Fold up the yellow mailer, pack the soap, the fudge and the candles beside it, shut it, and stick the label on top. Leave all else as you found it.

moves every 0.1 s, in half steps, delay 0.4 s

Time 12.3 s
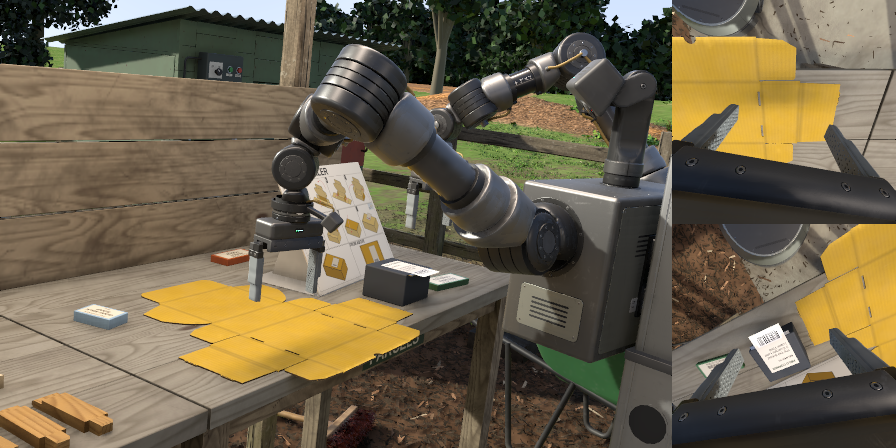C511 R557576658500600500425500433110e622481659 L486594563500600500425500434110e506506507

hold
B500500497
B500500490
B500500480
L501500503 B500500470
R502500504 B501500460
L501498503 B501500451
L501498503 B501500444
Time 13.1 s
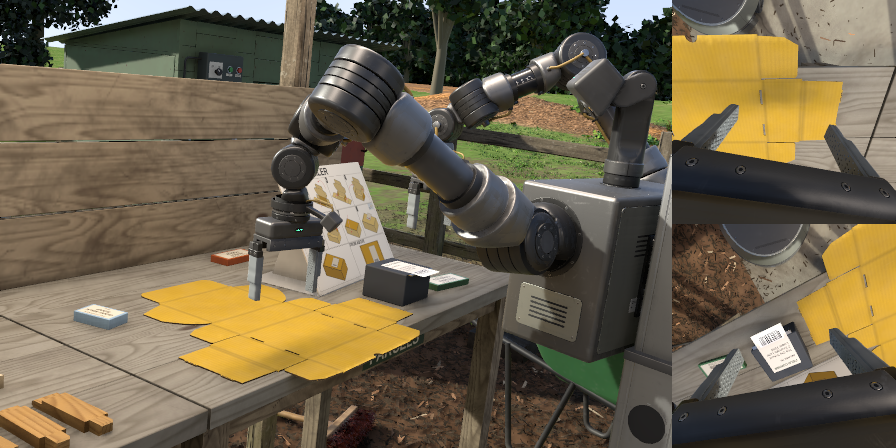C511 R559576659500600500424500435110e623481659 L485594565500600500424500435110e505506508

R502500501 B500500437
B501500431
L502500501 B501500425
R502500501 B501500421
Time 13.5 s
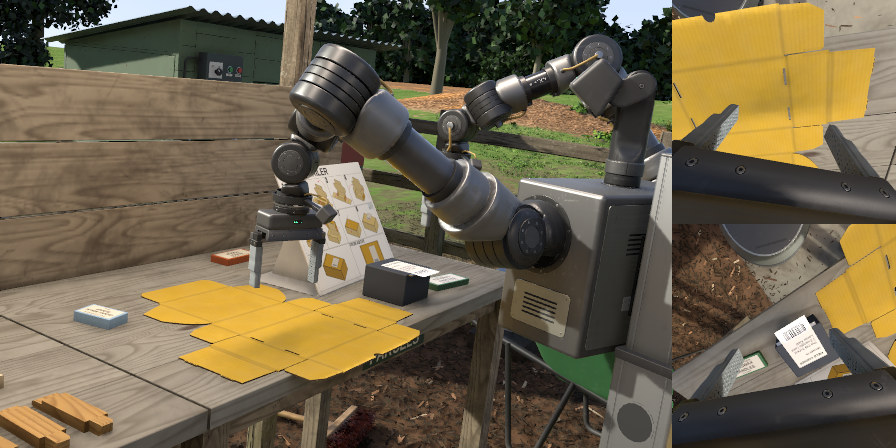C511 R570576669500600500417500445110e632481661 L485594584500600500417500445110e498506523

R502500501 B501500418
L502498501 B501500418
B501500418
B501500418
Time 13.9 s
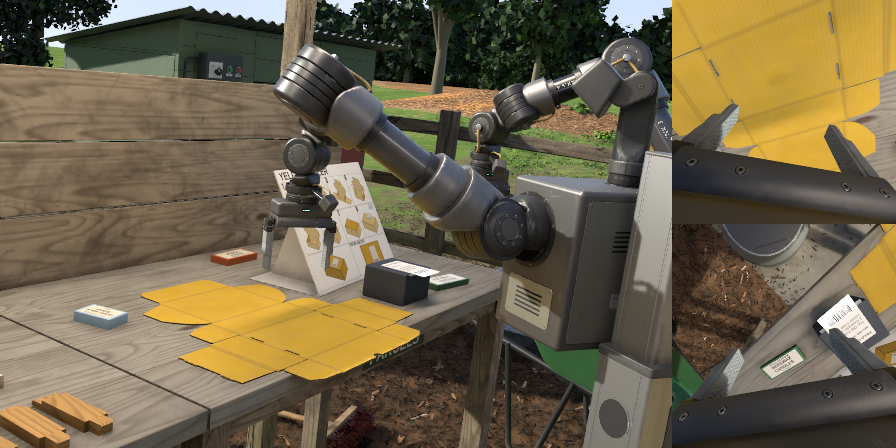C511 R594576682500600500406500466110e654481659 L491594621500600500406500466110e489506561

B501500420
B501500424
B501500429
B501500435
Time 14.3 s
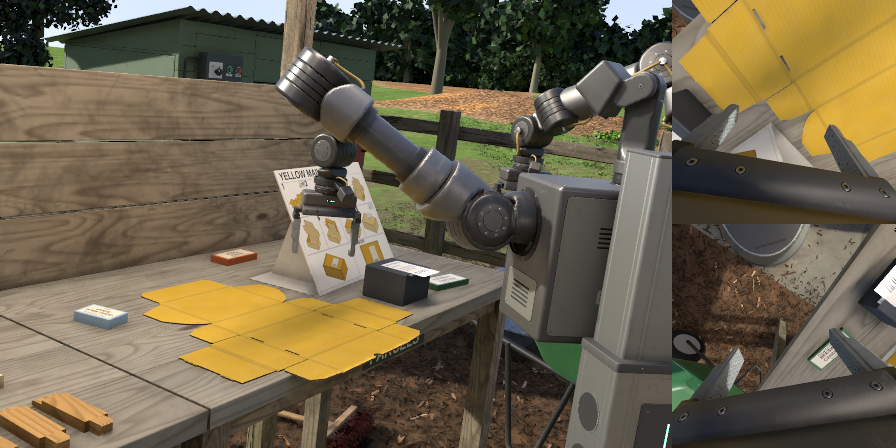C511 R620576690500600500401500490110e674481653 L506594655500600500401500490110e490506598

L499500497 B501500441
B500500449
B500500457
L498498499 B500500466
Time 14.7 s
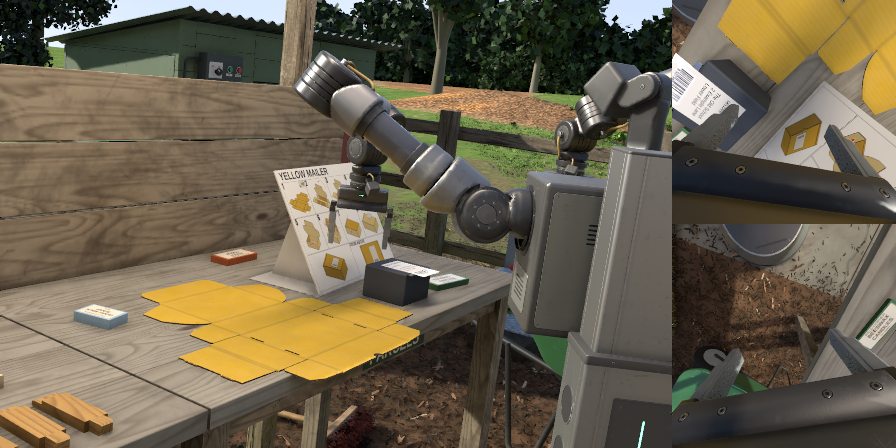C511 R645576691500600500401500511110e689481643 L526594681500600500401500511110e497506628

R498500499 L497498498 B501500476
R497500501 B501500486
B499500496
L498500499 B492500506
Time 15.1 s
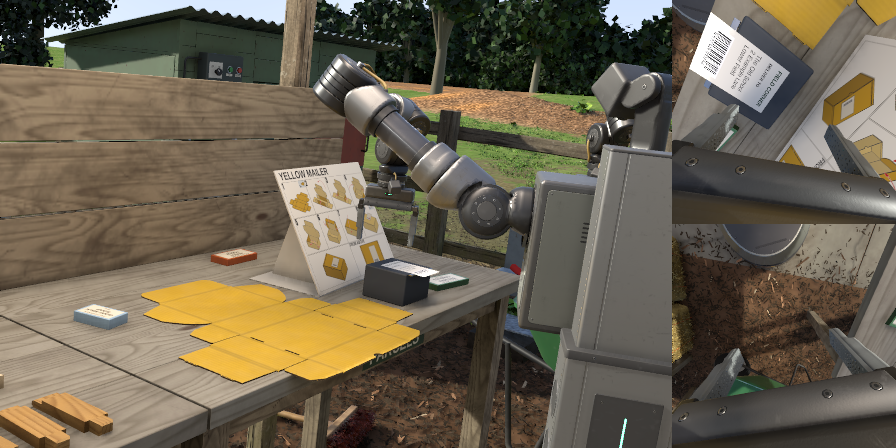C511 R659576689500600500403500523110e696481637 L539594693500600500403500523110e504506643

B482500516
B471499525
R495496492 L497498491 B462499533
B453498539
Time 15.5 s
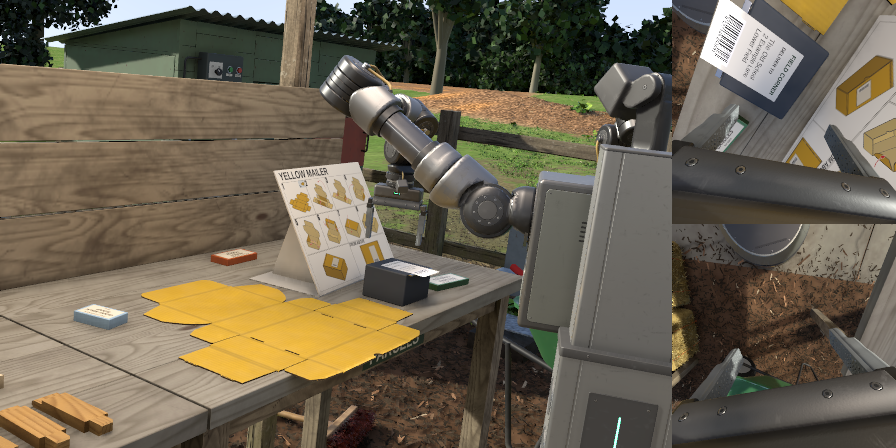C511 R662576688500600500404500526110e698481634 L543594696500600500404500526110e507506649

B445498544
R499498497 L499498497 B438497549
B435497552
B432497555
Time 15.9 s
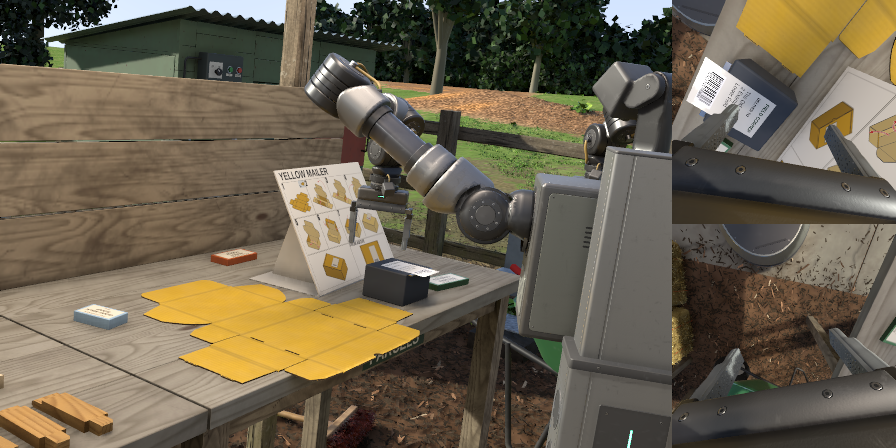C511 R648576675500600500402500517110e689481624 L528594671500600500402500517110e497506621

B430496555
B430496556
B432496554
B436497550
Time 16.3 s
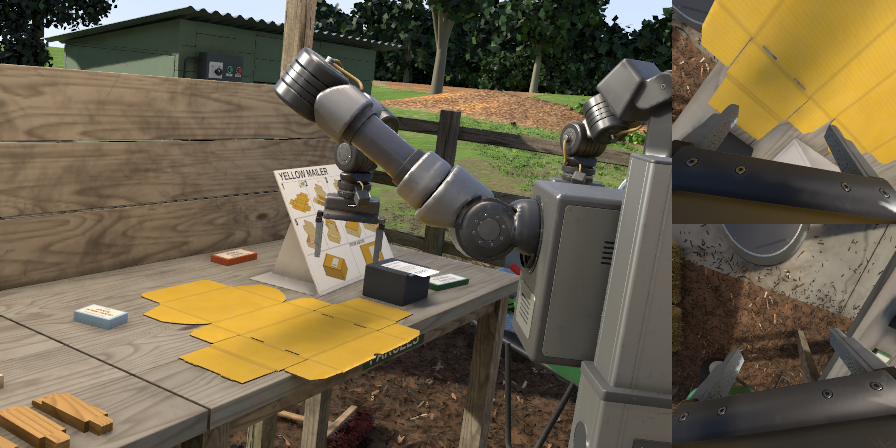C511 R630576652500600500400500504110e679481611 L512594633500600500400500504110e488506585

B443497545
B449498540
B457498534
B466499526
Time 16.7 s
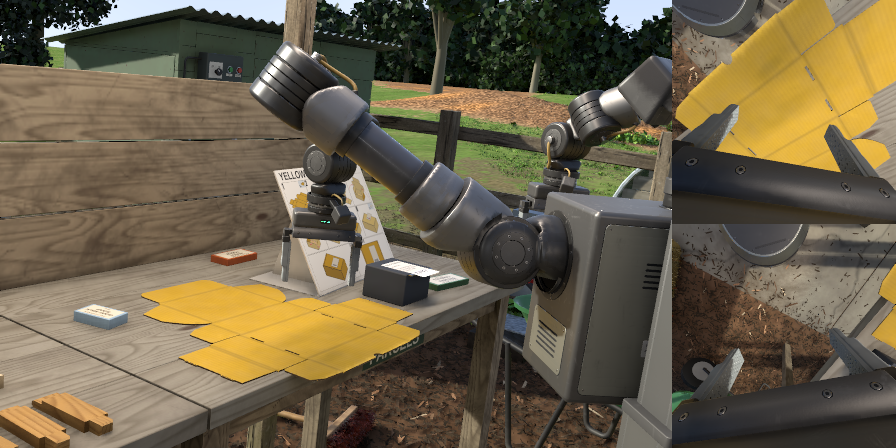C511 R612575621500600500401500488110e667481588 L499594583500600500401500488110e484506532

R502502504 L502500504 B477499518
B488499509
L502502508 B497499506
L500502507 B504499512
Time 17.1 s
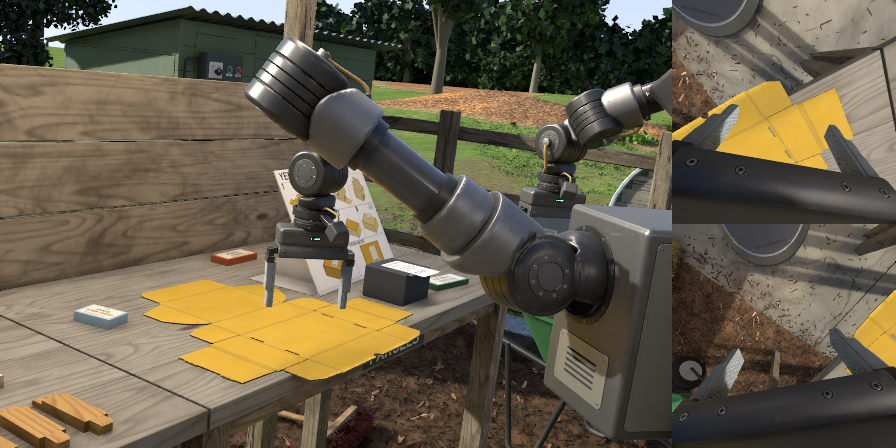C511 R603575596500600500403500476110e661481568 L495593544500600501403500476110e487506486

B509500525
B513500540
L498500496 B516500550
R497500498 L498500496 B519501559
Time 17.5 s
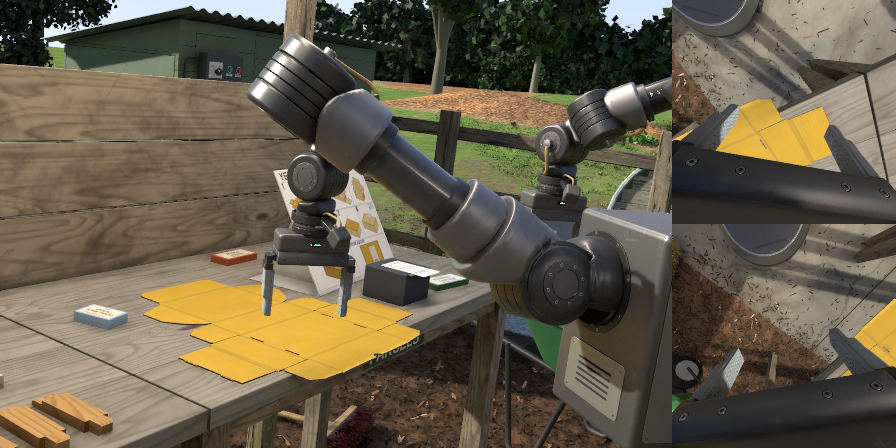C511 R602576594500600500403500474110e660481565 L495594540500600500403500474110e488506481

B522501568
B525501574
B527502578
L498500499 B527502583
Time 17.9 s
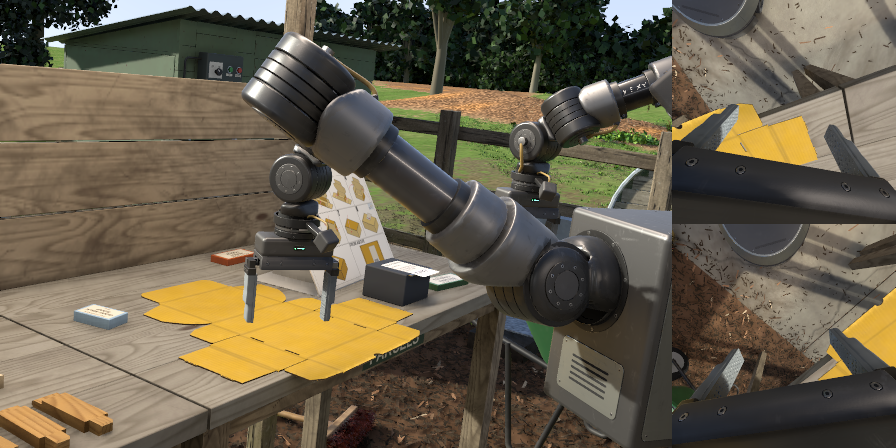C511 R588576595500600500407500463110e651481572 L488594529500600500407500463110e487506472

R498498499 B527502584
R499498497 B527502582
B526502578
L502500501 B524502572
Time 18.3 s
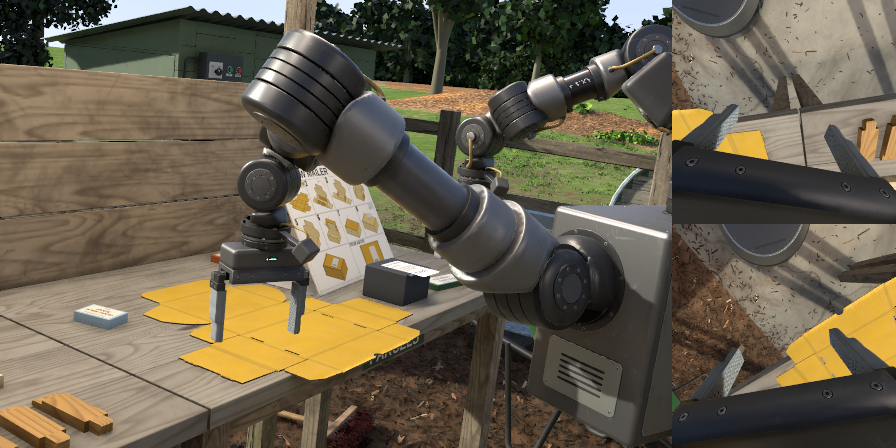C511 R562576592500600500417500444110e630481583 L478594507500600500417500444110e489506451

R502500501 L502500501 B522502565
B519501555
B515501543
R503500502 L501498503 B511501531
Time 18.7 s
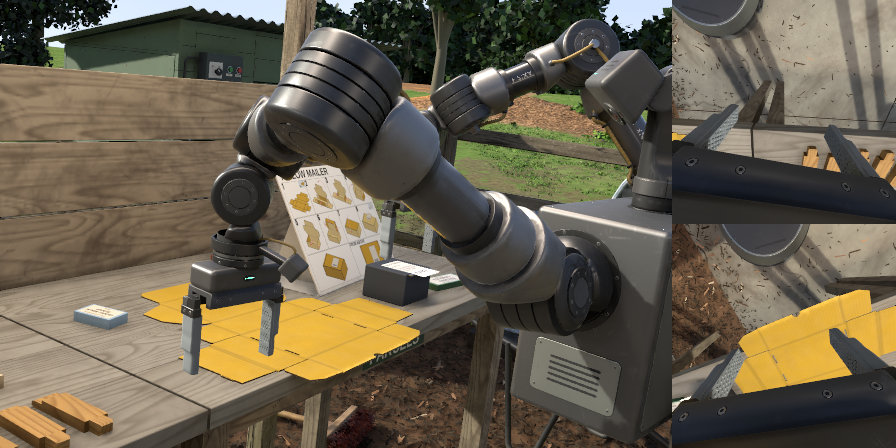C511 R535576583500600500432500427110e603481589 L473594481500600500432500427110e497506429

B506501518
R503498502
R503498502 L502498504
hold
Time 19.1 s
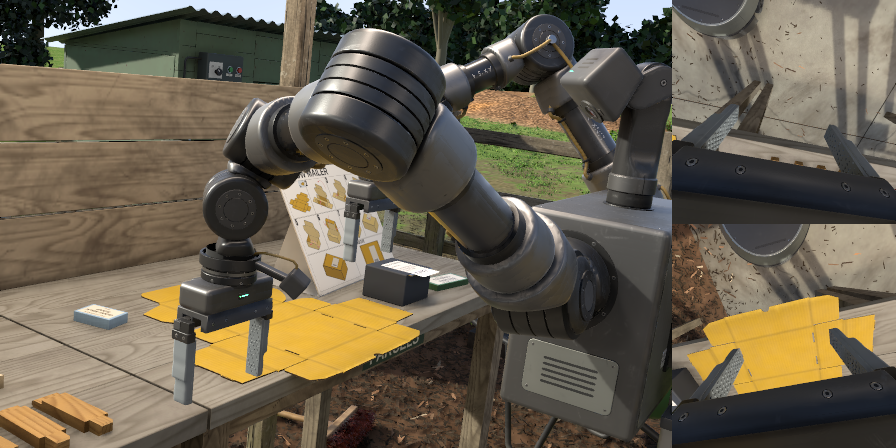C511 R518576573500600500444500417110e581481590 L473594462500600500444500417110e507506413

hold
hold
hold
hold
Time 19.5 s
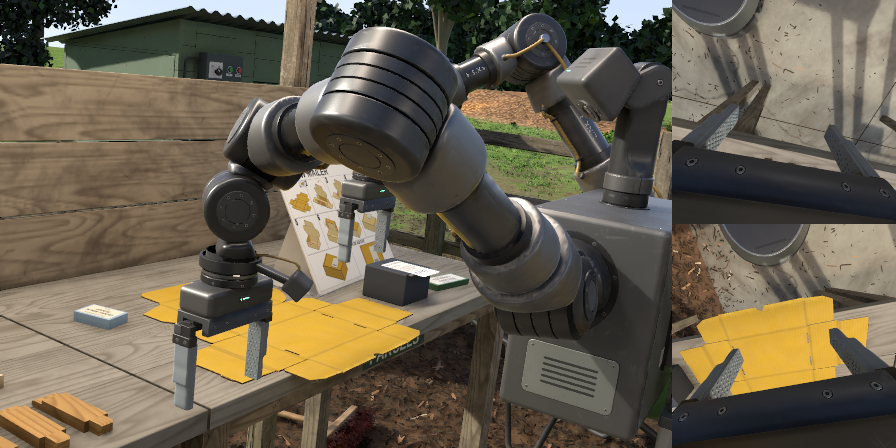C511 R518576572500600500445500416110e580481590 L473594461500600500445500416110e507506412

R496514536499540502460 B500500500
R491528570499578502460
R487534587498596503460e485536583
R486534588498598503460e486540584
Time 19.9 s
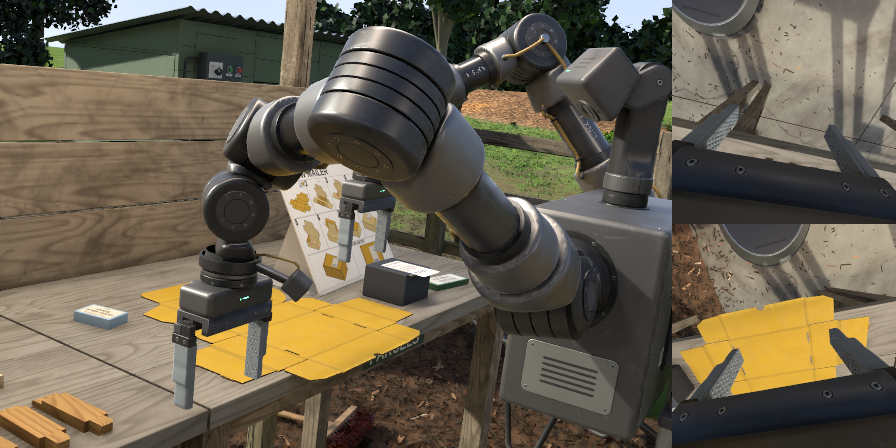C511 R517576573500600500445500416110e580481590 L473594462500600500445500417110e507506413

R488534585498596503460e487548587
R489532583498596503470e490550582
R489532583496596502500
R490534586496598502500
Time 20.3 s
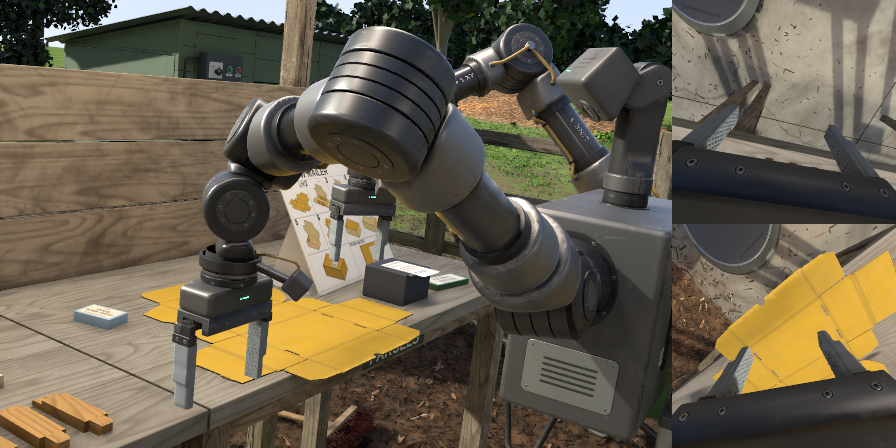C511 R515582588498600499407498464070e577488605 L473594462500600500445500417110e507506413

R488534585496598502500
R488534585496596502500
R488532585494596501500
R488534585494598501500
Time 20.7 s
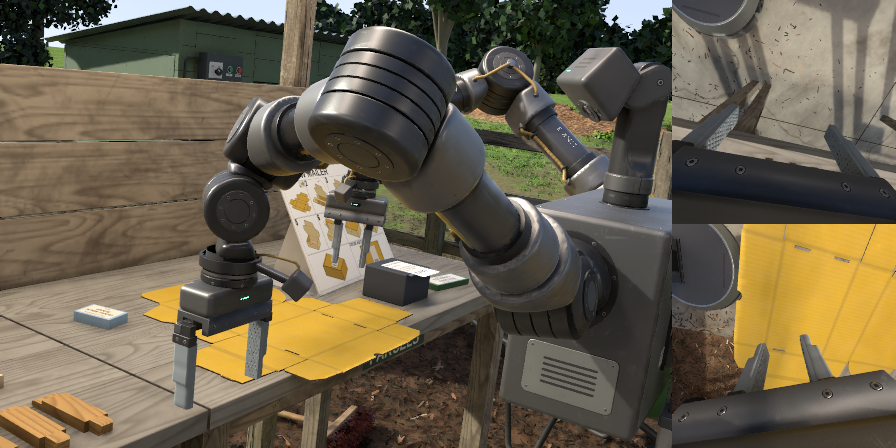C511 R513588604496600498403497525040e576496618 L473594462500600500445500416110e507506413

R488534585493596503500
R487534582493596503500
R488532585492596502500
R488532585492596502500
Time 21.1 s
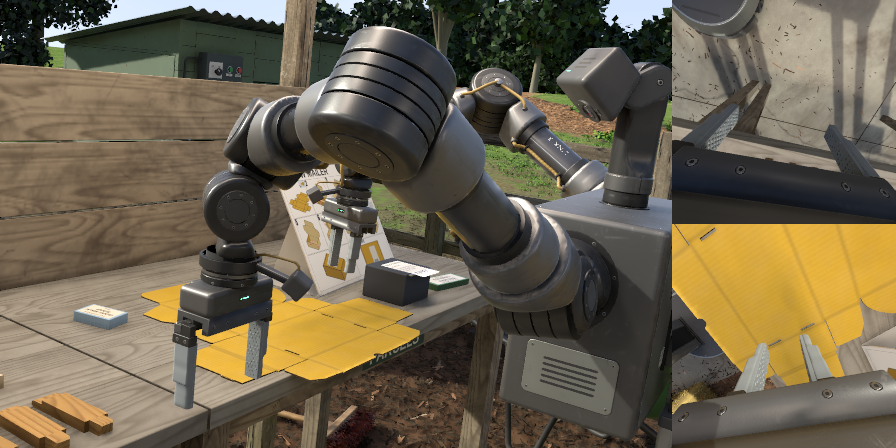C511 R510595622494600498443498582040e576505629 L473594462500600500445500416110e507506413

R488534585492596502500
R488532578493590500500
R493520548494556501500
R498506518
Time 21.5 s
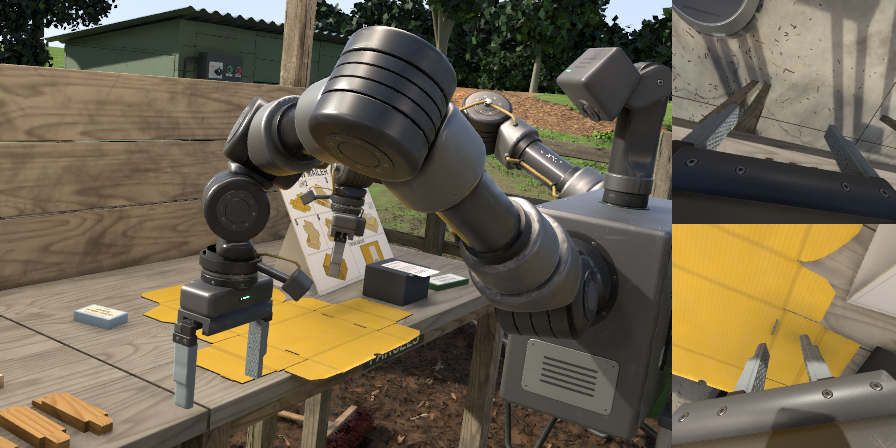C511 R507603642491600497518504598040e575519640 L473594462500600500445500416110e507506413

R500498500502502501500
hold
hold
hold
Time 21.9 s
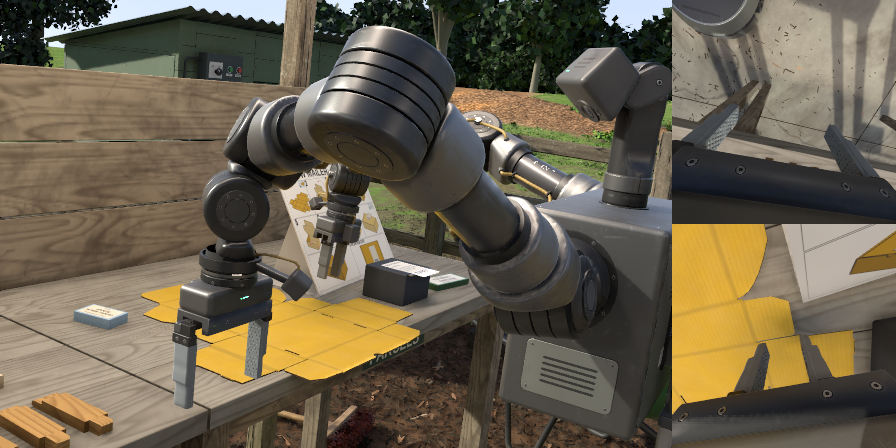C511 R506608653490599497557509582040e574526642 L473594462500600500445500416110e507506413

hold
L501500498503500499500
L501502498506502499500
L502506497508502498500e507514481
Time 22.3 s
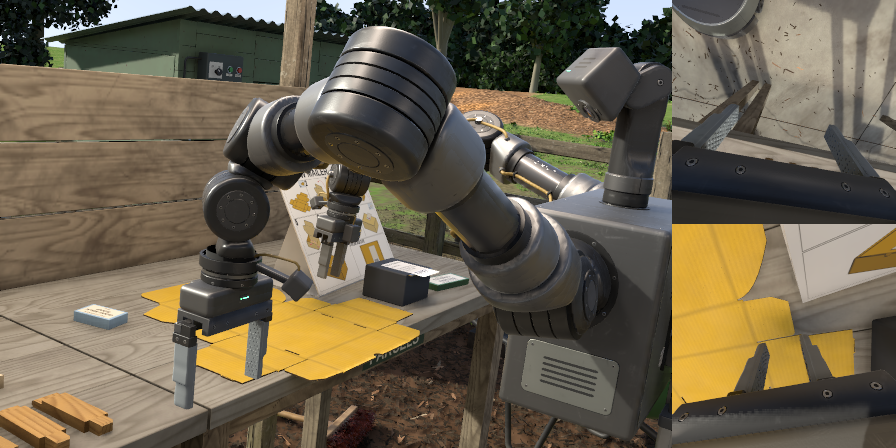C511 R506608652490599498557508582040e574526642 L473594462500600500445500416110e507506413

L502508497511502498500
L501508498514504500500e512524470
L502510501517506499500e514528466
L502514504520508499500e515534462
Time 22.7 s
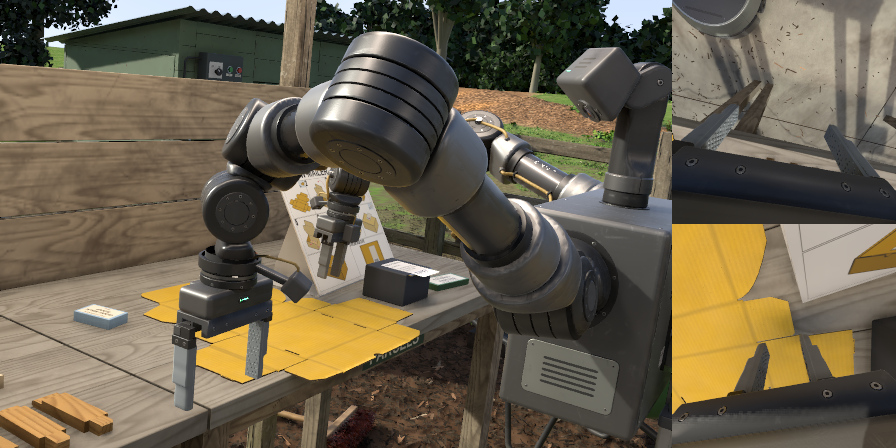C511 R506607652490599498557508582040e574526642 L473594461501600503444503417110e507507411

L505518508524508496500e514546459
L503518514527510498500e514550459
L504520519529514500500e512560460
L505520529533518500500e508568462
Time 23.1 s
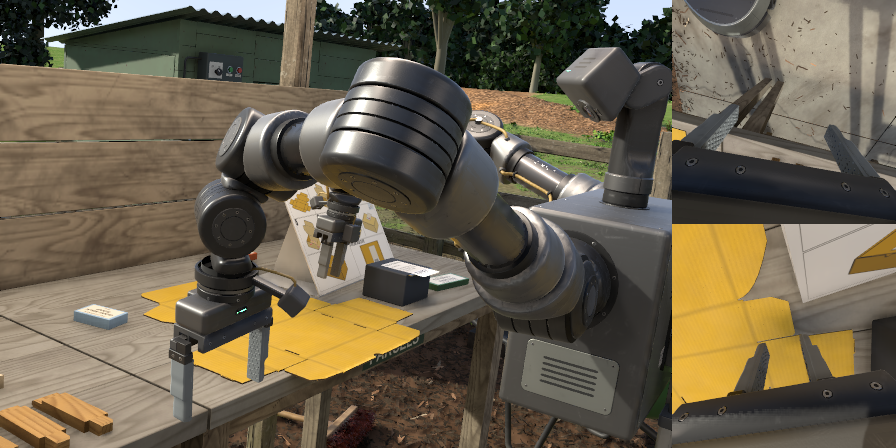C511 R506607652490599498557508582040e574526642 L474596461502599514442512420110e510512405

L506522539535520501500e502578468
L504522550537522502500e496584473
L504520560537524505500e491582485
L506516573539528506500e483584494
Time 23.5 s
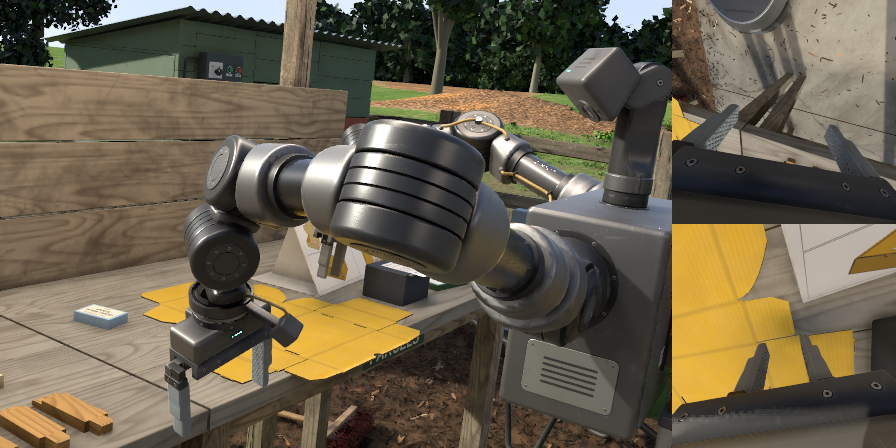C511 R506607652490599498557508582040e574526642 L474600464505594533435528429110e513522397

L508510584542532508500e476588504
L509504594543534511500e468584513
L512498603542536515500e462584526
L518494609539536513500e453576539
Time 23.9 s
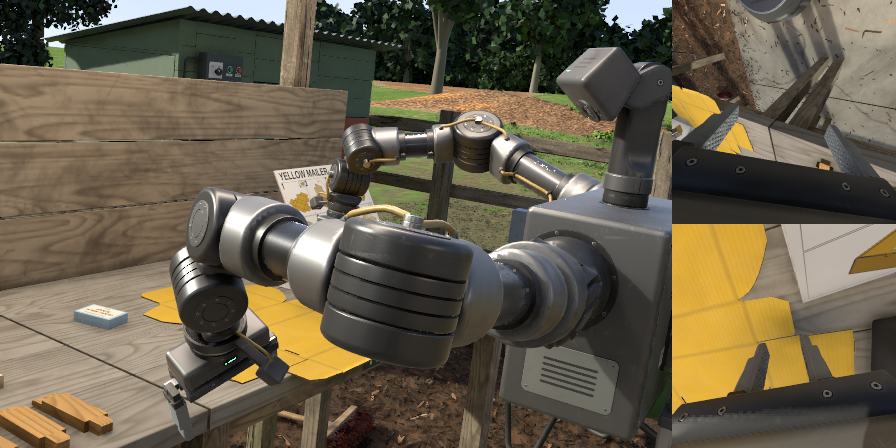C511 R506608652490599498557508582040e574526642 L475605476511583555424543451110e512539391

L521492611534534510500e445562552
L524492613526532507500e434554569
L530498612516530501500e430542583
L537500609507528500500e431528591
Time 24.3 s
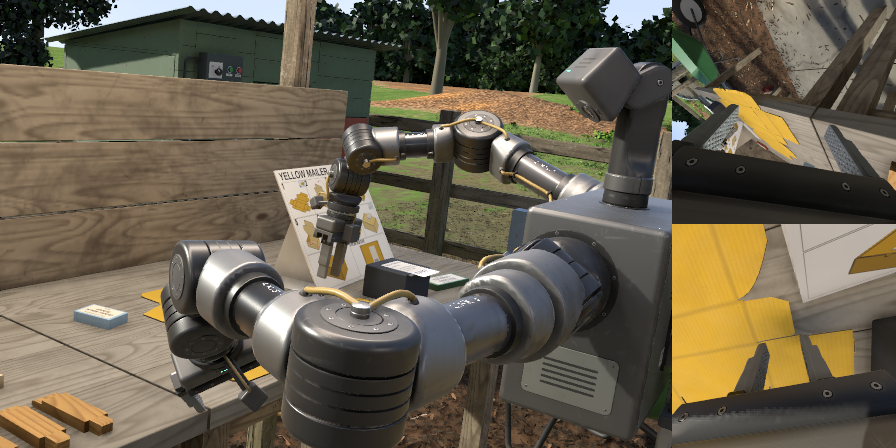C511 R506607652490599498557508582040e574526642 L478605499523562575411545491110e503562396

L540496607503530502500e429508602
L545494603498530506500e436494606
L545492596493530510500e439476613
L546492587491530513500e445460615
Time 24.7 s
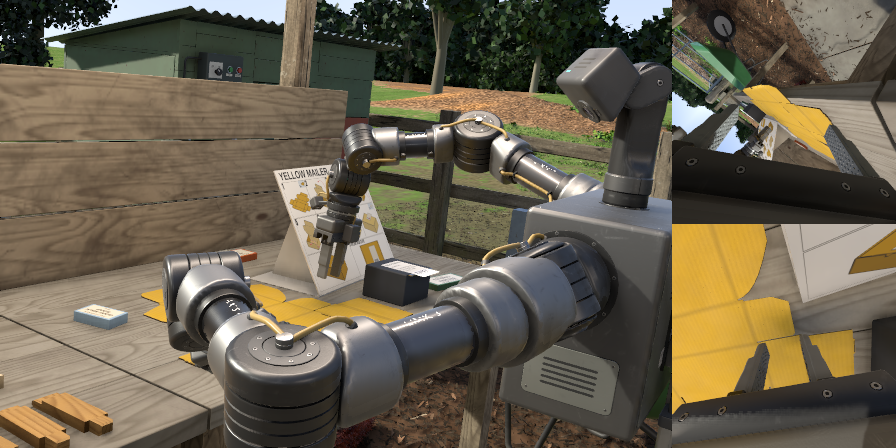C511 R506607652490599498557508582040e574526642 L483604520537552577411543515110e492569408

L542492575489530517500e455442611
L537494564487528520500e467432607
L530496553484526525500e476424604
L524496544483524527500e486420598
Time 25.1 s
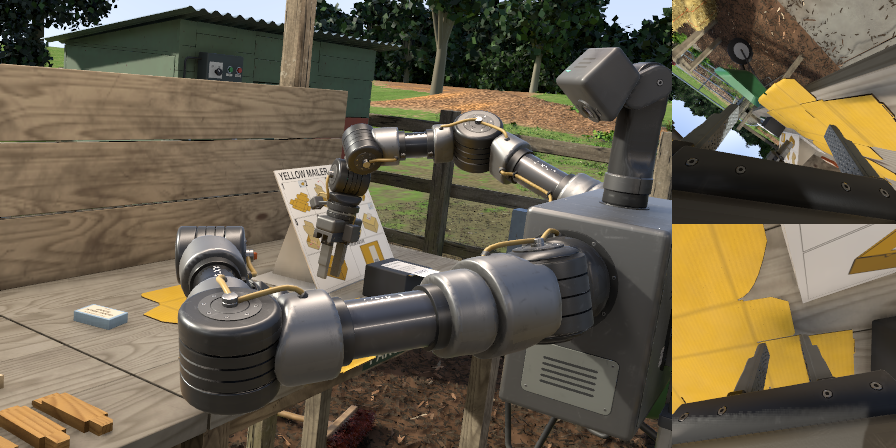C511 R506608652490599498557508582040e574526642 L493603541551556566414539533110e478569431

L515494536482520529500e498412592
L505494529482516529500e508406584
L496494521482514531500e515412576
L489492514482512531500e522414566
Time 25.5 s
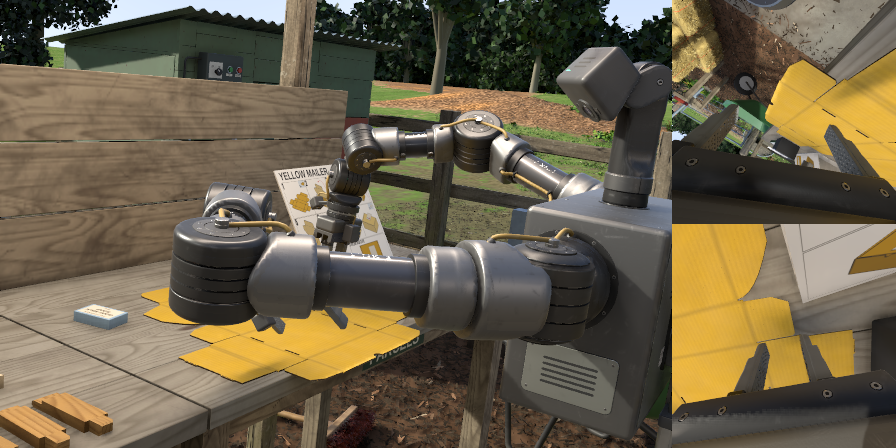C511 R506608652490599498557508582040e574526642 L500602555552572546417529548110e470551459

L485490509483510530500e527418558
L480488506486508529500e530424550
L479486503487506527500e531432544
L478486500487504525500e531440537
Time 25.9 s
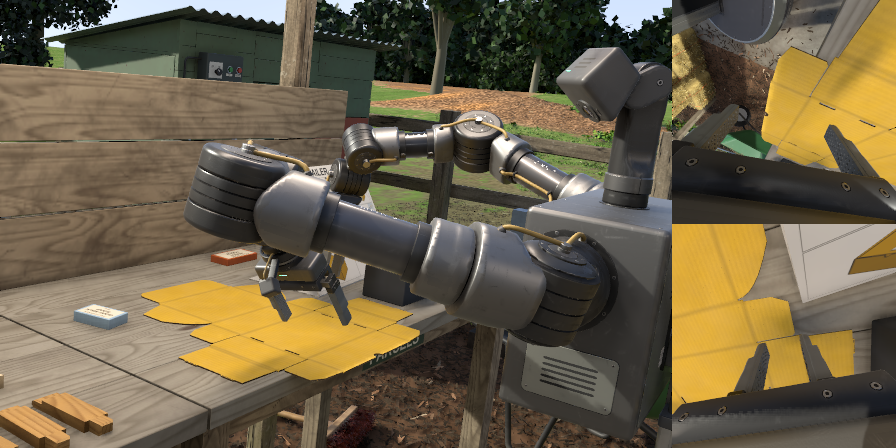C511 R506607652490599498557508582040e574526642 L500601559539587531418518554110e473533475

R500500500 L477486499489502521500e530448531
L479486499491502518500e525458523
L482486498493500515500e521466519
L487490499495500511500e517474514
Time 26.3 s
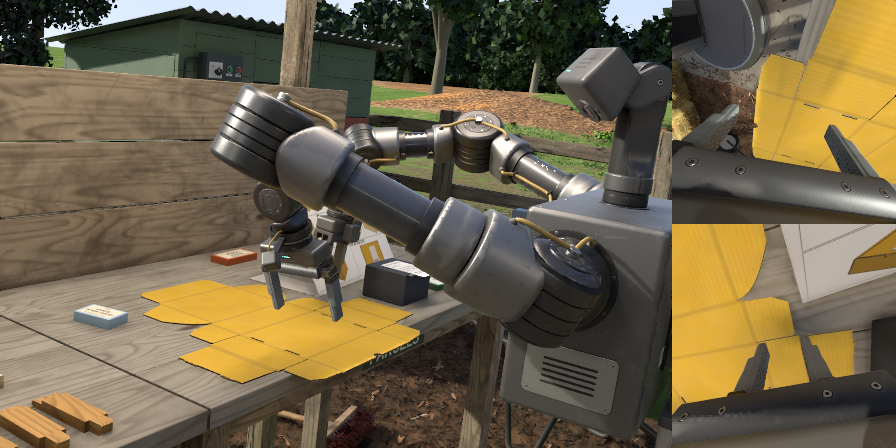C511 R506608652490599498557508582040e574526642 L495598560522595520418507557110e479518484

L491494499497500508500
hold
hold
hold
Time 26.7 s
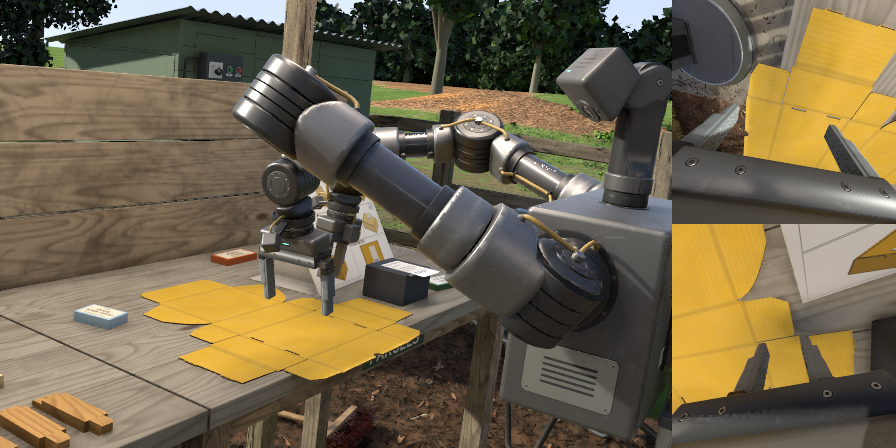C511 R506607652490599498557508582040e574526642 L492596560513598515418502557110e483512488

R500522500 L482518543500500500460
R499546502 L465536587
R497562505 L457550610
R496560507 L455550614
R498546499 L457550608
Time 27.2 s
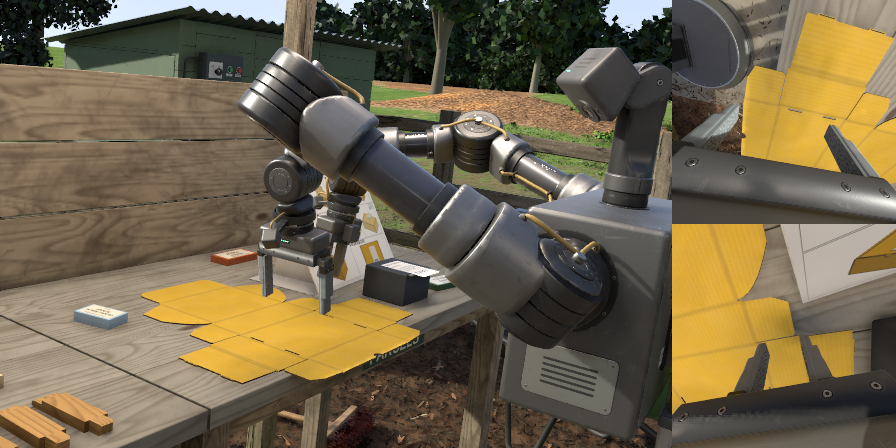C511 R506608652490599498557508582040e574526642 L491595560510598514418500557110e485510489

R499532494500500500500e494514498 L460552598
R497520493 L473564568
R495512492 L486572536
R490508486 L493552510
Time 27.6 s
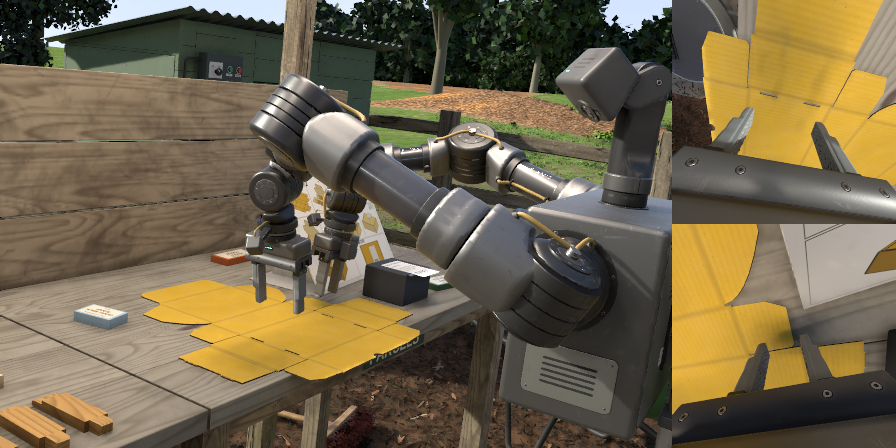C511 R505619653490599497557508582040e572533643 L483604580511598514418501557070e488519510

R484508478
R478508467 L497502501
R478508467
R476508468
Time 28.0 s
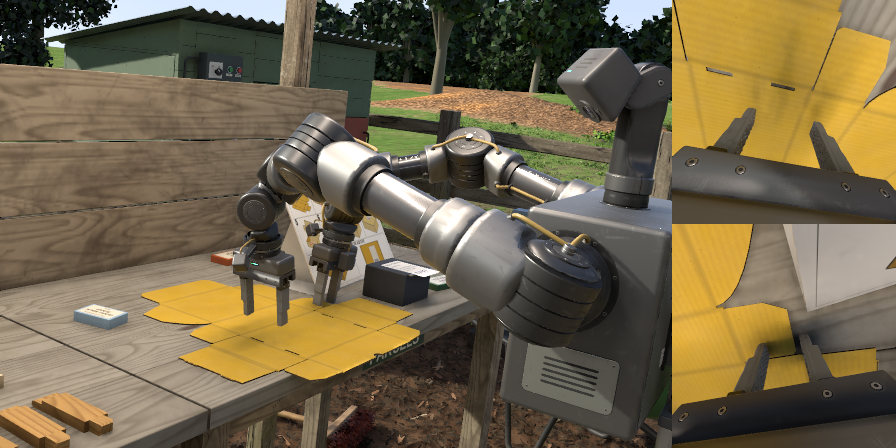C511 R505623652490599498557508582041e571535643 L477617595510599514418501557070e494532527

R476508468 L498500499
R476508468 Le501492498
R479506470
R484508478 L499502502
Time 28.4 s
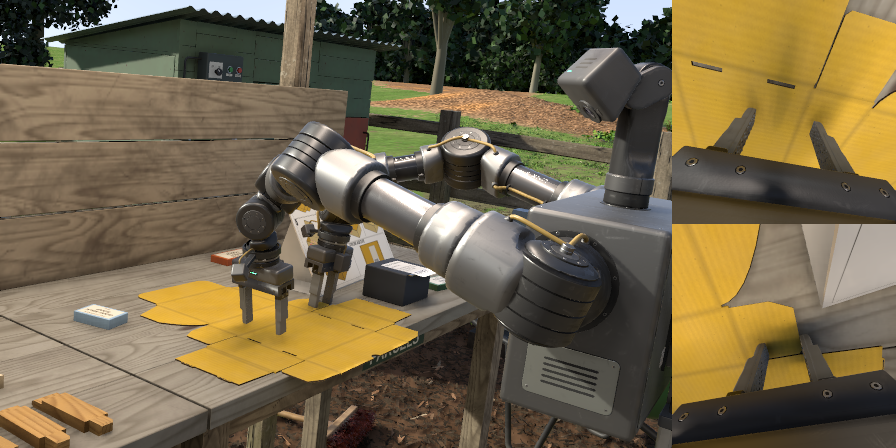C511 R502623648491600499557506582041e568535640 L477619595510598514418500557070e494534527

R492506490494500501500 L499502502
R496504502492500495500 L500512500
R496500509489498491500 L498522499
R496498509 L498528499
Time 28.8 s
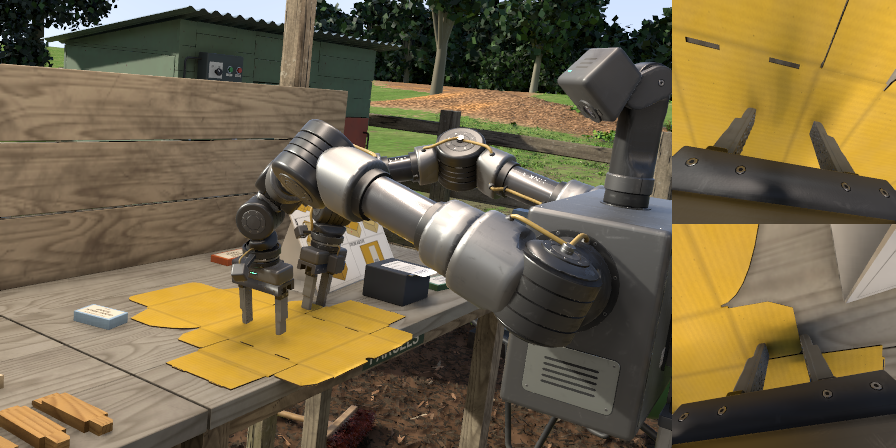C511 R499623644491600499557506582041e565536636 L477619595510598514418500557070e494533527

L498526499
L500524500
L502524501
R496502502498500499500
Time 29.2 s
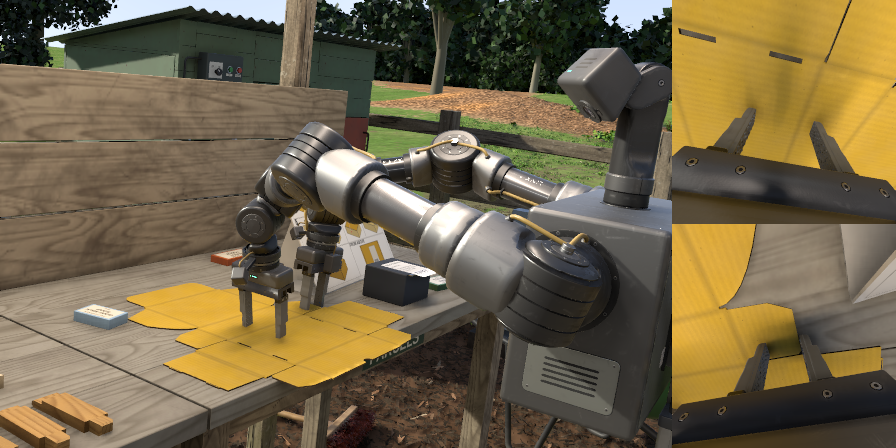C511 R498623644495600495557507582040e561537633 L477622595510598514418500557070e494534527

R496502500 L502524501
R497502501
hold
hold
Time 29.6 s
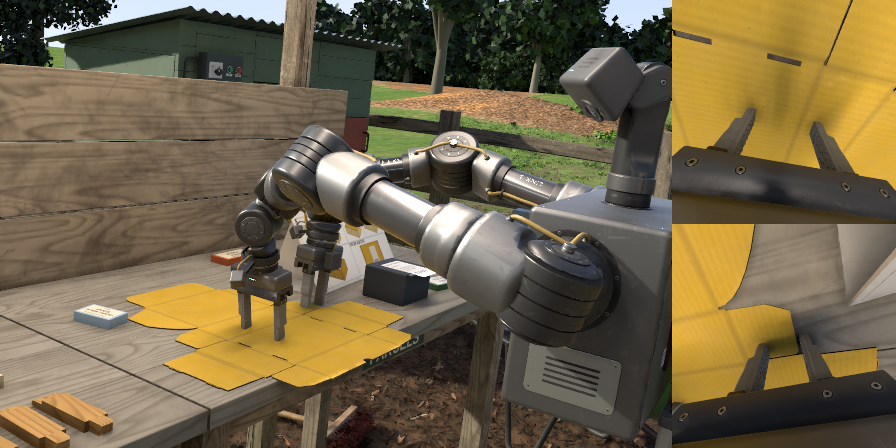C511 R498622644495600494557508582040e561538633 L477622595510598514418500557070e494535528

R495504504
hold
R497504505
hold
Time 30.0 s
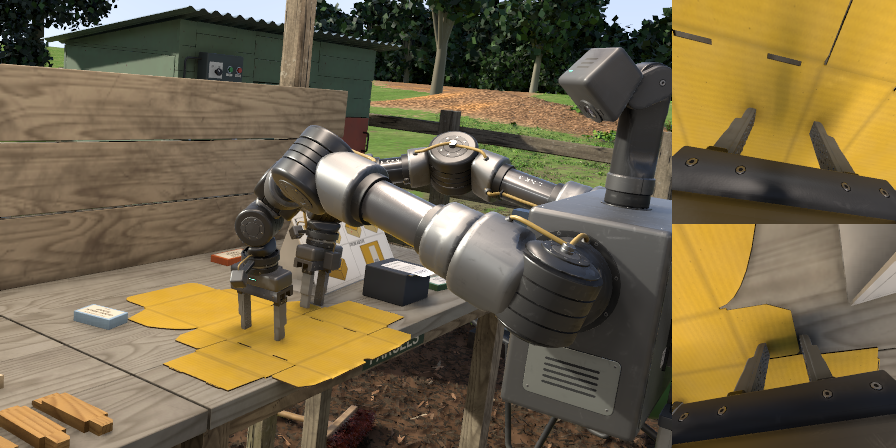C511 R498622644495600493557508582040e561538632 L477622595510599514418500557070e494535528

hold
hold
R500502507 L502526501
R501502510
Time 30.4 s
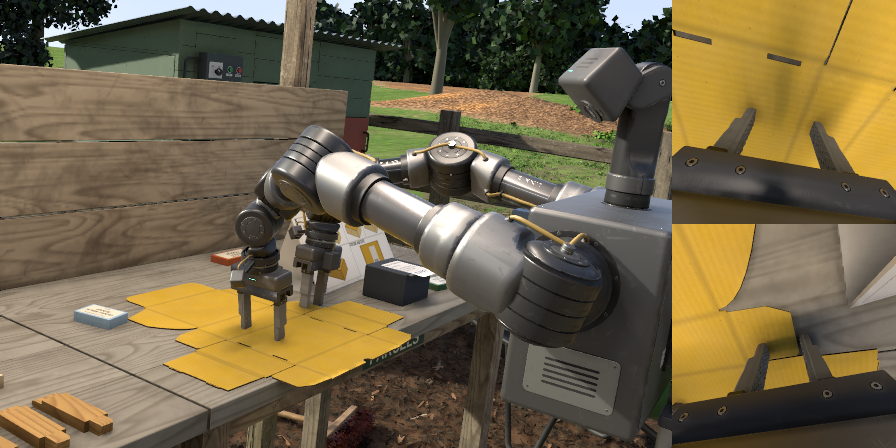C511 R498622644495600493557508582040e561538632 L477622595510599514418500557070e494535528

R498506506
R492512497
R489510488
R485506483
hold
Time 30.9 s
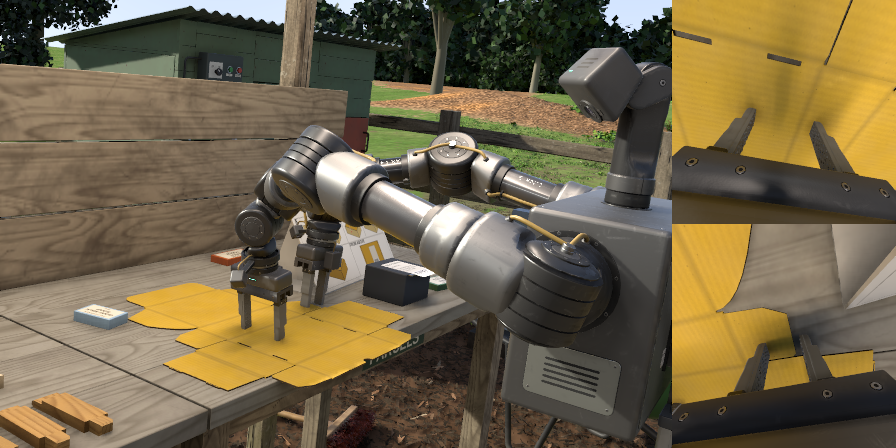C511 R499622645495600493557508582040e561538632 L477622595510599514418500557070e494535528

R492502495
R492494497
R491484496
R490474493496498502500
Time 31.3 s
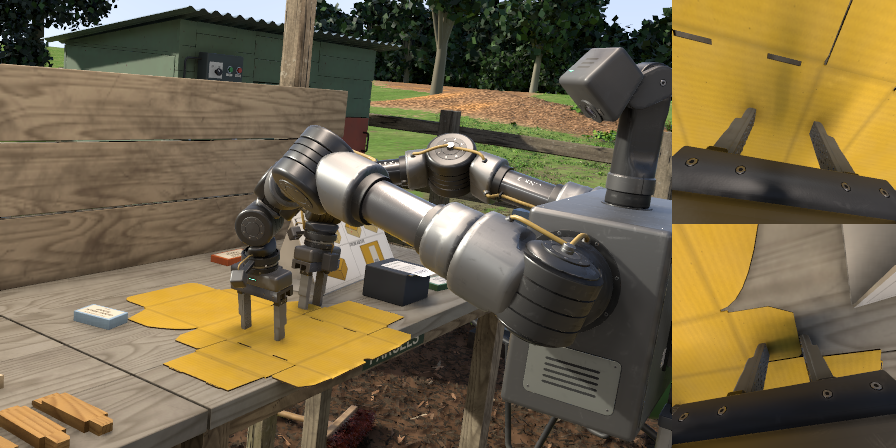C511 R497623643496600494557507582041e560539631 L477622595510599514418500557070e494535528

R488468490
R485464486495500504500
R481462481495500504500
R477464473492500505500
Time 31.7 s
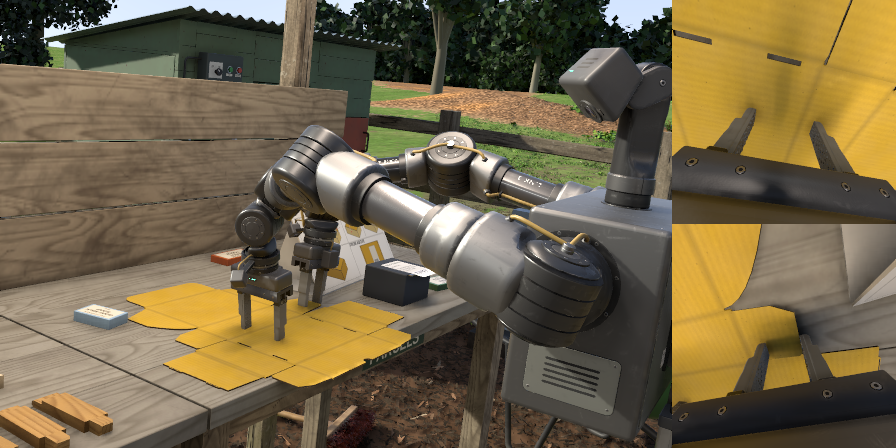C511 R497621643496600494557507582041e560538630 L477622595510599514418500557070e494535528

R472466465
R466472457495498504500
R459478450495498504500
R455492445493498503500
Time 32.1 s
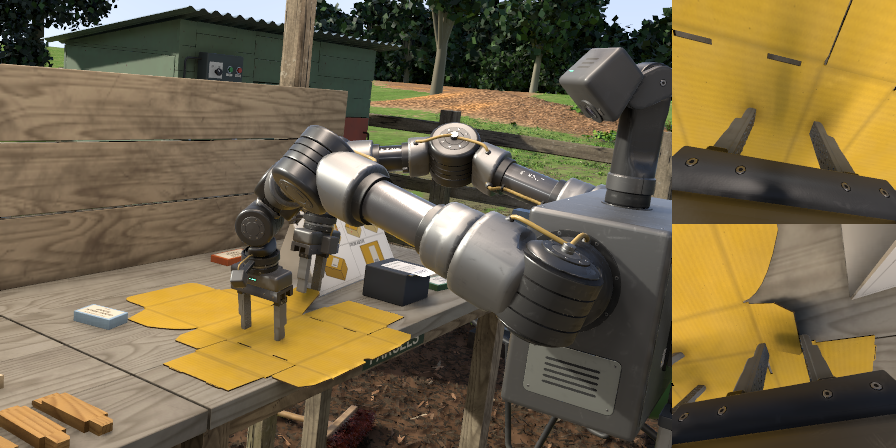C511 R496612641494599492557510582041e560533629 L477622595510599514418500557070e494535528

R455506445493500503500
R460518451493500503500
R466528461493500503500
R474542474495500504500
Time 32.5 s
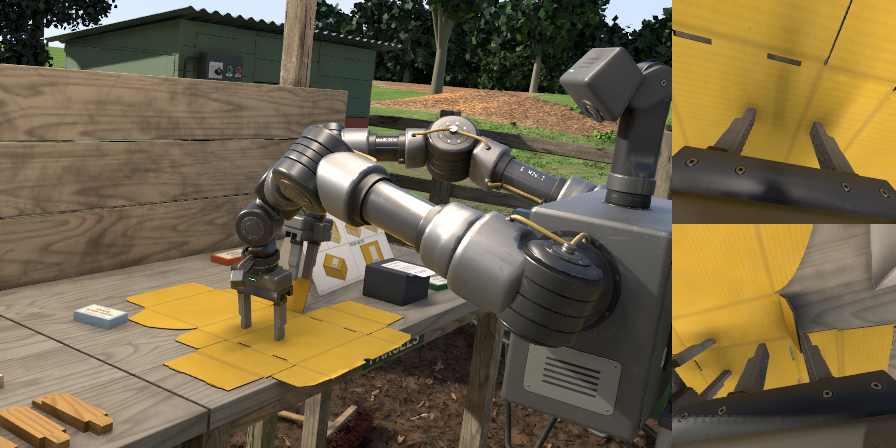C511 R488605631492599489556514581040e555530620 L477622595510599514418500557070e494535528

R484556485495500504500
R488556492495500504500
R492550495495500504500
R492542497495500504500
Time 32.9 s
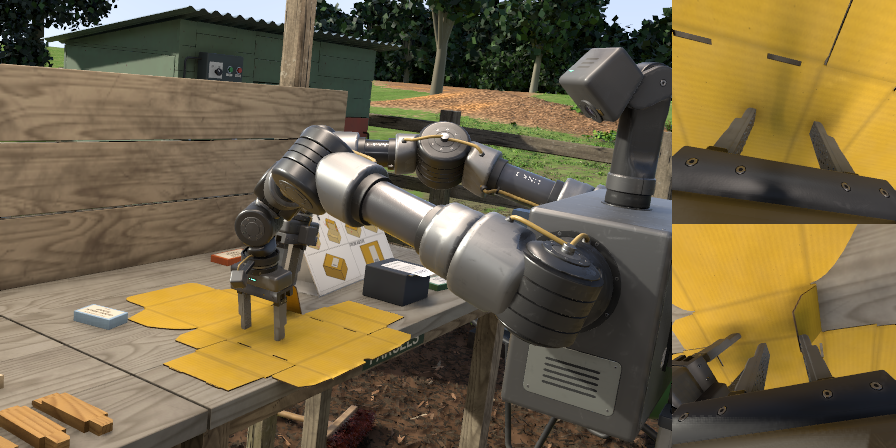C511 R482608621490598485556518581040e552535615 L477622595510598515418500557070e494535528

R494534501496500502500
R496520500497500501500 L502528501
R498502503
R503468509505500496500
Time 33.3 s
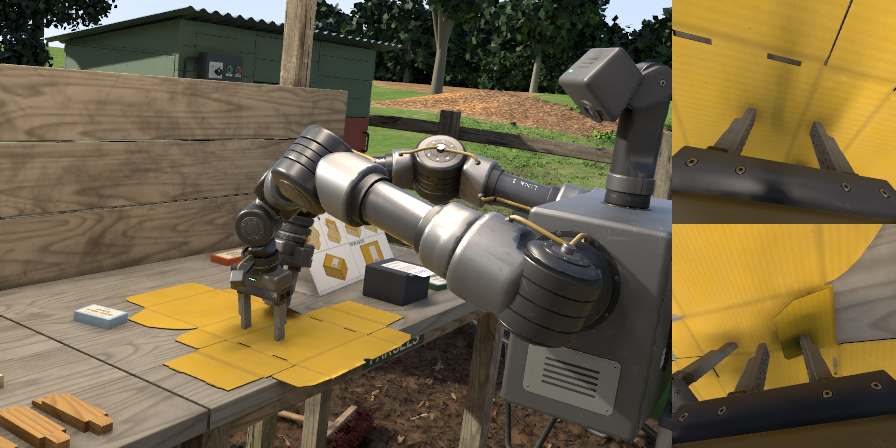C511 R481617620488598482555522580040e552539617 L477622595510598514418500557070e494535528

R509428515510500492500
R511404512516500489500
R520408513519500486540
R554444530513500487500
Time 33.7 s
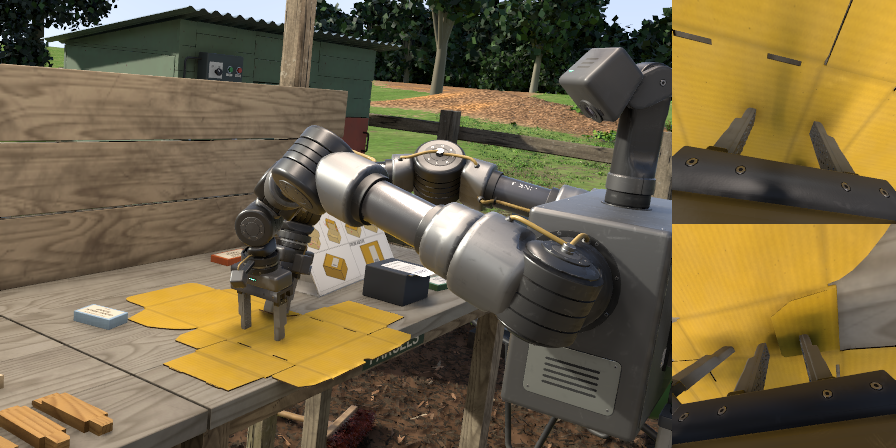C511 R481618620488598482555521580040e552540618 L477622595510599514418500557070e494535528

R591480551507500493500
R614498567
R616502568
R609518563501500498500
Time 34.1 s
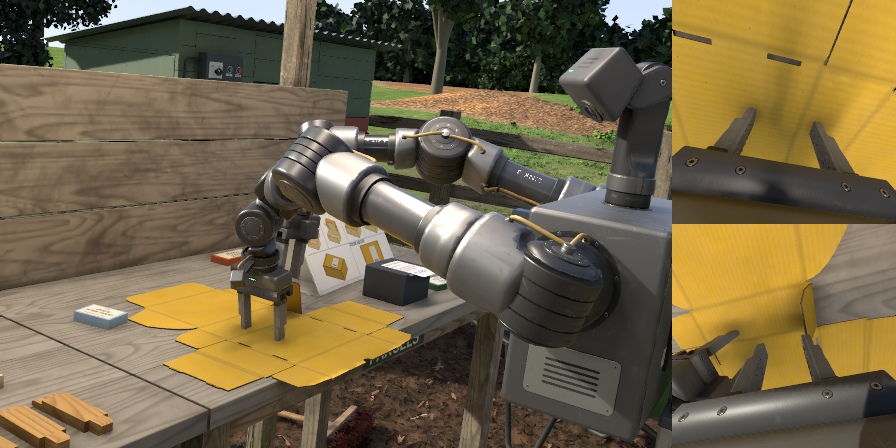C511 R487600623496600494557508582059e553527613 L477622595510598515418500557070e494535528

R601536561
R594554561
R584566554
R555574533e544532543
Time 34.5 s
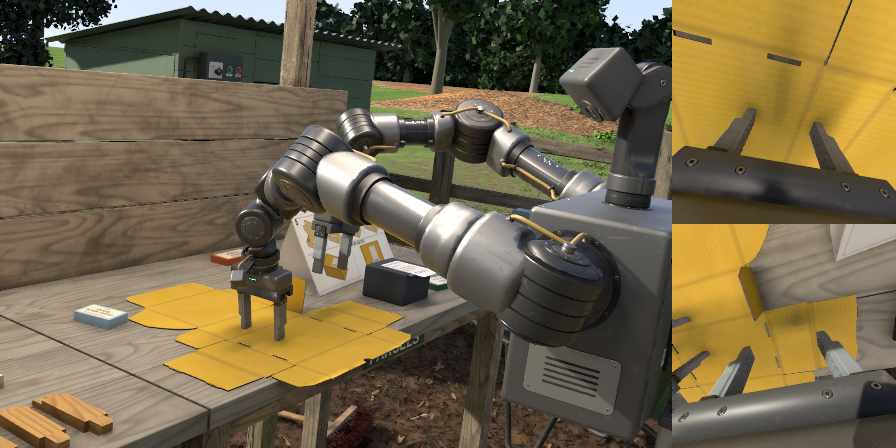C511 R509600635496600495557506582080e570521635 L477622595510599514418500557070e493535528

R524574511
R503548502
R497520501
hold
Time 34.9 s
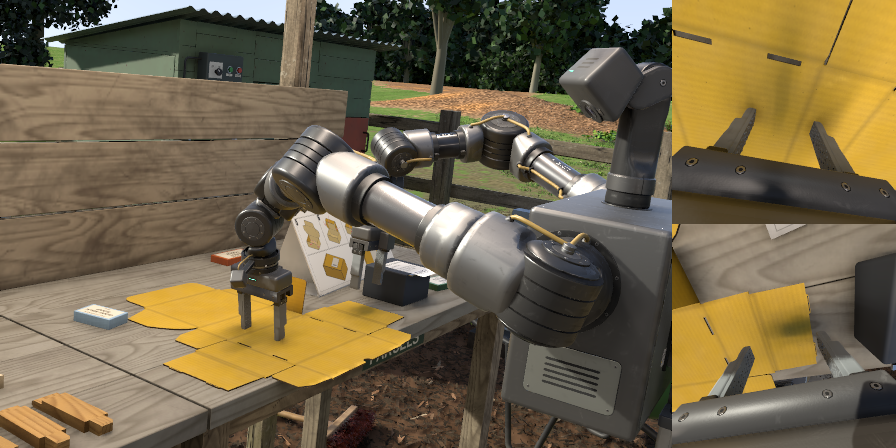C511 R528611647496600496557506582080e588525653 L477622595510599514418500557070e494535528

hold
hold
hold
R494504501
hold
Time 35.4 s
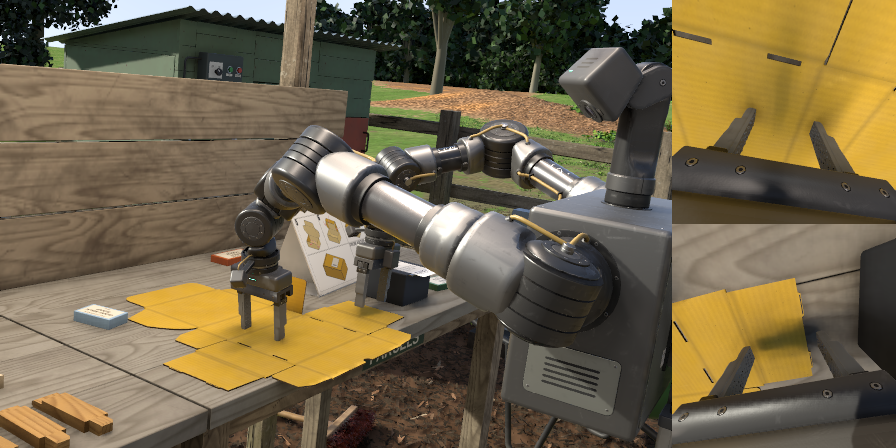C511 R530619647497600495557506582080e590530656 L477622595510599514418500557070e494535528

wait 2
R496518500
R491532496
R486528489
R485514483
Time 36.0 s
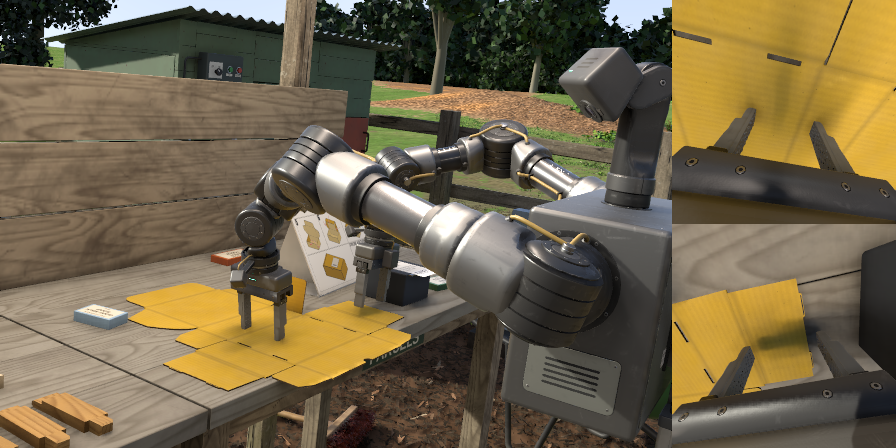C511 R529619647497600495557506582080e590530655 L477622595510599514418500557070e494535528

R487504487
R492500495
R493492496
R494486498
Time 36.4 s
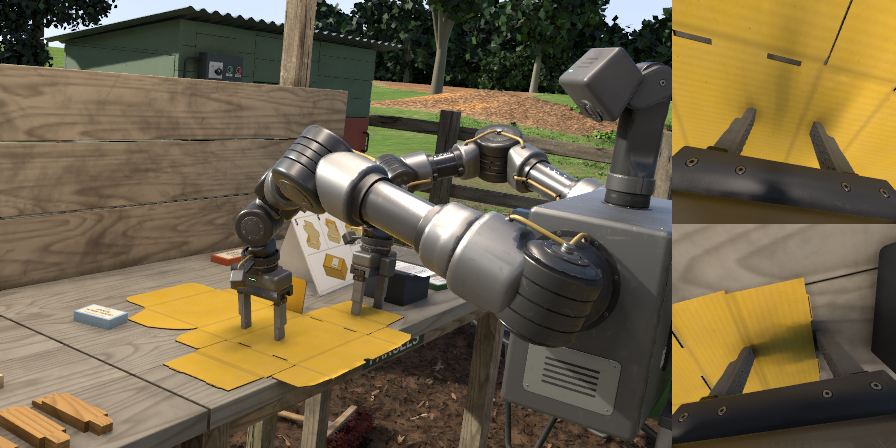C511 R528623645497600495557506582080e588532655 L477622595510599514418500557070e494535528

R500494504
R504506512
R502516511
R498516503
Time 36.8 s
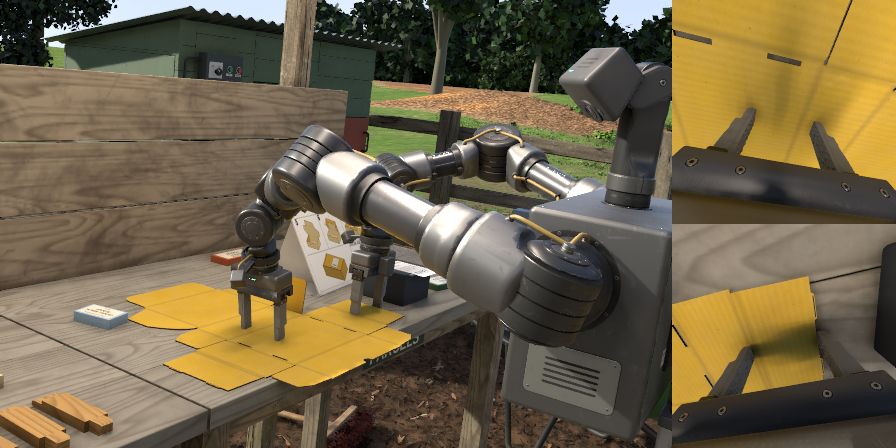C511 R528622644497600496557505582081e587532654 L477622595510599514418500557070e494535528

R491510492
R487502487
R489492491
R492480495
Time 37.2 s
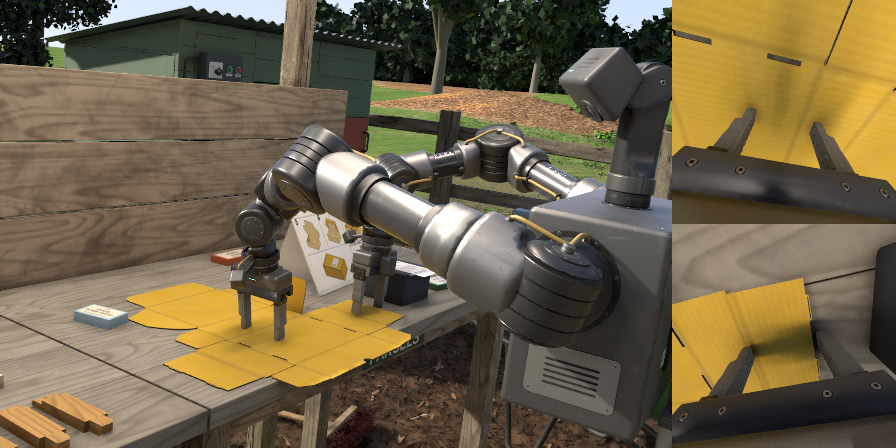C511 R528623646497600495557506582080e588532655 L477622595510599514418500557070e494535528

R489470491
R487464487
R482460479
R477460473
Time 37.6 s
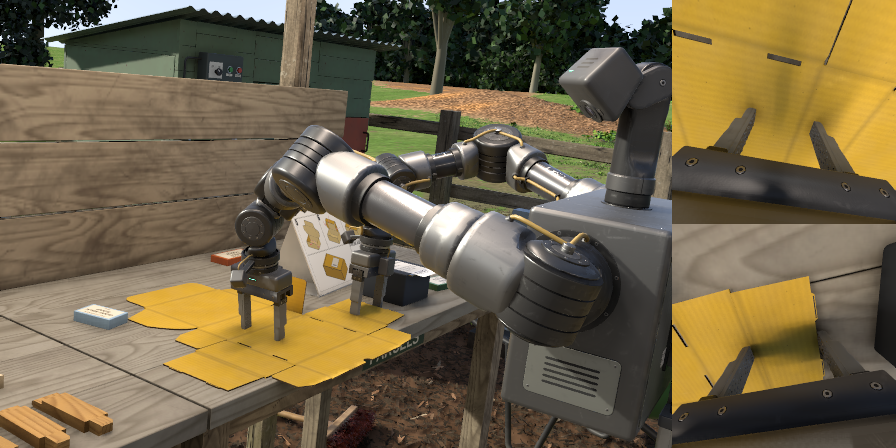C511 R528622644497600496557505582081e587532654 L477622595510599514418500557070e494535528

R471462464
R466466457
R460474451
R459482450
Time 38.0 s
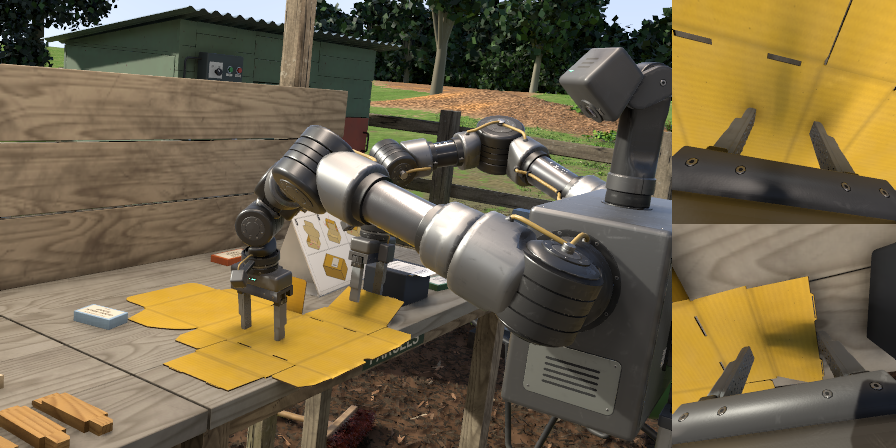C511 R526613642497600497557504582082e586528653 L477622595510599514418500557070e494535528

R460492451e467492469
R463502455e467494469
R467508462
R475512472
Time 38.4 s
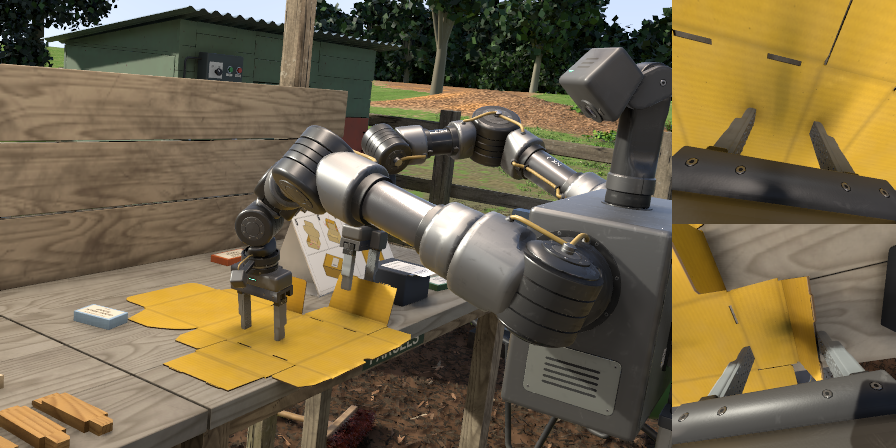C511 R520606634497600496557505582081e582523647 L477622595510599514418500557070e494535528

R485510486
R499504502
R527488532497506501500
R553476551497516501500e564474541
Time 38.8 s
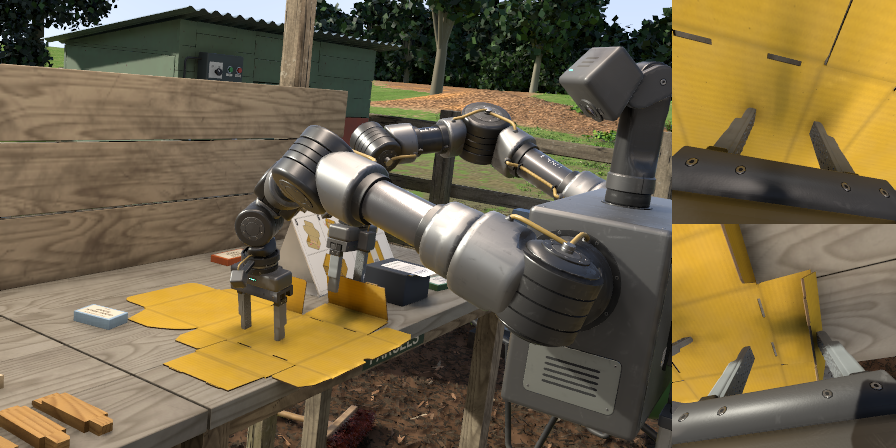C511 R513606624497600496557505582081e574522640 L477622595510598514418500557070e494535528

R554480520497538501500e559472534
R538490474496558502500e536488521
R522498440496568502500e517502514
R519502434494572501500e505508508
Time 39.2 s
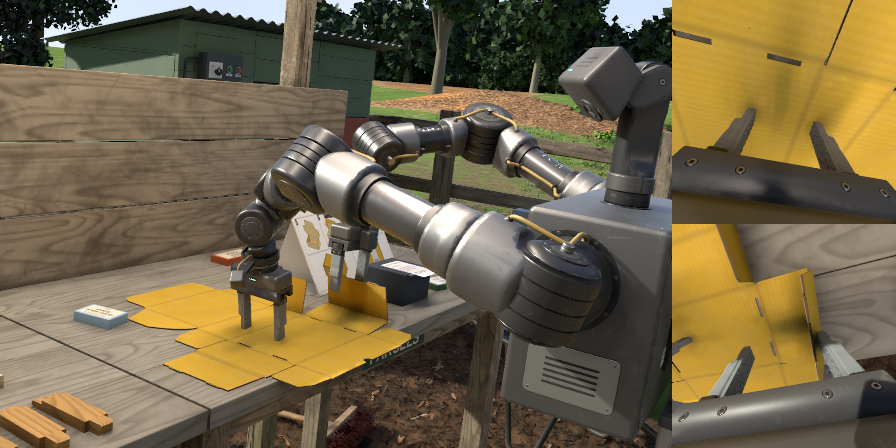C511 R519604628496600495561506579080e580520645 L477622595510598514418500557070e494535528

R514506430496572500500e491496492
R507510431497572498500e477486476
R498514430499572497500e462492466
R492520431499574497500e453504462
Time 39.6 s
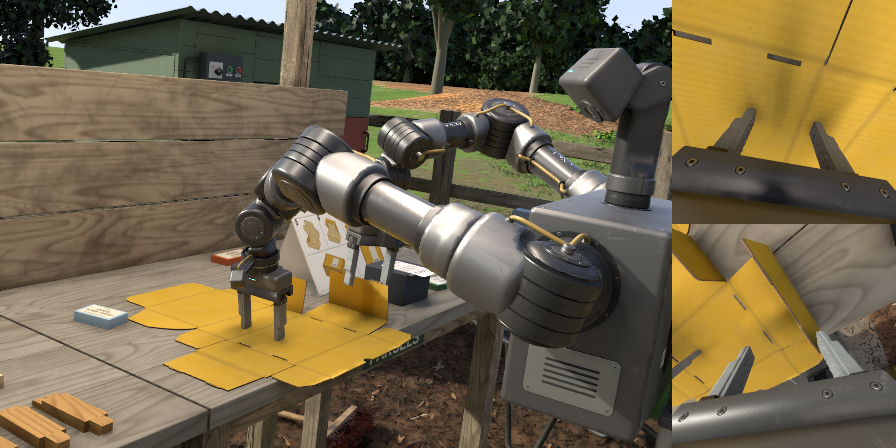C511 R525602621492600496586509550080e585519648 L477622595510598514418500557070e494535528

R491524430499574494500e446508455
R490524431499572494500e447494442
R490528431500566496500e449498443
R490536439499558497500e450514451
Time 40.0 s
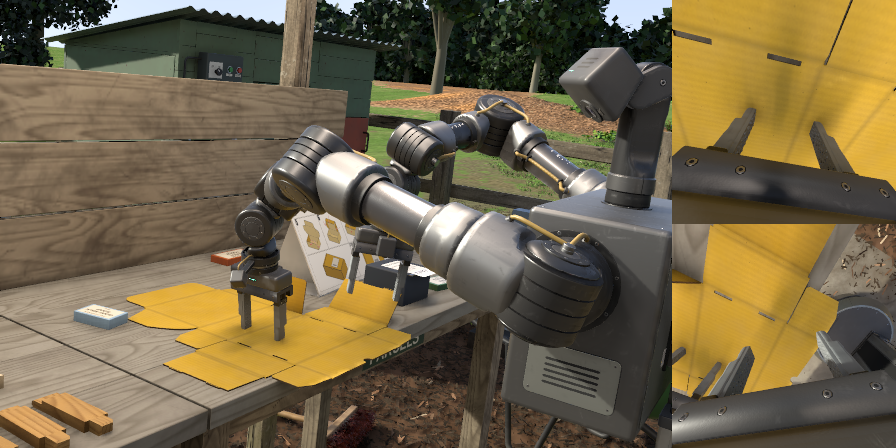C511 R527604604491600499599509494080e578518642 L477622595510598514418500557070e494535528

R491554451499536497500
R491564466
R493546481
hold
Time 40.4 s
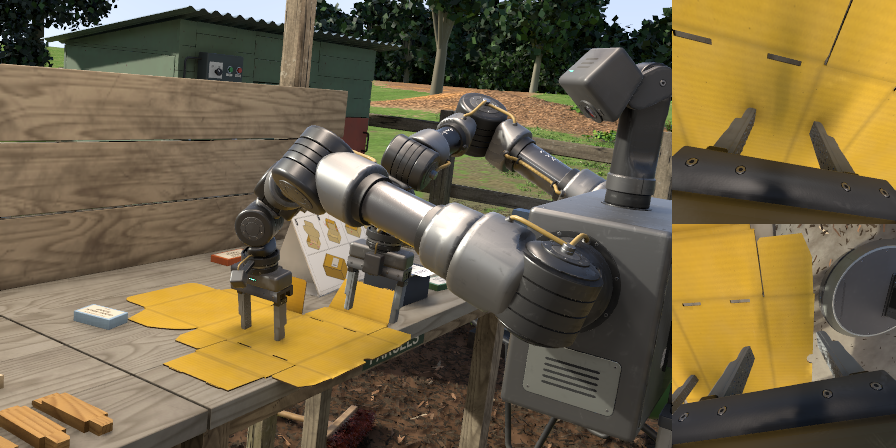C511 R525609591494600503588506453080e570518633 L477622595510598514418500557070e494535528

hold
R498502503
hold
hold
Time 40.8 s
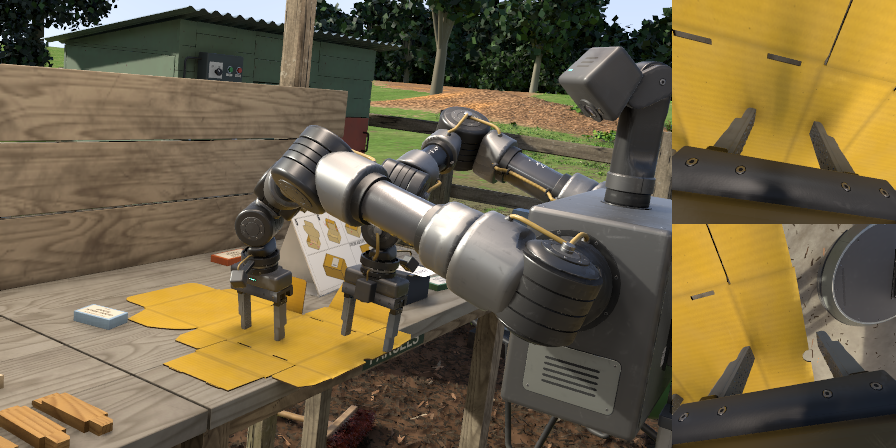C511 R524619584496600503582505443080e561525627 L477622595510598514418500557070e494535528

R492518505503500507500
R488532507507500512500
R484528511506500509500
R481512514
R485502512498500499500
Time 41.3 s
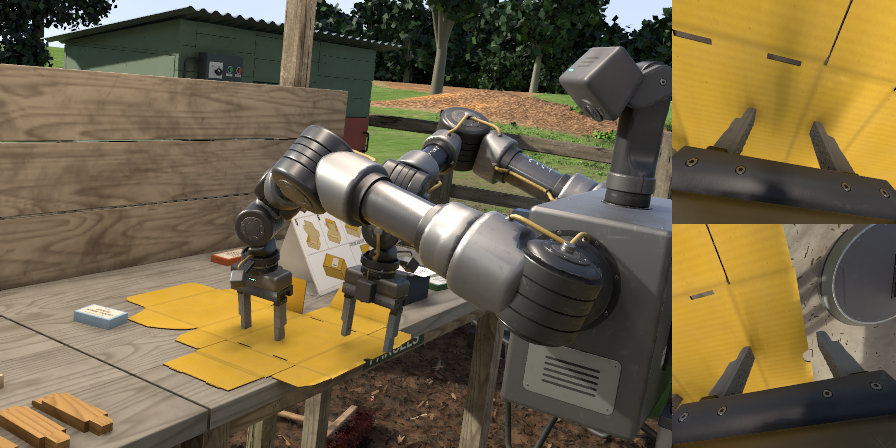C511 R524619585495600504582506444080e561526627 L477622595510598514418500557070e494535528

R490496508498500496500
R490488508498500496500
R490480508
R486470510498502499500
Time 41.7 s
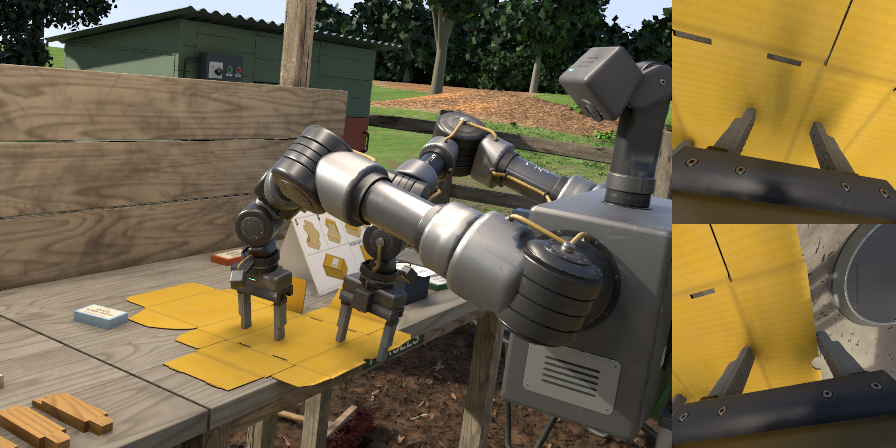C511 R522623586490599507582512444081e560528626 L477622595510598514418500557070e494535528

R482462512
R475458517
R468458520501500503500
R461462527496500507500e517474506
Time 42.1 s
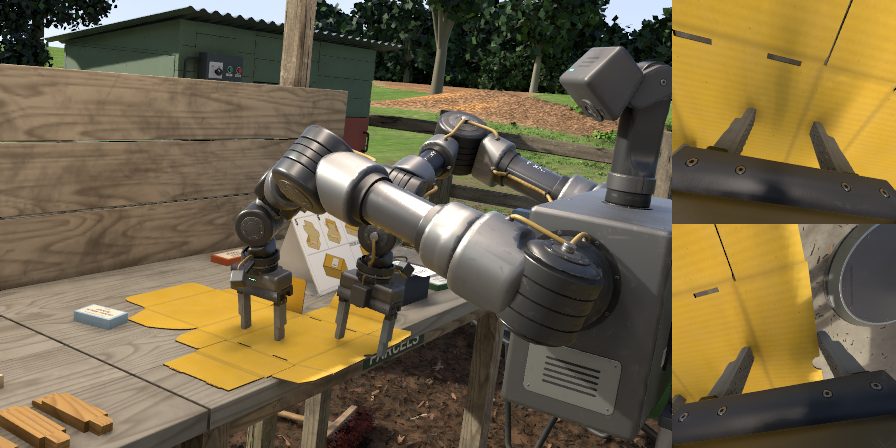C511 R522621586493600505582509444081e561527627 L477622595510598514418500557070e494535528

R453470532492502509500
R448482536487502509500
R450498537485500505500
R460516529480500501500
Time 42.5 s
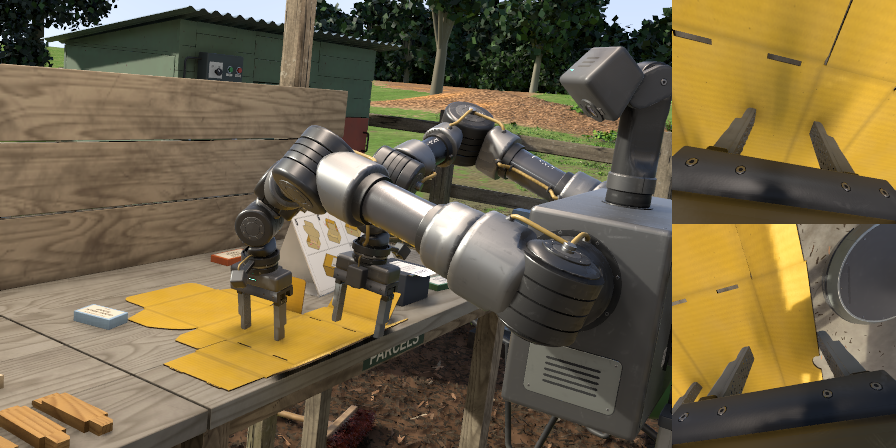C511 R519612588494600504582507444082e563522627 L477622595510598514418500557070e494535528

R473534520478498498500
R485556512485498497500
R491570506
R495562504
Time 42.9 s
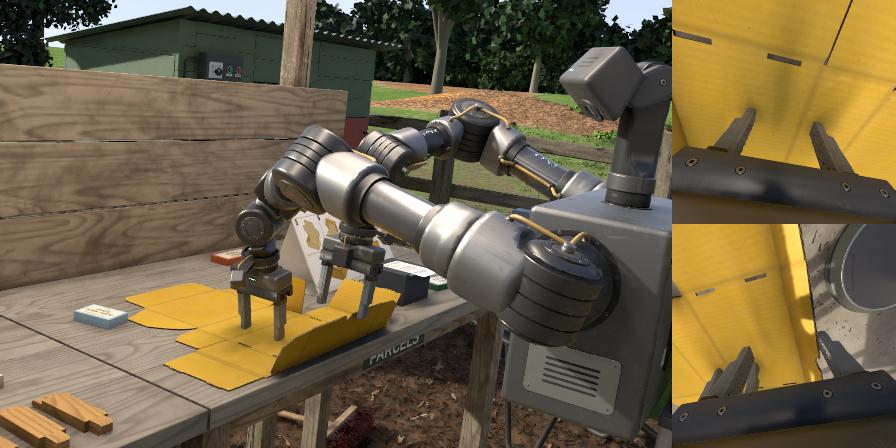C511 R511607594491599495582505443081e566521631 L477622595510598514418500557070e493535528

R496546502 L502520501
R496536502 L503488502
R496532502 L507450497500500500460
R499528502 L509420468499500502460
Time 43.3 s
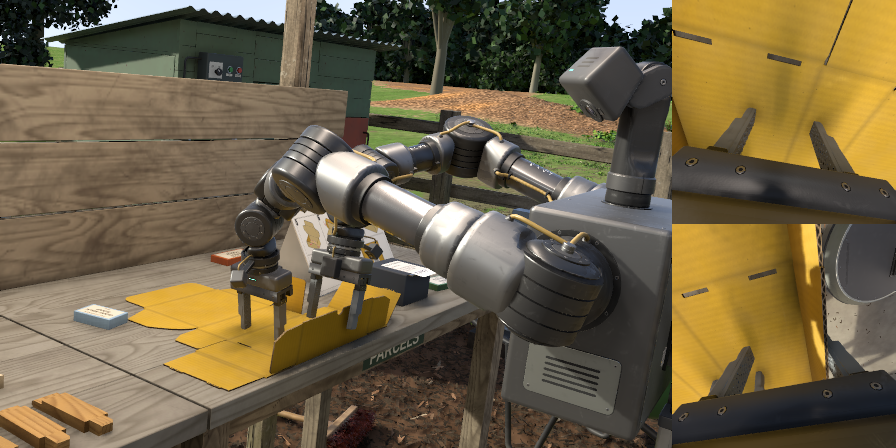C511 R508618596492599485583498444081e565532635 L477622595510598514418500557070e494535528

L509418430496500502460
R499526502496500495500 L509430401496500502460e470420399
L514442383496500502464e469426382
L526458374498500506500e470438369
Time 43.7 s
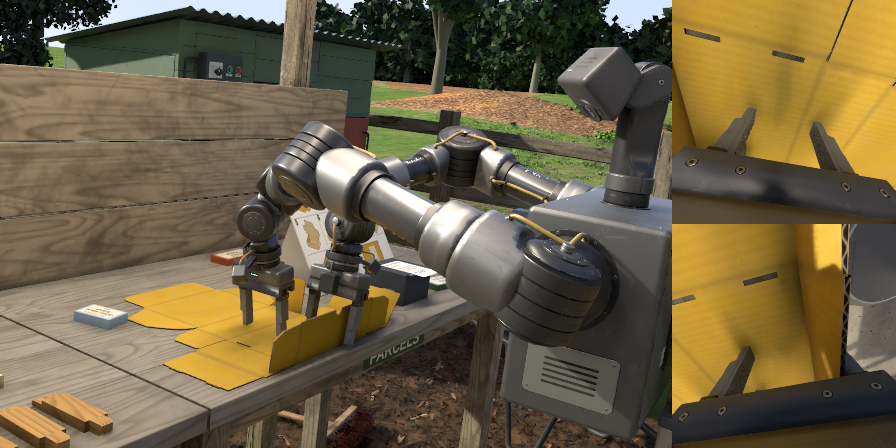C511 R507622596490598486583500444080e565534636 L478615594509599514418500557057e493528524

L538474375504500512500e472454366
L550490378510498518500e479466367
L554500390511498519500e489476388
L536504433507500512500
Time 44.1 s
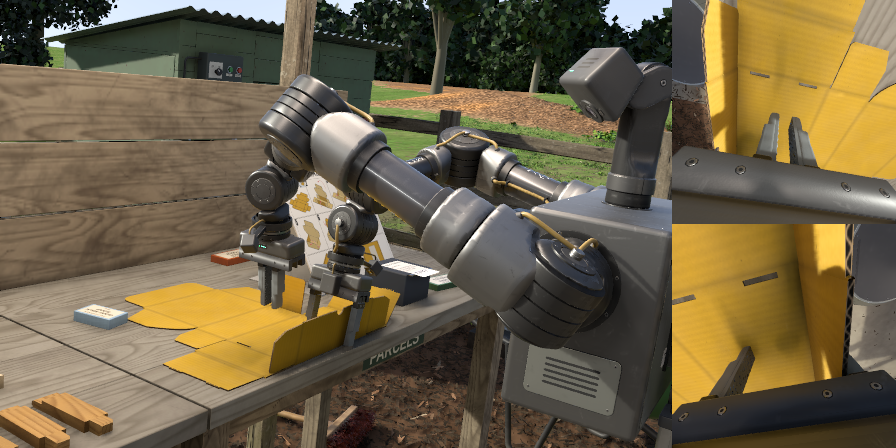C511 R507623596489598486583502444080e565535636 L482601572506599512418498557000e487513501

L511506476502500504500
L497506501
hold
hold
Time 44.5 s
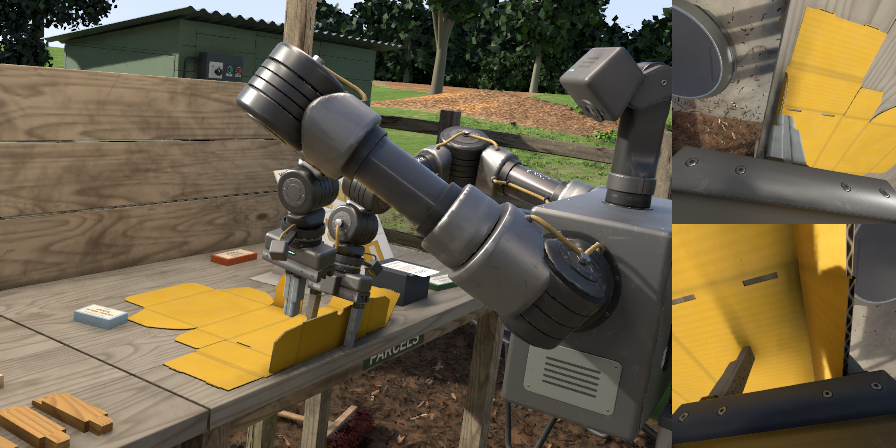C511 R507623596489598487583502444080e565535636 L491598550494598519418484555000e484508481

hold
L494506506
L491506506
L491506506
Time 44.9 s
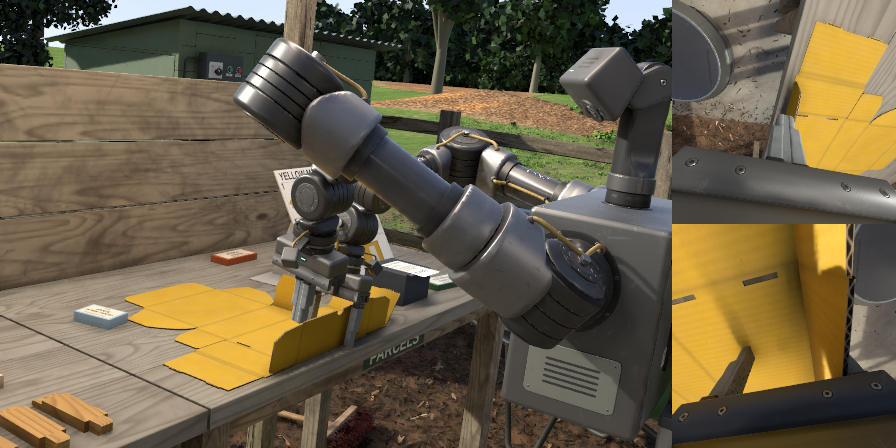C511 R507623596489598487583502444080e565535636 L493598547492598520418482555000e484508478

hold
hold
hold
L494548498
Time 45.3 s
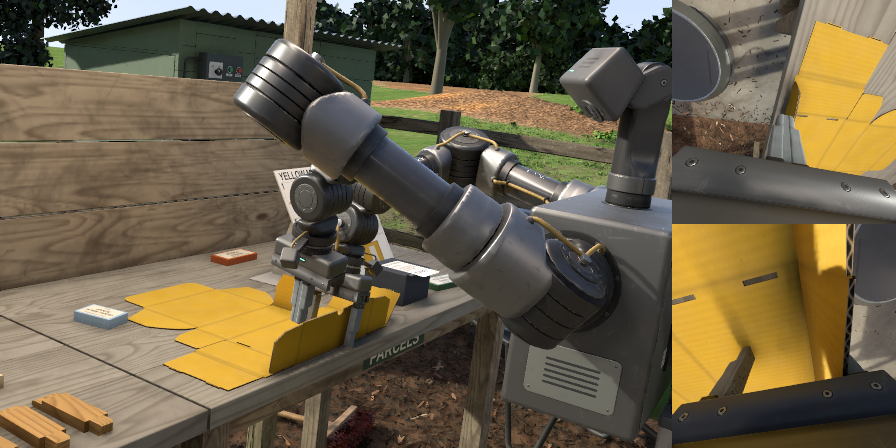C511 R507623596489598487583502444080e565535636 L493599547492598520418482555000e483508478

L491590496
L488602500e473560523
L486580507
L476550515
L462522526
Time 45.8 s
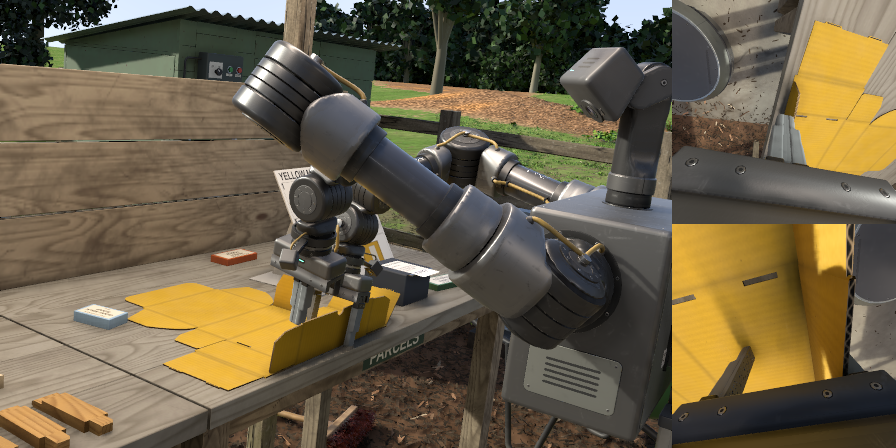C511 R507623596488598487583502444080e565535636 L493601547492598520418482555000e482510479

L455506540
L456502550
L468502560498500499500
L481504566498500496500
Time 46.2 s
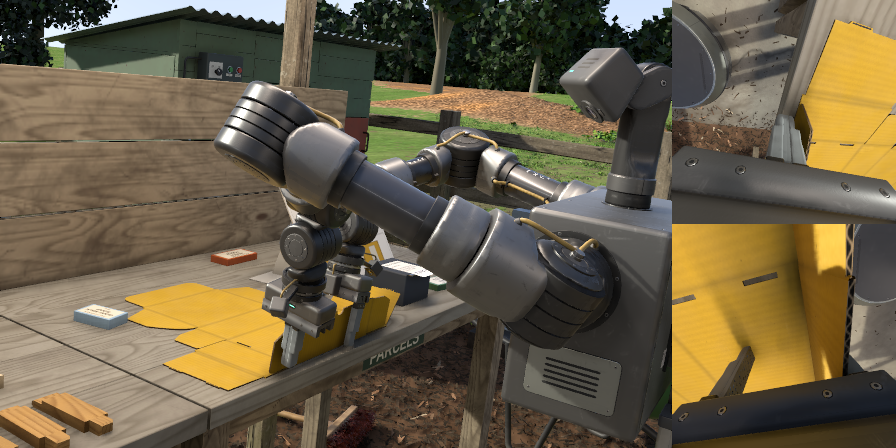C511 R507623596488598487583502444080e565535636 L490618548492598520418482555000e478521483

L500504567497500493500e518502564
L515504562495500492500
L530502553494500491500
L542504542493500488500
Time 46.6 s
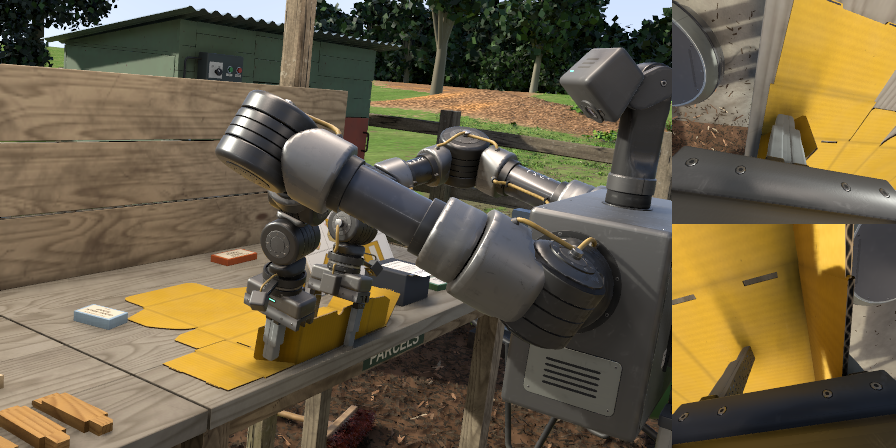C511 R507623596489598487582502444080e565535636 L482618557493598520418483555000e478523489

L548504529491500487500
L547504516491502487500
L537504509491502487500
L523502505493500488500
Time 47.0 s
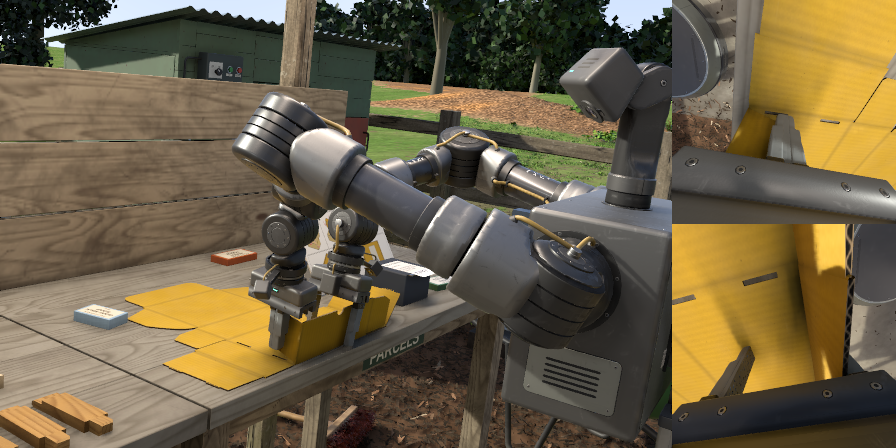C511 R507623596489598487582502443080e565535636 L486618569498599516418489556000e482524502

L509504504495500492500
L495502504
L454488513502500501500
L405474518504500505500
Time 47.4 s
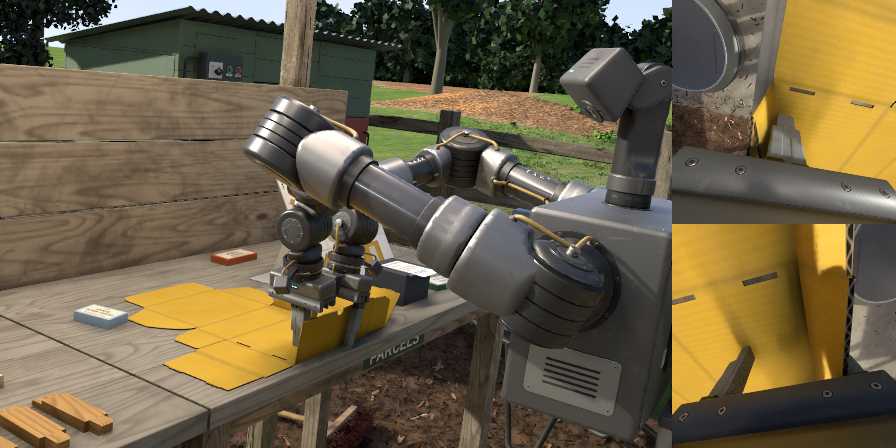C511 R507623596488598487582502443080e565535636 L496618573507599510418500557000e485525509

L382468495e499480483
L389472466501502503540
L413478451501514503540
L438490448501532503540
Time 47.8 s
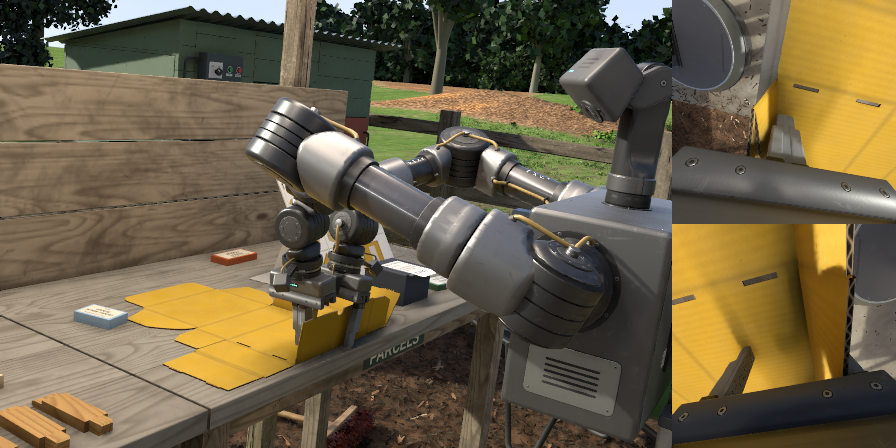C511 R507623596488598487582502443080e565535636 L494617574509599509418502557000e485525510

L459498457500548504540
L471502467500558504540e494494480
L478502471501564506540e491502480
L479504470501566506532e491502477
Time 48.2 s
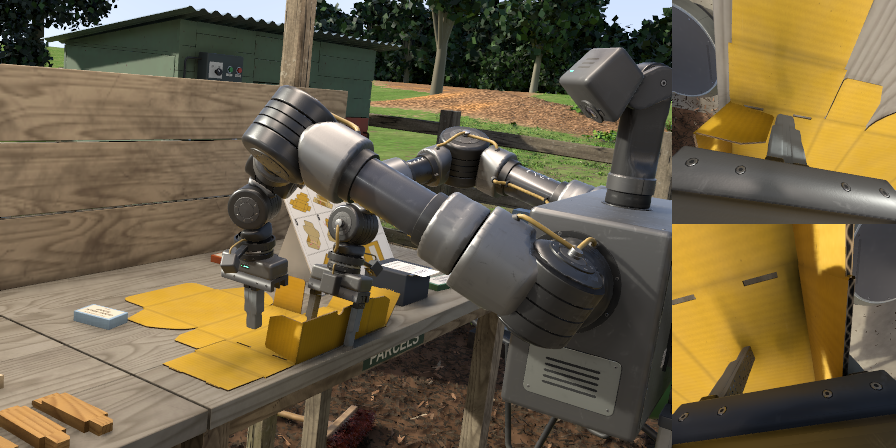C511 R507623596488598487582502443080e565535636 L472610568507599510420499560005e484521504

L479506470500566507500e492502478
L478504471500566507500e492500478
L478504471501566506500e492502476
L479504470501566506500e492502476
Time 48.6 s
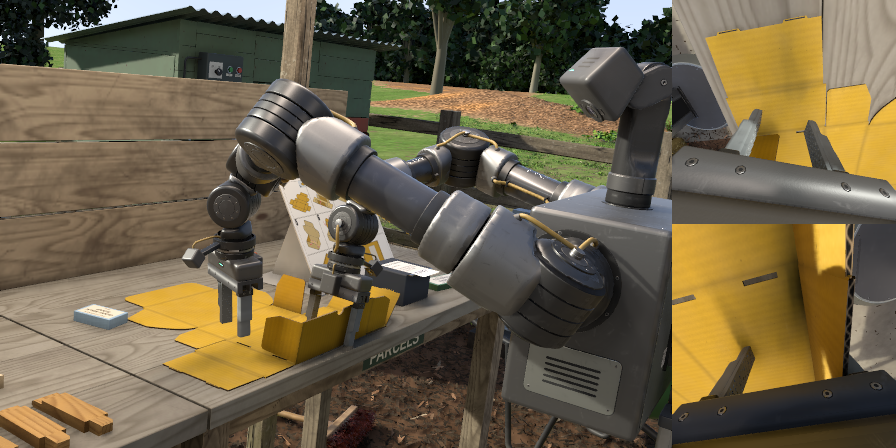C511 R507623596488598487582502443080e565535636 L466609560507599508449496586062e482520498

L479506470501566506500e492504476
L478506471501566506500e494502477
L480510473501564506500e491508477
L484516478501560506500e490512479
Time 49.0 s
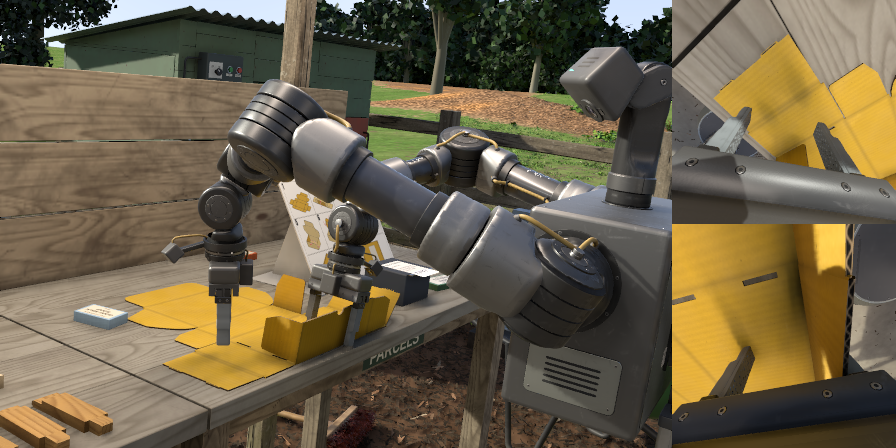C511 R507623596488598487582502443080e565535636 L463609553505600506495494600080e480520493

L491540485501538503500e487524487
L496560488
L497548493498502499500
L496522500
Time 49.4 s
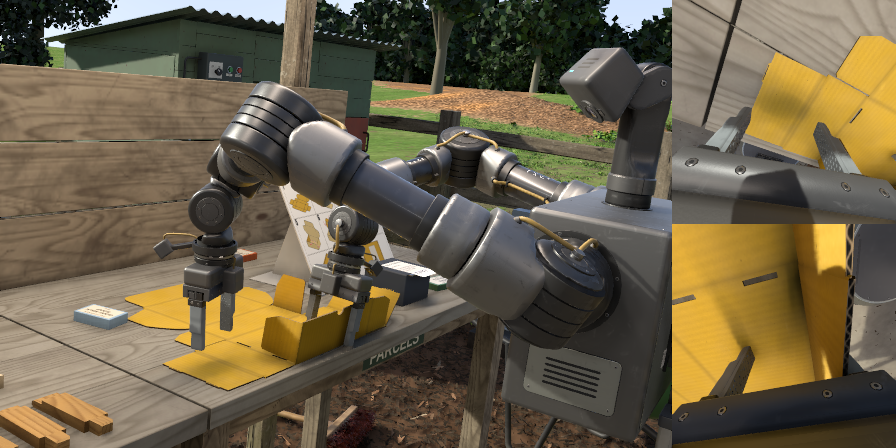C511 R507623596488598487582502443080e565535636 L459610546504600505546494588080e478522487

hold
hold
L497518508
L501532513
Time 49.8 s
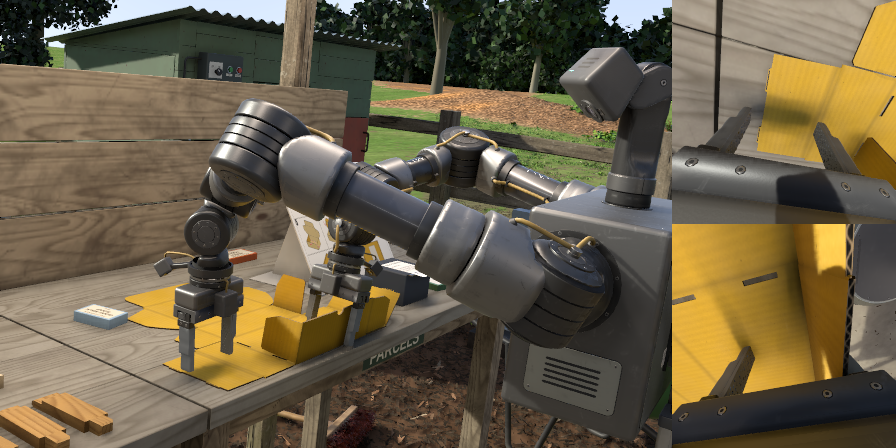C511 R507623596488598487582502443080e565535636 L458619543503600505556494582080e476526486

L507530519
L509516523
L507506519
L501504513
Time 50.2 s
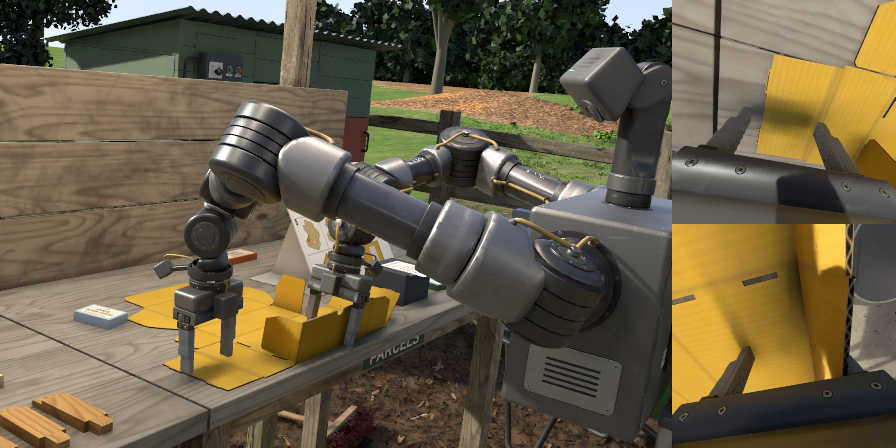C511 R507623596488598487582502443080e565535636 L459621544503600505556494582080e476528487

L497496508
L497488505
L492494497
L488506490
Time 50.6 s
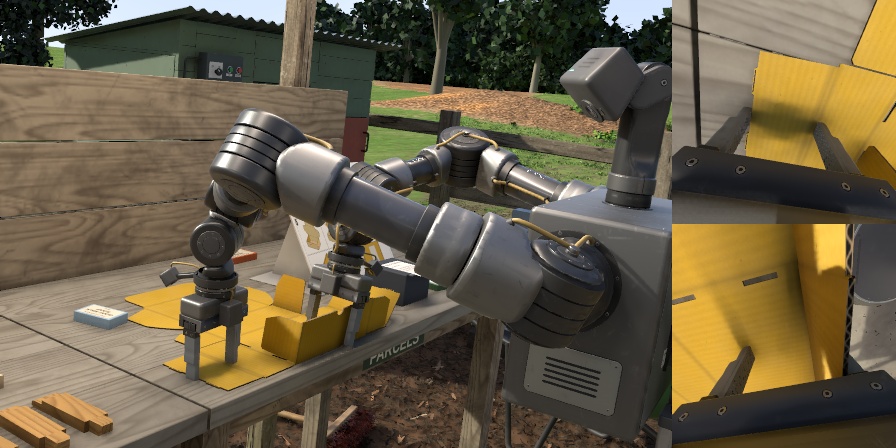C511 R507623596488598487582502443080e565535636 L460623546503600504556495583081e476529490

L490516493
L495518504500500500500
L503512514
L505504518
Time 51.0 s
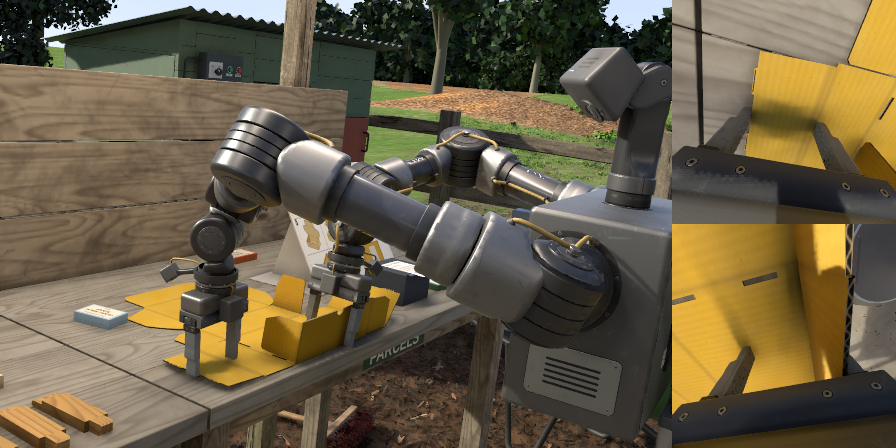C511 R507623596488598487582502443080e565535636 L460621546503600505556495583080e476528489

L505496515
L501484510
L502470511
L505464518
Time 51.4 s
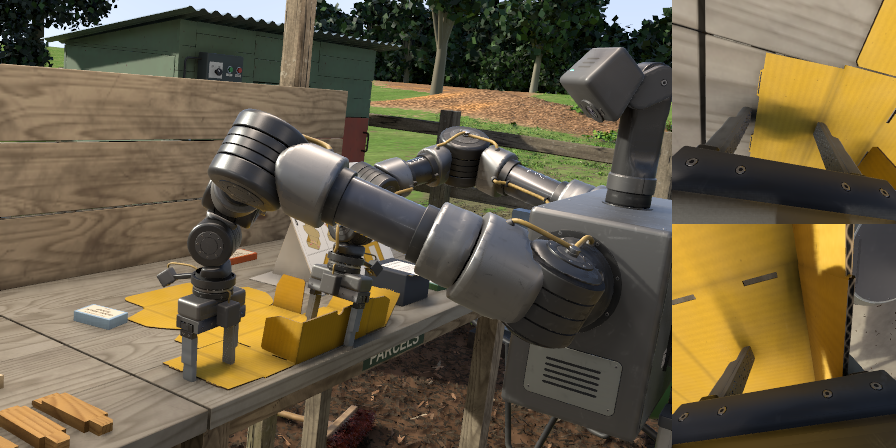C511 R507623596488598487582502443080e565535636 L460623545502600504556495583080e476529489

L511460524
L515460531
L522462540
L528466549
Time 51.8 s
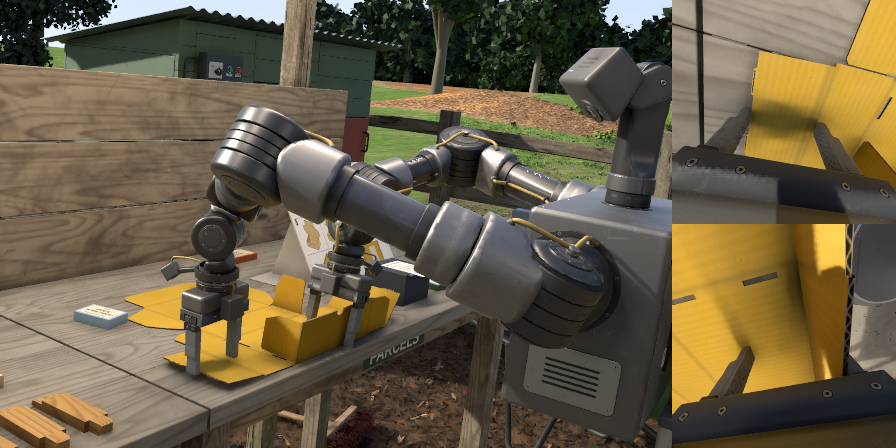C511 R507623596489598487582502443080e565535636 L460619547502600504556495583081e477527489

L532476557
L531484556
L531494556
L528500549
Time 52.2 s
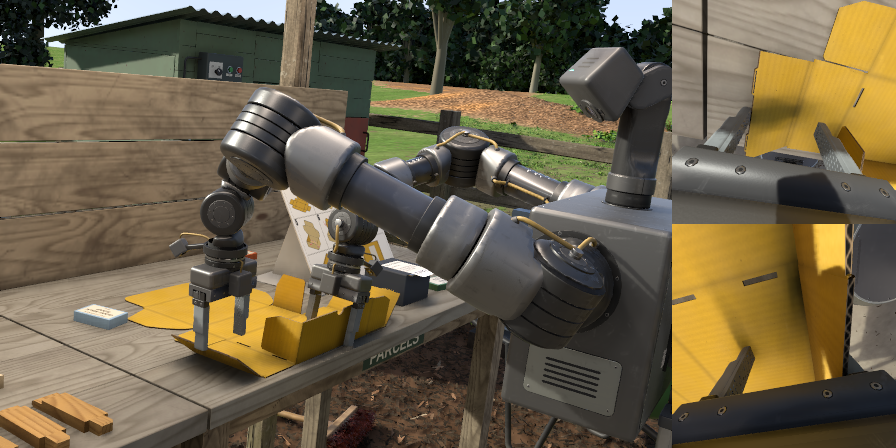C511 R507623596489598487582502443080e565535636 L464609552502600504556496583081e480521494

L517504532
L498504511501500498460
L456498472e493492474
L415490447e488490459
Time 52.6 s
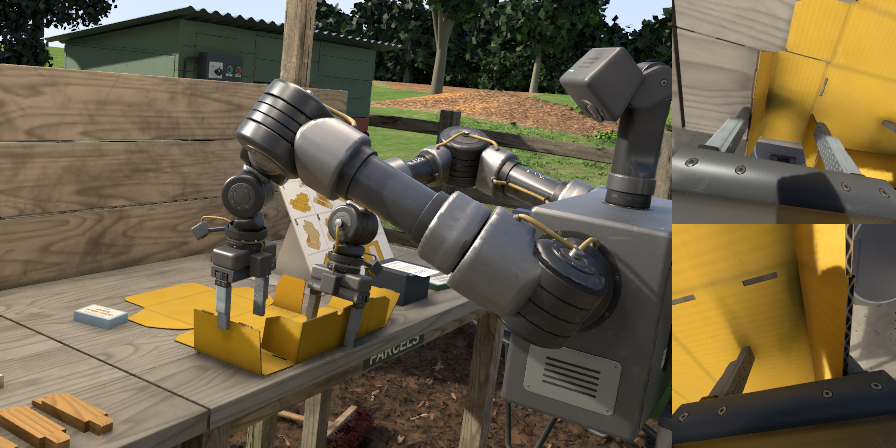C511 R507623596488598487582502443080e565535636 L470605561502600504556495583080e483520500

L384494466504500498500e492506490
L379508507e506530547
L403524559501500498500e528554608
L438538593e548574640
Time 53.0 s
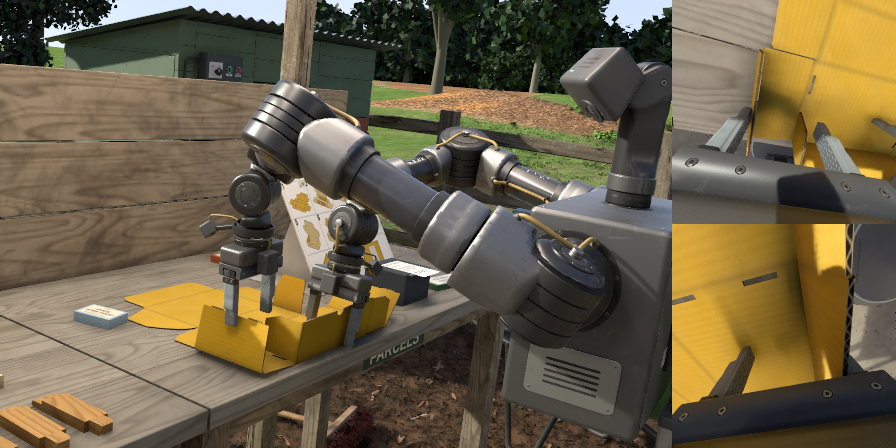C511 R507623596488598487582502443080e565535636 L470605562503600504556495583073e484519501

L475556586
L500572555
L505558525
hold
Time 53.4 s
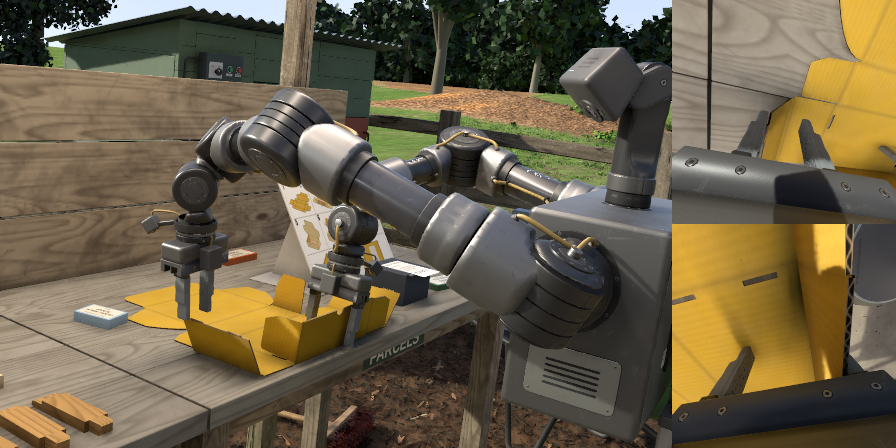C511 R507623596488598487582502443080e565535636 L447606564505600507556492583040e488529517

L496506507
hold
hold
L497528505
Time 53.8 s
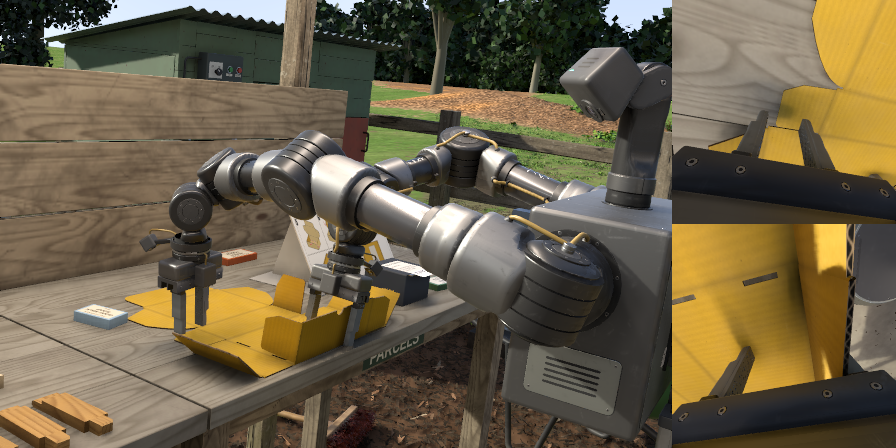C511 R507623596488598487582502443080e565535636 L446617574504600506556492583040e490538524

L498546506
L501542510
L501522513
L506512516
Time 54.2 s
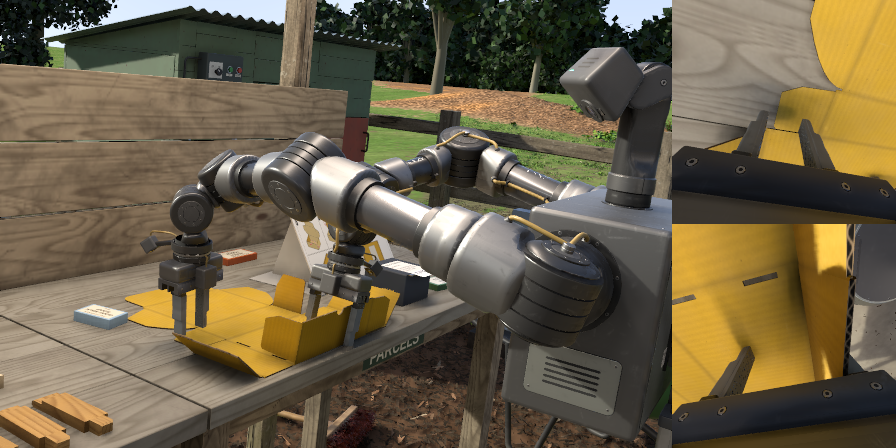C511 R507623596488598487582502443080e565535636 L446617574504600507556492583040e490539525

L509510520
L508508517
L502506511
L500498507
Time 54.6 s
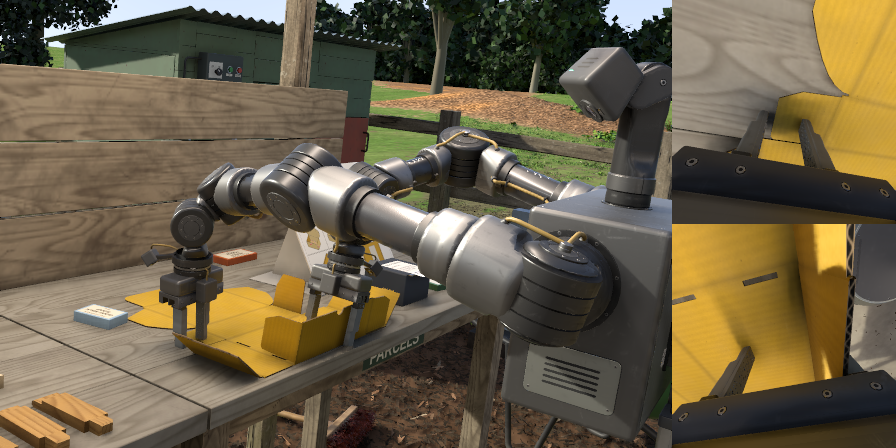C511 R507623596488598487582502443080e565535636 L447623575504600506556493583041e490542526

L502488508
L502476511504502498500
L505470515505502496500
L509464520506500494500
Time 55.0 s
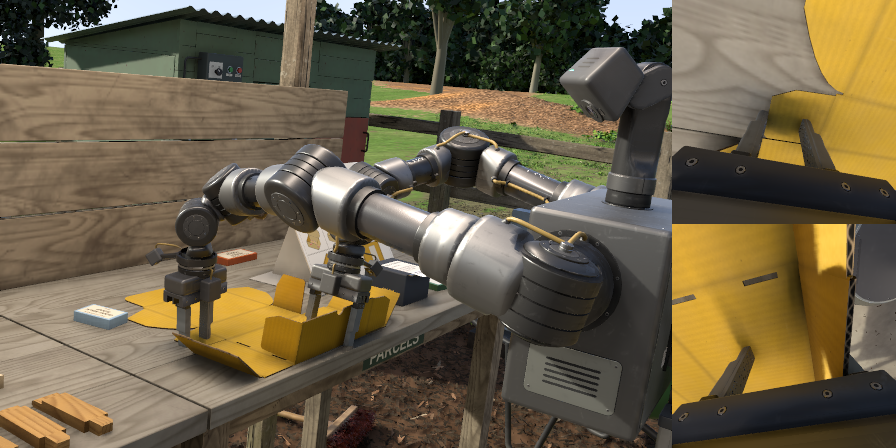C511 R507623596488598487582502443080e565535636 L448623577503600506556493583041e491542527

L513464525
L517464532505502496500
L523466538506502494500
L529472547
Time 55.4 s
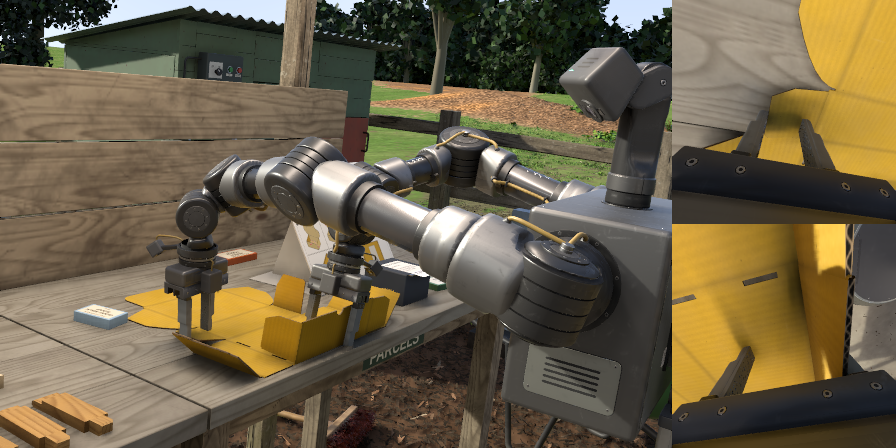C511 R507623596488598487582502443080e565535636 L448617577504600508556491582041e492538527

L534482555504500493500
L536494562504500493500
L536508562506500494500
L534520555506500494500
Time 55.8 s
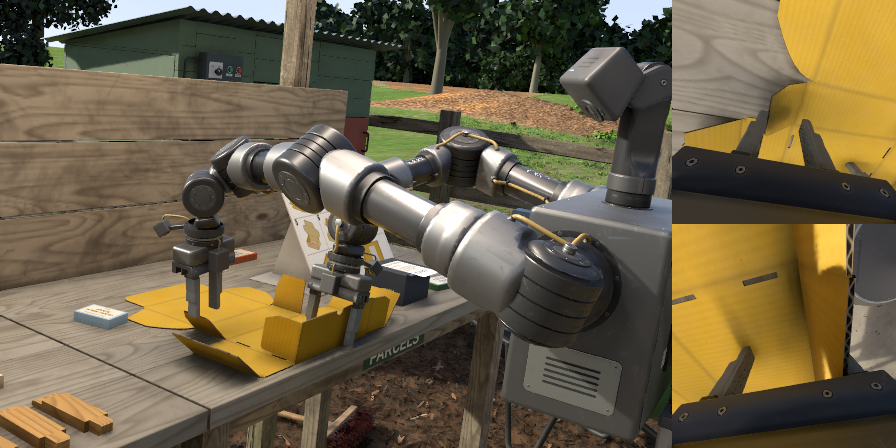C511 R507623596488598487582502443080e565535636 L451609582506599510556488582041e494534528

L526530545
L517546532503500495500
L509560523503500495500
L503562514506500494500
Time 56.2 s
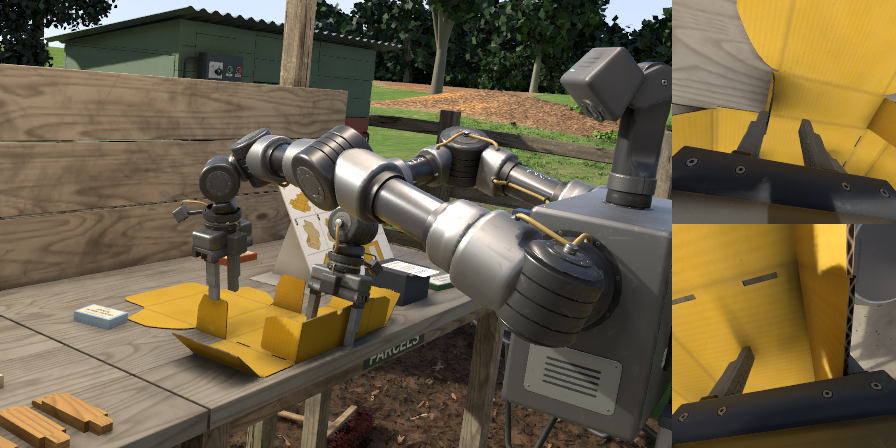C511 R507623596488598487582502443080e565535636 L460604594508599514556484582040e501536536

L501552510505500496500
L500544507504500498500
L497534508504500498500
L497522505
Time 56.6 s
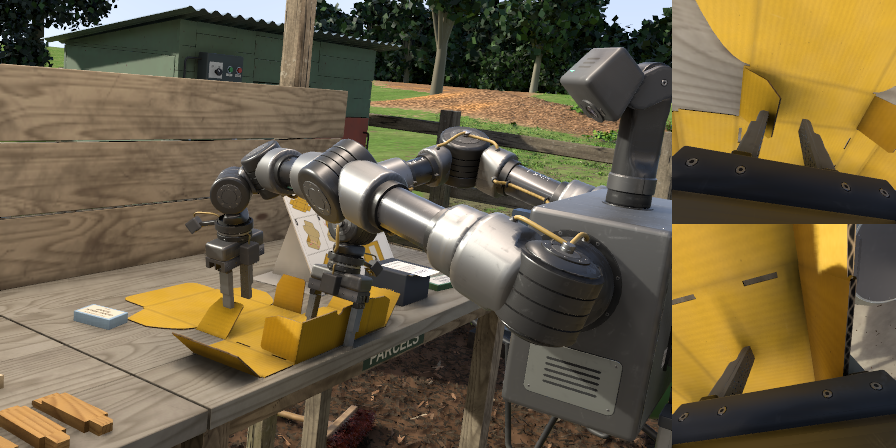C511 R507623596488598487582502443080e565535636 L464611599511598516555481581040e502541539

L494504501
L488472492493500503500
L480434480490500508500
L472414473492498523500
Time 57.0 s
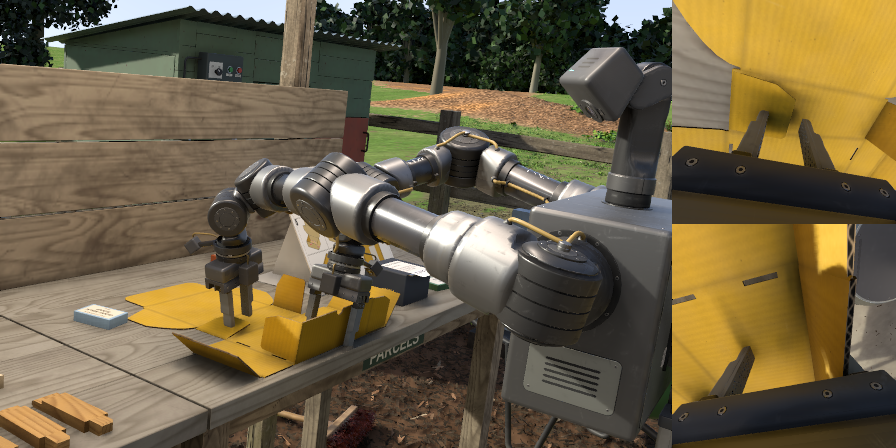C511 R507623596488598487582502443080e565535636 L464620601513597519555477580040e500546537

L463420464494496534496
L443450456491498532500
L428486453489500521500
L447508471491500511500
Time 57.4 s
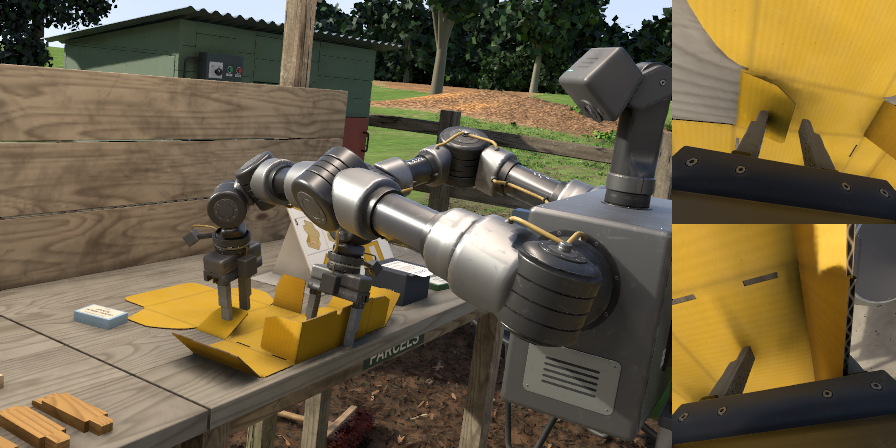C511 R507623596488598487582502443080e565535636 L463613598510598516555481581040e501541537

hold
L494504501
hold
hold
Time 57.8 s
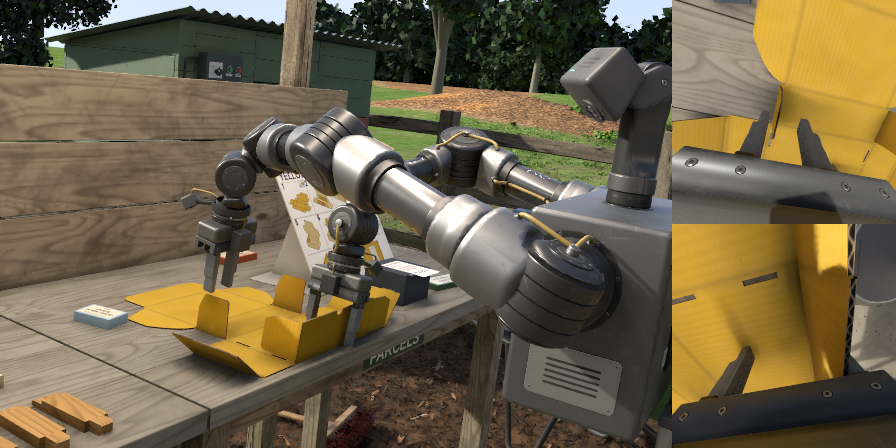C511 R507623596488598487582502443080e565535636 L453601589489599511556498583036e499529531

hold
hold
hold
L498506503
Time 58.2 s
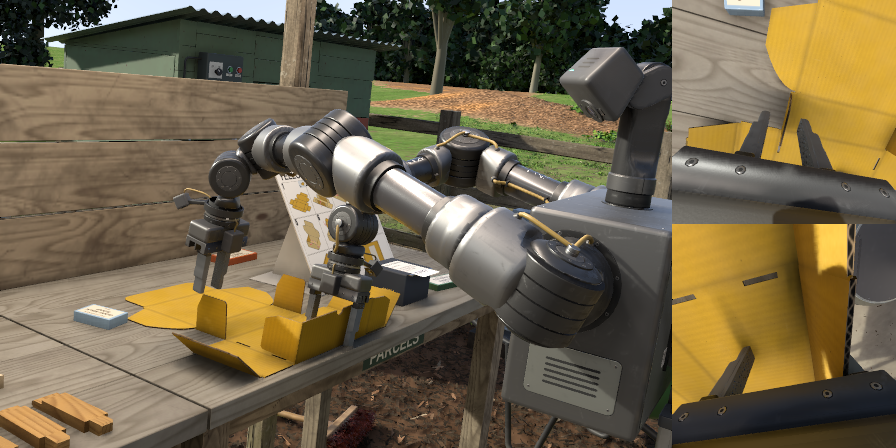C511 R507623596488598487582502443080e565535636 L450602588487599509556500583036e499529531

hold
L496506502
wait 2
L492540509500500500494
L486576515500502500480
L486594517
L488584518
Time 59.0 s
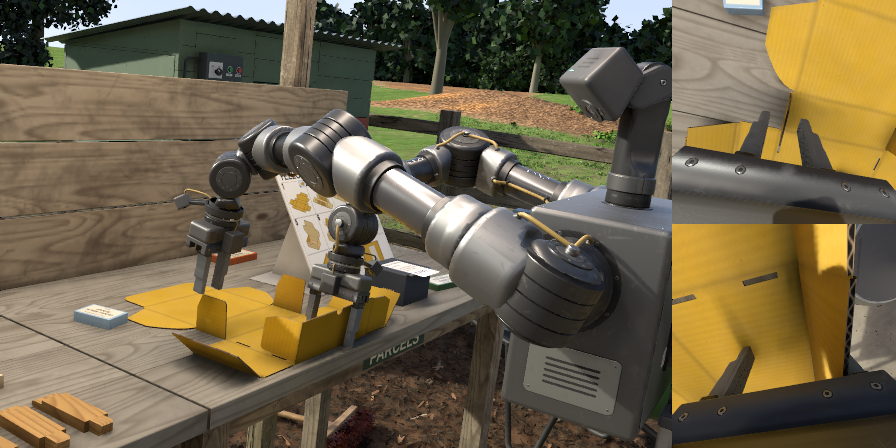C511 R507623596488598487582502443080e565535636 L450602588487599509556500583036e499529531

L493558515
L495530508
hold
L496506502
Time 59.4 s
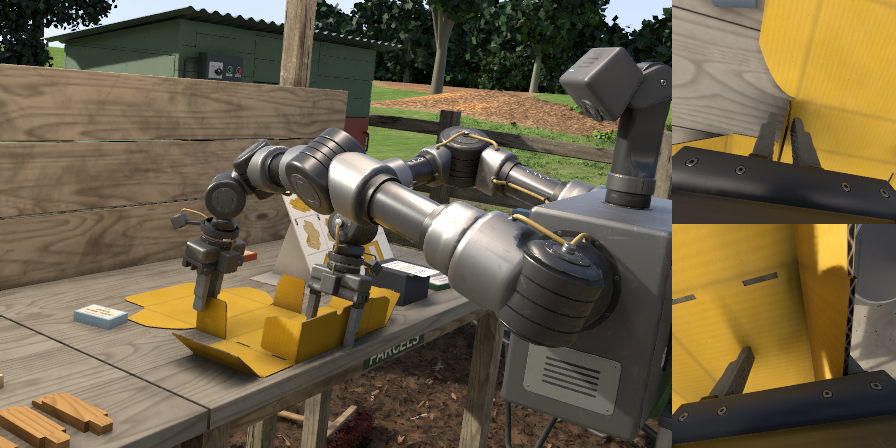C511 R507623596488598487582502443080e565535636 L449616590487599509557500582016e498541535

hold
L496506502498500499484
hold
hold
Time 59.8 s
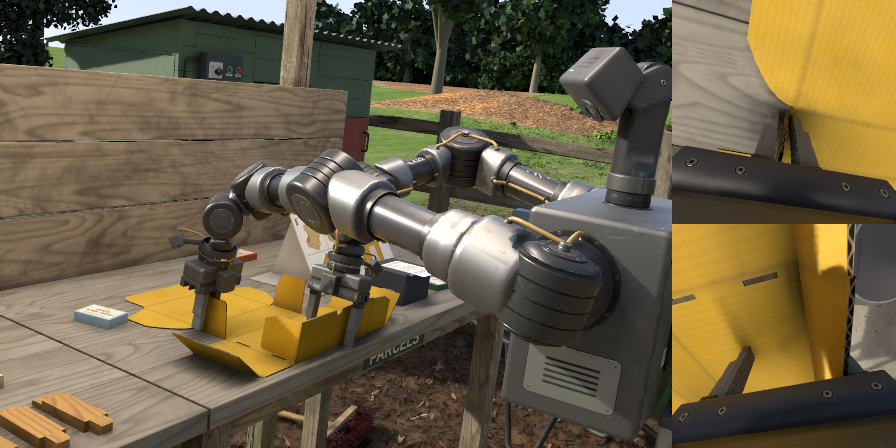C511 R507623596488598487582502443080e565535636 L448621591487599509557500582016e499544536

hold
hold
L494504501500500500500
hold
hold
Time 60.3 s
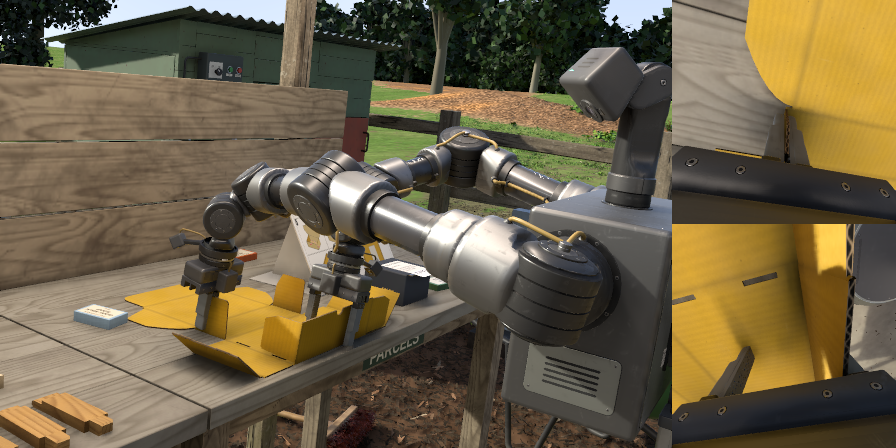C511 R507623596488598487582502443080e565535636 L449621592487599509557500582002e499544537

L501492498500500500507
L508480495e489472484
L519466486e478460467
L531460477500500500500e468454453
L538464474506502506500
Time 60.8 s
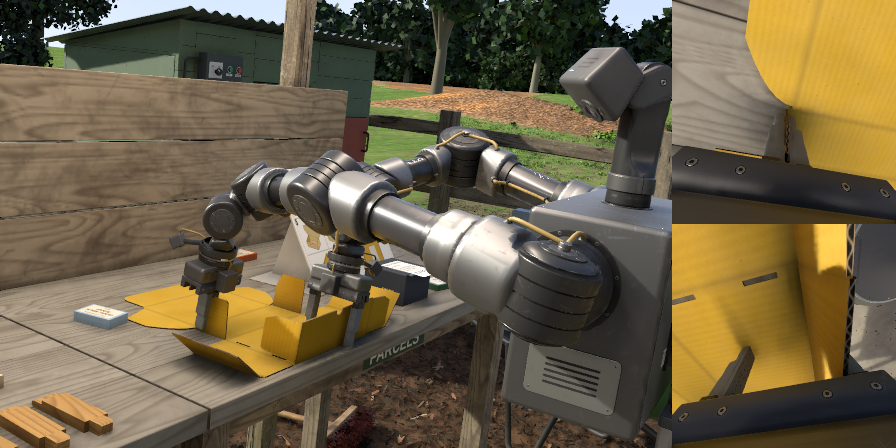C511 R507623596488598487582502443080e565535636 L449621592487599509557500582002e499544536

L542470475509504513500
L544478476514504519500
L545488479518504524507
L546500480519504526500
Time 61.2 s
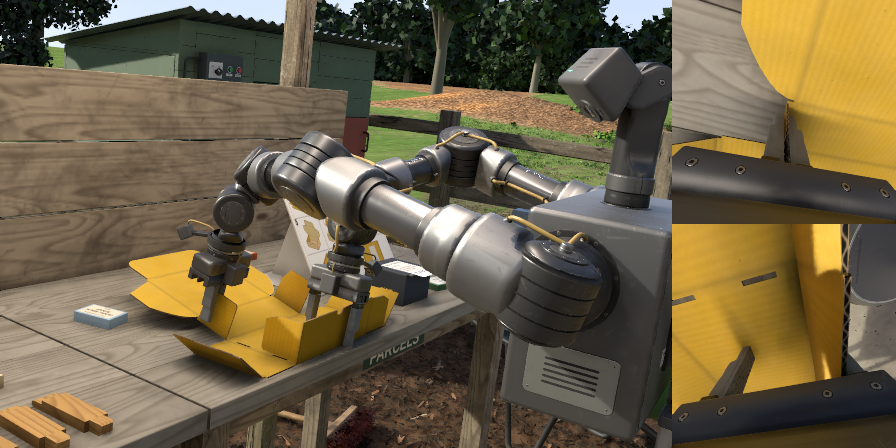C511 R507623596488598487583502444080e565534636 L452615588483598511555501583003e494537529

L545510482516504522500
L540520483514504519500
L535528487510504514500
L526536493
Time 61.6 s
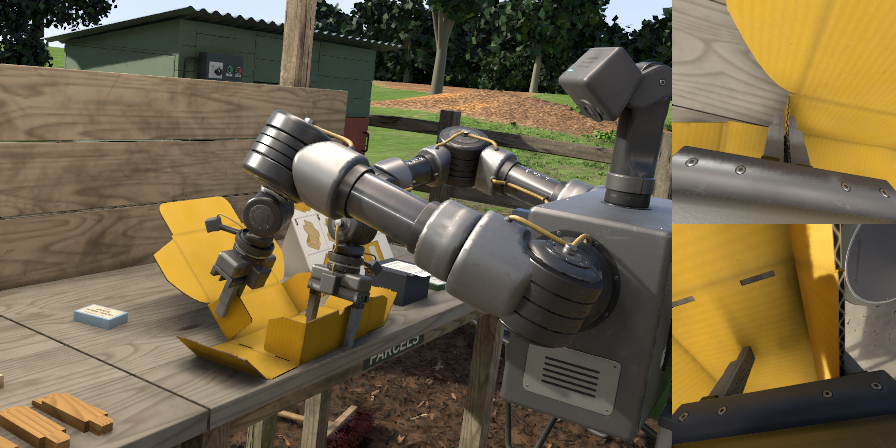C511 R507623596489598487583502444080e565534636 L459611583465591523555500583004e484529511

L516542498496502495500
L511544502492502490500
L507548504493504488500
L504548505493504488500
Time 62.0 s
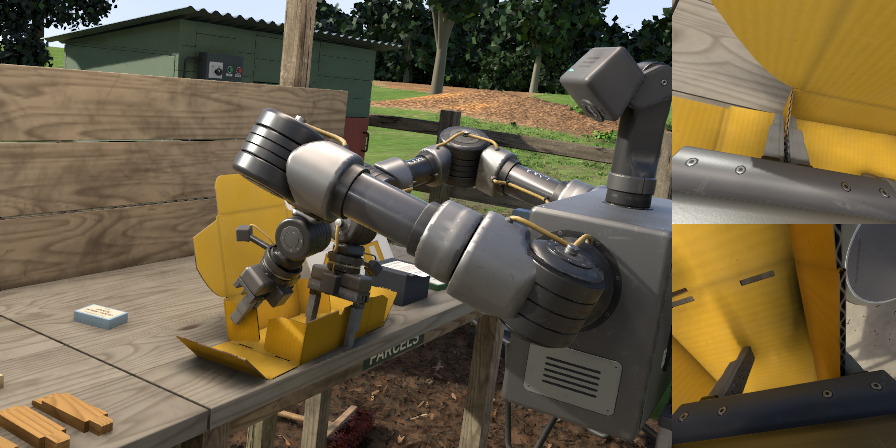C511 R507623596489598487583502444080e565535636 L466612578452581533556500583003e481529505

L504548505495502490500
L503542507496502495500
hold
hold
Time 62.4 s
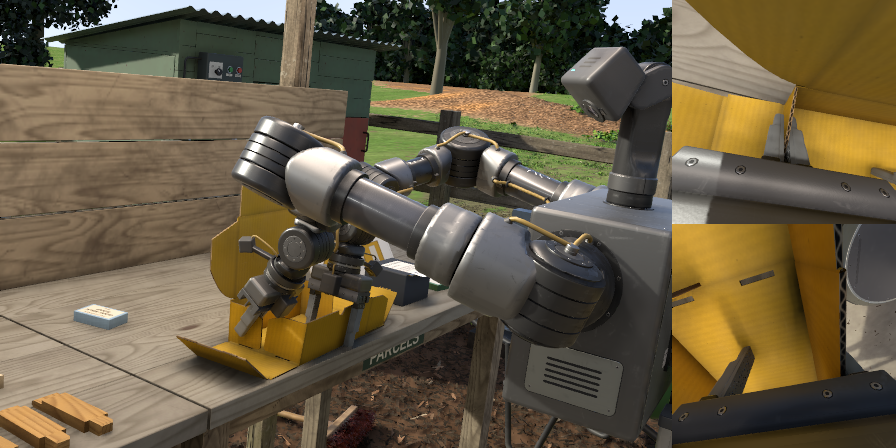C511 R507623596488598487583502444080e565535636 L468617577456585530556500583003e481532506

hold
R500480507495496492506e503478495 L506532502502496504490
R500432512495492492500e513446491 L511530498504490505500
R498386511496492495500e520422487 L511530498
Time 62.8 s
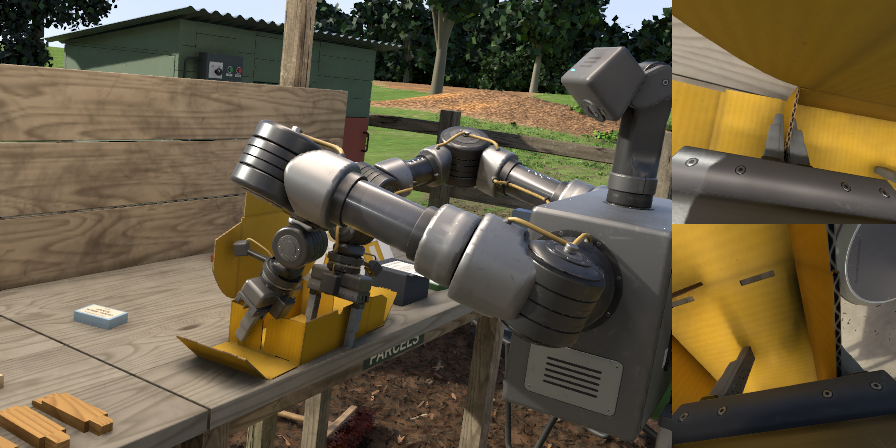C511 R507623596488598486583502444080e565535636 L469619577460588527556500583003e481533506

R506376509498494499460e528420490
R537416524505496503460
R569468547509500508460
R589496562511502509460
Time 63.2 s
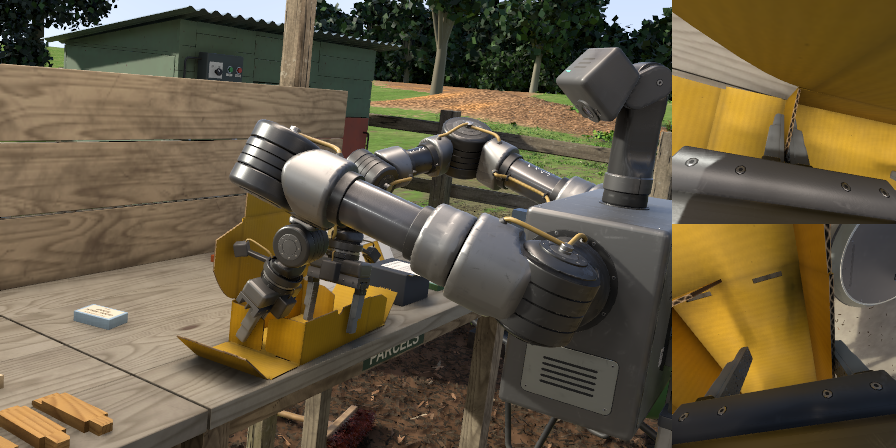C511 R507610598492598485585499447086e567526635 L469619577459588525552500585002e481532507

R592500564512502510460
R591500561514502511463e594488558 L501528498502500504500
R583506556512502510500e589494550
R554544542e549522539
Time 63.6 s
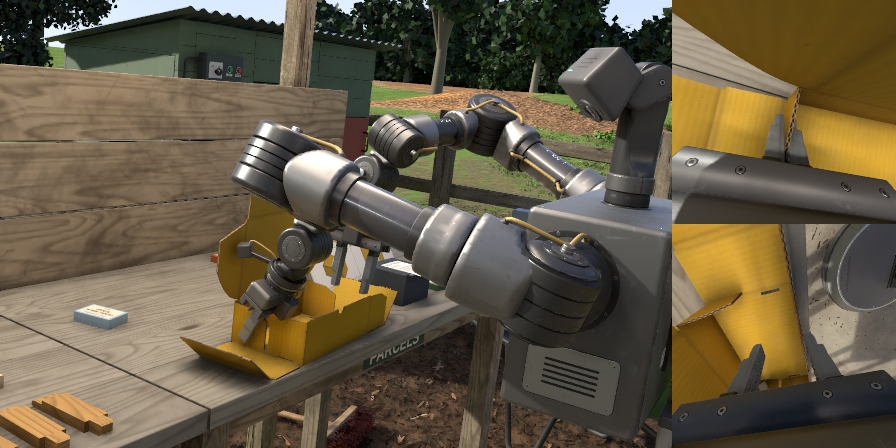C511 R517599604487599489585505448044e576518640 L470619577459587526552500585002e481533507

R521584523502500501500e503550525
R498596511
R488580507
R477548514
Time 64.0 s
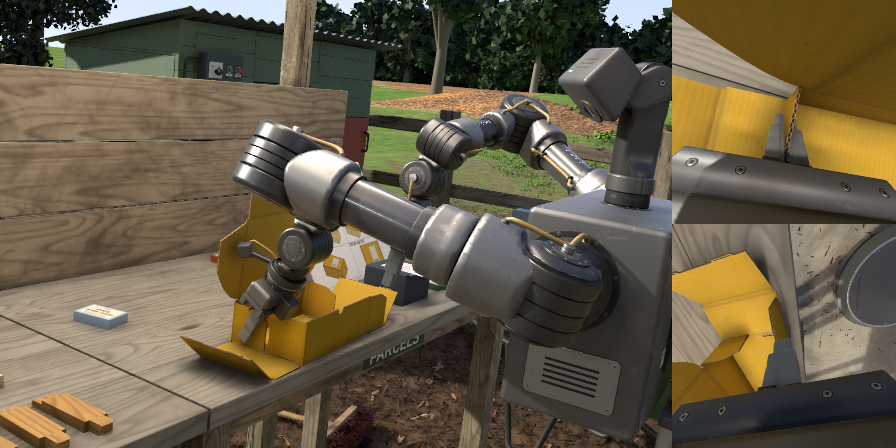C511 R537602617479598498584517448000e597518654 L470619577459587525552500585002e481533507

R461520520
R446504520
R436502518
R432502506501500498500
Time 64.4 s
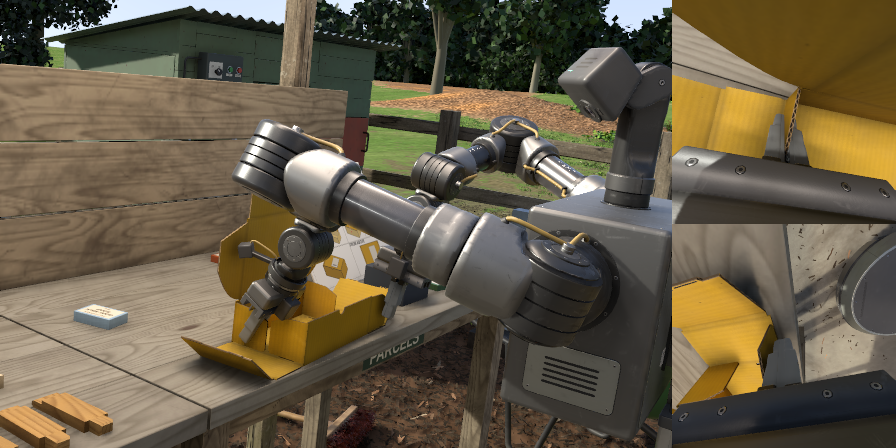C511 R536617619479598498584517448000e594527657 L470619577459587525552500585002e481532507

R434502488499500497500
R441502469496500495500e445498460
R451502459495500492500
R466500449494500491500
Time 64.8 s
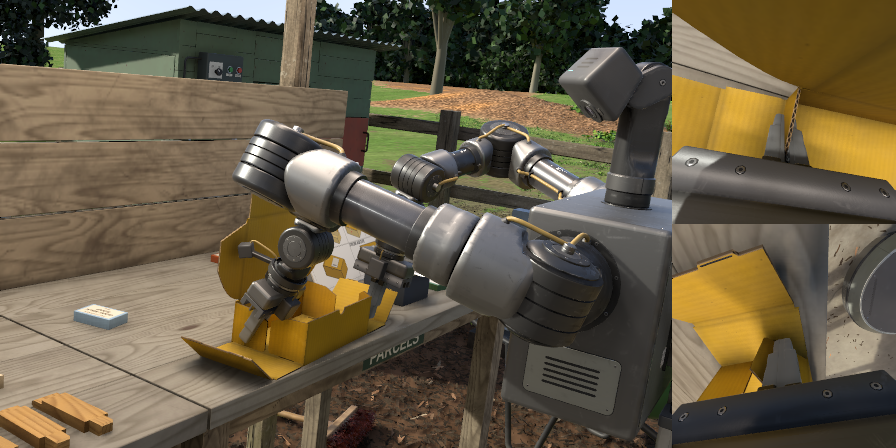C511 R524618622480598498584516448000e587530654 L470619577459587525552500586002e481533507

R479502444493498488500
R495502445493498488500
R506502449493500488500
R511502462491500487500
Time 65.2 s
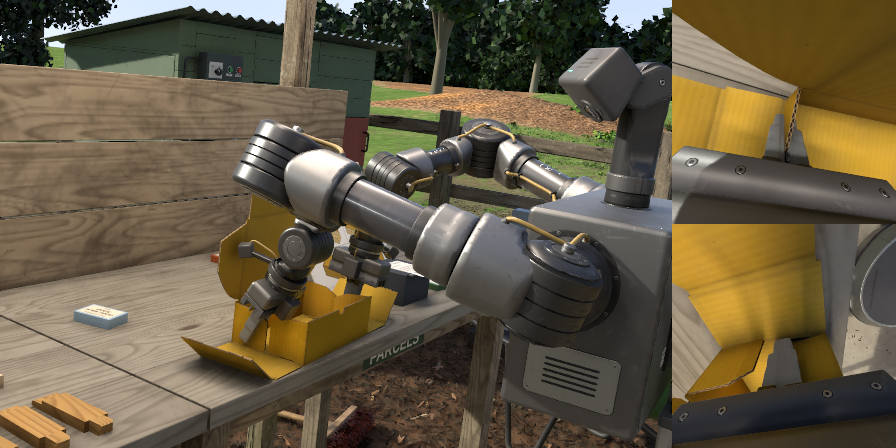C511 R514618616484599496585511448000e578530647 L470619577459587525552500586002e481533507

R506502473491498487500
hold
R497496501500500500500
R490458530509502513500
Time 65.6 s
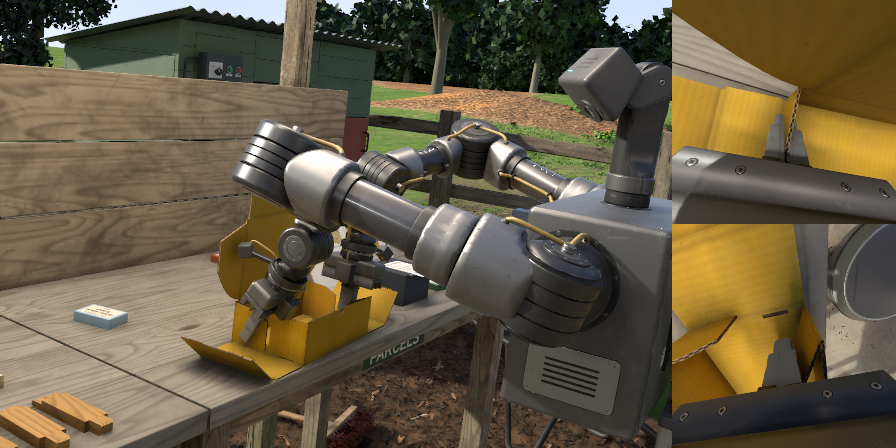C511 R514618605492599491585502448000e571530641 L470619577459587525552500586002e481533507

R486418558514502523500e551438521
R500408581514502523500
R517424587512498518500
R518454571512476510500
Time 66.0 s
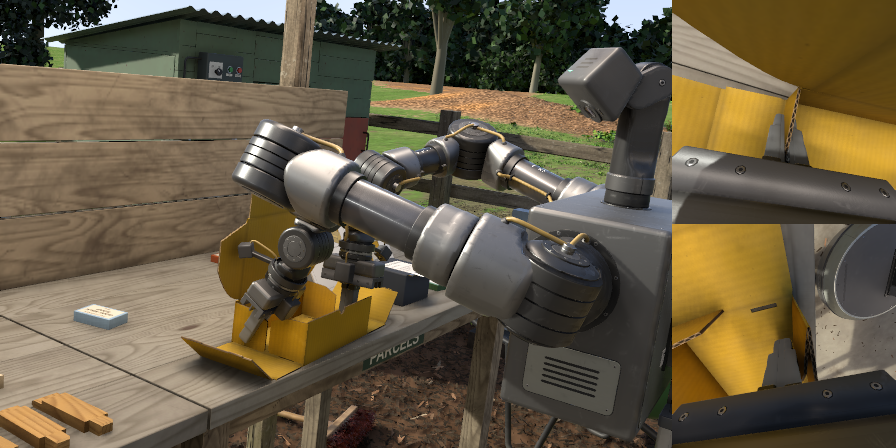C511 R514615604493599490586501448000e571528640 L470619577459587525552500586002e481532507

R510482544515452503500
R504496527517440499500
R502498523518436498500e509480497
R503500525518434498500e509482497
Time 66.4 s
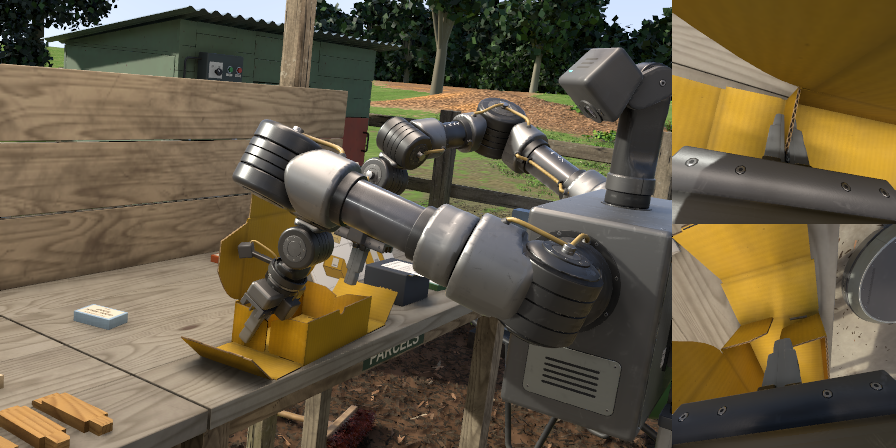C511 R517599619480598498585517451000e582519646 L470619577459587525552500586002e481533507

R503500525517436499500e511484498
R503500525517436499500
R503500525519436500500
R503500525519436500500
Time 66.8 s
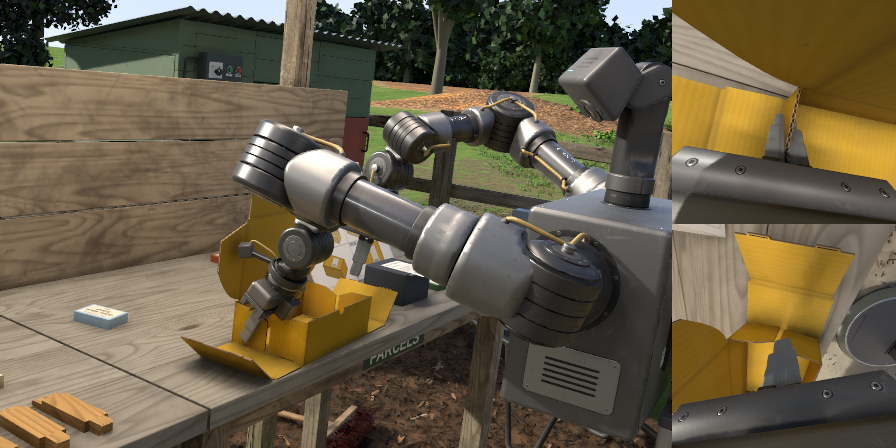C511 R518597625480598501598520494000e587515647 L470619577459587525552500586002e481533507

R504500524517434499500
R503500525518434498500
R503500528517438499500
R508502546516448498500e523490508
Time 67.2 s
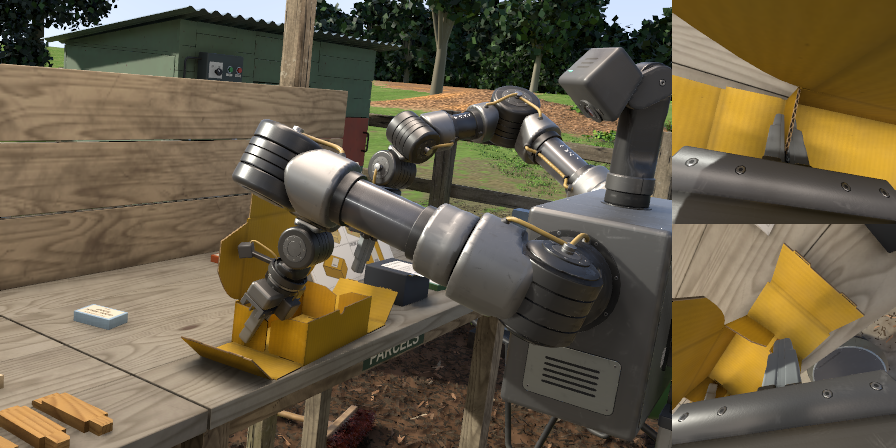C511 R519597630478597504589518541000e590512647 L470619577459587525552500586002e481533507

R518506569513464499500
R525512594508480498500e540520533
R532522606505494496500e542536542
R525546583
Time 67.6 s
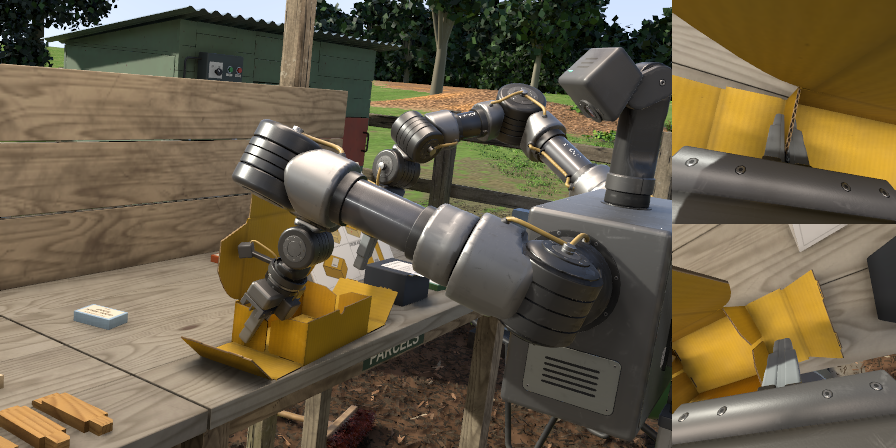C511 R521597636476597506562510578000e593511648 L470619577459587525552500586002e481533507

R512560544500500500500
R501546513
hold
hold
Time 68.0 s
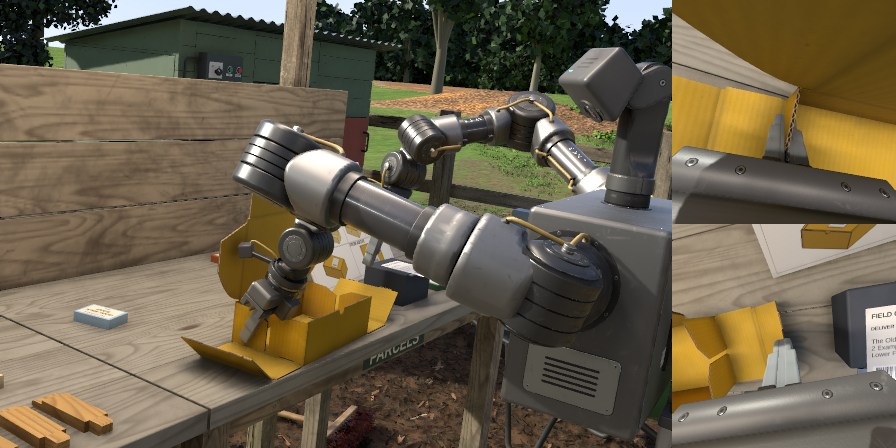C511 R527600655477597508552505585000e600514654 L470619577458587525552500586002e481533507

R497502501
hold
hold
hold
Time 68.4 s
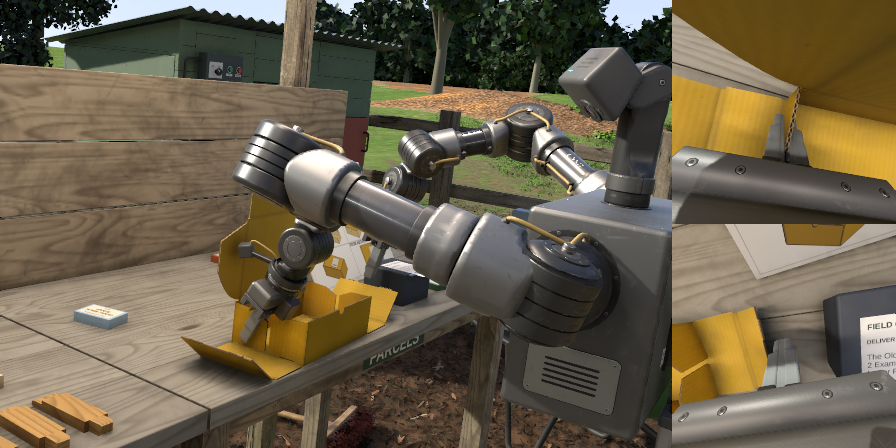C511 R528607658477597508551505586000e602520658 L470619577459587525552500586002e481533507

hold
R497502501
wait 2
R499542494489500495500e493540515
R500578488480498490500e483568520
R497578486479498489500e476558511
R489552484483498494500
R483524475486500507500
R479510470487502520500
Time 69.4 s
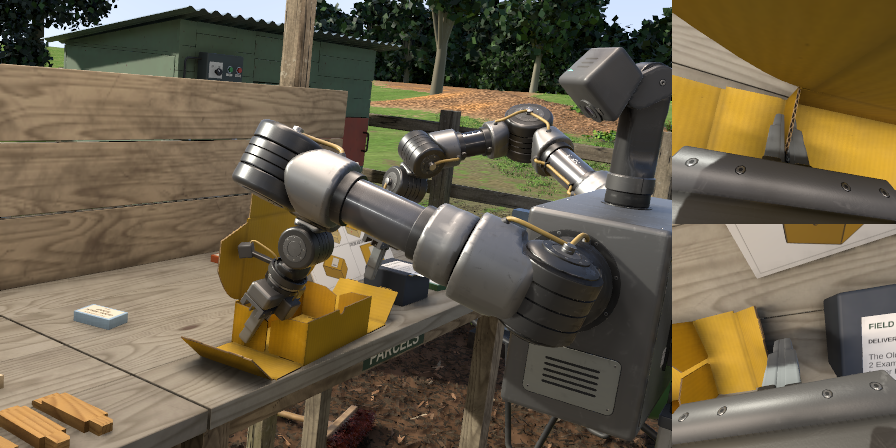C511 R528612657479598504552508585000e600527660 L470619577459587525552500586002e481533507

R477504469492504528500
R477502466494506527500
R474500462498506522500
R475500465501504517500
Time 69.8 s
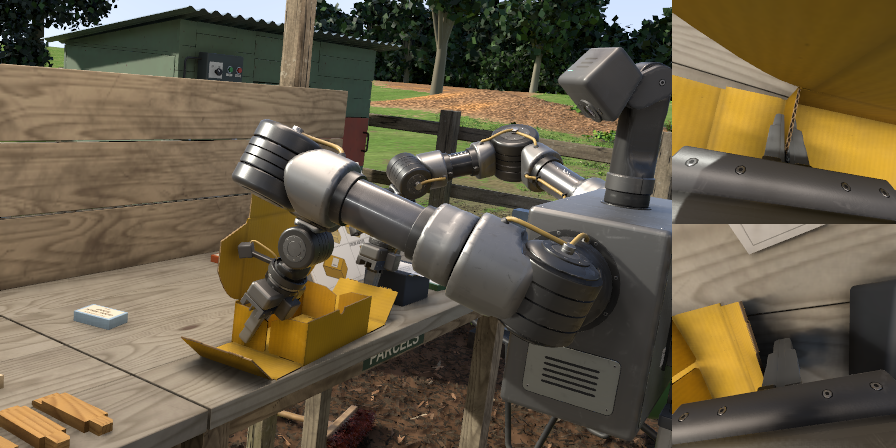C511 R526621652479597492551518584000e601533662 L470619577459587525552500586002e481533507

R480488473500502512500
R484474480497502505500
R485460483493500503500
R484452478492500505500
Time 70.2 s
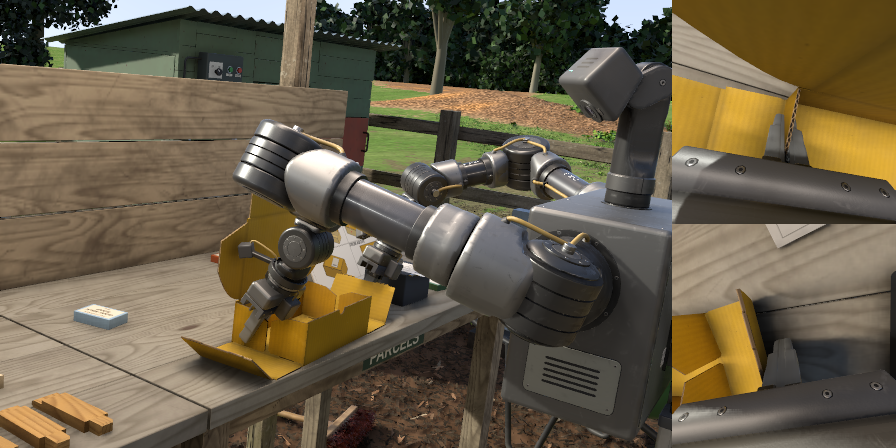C511 R523621646463592490550529582000e606537665 L470619577459587525552500586002e481533507

R480448473488498507500e507480497
R477448466485498509516e510484499
R477458466481500511500e512498503
R477468469478500512536e515510507
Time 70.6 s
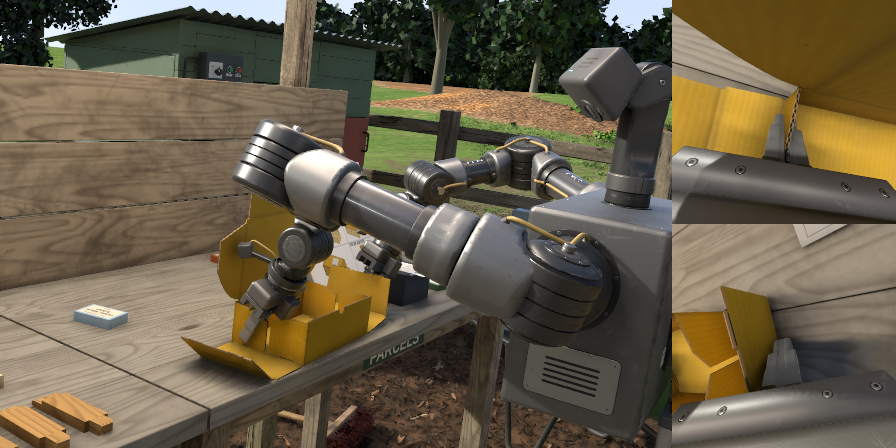C511 R520615641457590488549534580000e607535665 L470619577459588525552499586002e481533507

R477484469478500512500e513518509
R474498467481500511519
R468514453
R460524441500500500506
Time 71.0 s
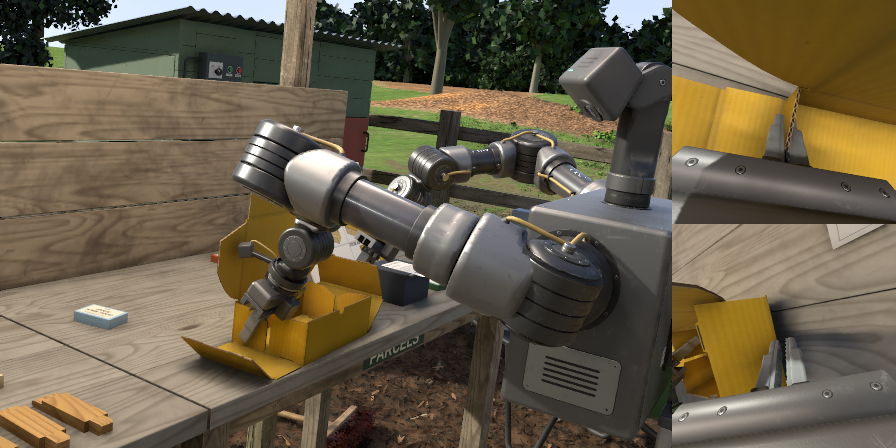C511 R516605635452585480546544577015e608533665 L470619577458587526552500586002e481533507

R461526439514500490500
R466524449525500483497
R473516471532500483500
R484514492534500484494
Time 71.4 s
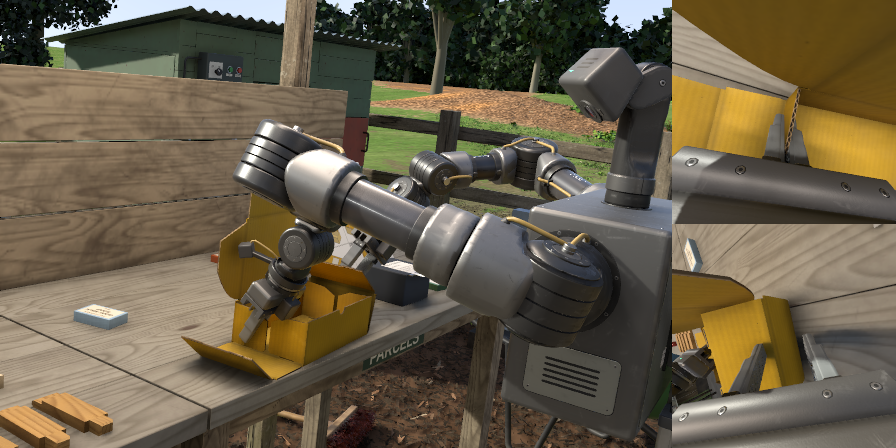C511 R512604628446578470542557571048e608537666 L470619577458587525552500586002e481533507

R491514503531502485500
R487516506530502486490
R489522510531502489490e447474449
R487528509530500493492
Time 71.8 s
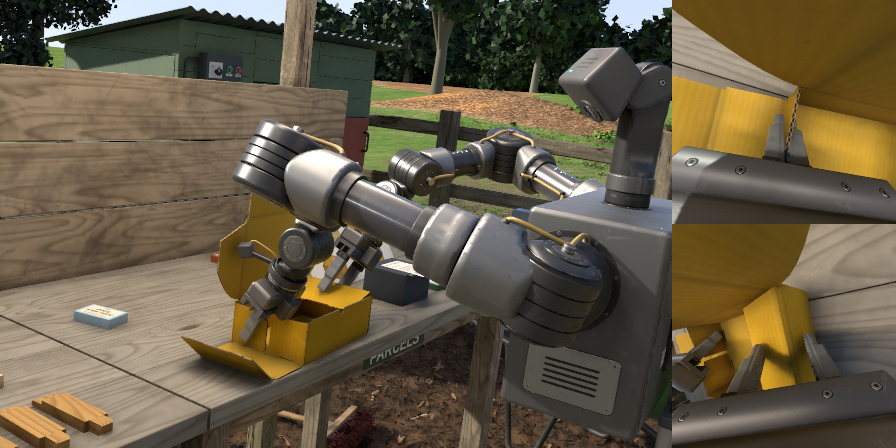C511 R505608618454588485548538579047e588530655 L470619577458587525552500586002e481533507

R486536510530500493500
R485540509525500495496
R489536510517500496500
R492532509506500499482
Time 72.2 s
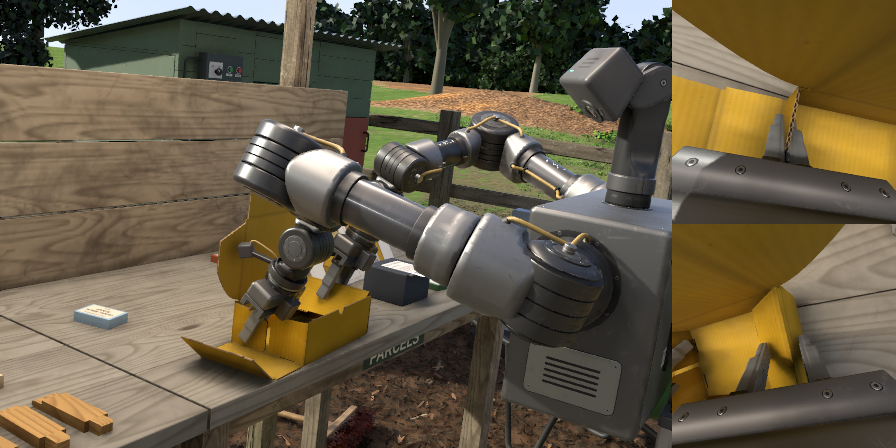C511 R505609619462592504551518584037e580525647 L470619576458587525551500586002e481533507

R497526515
R497520512497500501491
R498518511501500498494
R496516509500502500495
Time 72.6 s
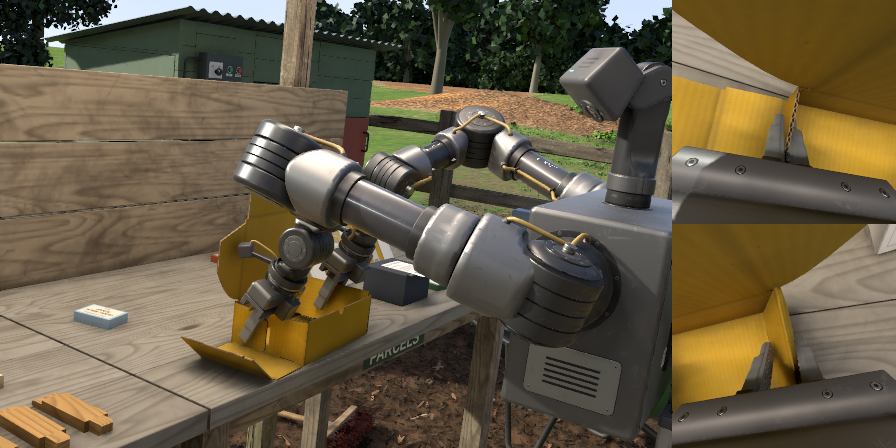C511 R504614620465591521551500586028e571524638 L470619576458587525551500586002e481533508

R496516507500502500495
hold
hold
hold
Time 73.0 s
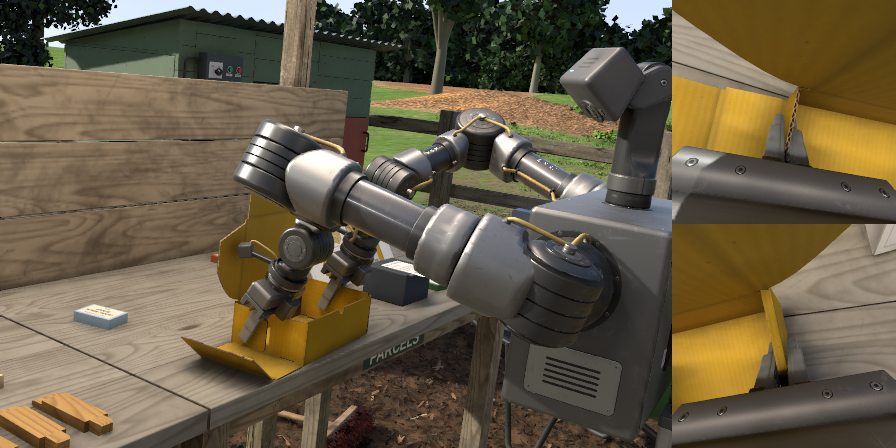C511 R505616622465591520551500586009e573525640 L470619576458587525551500586002e481533508

hold
hold
hold
R494524506500502500508
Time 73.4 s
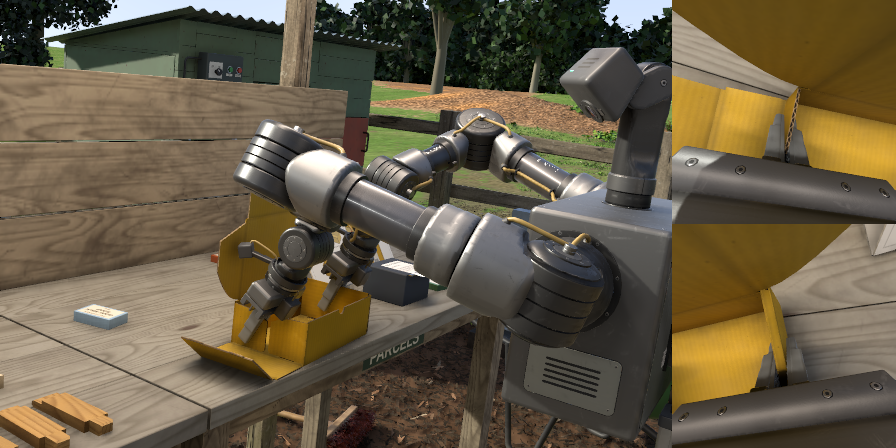C511 R505616623465591521551500586008e573525640 L470619576458587525551500586002e481533507

R494532506
R496540507
R497542505498502499508
R497544505
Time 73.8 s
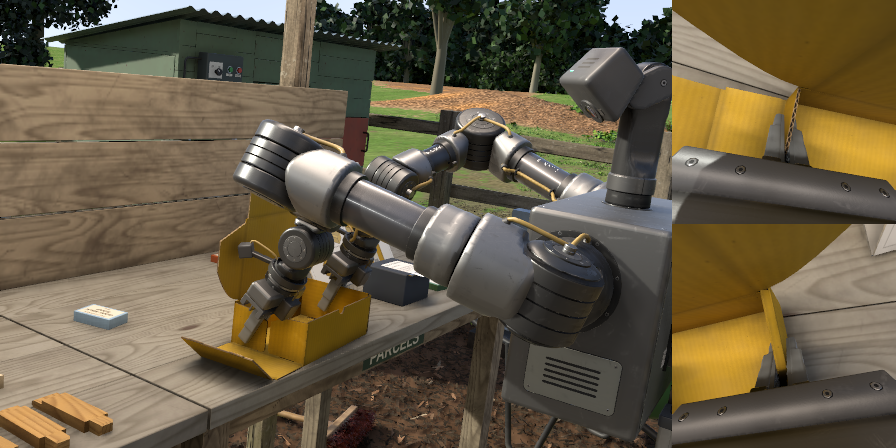C511 R505616623465591521551500586008e572525640 L470619576458587525551500586002e481533507

R497544505
R496542507
hold
hold
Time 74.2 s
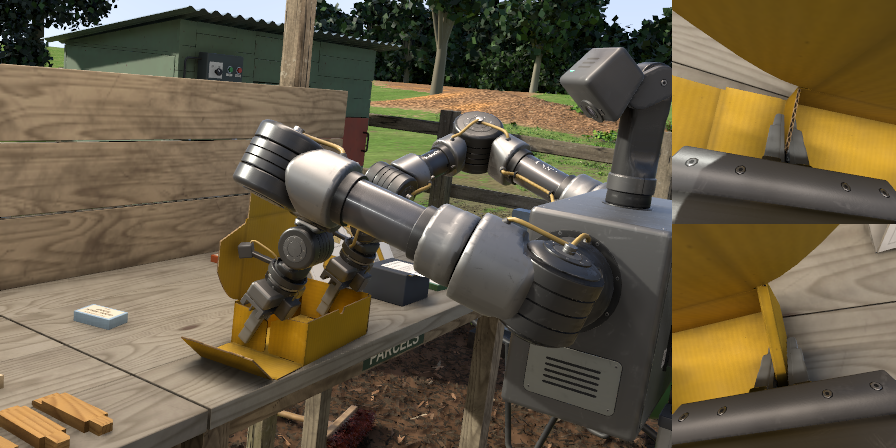C511 R505619623465591521551500586010e572528641 L470619576458587525551500586002e481533508

L495506504498500499500
hold
hold
hold
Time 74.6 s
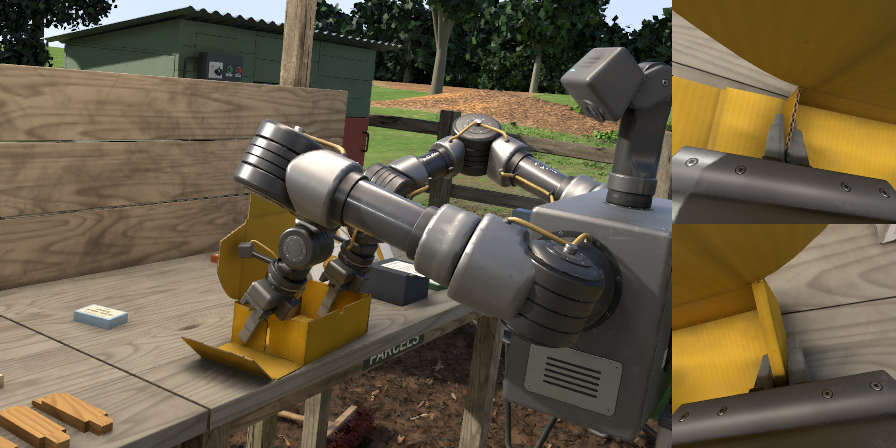C511 R505620622467592520552500586010e571528640 L470619576458587525551500586002e481533508

L495504504500500500500
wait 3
L495504504500500500524
hold
hold
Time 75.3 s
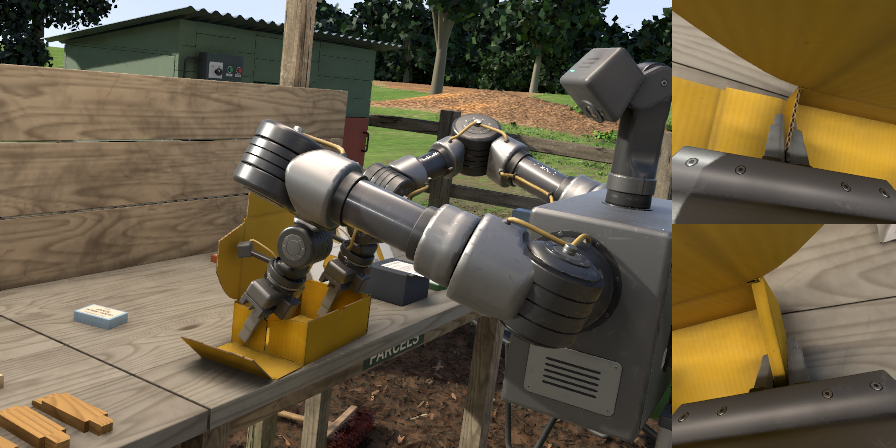C511 R505620622467592520552500586010e571528640 L470619576459588525551500586002e481533507

hold
hold
L507496497502500504500
L522480488
L532460483
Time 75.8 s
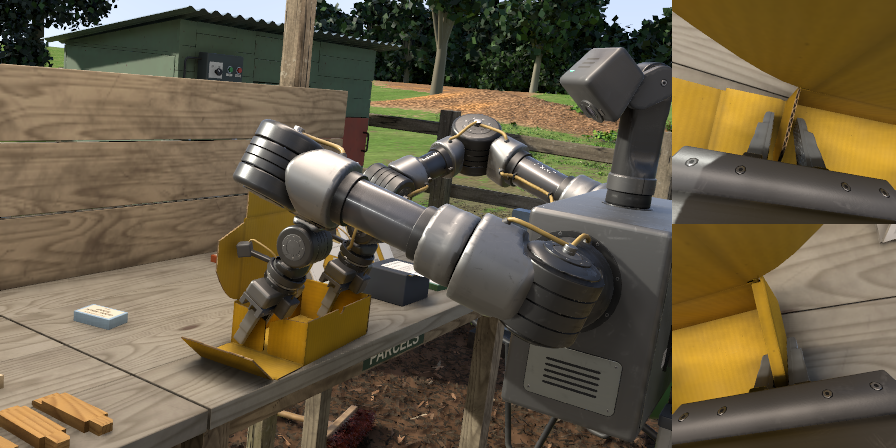C511 R505620622467592520552500586010e571528640 L470619576459588525551500586026e481533507

L532446483500500500500e515446488
L530440483e525426487
L528438482498500499474e527424484
L506448461494500487500
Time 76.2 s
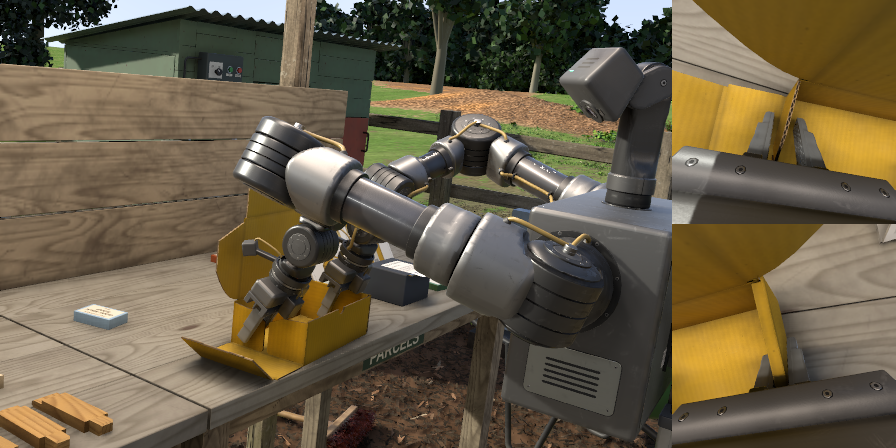C511 R505620622467592520552500586010e571528640 L472616575457587526551500586026e482531507

L469464423488502466500
L436484397487502458500
L420498391488500464500
L414514397490500479500e478518398
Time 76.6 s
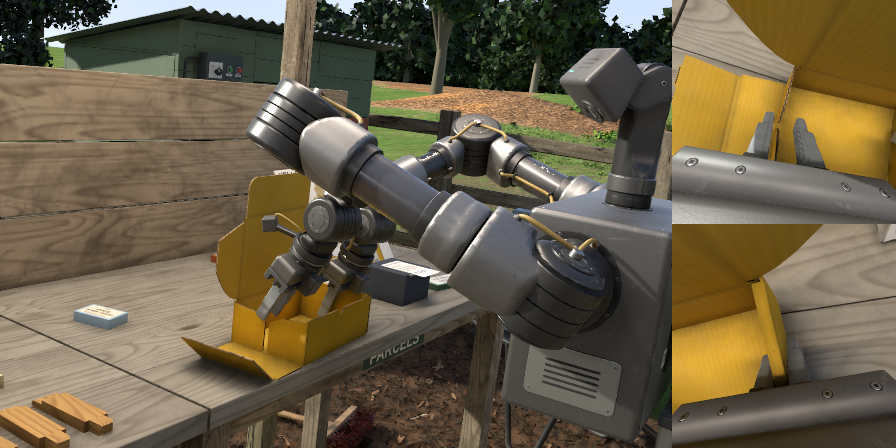C511 R505620622468593520552500586010e571528640 L480603570457586526552500586026e486517504

L411524405493500493500
L426544426496500500500
L452566457498500499500
L476560485
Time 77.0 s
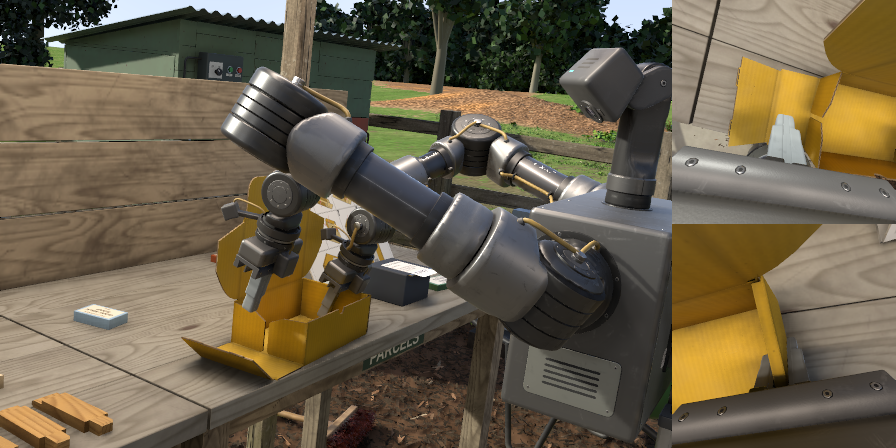C511 R505620622468593520552500586010e571528641 L468598548480596519551494586000e478517475

L491532499500500500500
hold
hold
hold
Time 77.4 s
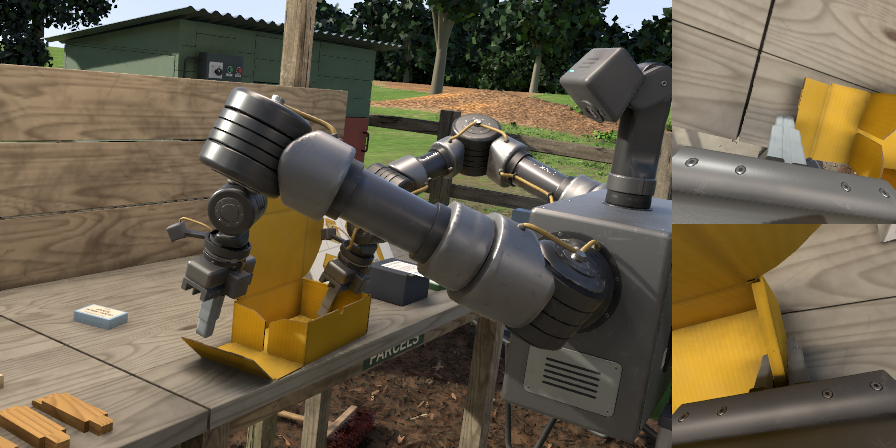C511 R505620622468593520552500586010e571528641 L457606535482597517552495585000e476523466

hold
hold
L496502507
hold
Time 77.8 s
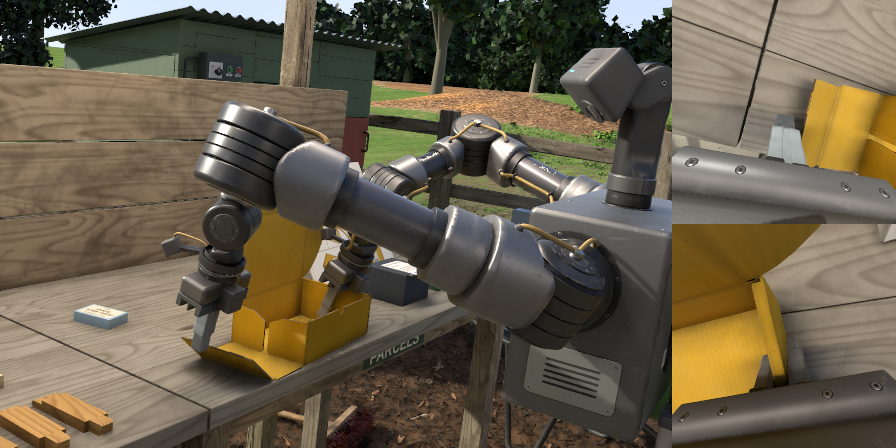C511 R505620622468593520552500586010e571528640 L456609534482597517552495585000e475526465

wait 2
L499538502506498494500
L502568504513496491500
L503570507516496489500
L505546515521498490500
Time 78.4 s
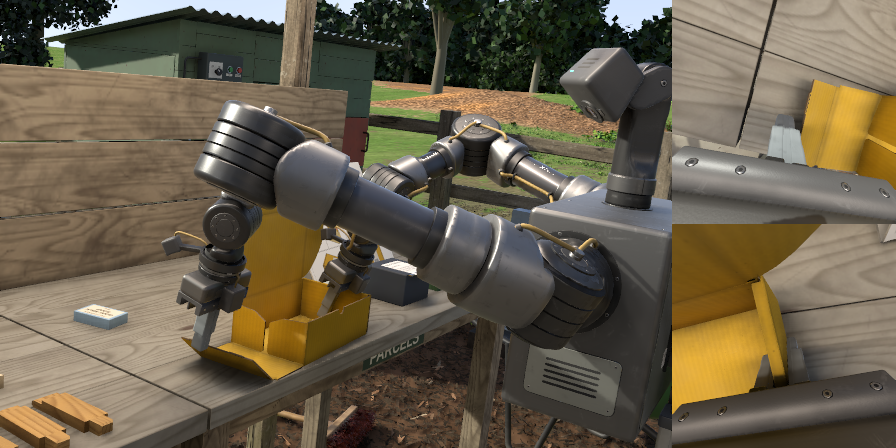C511 R505620622468593520552500586010e571528640 L456609535482597517552495585000e475525465

L512524529523500491500e496528469
L519510541523500494500
L520504546517498496500
L520504546510498499500
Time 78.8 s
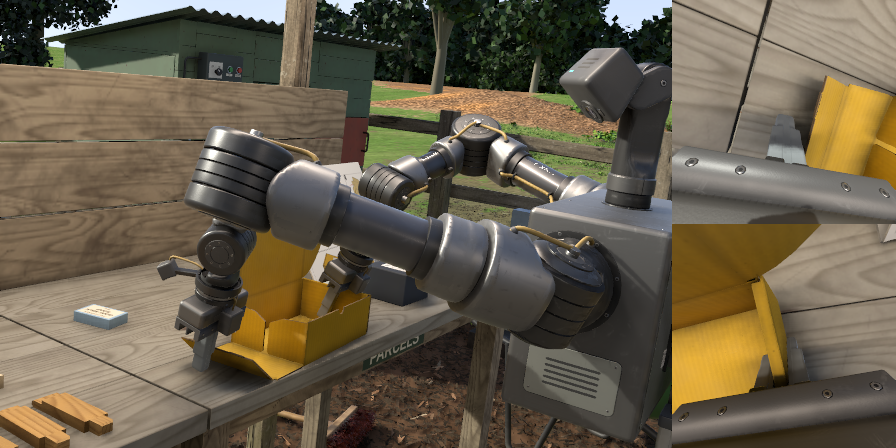C511 R505620622468593520552500586010e571528641 L457619535486596524549486586000e473533461

L522504547506498502500
L521502545505498503500
L513490535
L508474524504500498500
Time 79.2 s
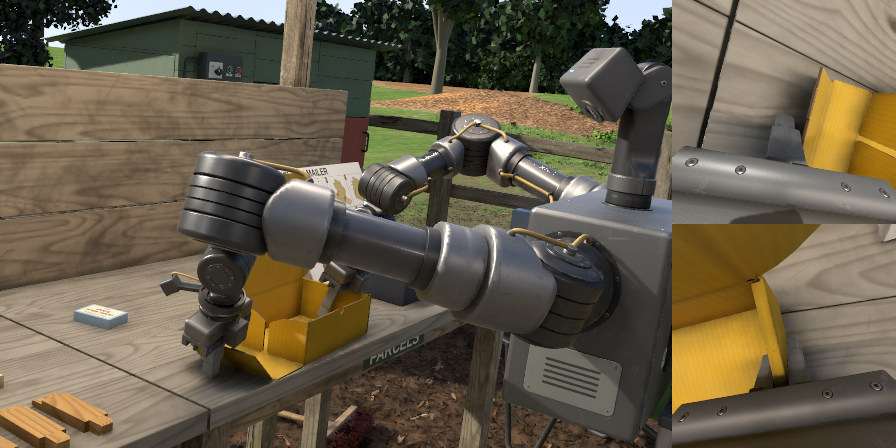C511 R505620622468593519552500586010e571528640 L461621543490592539548470583000e472539459

L506460523505500496500
L508454524508500495500
L513450532512502493500e506478494
L515452536516502489516e505484489
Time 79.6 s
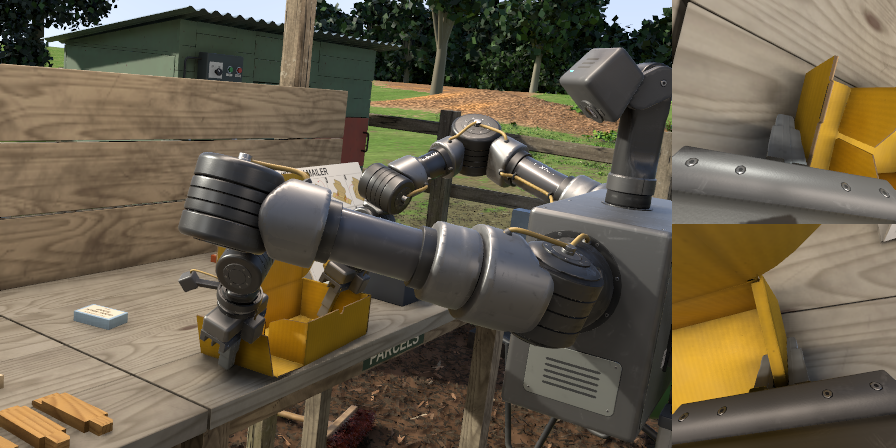C511 R505620622468593519552500586010e571528640 L466619550488590542547469582000e472538463

L514460538518500488500e501498487
L513470535520500487536e499510483
L515486536520500487500
L517498540519500489523
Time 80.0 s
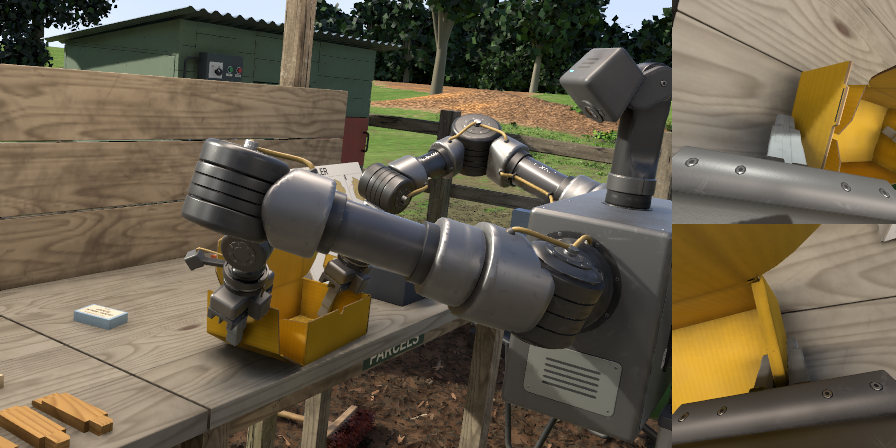C511 R505620622468593519552500586010e571528641 L468610553490588546547463580000e473534462

L523516553
L530526564500500500506
L531528566486500507500
L529524559472500513500
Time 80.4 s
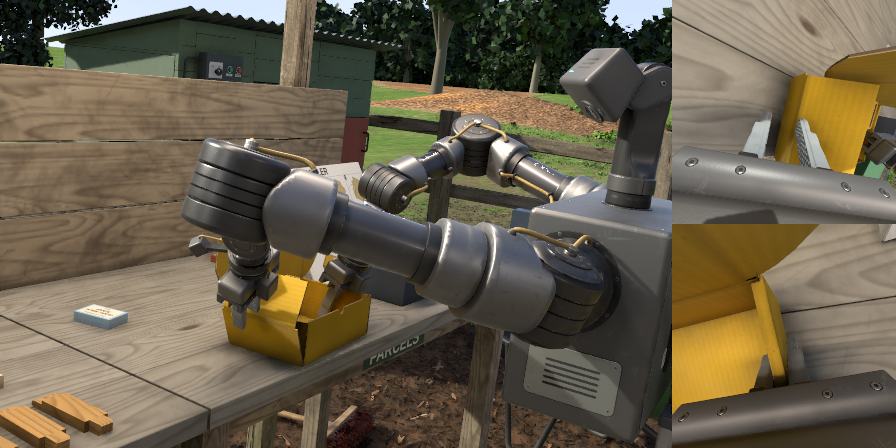C511 R505620622468593519552500586010e571528640 L472603561499580560542447573043e472537460

L513520539466500519497
L499516521469498523492
L488516507471498522500e531458582
L487516509473498520490
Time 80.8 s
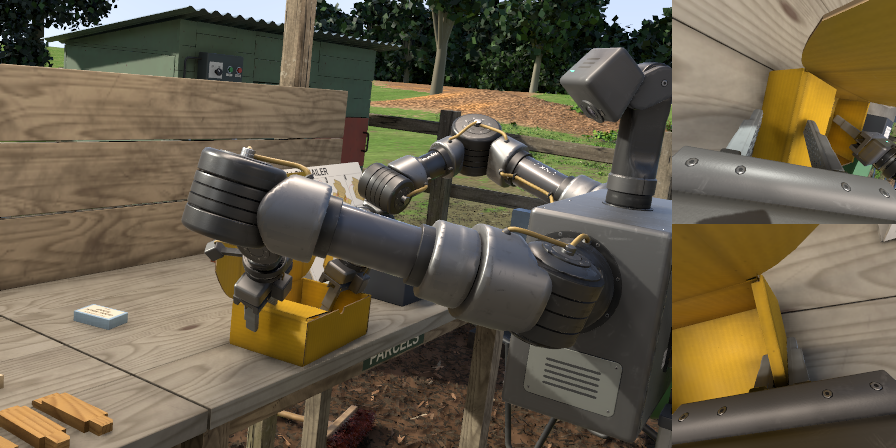C511 R505620622468593519552500586010e571529641 L478605571498580560542446573054e472537470

L484522506474498521500
L485530509479500522491
L482538505480500523500
L485542509483500520497
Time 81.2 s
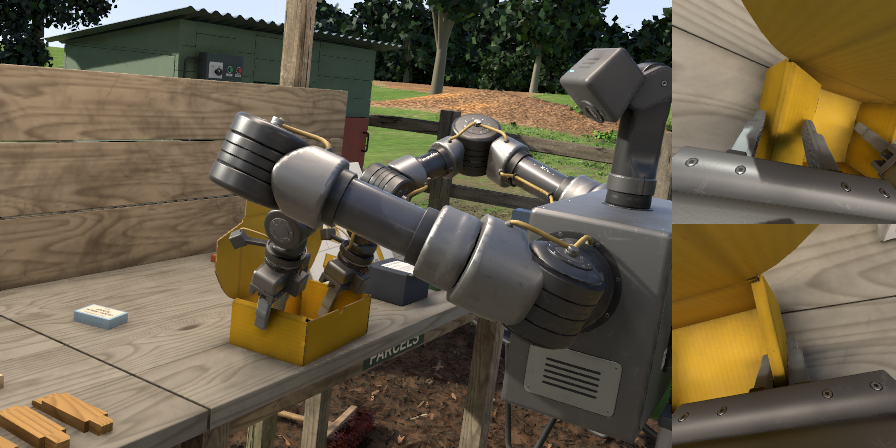C511 R505620622468593519552500586010e571529641 L480608575485590541548470583046e477528491

L486538507490500512500
L488530504498500503490
L486522496500500500482
L485518493500500500490
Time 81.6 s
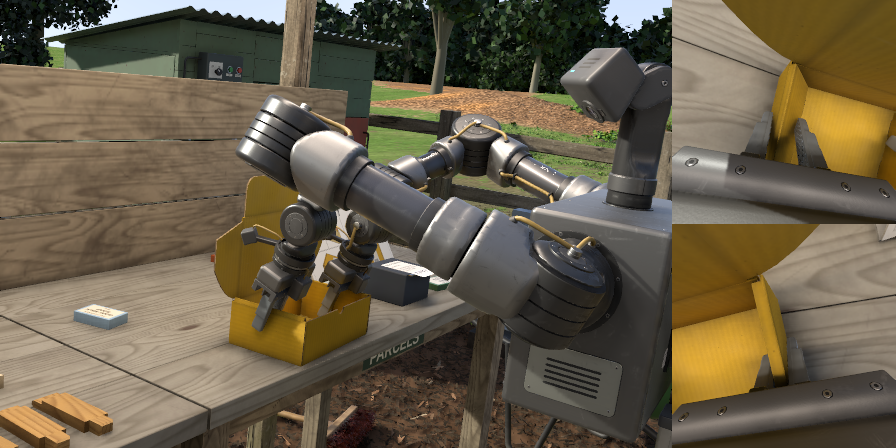C511 R505620623469593520553500585010e571528640 L477613575468592523550496587028e484525508

L489514498500500500493
L489514498498498499494
L491512499498498499494
L492512502498498499495
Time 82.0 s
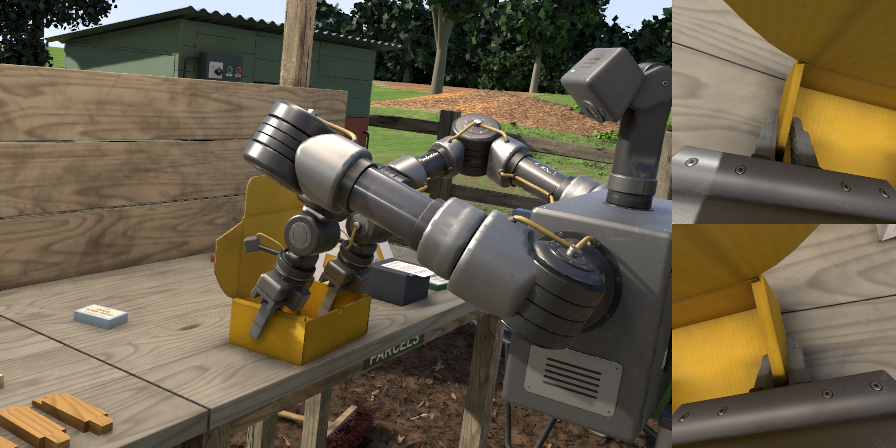C511 R505620623469593520552500585010e571529640 L475616574464591521550500587013e484526509

hold
hold
hold
hold
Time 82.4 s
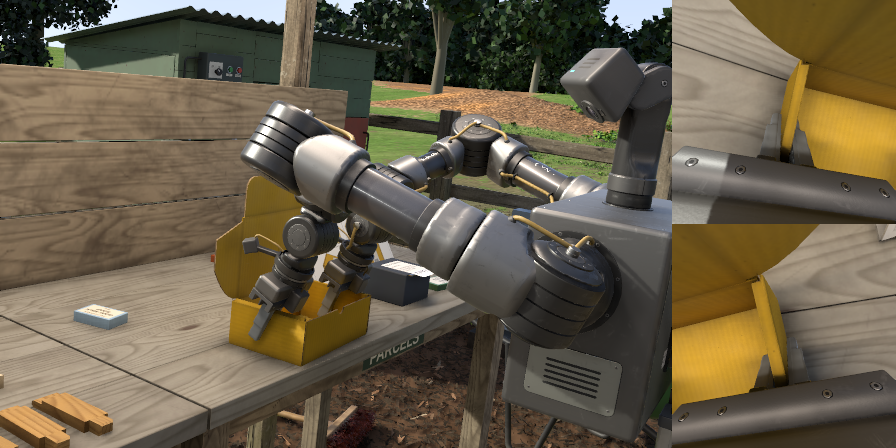C511 R505620623468593520553500585010e571529640 L475616574465591521551500586009e483527508

hold
hold
L492520502500498500508
L492528502
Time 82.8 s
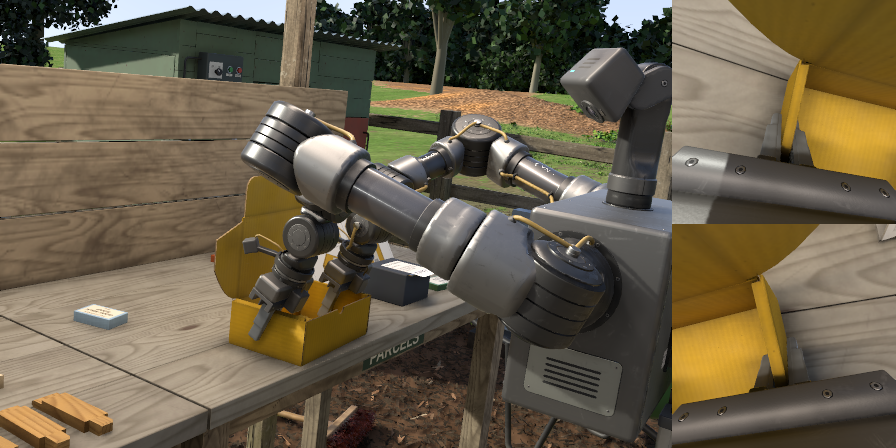C511 R505620623468593520553500585010e571529640 L475616574464591521551500586008e483527508

L492538502
L492544502498498499508
L493546500498498496500
L492546502
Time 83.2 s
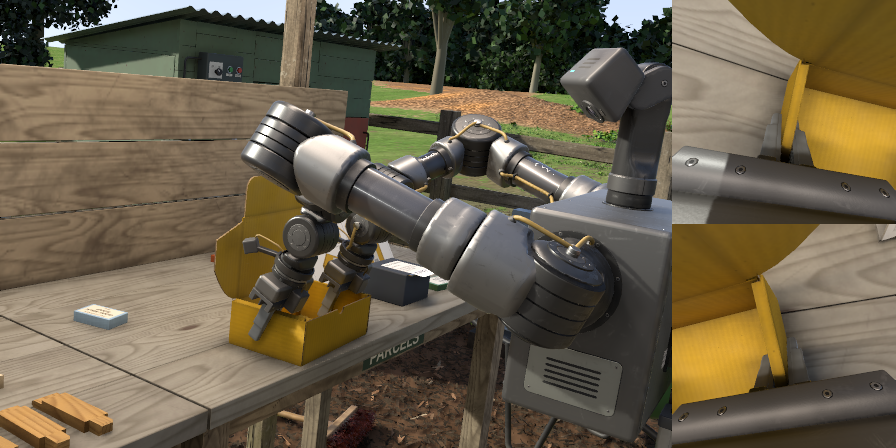C511 R505620623469593520553500585010e571529640 L475616574464591521551500586008e483527508

L490544501
hold
hold
hold
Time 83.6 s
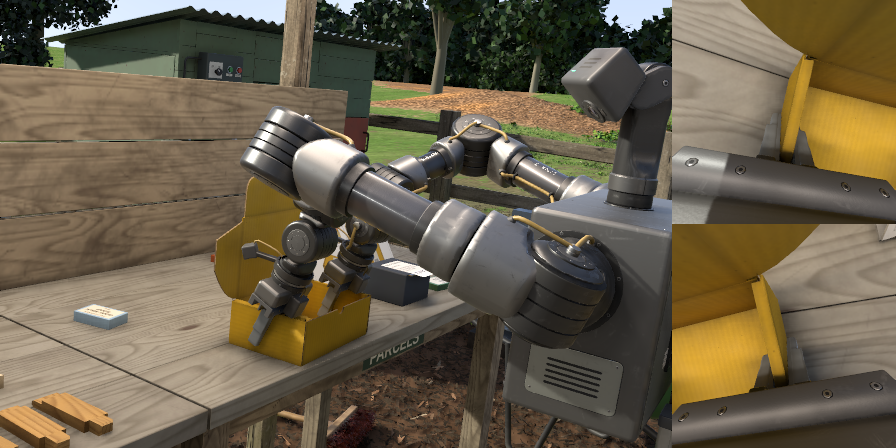C511 R505620623469593519552500585010e571529640 L475619574466592520550500586010e483529508

R492510505505498508518 L491512503503502507518
R494488501 L495492504e505482496
R494484501 L495488504505502508500
R500482500503498507505 L501484498504502505508
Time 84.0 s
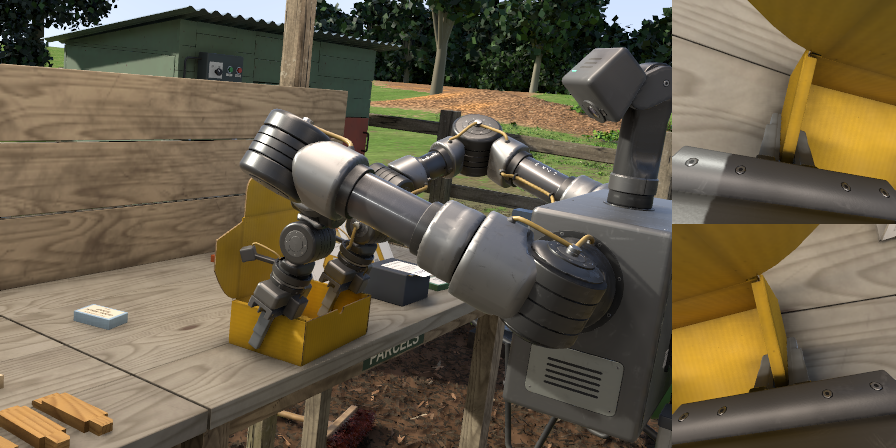C511 R505620623468593519552500585010e571529640 L476620573468593519550500587010e483530508

R513458494499498502500 L513458491502502501500
R522428488498500496500 L520426487498500496500
R527408484497500493500 L527408484497500493500
R531408485495500492500 L523408479497496491540
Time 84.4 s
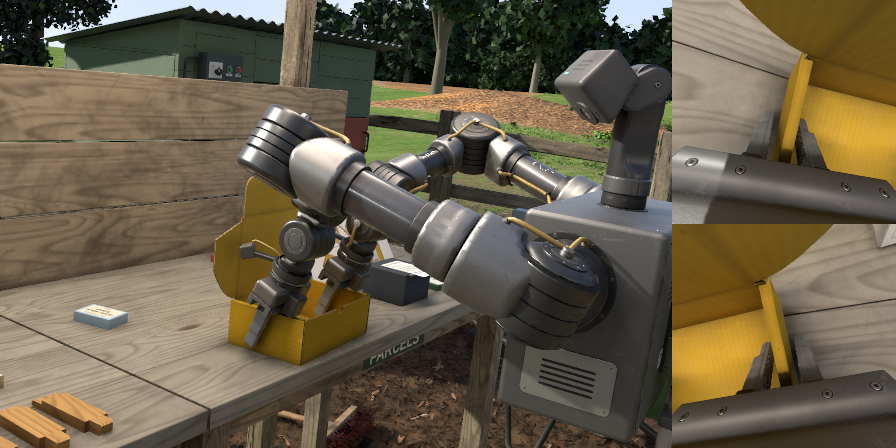C511 R505618623467592520552500586029e572527640 L475619574466592520551500586029e484527508

R546424506491500487500e547448509 L496418459507480481540
R563440528486500484500e563458524 L465426439518460471538
R573454542482500476500 L445446419526448467500
R578460545480500468500 L437462409527446465500e467516352
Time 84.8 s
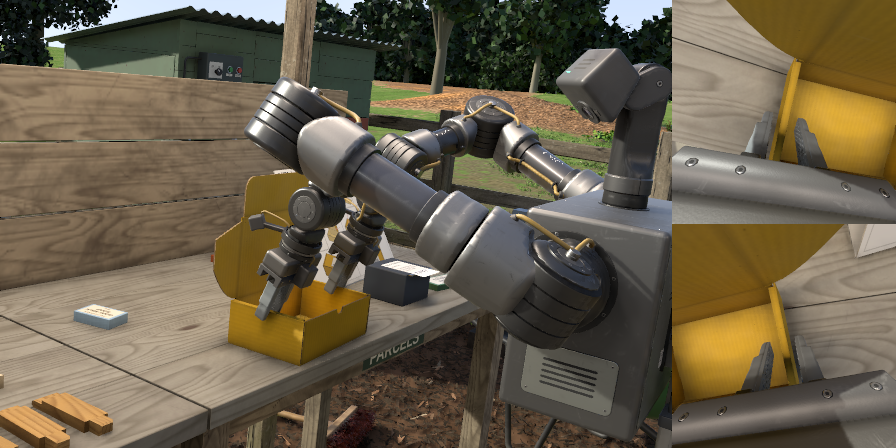C511 R509603620469593518551500586029e576518640 L479603571469593519551499586036e485518504

R580458549480500465500e544462502 L430472412527446465500e476526361
R572458547485500469500e533458490 L423474427524448466500
R546472532491500480500 L414472449524448466500
R517492514 L411472471522450466500
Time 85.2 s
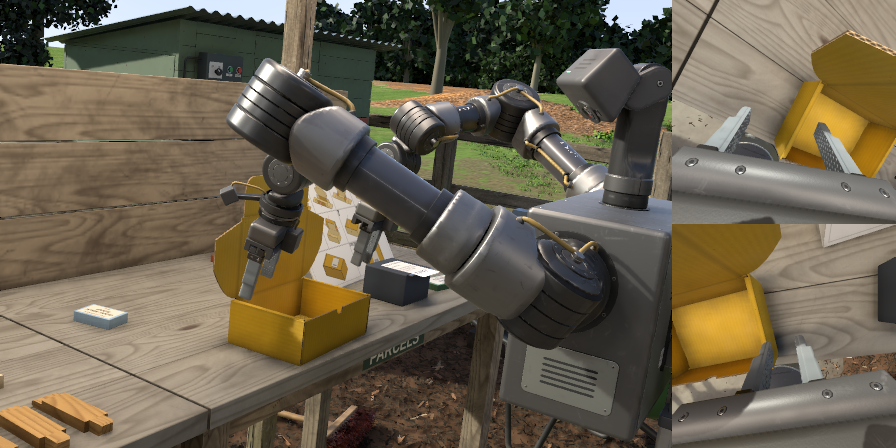C511 R524589627485599507551502586029e591508645 L471588555484595527517476596081e480514476

R501504506 L443484489512470477500
L478496498505488492500
hold
hold
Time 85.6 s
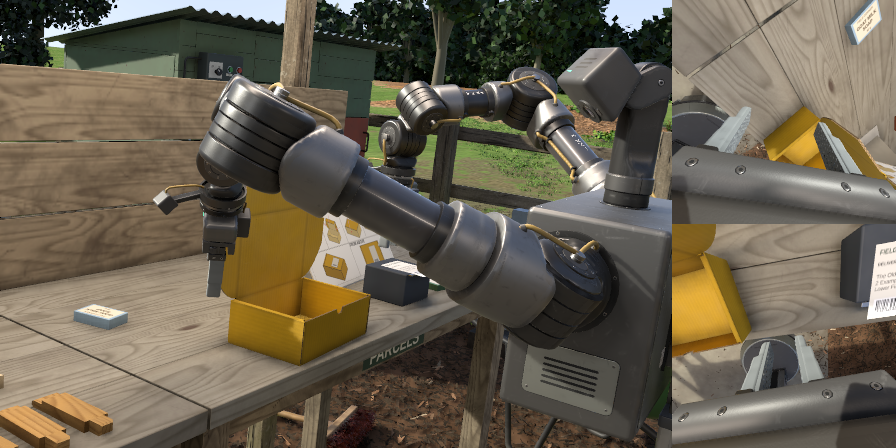C511 R534583633499600499552501586029e596503644 L453582543495592539474461588081e477520458

hold
hold
R500500500 L501500498
R503500499 L504498498
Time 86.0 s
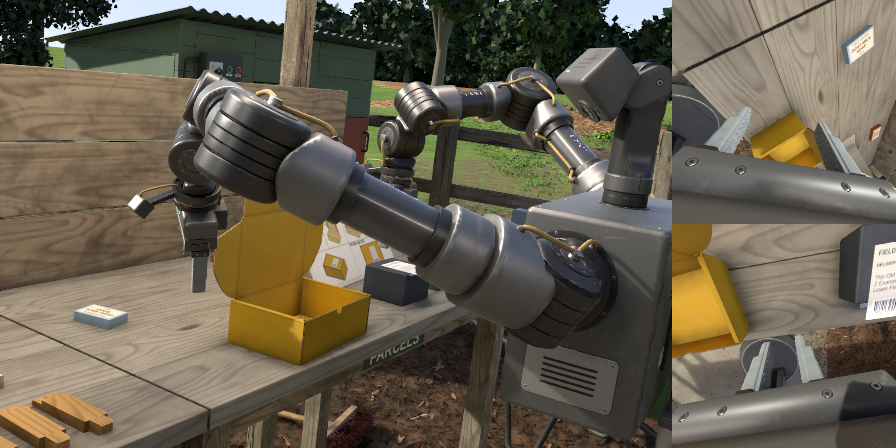C511 R534583634500600499552501586029e595503644 L451581543496591542468460586081e477521457

hold
hold
R500500500 L501500498
hold
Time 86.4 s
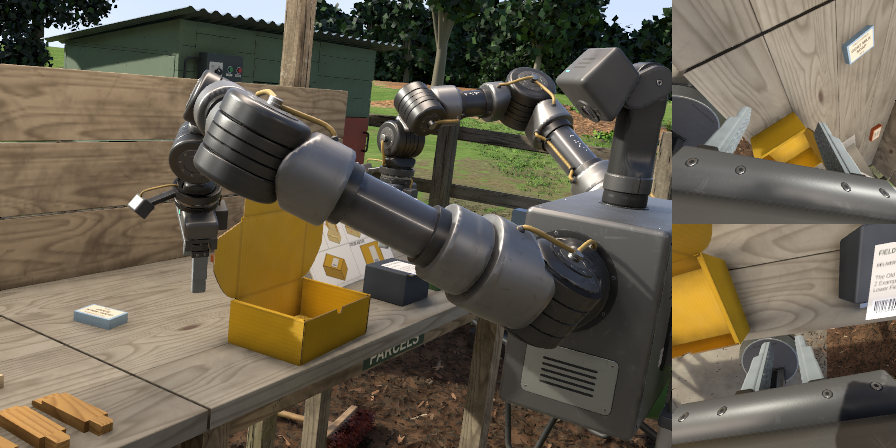C511 R534584634500600500552501586029e595503644 L451581543496591541468460586081e477521457

L492506495495504504500
L455526471483514520500
L418546447470526535500
L400554433462532540500
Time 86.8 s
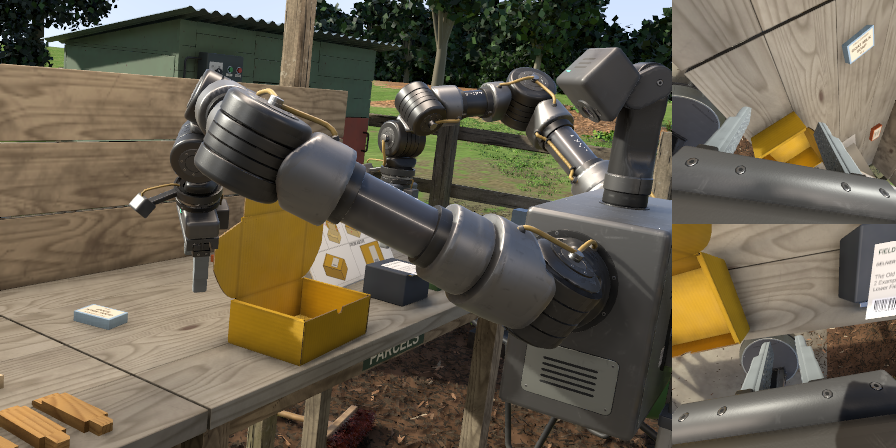C511 R534584634500600500552501586029e596503644 L451581543496591541468460586081e477521457

L396556428456534538500e499496538
L398554429456534536500e498496547
L407546438459530531500e497504541
L442526460474518519500
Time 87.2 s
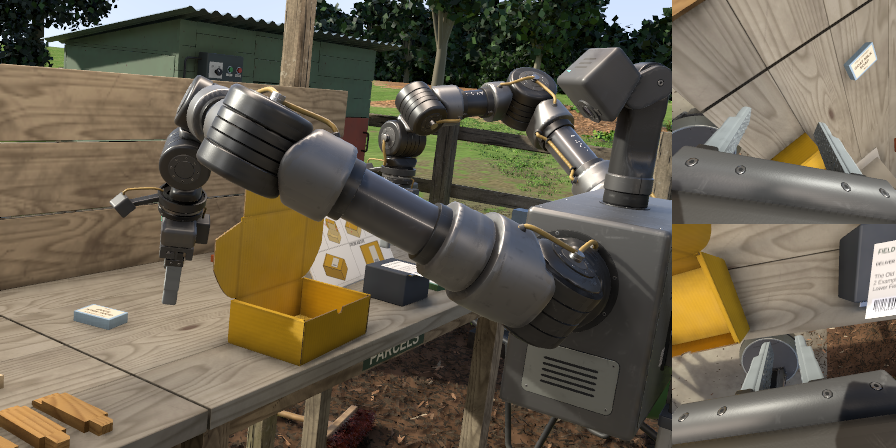C511 R534583634500600500552501586029e596503644 L437589533483595526489472595081e477521461

hold
L498500499498500503500
hold
hold
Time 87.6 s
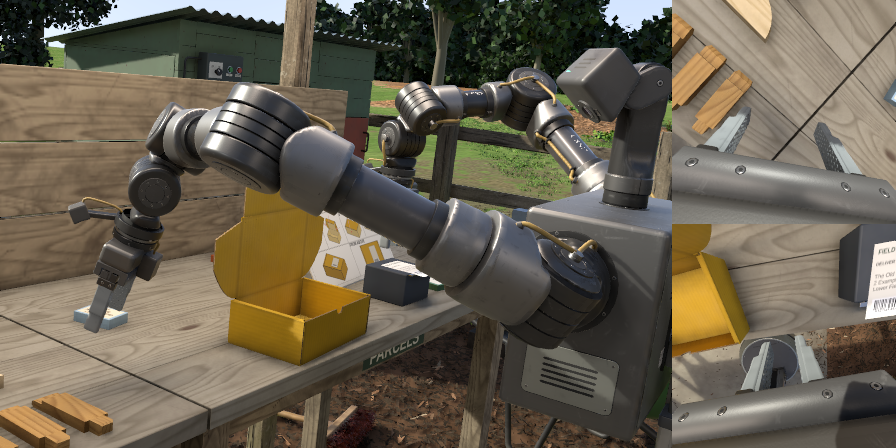C511 R534583634500600500552501586029e596503644 L420598522468595506512498599081e477521467

L500502500 B501500498
B510500488
B524499471
R498504506 L497502508 B538498453
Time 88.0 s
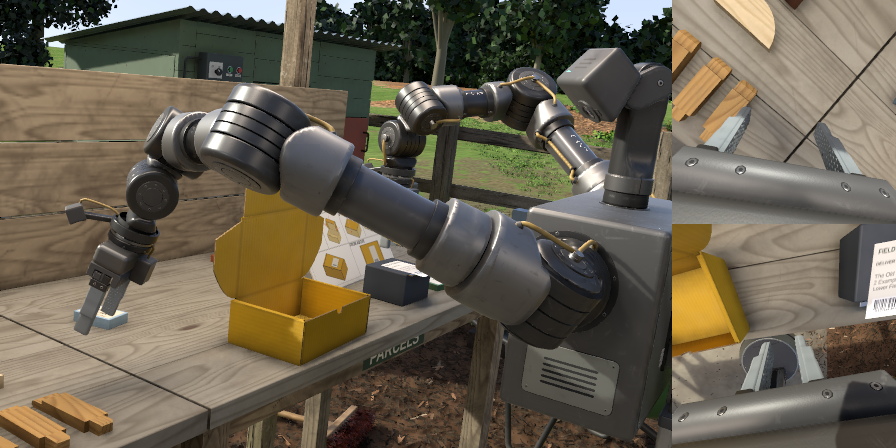C511 R534583634500600500552501586029e596503644 L419598521466594504512500599081e477521469

R497508512 L496506514 B547498442
R501506510 L497504512 B550497440
B546498444
B536498456
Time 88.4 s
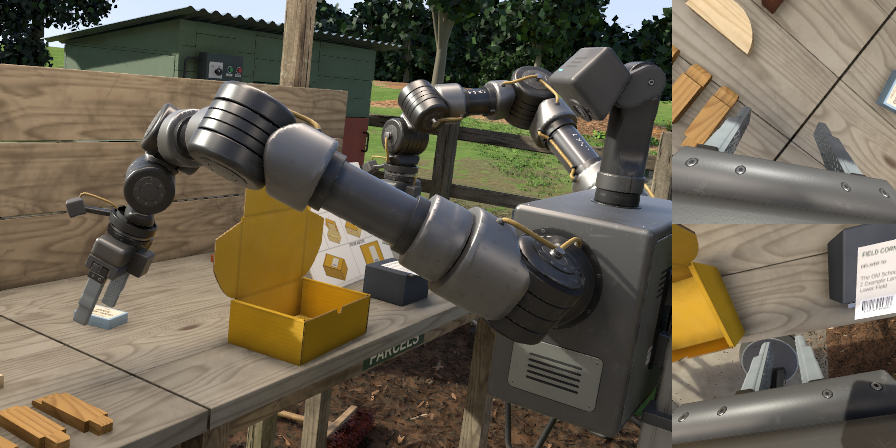C511 R537582640499600500556500583029e597503647 L415598534466594507518499598081e471521476

L504494491 B522499474
R499496494
R498496492 L500496488
hold
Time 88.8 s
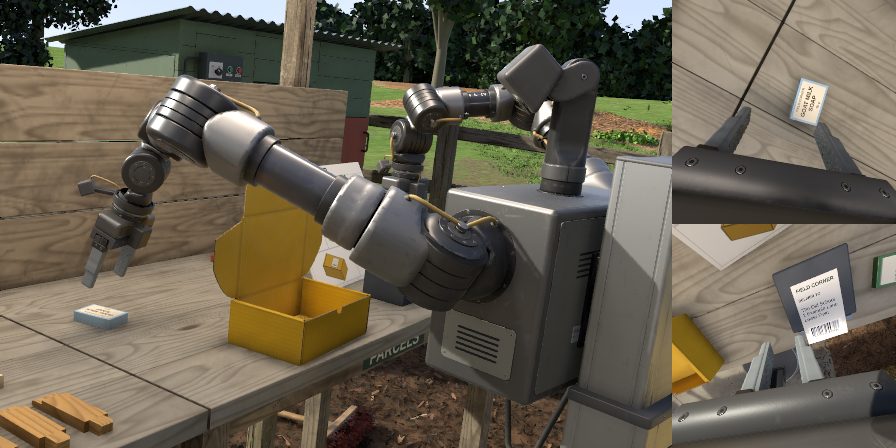C511 R543584666500600499569501572029e605503660 L405599582468594511534500594081e452521514

hold
hold
hold
hold
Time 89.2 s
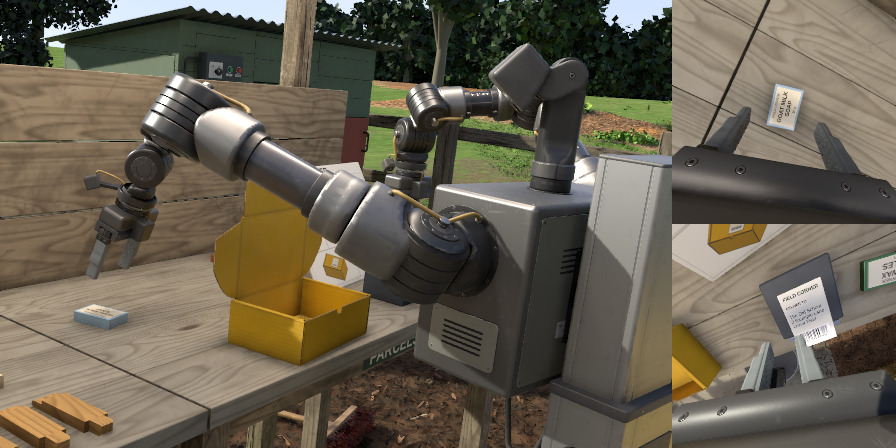C511 R545583669500600500571501570029e606503664 L405598589468594513537500593081e447521525

hold
hold
hold
L490556512500502500497
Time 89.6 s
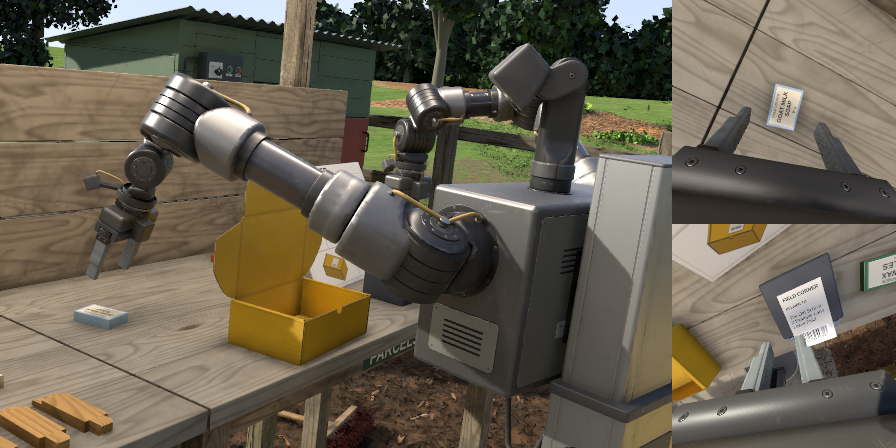C511 R545584670500600499571501570029e606503664 L405598589468594513537500593081e447521524

L480608520500504500500
L481616514500502500497e480578523
L491582506e484560506
L500548500502500501497
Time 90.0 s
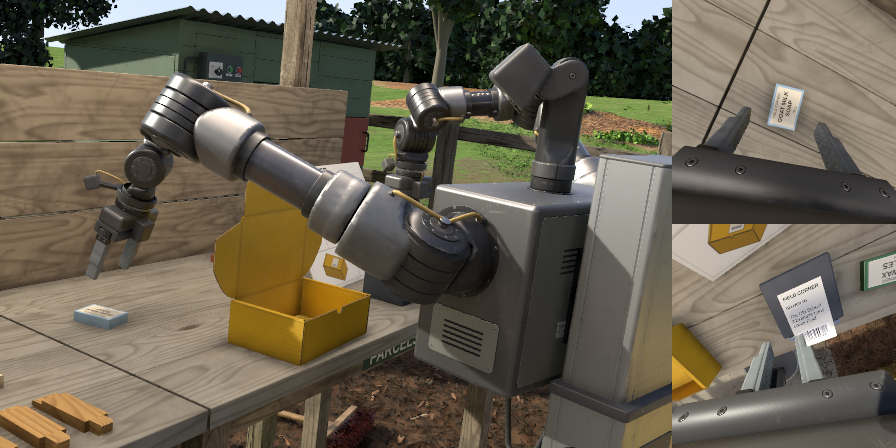C511 R545583669500600500571501570029e606503664 L404601590468594513537500593078e447523525

L503524499
L500510500499500502497
hold
L500502500500500500497
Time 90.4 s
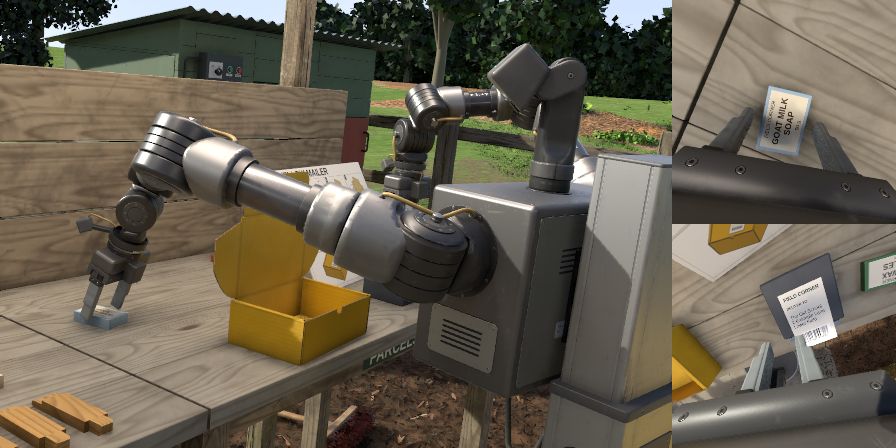C511 R544584669500600500571500570029e606503664 L402620592469594513538500592072e444534528

hold
L501498498500500500497
hold
L500500500500500500497
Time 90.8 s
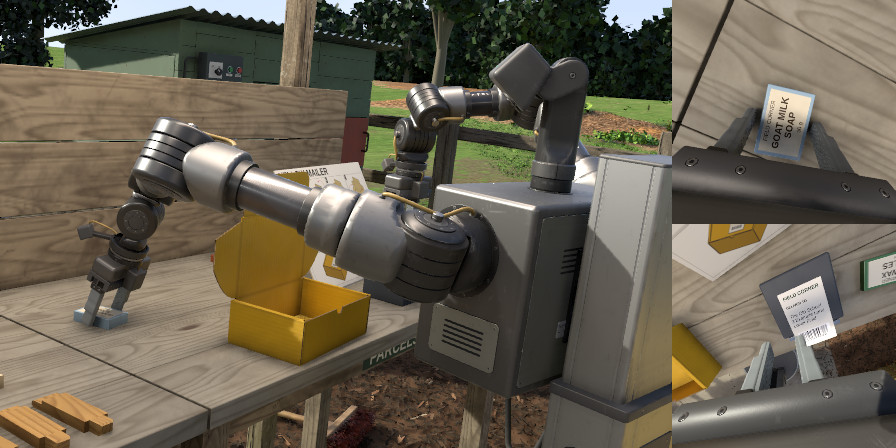C511 R545584669500600500571501570029e606503664 L402622592468594513538500592066e444537529

hold
L500500500500500500497
hold
L500500500500500500497
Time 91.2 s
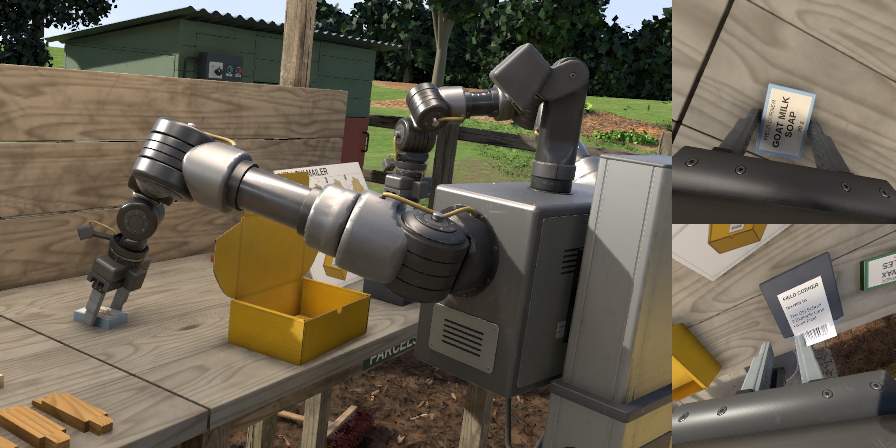C511 R545584669500600500571501570029e606503664 L402622592468594513538500592060e444537529

hold
L500500500500500500497
hold
hold
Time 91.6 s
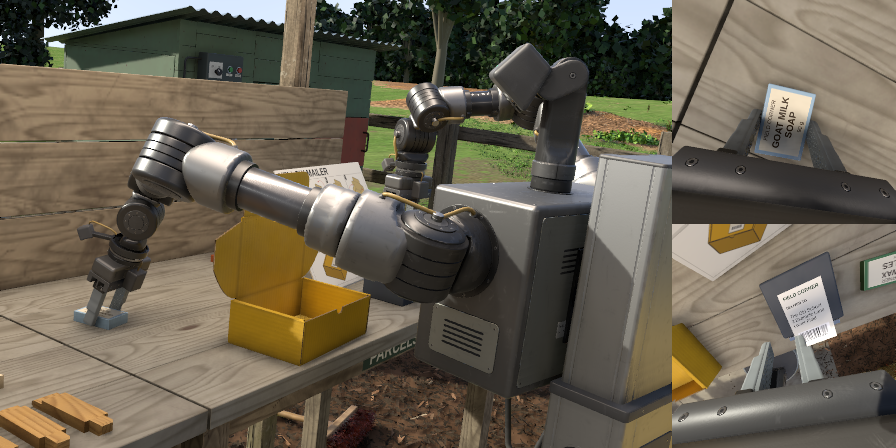C511 R545584669500600500571501570029e606503664 L402622592468594513538500592055e444537529

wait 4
L501498498
hold
hold
L500498500
hold
L500496500
L500478500
L504452498503500499500
L517418480511492498500
L533394460519484493500
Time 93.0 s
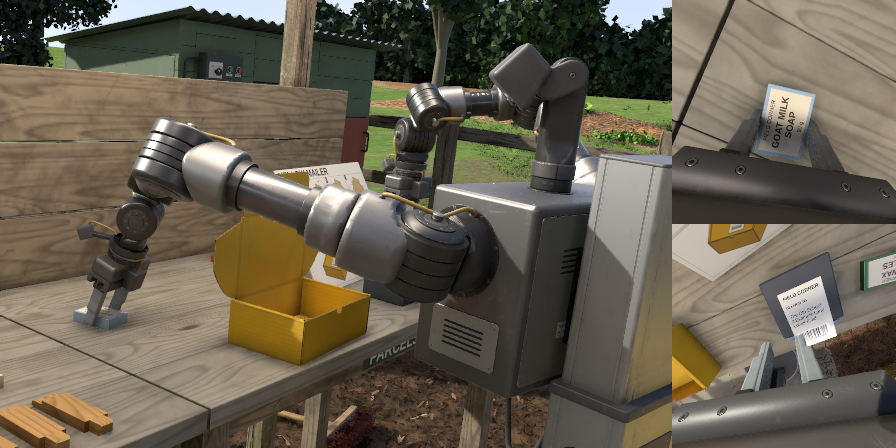C511 R545584669500600500571501570029e606503664 L402622592468594513538500592055e443537528

L546382447523478491500
L554384442524476489500e506450395
L561388442522476488500e517442399
L568396442519474486500e525442406
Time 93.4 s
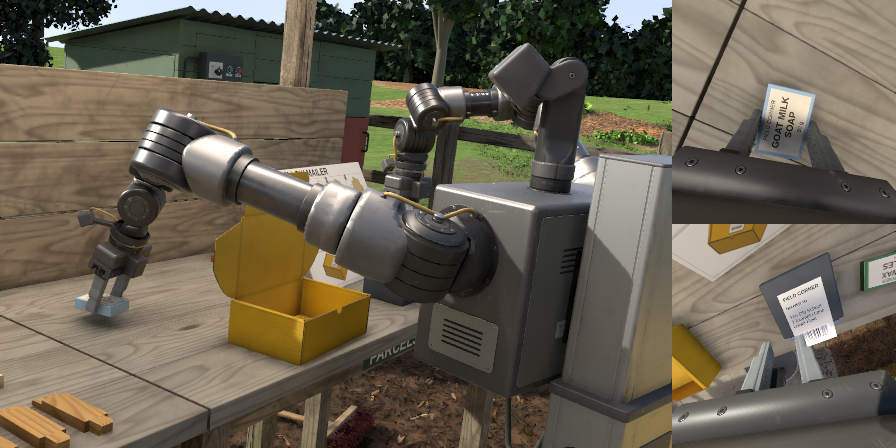C511 R545584670500600499571501570029e606503664 L404610589469594516535495594055e443529518

L578404441517472485500e531442415
L587412439515470484500e538444420
L599420442514468483500e541448429
L608434446507464481500e540454445
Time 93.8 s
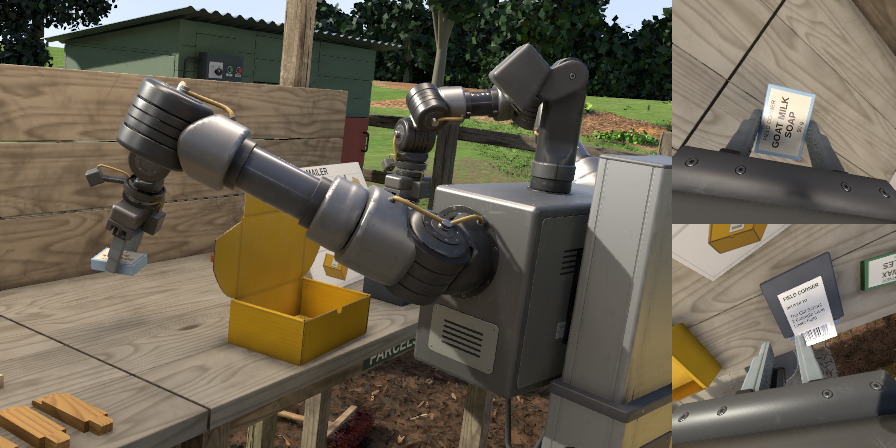C511 R545584669500600500571501570029e606503664 L416586578472592527518477596055e446518497

L622450455503460481500e545442467
L632470466499456480500e546438492
L636494485491454480500e542436532
L634518503485452483500e538436574
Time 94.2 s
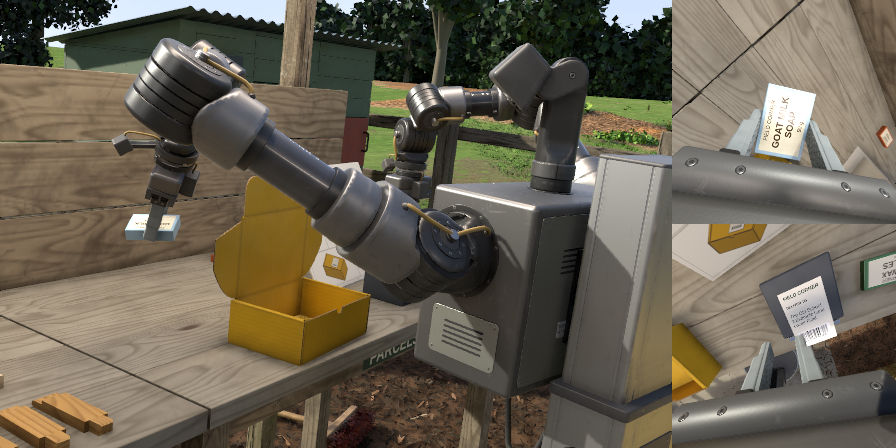C511 R545584669500600500571501570029e606503664 L434568566476592532494466594055e454507482

L623540527478452486500e536438621
L613558547476452489500e537450657
L599570564474456493500e539472682
L585574574473460494500e544496690
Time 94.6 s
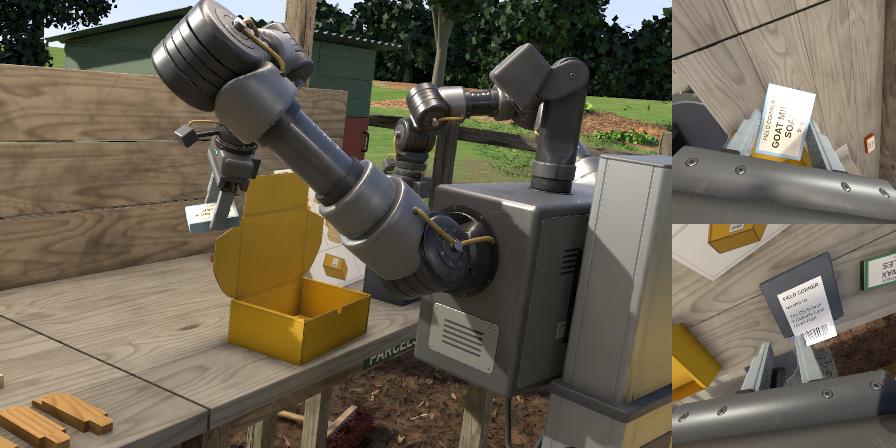C511 R545583669500600500571500570029e606503664 L461564560479595522461471587055e463494487

L571578582473464497500e550520692
L562580588473466502500e557542684
L552580593473468504500e568558675
L542572589478474505500
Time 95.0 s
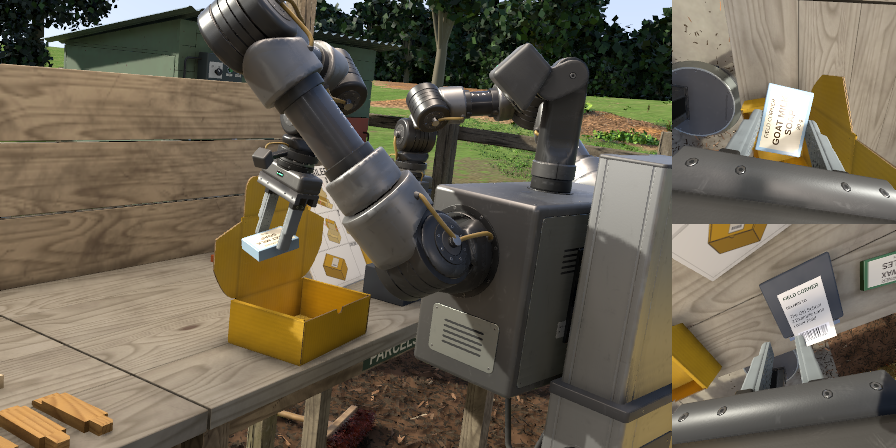C511 R545584669500600500571500570029e606503664 L481574568480598502435485575055e469487513

L527546558486484503500
hold
L500500500
L498498496502500501500
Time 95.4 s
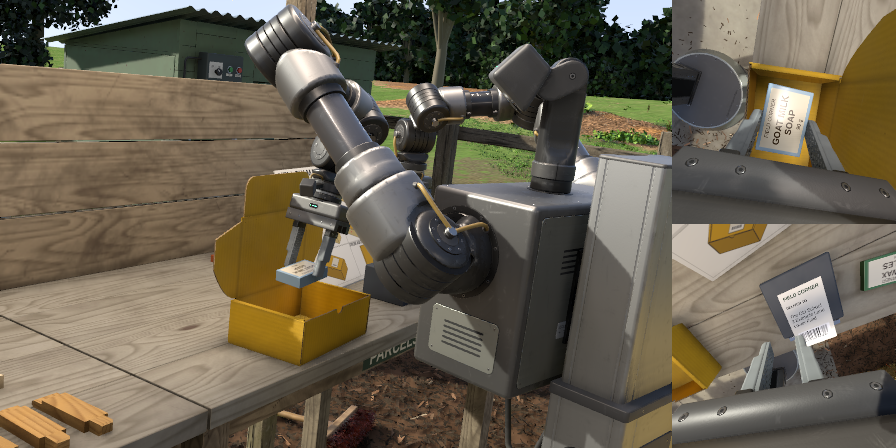C511 R545584669500600500571500570029e606503664 L495592589482595475417499556055e485498559

hold
L501506503
L499542502
L498580499
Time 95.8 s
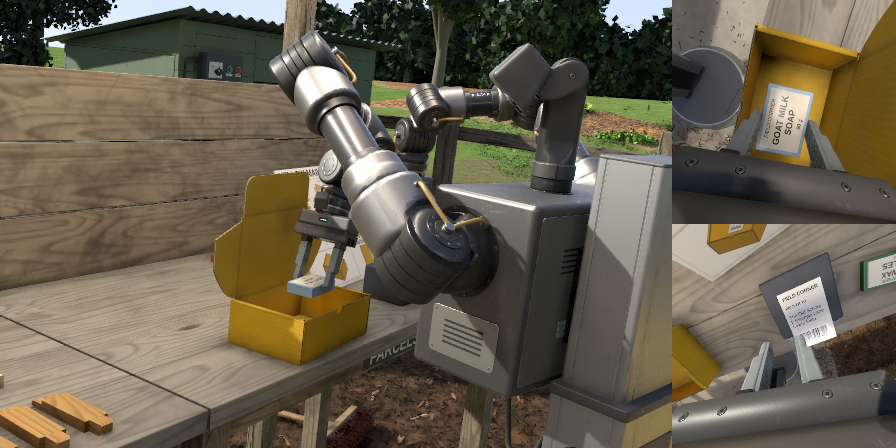C511 R545584669500600500571501570029e606503664 L497596594483594470414500552055e487500563

L498604496
L498600499e483566534
L501566498
L503532499
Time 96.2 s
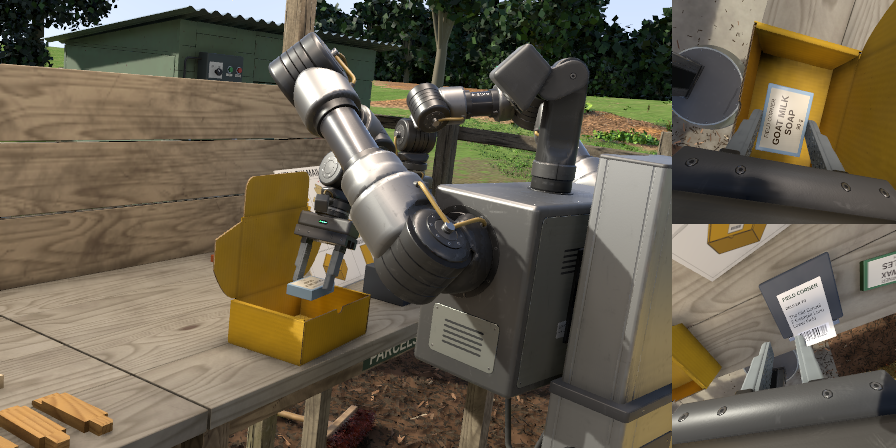C511 R545584669500600500571501570029e606503664 L497599594482594471414500552055e486503565

L501514498
L500512500
hold
L498512499501500498496
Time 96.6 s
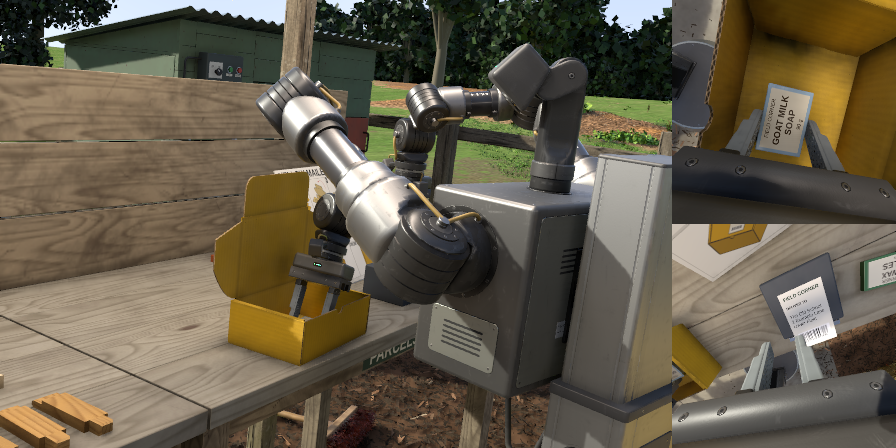C511 R545584670500600500571501570029e606503664 L497619594482594470414500552055e483516572

L498510499501500498508
hold
hold
hold
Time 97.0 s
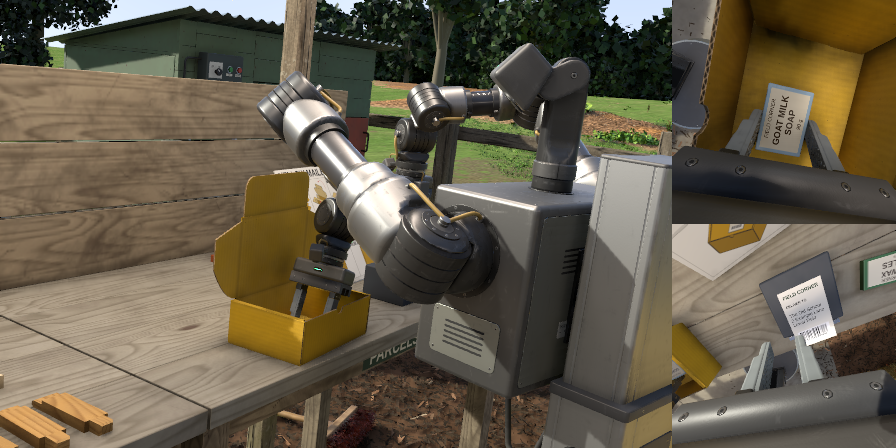C511 R545583669500600500571501570029e606503664 L497620594482594471414499552055e483517572

hold
hold
L500500500
hold
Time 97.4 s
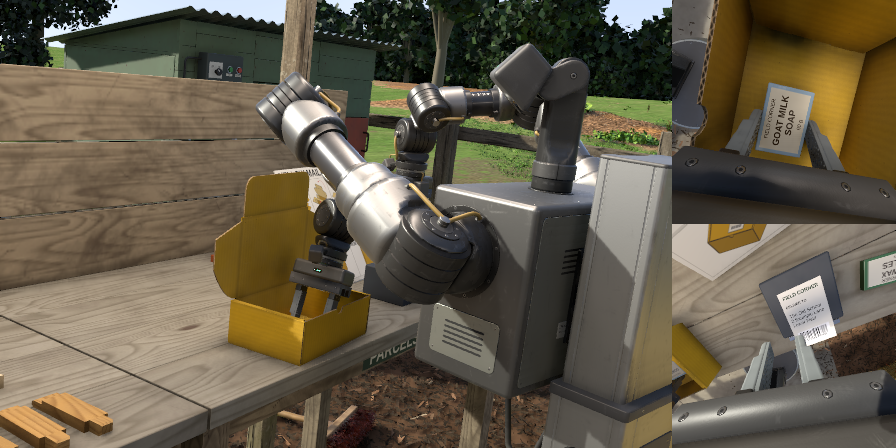C511 R545584669500600500571501570029e606503664 L497620594482594471414500552055e482517572

hold
hold
hold
hold
hold
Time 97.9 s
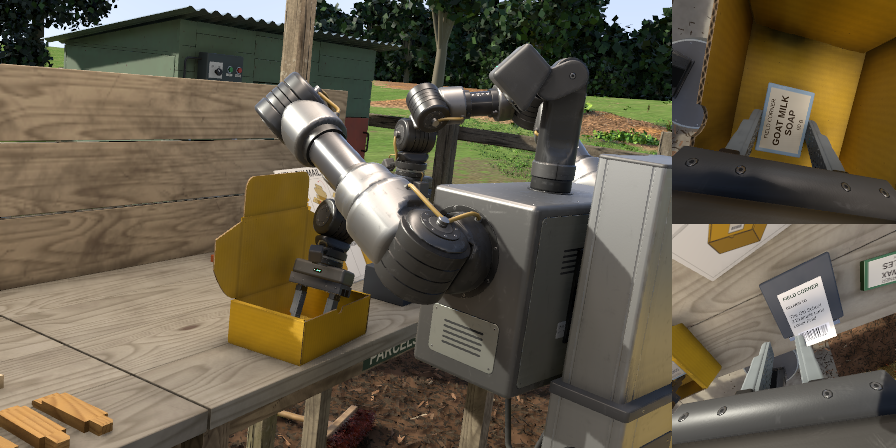C511 R545584669500600500571501570029e606503664 L497620594482594471414500552055e482517572

hold
L500500500500500500514
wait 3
L501490498
L501454498
L498416499
L498394499
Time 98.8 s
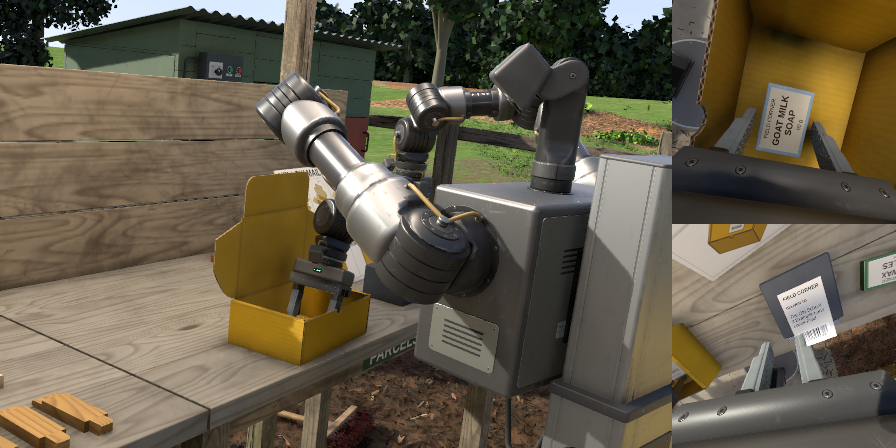C511 R545584669500600500571501570029e606503664 L497620594482594471414500552069e482517572

L498394489500500500513e524418451
L484406454503496502500e503416426
L470416417508492505500
L458426395513490506500
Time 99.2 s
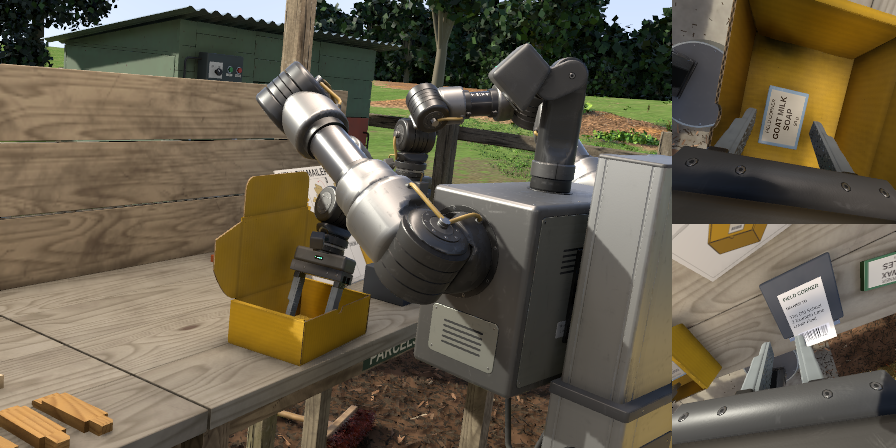C511 R545584669500600500571501570029e606503664 L497611594482594471414500552069e483511569

L449432391513490506500
L441440393515490507500e457460353
L431450401516488505500e458474347
L415466407518486505500e451498344
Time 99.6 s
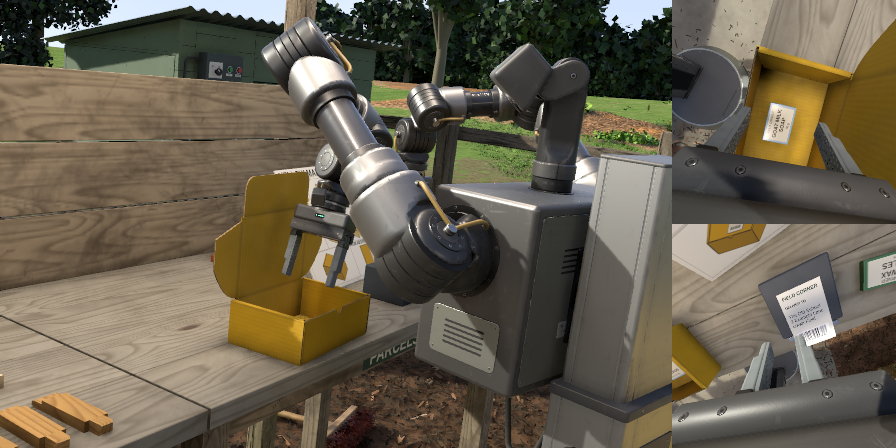C511 R545584670500600499571501570029e606503664 L494591585481595474413496549082e483495553

L400486419521486504500e445526353
L388514442522486502500e440552376
L380536465522486500500e435572401
L379558491522486500500e436582433
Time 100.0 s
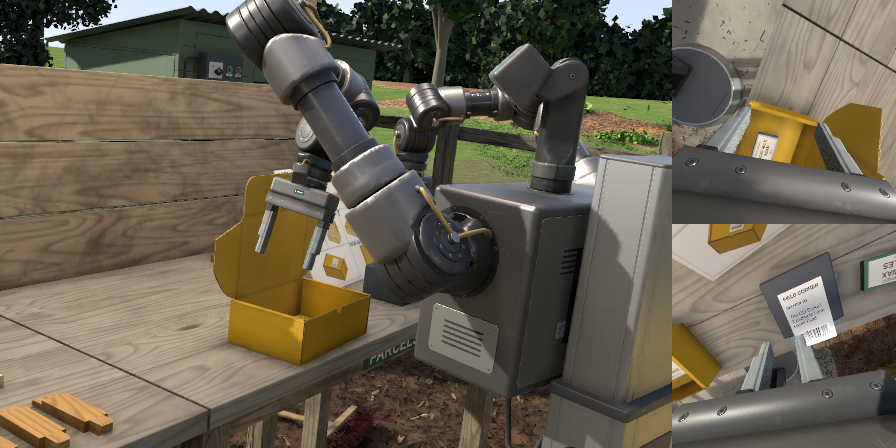C511 R545584669500600499571501570029e606503664 L480577561478596485410486540082e470486514

L387572513521488497500e444582461
L394580532519490496500
L399584542518490495500
L404588552518490495500
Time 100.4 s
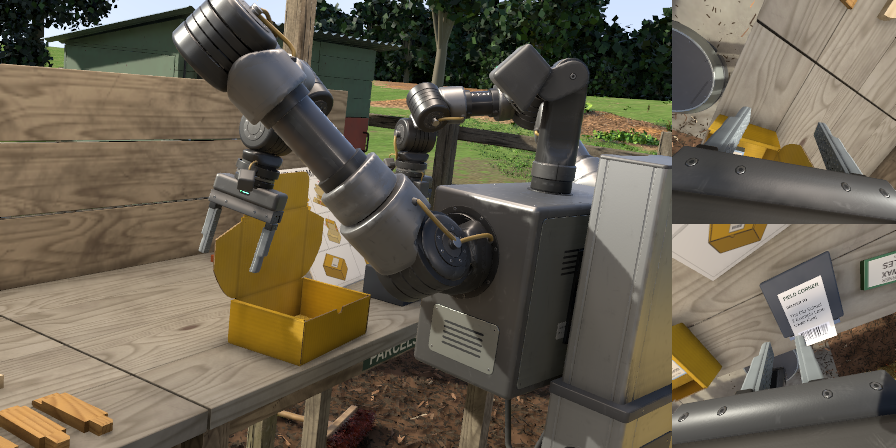C511 R545583669500600500571501570029e606503664 L456581550479598498406481528082e457500492

L408588562519492493500e457588527
L414586571517492492500e459594538
L418588576516492489500
L424584584518492488500
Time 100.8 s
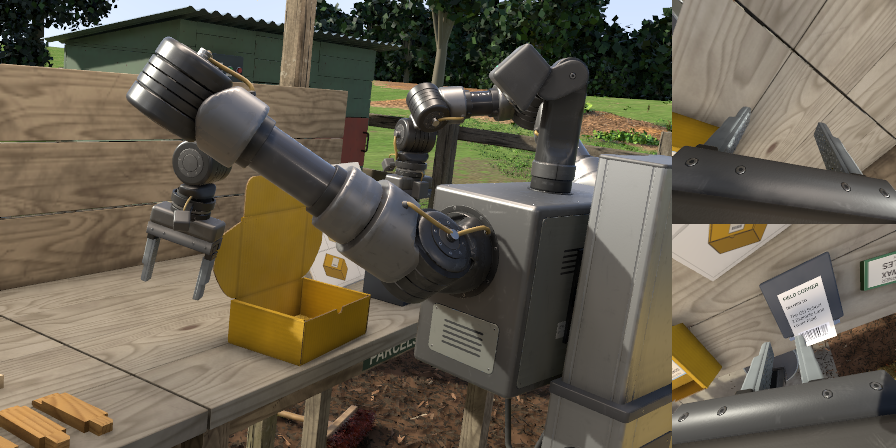C511 R545583669500600500571501570029e606503664 L435597557483598510403482518082e447516492

L429576595519492486500
L436566606521492482500
L448552602519494481500
L498502499500500500500
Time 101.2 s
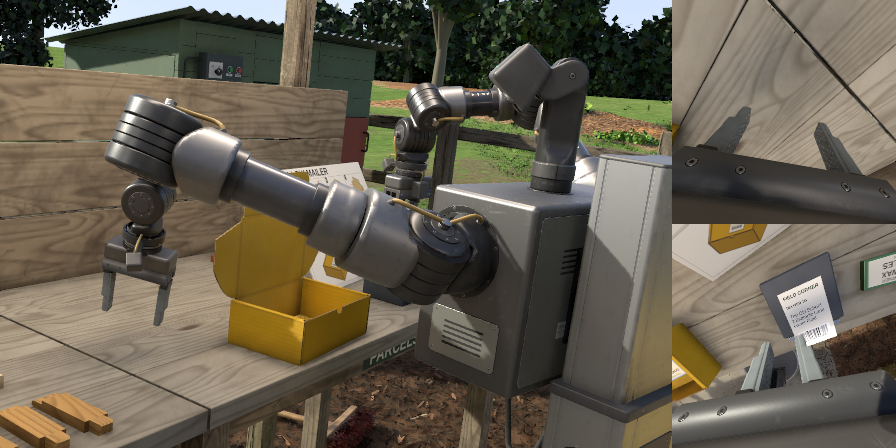C511 R545584669500600500571500570029e606503664 L418615571490597521401488511082e441532502

L498502499
hold
hold
hold
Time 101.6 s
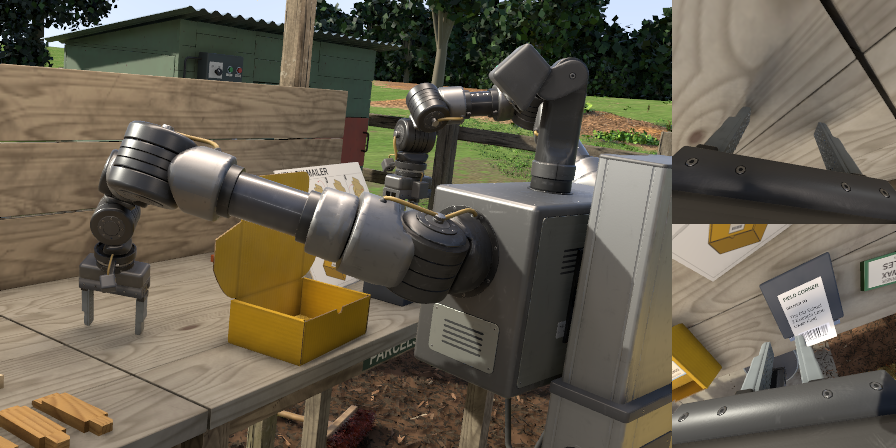C511 R545584669500600500571501570029e606503664 L411622581496596527401493508082e440537509

hold
R500494500e500494500 L500494500e499494497
R500482500e500482500 L500484500e499484497
R500468500e500468500 L500470500e500470500
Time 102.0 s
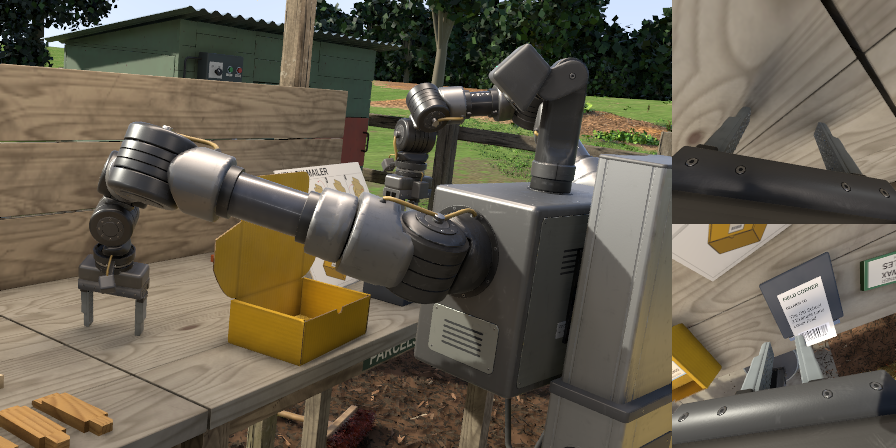C511 R545584669500600500571501570029e606503664 L411622581497596526401494508082e440537510

R501458498e500458500 L501458498e500458500
R501450498e501452498 L502448501e501452498
R500444500e502450497 L500442500e501450498
R502448501e501452498 L500448500e501452498
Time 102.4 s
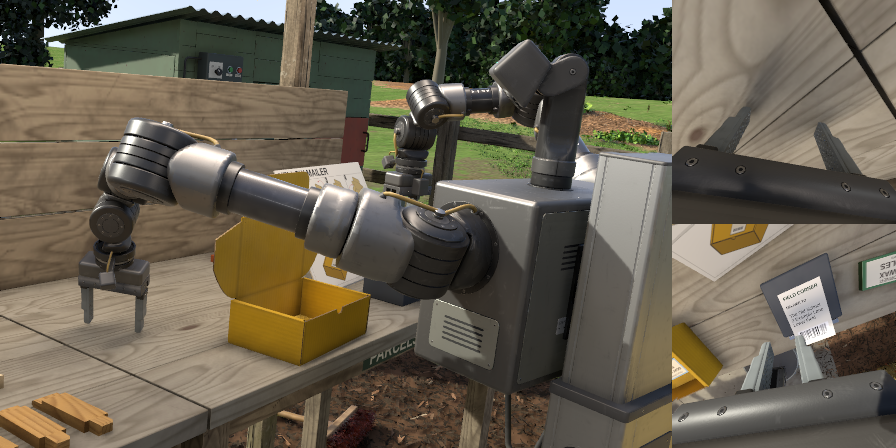C511 R545581669500600500571501570029e606501664 L411620581496596526401494508082e440536509

R500456500e500456500 L501456498e500456500
R500458500e500456500 L500458500e500456500
R500458500e500458500 L500458500e500456500
R500456500e500458500 L500456500e500456500
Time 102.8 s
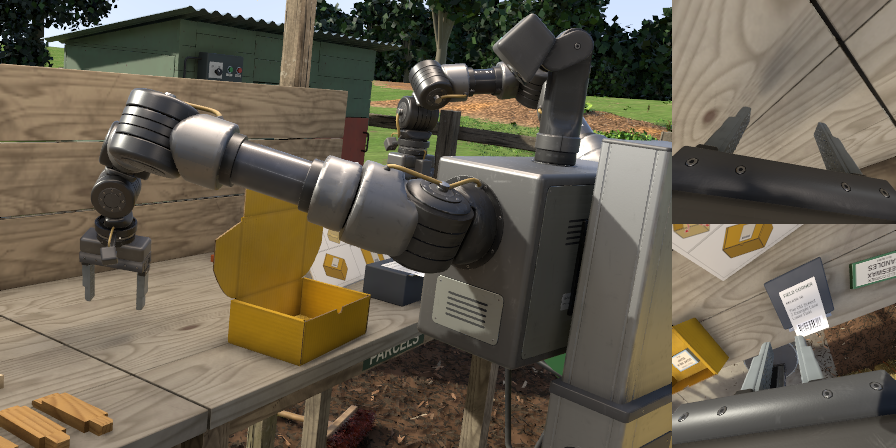C511 R545570669500600500571501570029e606491663 L411608581496596526401494508082e440526509

R500456500e500458500 L500456500e500458500
R500458500e500458500 L500458500e500458500
R500458500e500458500 L500460500e500458500
R500458500e500458500 L500458500e500458500
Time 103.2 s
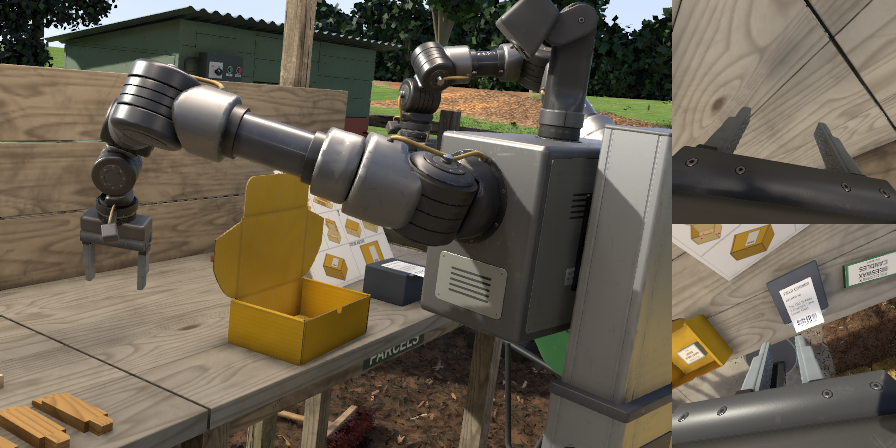C511 R545560669500600500571501570029e607480663 L411598581496596526401494508082e440514509

R500458500e500458500 L500458500e500460500
R502460501e502458501 L502458501e498460499
R502462501e501460503 L501462498e498460499
R500466500e500462504 L501466498e500460500
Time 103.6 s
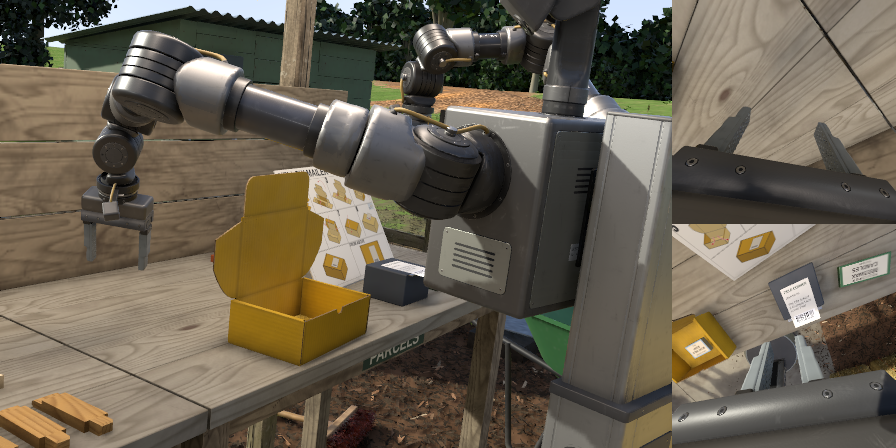C511 R545552669500600500571501570029e606473663 L411591581496596526401494508082e440508509

R500476500e500470504 L500476500e500470500
R500488500 Le500484500
hold
hold
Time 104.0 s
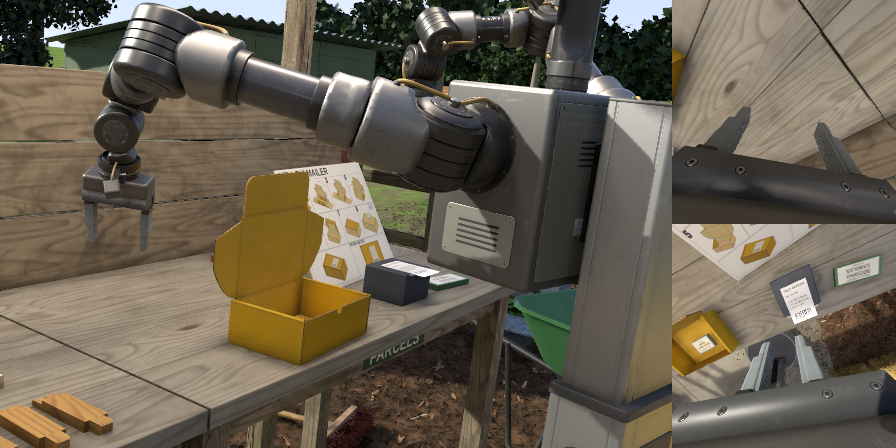C511 R545544669500600500571501570029e607465663 L411582581496596526401494508082e440499509

hold
R501498498
hold
B504500493
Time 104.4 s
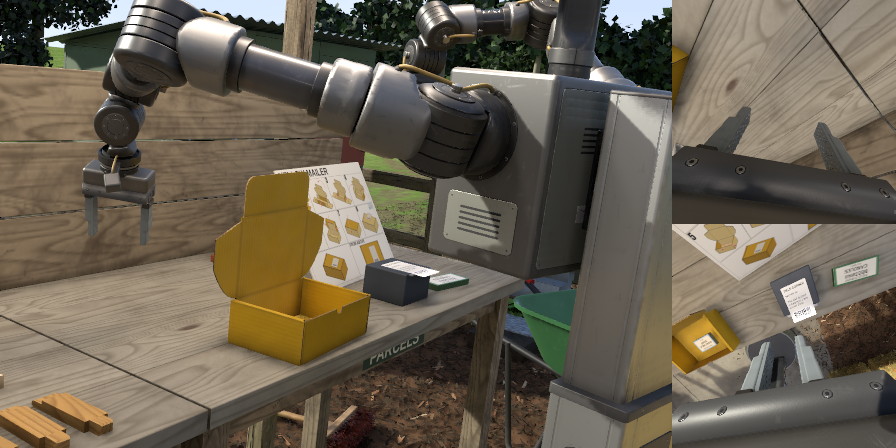C511 R545542669500600500571501570029e606461664 L411580581496596526401494508082e440495509

B512500481
R501502506 L501500506 B522499467
R502506511 B531499457
B538499449
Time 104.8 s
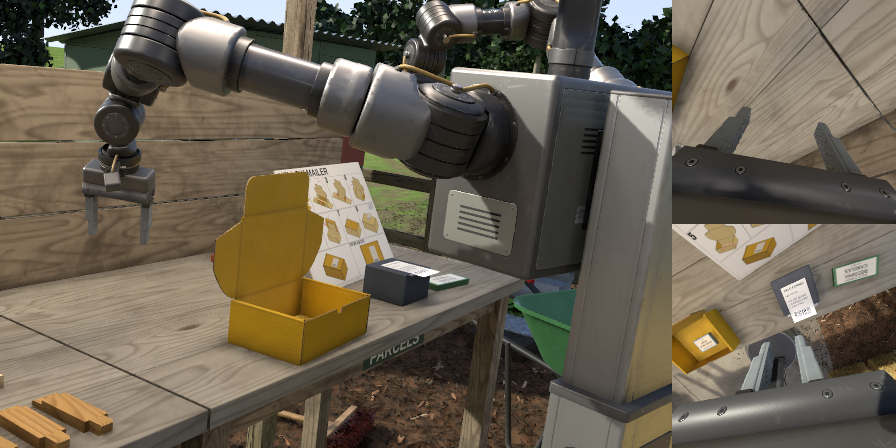C511 R546541669500600500572500569029e607461664 L411580583497596526401494509082e439495511

L498502506 B542499441
L501500503 B545498434
B546498430
R506498499 B545498430
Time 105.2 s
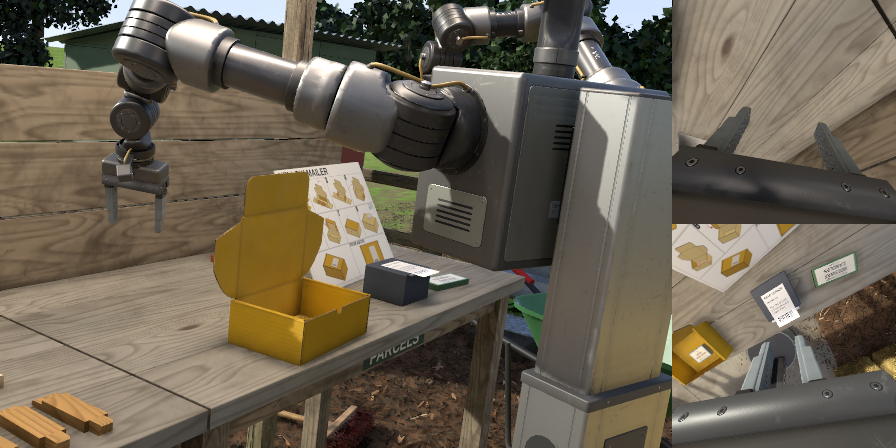C511 R559542685500600500581500558029e619461670 L413580618500596527403494523082e430495543

B541498436
B536499443
B530499453
L497496493 B521500466
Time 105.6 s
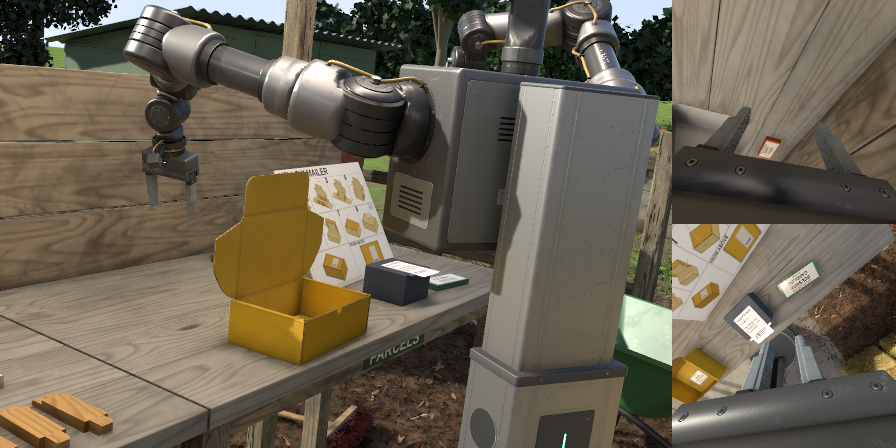C511 R579542704500600500591500540029e635461677 L423580669506596526410494543082e425495592

R497496493 L497496493 B512500480
L497498493
R496496495 L497498491
hold
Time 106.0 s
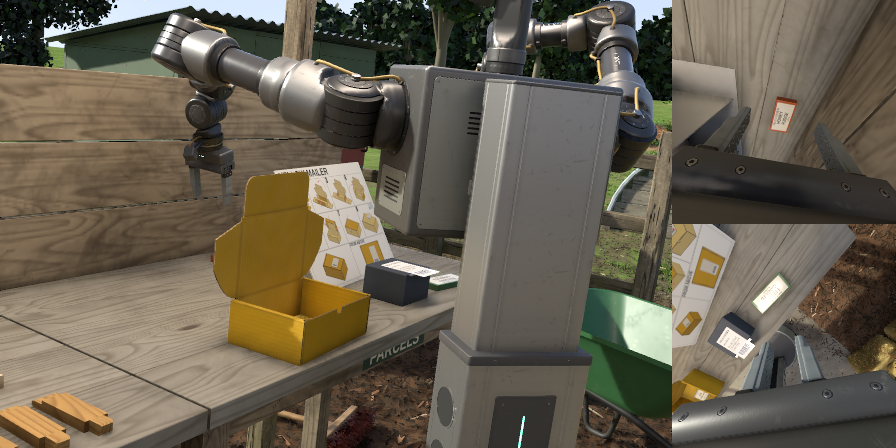C511 R595542715499600499596501528029e646461680 L436580701509597524416494554082e427495621

hold
hold
hold
hold
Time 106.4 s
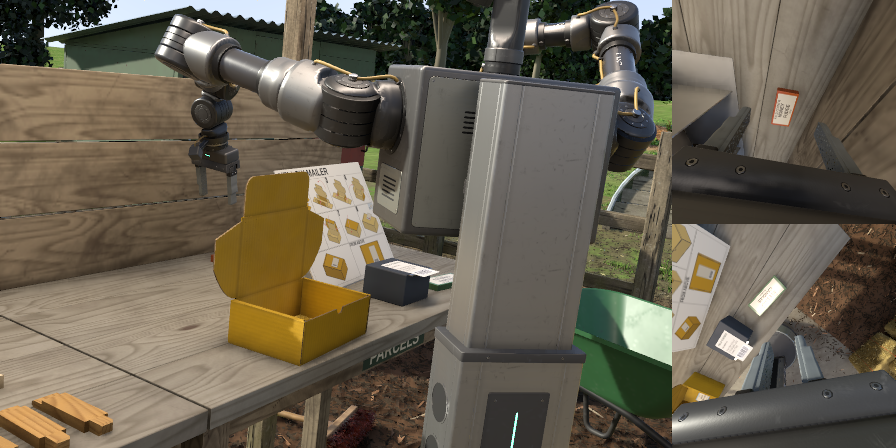C511 R596541715500600500597500526029e648461681 L437580704510596525417494556082e427495627

hold
hold
hold
L508542531502498494497
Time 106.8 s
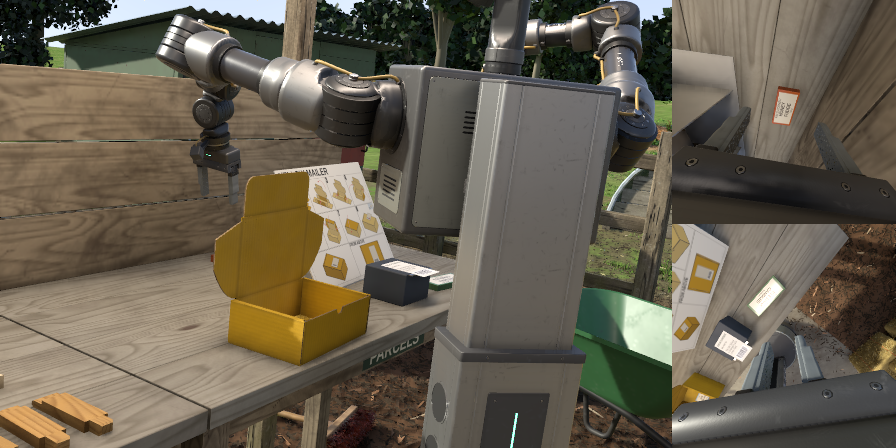C511 R598542716499600500597501526029e648461680 L438580705510596524417494556082e427495628

L516584560505496489496
L519608574506496487500
L518600571506498487500
L511564545504498493500
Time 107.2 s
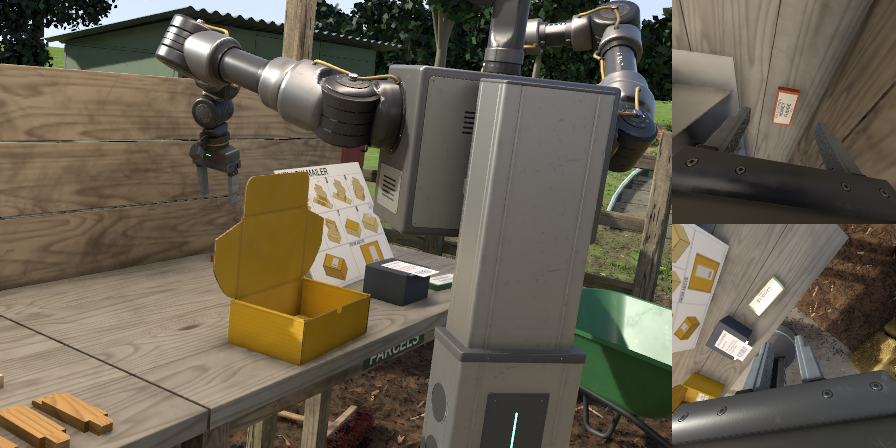C511 R598541715499600500597501526029e648461680 L438582707511596525417495556081e428497630

hold
L502498501
hold
L506508506500500500497
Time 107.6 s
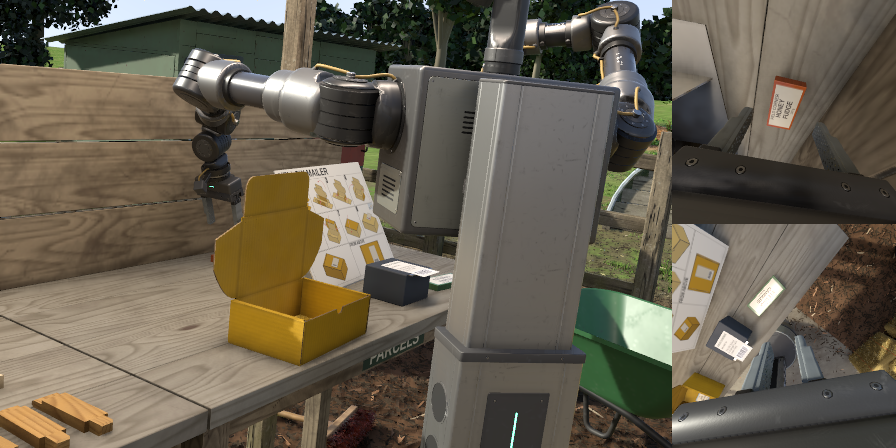C511 R597542716500600500597500526029e648461680 L441602720518594528416501554078e436512642

L523544538500500500496
L542580568
L536588554500500500497
L516574522
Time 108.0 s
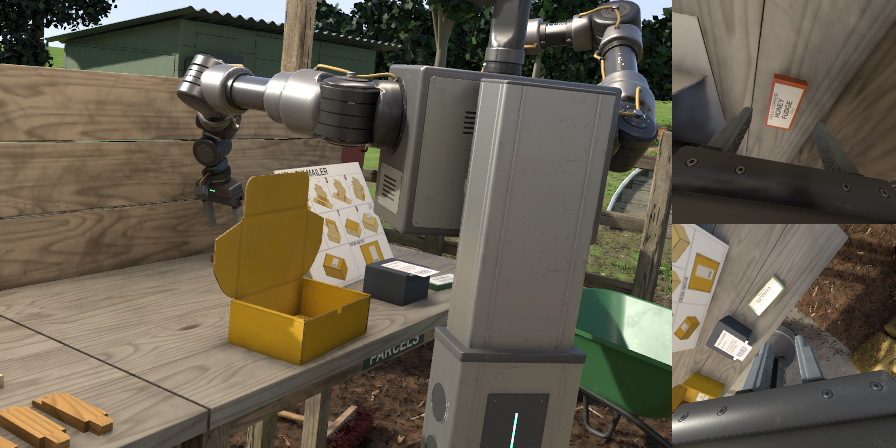C511 R597541715500600500597500526029e648461680 L442602720518594529416500553078e436513642

L499548502502500501497
L498528496
L498510499
L502504501500500500497
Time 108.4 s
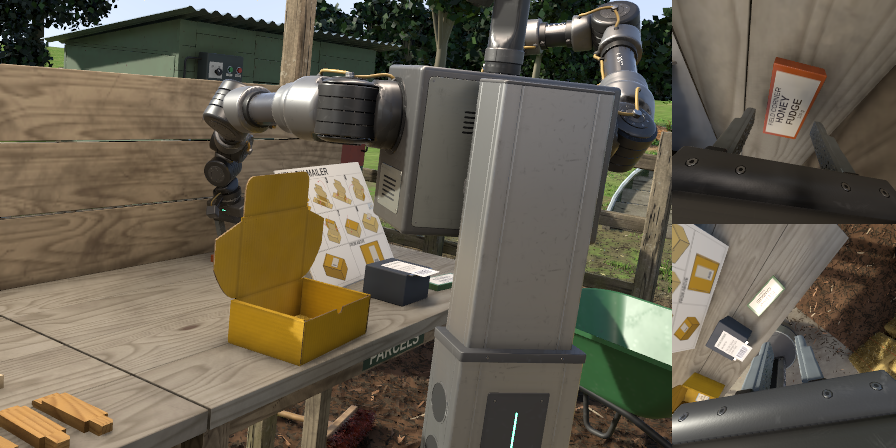C511 R598542716499600500597501526029e648461680 L448618730518594528416500554071e450527653

hold
L500500500500500500497
hold
L499498497500500500497
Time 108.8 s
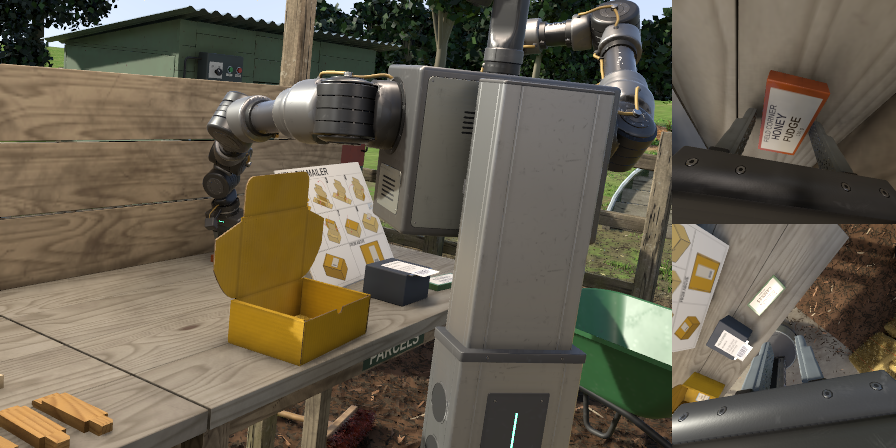C511 R597541715500600500597500526029e648461680 L447622730519594529416500554065e451530653

hold
L500500500500500500497
hold
L500500500500500500497
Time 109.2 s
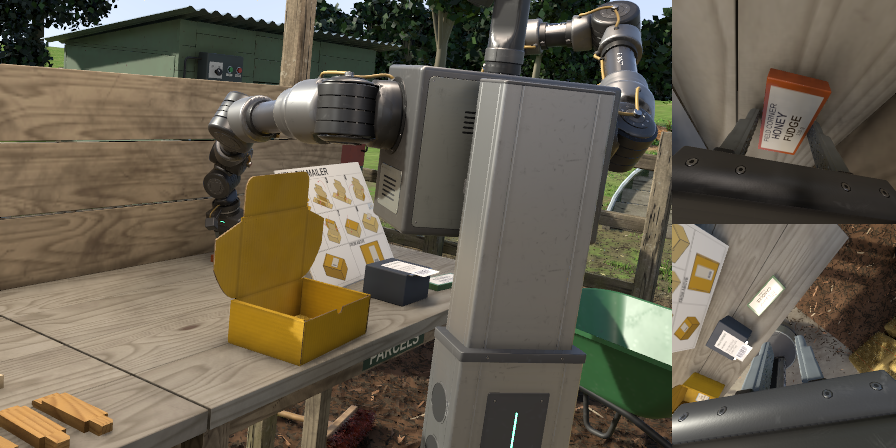C511 R597542716500600500597501526029e648461680 L447622730519594529416500554059e451530653

hold
hold
hold
L500478500
L498454496e478456490
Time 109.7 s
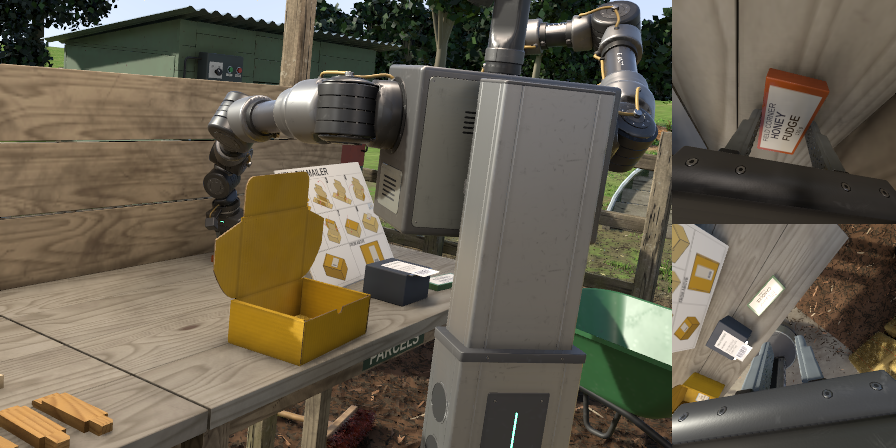C511 R597542716499600500597501526029e648461680 L448622730519594529416500554055e451530653

L490418479
L482398455
L473394428
L471408408
L470416399e422434400
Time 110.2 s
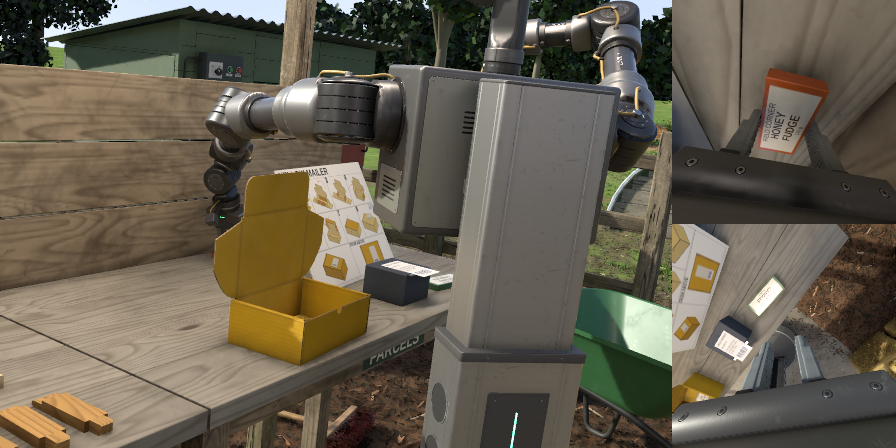C511 R597542716500600500597501526029e648461680 L447618730519594529416500554055e449526652

L473422406
L484450440
L495480478
hold
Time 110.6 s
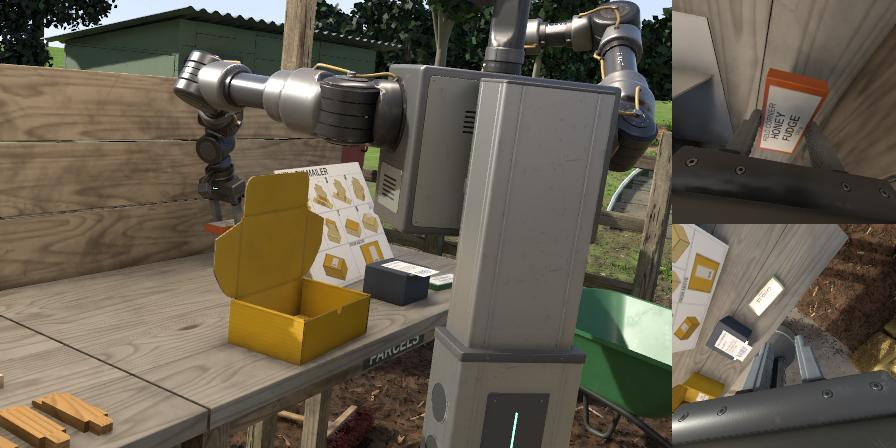C511 R597542716499600500597501526029e648461680 L442596714518594529416500554055e428506632

hold
hold
L499500497
L499498494
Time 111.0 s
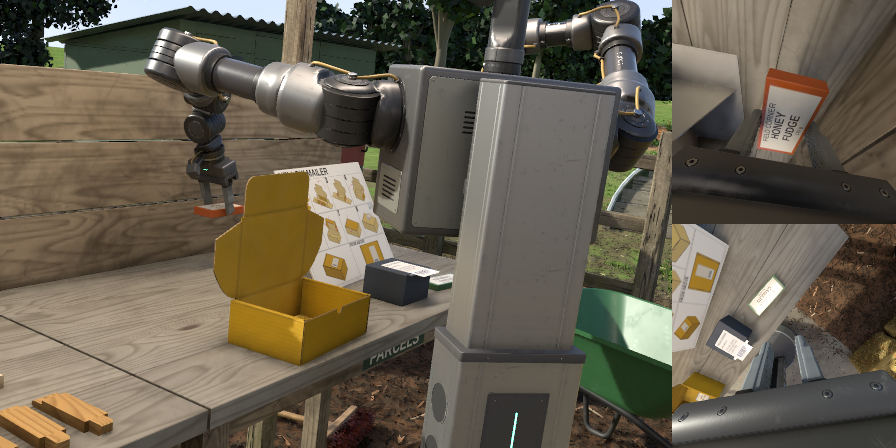C511 R597541715500600500597500526029e648461680 L439587703518594529416500554055e423502624

hold
hold
hold
B498500502
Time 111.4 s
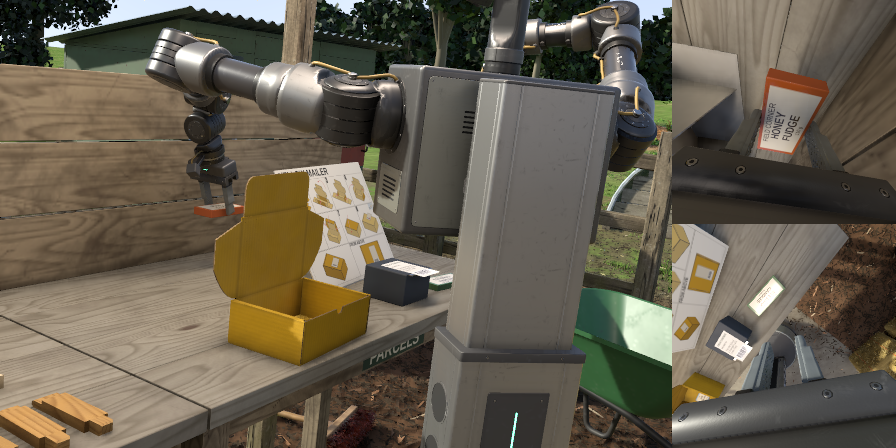C511 R597542716500600500597501526029e648461680 L439587704519594529416500554055e423502624

B493500510
B485500523
L497498493 B476499537
R495496492 B468499548
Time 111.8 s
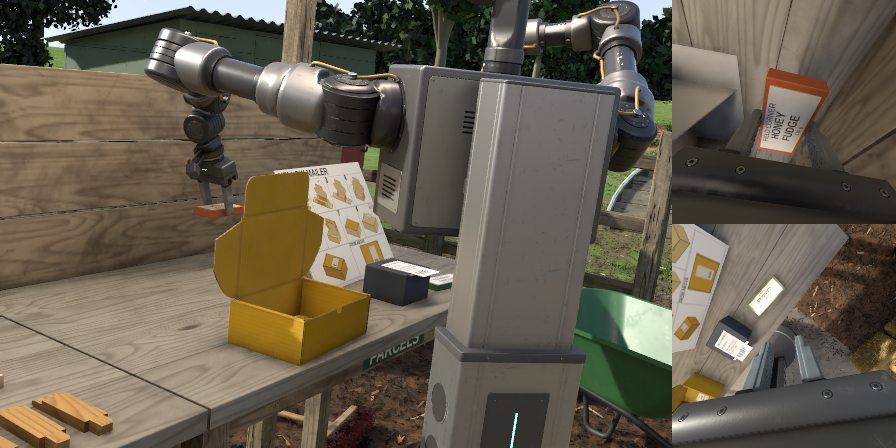C511 R597542716500600500597501526029e648461680 L439587703519594529416500554055e423502624

B462498557
L500496493 B456497565
R502498497 L500496496500498500500 B451497572
R502498497 B448496575
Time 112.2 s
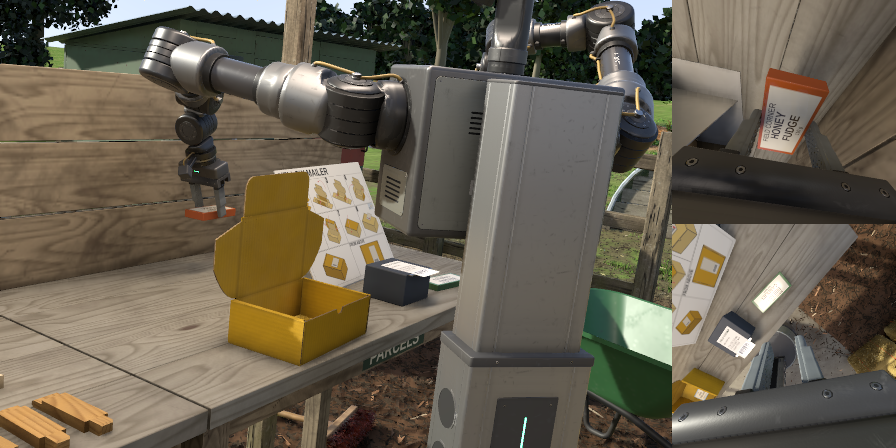C511 R591542712499600499595501531029e644461679 L433588691517594529413500549055e422502610

B446496579
B445496581
R501498498 L502498497 B445496578
B446496578
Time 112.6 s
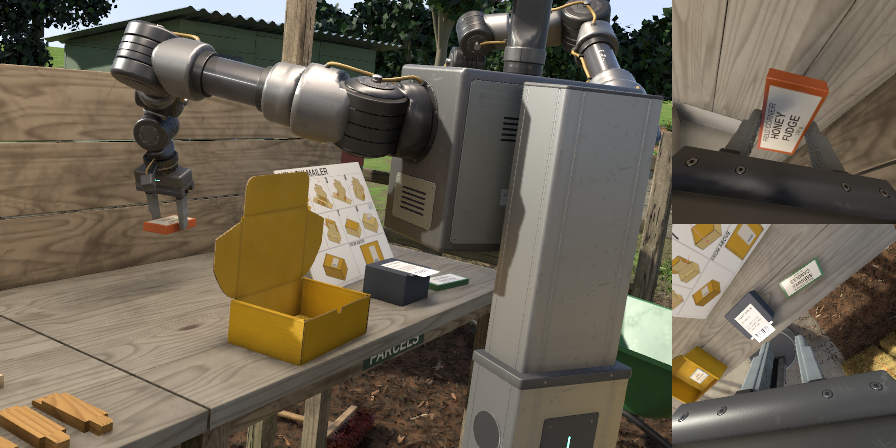C511 R567542693500600500586500550029e624461671 L417587638510594532404500529055e425502551

B450496572
L502498504 B454497566
B460497557
R501502506 B466498548
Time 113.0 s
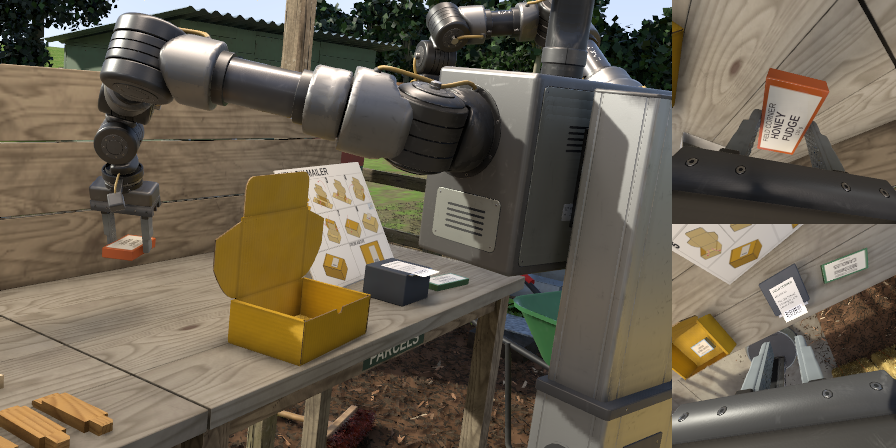C511 R546542666500600500572500569029e606461658 L414587578502594534400500506055e442502495

L498500506 B473498538
R501502506 B482499525
R501502506 L498500506 B490499514
R500504507 L499500509
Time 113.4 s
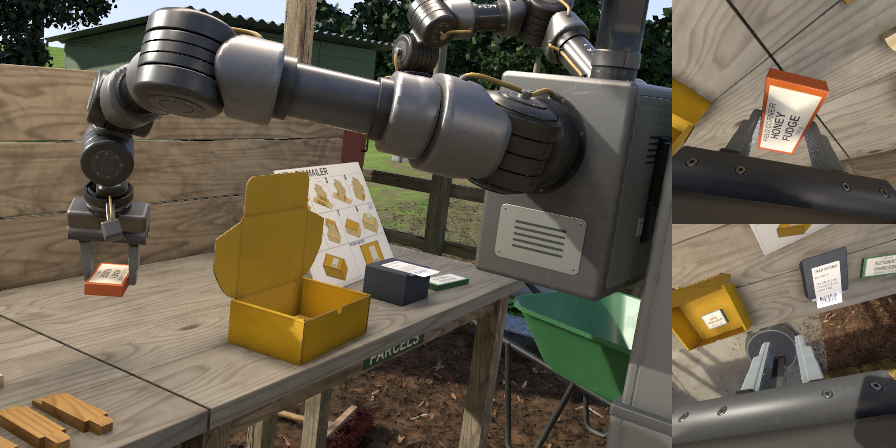C511 R536541644500600500559500581029e598461649 L421587534496594534401500489055e459502464

hold
hold
R501498498
hold
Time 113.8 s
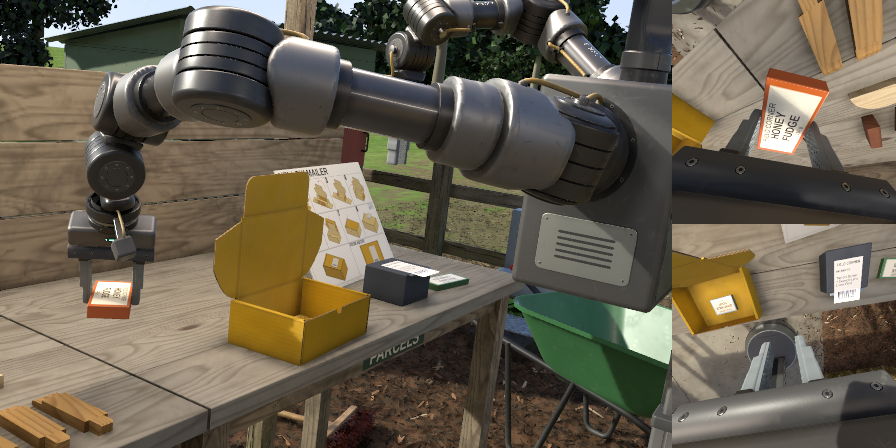C511 R533541633500600500552500585029e594461643 L427587514493594534402500480055e470502447

hold
hold
hold
hold
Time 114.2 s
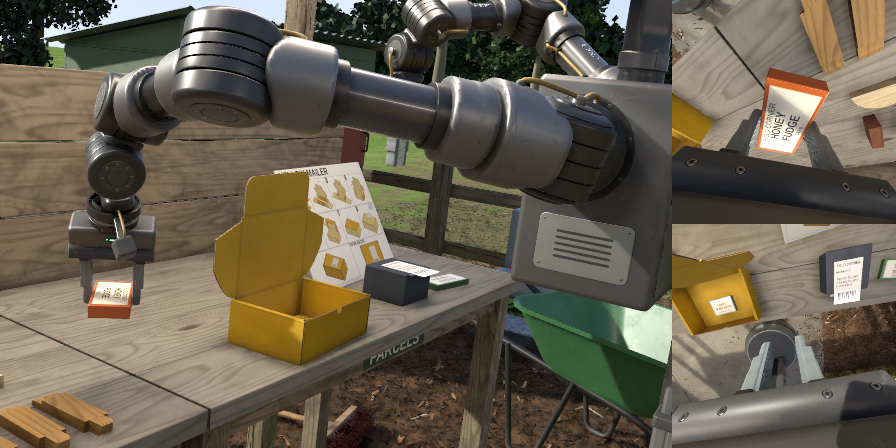C511 R533542634500600499552501585029e594461643 L427587515494594533402500480055e470502447

hold
L540496530502502508500 B500500500
L579492565501506517500
L601482579500514519500
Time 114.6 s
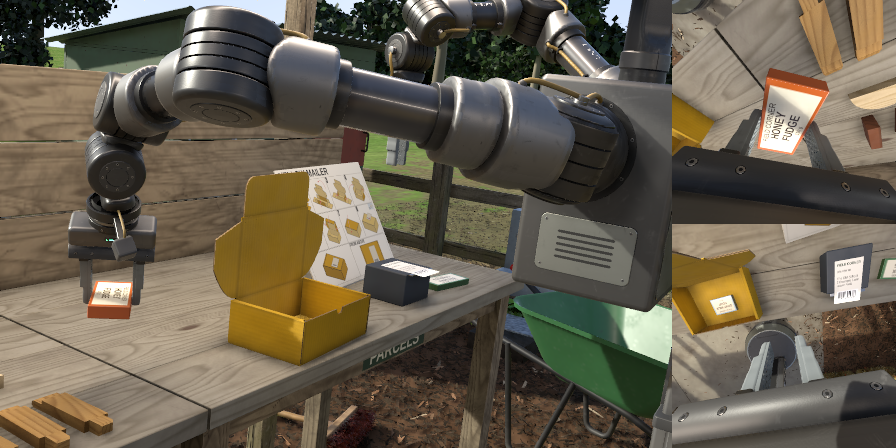C511 R533542633500600500552501585029e594461643 L427587515493594533402500480055e471502447

L604474579499520513500e497474534
L601474579497526508500e495470552
L599480583495530504500e494472572
L593490588494532498500e494480587
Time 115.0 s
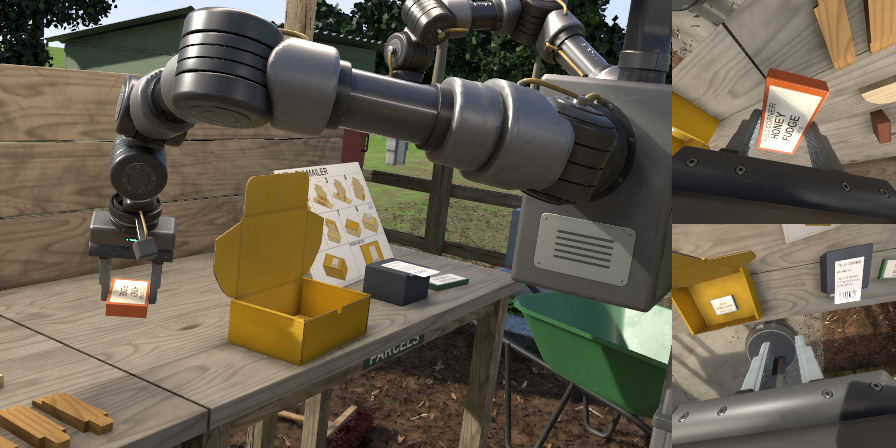C511 R533541633500600500552500585029e594461643 L434587521489593534402495482055e471502446

L591498595495534497500e497488600
L586508599496532495500e500498603
L583516601497530493500e507504611
L577524602498530492500
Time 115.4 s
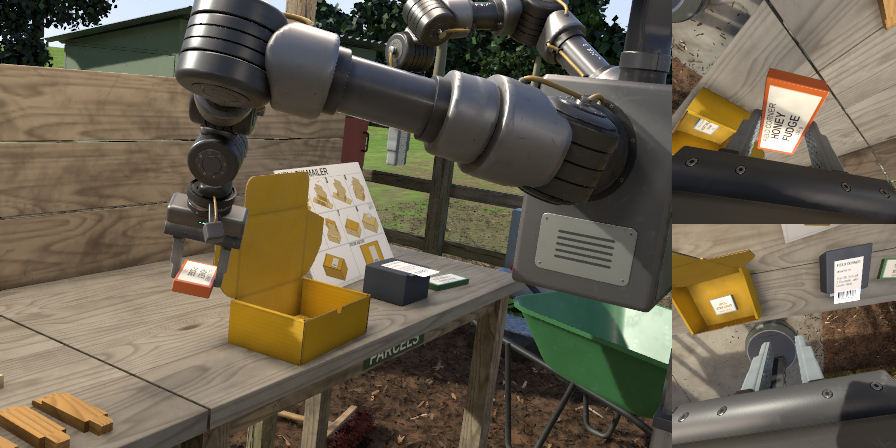C511 R533541633500600500552501585029e594461643 L455582538488593534401487499055e470497456

L573528604498530492500
L571534603498526492500
L569536604501524491500e530528608
L566538604501524491500e537532605
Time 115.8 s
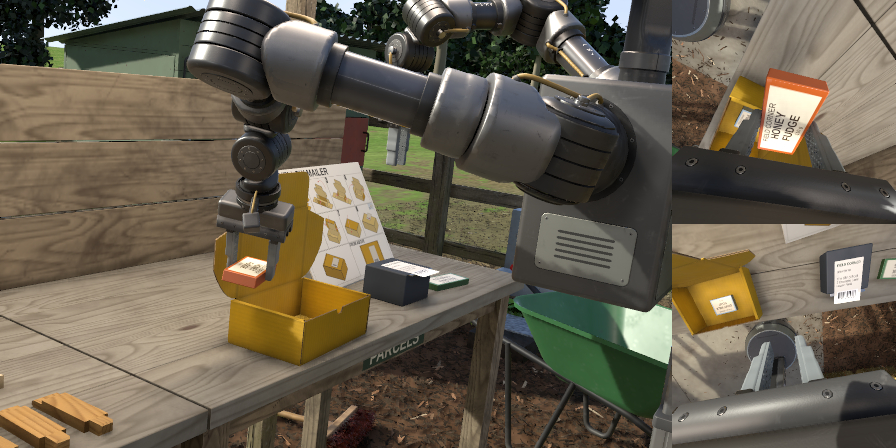C511 R533542633500600500552500585029e594461643 L476584561500595532404491525055e471496484

L561536597503522492500e541538598
L539524561502514497500
hold
L498498499
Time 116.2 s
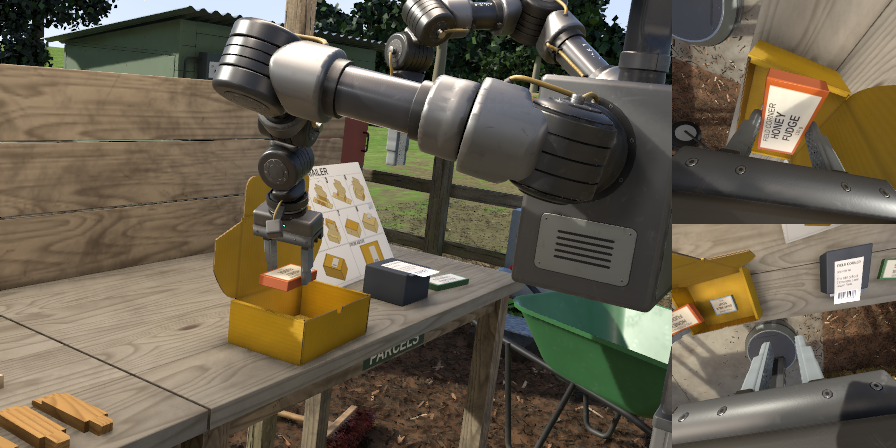C511 R533542633500600500552500585029e594461643 L490592583512595530410498544055e477503508

hold
hold
hold
L499498502
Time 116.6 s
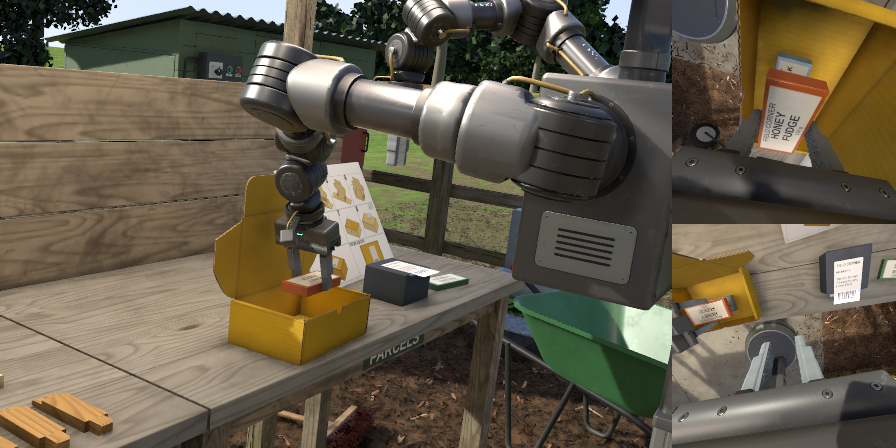C511 R533542634500600499552501585029e594461643 L497596594517594529414500551055e481507516

L498498503
hold
hold
hold
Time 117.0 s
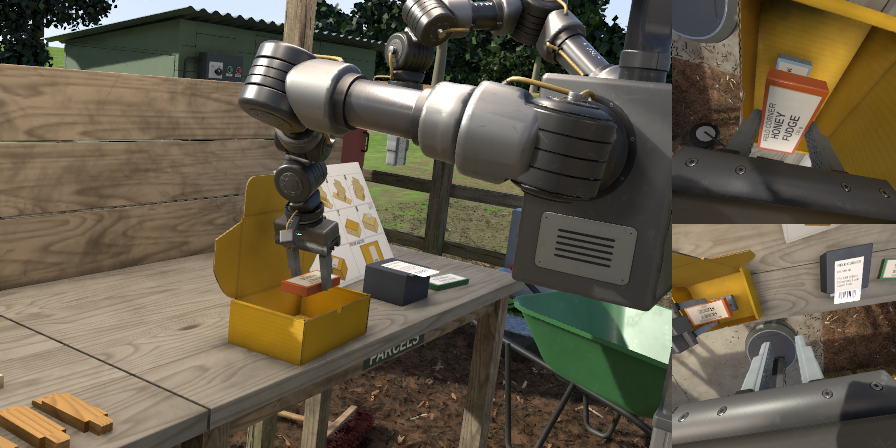C511 R533542633500600499552501585029e594461643 L497596594517594530414499551055e480506515

hold
L500532500
L502564501
L502582501
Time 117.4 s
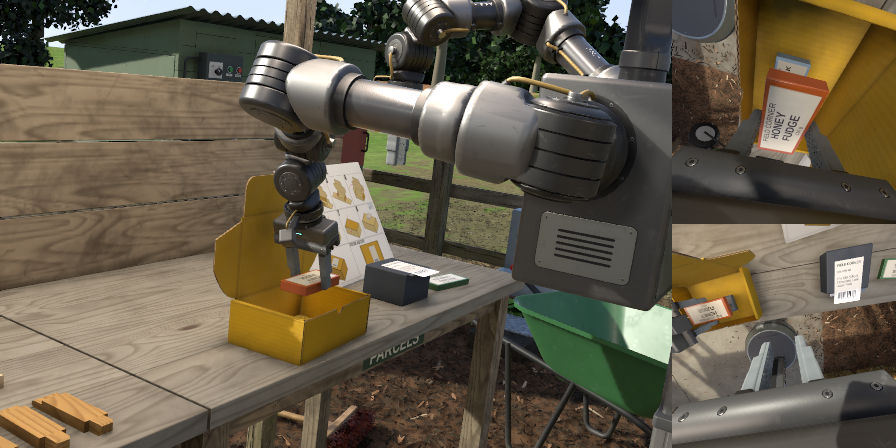C511 R533541633500600500552501585029e594461643 L497596594517594530414499551055e481506516

L499576502
L500554500
L501528498500500500500
L500512500
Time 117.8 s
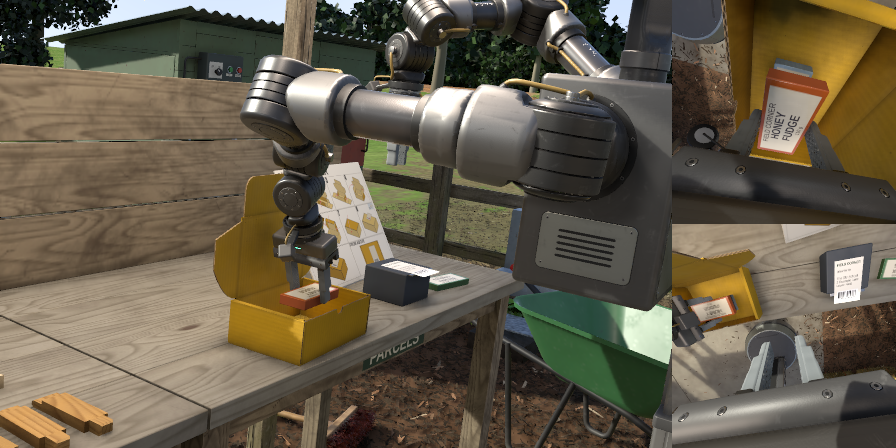C511 R533541633500600500552501585029e594461643 L497607594517594529414500551055e481514517

L500510500
L502508501
hold
hold
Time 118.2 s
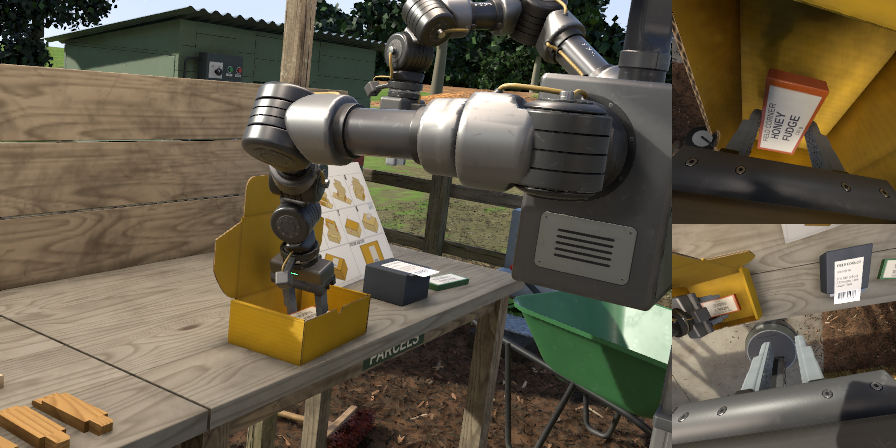C511 R533542633500600500552501585029e594461643 L497614594517594529414500551055e482520518

hold
hold
R523524538500522500540 L501498498500500500514
R544548579500544500540 L498492499
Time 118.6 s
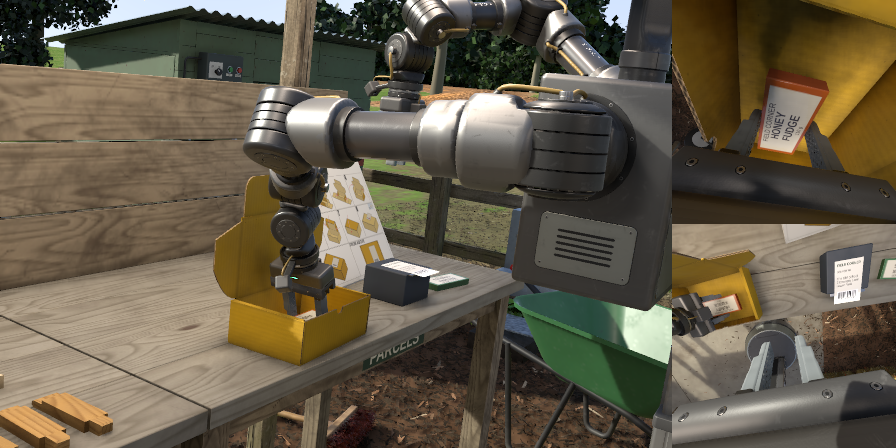C511 R533542633500600500552501585029e594461643 L497616595517594529414500551055e482521519

R558564599500554500540 L499464502e496466500
R558562602500554500540 L502432504
R557560596500554500534 L503416499
R555558592500554500500 L500416488498500499500
R555560592502554501500e547544535 L499440442491500499500
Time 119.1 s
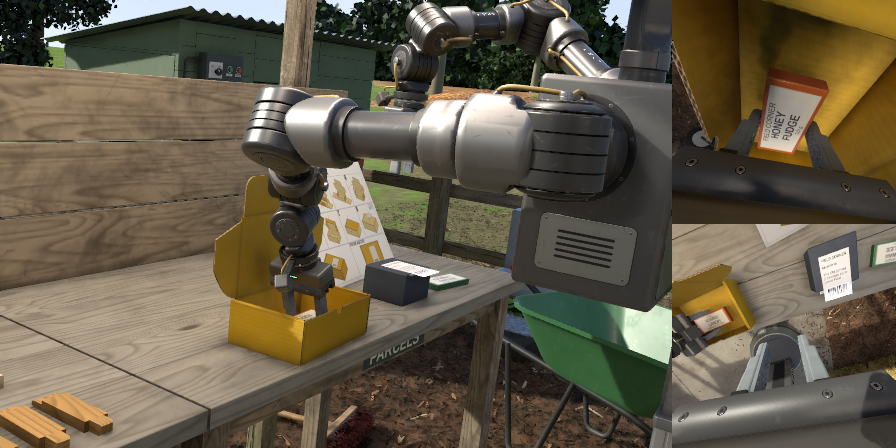C511 R538548643500600500568500573043e598465648 L497615594517594530414500551063e482521519

R555560595503554499500 L501466396484502499500
R554558594501554498500 L502484368479502499500e468464427
R554558594500554500500 L501488362478502498500e473464428
R555560595502552501500 L499494361477502502500e478468431
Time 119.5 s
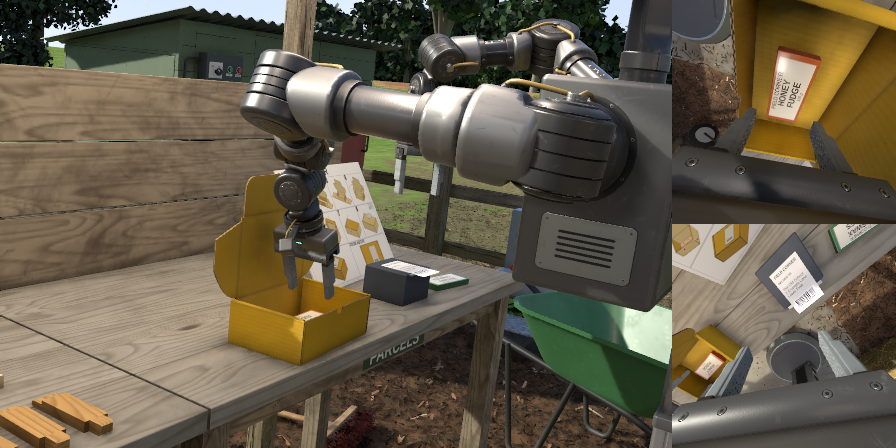C511 R550561664500600499591501541085e609476659 L497598593517594529414500551069e481509516

R555560595502552501500 L498500363476502504500e481476433
R555560595501554498500 L493506360477502509500e487480439
R554560597501554498500e505560515 L487510361480502516500e488480437
R552560596502554501500 L485510362489502521500e489484429
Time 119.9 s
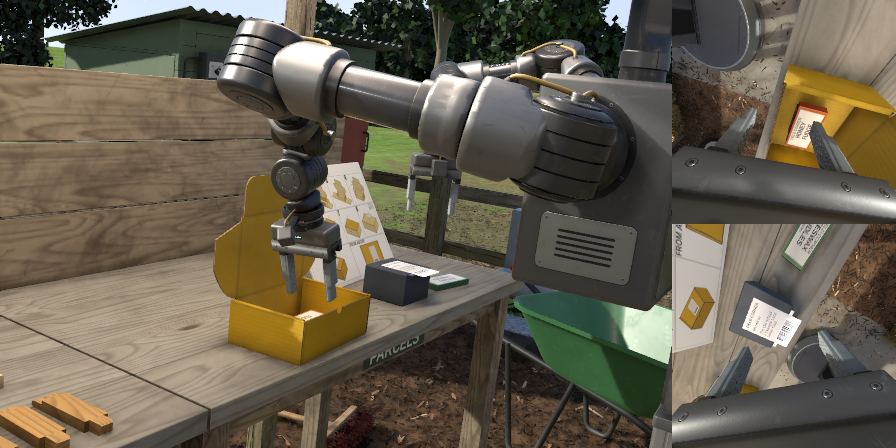C511 R562573684500600499600500503085e617485665 L497594566518597515415508551069e475501502

R552560593502552501500 L485506376495500523500e489484424
R547552585502548501500 L492502421497500515500e496492455
R543548578503544499500e452570497 L496500469e499498483
R531538563502534501500e448568492
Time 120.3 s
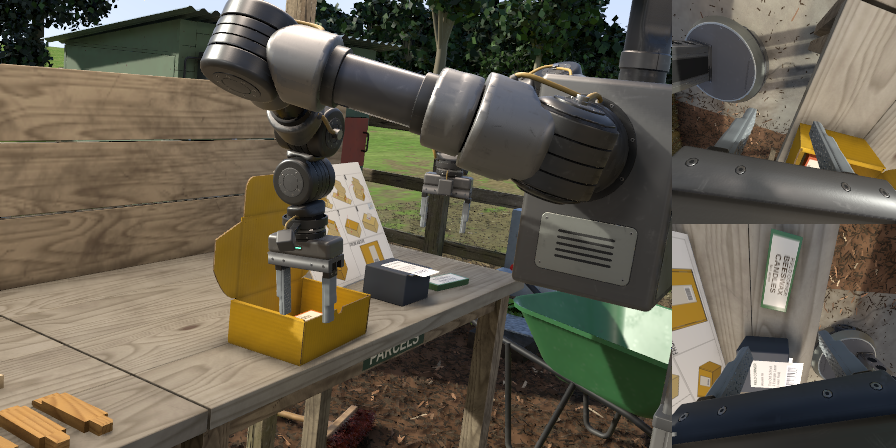C511 R575588707500600499592500460085e619499669 L495595534507600501414505551069e471495484

R514524533e467542493
Re489510498
R499496497501500498500
R499496497
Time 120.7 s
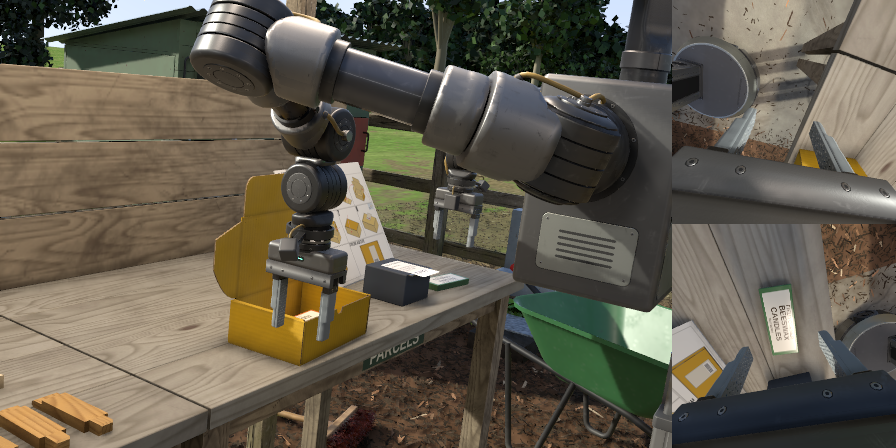C511 R584597721500600500576500435085e614509669 L494595524500600501414500551069e470494477

hold
hold
hold
hold
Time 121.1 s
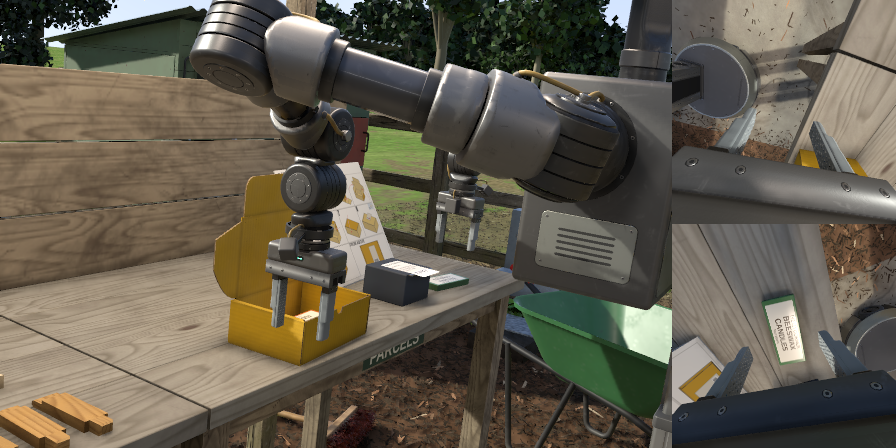C511 R585599724500600500573500432085e609514668 L494596524500600500414500551069e470494478

R502494497
hold
hold
hold
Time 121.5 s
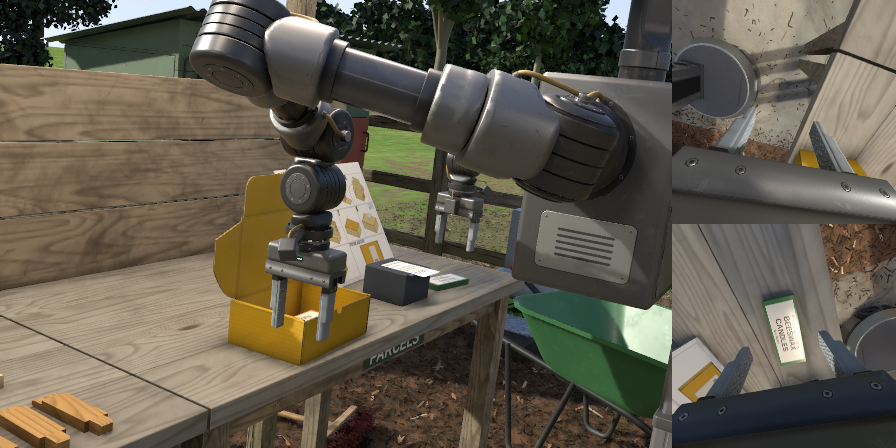C511 R585599724500600500573500432085e608515667 L494596524500600500414500551069e470494478

R484558485500500500497
R470608469500502500500
R476612475e490564493
R489580491501500503497
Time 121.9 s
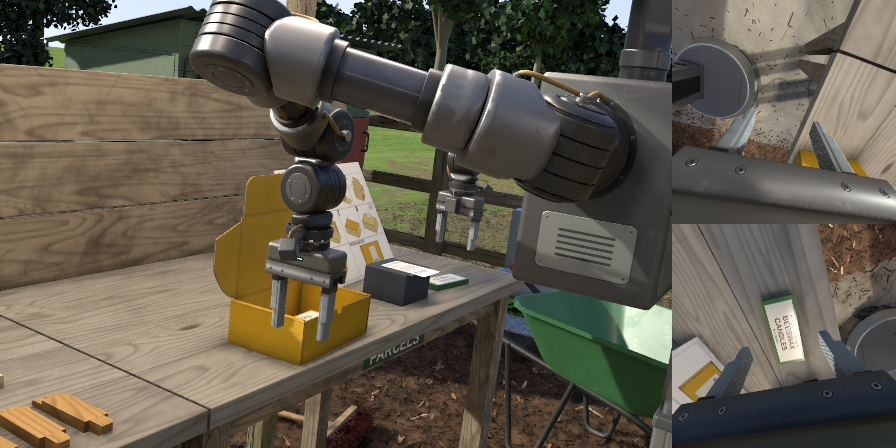C511 R585598724500600500573500432085e609514668 L494596524500600500414500551069e470494478

R498548499501500503500
R500526500500500500497
R500510500
R500504500500500500497
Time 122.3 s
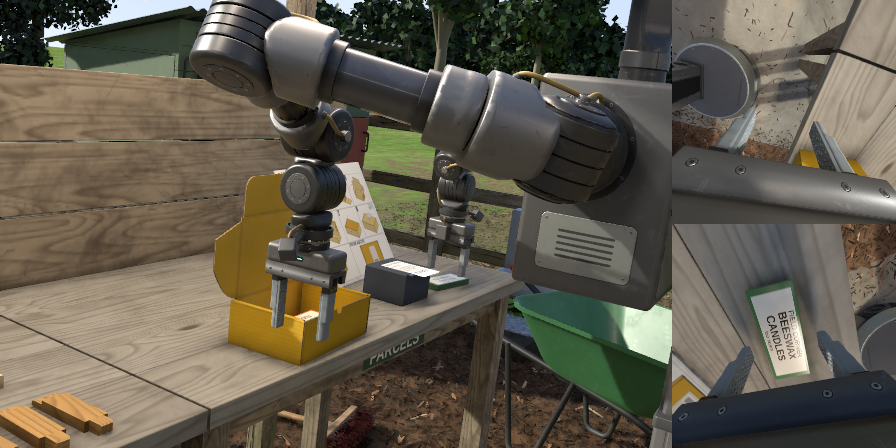C511 R581617719501600500573499431079e607524667 L494596524500600500414500551069e470494478

L500500500
R500500500500500500497
hold
R498498499500500500497
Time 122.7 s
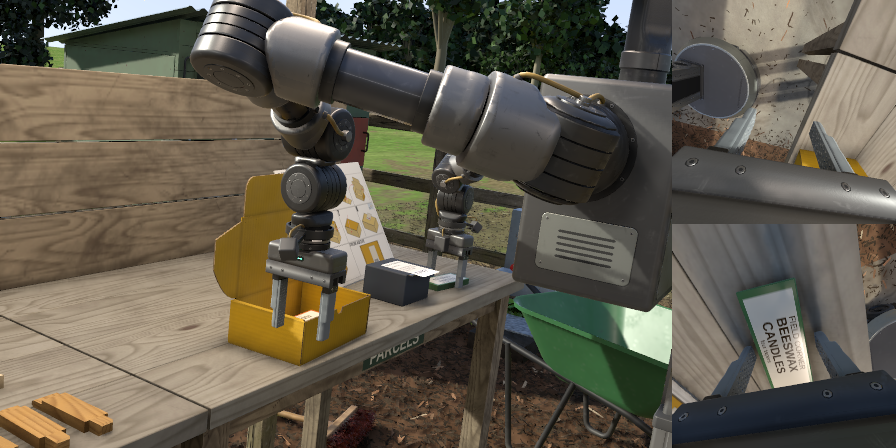C511 R581622719500600500573500431073e605530665 L494596524500600500414500551069e470494478

hold
R500500500502500501497
hold
R502498501500500500497
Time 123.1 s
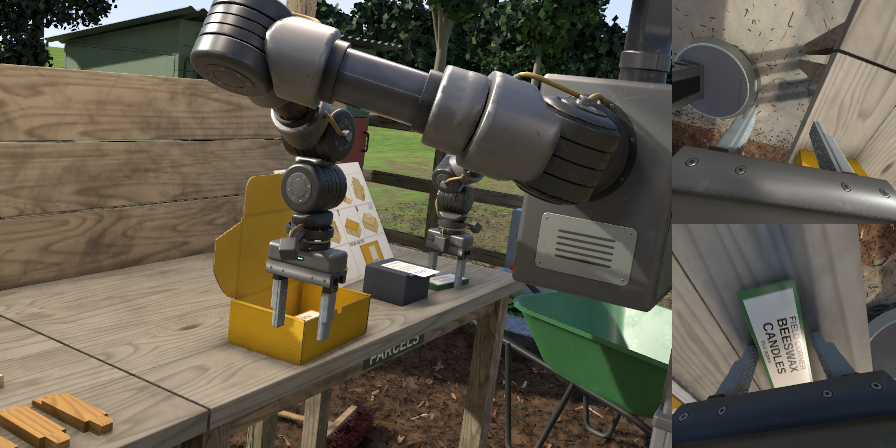C511 R581622719500600500573500431067e605530665 L494596524500600500414500551069e470494478

hold
R500500500500500500497
hold
R501500498500500500497
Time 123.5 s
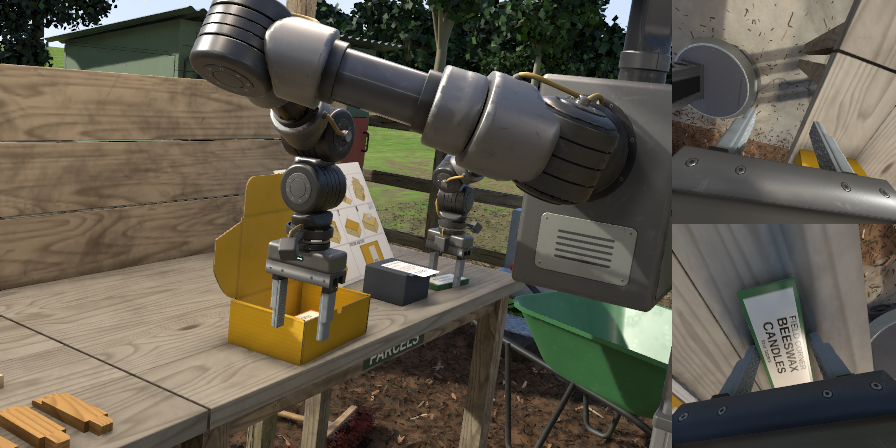C511 R581622719500600500573500431061e606529666 L494596524500600500414500551069e470494478

hold
R500500500
hold
hold
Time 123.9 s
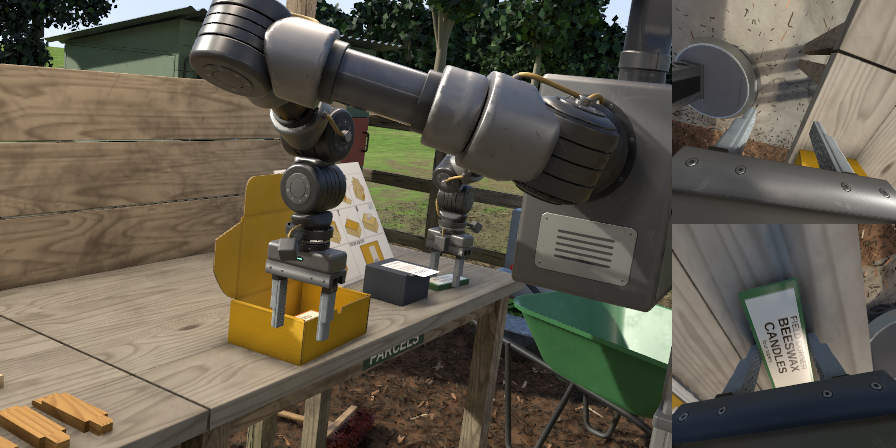C511 R581622719500600500573500431058e605529665 L494596524500600500414500551069e470494478

R500480500
R498454496
R491420477497498508500
R479398455497496515500
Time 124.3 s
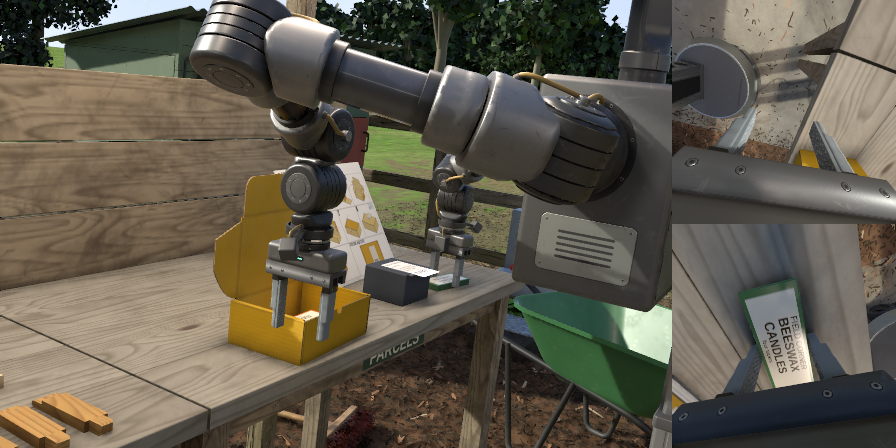C511 R581622719500600500573500431058e606529665 L494596524500600500414500551069e470494478

R464396434497496515500
R450414415497496512500e564444508
R436432404499494509500e535456501
R430444398498494506500
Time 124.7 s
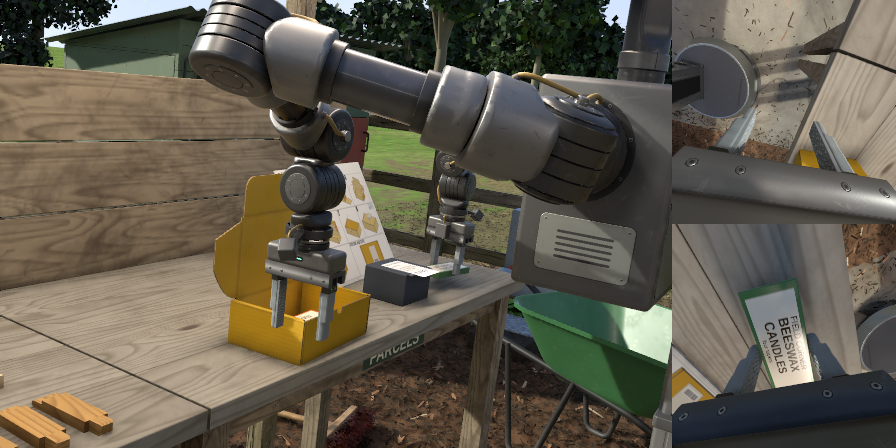C511 R578608715495600499573503432058e618517670 L494596524500600500414500551069e470494478

R430456395498494503500
R428464394
R427474391499496502500e455474492
R427480391500494500500e441470488
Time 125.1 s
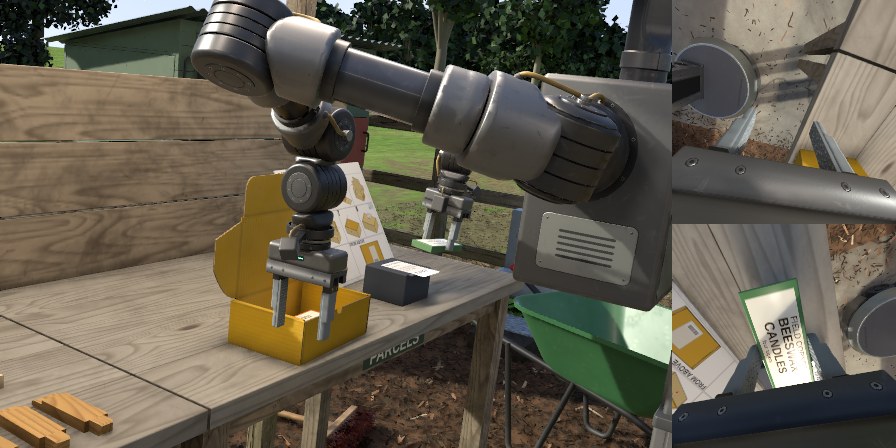C511 R568594699488599499575508435058e627509671 L494596524500600500414500551069e470494478

R427486391e433478485
R426492393499494497500e424490482
R426496393499494497500e415492476
R427500391499494497500e406492468
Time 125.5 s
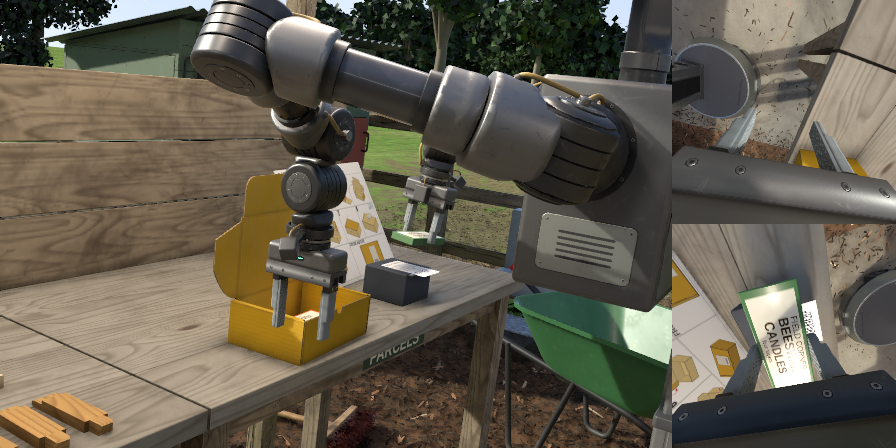C511 R552586674487599498578509438058e619502669 L494595524500600500414500551069e470494478

R427504391499494497500e401480458
R427506391500494496500e398480448
R428508394500496496500
R426512393500496496500
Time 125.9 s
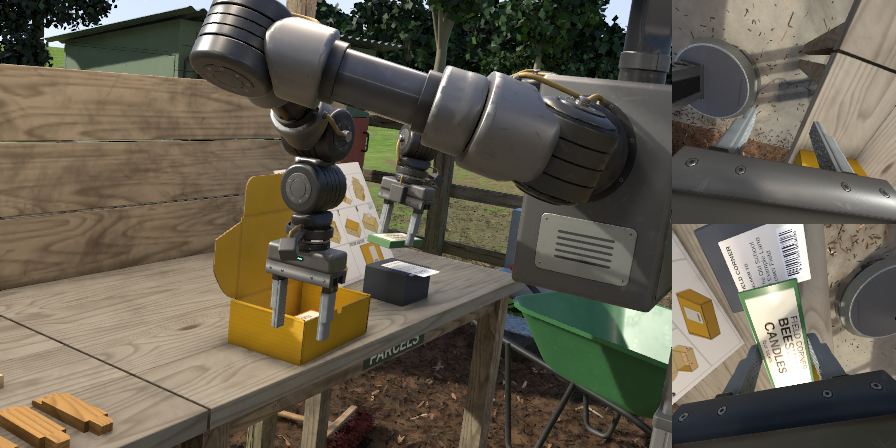C511 R536586652489599498580508440058e601500664 L494595524500600500414500551069e470494478

R428516394500494496500
R429520392502494494500
R431522396502496494500e405516410
R430526395502496494500e413514403
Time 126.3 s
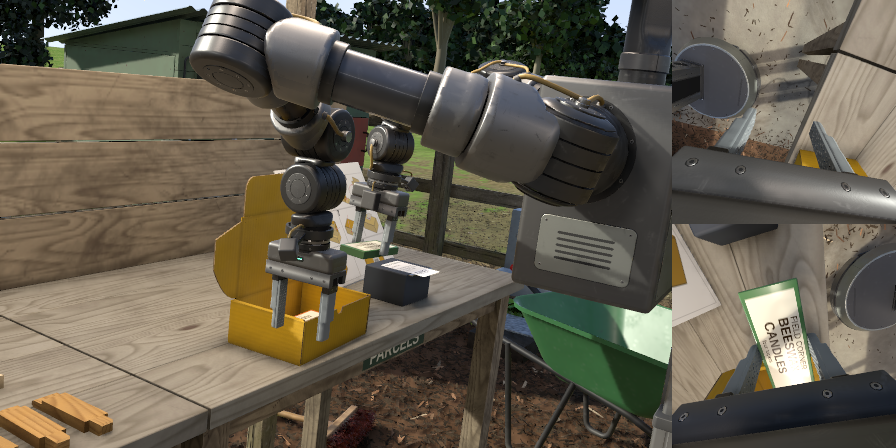C511 R521588630493600499582505443058e580499652 L494596524500600500414500551069e470494478

R430526398502494497500
R437528402500494496500
R460518436
R486506477
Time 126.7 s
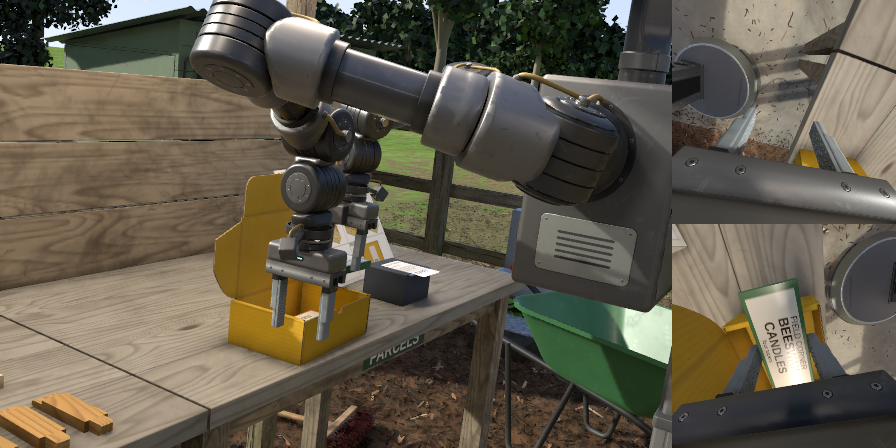C511 R506592608497600499584502446058e559502633 L494596524500600500414500551069e470494478

hold
hold
hold
R499546502
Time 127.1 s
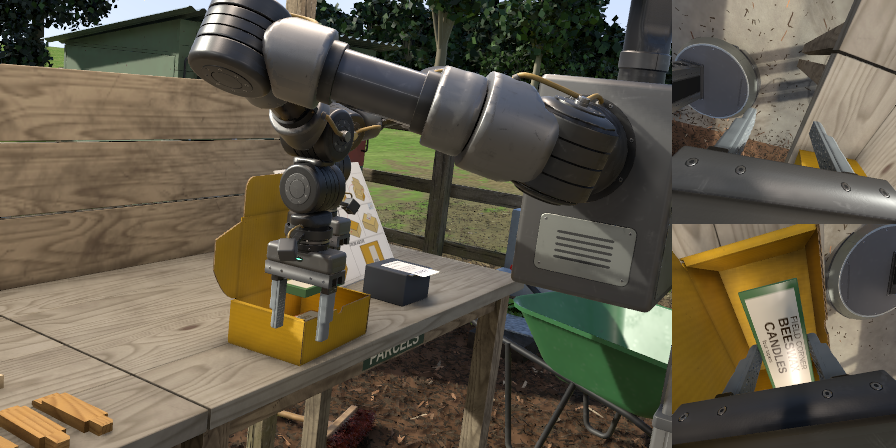C511 R497597593500600500586500449058e550506618 L494596524500600500414500551069e470494478

R499588502
R502580501
R499538502
R500516500
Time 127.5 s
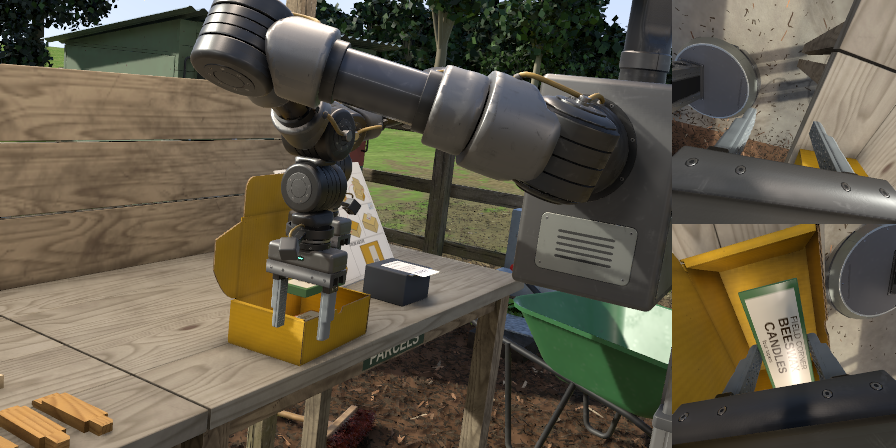C511 R497599594499600500586500448058e550508618 L494595524500600500414500551069e470494478

R501510498
R501506498
hold
hold
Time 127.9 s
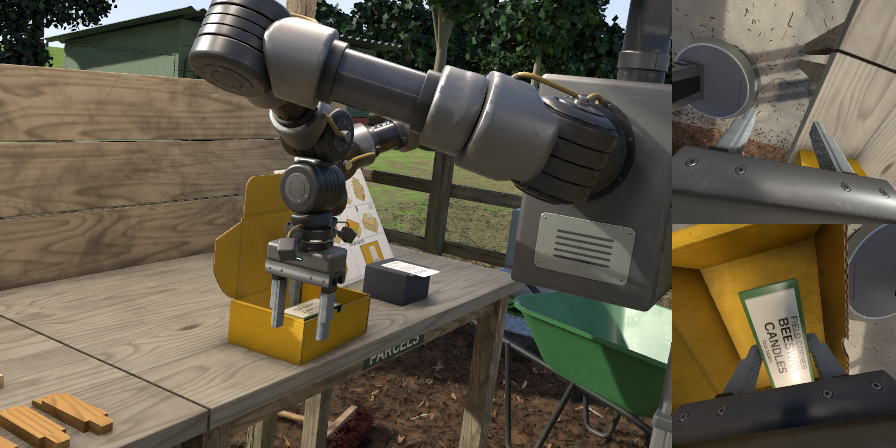C511 R497611594500600499586500448058e549516617 L494596524500600500414500551069e470494478

hold
R502500501500500500514 L487456532507500497515
R502496501 L473412564512500493500
R500474500 L466388583514500493500
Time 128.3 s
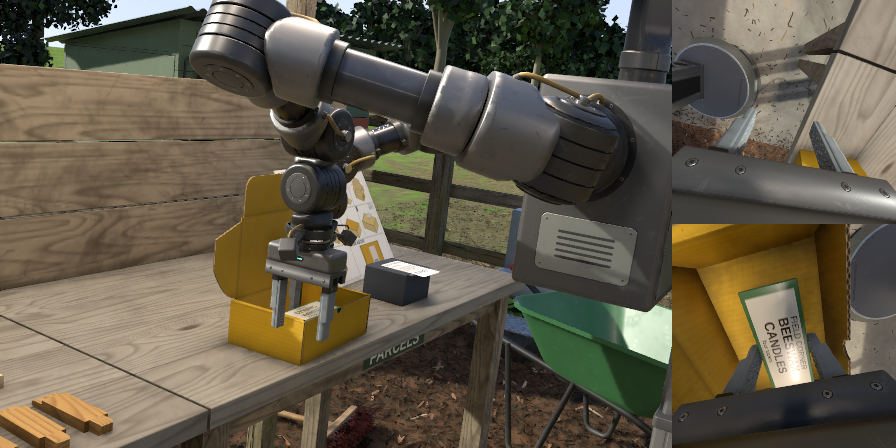C511 R497612594500600500586500448058e549517617 L494596524500600500414500551069e470494478

R500450500 L470392580513500491500e519440503
R500436500 L467390581514500493500e522442510
R503432502497500501497 L468398575514500493500
R515414514488500507496e537440557 L481436547
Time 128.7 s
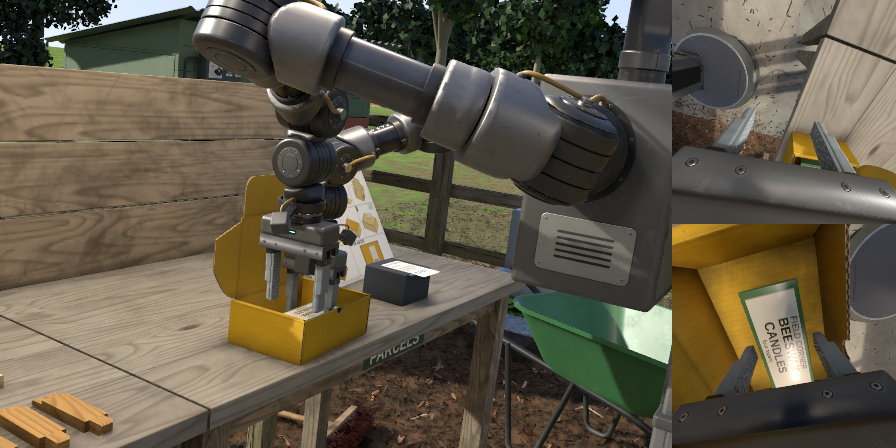C511 R497610594500600500586500448072e549516617 L490581534504600507414500551084e472486476

R527396529477500514500
R534384539469500515497
R536382540468500517500
R536382537466500519497
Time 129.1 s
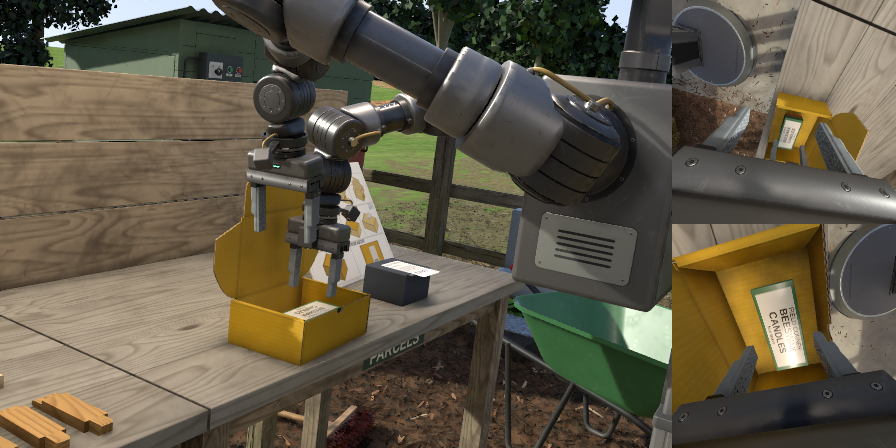C511 R498598594499600498586500448068e550509619 L484563548509599515414500551084e475478478

R535384534468500517500 L499500497
R534382536468498517497e600472570
R532388535470498517500e595474556
R521428523481500511497e559488534
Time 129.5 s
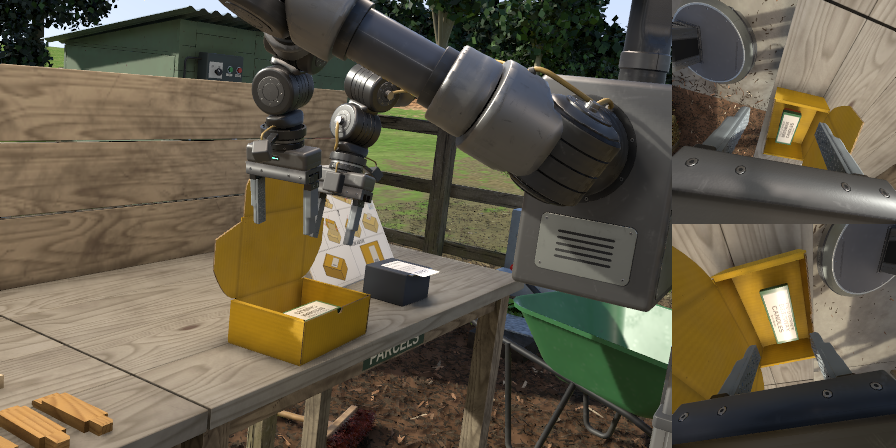C511 R505574602487597478586500448062e566497640 L484562549509599515414500551084e476477478

R509474508e521496511
R498500499498500499497
hold
R498502499500500500497
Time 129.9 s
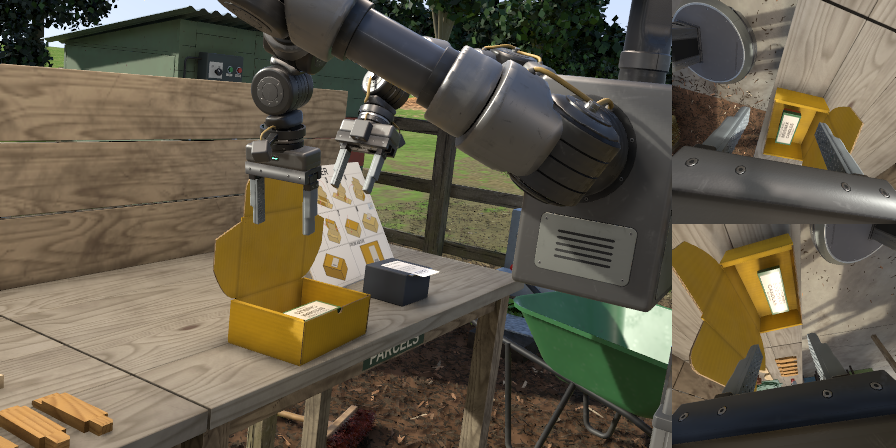C511 R512549610474587458586500449056e589491656 L484562549509599515414500551084e476477478

hold
R503498502500500500497
L503500499
R498500499500500500497 L501500498
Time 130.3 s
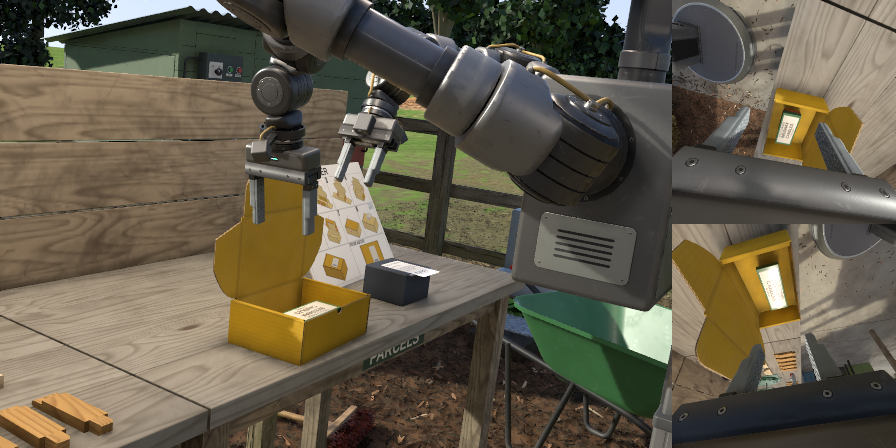C511 R511549610475587457586499449050e590491656 L483562549509598515414500551084e476477478

hold
R500500500500500500497
hold
R500502500 L502502501
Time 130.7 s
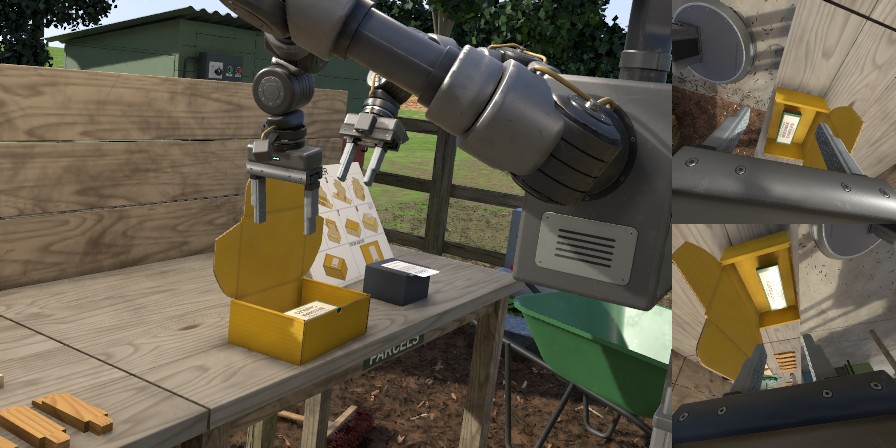C511 R512549610475587457586500449044e590491656 L484562549509599515414500551084e476477478

R501512498e500512500 L500512500e500512500
R501526498e500526500 L500526500e500526500
R500540500e500538500 L500540500e500538500
R499550502e499546502 L500548500e497546501
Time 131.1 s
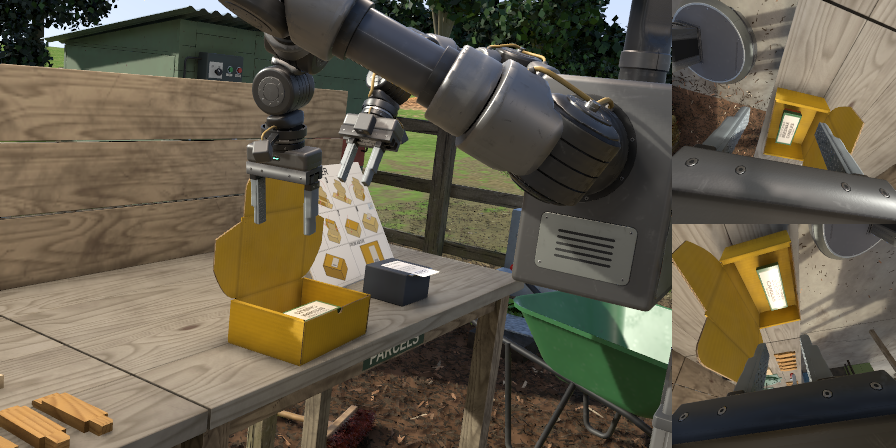C511 R512549610475587457586500449041e590491657 L484562549509599515414500551084e476477478

R500546500e499544502 L500546500e498544499
R500542500e500542500 L500544500e500542500
R500540500e500542500 L500542500e500542500
R501542498e500542500 L500542500e500542500
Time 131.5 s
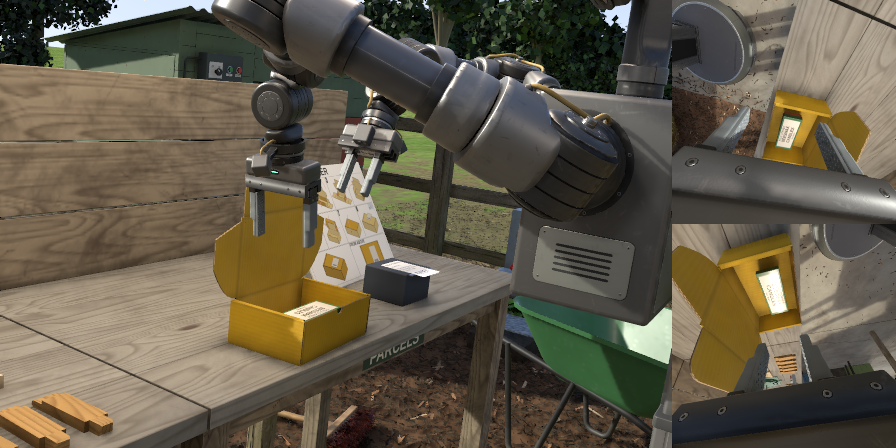C511 R512557610475587457586499449041e590498657 L484570549509599515414500551084e476484479

R500542500e500542500 L500540500e500542500
R500542500e500542500 L500542500e501542498
R500540500e500542500 L500540500e501542498
R501542498e500544500 L500544500e500544500
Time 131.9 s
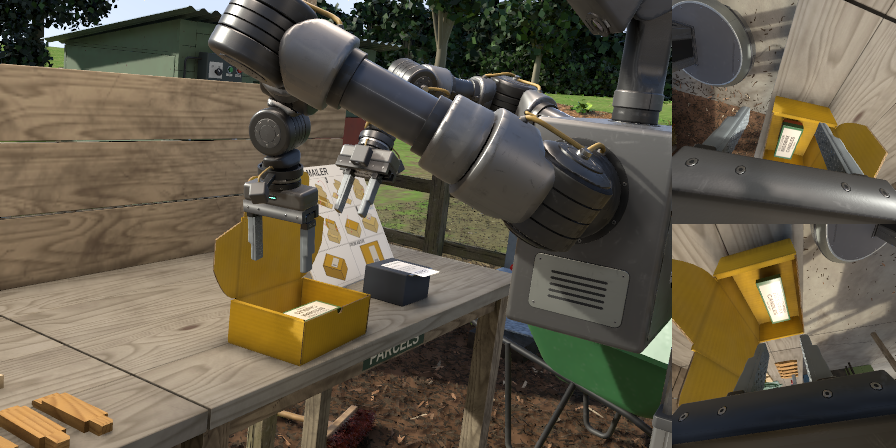C511 R512566610475587457586500449041e590507657 L484579549509598515414500551084e475493479

R500544500e500544500 L500544500e500544500
R500544500e500544500 L500544500e500544500
R500542500e500544500 L500542500e501544498
R500538500e500542500 L501538498e501542498
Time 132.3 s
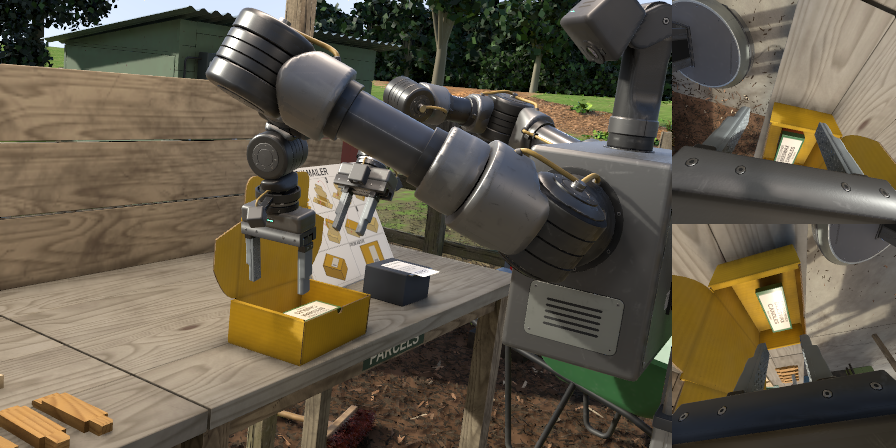C511 R512575610475587457586500449041e590517657 L484588549509598515414500551084e476502479

R500528500e501534498 L501528498e502534497
R501516498 L500516500e503520499
hold
hold
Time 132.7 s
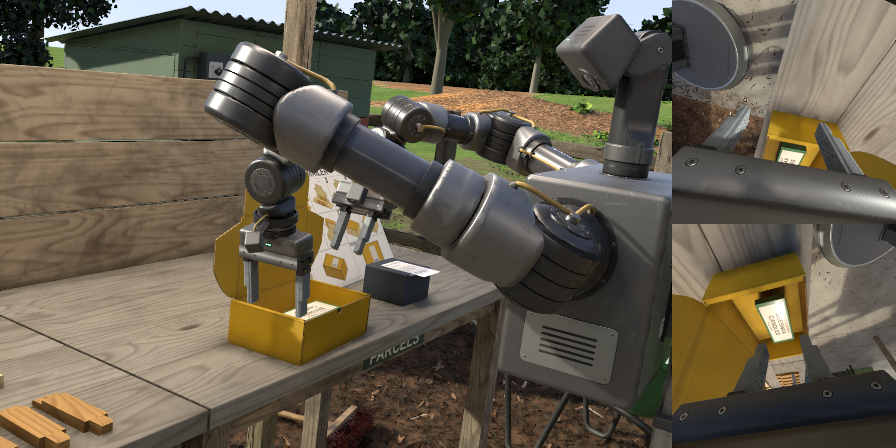C511 R512584610475587457586499449041e590524657 L484596549509599515414500551084e476509479

hold
hold
hold
R485454512507500507500 L494488532
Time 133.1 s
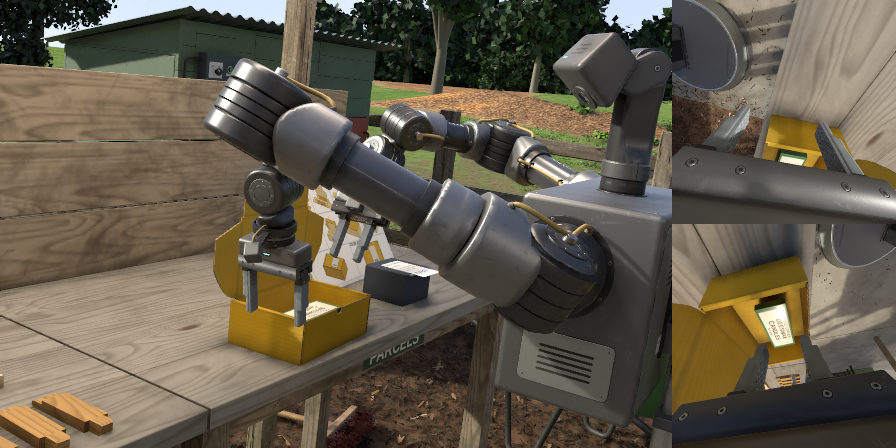C511 R512586610475587457586500449041e590528656 L484599549509599515414500551084e476514478

R471406519515500514500 L487474565
R469378518516500515500 L484468585
R476380511512500510500 L483472577
R475378503e496408447 L489482550
R469382499e490402431
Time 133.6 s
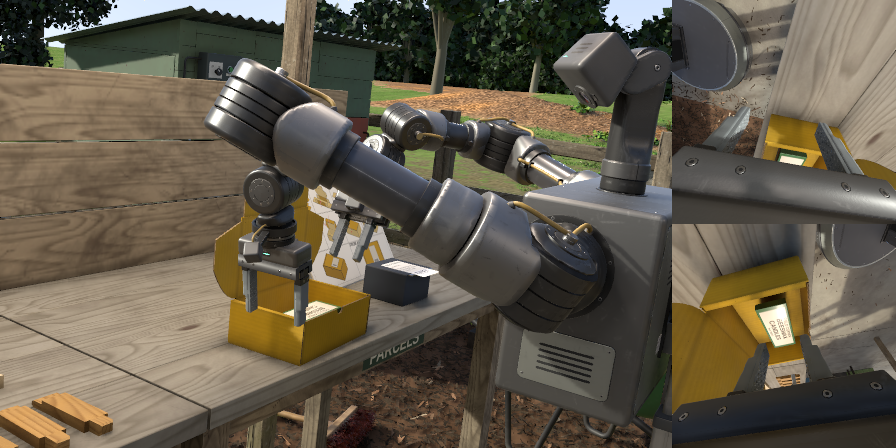C511 R509580611472587460586504449041e590522654 L483597553509598515414500551084e477513484

R452396500498500496500e461412408
R431418503491500492500e429430381
R415468514486500489500e397474372 L498500499501500498500
R407512526484502487500e380532384
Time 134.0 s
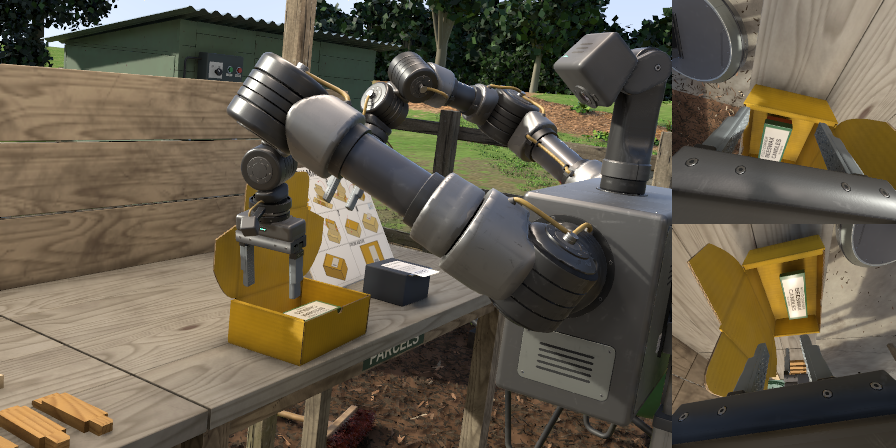C511 R504555614466588466585513449041e588504644 L480592567509599514414500551084e481511495

R433526519489500491500e412548429
hold
R500504504 L504498500
hold
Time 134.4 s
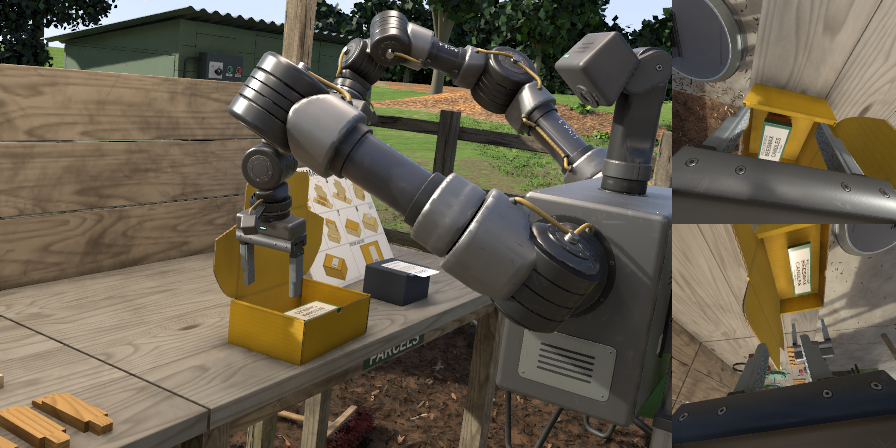C511 R492542614471587461586505449041e575495625 L480592566509598515414500551084e481511494

hold
hold
hold
L500500500
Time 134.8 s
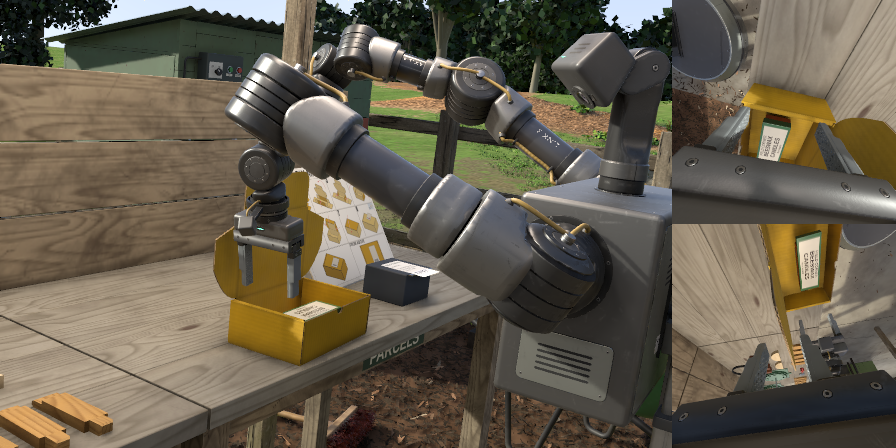C511 R484545617475586456586499449041e564501615 L480592566509598515414500551084e481511494

R500502500 L498500499
hold
R498502499
hold
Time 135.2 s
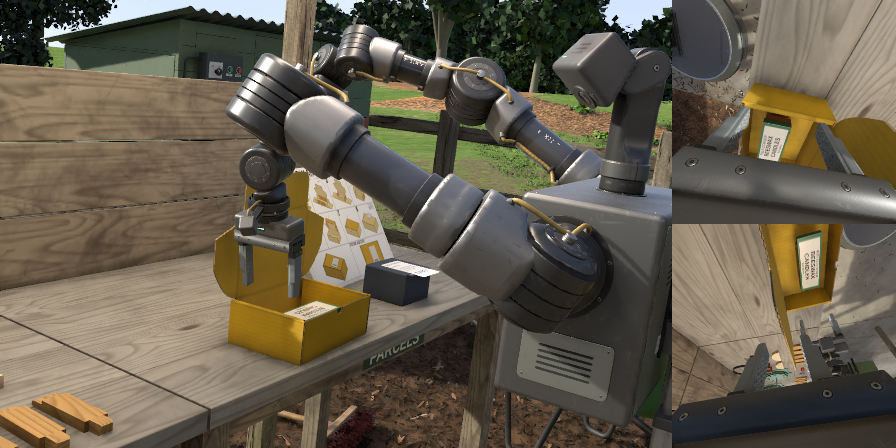C511 R483545617475587457586499449041e564502616 L480593566510598515414500551084e481512494

L500500500
R500506496 L503510502
R496528481 L508540510
R488550466500502500475 L510562514e493530522
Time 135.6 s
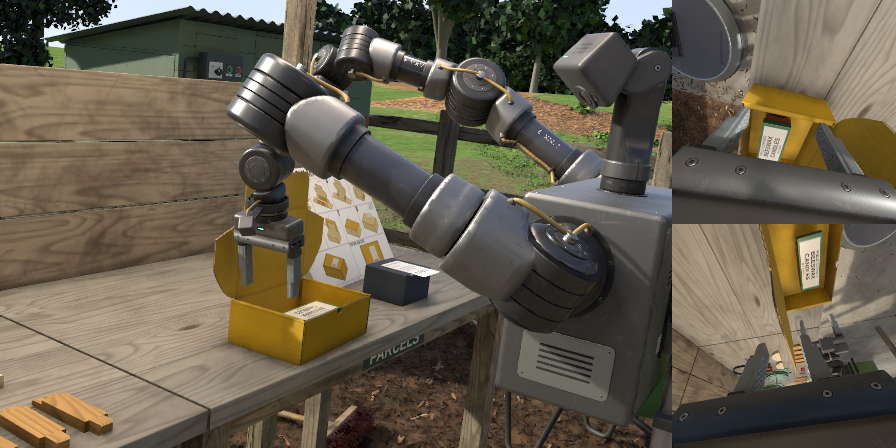C511 R483545617475586457586499449041e564502616 L480593566509598515414500551084e480512494

R484560466 L505554510e494526517
R486554474 L502534504
R494530484 L502522501
R498508492 L502522497
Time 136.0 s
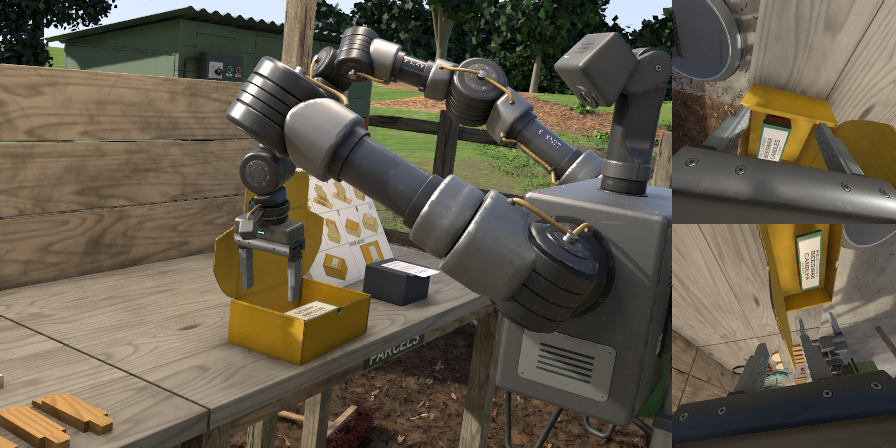C511 R483549614475586457586500449041e564503617 L481598567509598515414500551084e479516496

L502524497
R496502502498500499484
hold
hold
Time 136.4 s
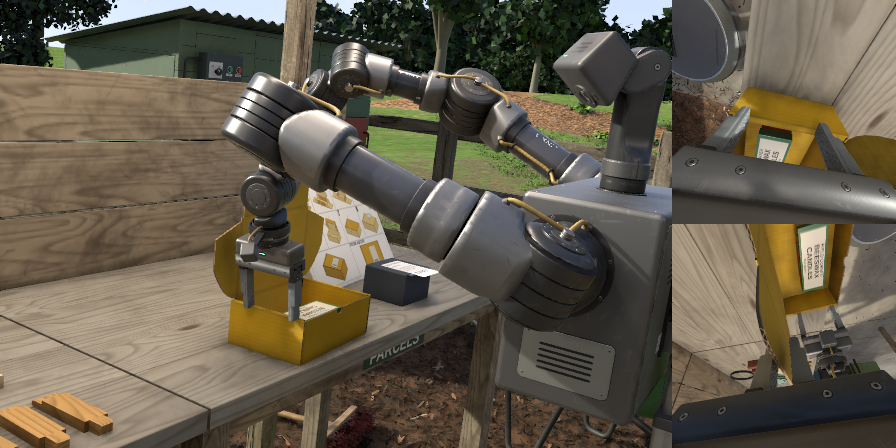C511 R480558609474587457586500448016e563507620 L481603568509598516414500551084e479518497

hold
R496506502508500510500
R495506504515500521500
R494508506517500525500
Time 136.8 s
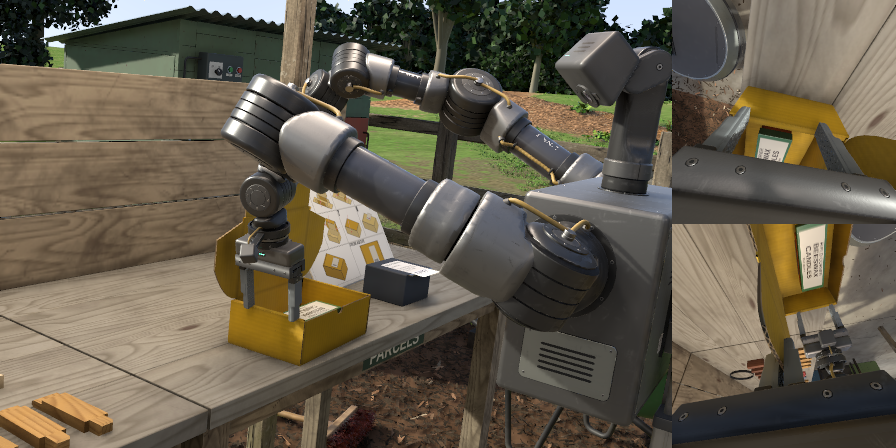C511 R480558609474586456586499448002e563507620 L481603568510598516414500551084e478518497

R490508508518500528500
R486510510518500528500
R484512511519500529500
R481512511518500531500
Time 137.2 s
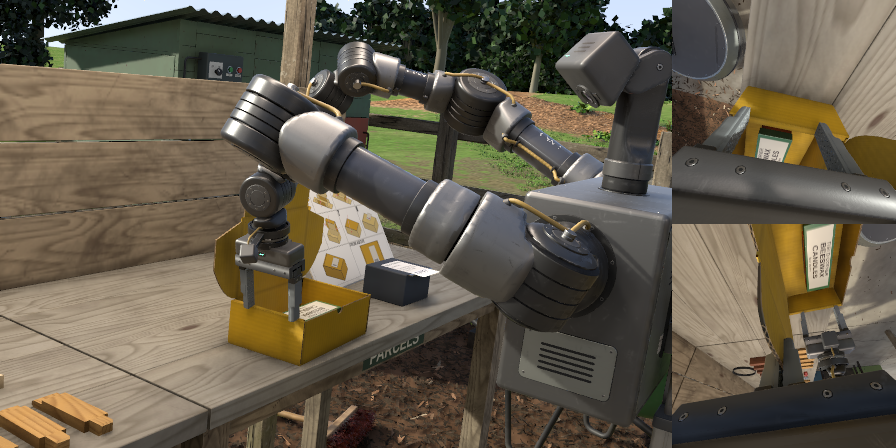C511 R480558609468586461585508448002e567507625 L481603568510598517414500551084e478518497

R481514511518500531500
R480516513516500527500
R476520515514500526500
R475522517514502526500
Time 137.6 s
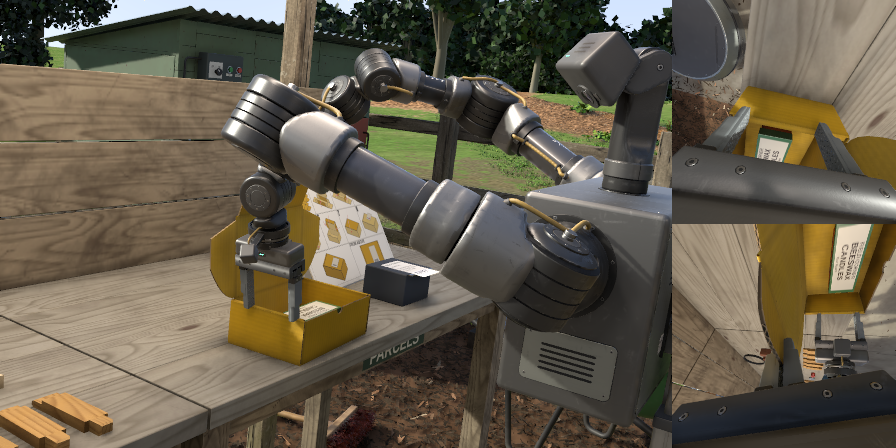C511 R478558610449582472581534452002e576510639 L481603568510598517414500551084e478518497

R476522515515502524500
R476526515517500525500e510524518
R476530515516500527500e509528520
R477532514516500527500
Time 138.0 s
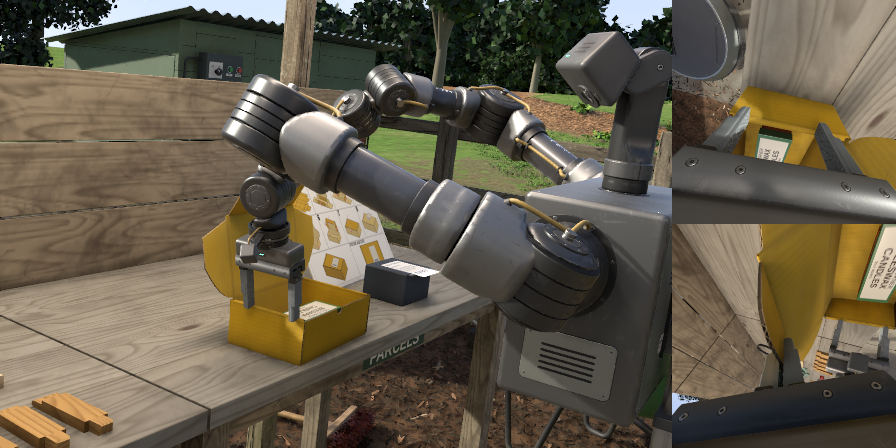C511 R475560612434572481572555457002e580514645 L481603568510598517414500551084e478518497

R479532515518500528500
R476536515518500528500
R476540515518500528500
R476544515518502531500
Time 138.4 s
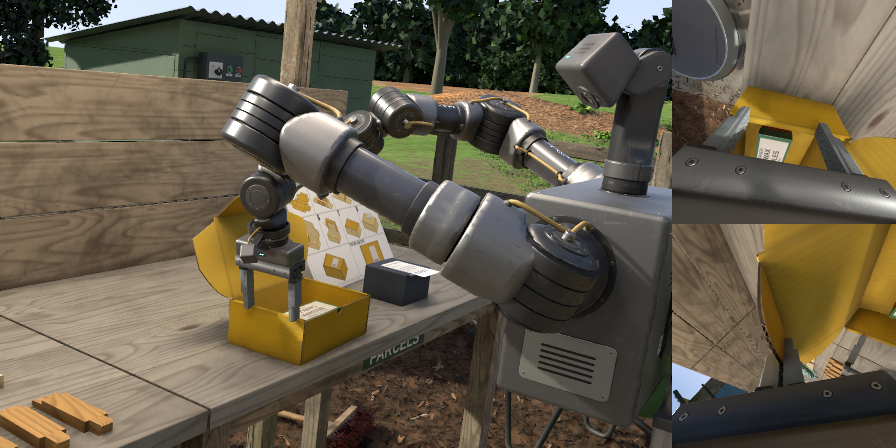C511 R471563615422561488561570463002e582518648 L481603568510598517414500551084e478519497

R479542515518502528500
R485532512511502516500
R498514503
R522492488e512478503
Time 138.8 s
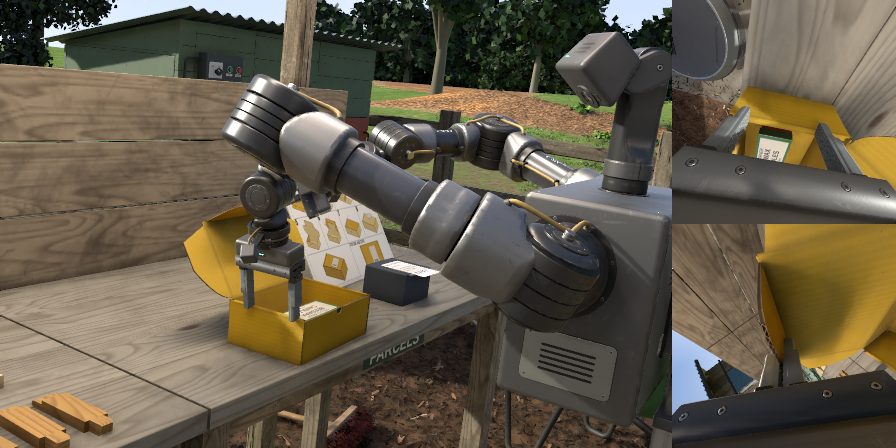C511 R466569617409541496541588476002e583531653 L481603568510598516414500551084e478518497

R545474474498502496500
R558464466497500493500
R561466465495500492500
R564478460497500493500e526454500
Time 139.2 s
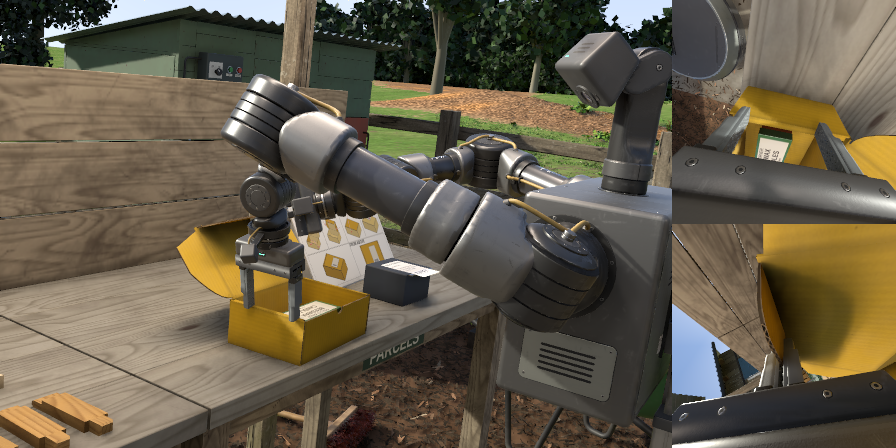C511 R464573619405530499530594482002e583537654 L481603568510598517414500551084e478518497

R568490458496500495500e524458499
R570496457496500495500
R567500460497498493540
R541502474498498496540
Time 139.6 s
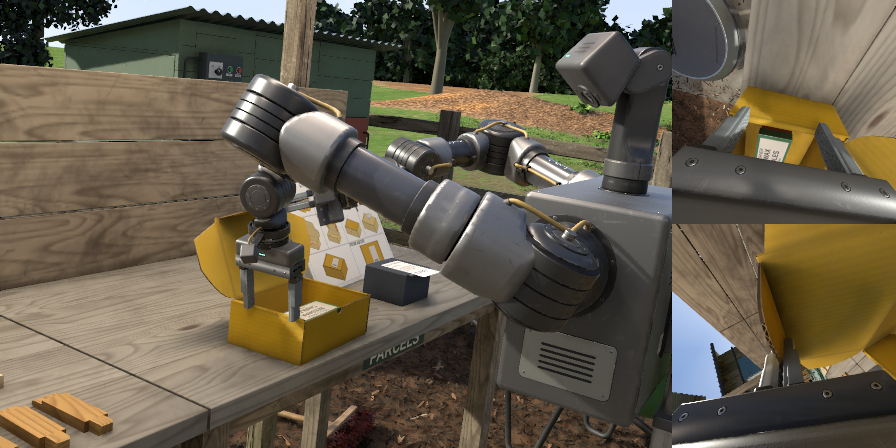C511 R476565612406533499533592480002e588528655 L481603568510598517414500551084e478518497

R513502491498498499540
R500500500498498499538
hold
R497502501
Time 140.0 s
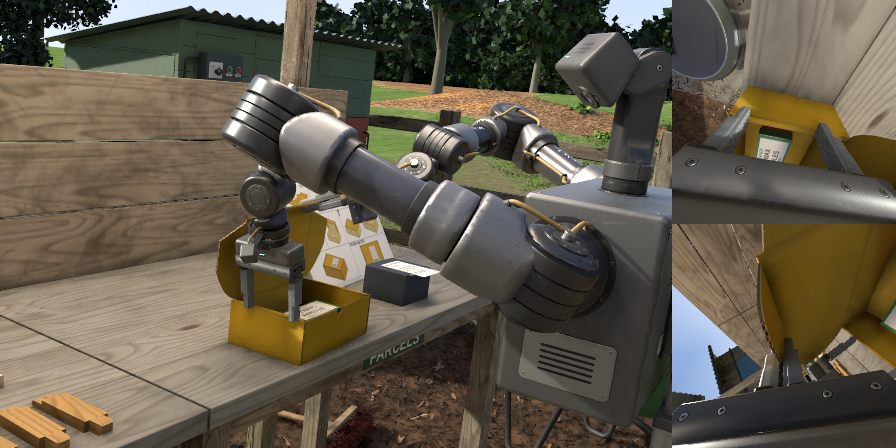C511 R492563602407536499536591478002e592519654 L481603568510598517414500551084e478518497

hold
hold
hold
hold
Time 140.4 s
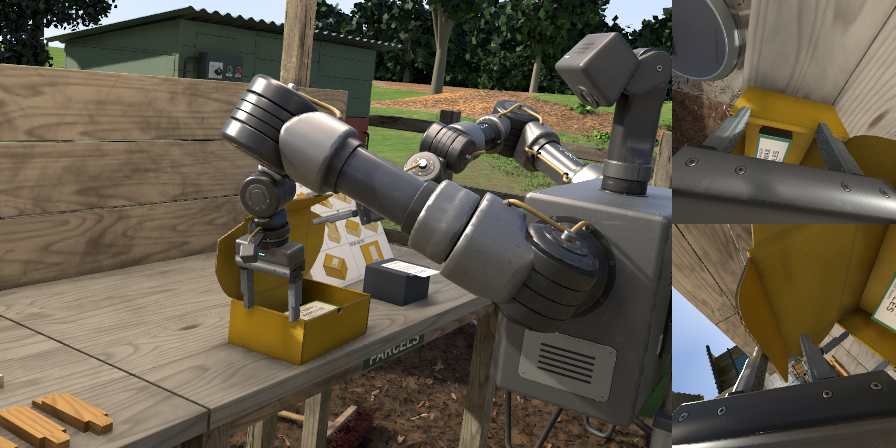C511 R493563602407537498536591478044e593519655 L481603568510598516414500551084e478518497

hold
R521478511495500490500
R547456523492498478492
R556456531508486472500
R549476534529470469500e567456503 L500514496496500502476
R542486539541462467500 L494468487
R542486539543460466500 L488418478499504502460
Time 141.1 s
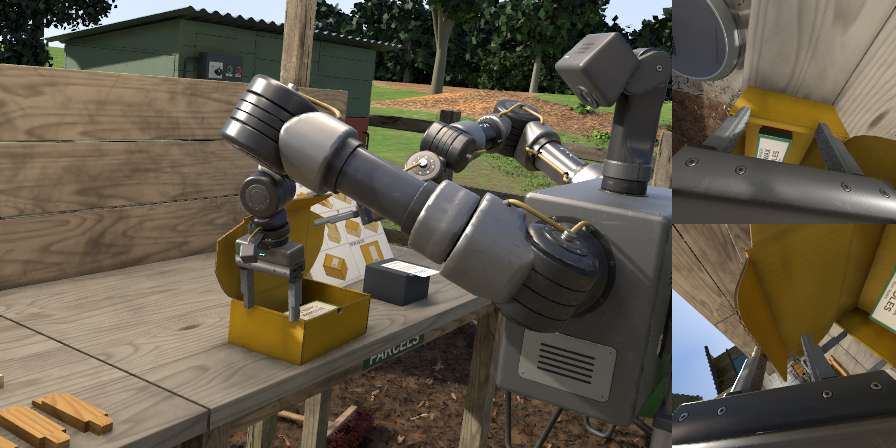C511 R496560603409541496540588476044e599513655 L481603568510598517414500551084e478518497

R544484538545460467500 L485400476504528505468
R543486537543458471500 L489420476508552510500e521440468
R529492540538454474500 L488440478510566511500
R516498541535450480500 L484446480511570512500
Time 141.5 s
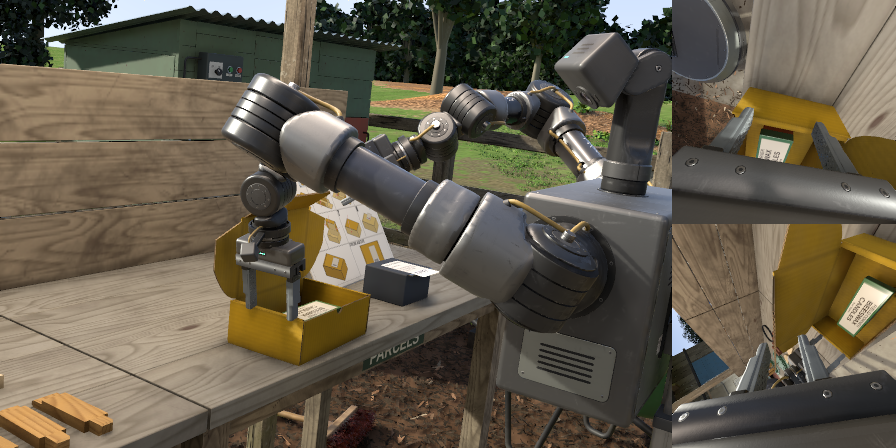C511 R505555610419558490559581499036e609507655 L481602567509598515414500551068e479517496

R507500538528444490500e502490494 L482450479511570512500
R502502534522438495500e501498498 L484446478511572512500
R500502533520436499500 L487444480511572512500
R496504536520436499500 L487446480511570512500
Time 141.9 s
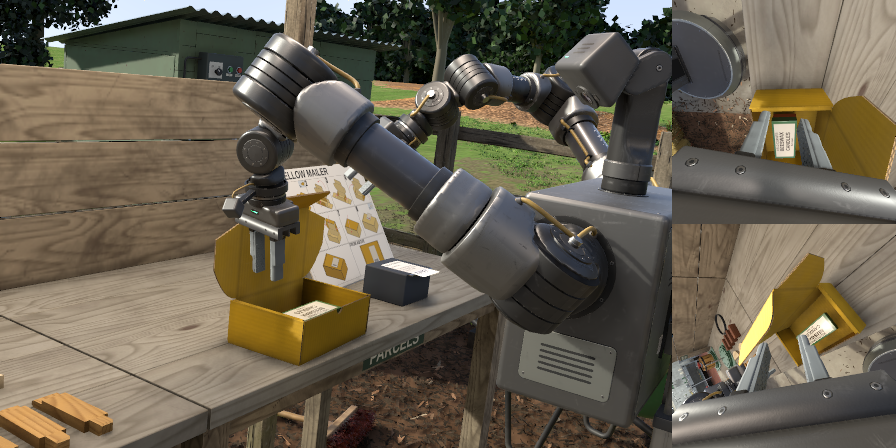C511 R513552618437577489568561541036e613500652 L478584562509598517435493575036e483505489

R492506538518436498500 L484448480511570512500
R488508537518436498500 L480452483512572510500e525464487
R491508537520436499500 L479462489511570512500e522472495
R492508538520434499500 L478468498515570514500e508488498
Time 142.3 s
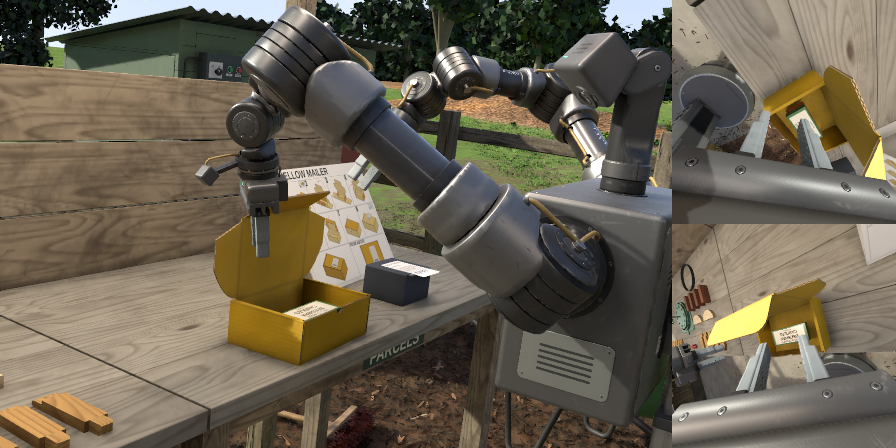C511 R514552626449583478545547576036e613499651 L475573558510597520481482596036e486497482

R492508538520434499500 L478476505516570515500
R487510535520436499500 L476482508518570516500e494506501
R483516527518436505500e430504457 L475486510518568516500
R478522519516438513500e444518476 L474488511518568516500
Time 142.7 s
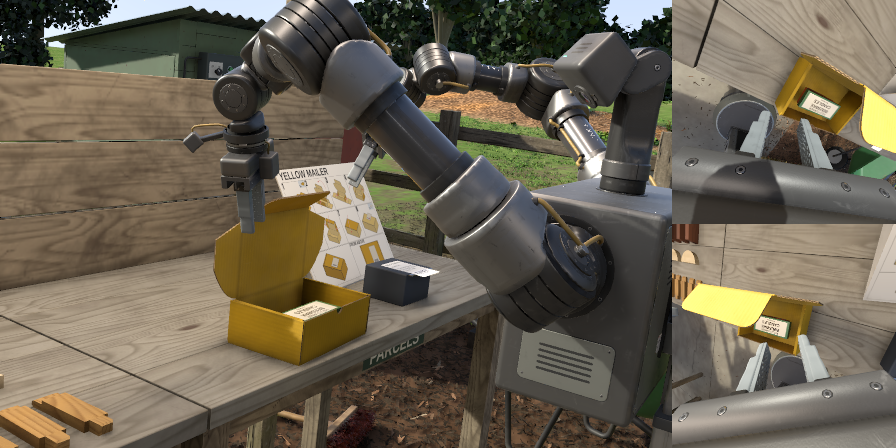C511 R512553635464588468500534594036e601495645 L470562555513596523538474589036e491490479

R472530510510440521500 L476490515518568516500e496506514
R466536504506440528500 L479492518518568516500e490514515
R463540498505440529500 L478500519520568517500e489516517
R466538494506444528500 L476508523521568519500e491516518
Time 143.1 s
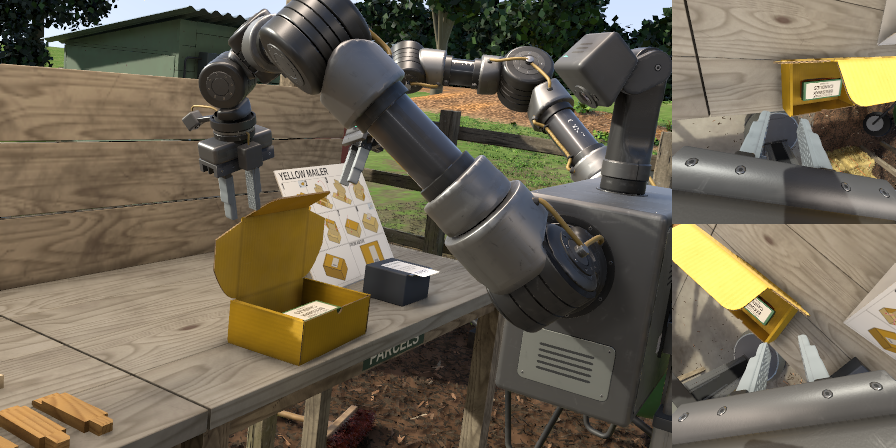C511 R510555641477592467461523589036e590494637 L466558556515595528574471560036e490491479

R477522495504464519500 L477518528523566520500e485526516
L483530534525566521500
R500500500 L487538539526566519500
L489538536524560518500
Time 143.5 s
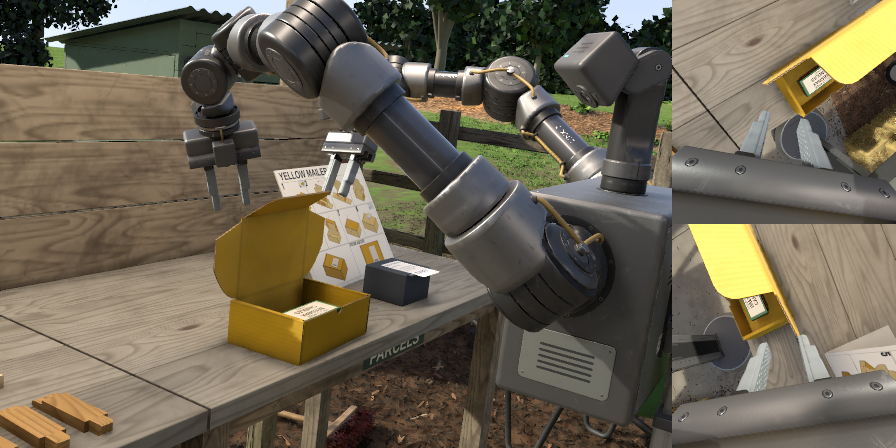C511 R502563642477589461421506561036e583501638 L460557560519593532597478507036e489494484

R500500500 L492526523516538513500
L497510508508514505500
hold
hold
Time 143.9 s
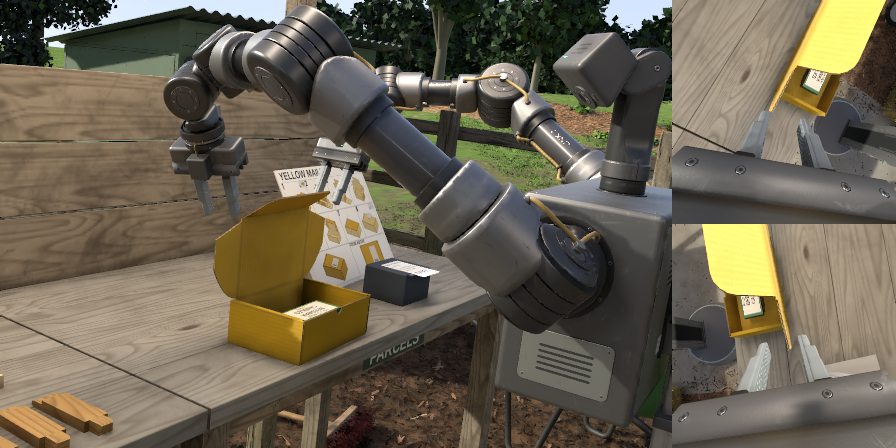C511 R500565641476588460414500551036e583502638 L457562566523590538593492464036e486498487

L500498500
hold
hold
R502498501
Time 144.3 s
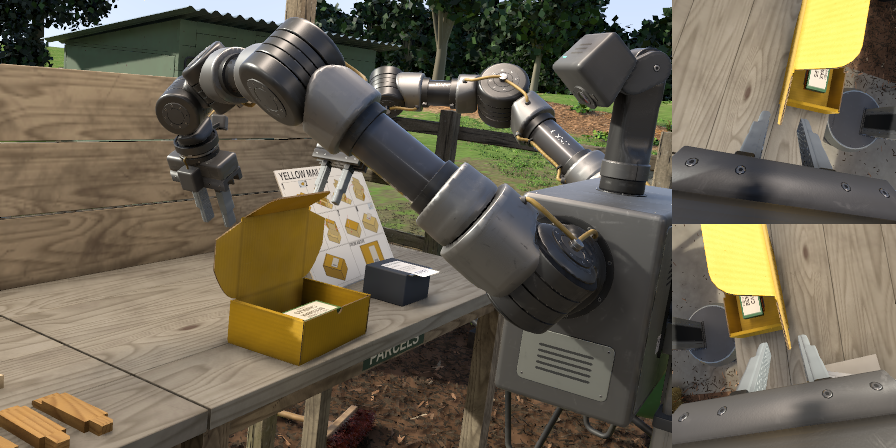C511 R500565641476588460414500552036e583502638 L456566569525588541586500448036e485501487

hold
hold
hold
R493524488 L506522513
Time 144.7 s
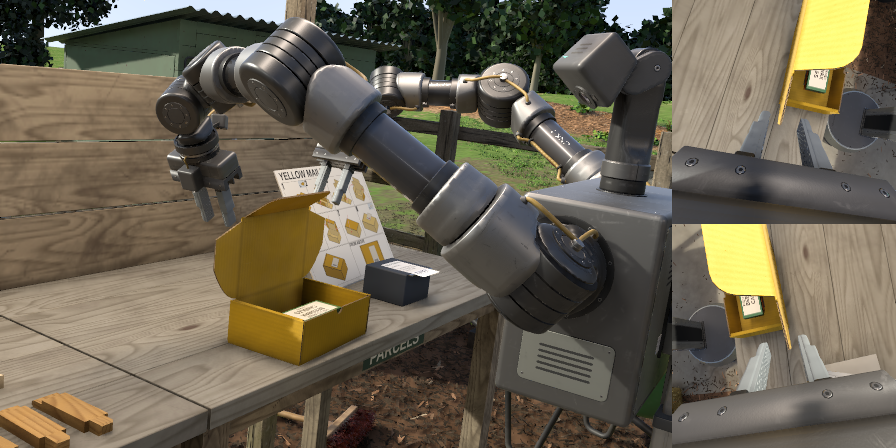C511 R500565641476588460414500552036e583502638 L456566569524588541586500448036e485501487

R487546480502500501480 L511546524499500502480
R484554478 L513556528
R486548481 L511548524
R494528487 L509526513
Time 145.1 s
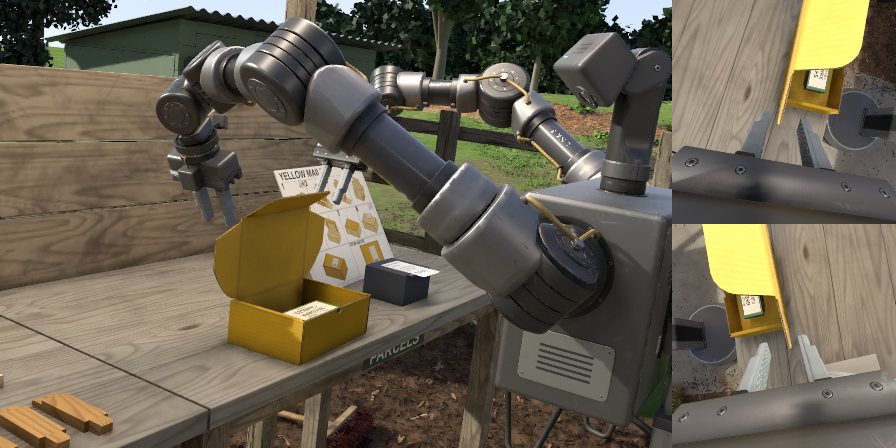C511 R500565641476588460414500552036e583502638 L456566569524588541586500449036e485501487

R499508494
hold
R501498498499500502484 L501500498502500501484
hold
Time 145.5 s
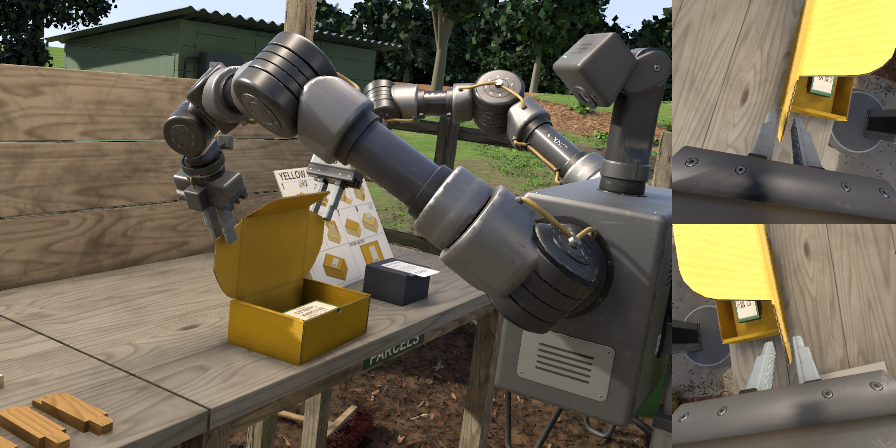C511 R497576637476589460414500552016e581507640 L458576575524588540586500448016e482506491

hold
hold
L499500502500500500500
R500502500500500500500
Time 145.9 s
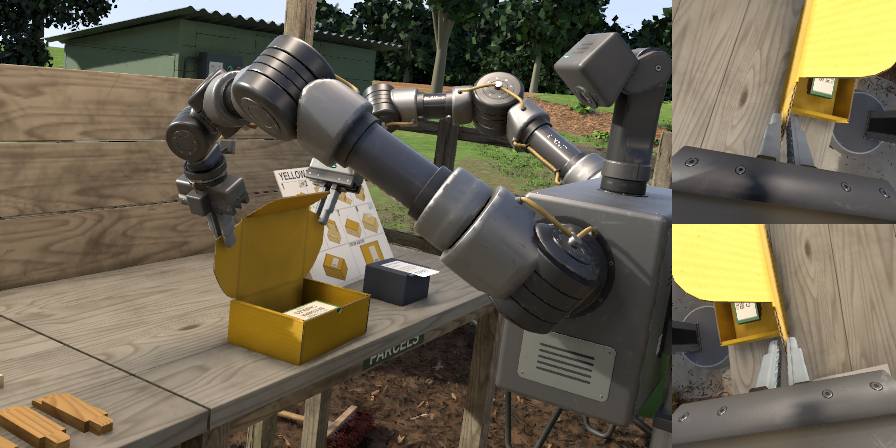C511 R497576636475588460415499552003e581507640 L459576575524588541586501448003e482506491

hold
hold
hold
hold
hold
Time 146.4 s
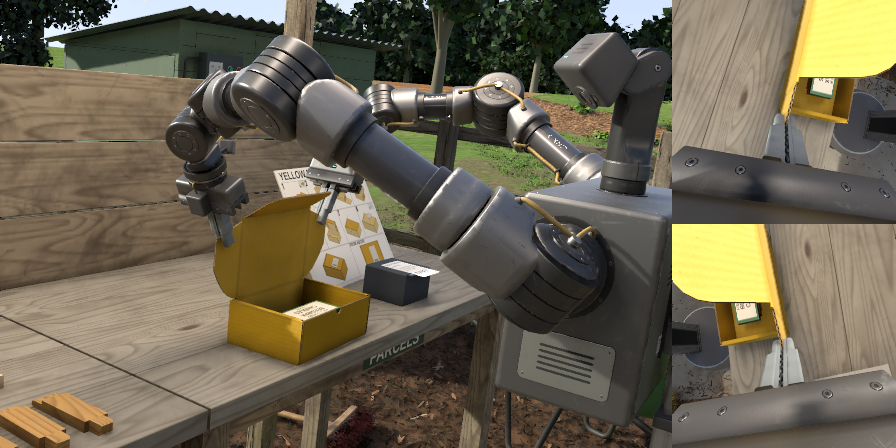C511 R497576636475588460415499552002e581507640 L459576575524588541585501448002e482507491

hold
R504502498500518500500e517504518 L506500499500482500500
R509502494500536500500 L512500496500464500500e488502459
R511502490500546500500 L515500495500456500500
R510502488500546500500 L517500496501454498500
R509502489498546499500 L514500500501454498500
R508502488498544499500 L514500500501456498500
R506502487498544499500 L513500501501456498500
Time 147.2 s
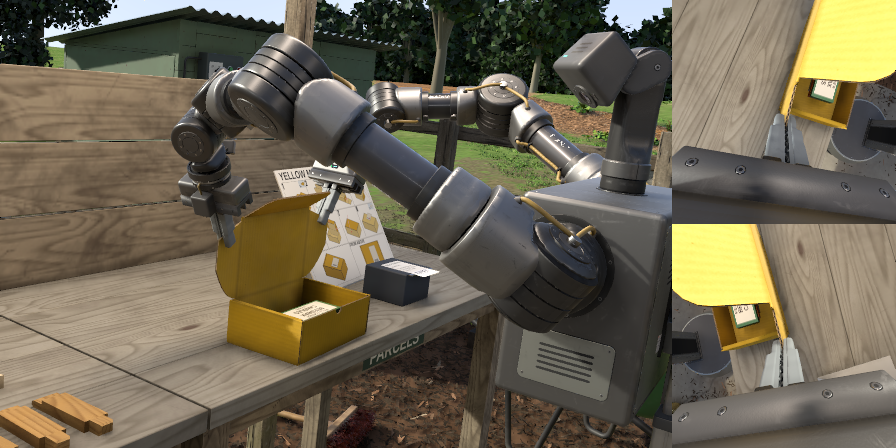C511 R498576636469588465424499565002e587507645 L460576574516588544593501463002e480507484

R506502487498546499500 L515500503501454498500
R504502486498546499500 L515500503499454497500
R504502486498544499500 L515500503499456497500
R504502486500544500500 L514500504498456499500
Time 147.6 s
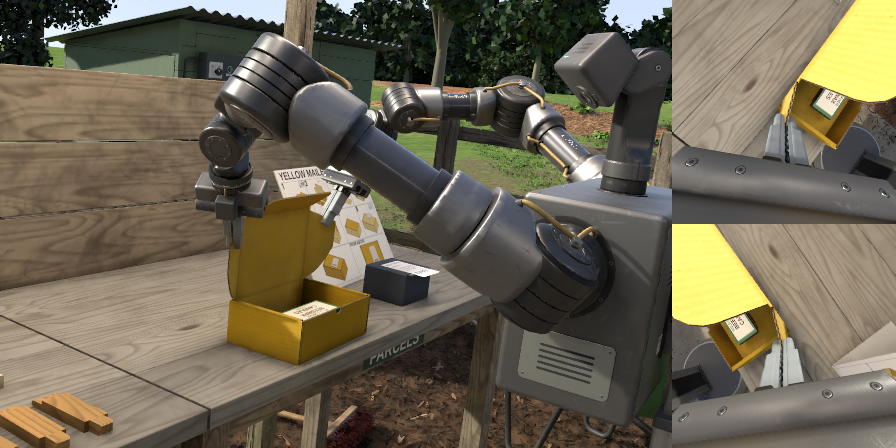C511 R500576634460588475446499584002e593507649 L463576573503588547600501491002e480506480

R503502485500544500500 L514500504498454499500
R501502487498546499500e482482476 L515500507498454499500e519478536
R500502486498546499500 L513500506498454499500e522478543
R499502487498544499500 L512500508498456499500e523482546
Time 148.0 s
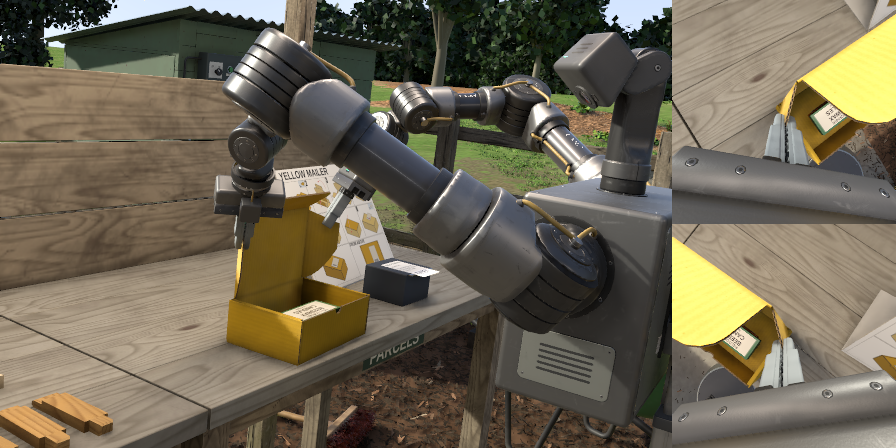C511 R501576630453588491480499598002e595505649 L466576574487588546596500527002e481504481

R497502486498544499500 L511500509499454497500e525486550
R497502486500546500500 L511500509499454497500
R496502488500546500500 L511500509500454500500
R493502488500546500500 L508500510498454499500
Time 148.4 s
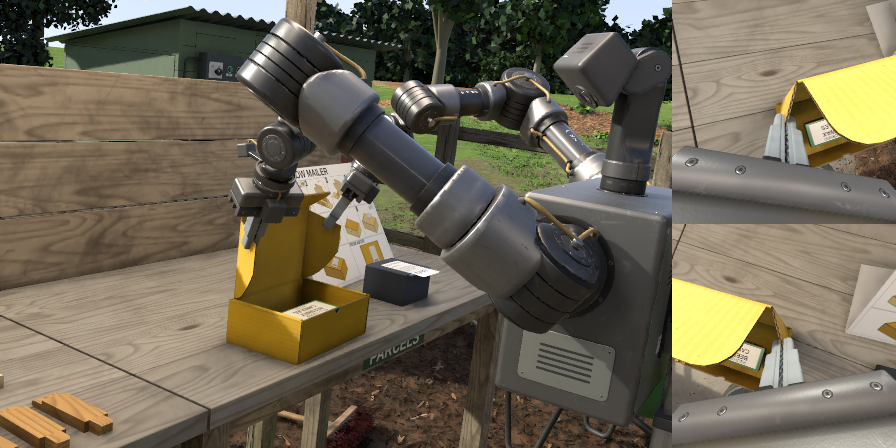C511 R501576627452588506513500599002e590502644 L469576575472588539582500557002e485500490

R496502488499544502500 L509502508502458501500
R511510486507528514500 L518508498509472513500
R528518482516510527500 L530516483517490525500
R539526480518502531500 L537524476518498531500
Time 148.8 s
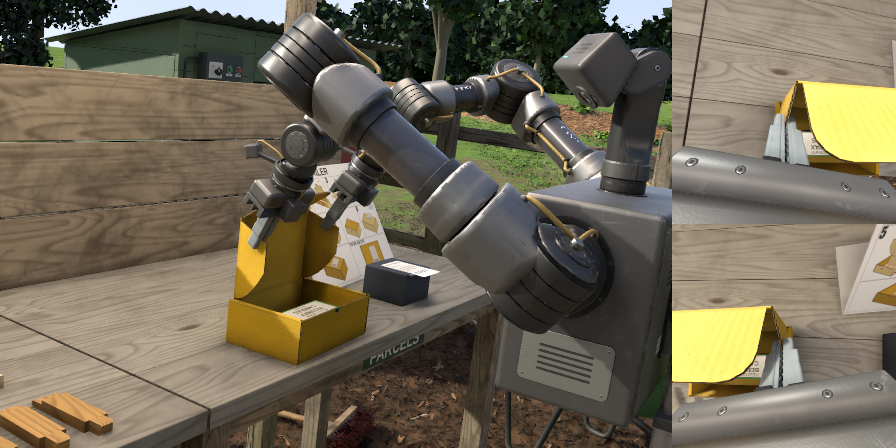C511 R500576624457588521544500590002e582499635 L471576577461588529559500580002e491498501

R538530482518502531500 L537528476518498531500e534484536
R535536482518502531500e467498467 L533534478518498531500e556478560
R531536485516502527500e453494444 L529534481516500527500e568486575
R521526490507500514500e466496457 L519524486507500514500e546496551
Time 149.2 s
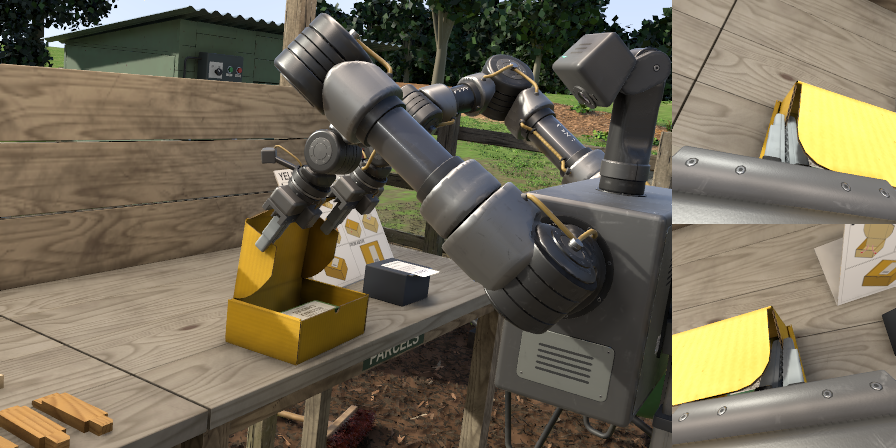C511 R502577621452581533557501582002e581498633 L475578577449581528546499589002e494498505

Re490500486 L507514493
L502508497499498494500
R502508501496502495500 L501508498
hold
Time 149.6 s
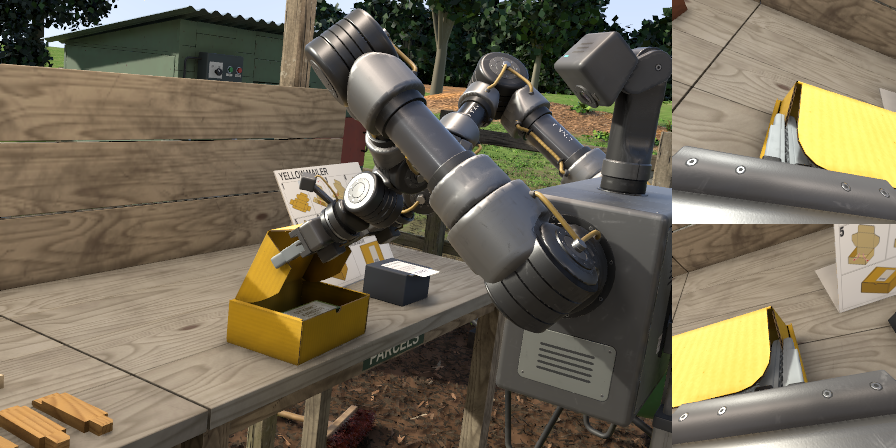C511 R510583617432559544557503582002e573497624 L482584573430559540547497588002e507494519

hold
L499500502500500500500
hold
hold
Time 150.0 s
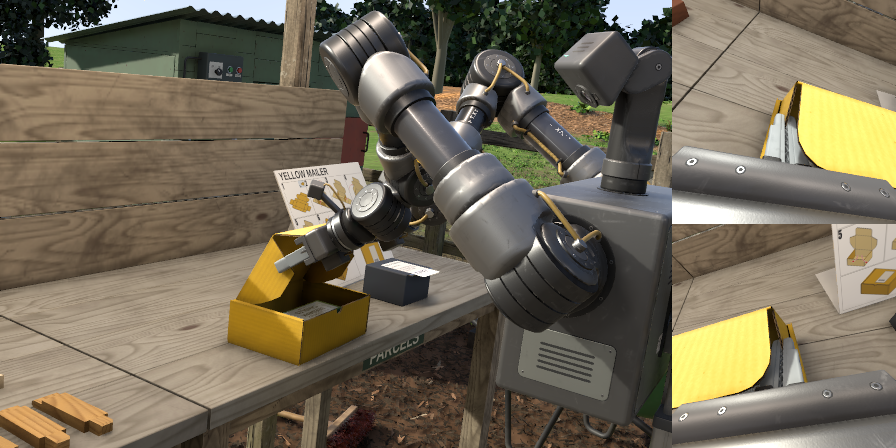C511 R510583617432558544557503582002e573497623 L482584573429558540547496588002e507494519

hold
L500502500500500500520
hold
hold
hold
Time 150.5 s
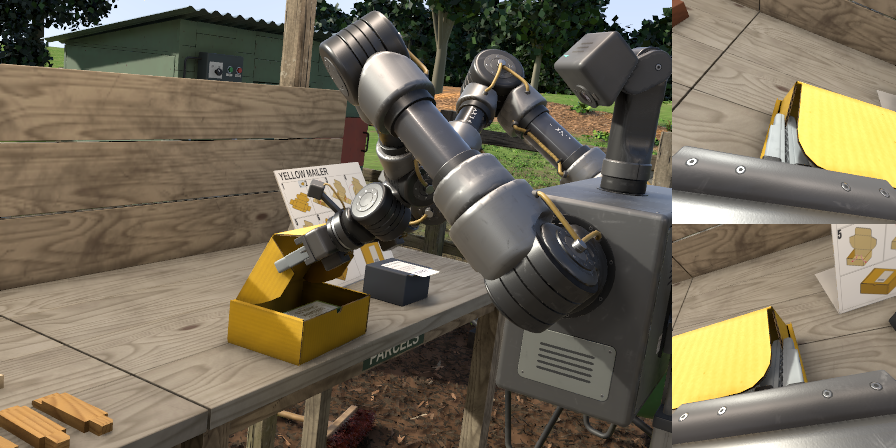C511 R510583617432559544557503582002e573497623 L482584573429559540547497588002e507494519

L499500502
hold
L500498500
L516488486498506496500
L533474467499514494500
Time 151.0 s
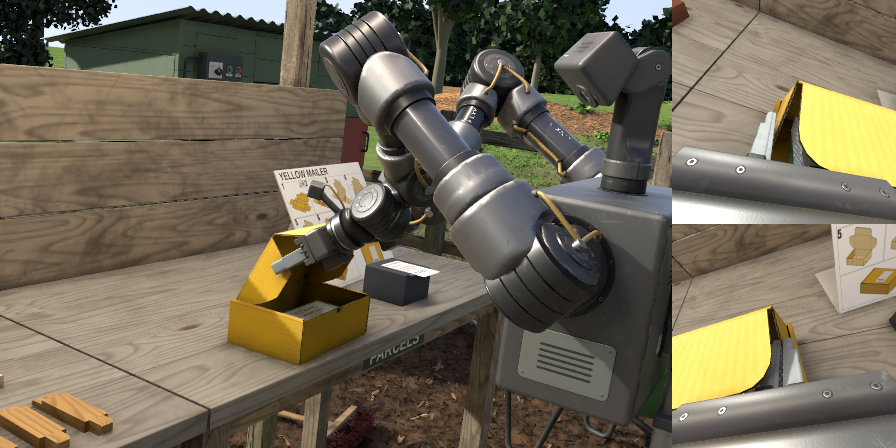C511 R510583617432559544557503582002e573497623 L482584572429558540547497588022e507494519

L521470449508508477503
L495480442520492454500
L475480443526478438500
L474474452523472434500
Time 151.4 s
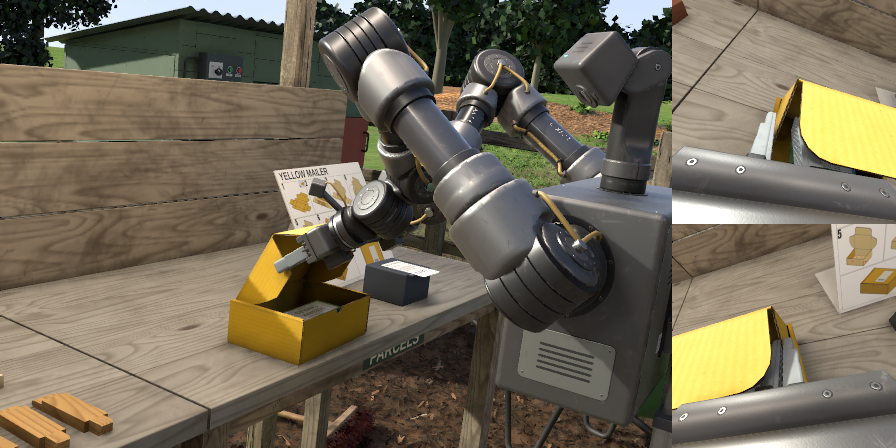C511 R510583617432559544557503582002e573497623 L485582571432560542550497587022e507493518

L482460472514468438500e468508372
L489446488506462439500
L493440500500458441500
L493440507496456440515
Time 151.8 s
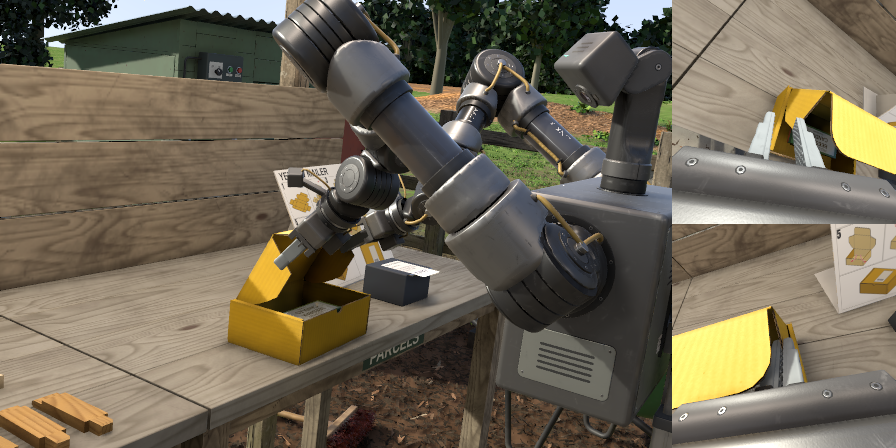C511 R510583617433559545557503582002e573497623 L483576558453575547533466588025e490492481

L498450525495454445500
L506464547492448450500
L514480571488444456500
L519488588486442460500
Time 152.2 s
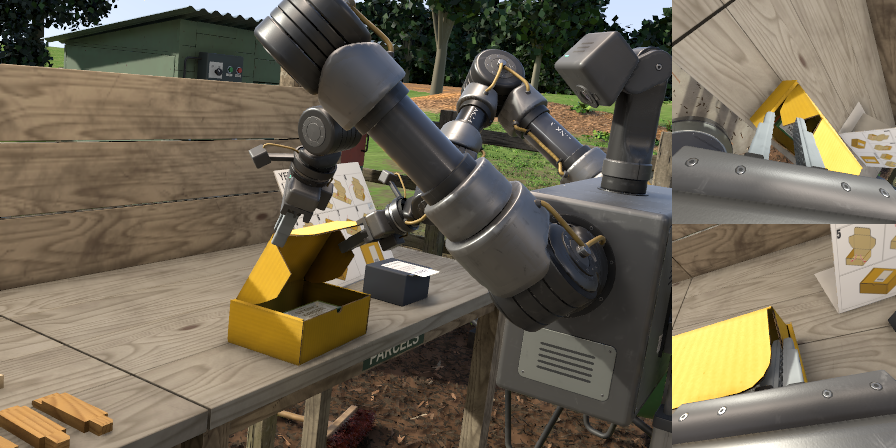C511 R510583617432559545557503582002e573497623 L481566556473588539495458591025e490491470

L523498598485442464500
L525504602486444467500
L532516613486452474500e563530650
L535528620487462480500e580542656
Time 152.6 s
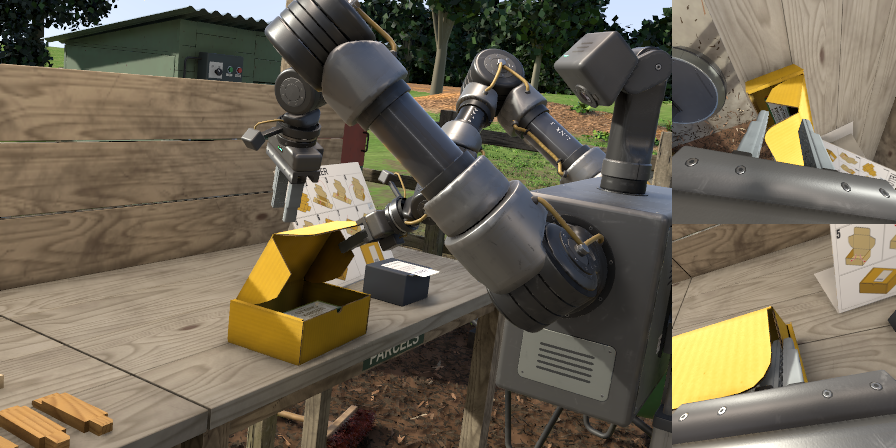C511 R510583617433559545557503582002e573497623 L483559570496597526444476579040e493490489

L526524588492476490500
L511510538498490496500
hold
hold
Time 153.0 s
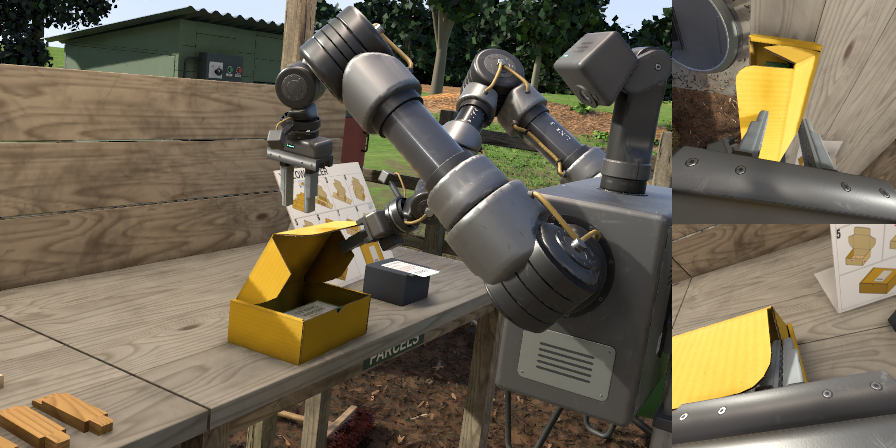C511 R510583617433559545557503582002e573497623 L490562592509598515417499556040e506497521

hold
hold
L501500503
L499500502
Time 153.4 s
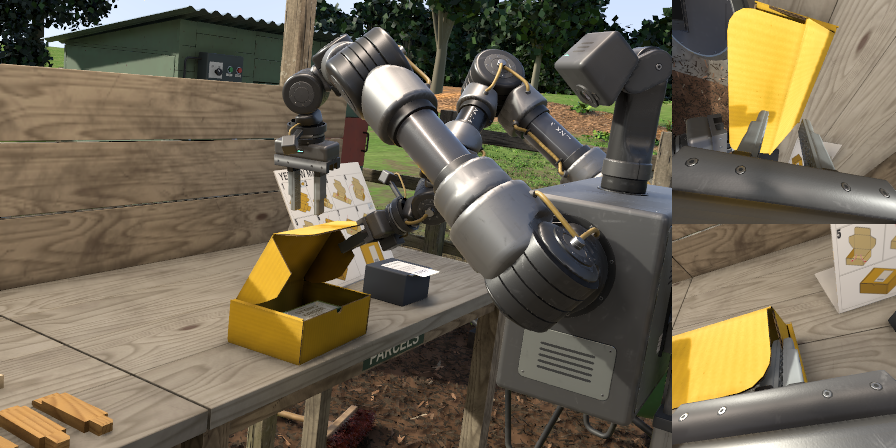C511 R510583617433559545557503582002e573497623 L491563597510598515415501552040e510499527

hold
hold
L501516503
R500508500498500496520 L502532501
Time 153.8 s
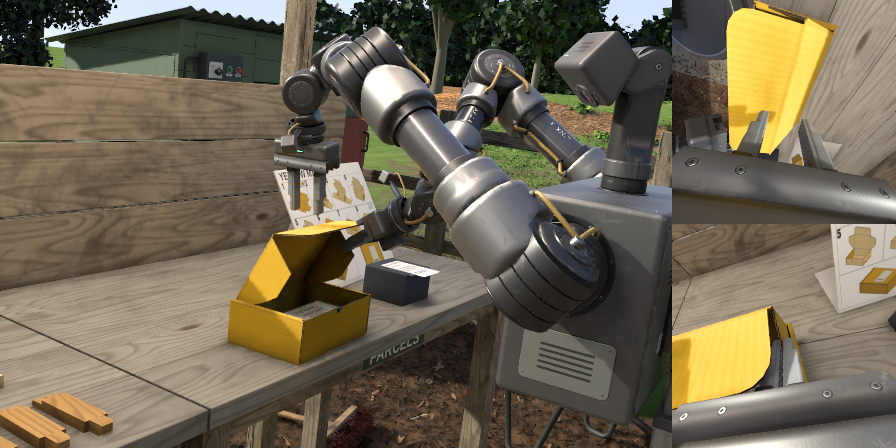C511 R510583617433559545557503582002e573497623 L491563597510598515415500552040e509499527

L502538501
R503506499497498498522 L500534500500502500500
R524486492497490498500 L500522500
R545468489494484498500 L500512500
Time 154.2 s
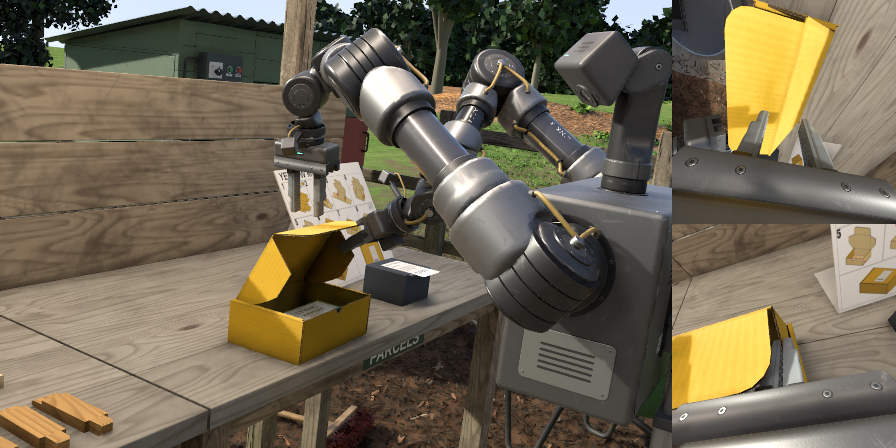C511 R510583617433559545557503582002e573497623 L492566597510598515415501552040e508501526

R551470514472496499500
R543486544448514500476
R532500561436524497500
R520508558433528493500
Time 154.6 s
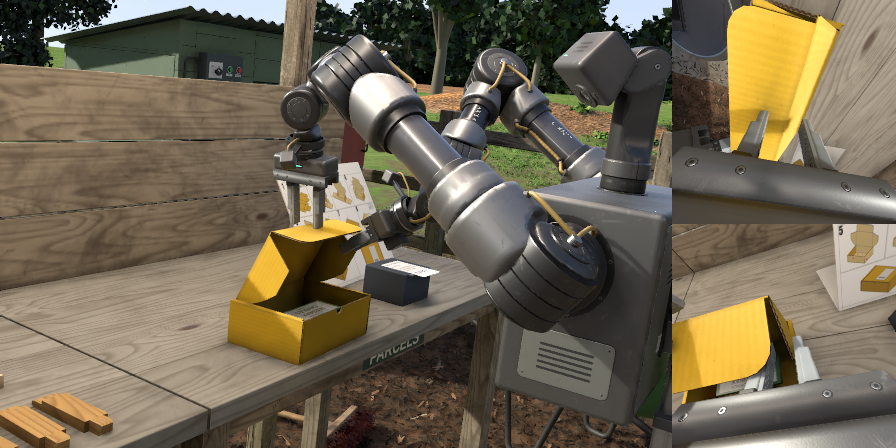C511 R514582616431560541553504585024e575496625 L492569597510598515415501553040e505502526

R506514542439534484500
R495518530446538477500e519520519 L499502502502500501500
R485524524449540472500
R480526523450540470500
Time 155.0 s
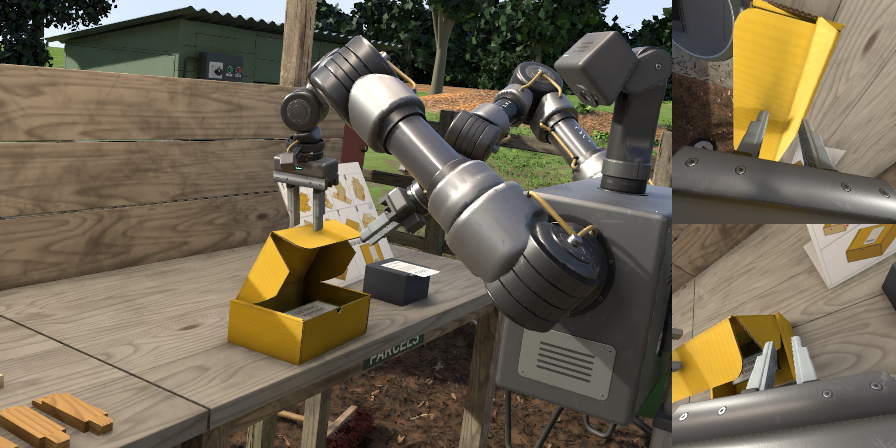C511 R522580626437575521564535568007e604503652 L492571597510598514415501553040e505503525

R477528521453544470500
R473530516457548467500
R466530509461548465500
R463530505462550466500
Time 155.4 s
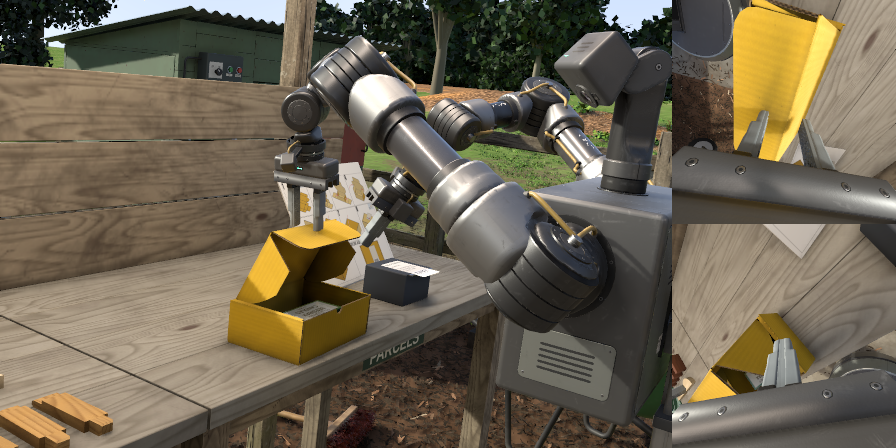C511 R520583631453588507583541537000e606506654 L492570597510598515415500553040e505503526

R463530502464550467500
R462530497465550466500
R450536477467550462500
R443542459472548463500
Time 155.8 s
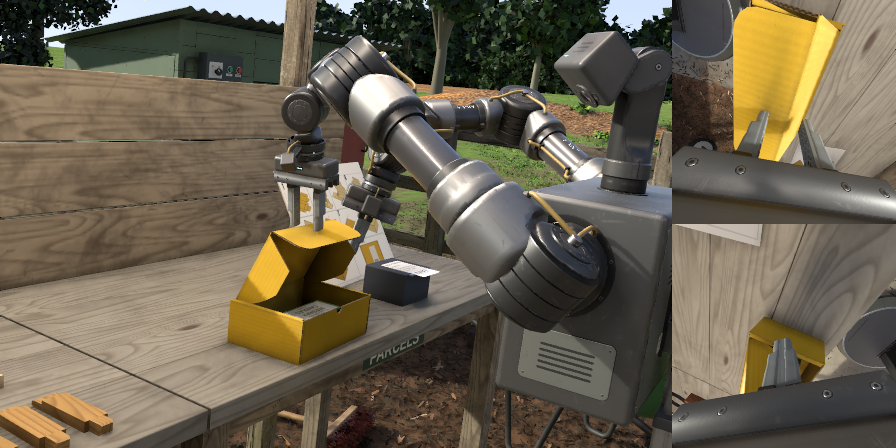C511 R514590634478597488597521489000e590513651 L492570597510598515415501553040e505503526

R459536464485532476500
R484524485
R500520500500502500500
R502522504
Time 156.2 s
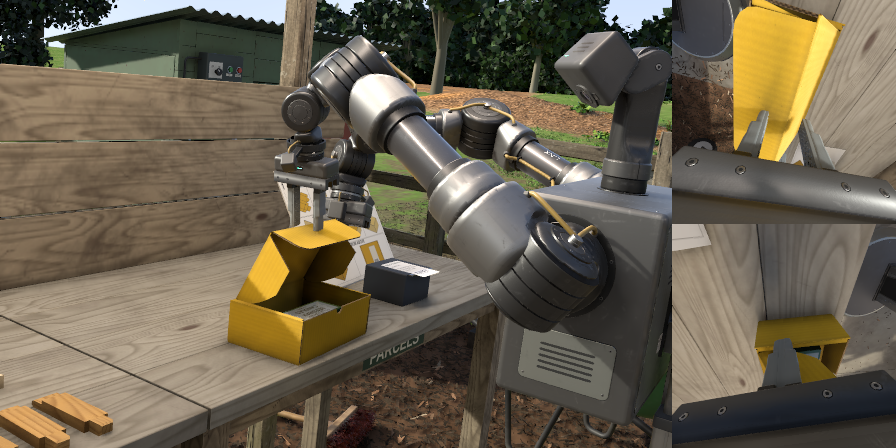C511 R506596631494596471590493457000e576519643 L492570597510598515415501553040e505503526

R499526502
R497524501
R497520501
hold
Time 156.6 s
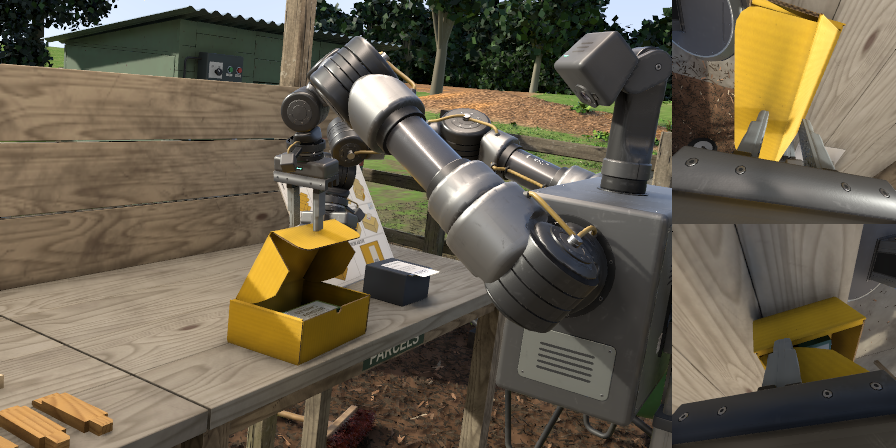C511 R502602627498595468585485449000e566526636 L492570597510598515415500553040e505503526

L496504502
hold
L497506501500500500490
L511514490498500496500
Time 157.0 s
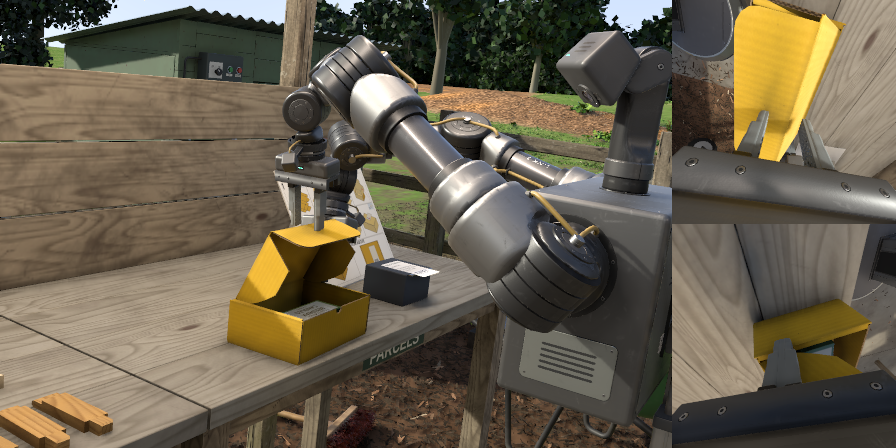C511 R502604627497594467585485449000e566528637 L493570597509598515415500553040e505503526

L524524482496502495504
L527534480
L522538484500500500520
L520540487501498503500
L516540489502498504511
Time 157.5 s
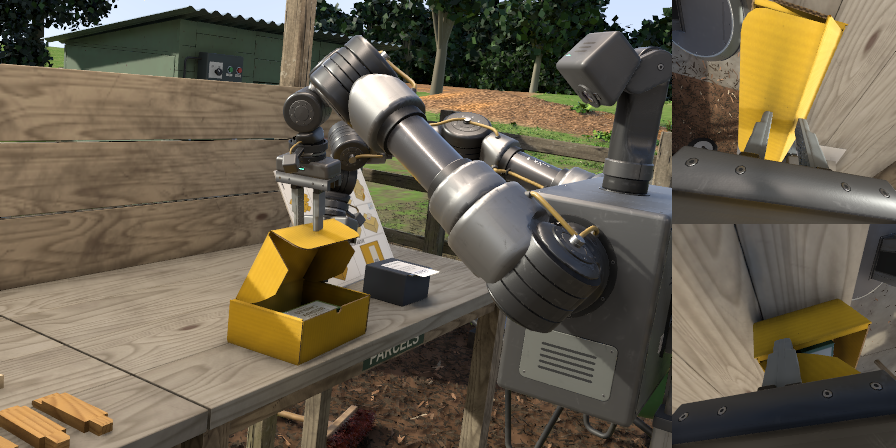C511 R502604627497594467585485449000e566528637 L495572596511598514415502553030e502503523

L512542493
L507540497502500501508
L499538502500500500500
L492534505498500499492
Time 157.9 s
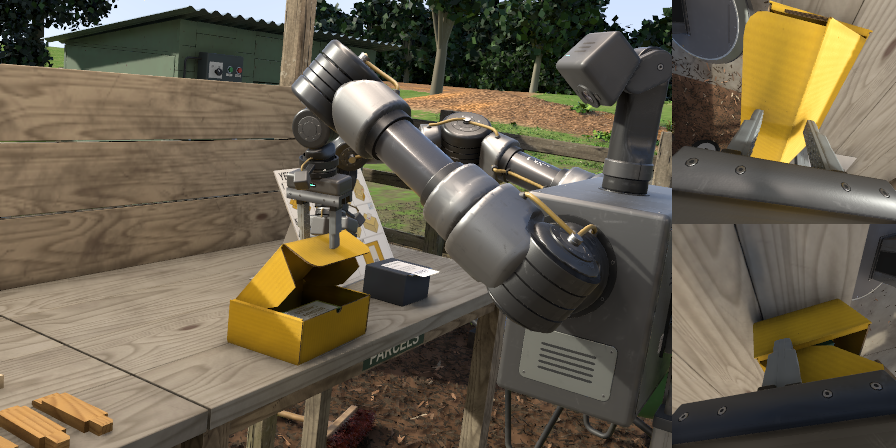C511 R502604627497594467585485449000e566528637 L500579592510598514415501552060e496506519

L488528507503500507500
R499520502 L488522507511498516490
L488516507513496520490
L487512506513494520500e496492488
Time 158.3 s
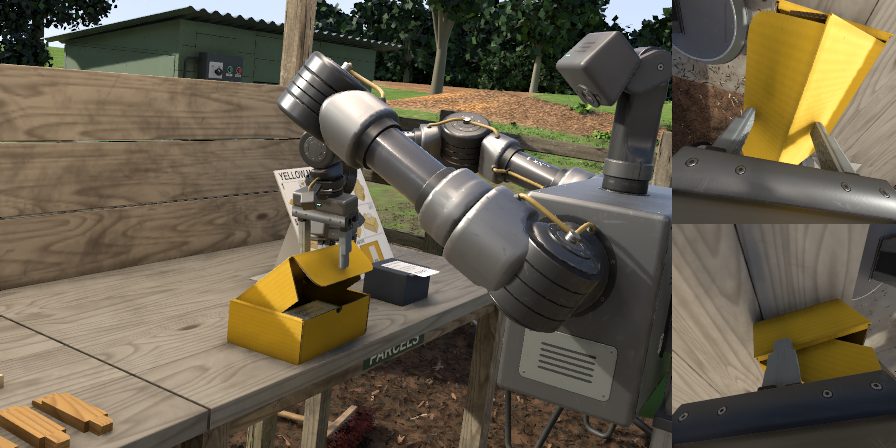C511 R502604627497594467585485449000e566528637 L502586591509598515415500552072e493511519

L490508505509496513497
L492506505505498508500
L494516501506498513500
L498526499510496521503
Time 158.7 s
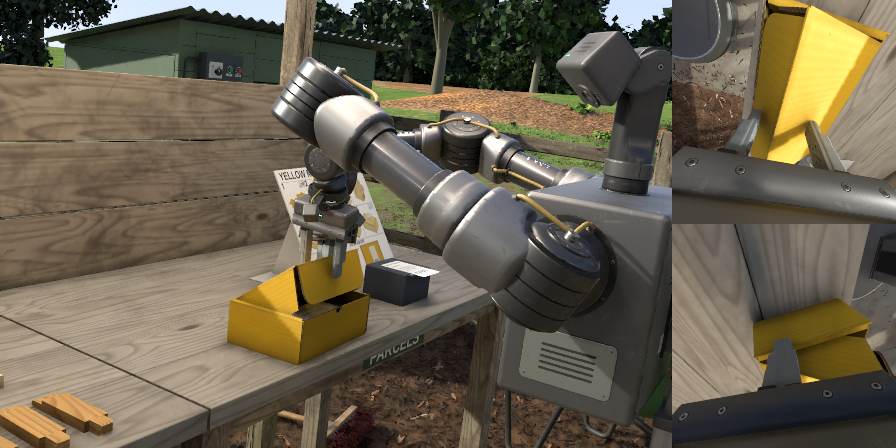C511 R502604627497594467585486449000e566528638 L500589592500598521415489551056e492511517

L505534496514496523500
L505536496513496520500
L503526499507498512497
hold
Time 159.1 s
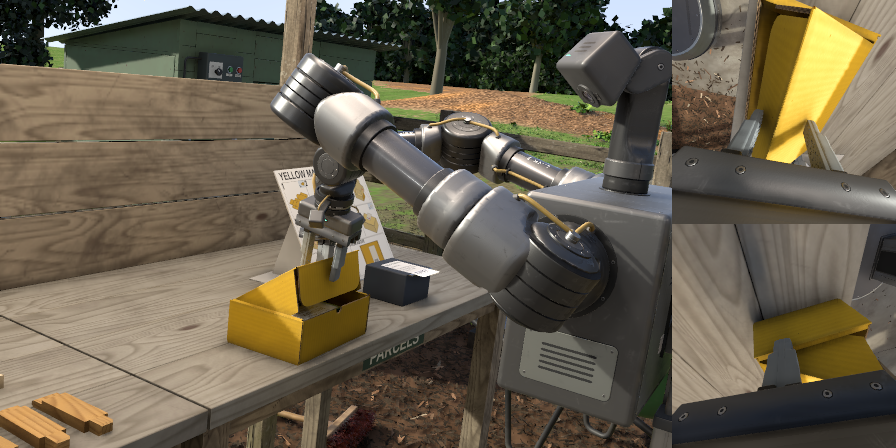C511 R502604627496594467585486449000e566528638 L500591592488596527415476547053e491510516

L496506502
hold
hold
hold
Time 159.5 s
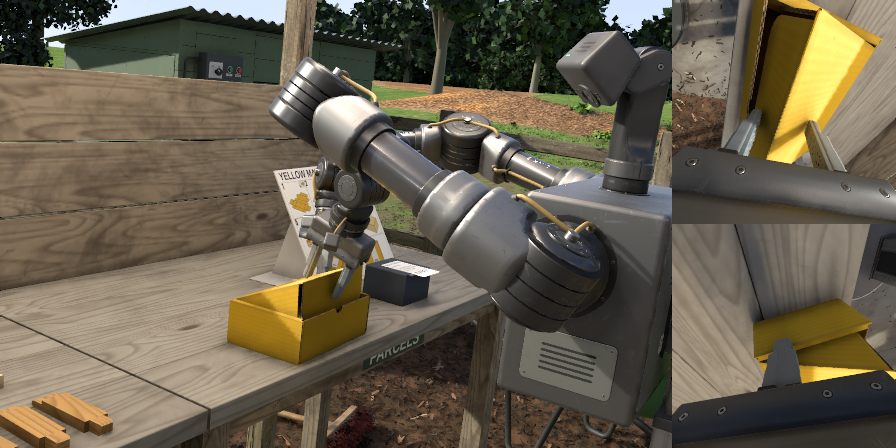C511 R502604627496594467585486449000e566528638 L502596591477591534418463543055e491512517

L511508498493502488529
L524514492485504479537
L529516488480506468500
L522518488477508462500
L514516490477508459500
L509516494477508462500
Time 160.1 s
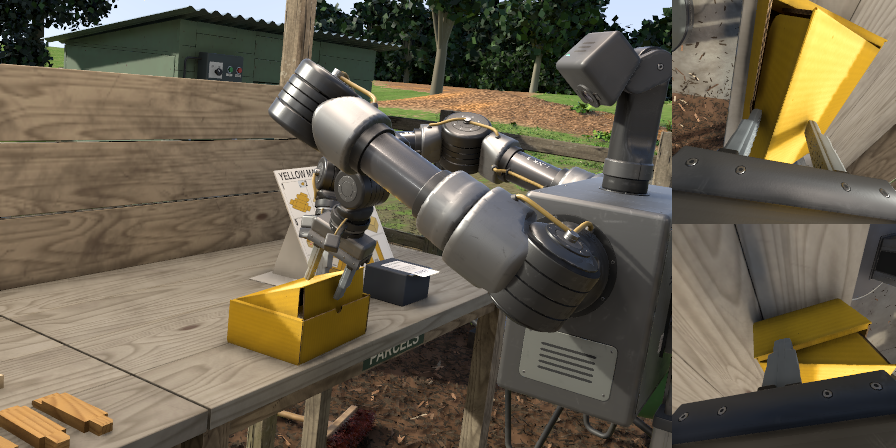C511 R502604627497594467585485449000e566528638 L503596590481593531417468545064e491512517

L505516496482506472500e503516514
L501516498489504481500
L499516502491502487500
L497514501493502488500
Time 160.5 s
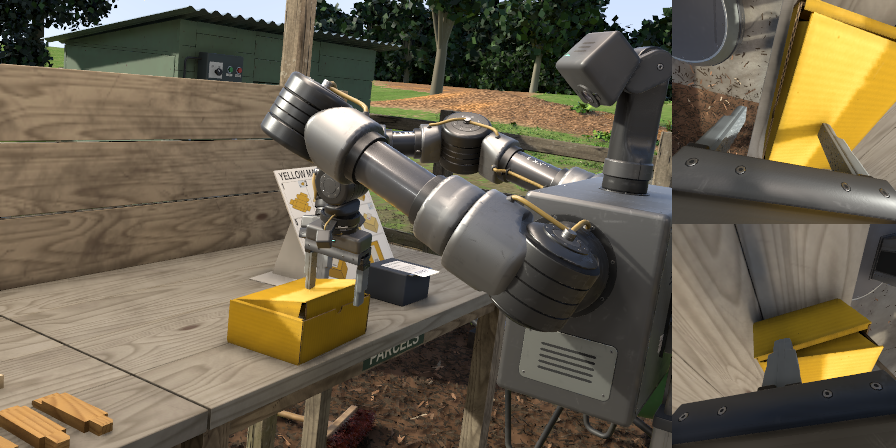C511 R502604627497594467585485450000e566528638 L508599587506598517415496552092e489516517

L499510502495502492500
hold
hold
L499462502501500506500
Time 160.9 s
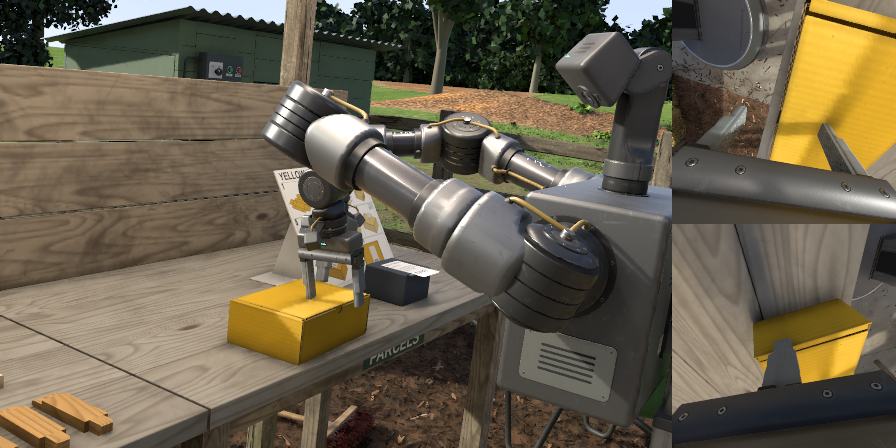C511 R502604627497594467585485449000e566528638 L508601587519598509416511554092e489519519

R499516502 L490426501508498510460
R500496507 L443428496521494501460
R501474510e501474491 L391460489531490492460
R499454513e505462489 L359474483538488486460
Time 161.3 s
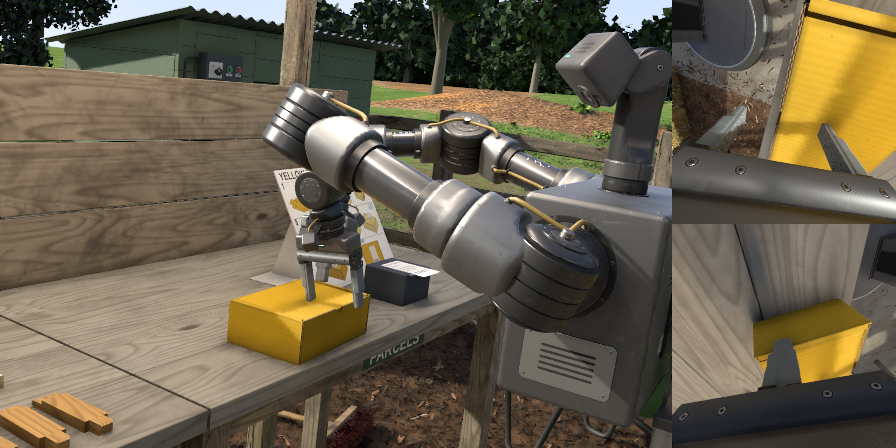C511 R502604627497594467585485450000e566528638 L508601586520598508417513554092e489520520

R505446518503500502540 L358474480538490486460
R532460547516502515540 L367472481538490486460
R555478581533504531540 L377474487535490487460
R566486600541506540536e653482606 L419484493523494491467
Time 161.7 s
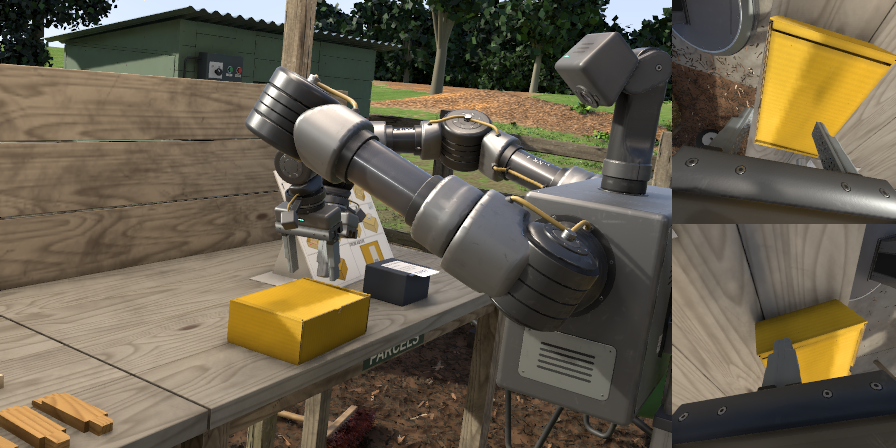C511 R502600629497594467585485449000e566526637 L494589586519595525414504551069e484515508

R569484604546506544500 L465494499
R571484600548506543500 L496498500502498501500
R571482600549506541500
R571482603551508540500e638520544
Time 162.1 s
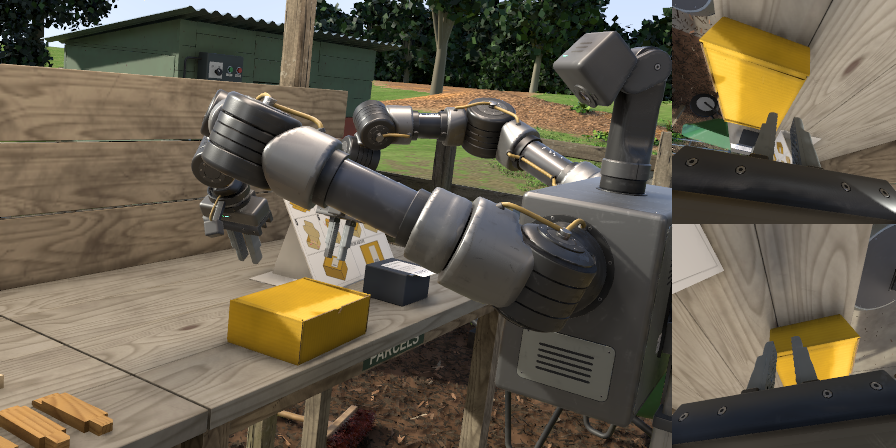C511 R511593643479597487584511447035e588518652 L465583582526582550411501545004e474524487

R571480600549508539500e631528532 L500502500
R549486567533506526500
R524494530515502510500
hold
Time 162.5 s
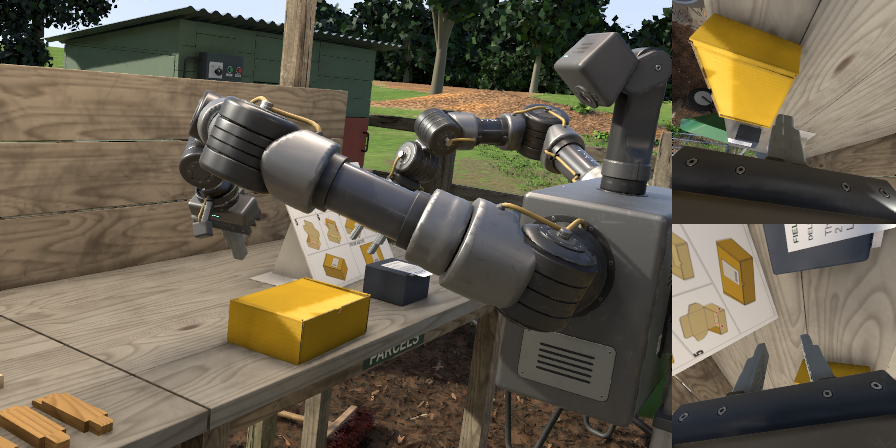C511 R526589665451585521572553454042e618520664 L465583581526582551411500545000e473524487

hold
hold
hold
hold
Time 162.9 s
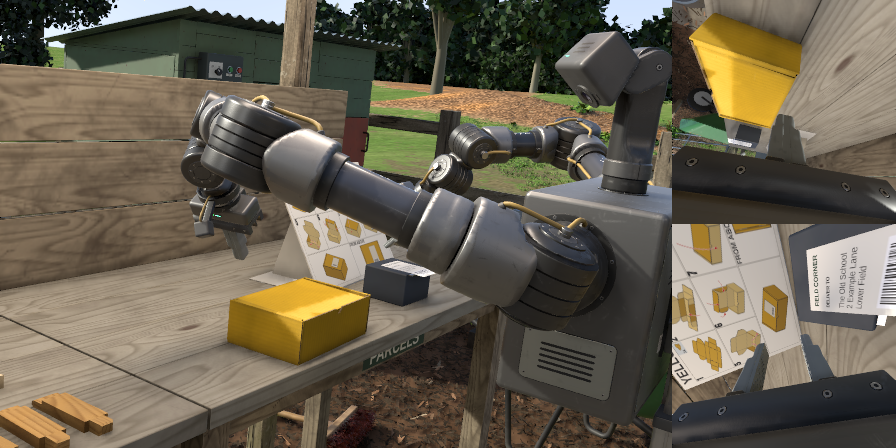C511 R533587674442574534564567462042e630524667 L465583582526582551411500545000e473524487

L503498499
R500500500
hold
hold
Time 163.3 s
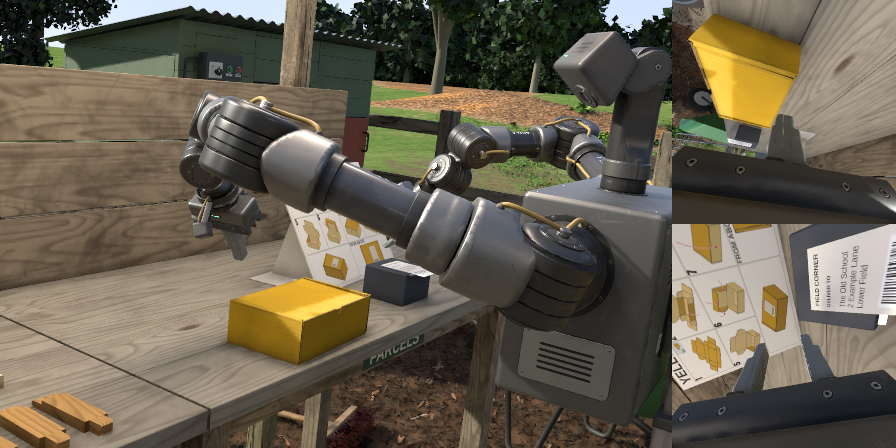C511 R532587674443574534564567462042e630523667 L465583582526582551411500545000e473524487

hold
B497500498
B487500493
B471500485
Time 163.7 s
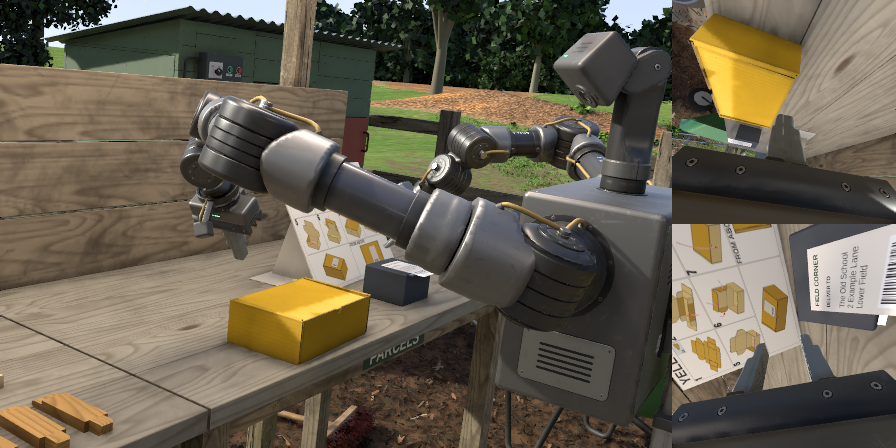C511 R532587674443574534564567462042e630524667 L465583581526582551411500545000e473524487

B458501478
B453501474
R510494495 B457501477
B470500485
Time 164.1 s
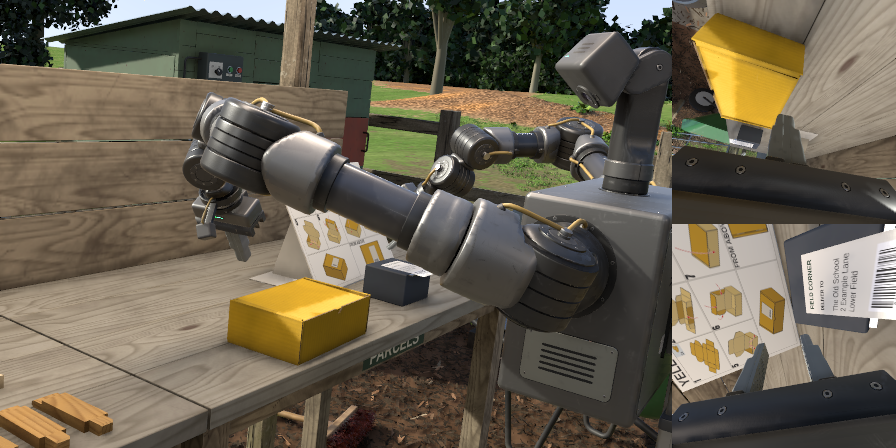C511 R536588673443575535564566461042e633524665 L468584582527582551411501546000e475524486

hold
R488508504
hold
hold
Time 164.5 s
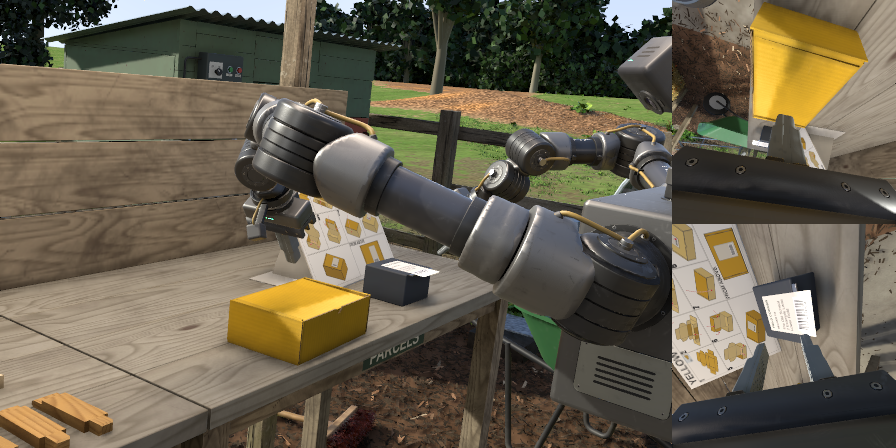C511 R565586666445574539560567457042e658524653 L490582580529582549414499552000e488524485

hold
hold
hold
hold
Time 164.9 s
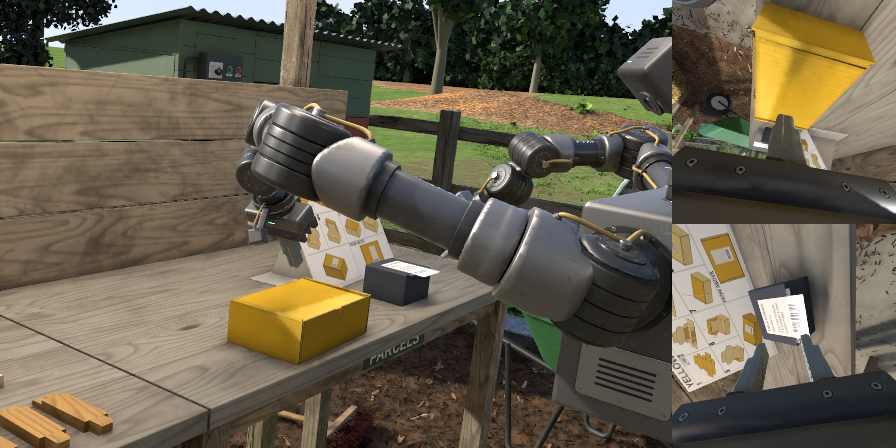C511 R564588667446575539561567457042e662524651 L490583580530582549415500552000e490524485

hold
hold
R498528506 L484512506
R493558515 L464528515
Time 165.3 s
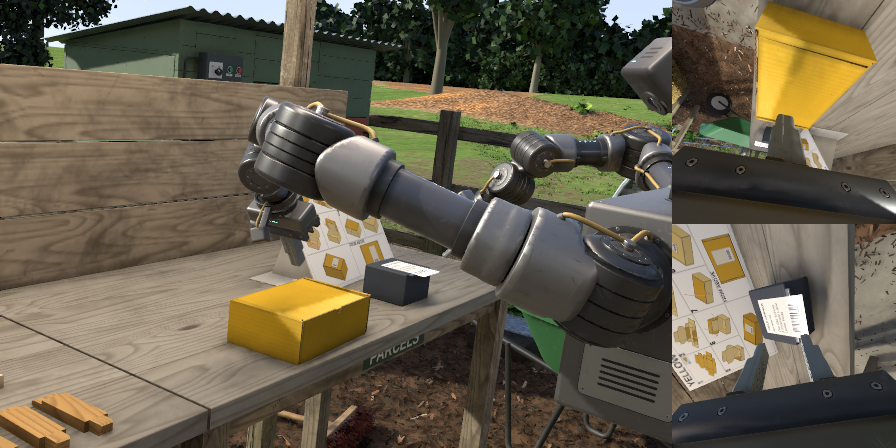C511 R565588666446574539561567457042e662524651 L490583580530582549415500552000e490524485

R490574522 L454538520500502500500
R490570522 L455536518
R490546515 L457532515
R486520510 L460530514
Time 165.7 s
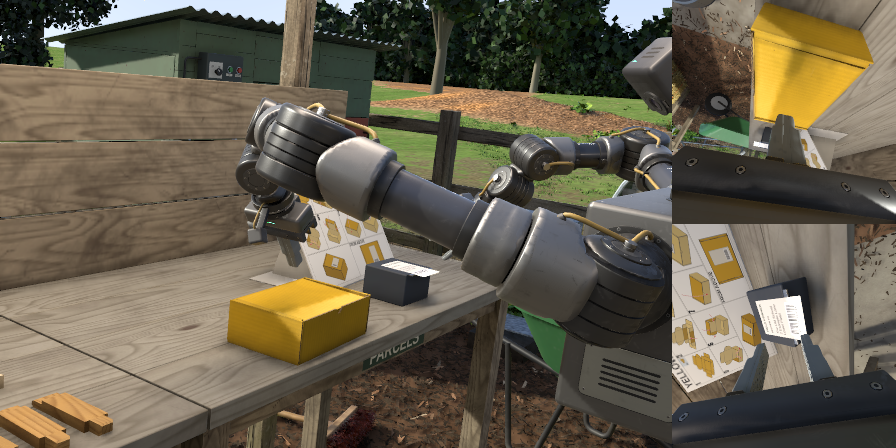C511 R565591667446574539561567457042e661525651 L488584581530582549415500552000e490525486

R482504510 L475520510
R481500511500498500488
R491490506e492488497 L498500499
R500480500502500501472
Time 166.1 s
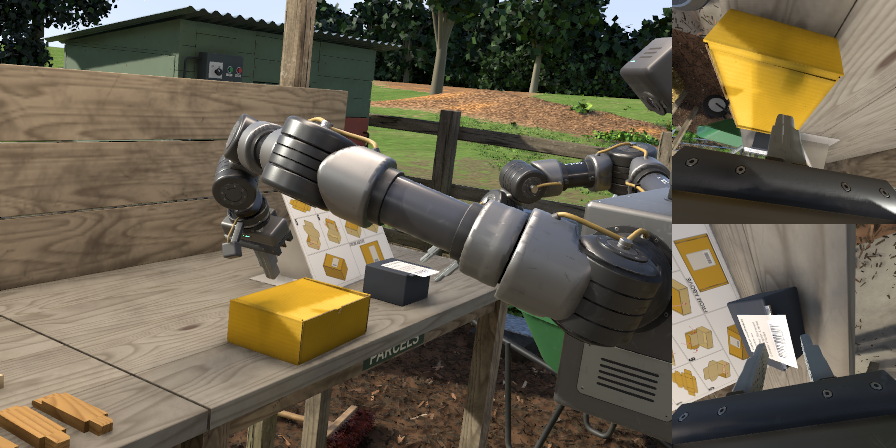C511 R562603671446575539561567457042e659533654 L479592585531582549415500553000e492529494

R501478498
R501488498
hold
hold
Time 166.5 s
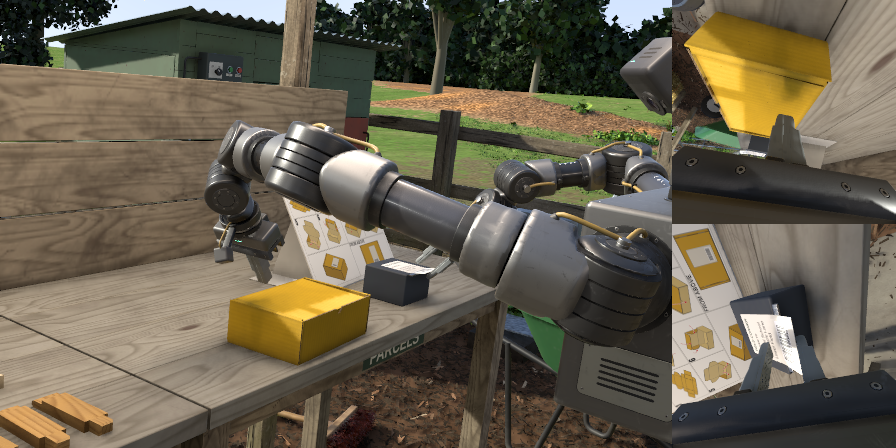C511 R560602673445574539561567457017e657532653 L476593585530582549415500553000e493531497

R501498498500500500486
hold
L500500500
R500500500
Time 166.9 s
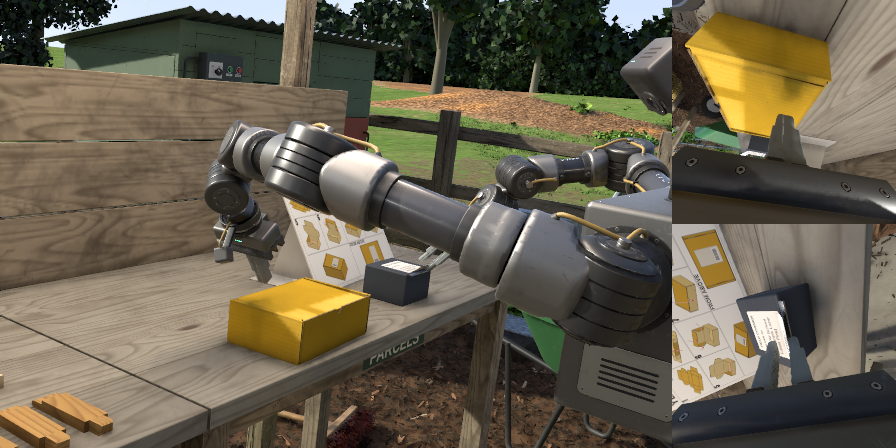C511 R560600673445574539561567457014e657531653 L476594586530582549415500553000e493531497

hold
hold
hold
hold
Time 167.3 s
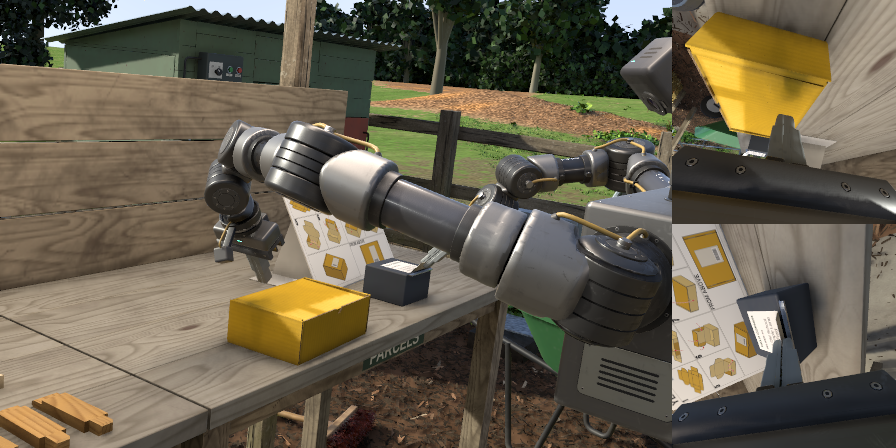C511 R560600672445574539560567457000e657531653 L476594586530582549415500553000e493531497

L498500499
R498498499
L498500499
L500500500500502500500
hold
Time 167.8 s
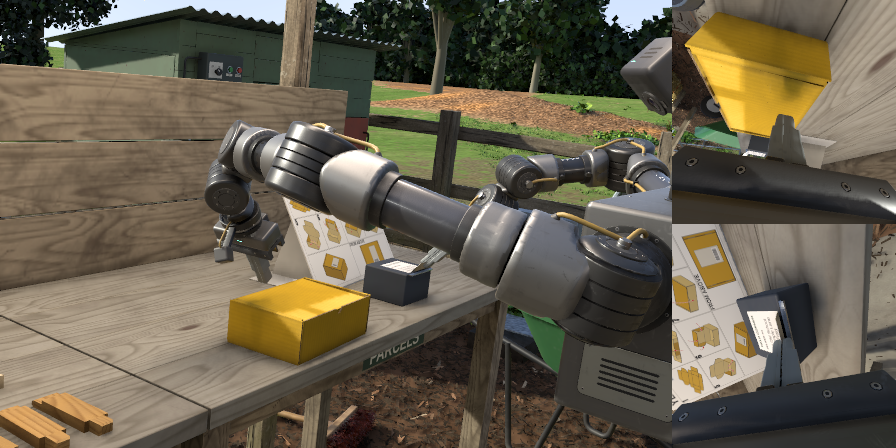C511 R560600672445574539561567457000e657531653 L476594586530582549415500553000e493531497

hold
R501480498
R501458498
R505440496
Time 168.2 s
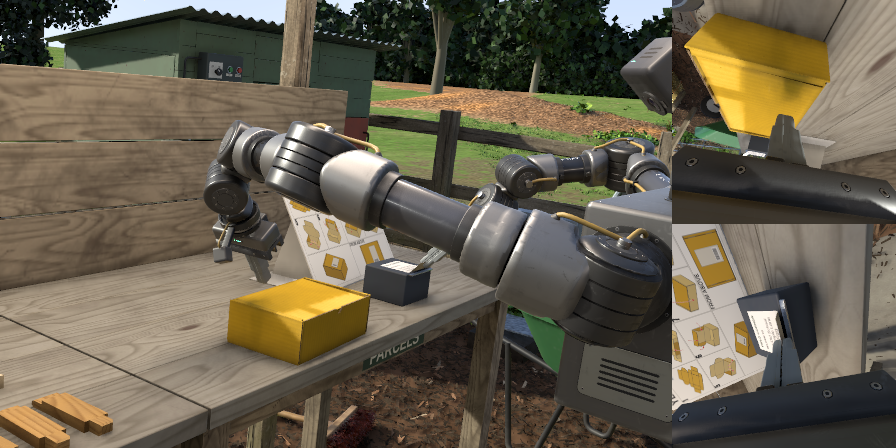C511 R560600672445574539561567457000e657531653 L476594585530582549415500553000e493531498

R509430494
R513420491
R509420482e510454485
R474446452e470452483
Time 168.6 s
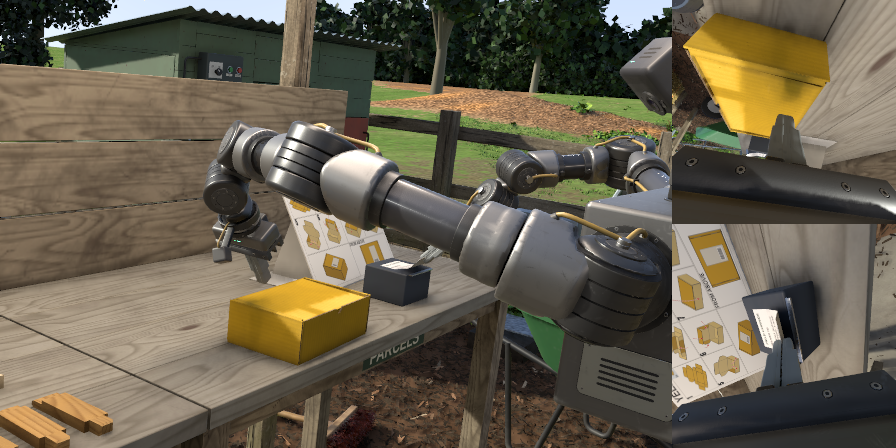C511 R560595672445574539561567457000e658527652 L476594586531582548416500554000e493531498

R432478421500498500500e421458482
R407496404e391464477
R403498399502498501500e384470470
R406498402501498503500e385472461
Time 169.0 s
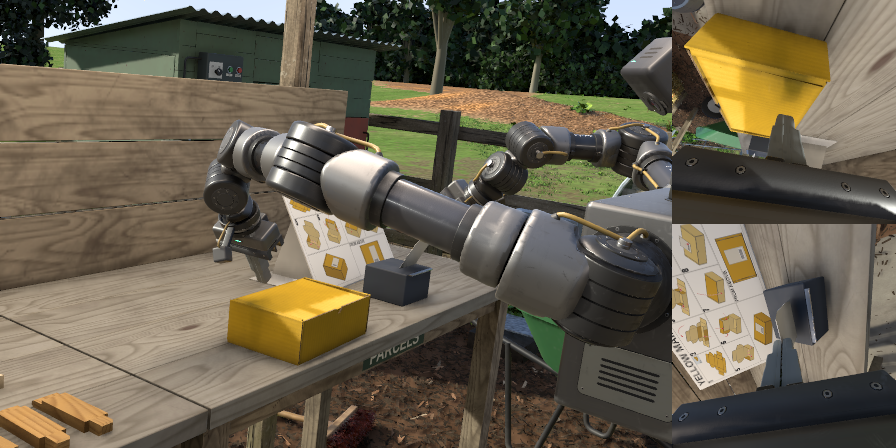C511 R562580670445574539560567457000e660521650 L476594586531582548416500554000e493531498

R409498401501496503500e387474453
R411496402e388478445
R408496403502498501500e391484437
R408498403501498503500e394488432
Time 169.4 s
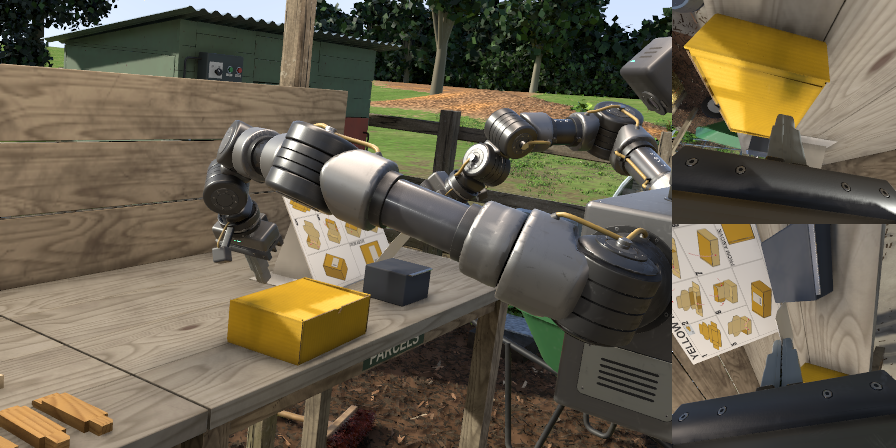C511 R545577652444574539561568458000e640513645 L476594585531582548416500553000e493531498

R408498403501498503500e398494425
R410496404501498503500e403498418
R408496403502498501500e409502413
R409496401503496502500e414506409
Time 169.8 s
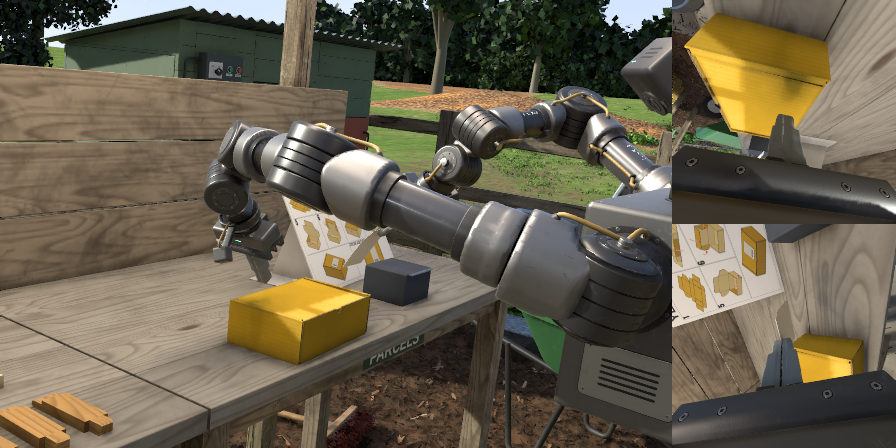C511 R526577632443573538561569460000e616509634 L476594586531582548416500554000e493531498

R417498408e426512412
R447498442501498503500e454510442
R480498480
hold
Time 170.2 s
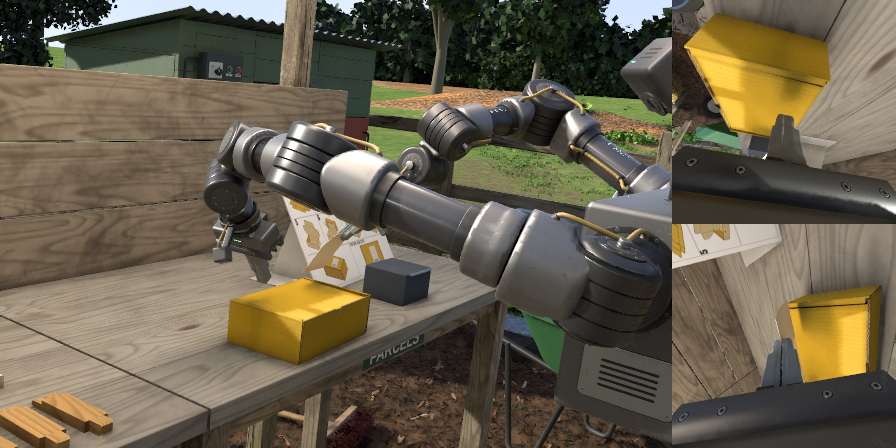C511 R504576609441572538560570461000e591508612 L476594586531582549416500554000e493531498

R504498505
hold
hold
hold
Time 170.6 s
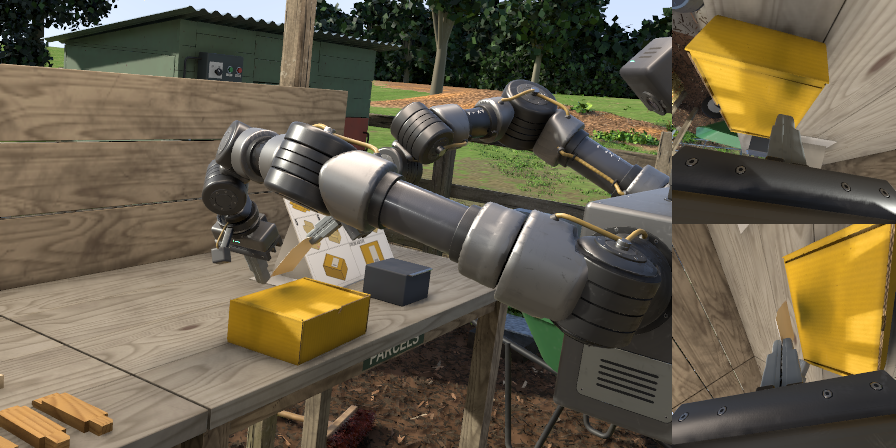C511 R495576598440571538560571463000e585510604 L476594585531582549416500553000e493531498

R500498500
hold
hold
hold
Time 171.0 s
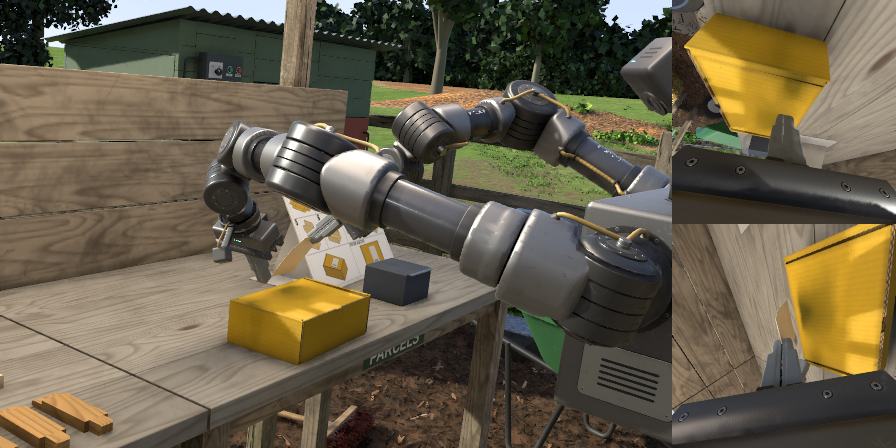C511 R495576599440571538560571463000e585510604 L476594585531582549416500554000e493531498

R501512498
R501526498
R500532500 L500500500
R501532498
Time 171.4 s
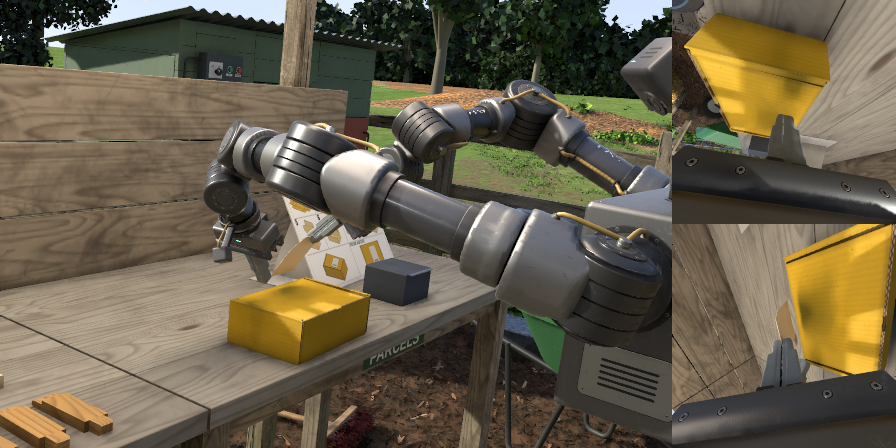C511 R495576599440571538560571463000e585510604 L476594585531582549416500554000e493531498

R510528492
R520524487
R526524486
R523526486
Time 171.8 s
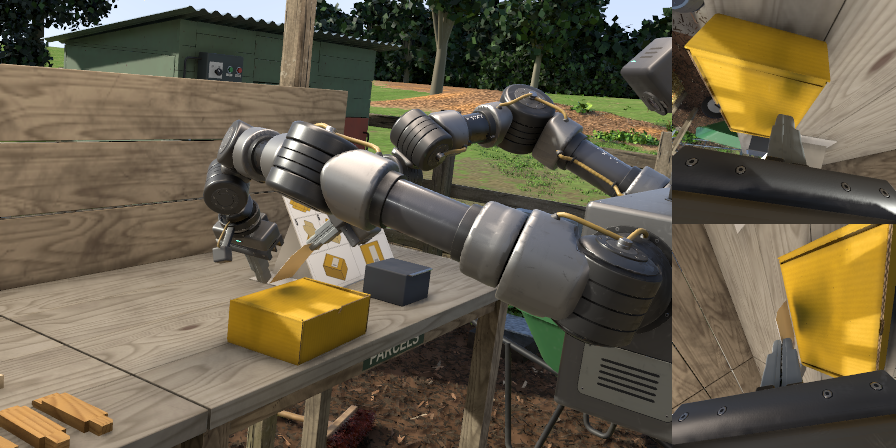C511 R495581598440571538560571462000e584513605 L476594585531582549416500554000e493531498

R519530489
R516532489 L504502505
R513534491e496512502 L524504537
R510536495e494512498 L547510571500498500500
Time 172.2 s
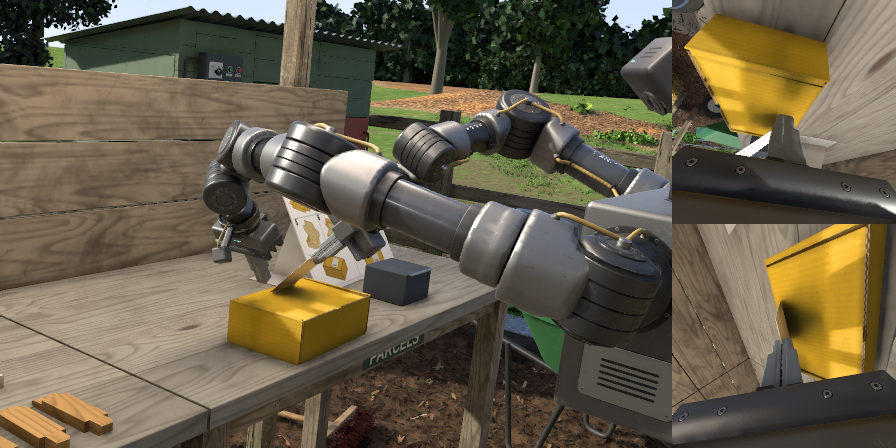C511 R499586596440570538560571463000e584515606 L476594585531582549416500554000e493531498

R508536498 L558520590
R506534499 L553526584
R501522498 L533518552
L511506516
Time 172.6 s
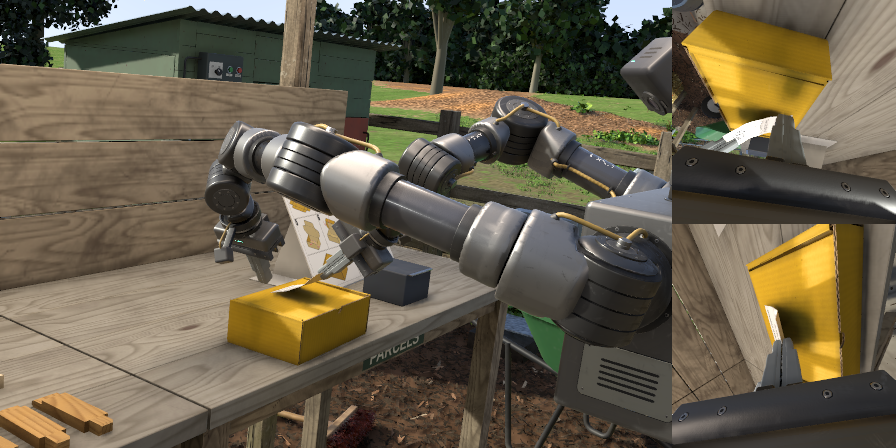C511 R502592594440570538560571463000e583517607 L477594588531582549415500553000e494531500

R499498497
L499498497
hold
hold
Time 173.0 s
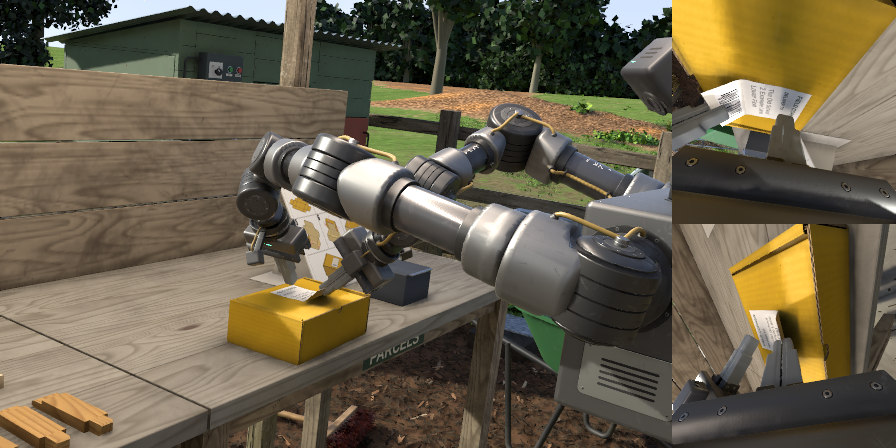C511 R503599594440571537560571462000e581521606 L488598604530582548415500553000e502535514

L502500501
hold
hold
L499500502
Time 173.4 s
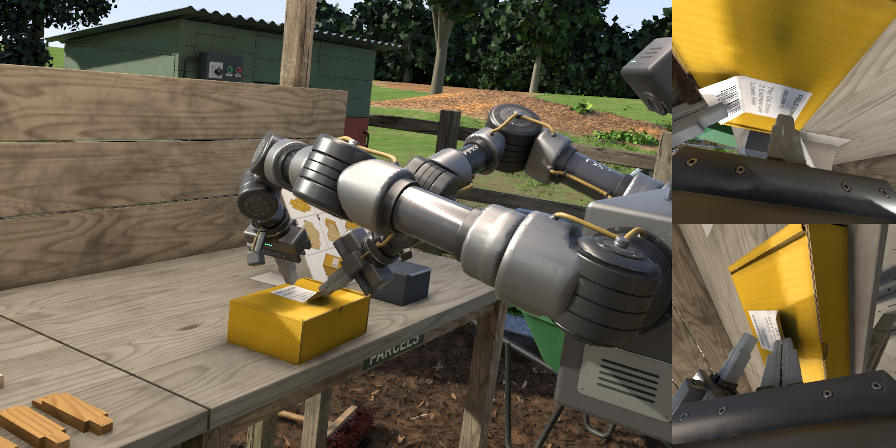C511 R503599593440571538560571463000e581521606 L488598604530582549415500553000e502535514

hold
hold
L502508501
L502518501
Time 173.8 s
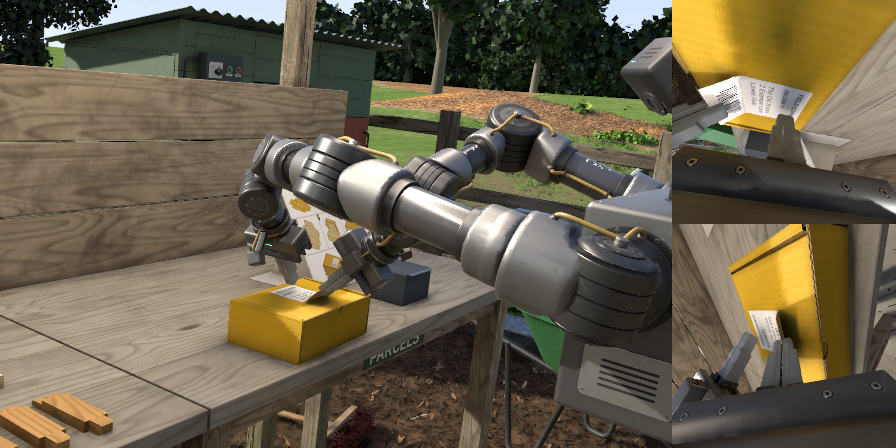C511 R503599593440571537560571463000e581521606 L488598604530582549415500553000e502535514

L500526500
L501526498
L500516500
hold
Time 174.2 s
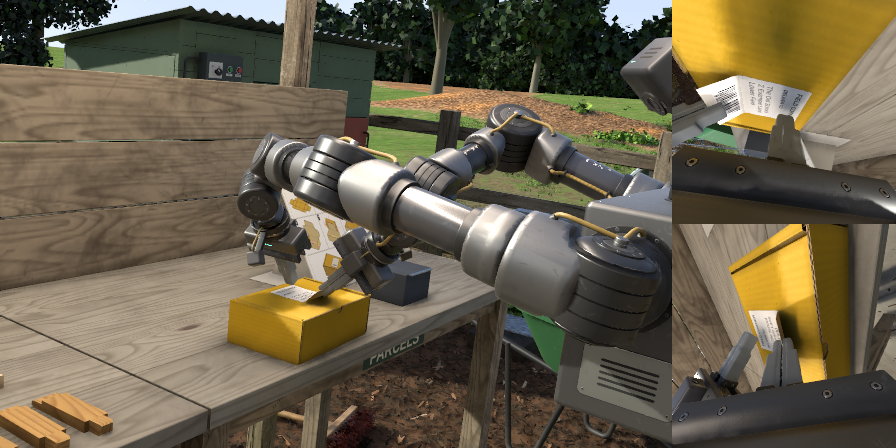C511 R503599593440571537560571463000e581521606 L488599604530582549415500553000e502536514

hold
L501512498
L501498498
L506486494
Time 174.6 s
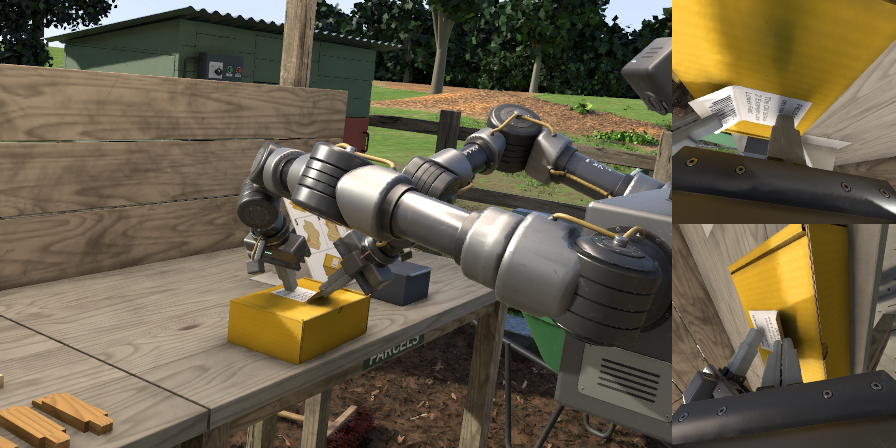C511 R503599593440571538560571463000e581521607 L488602604530581550415499553000e501538514

L528488482
L545498472
L535514475
R500502500500500500516 L514522490
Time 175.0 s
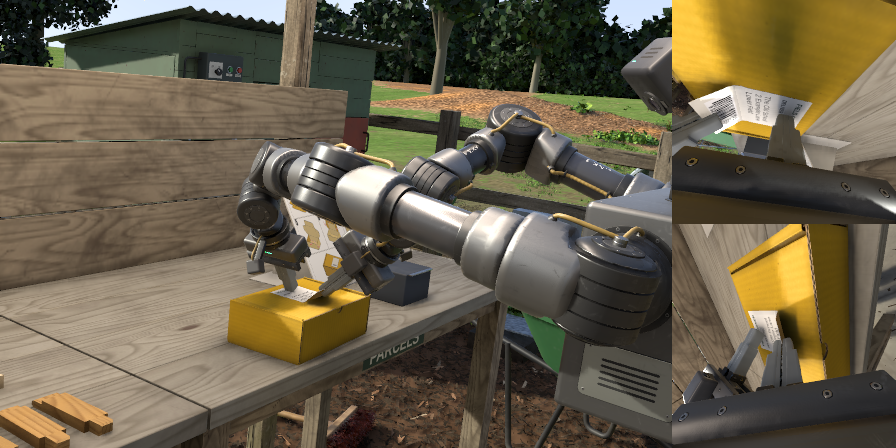C511 R503599593440571537560571463000e581521606 L488602604530582549415500553000e501537513

L502518501
hold
hold
hold
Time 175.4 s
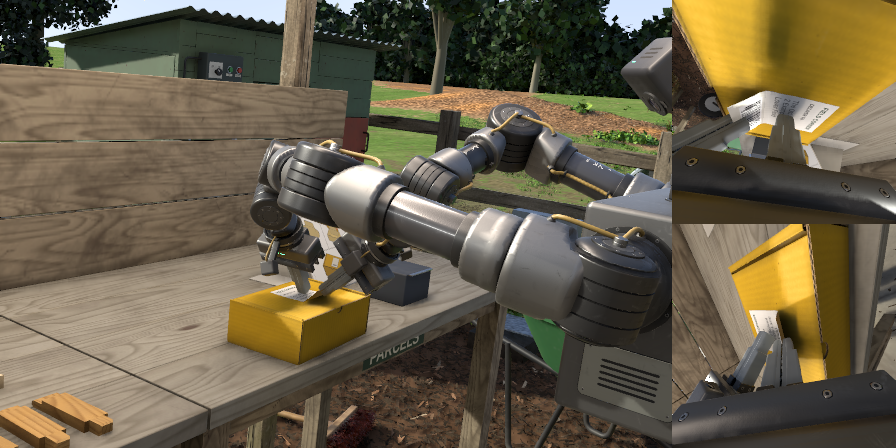C511 R503599593440570538560571463000e581521606 L494601600530582549415500553000e496537506

L502514501
R500498500
R509490497
R518478490
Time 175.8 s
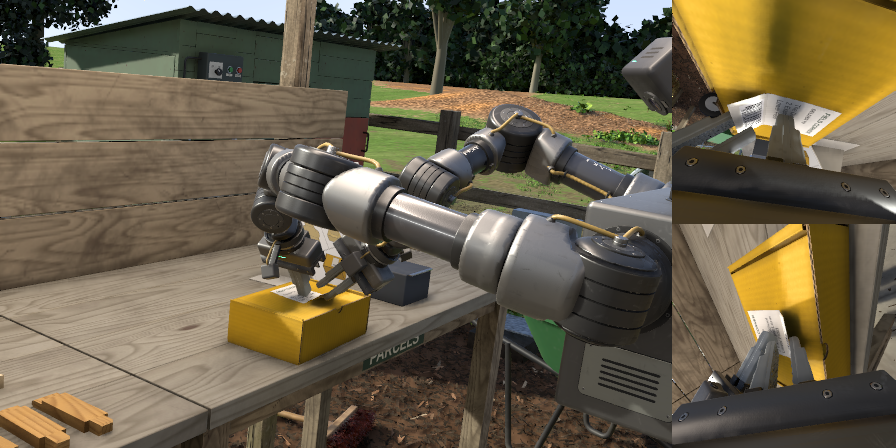C511 R503599593440570538560571463016e581521607 L495602600530582549415499553000e496538506

R523474486
R523474486
R523474486
R525470490498500496514e517458492
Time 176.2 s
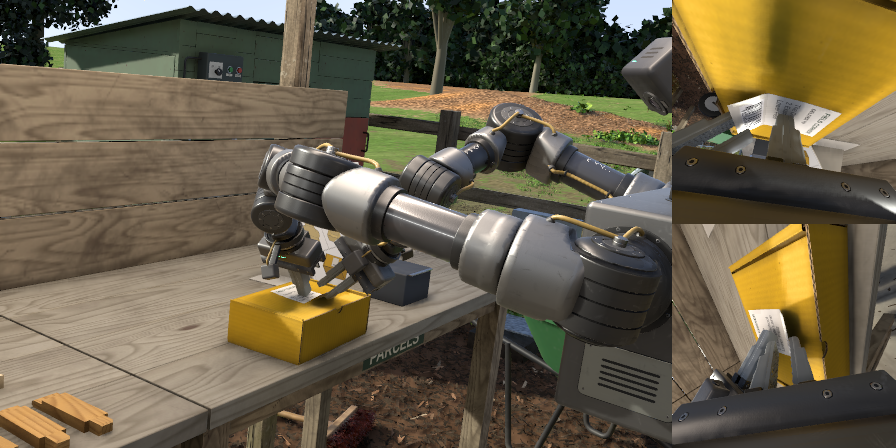C511 R504597592440570538560571463016e582519606 L495602600530581550415499553000e496538505

R542454505491500485500e540442512
R563438524482500472524e565438540 L502512501
R573436545478500467500e577450557 L503496502
R572442561480500468500e581450552 L509482497e502478494
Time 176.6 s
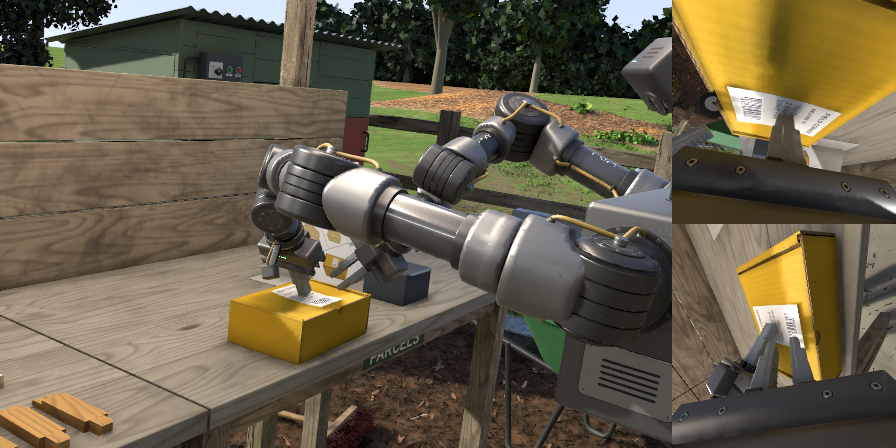C511 R509592590440570538560571463016e584515606 L495602600530581550415499553000e496538505

R564458577482500472500e579458547 L537484479
R555470588486500477500e571478548 L561500461
R551480595489500481500e563496550 L548520467
R547486592489500484500e556500543 L518526488
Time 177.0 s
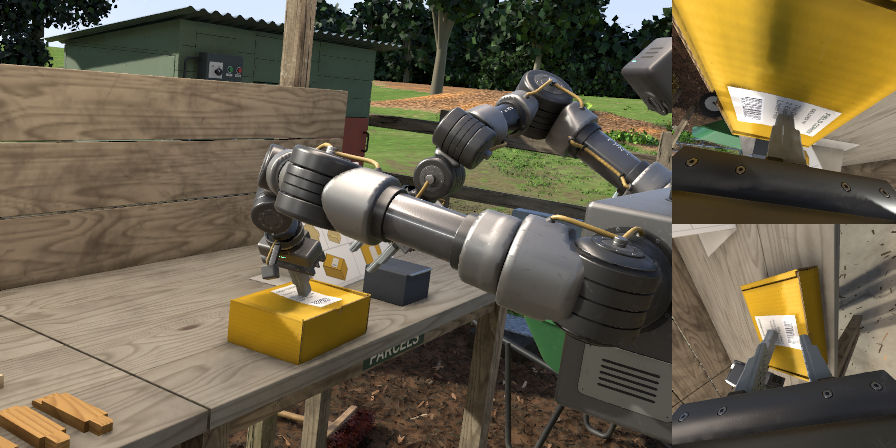C511 R522579595454584528571554455040e599501615 L495601600530582549415500553000e496537505

R531494563 L502520501
R511498524498500496500
hold
R496502500 L502510501
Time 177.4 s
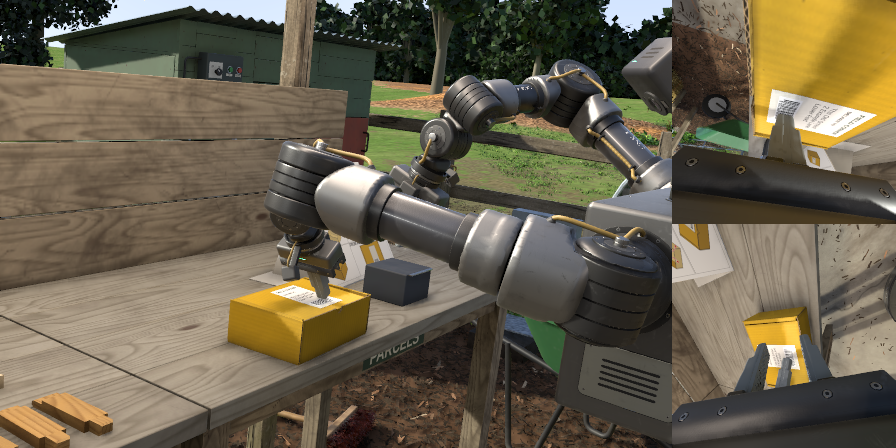C511 R533573611467592521578539452040e610498622 L504602594530582549415499553000e492537498

L502496501
L502478497498500499540
L490446475
L472426444
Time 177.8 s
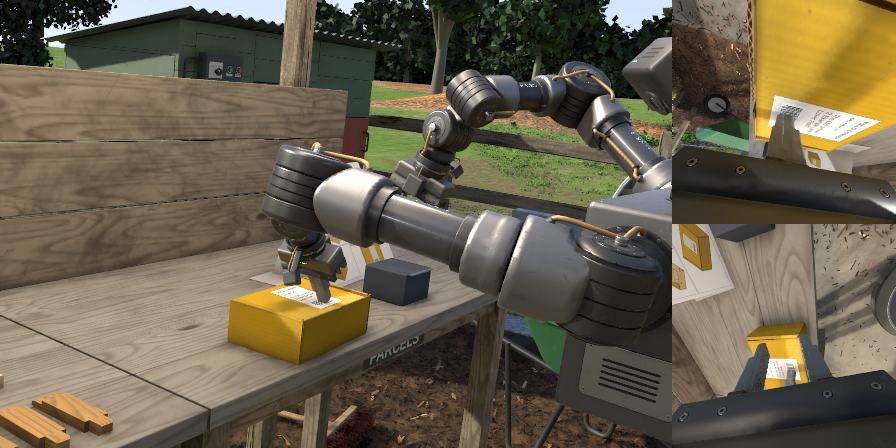C511 R537572619471594518580534451040e614498625 L504602594530581550415499553000e492538497

L458434418
L451458406
L448470404e483478413
L446472406e489476414
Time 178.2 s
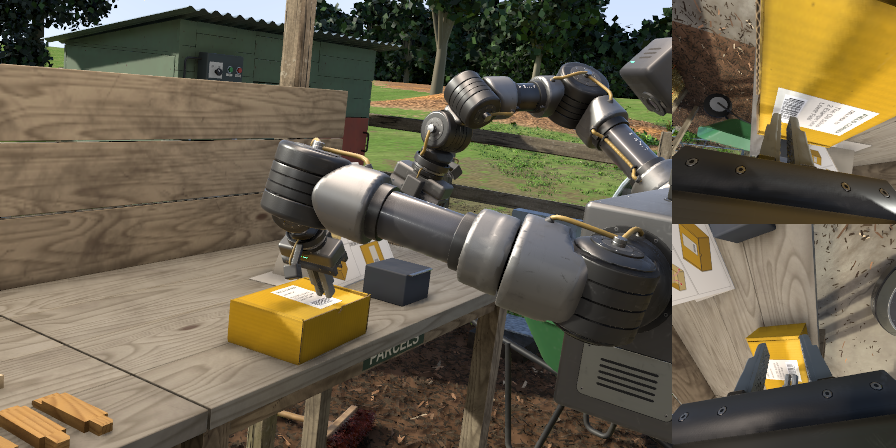C511 R537573620471594518580534450040e614498625 L503596591530582549415500552024e490532492

L448470404
L451474409
L469484442
hold
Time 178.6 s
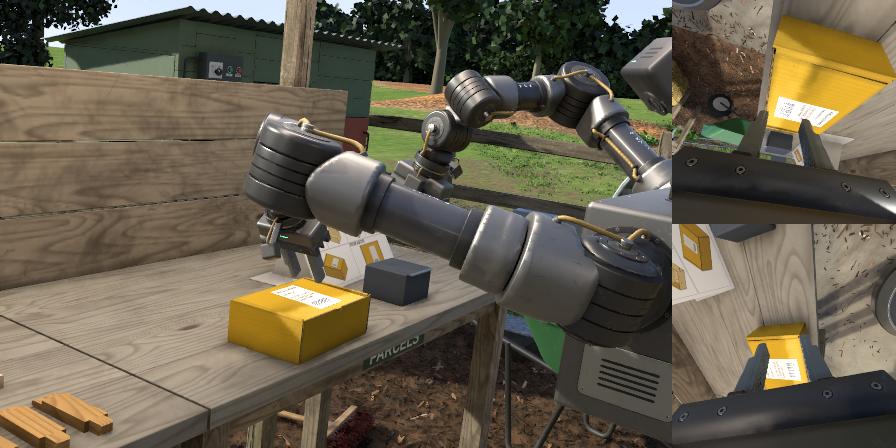C511 R536573619471594518580534450040e614498625 L494587574530582549415500552040e487529478

L502500501
L502500504
hold
hold
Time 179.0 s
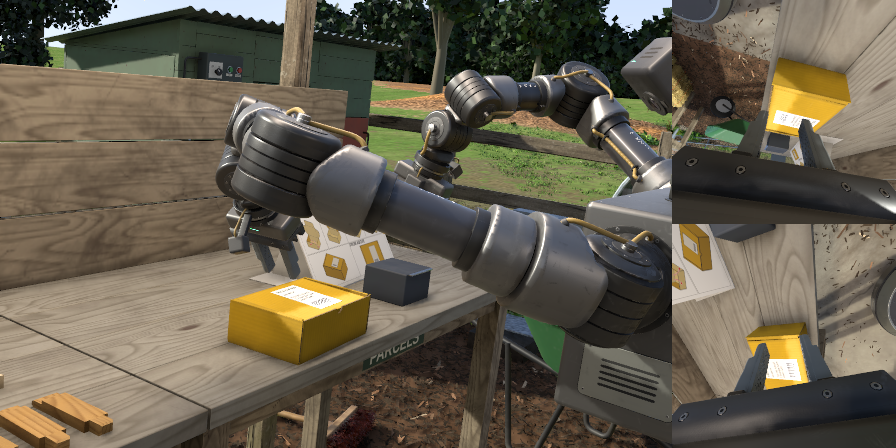C511 R536573619471594518580534450040e614498625 L484582556530581550415500552040e486526462

L499500497
L498500499
hold
hold
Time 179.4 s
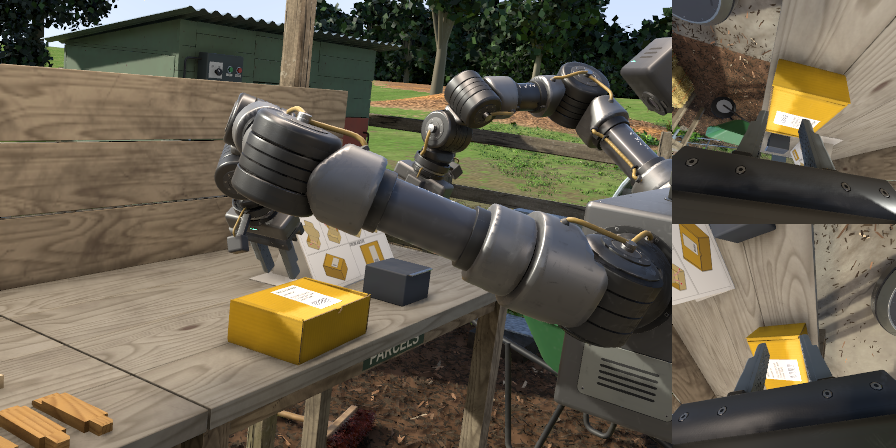C511 R536573619471594518580534450040e614498625 L484582557530582549415500553040e486526462

hold
hold
hold
hold
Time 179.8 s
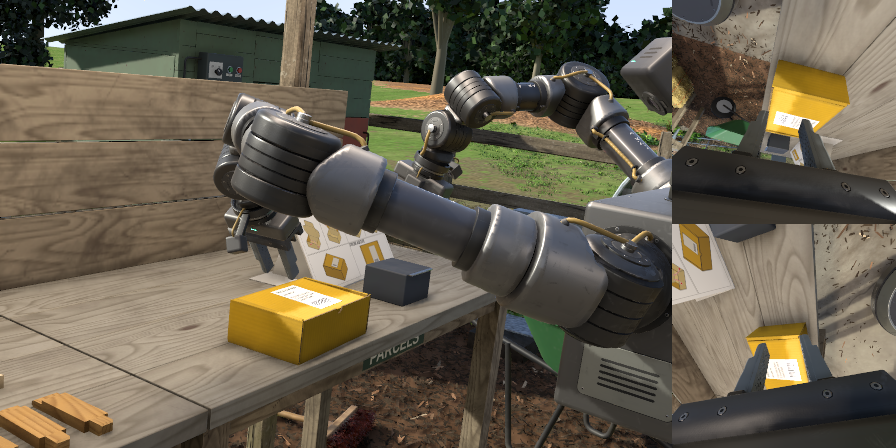C511 R536573619471594518580534450040e614498625 L484582556530582549415500553040e486526462

hold
hold
hold
hold
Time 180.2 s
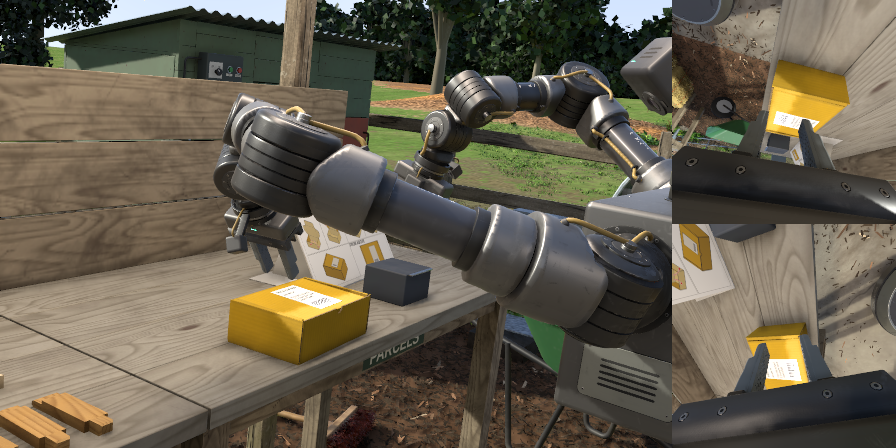C511 R536573619471594518580534450040e614498625 L484582556530582549415500553040e486526462

hold
hold
hold
hold
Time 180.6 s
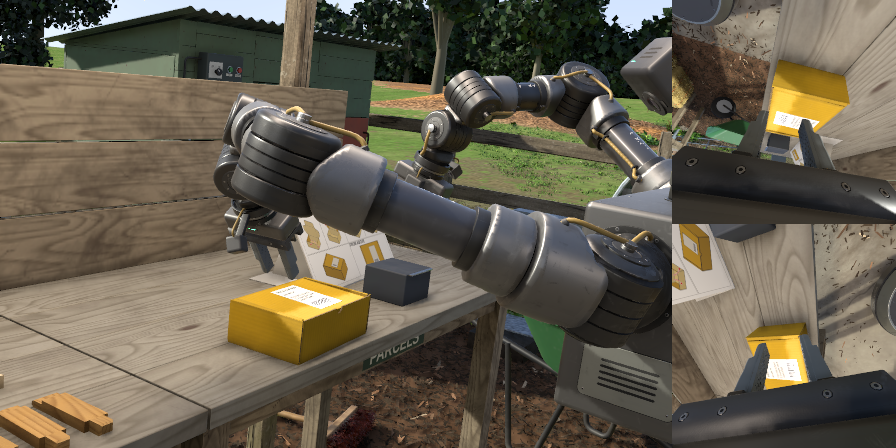C511 R536573619471594518580534450040e614498625 L484582556530582549415500553040e486526462

done
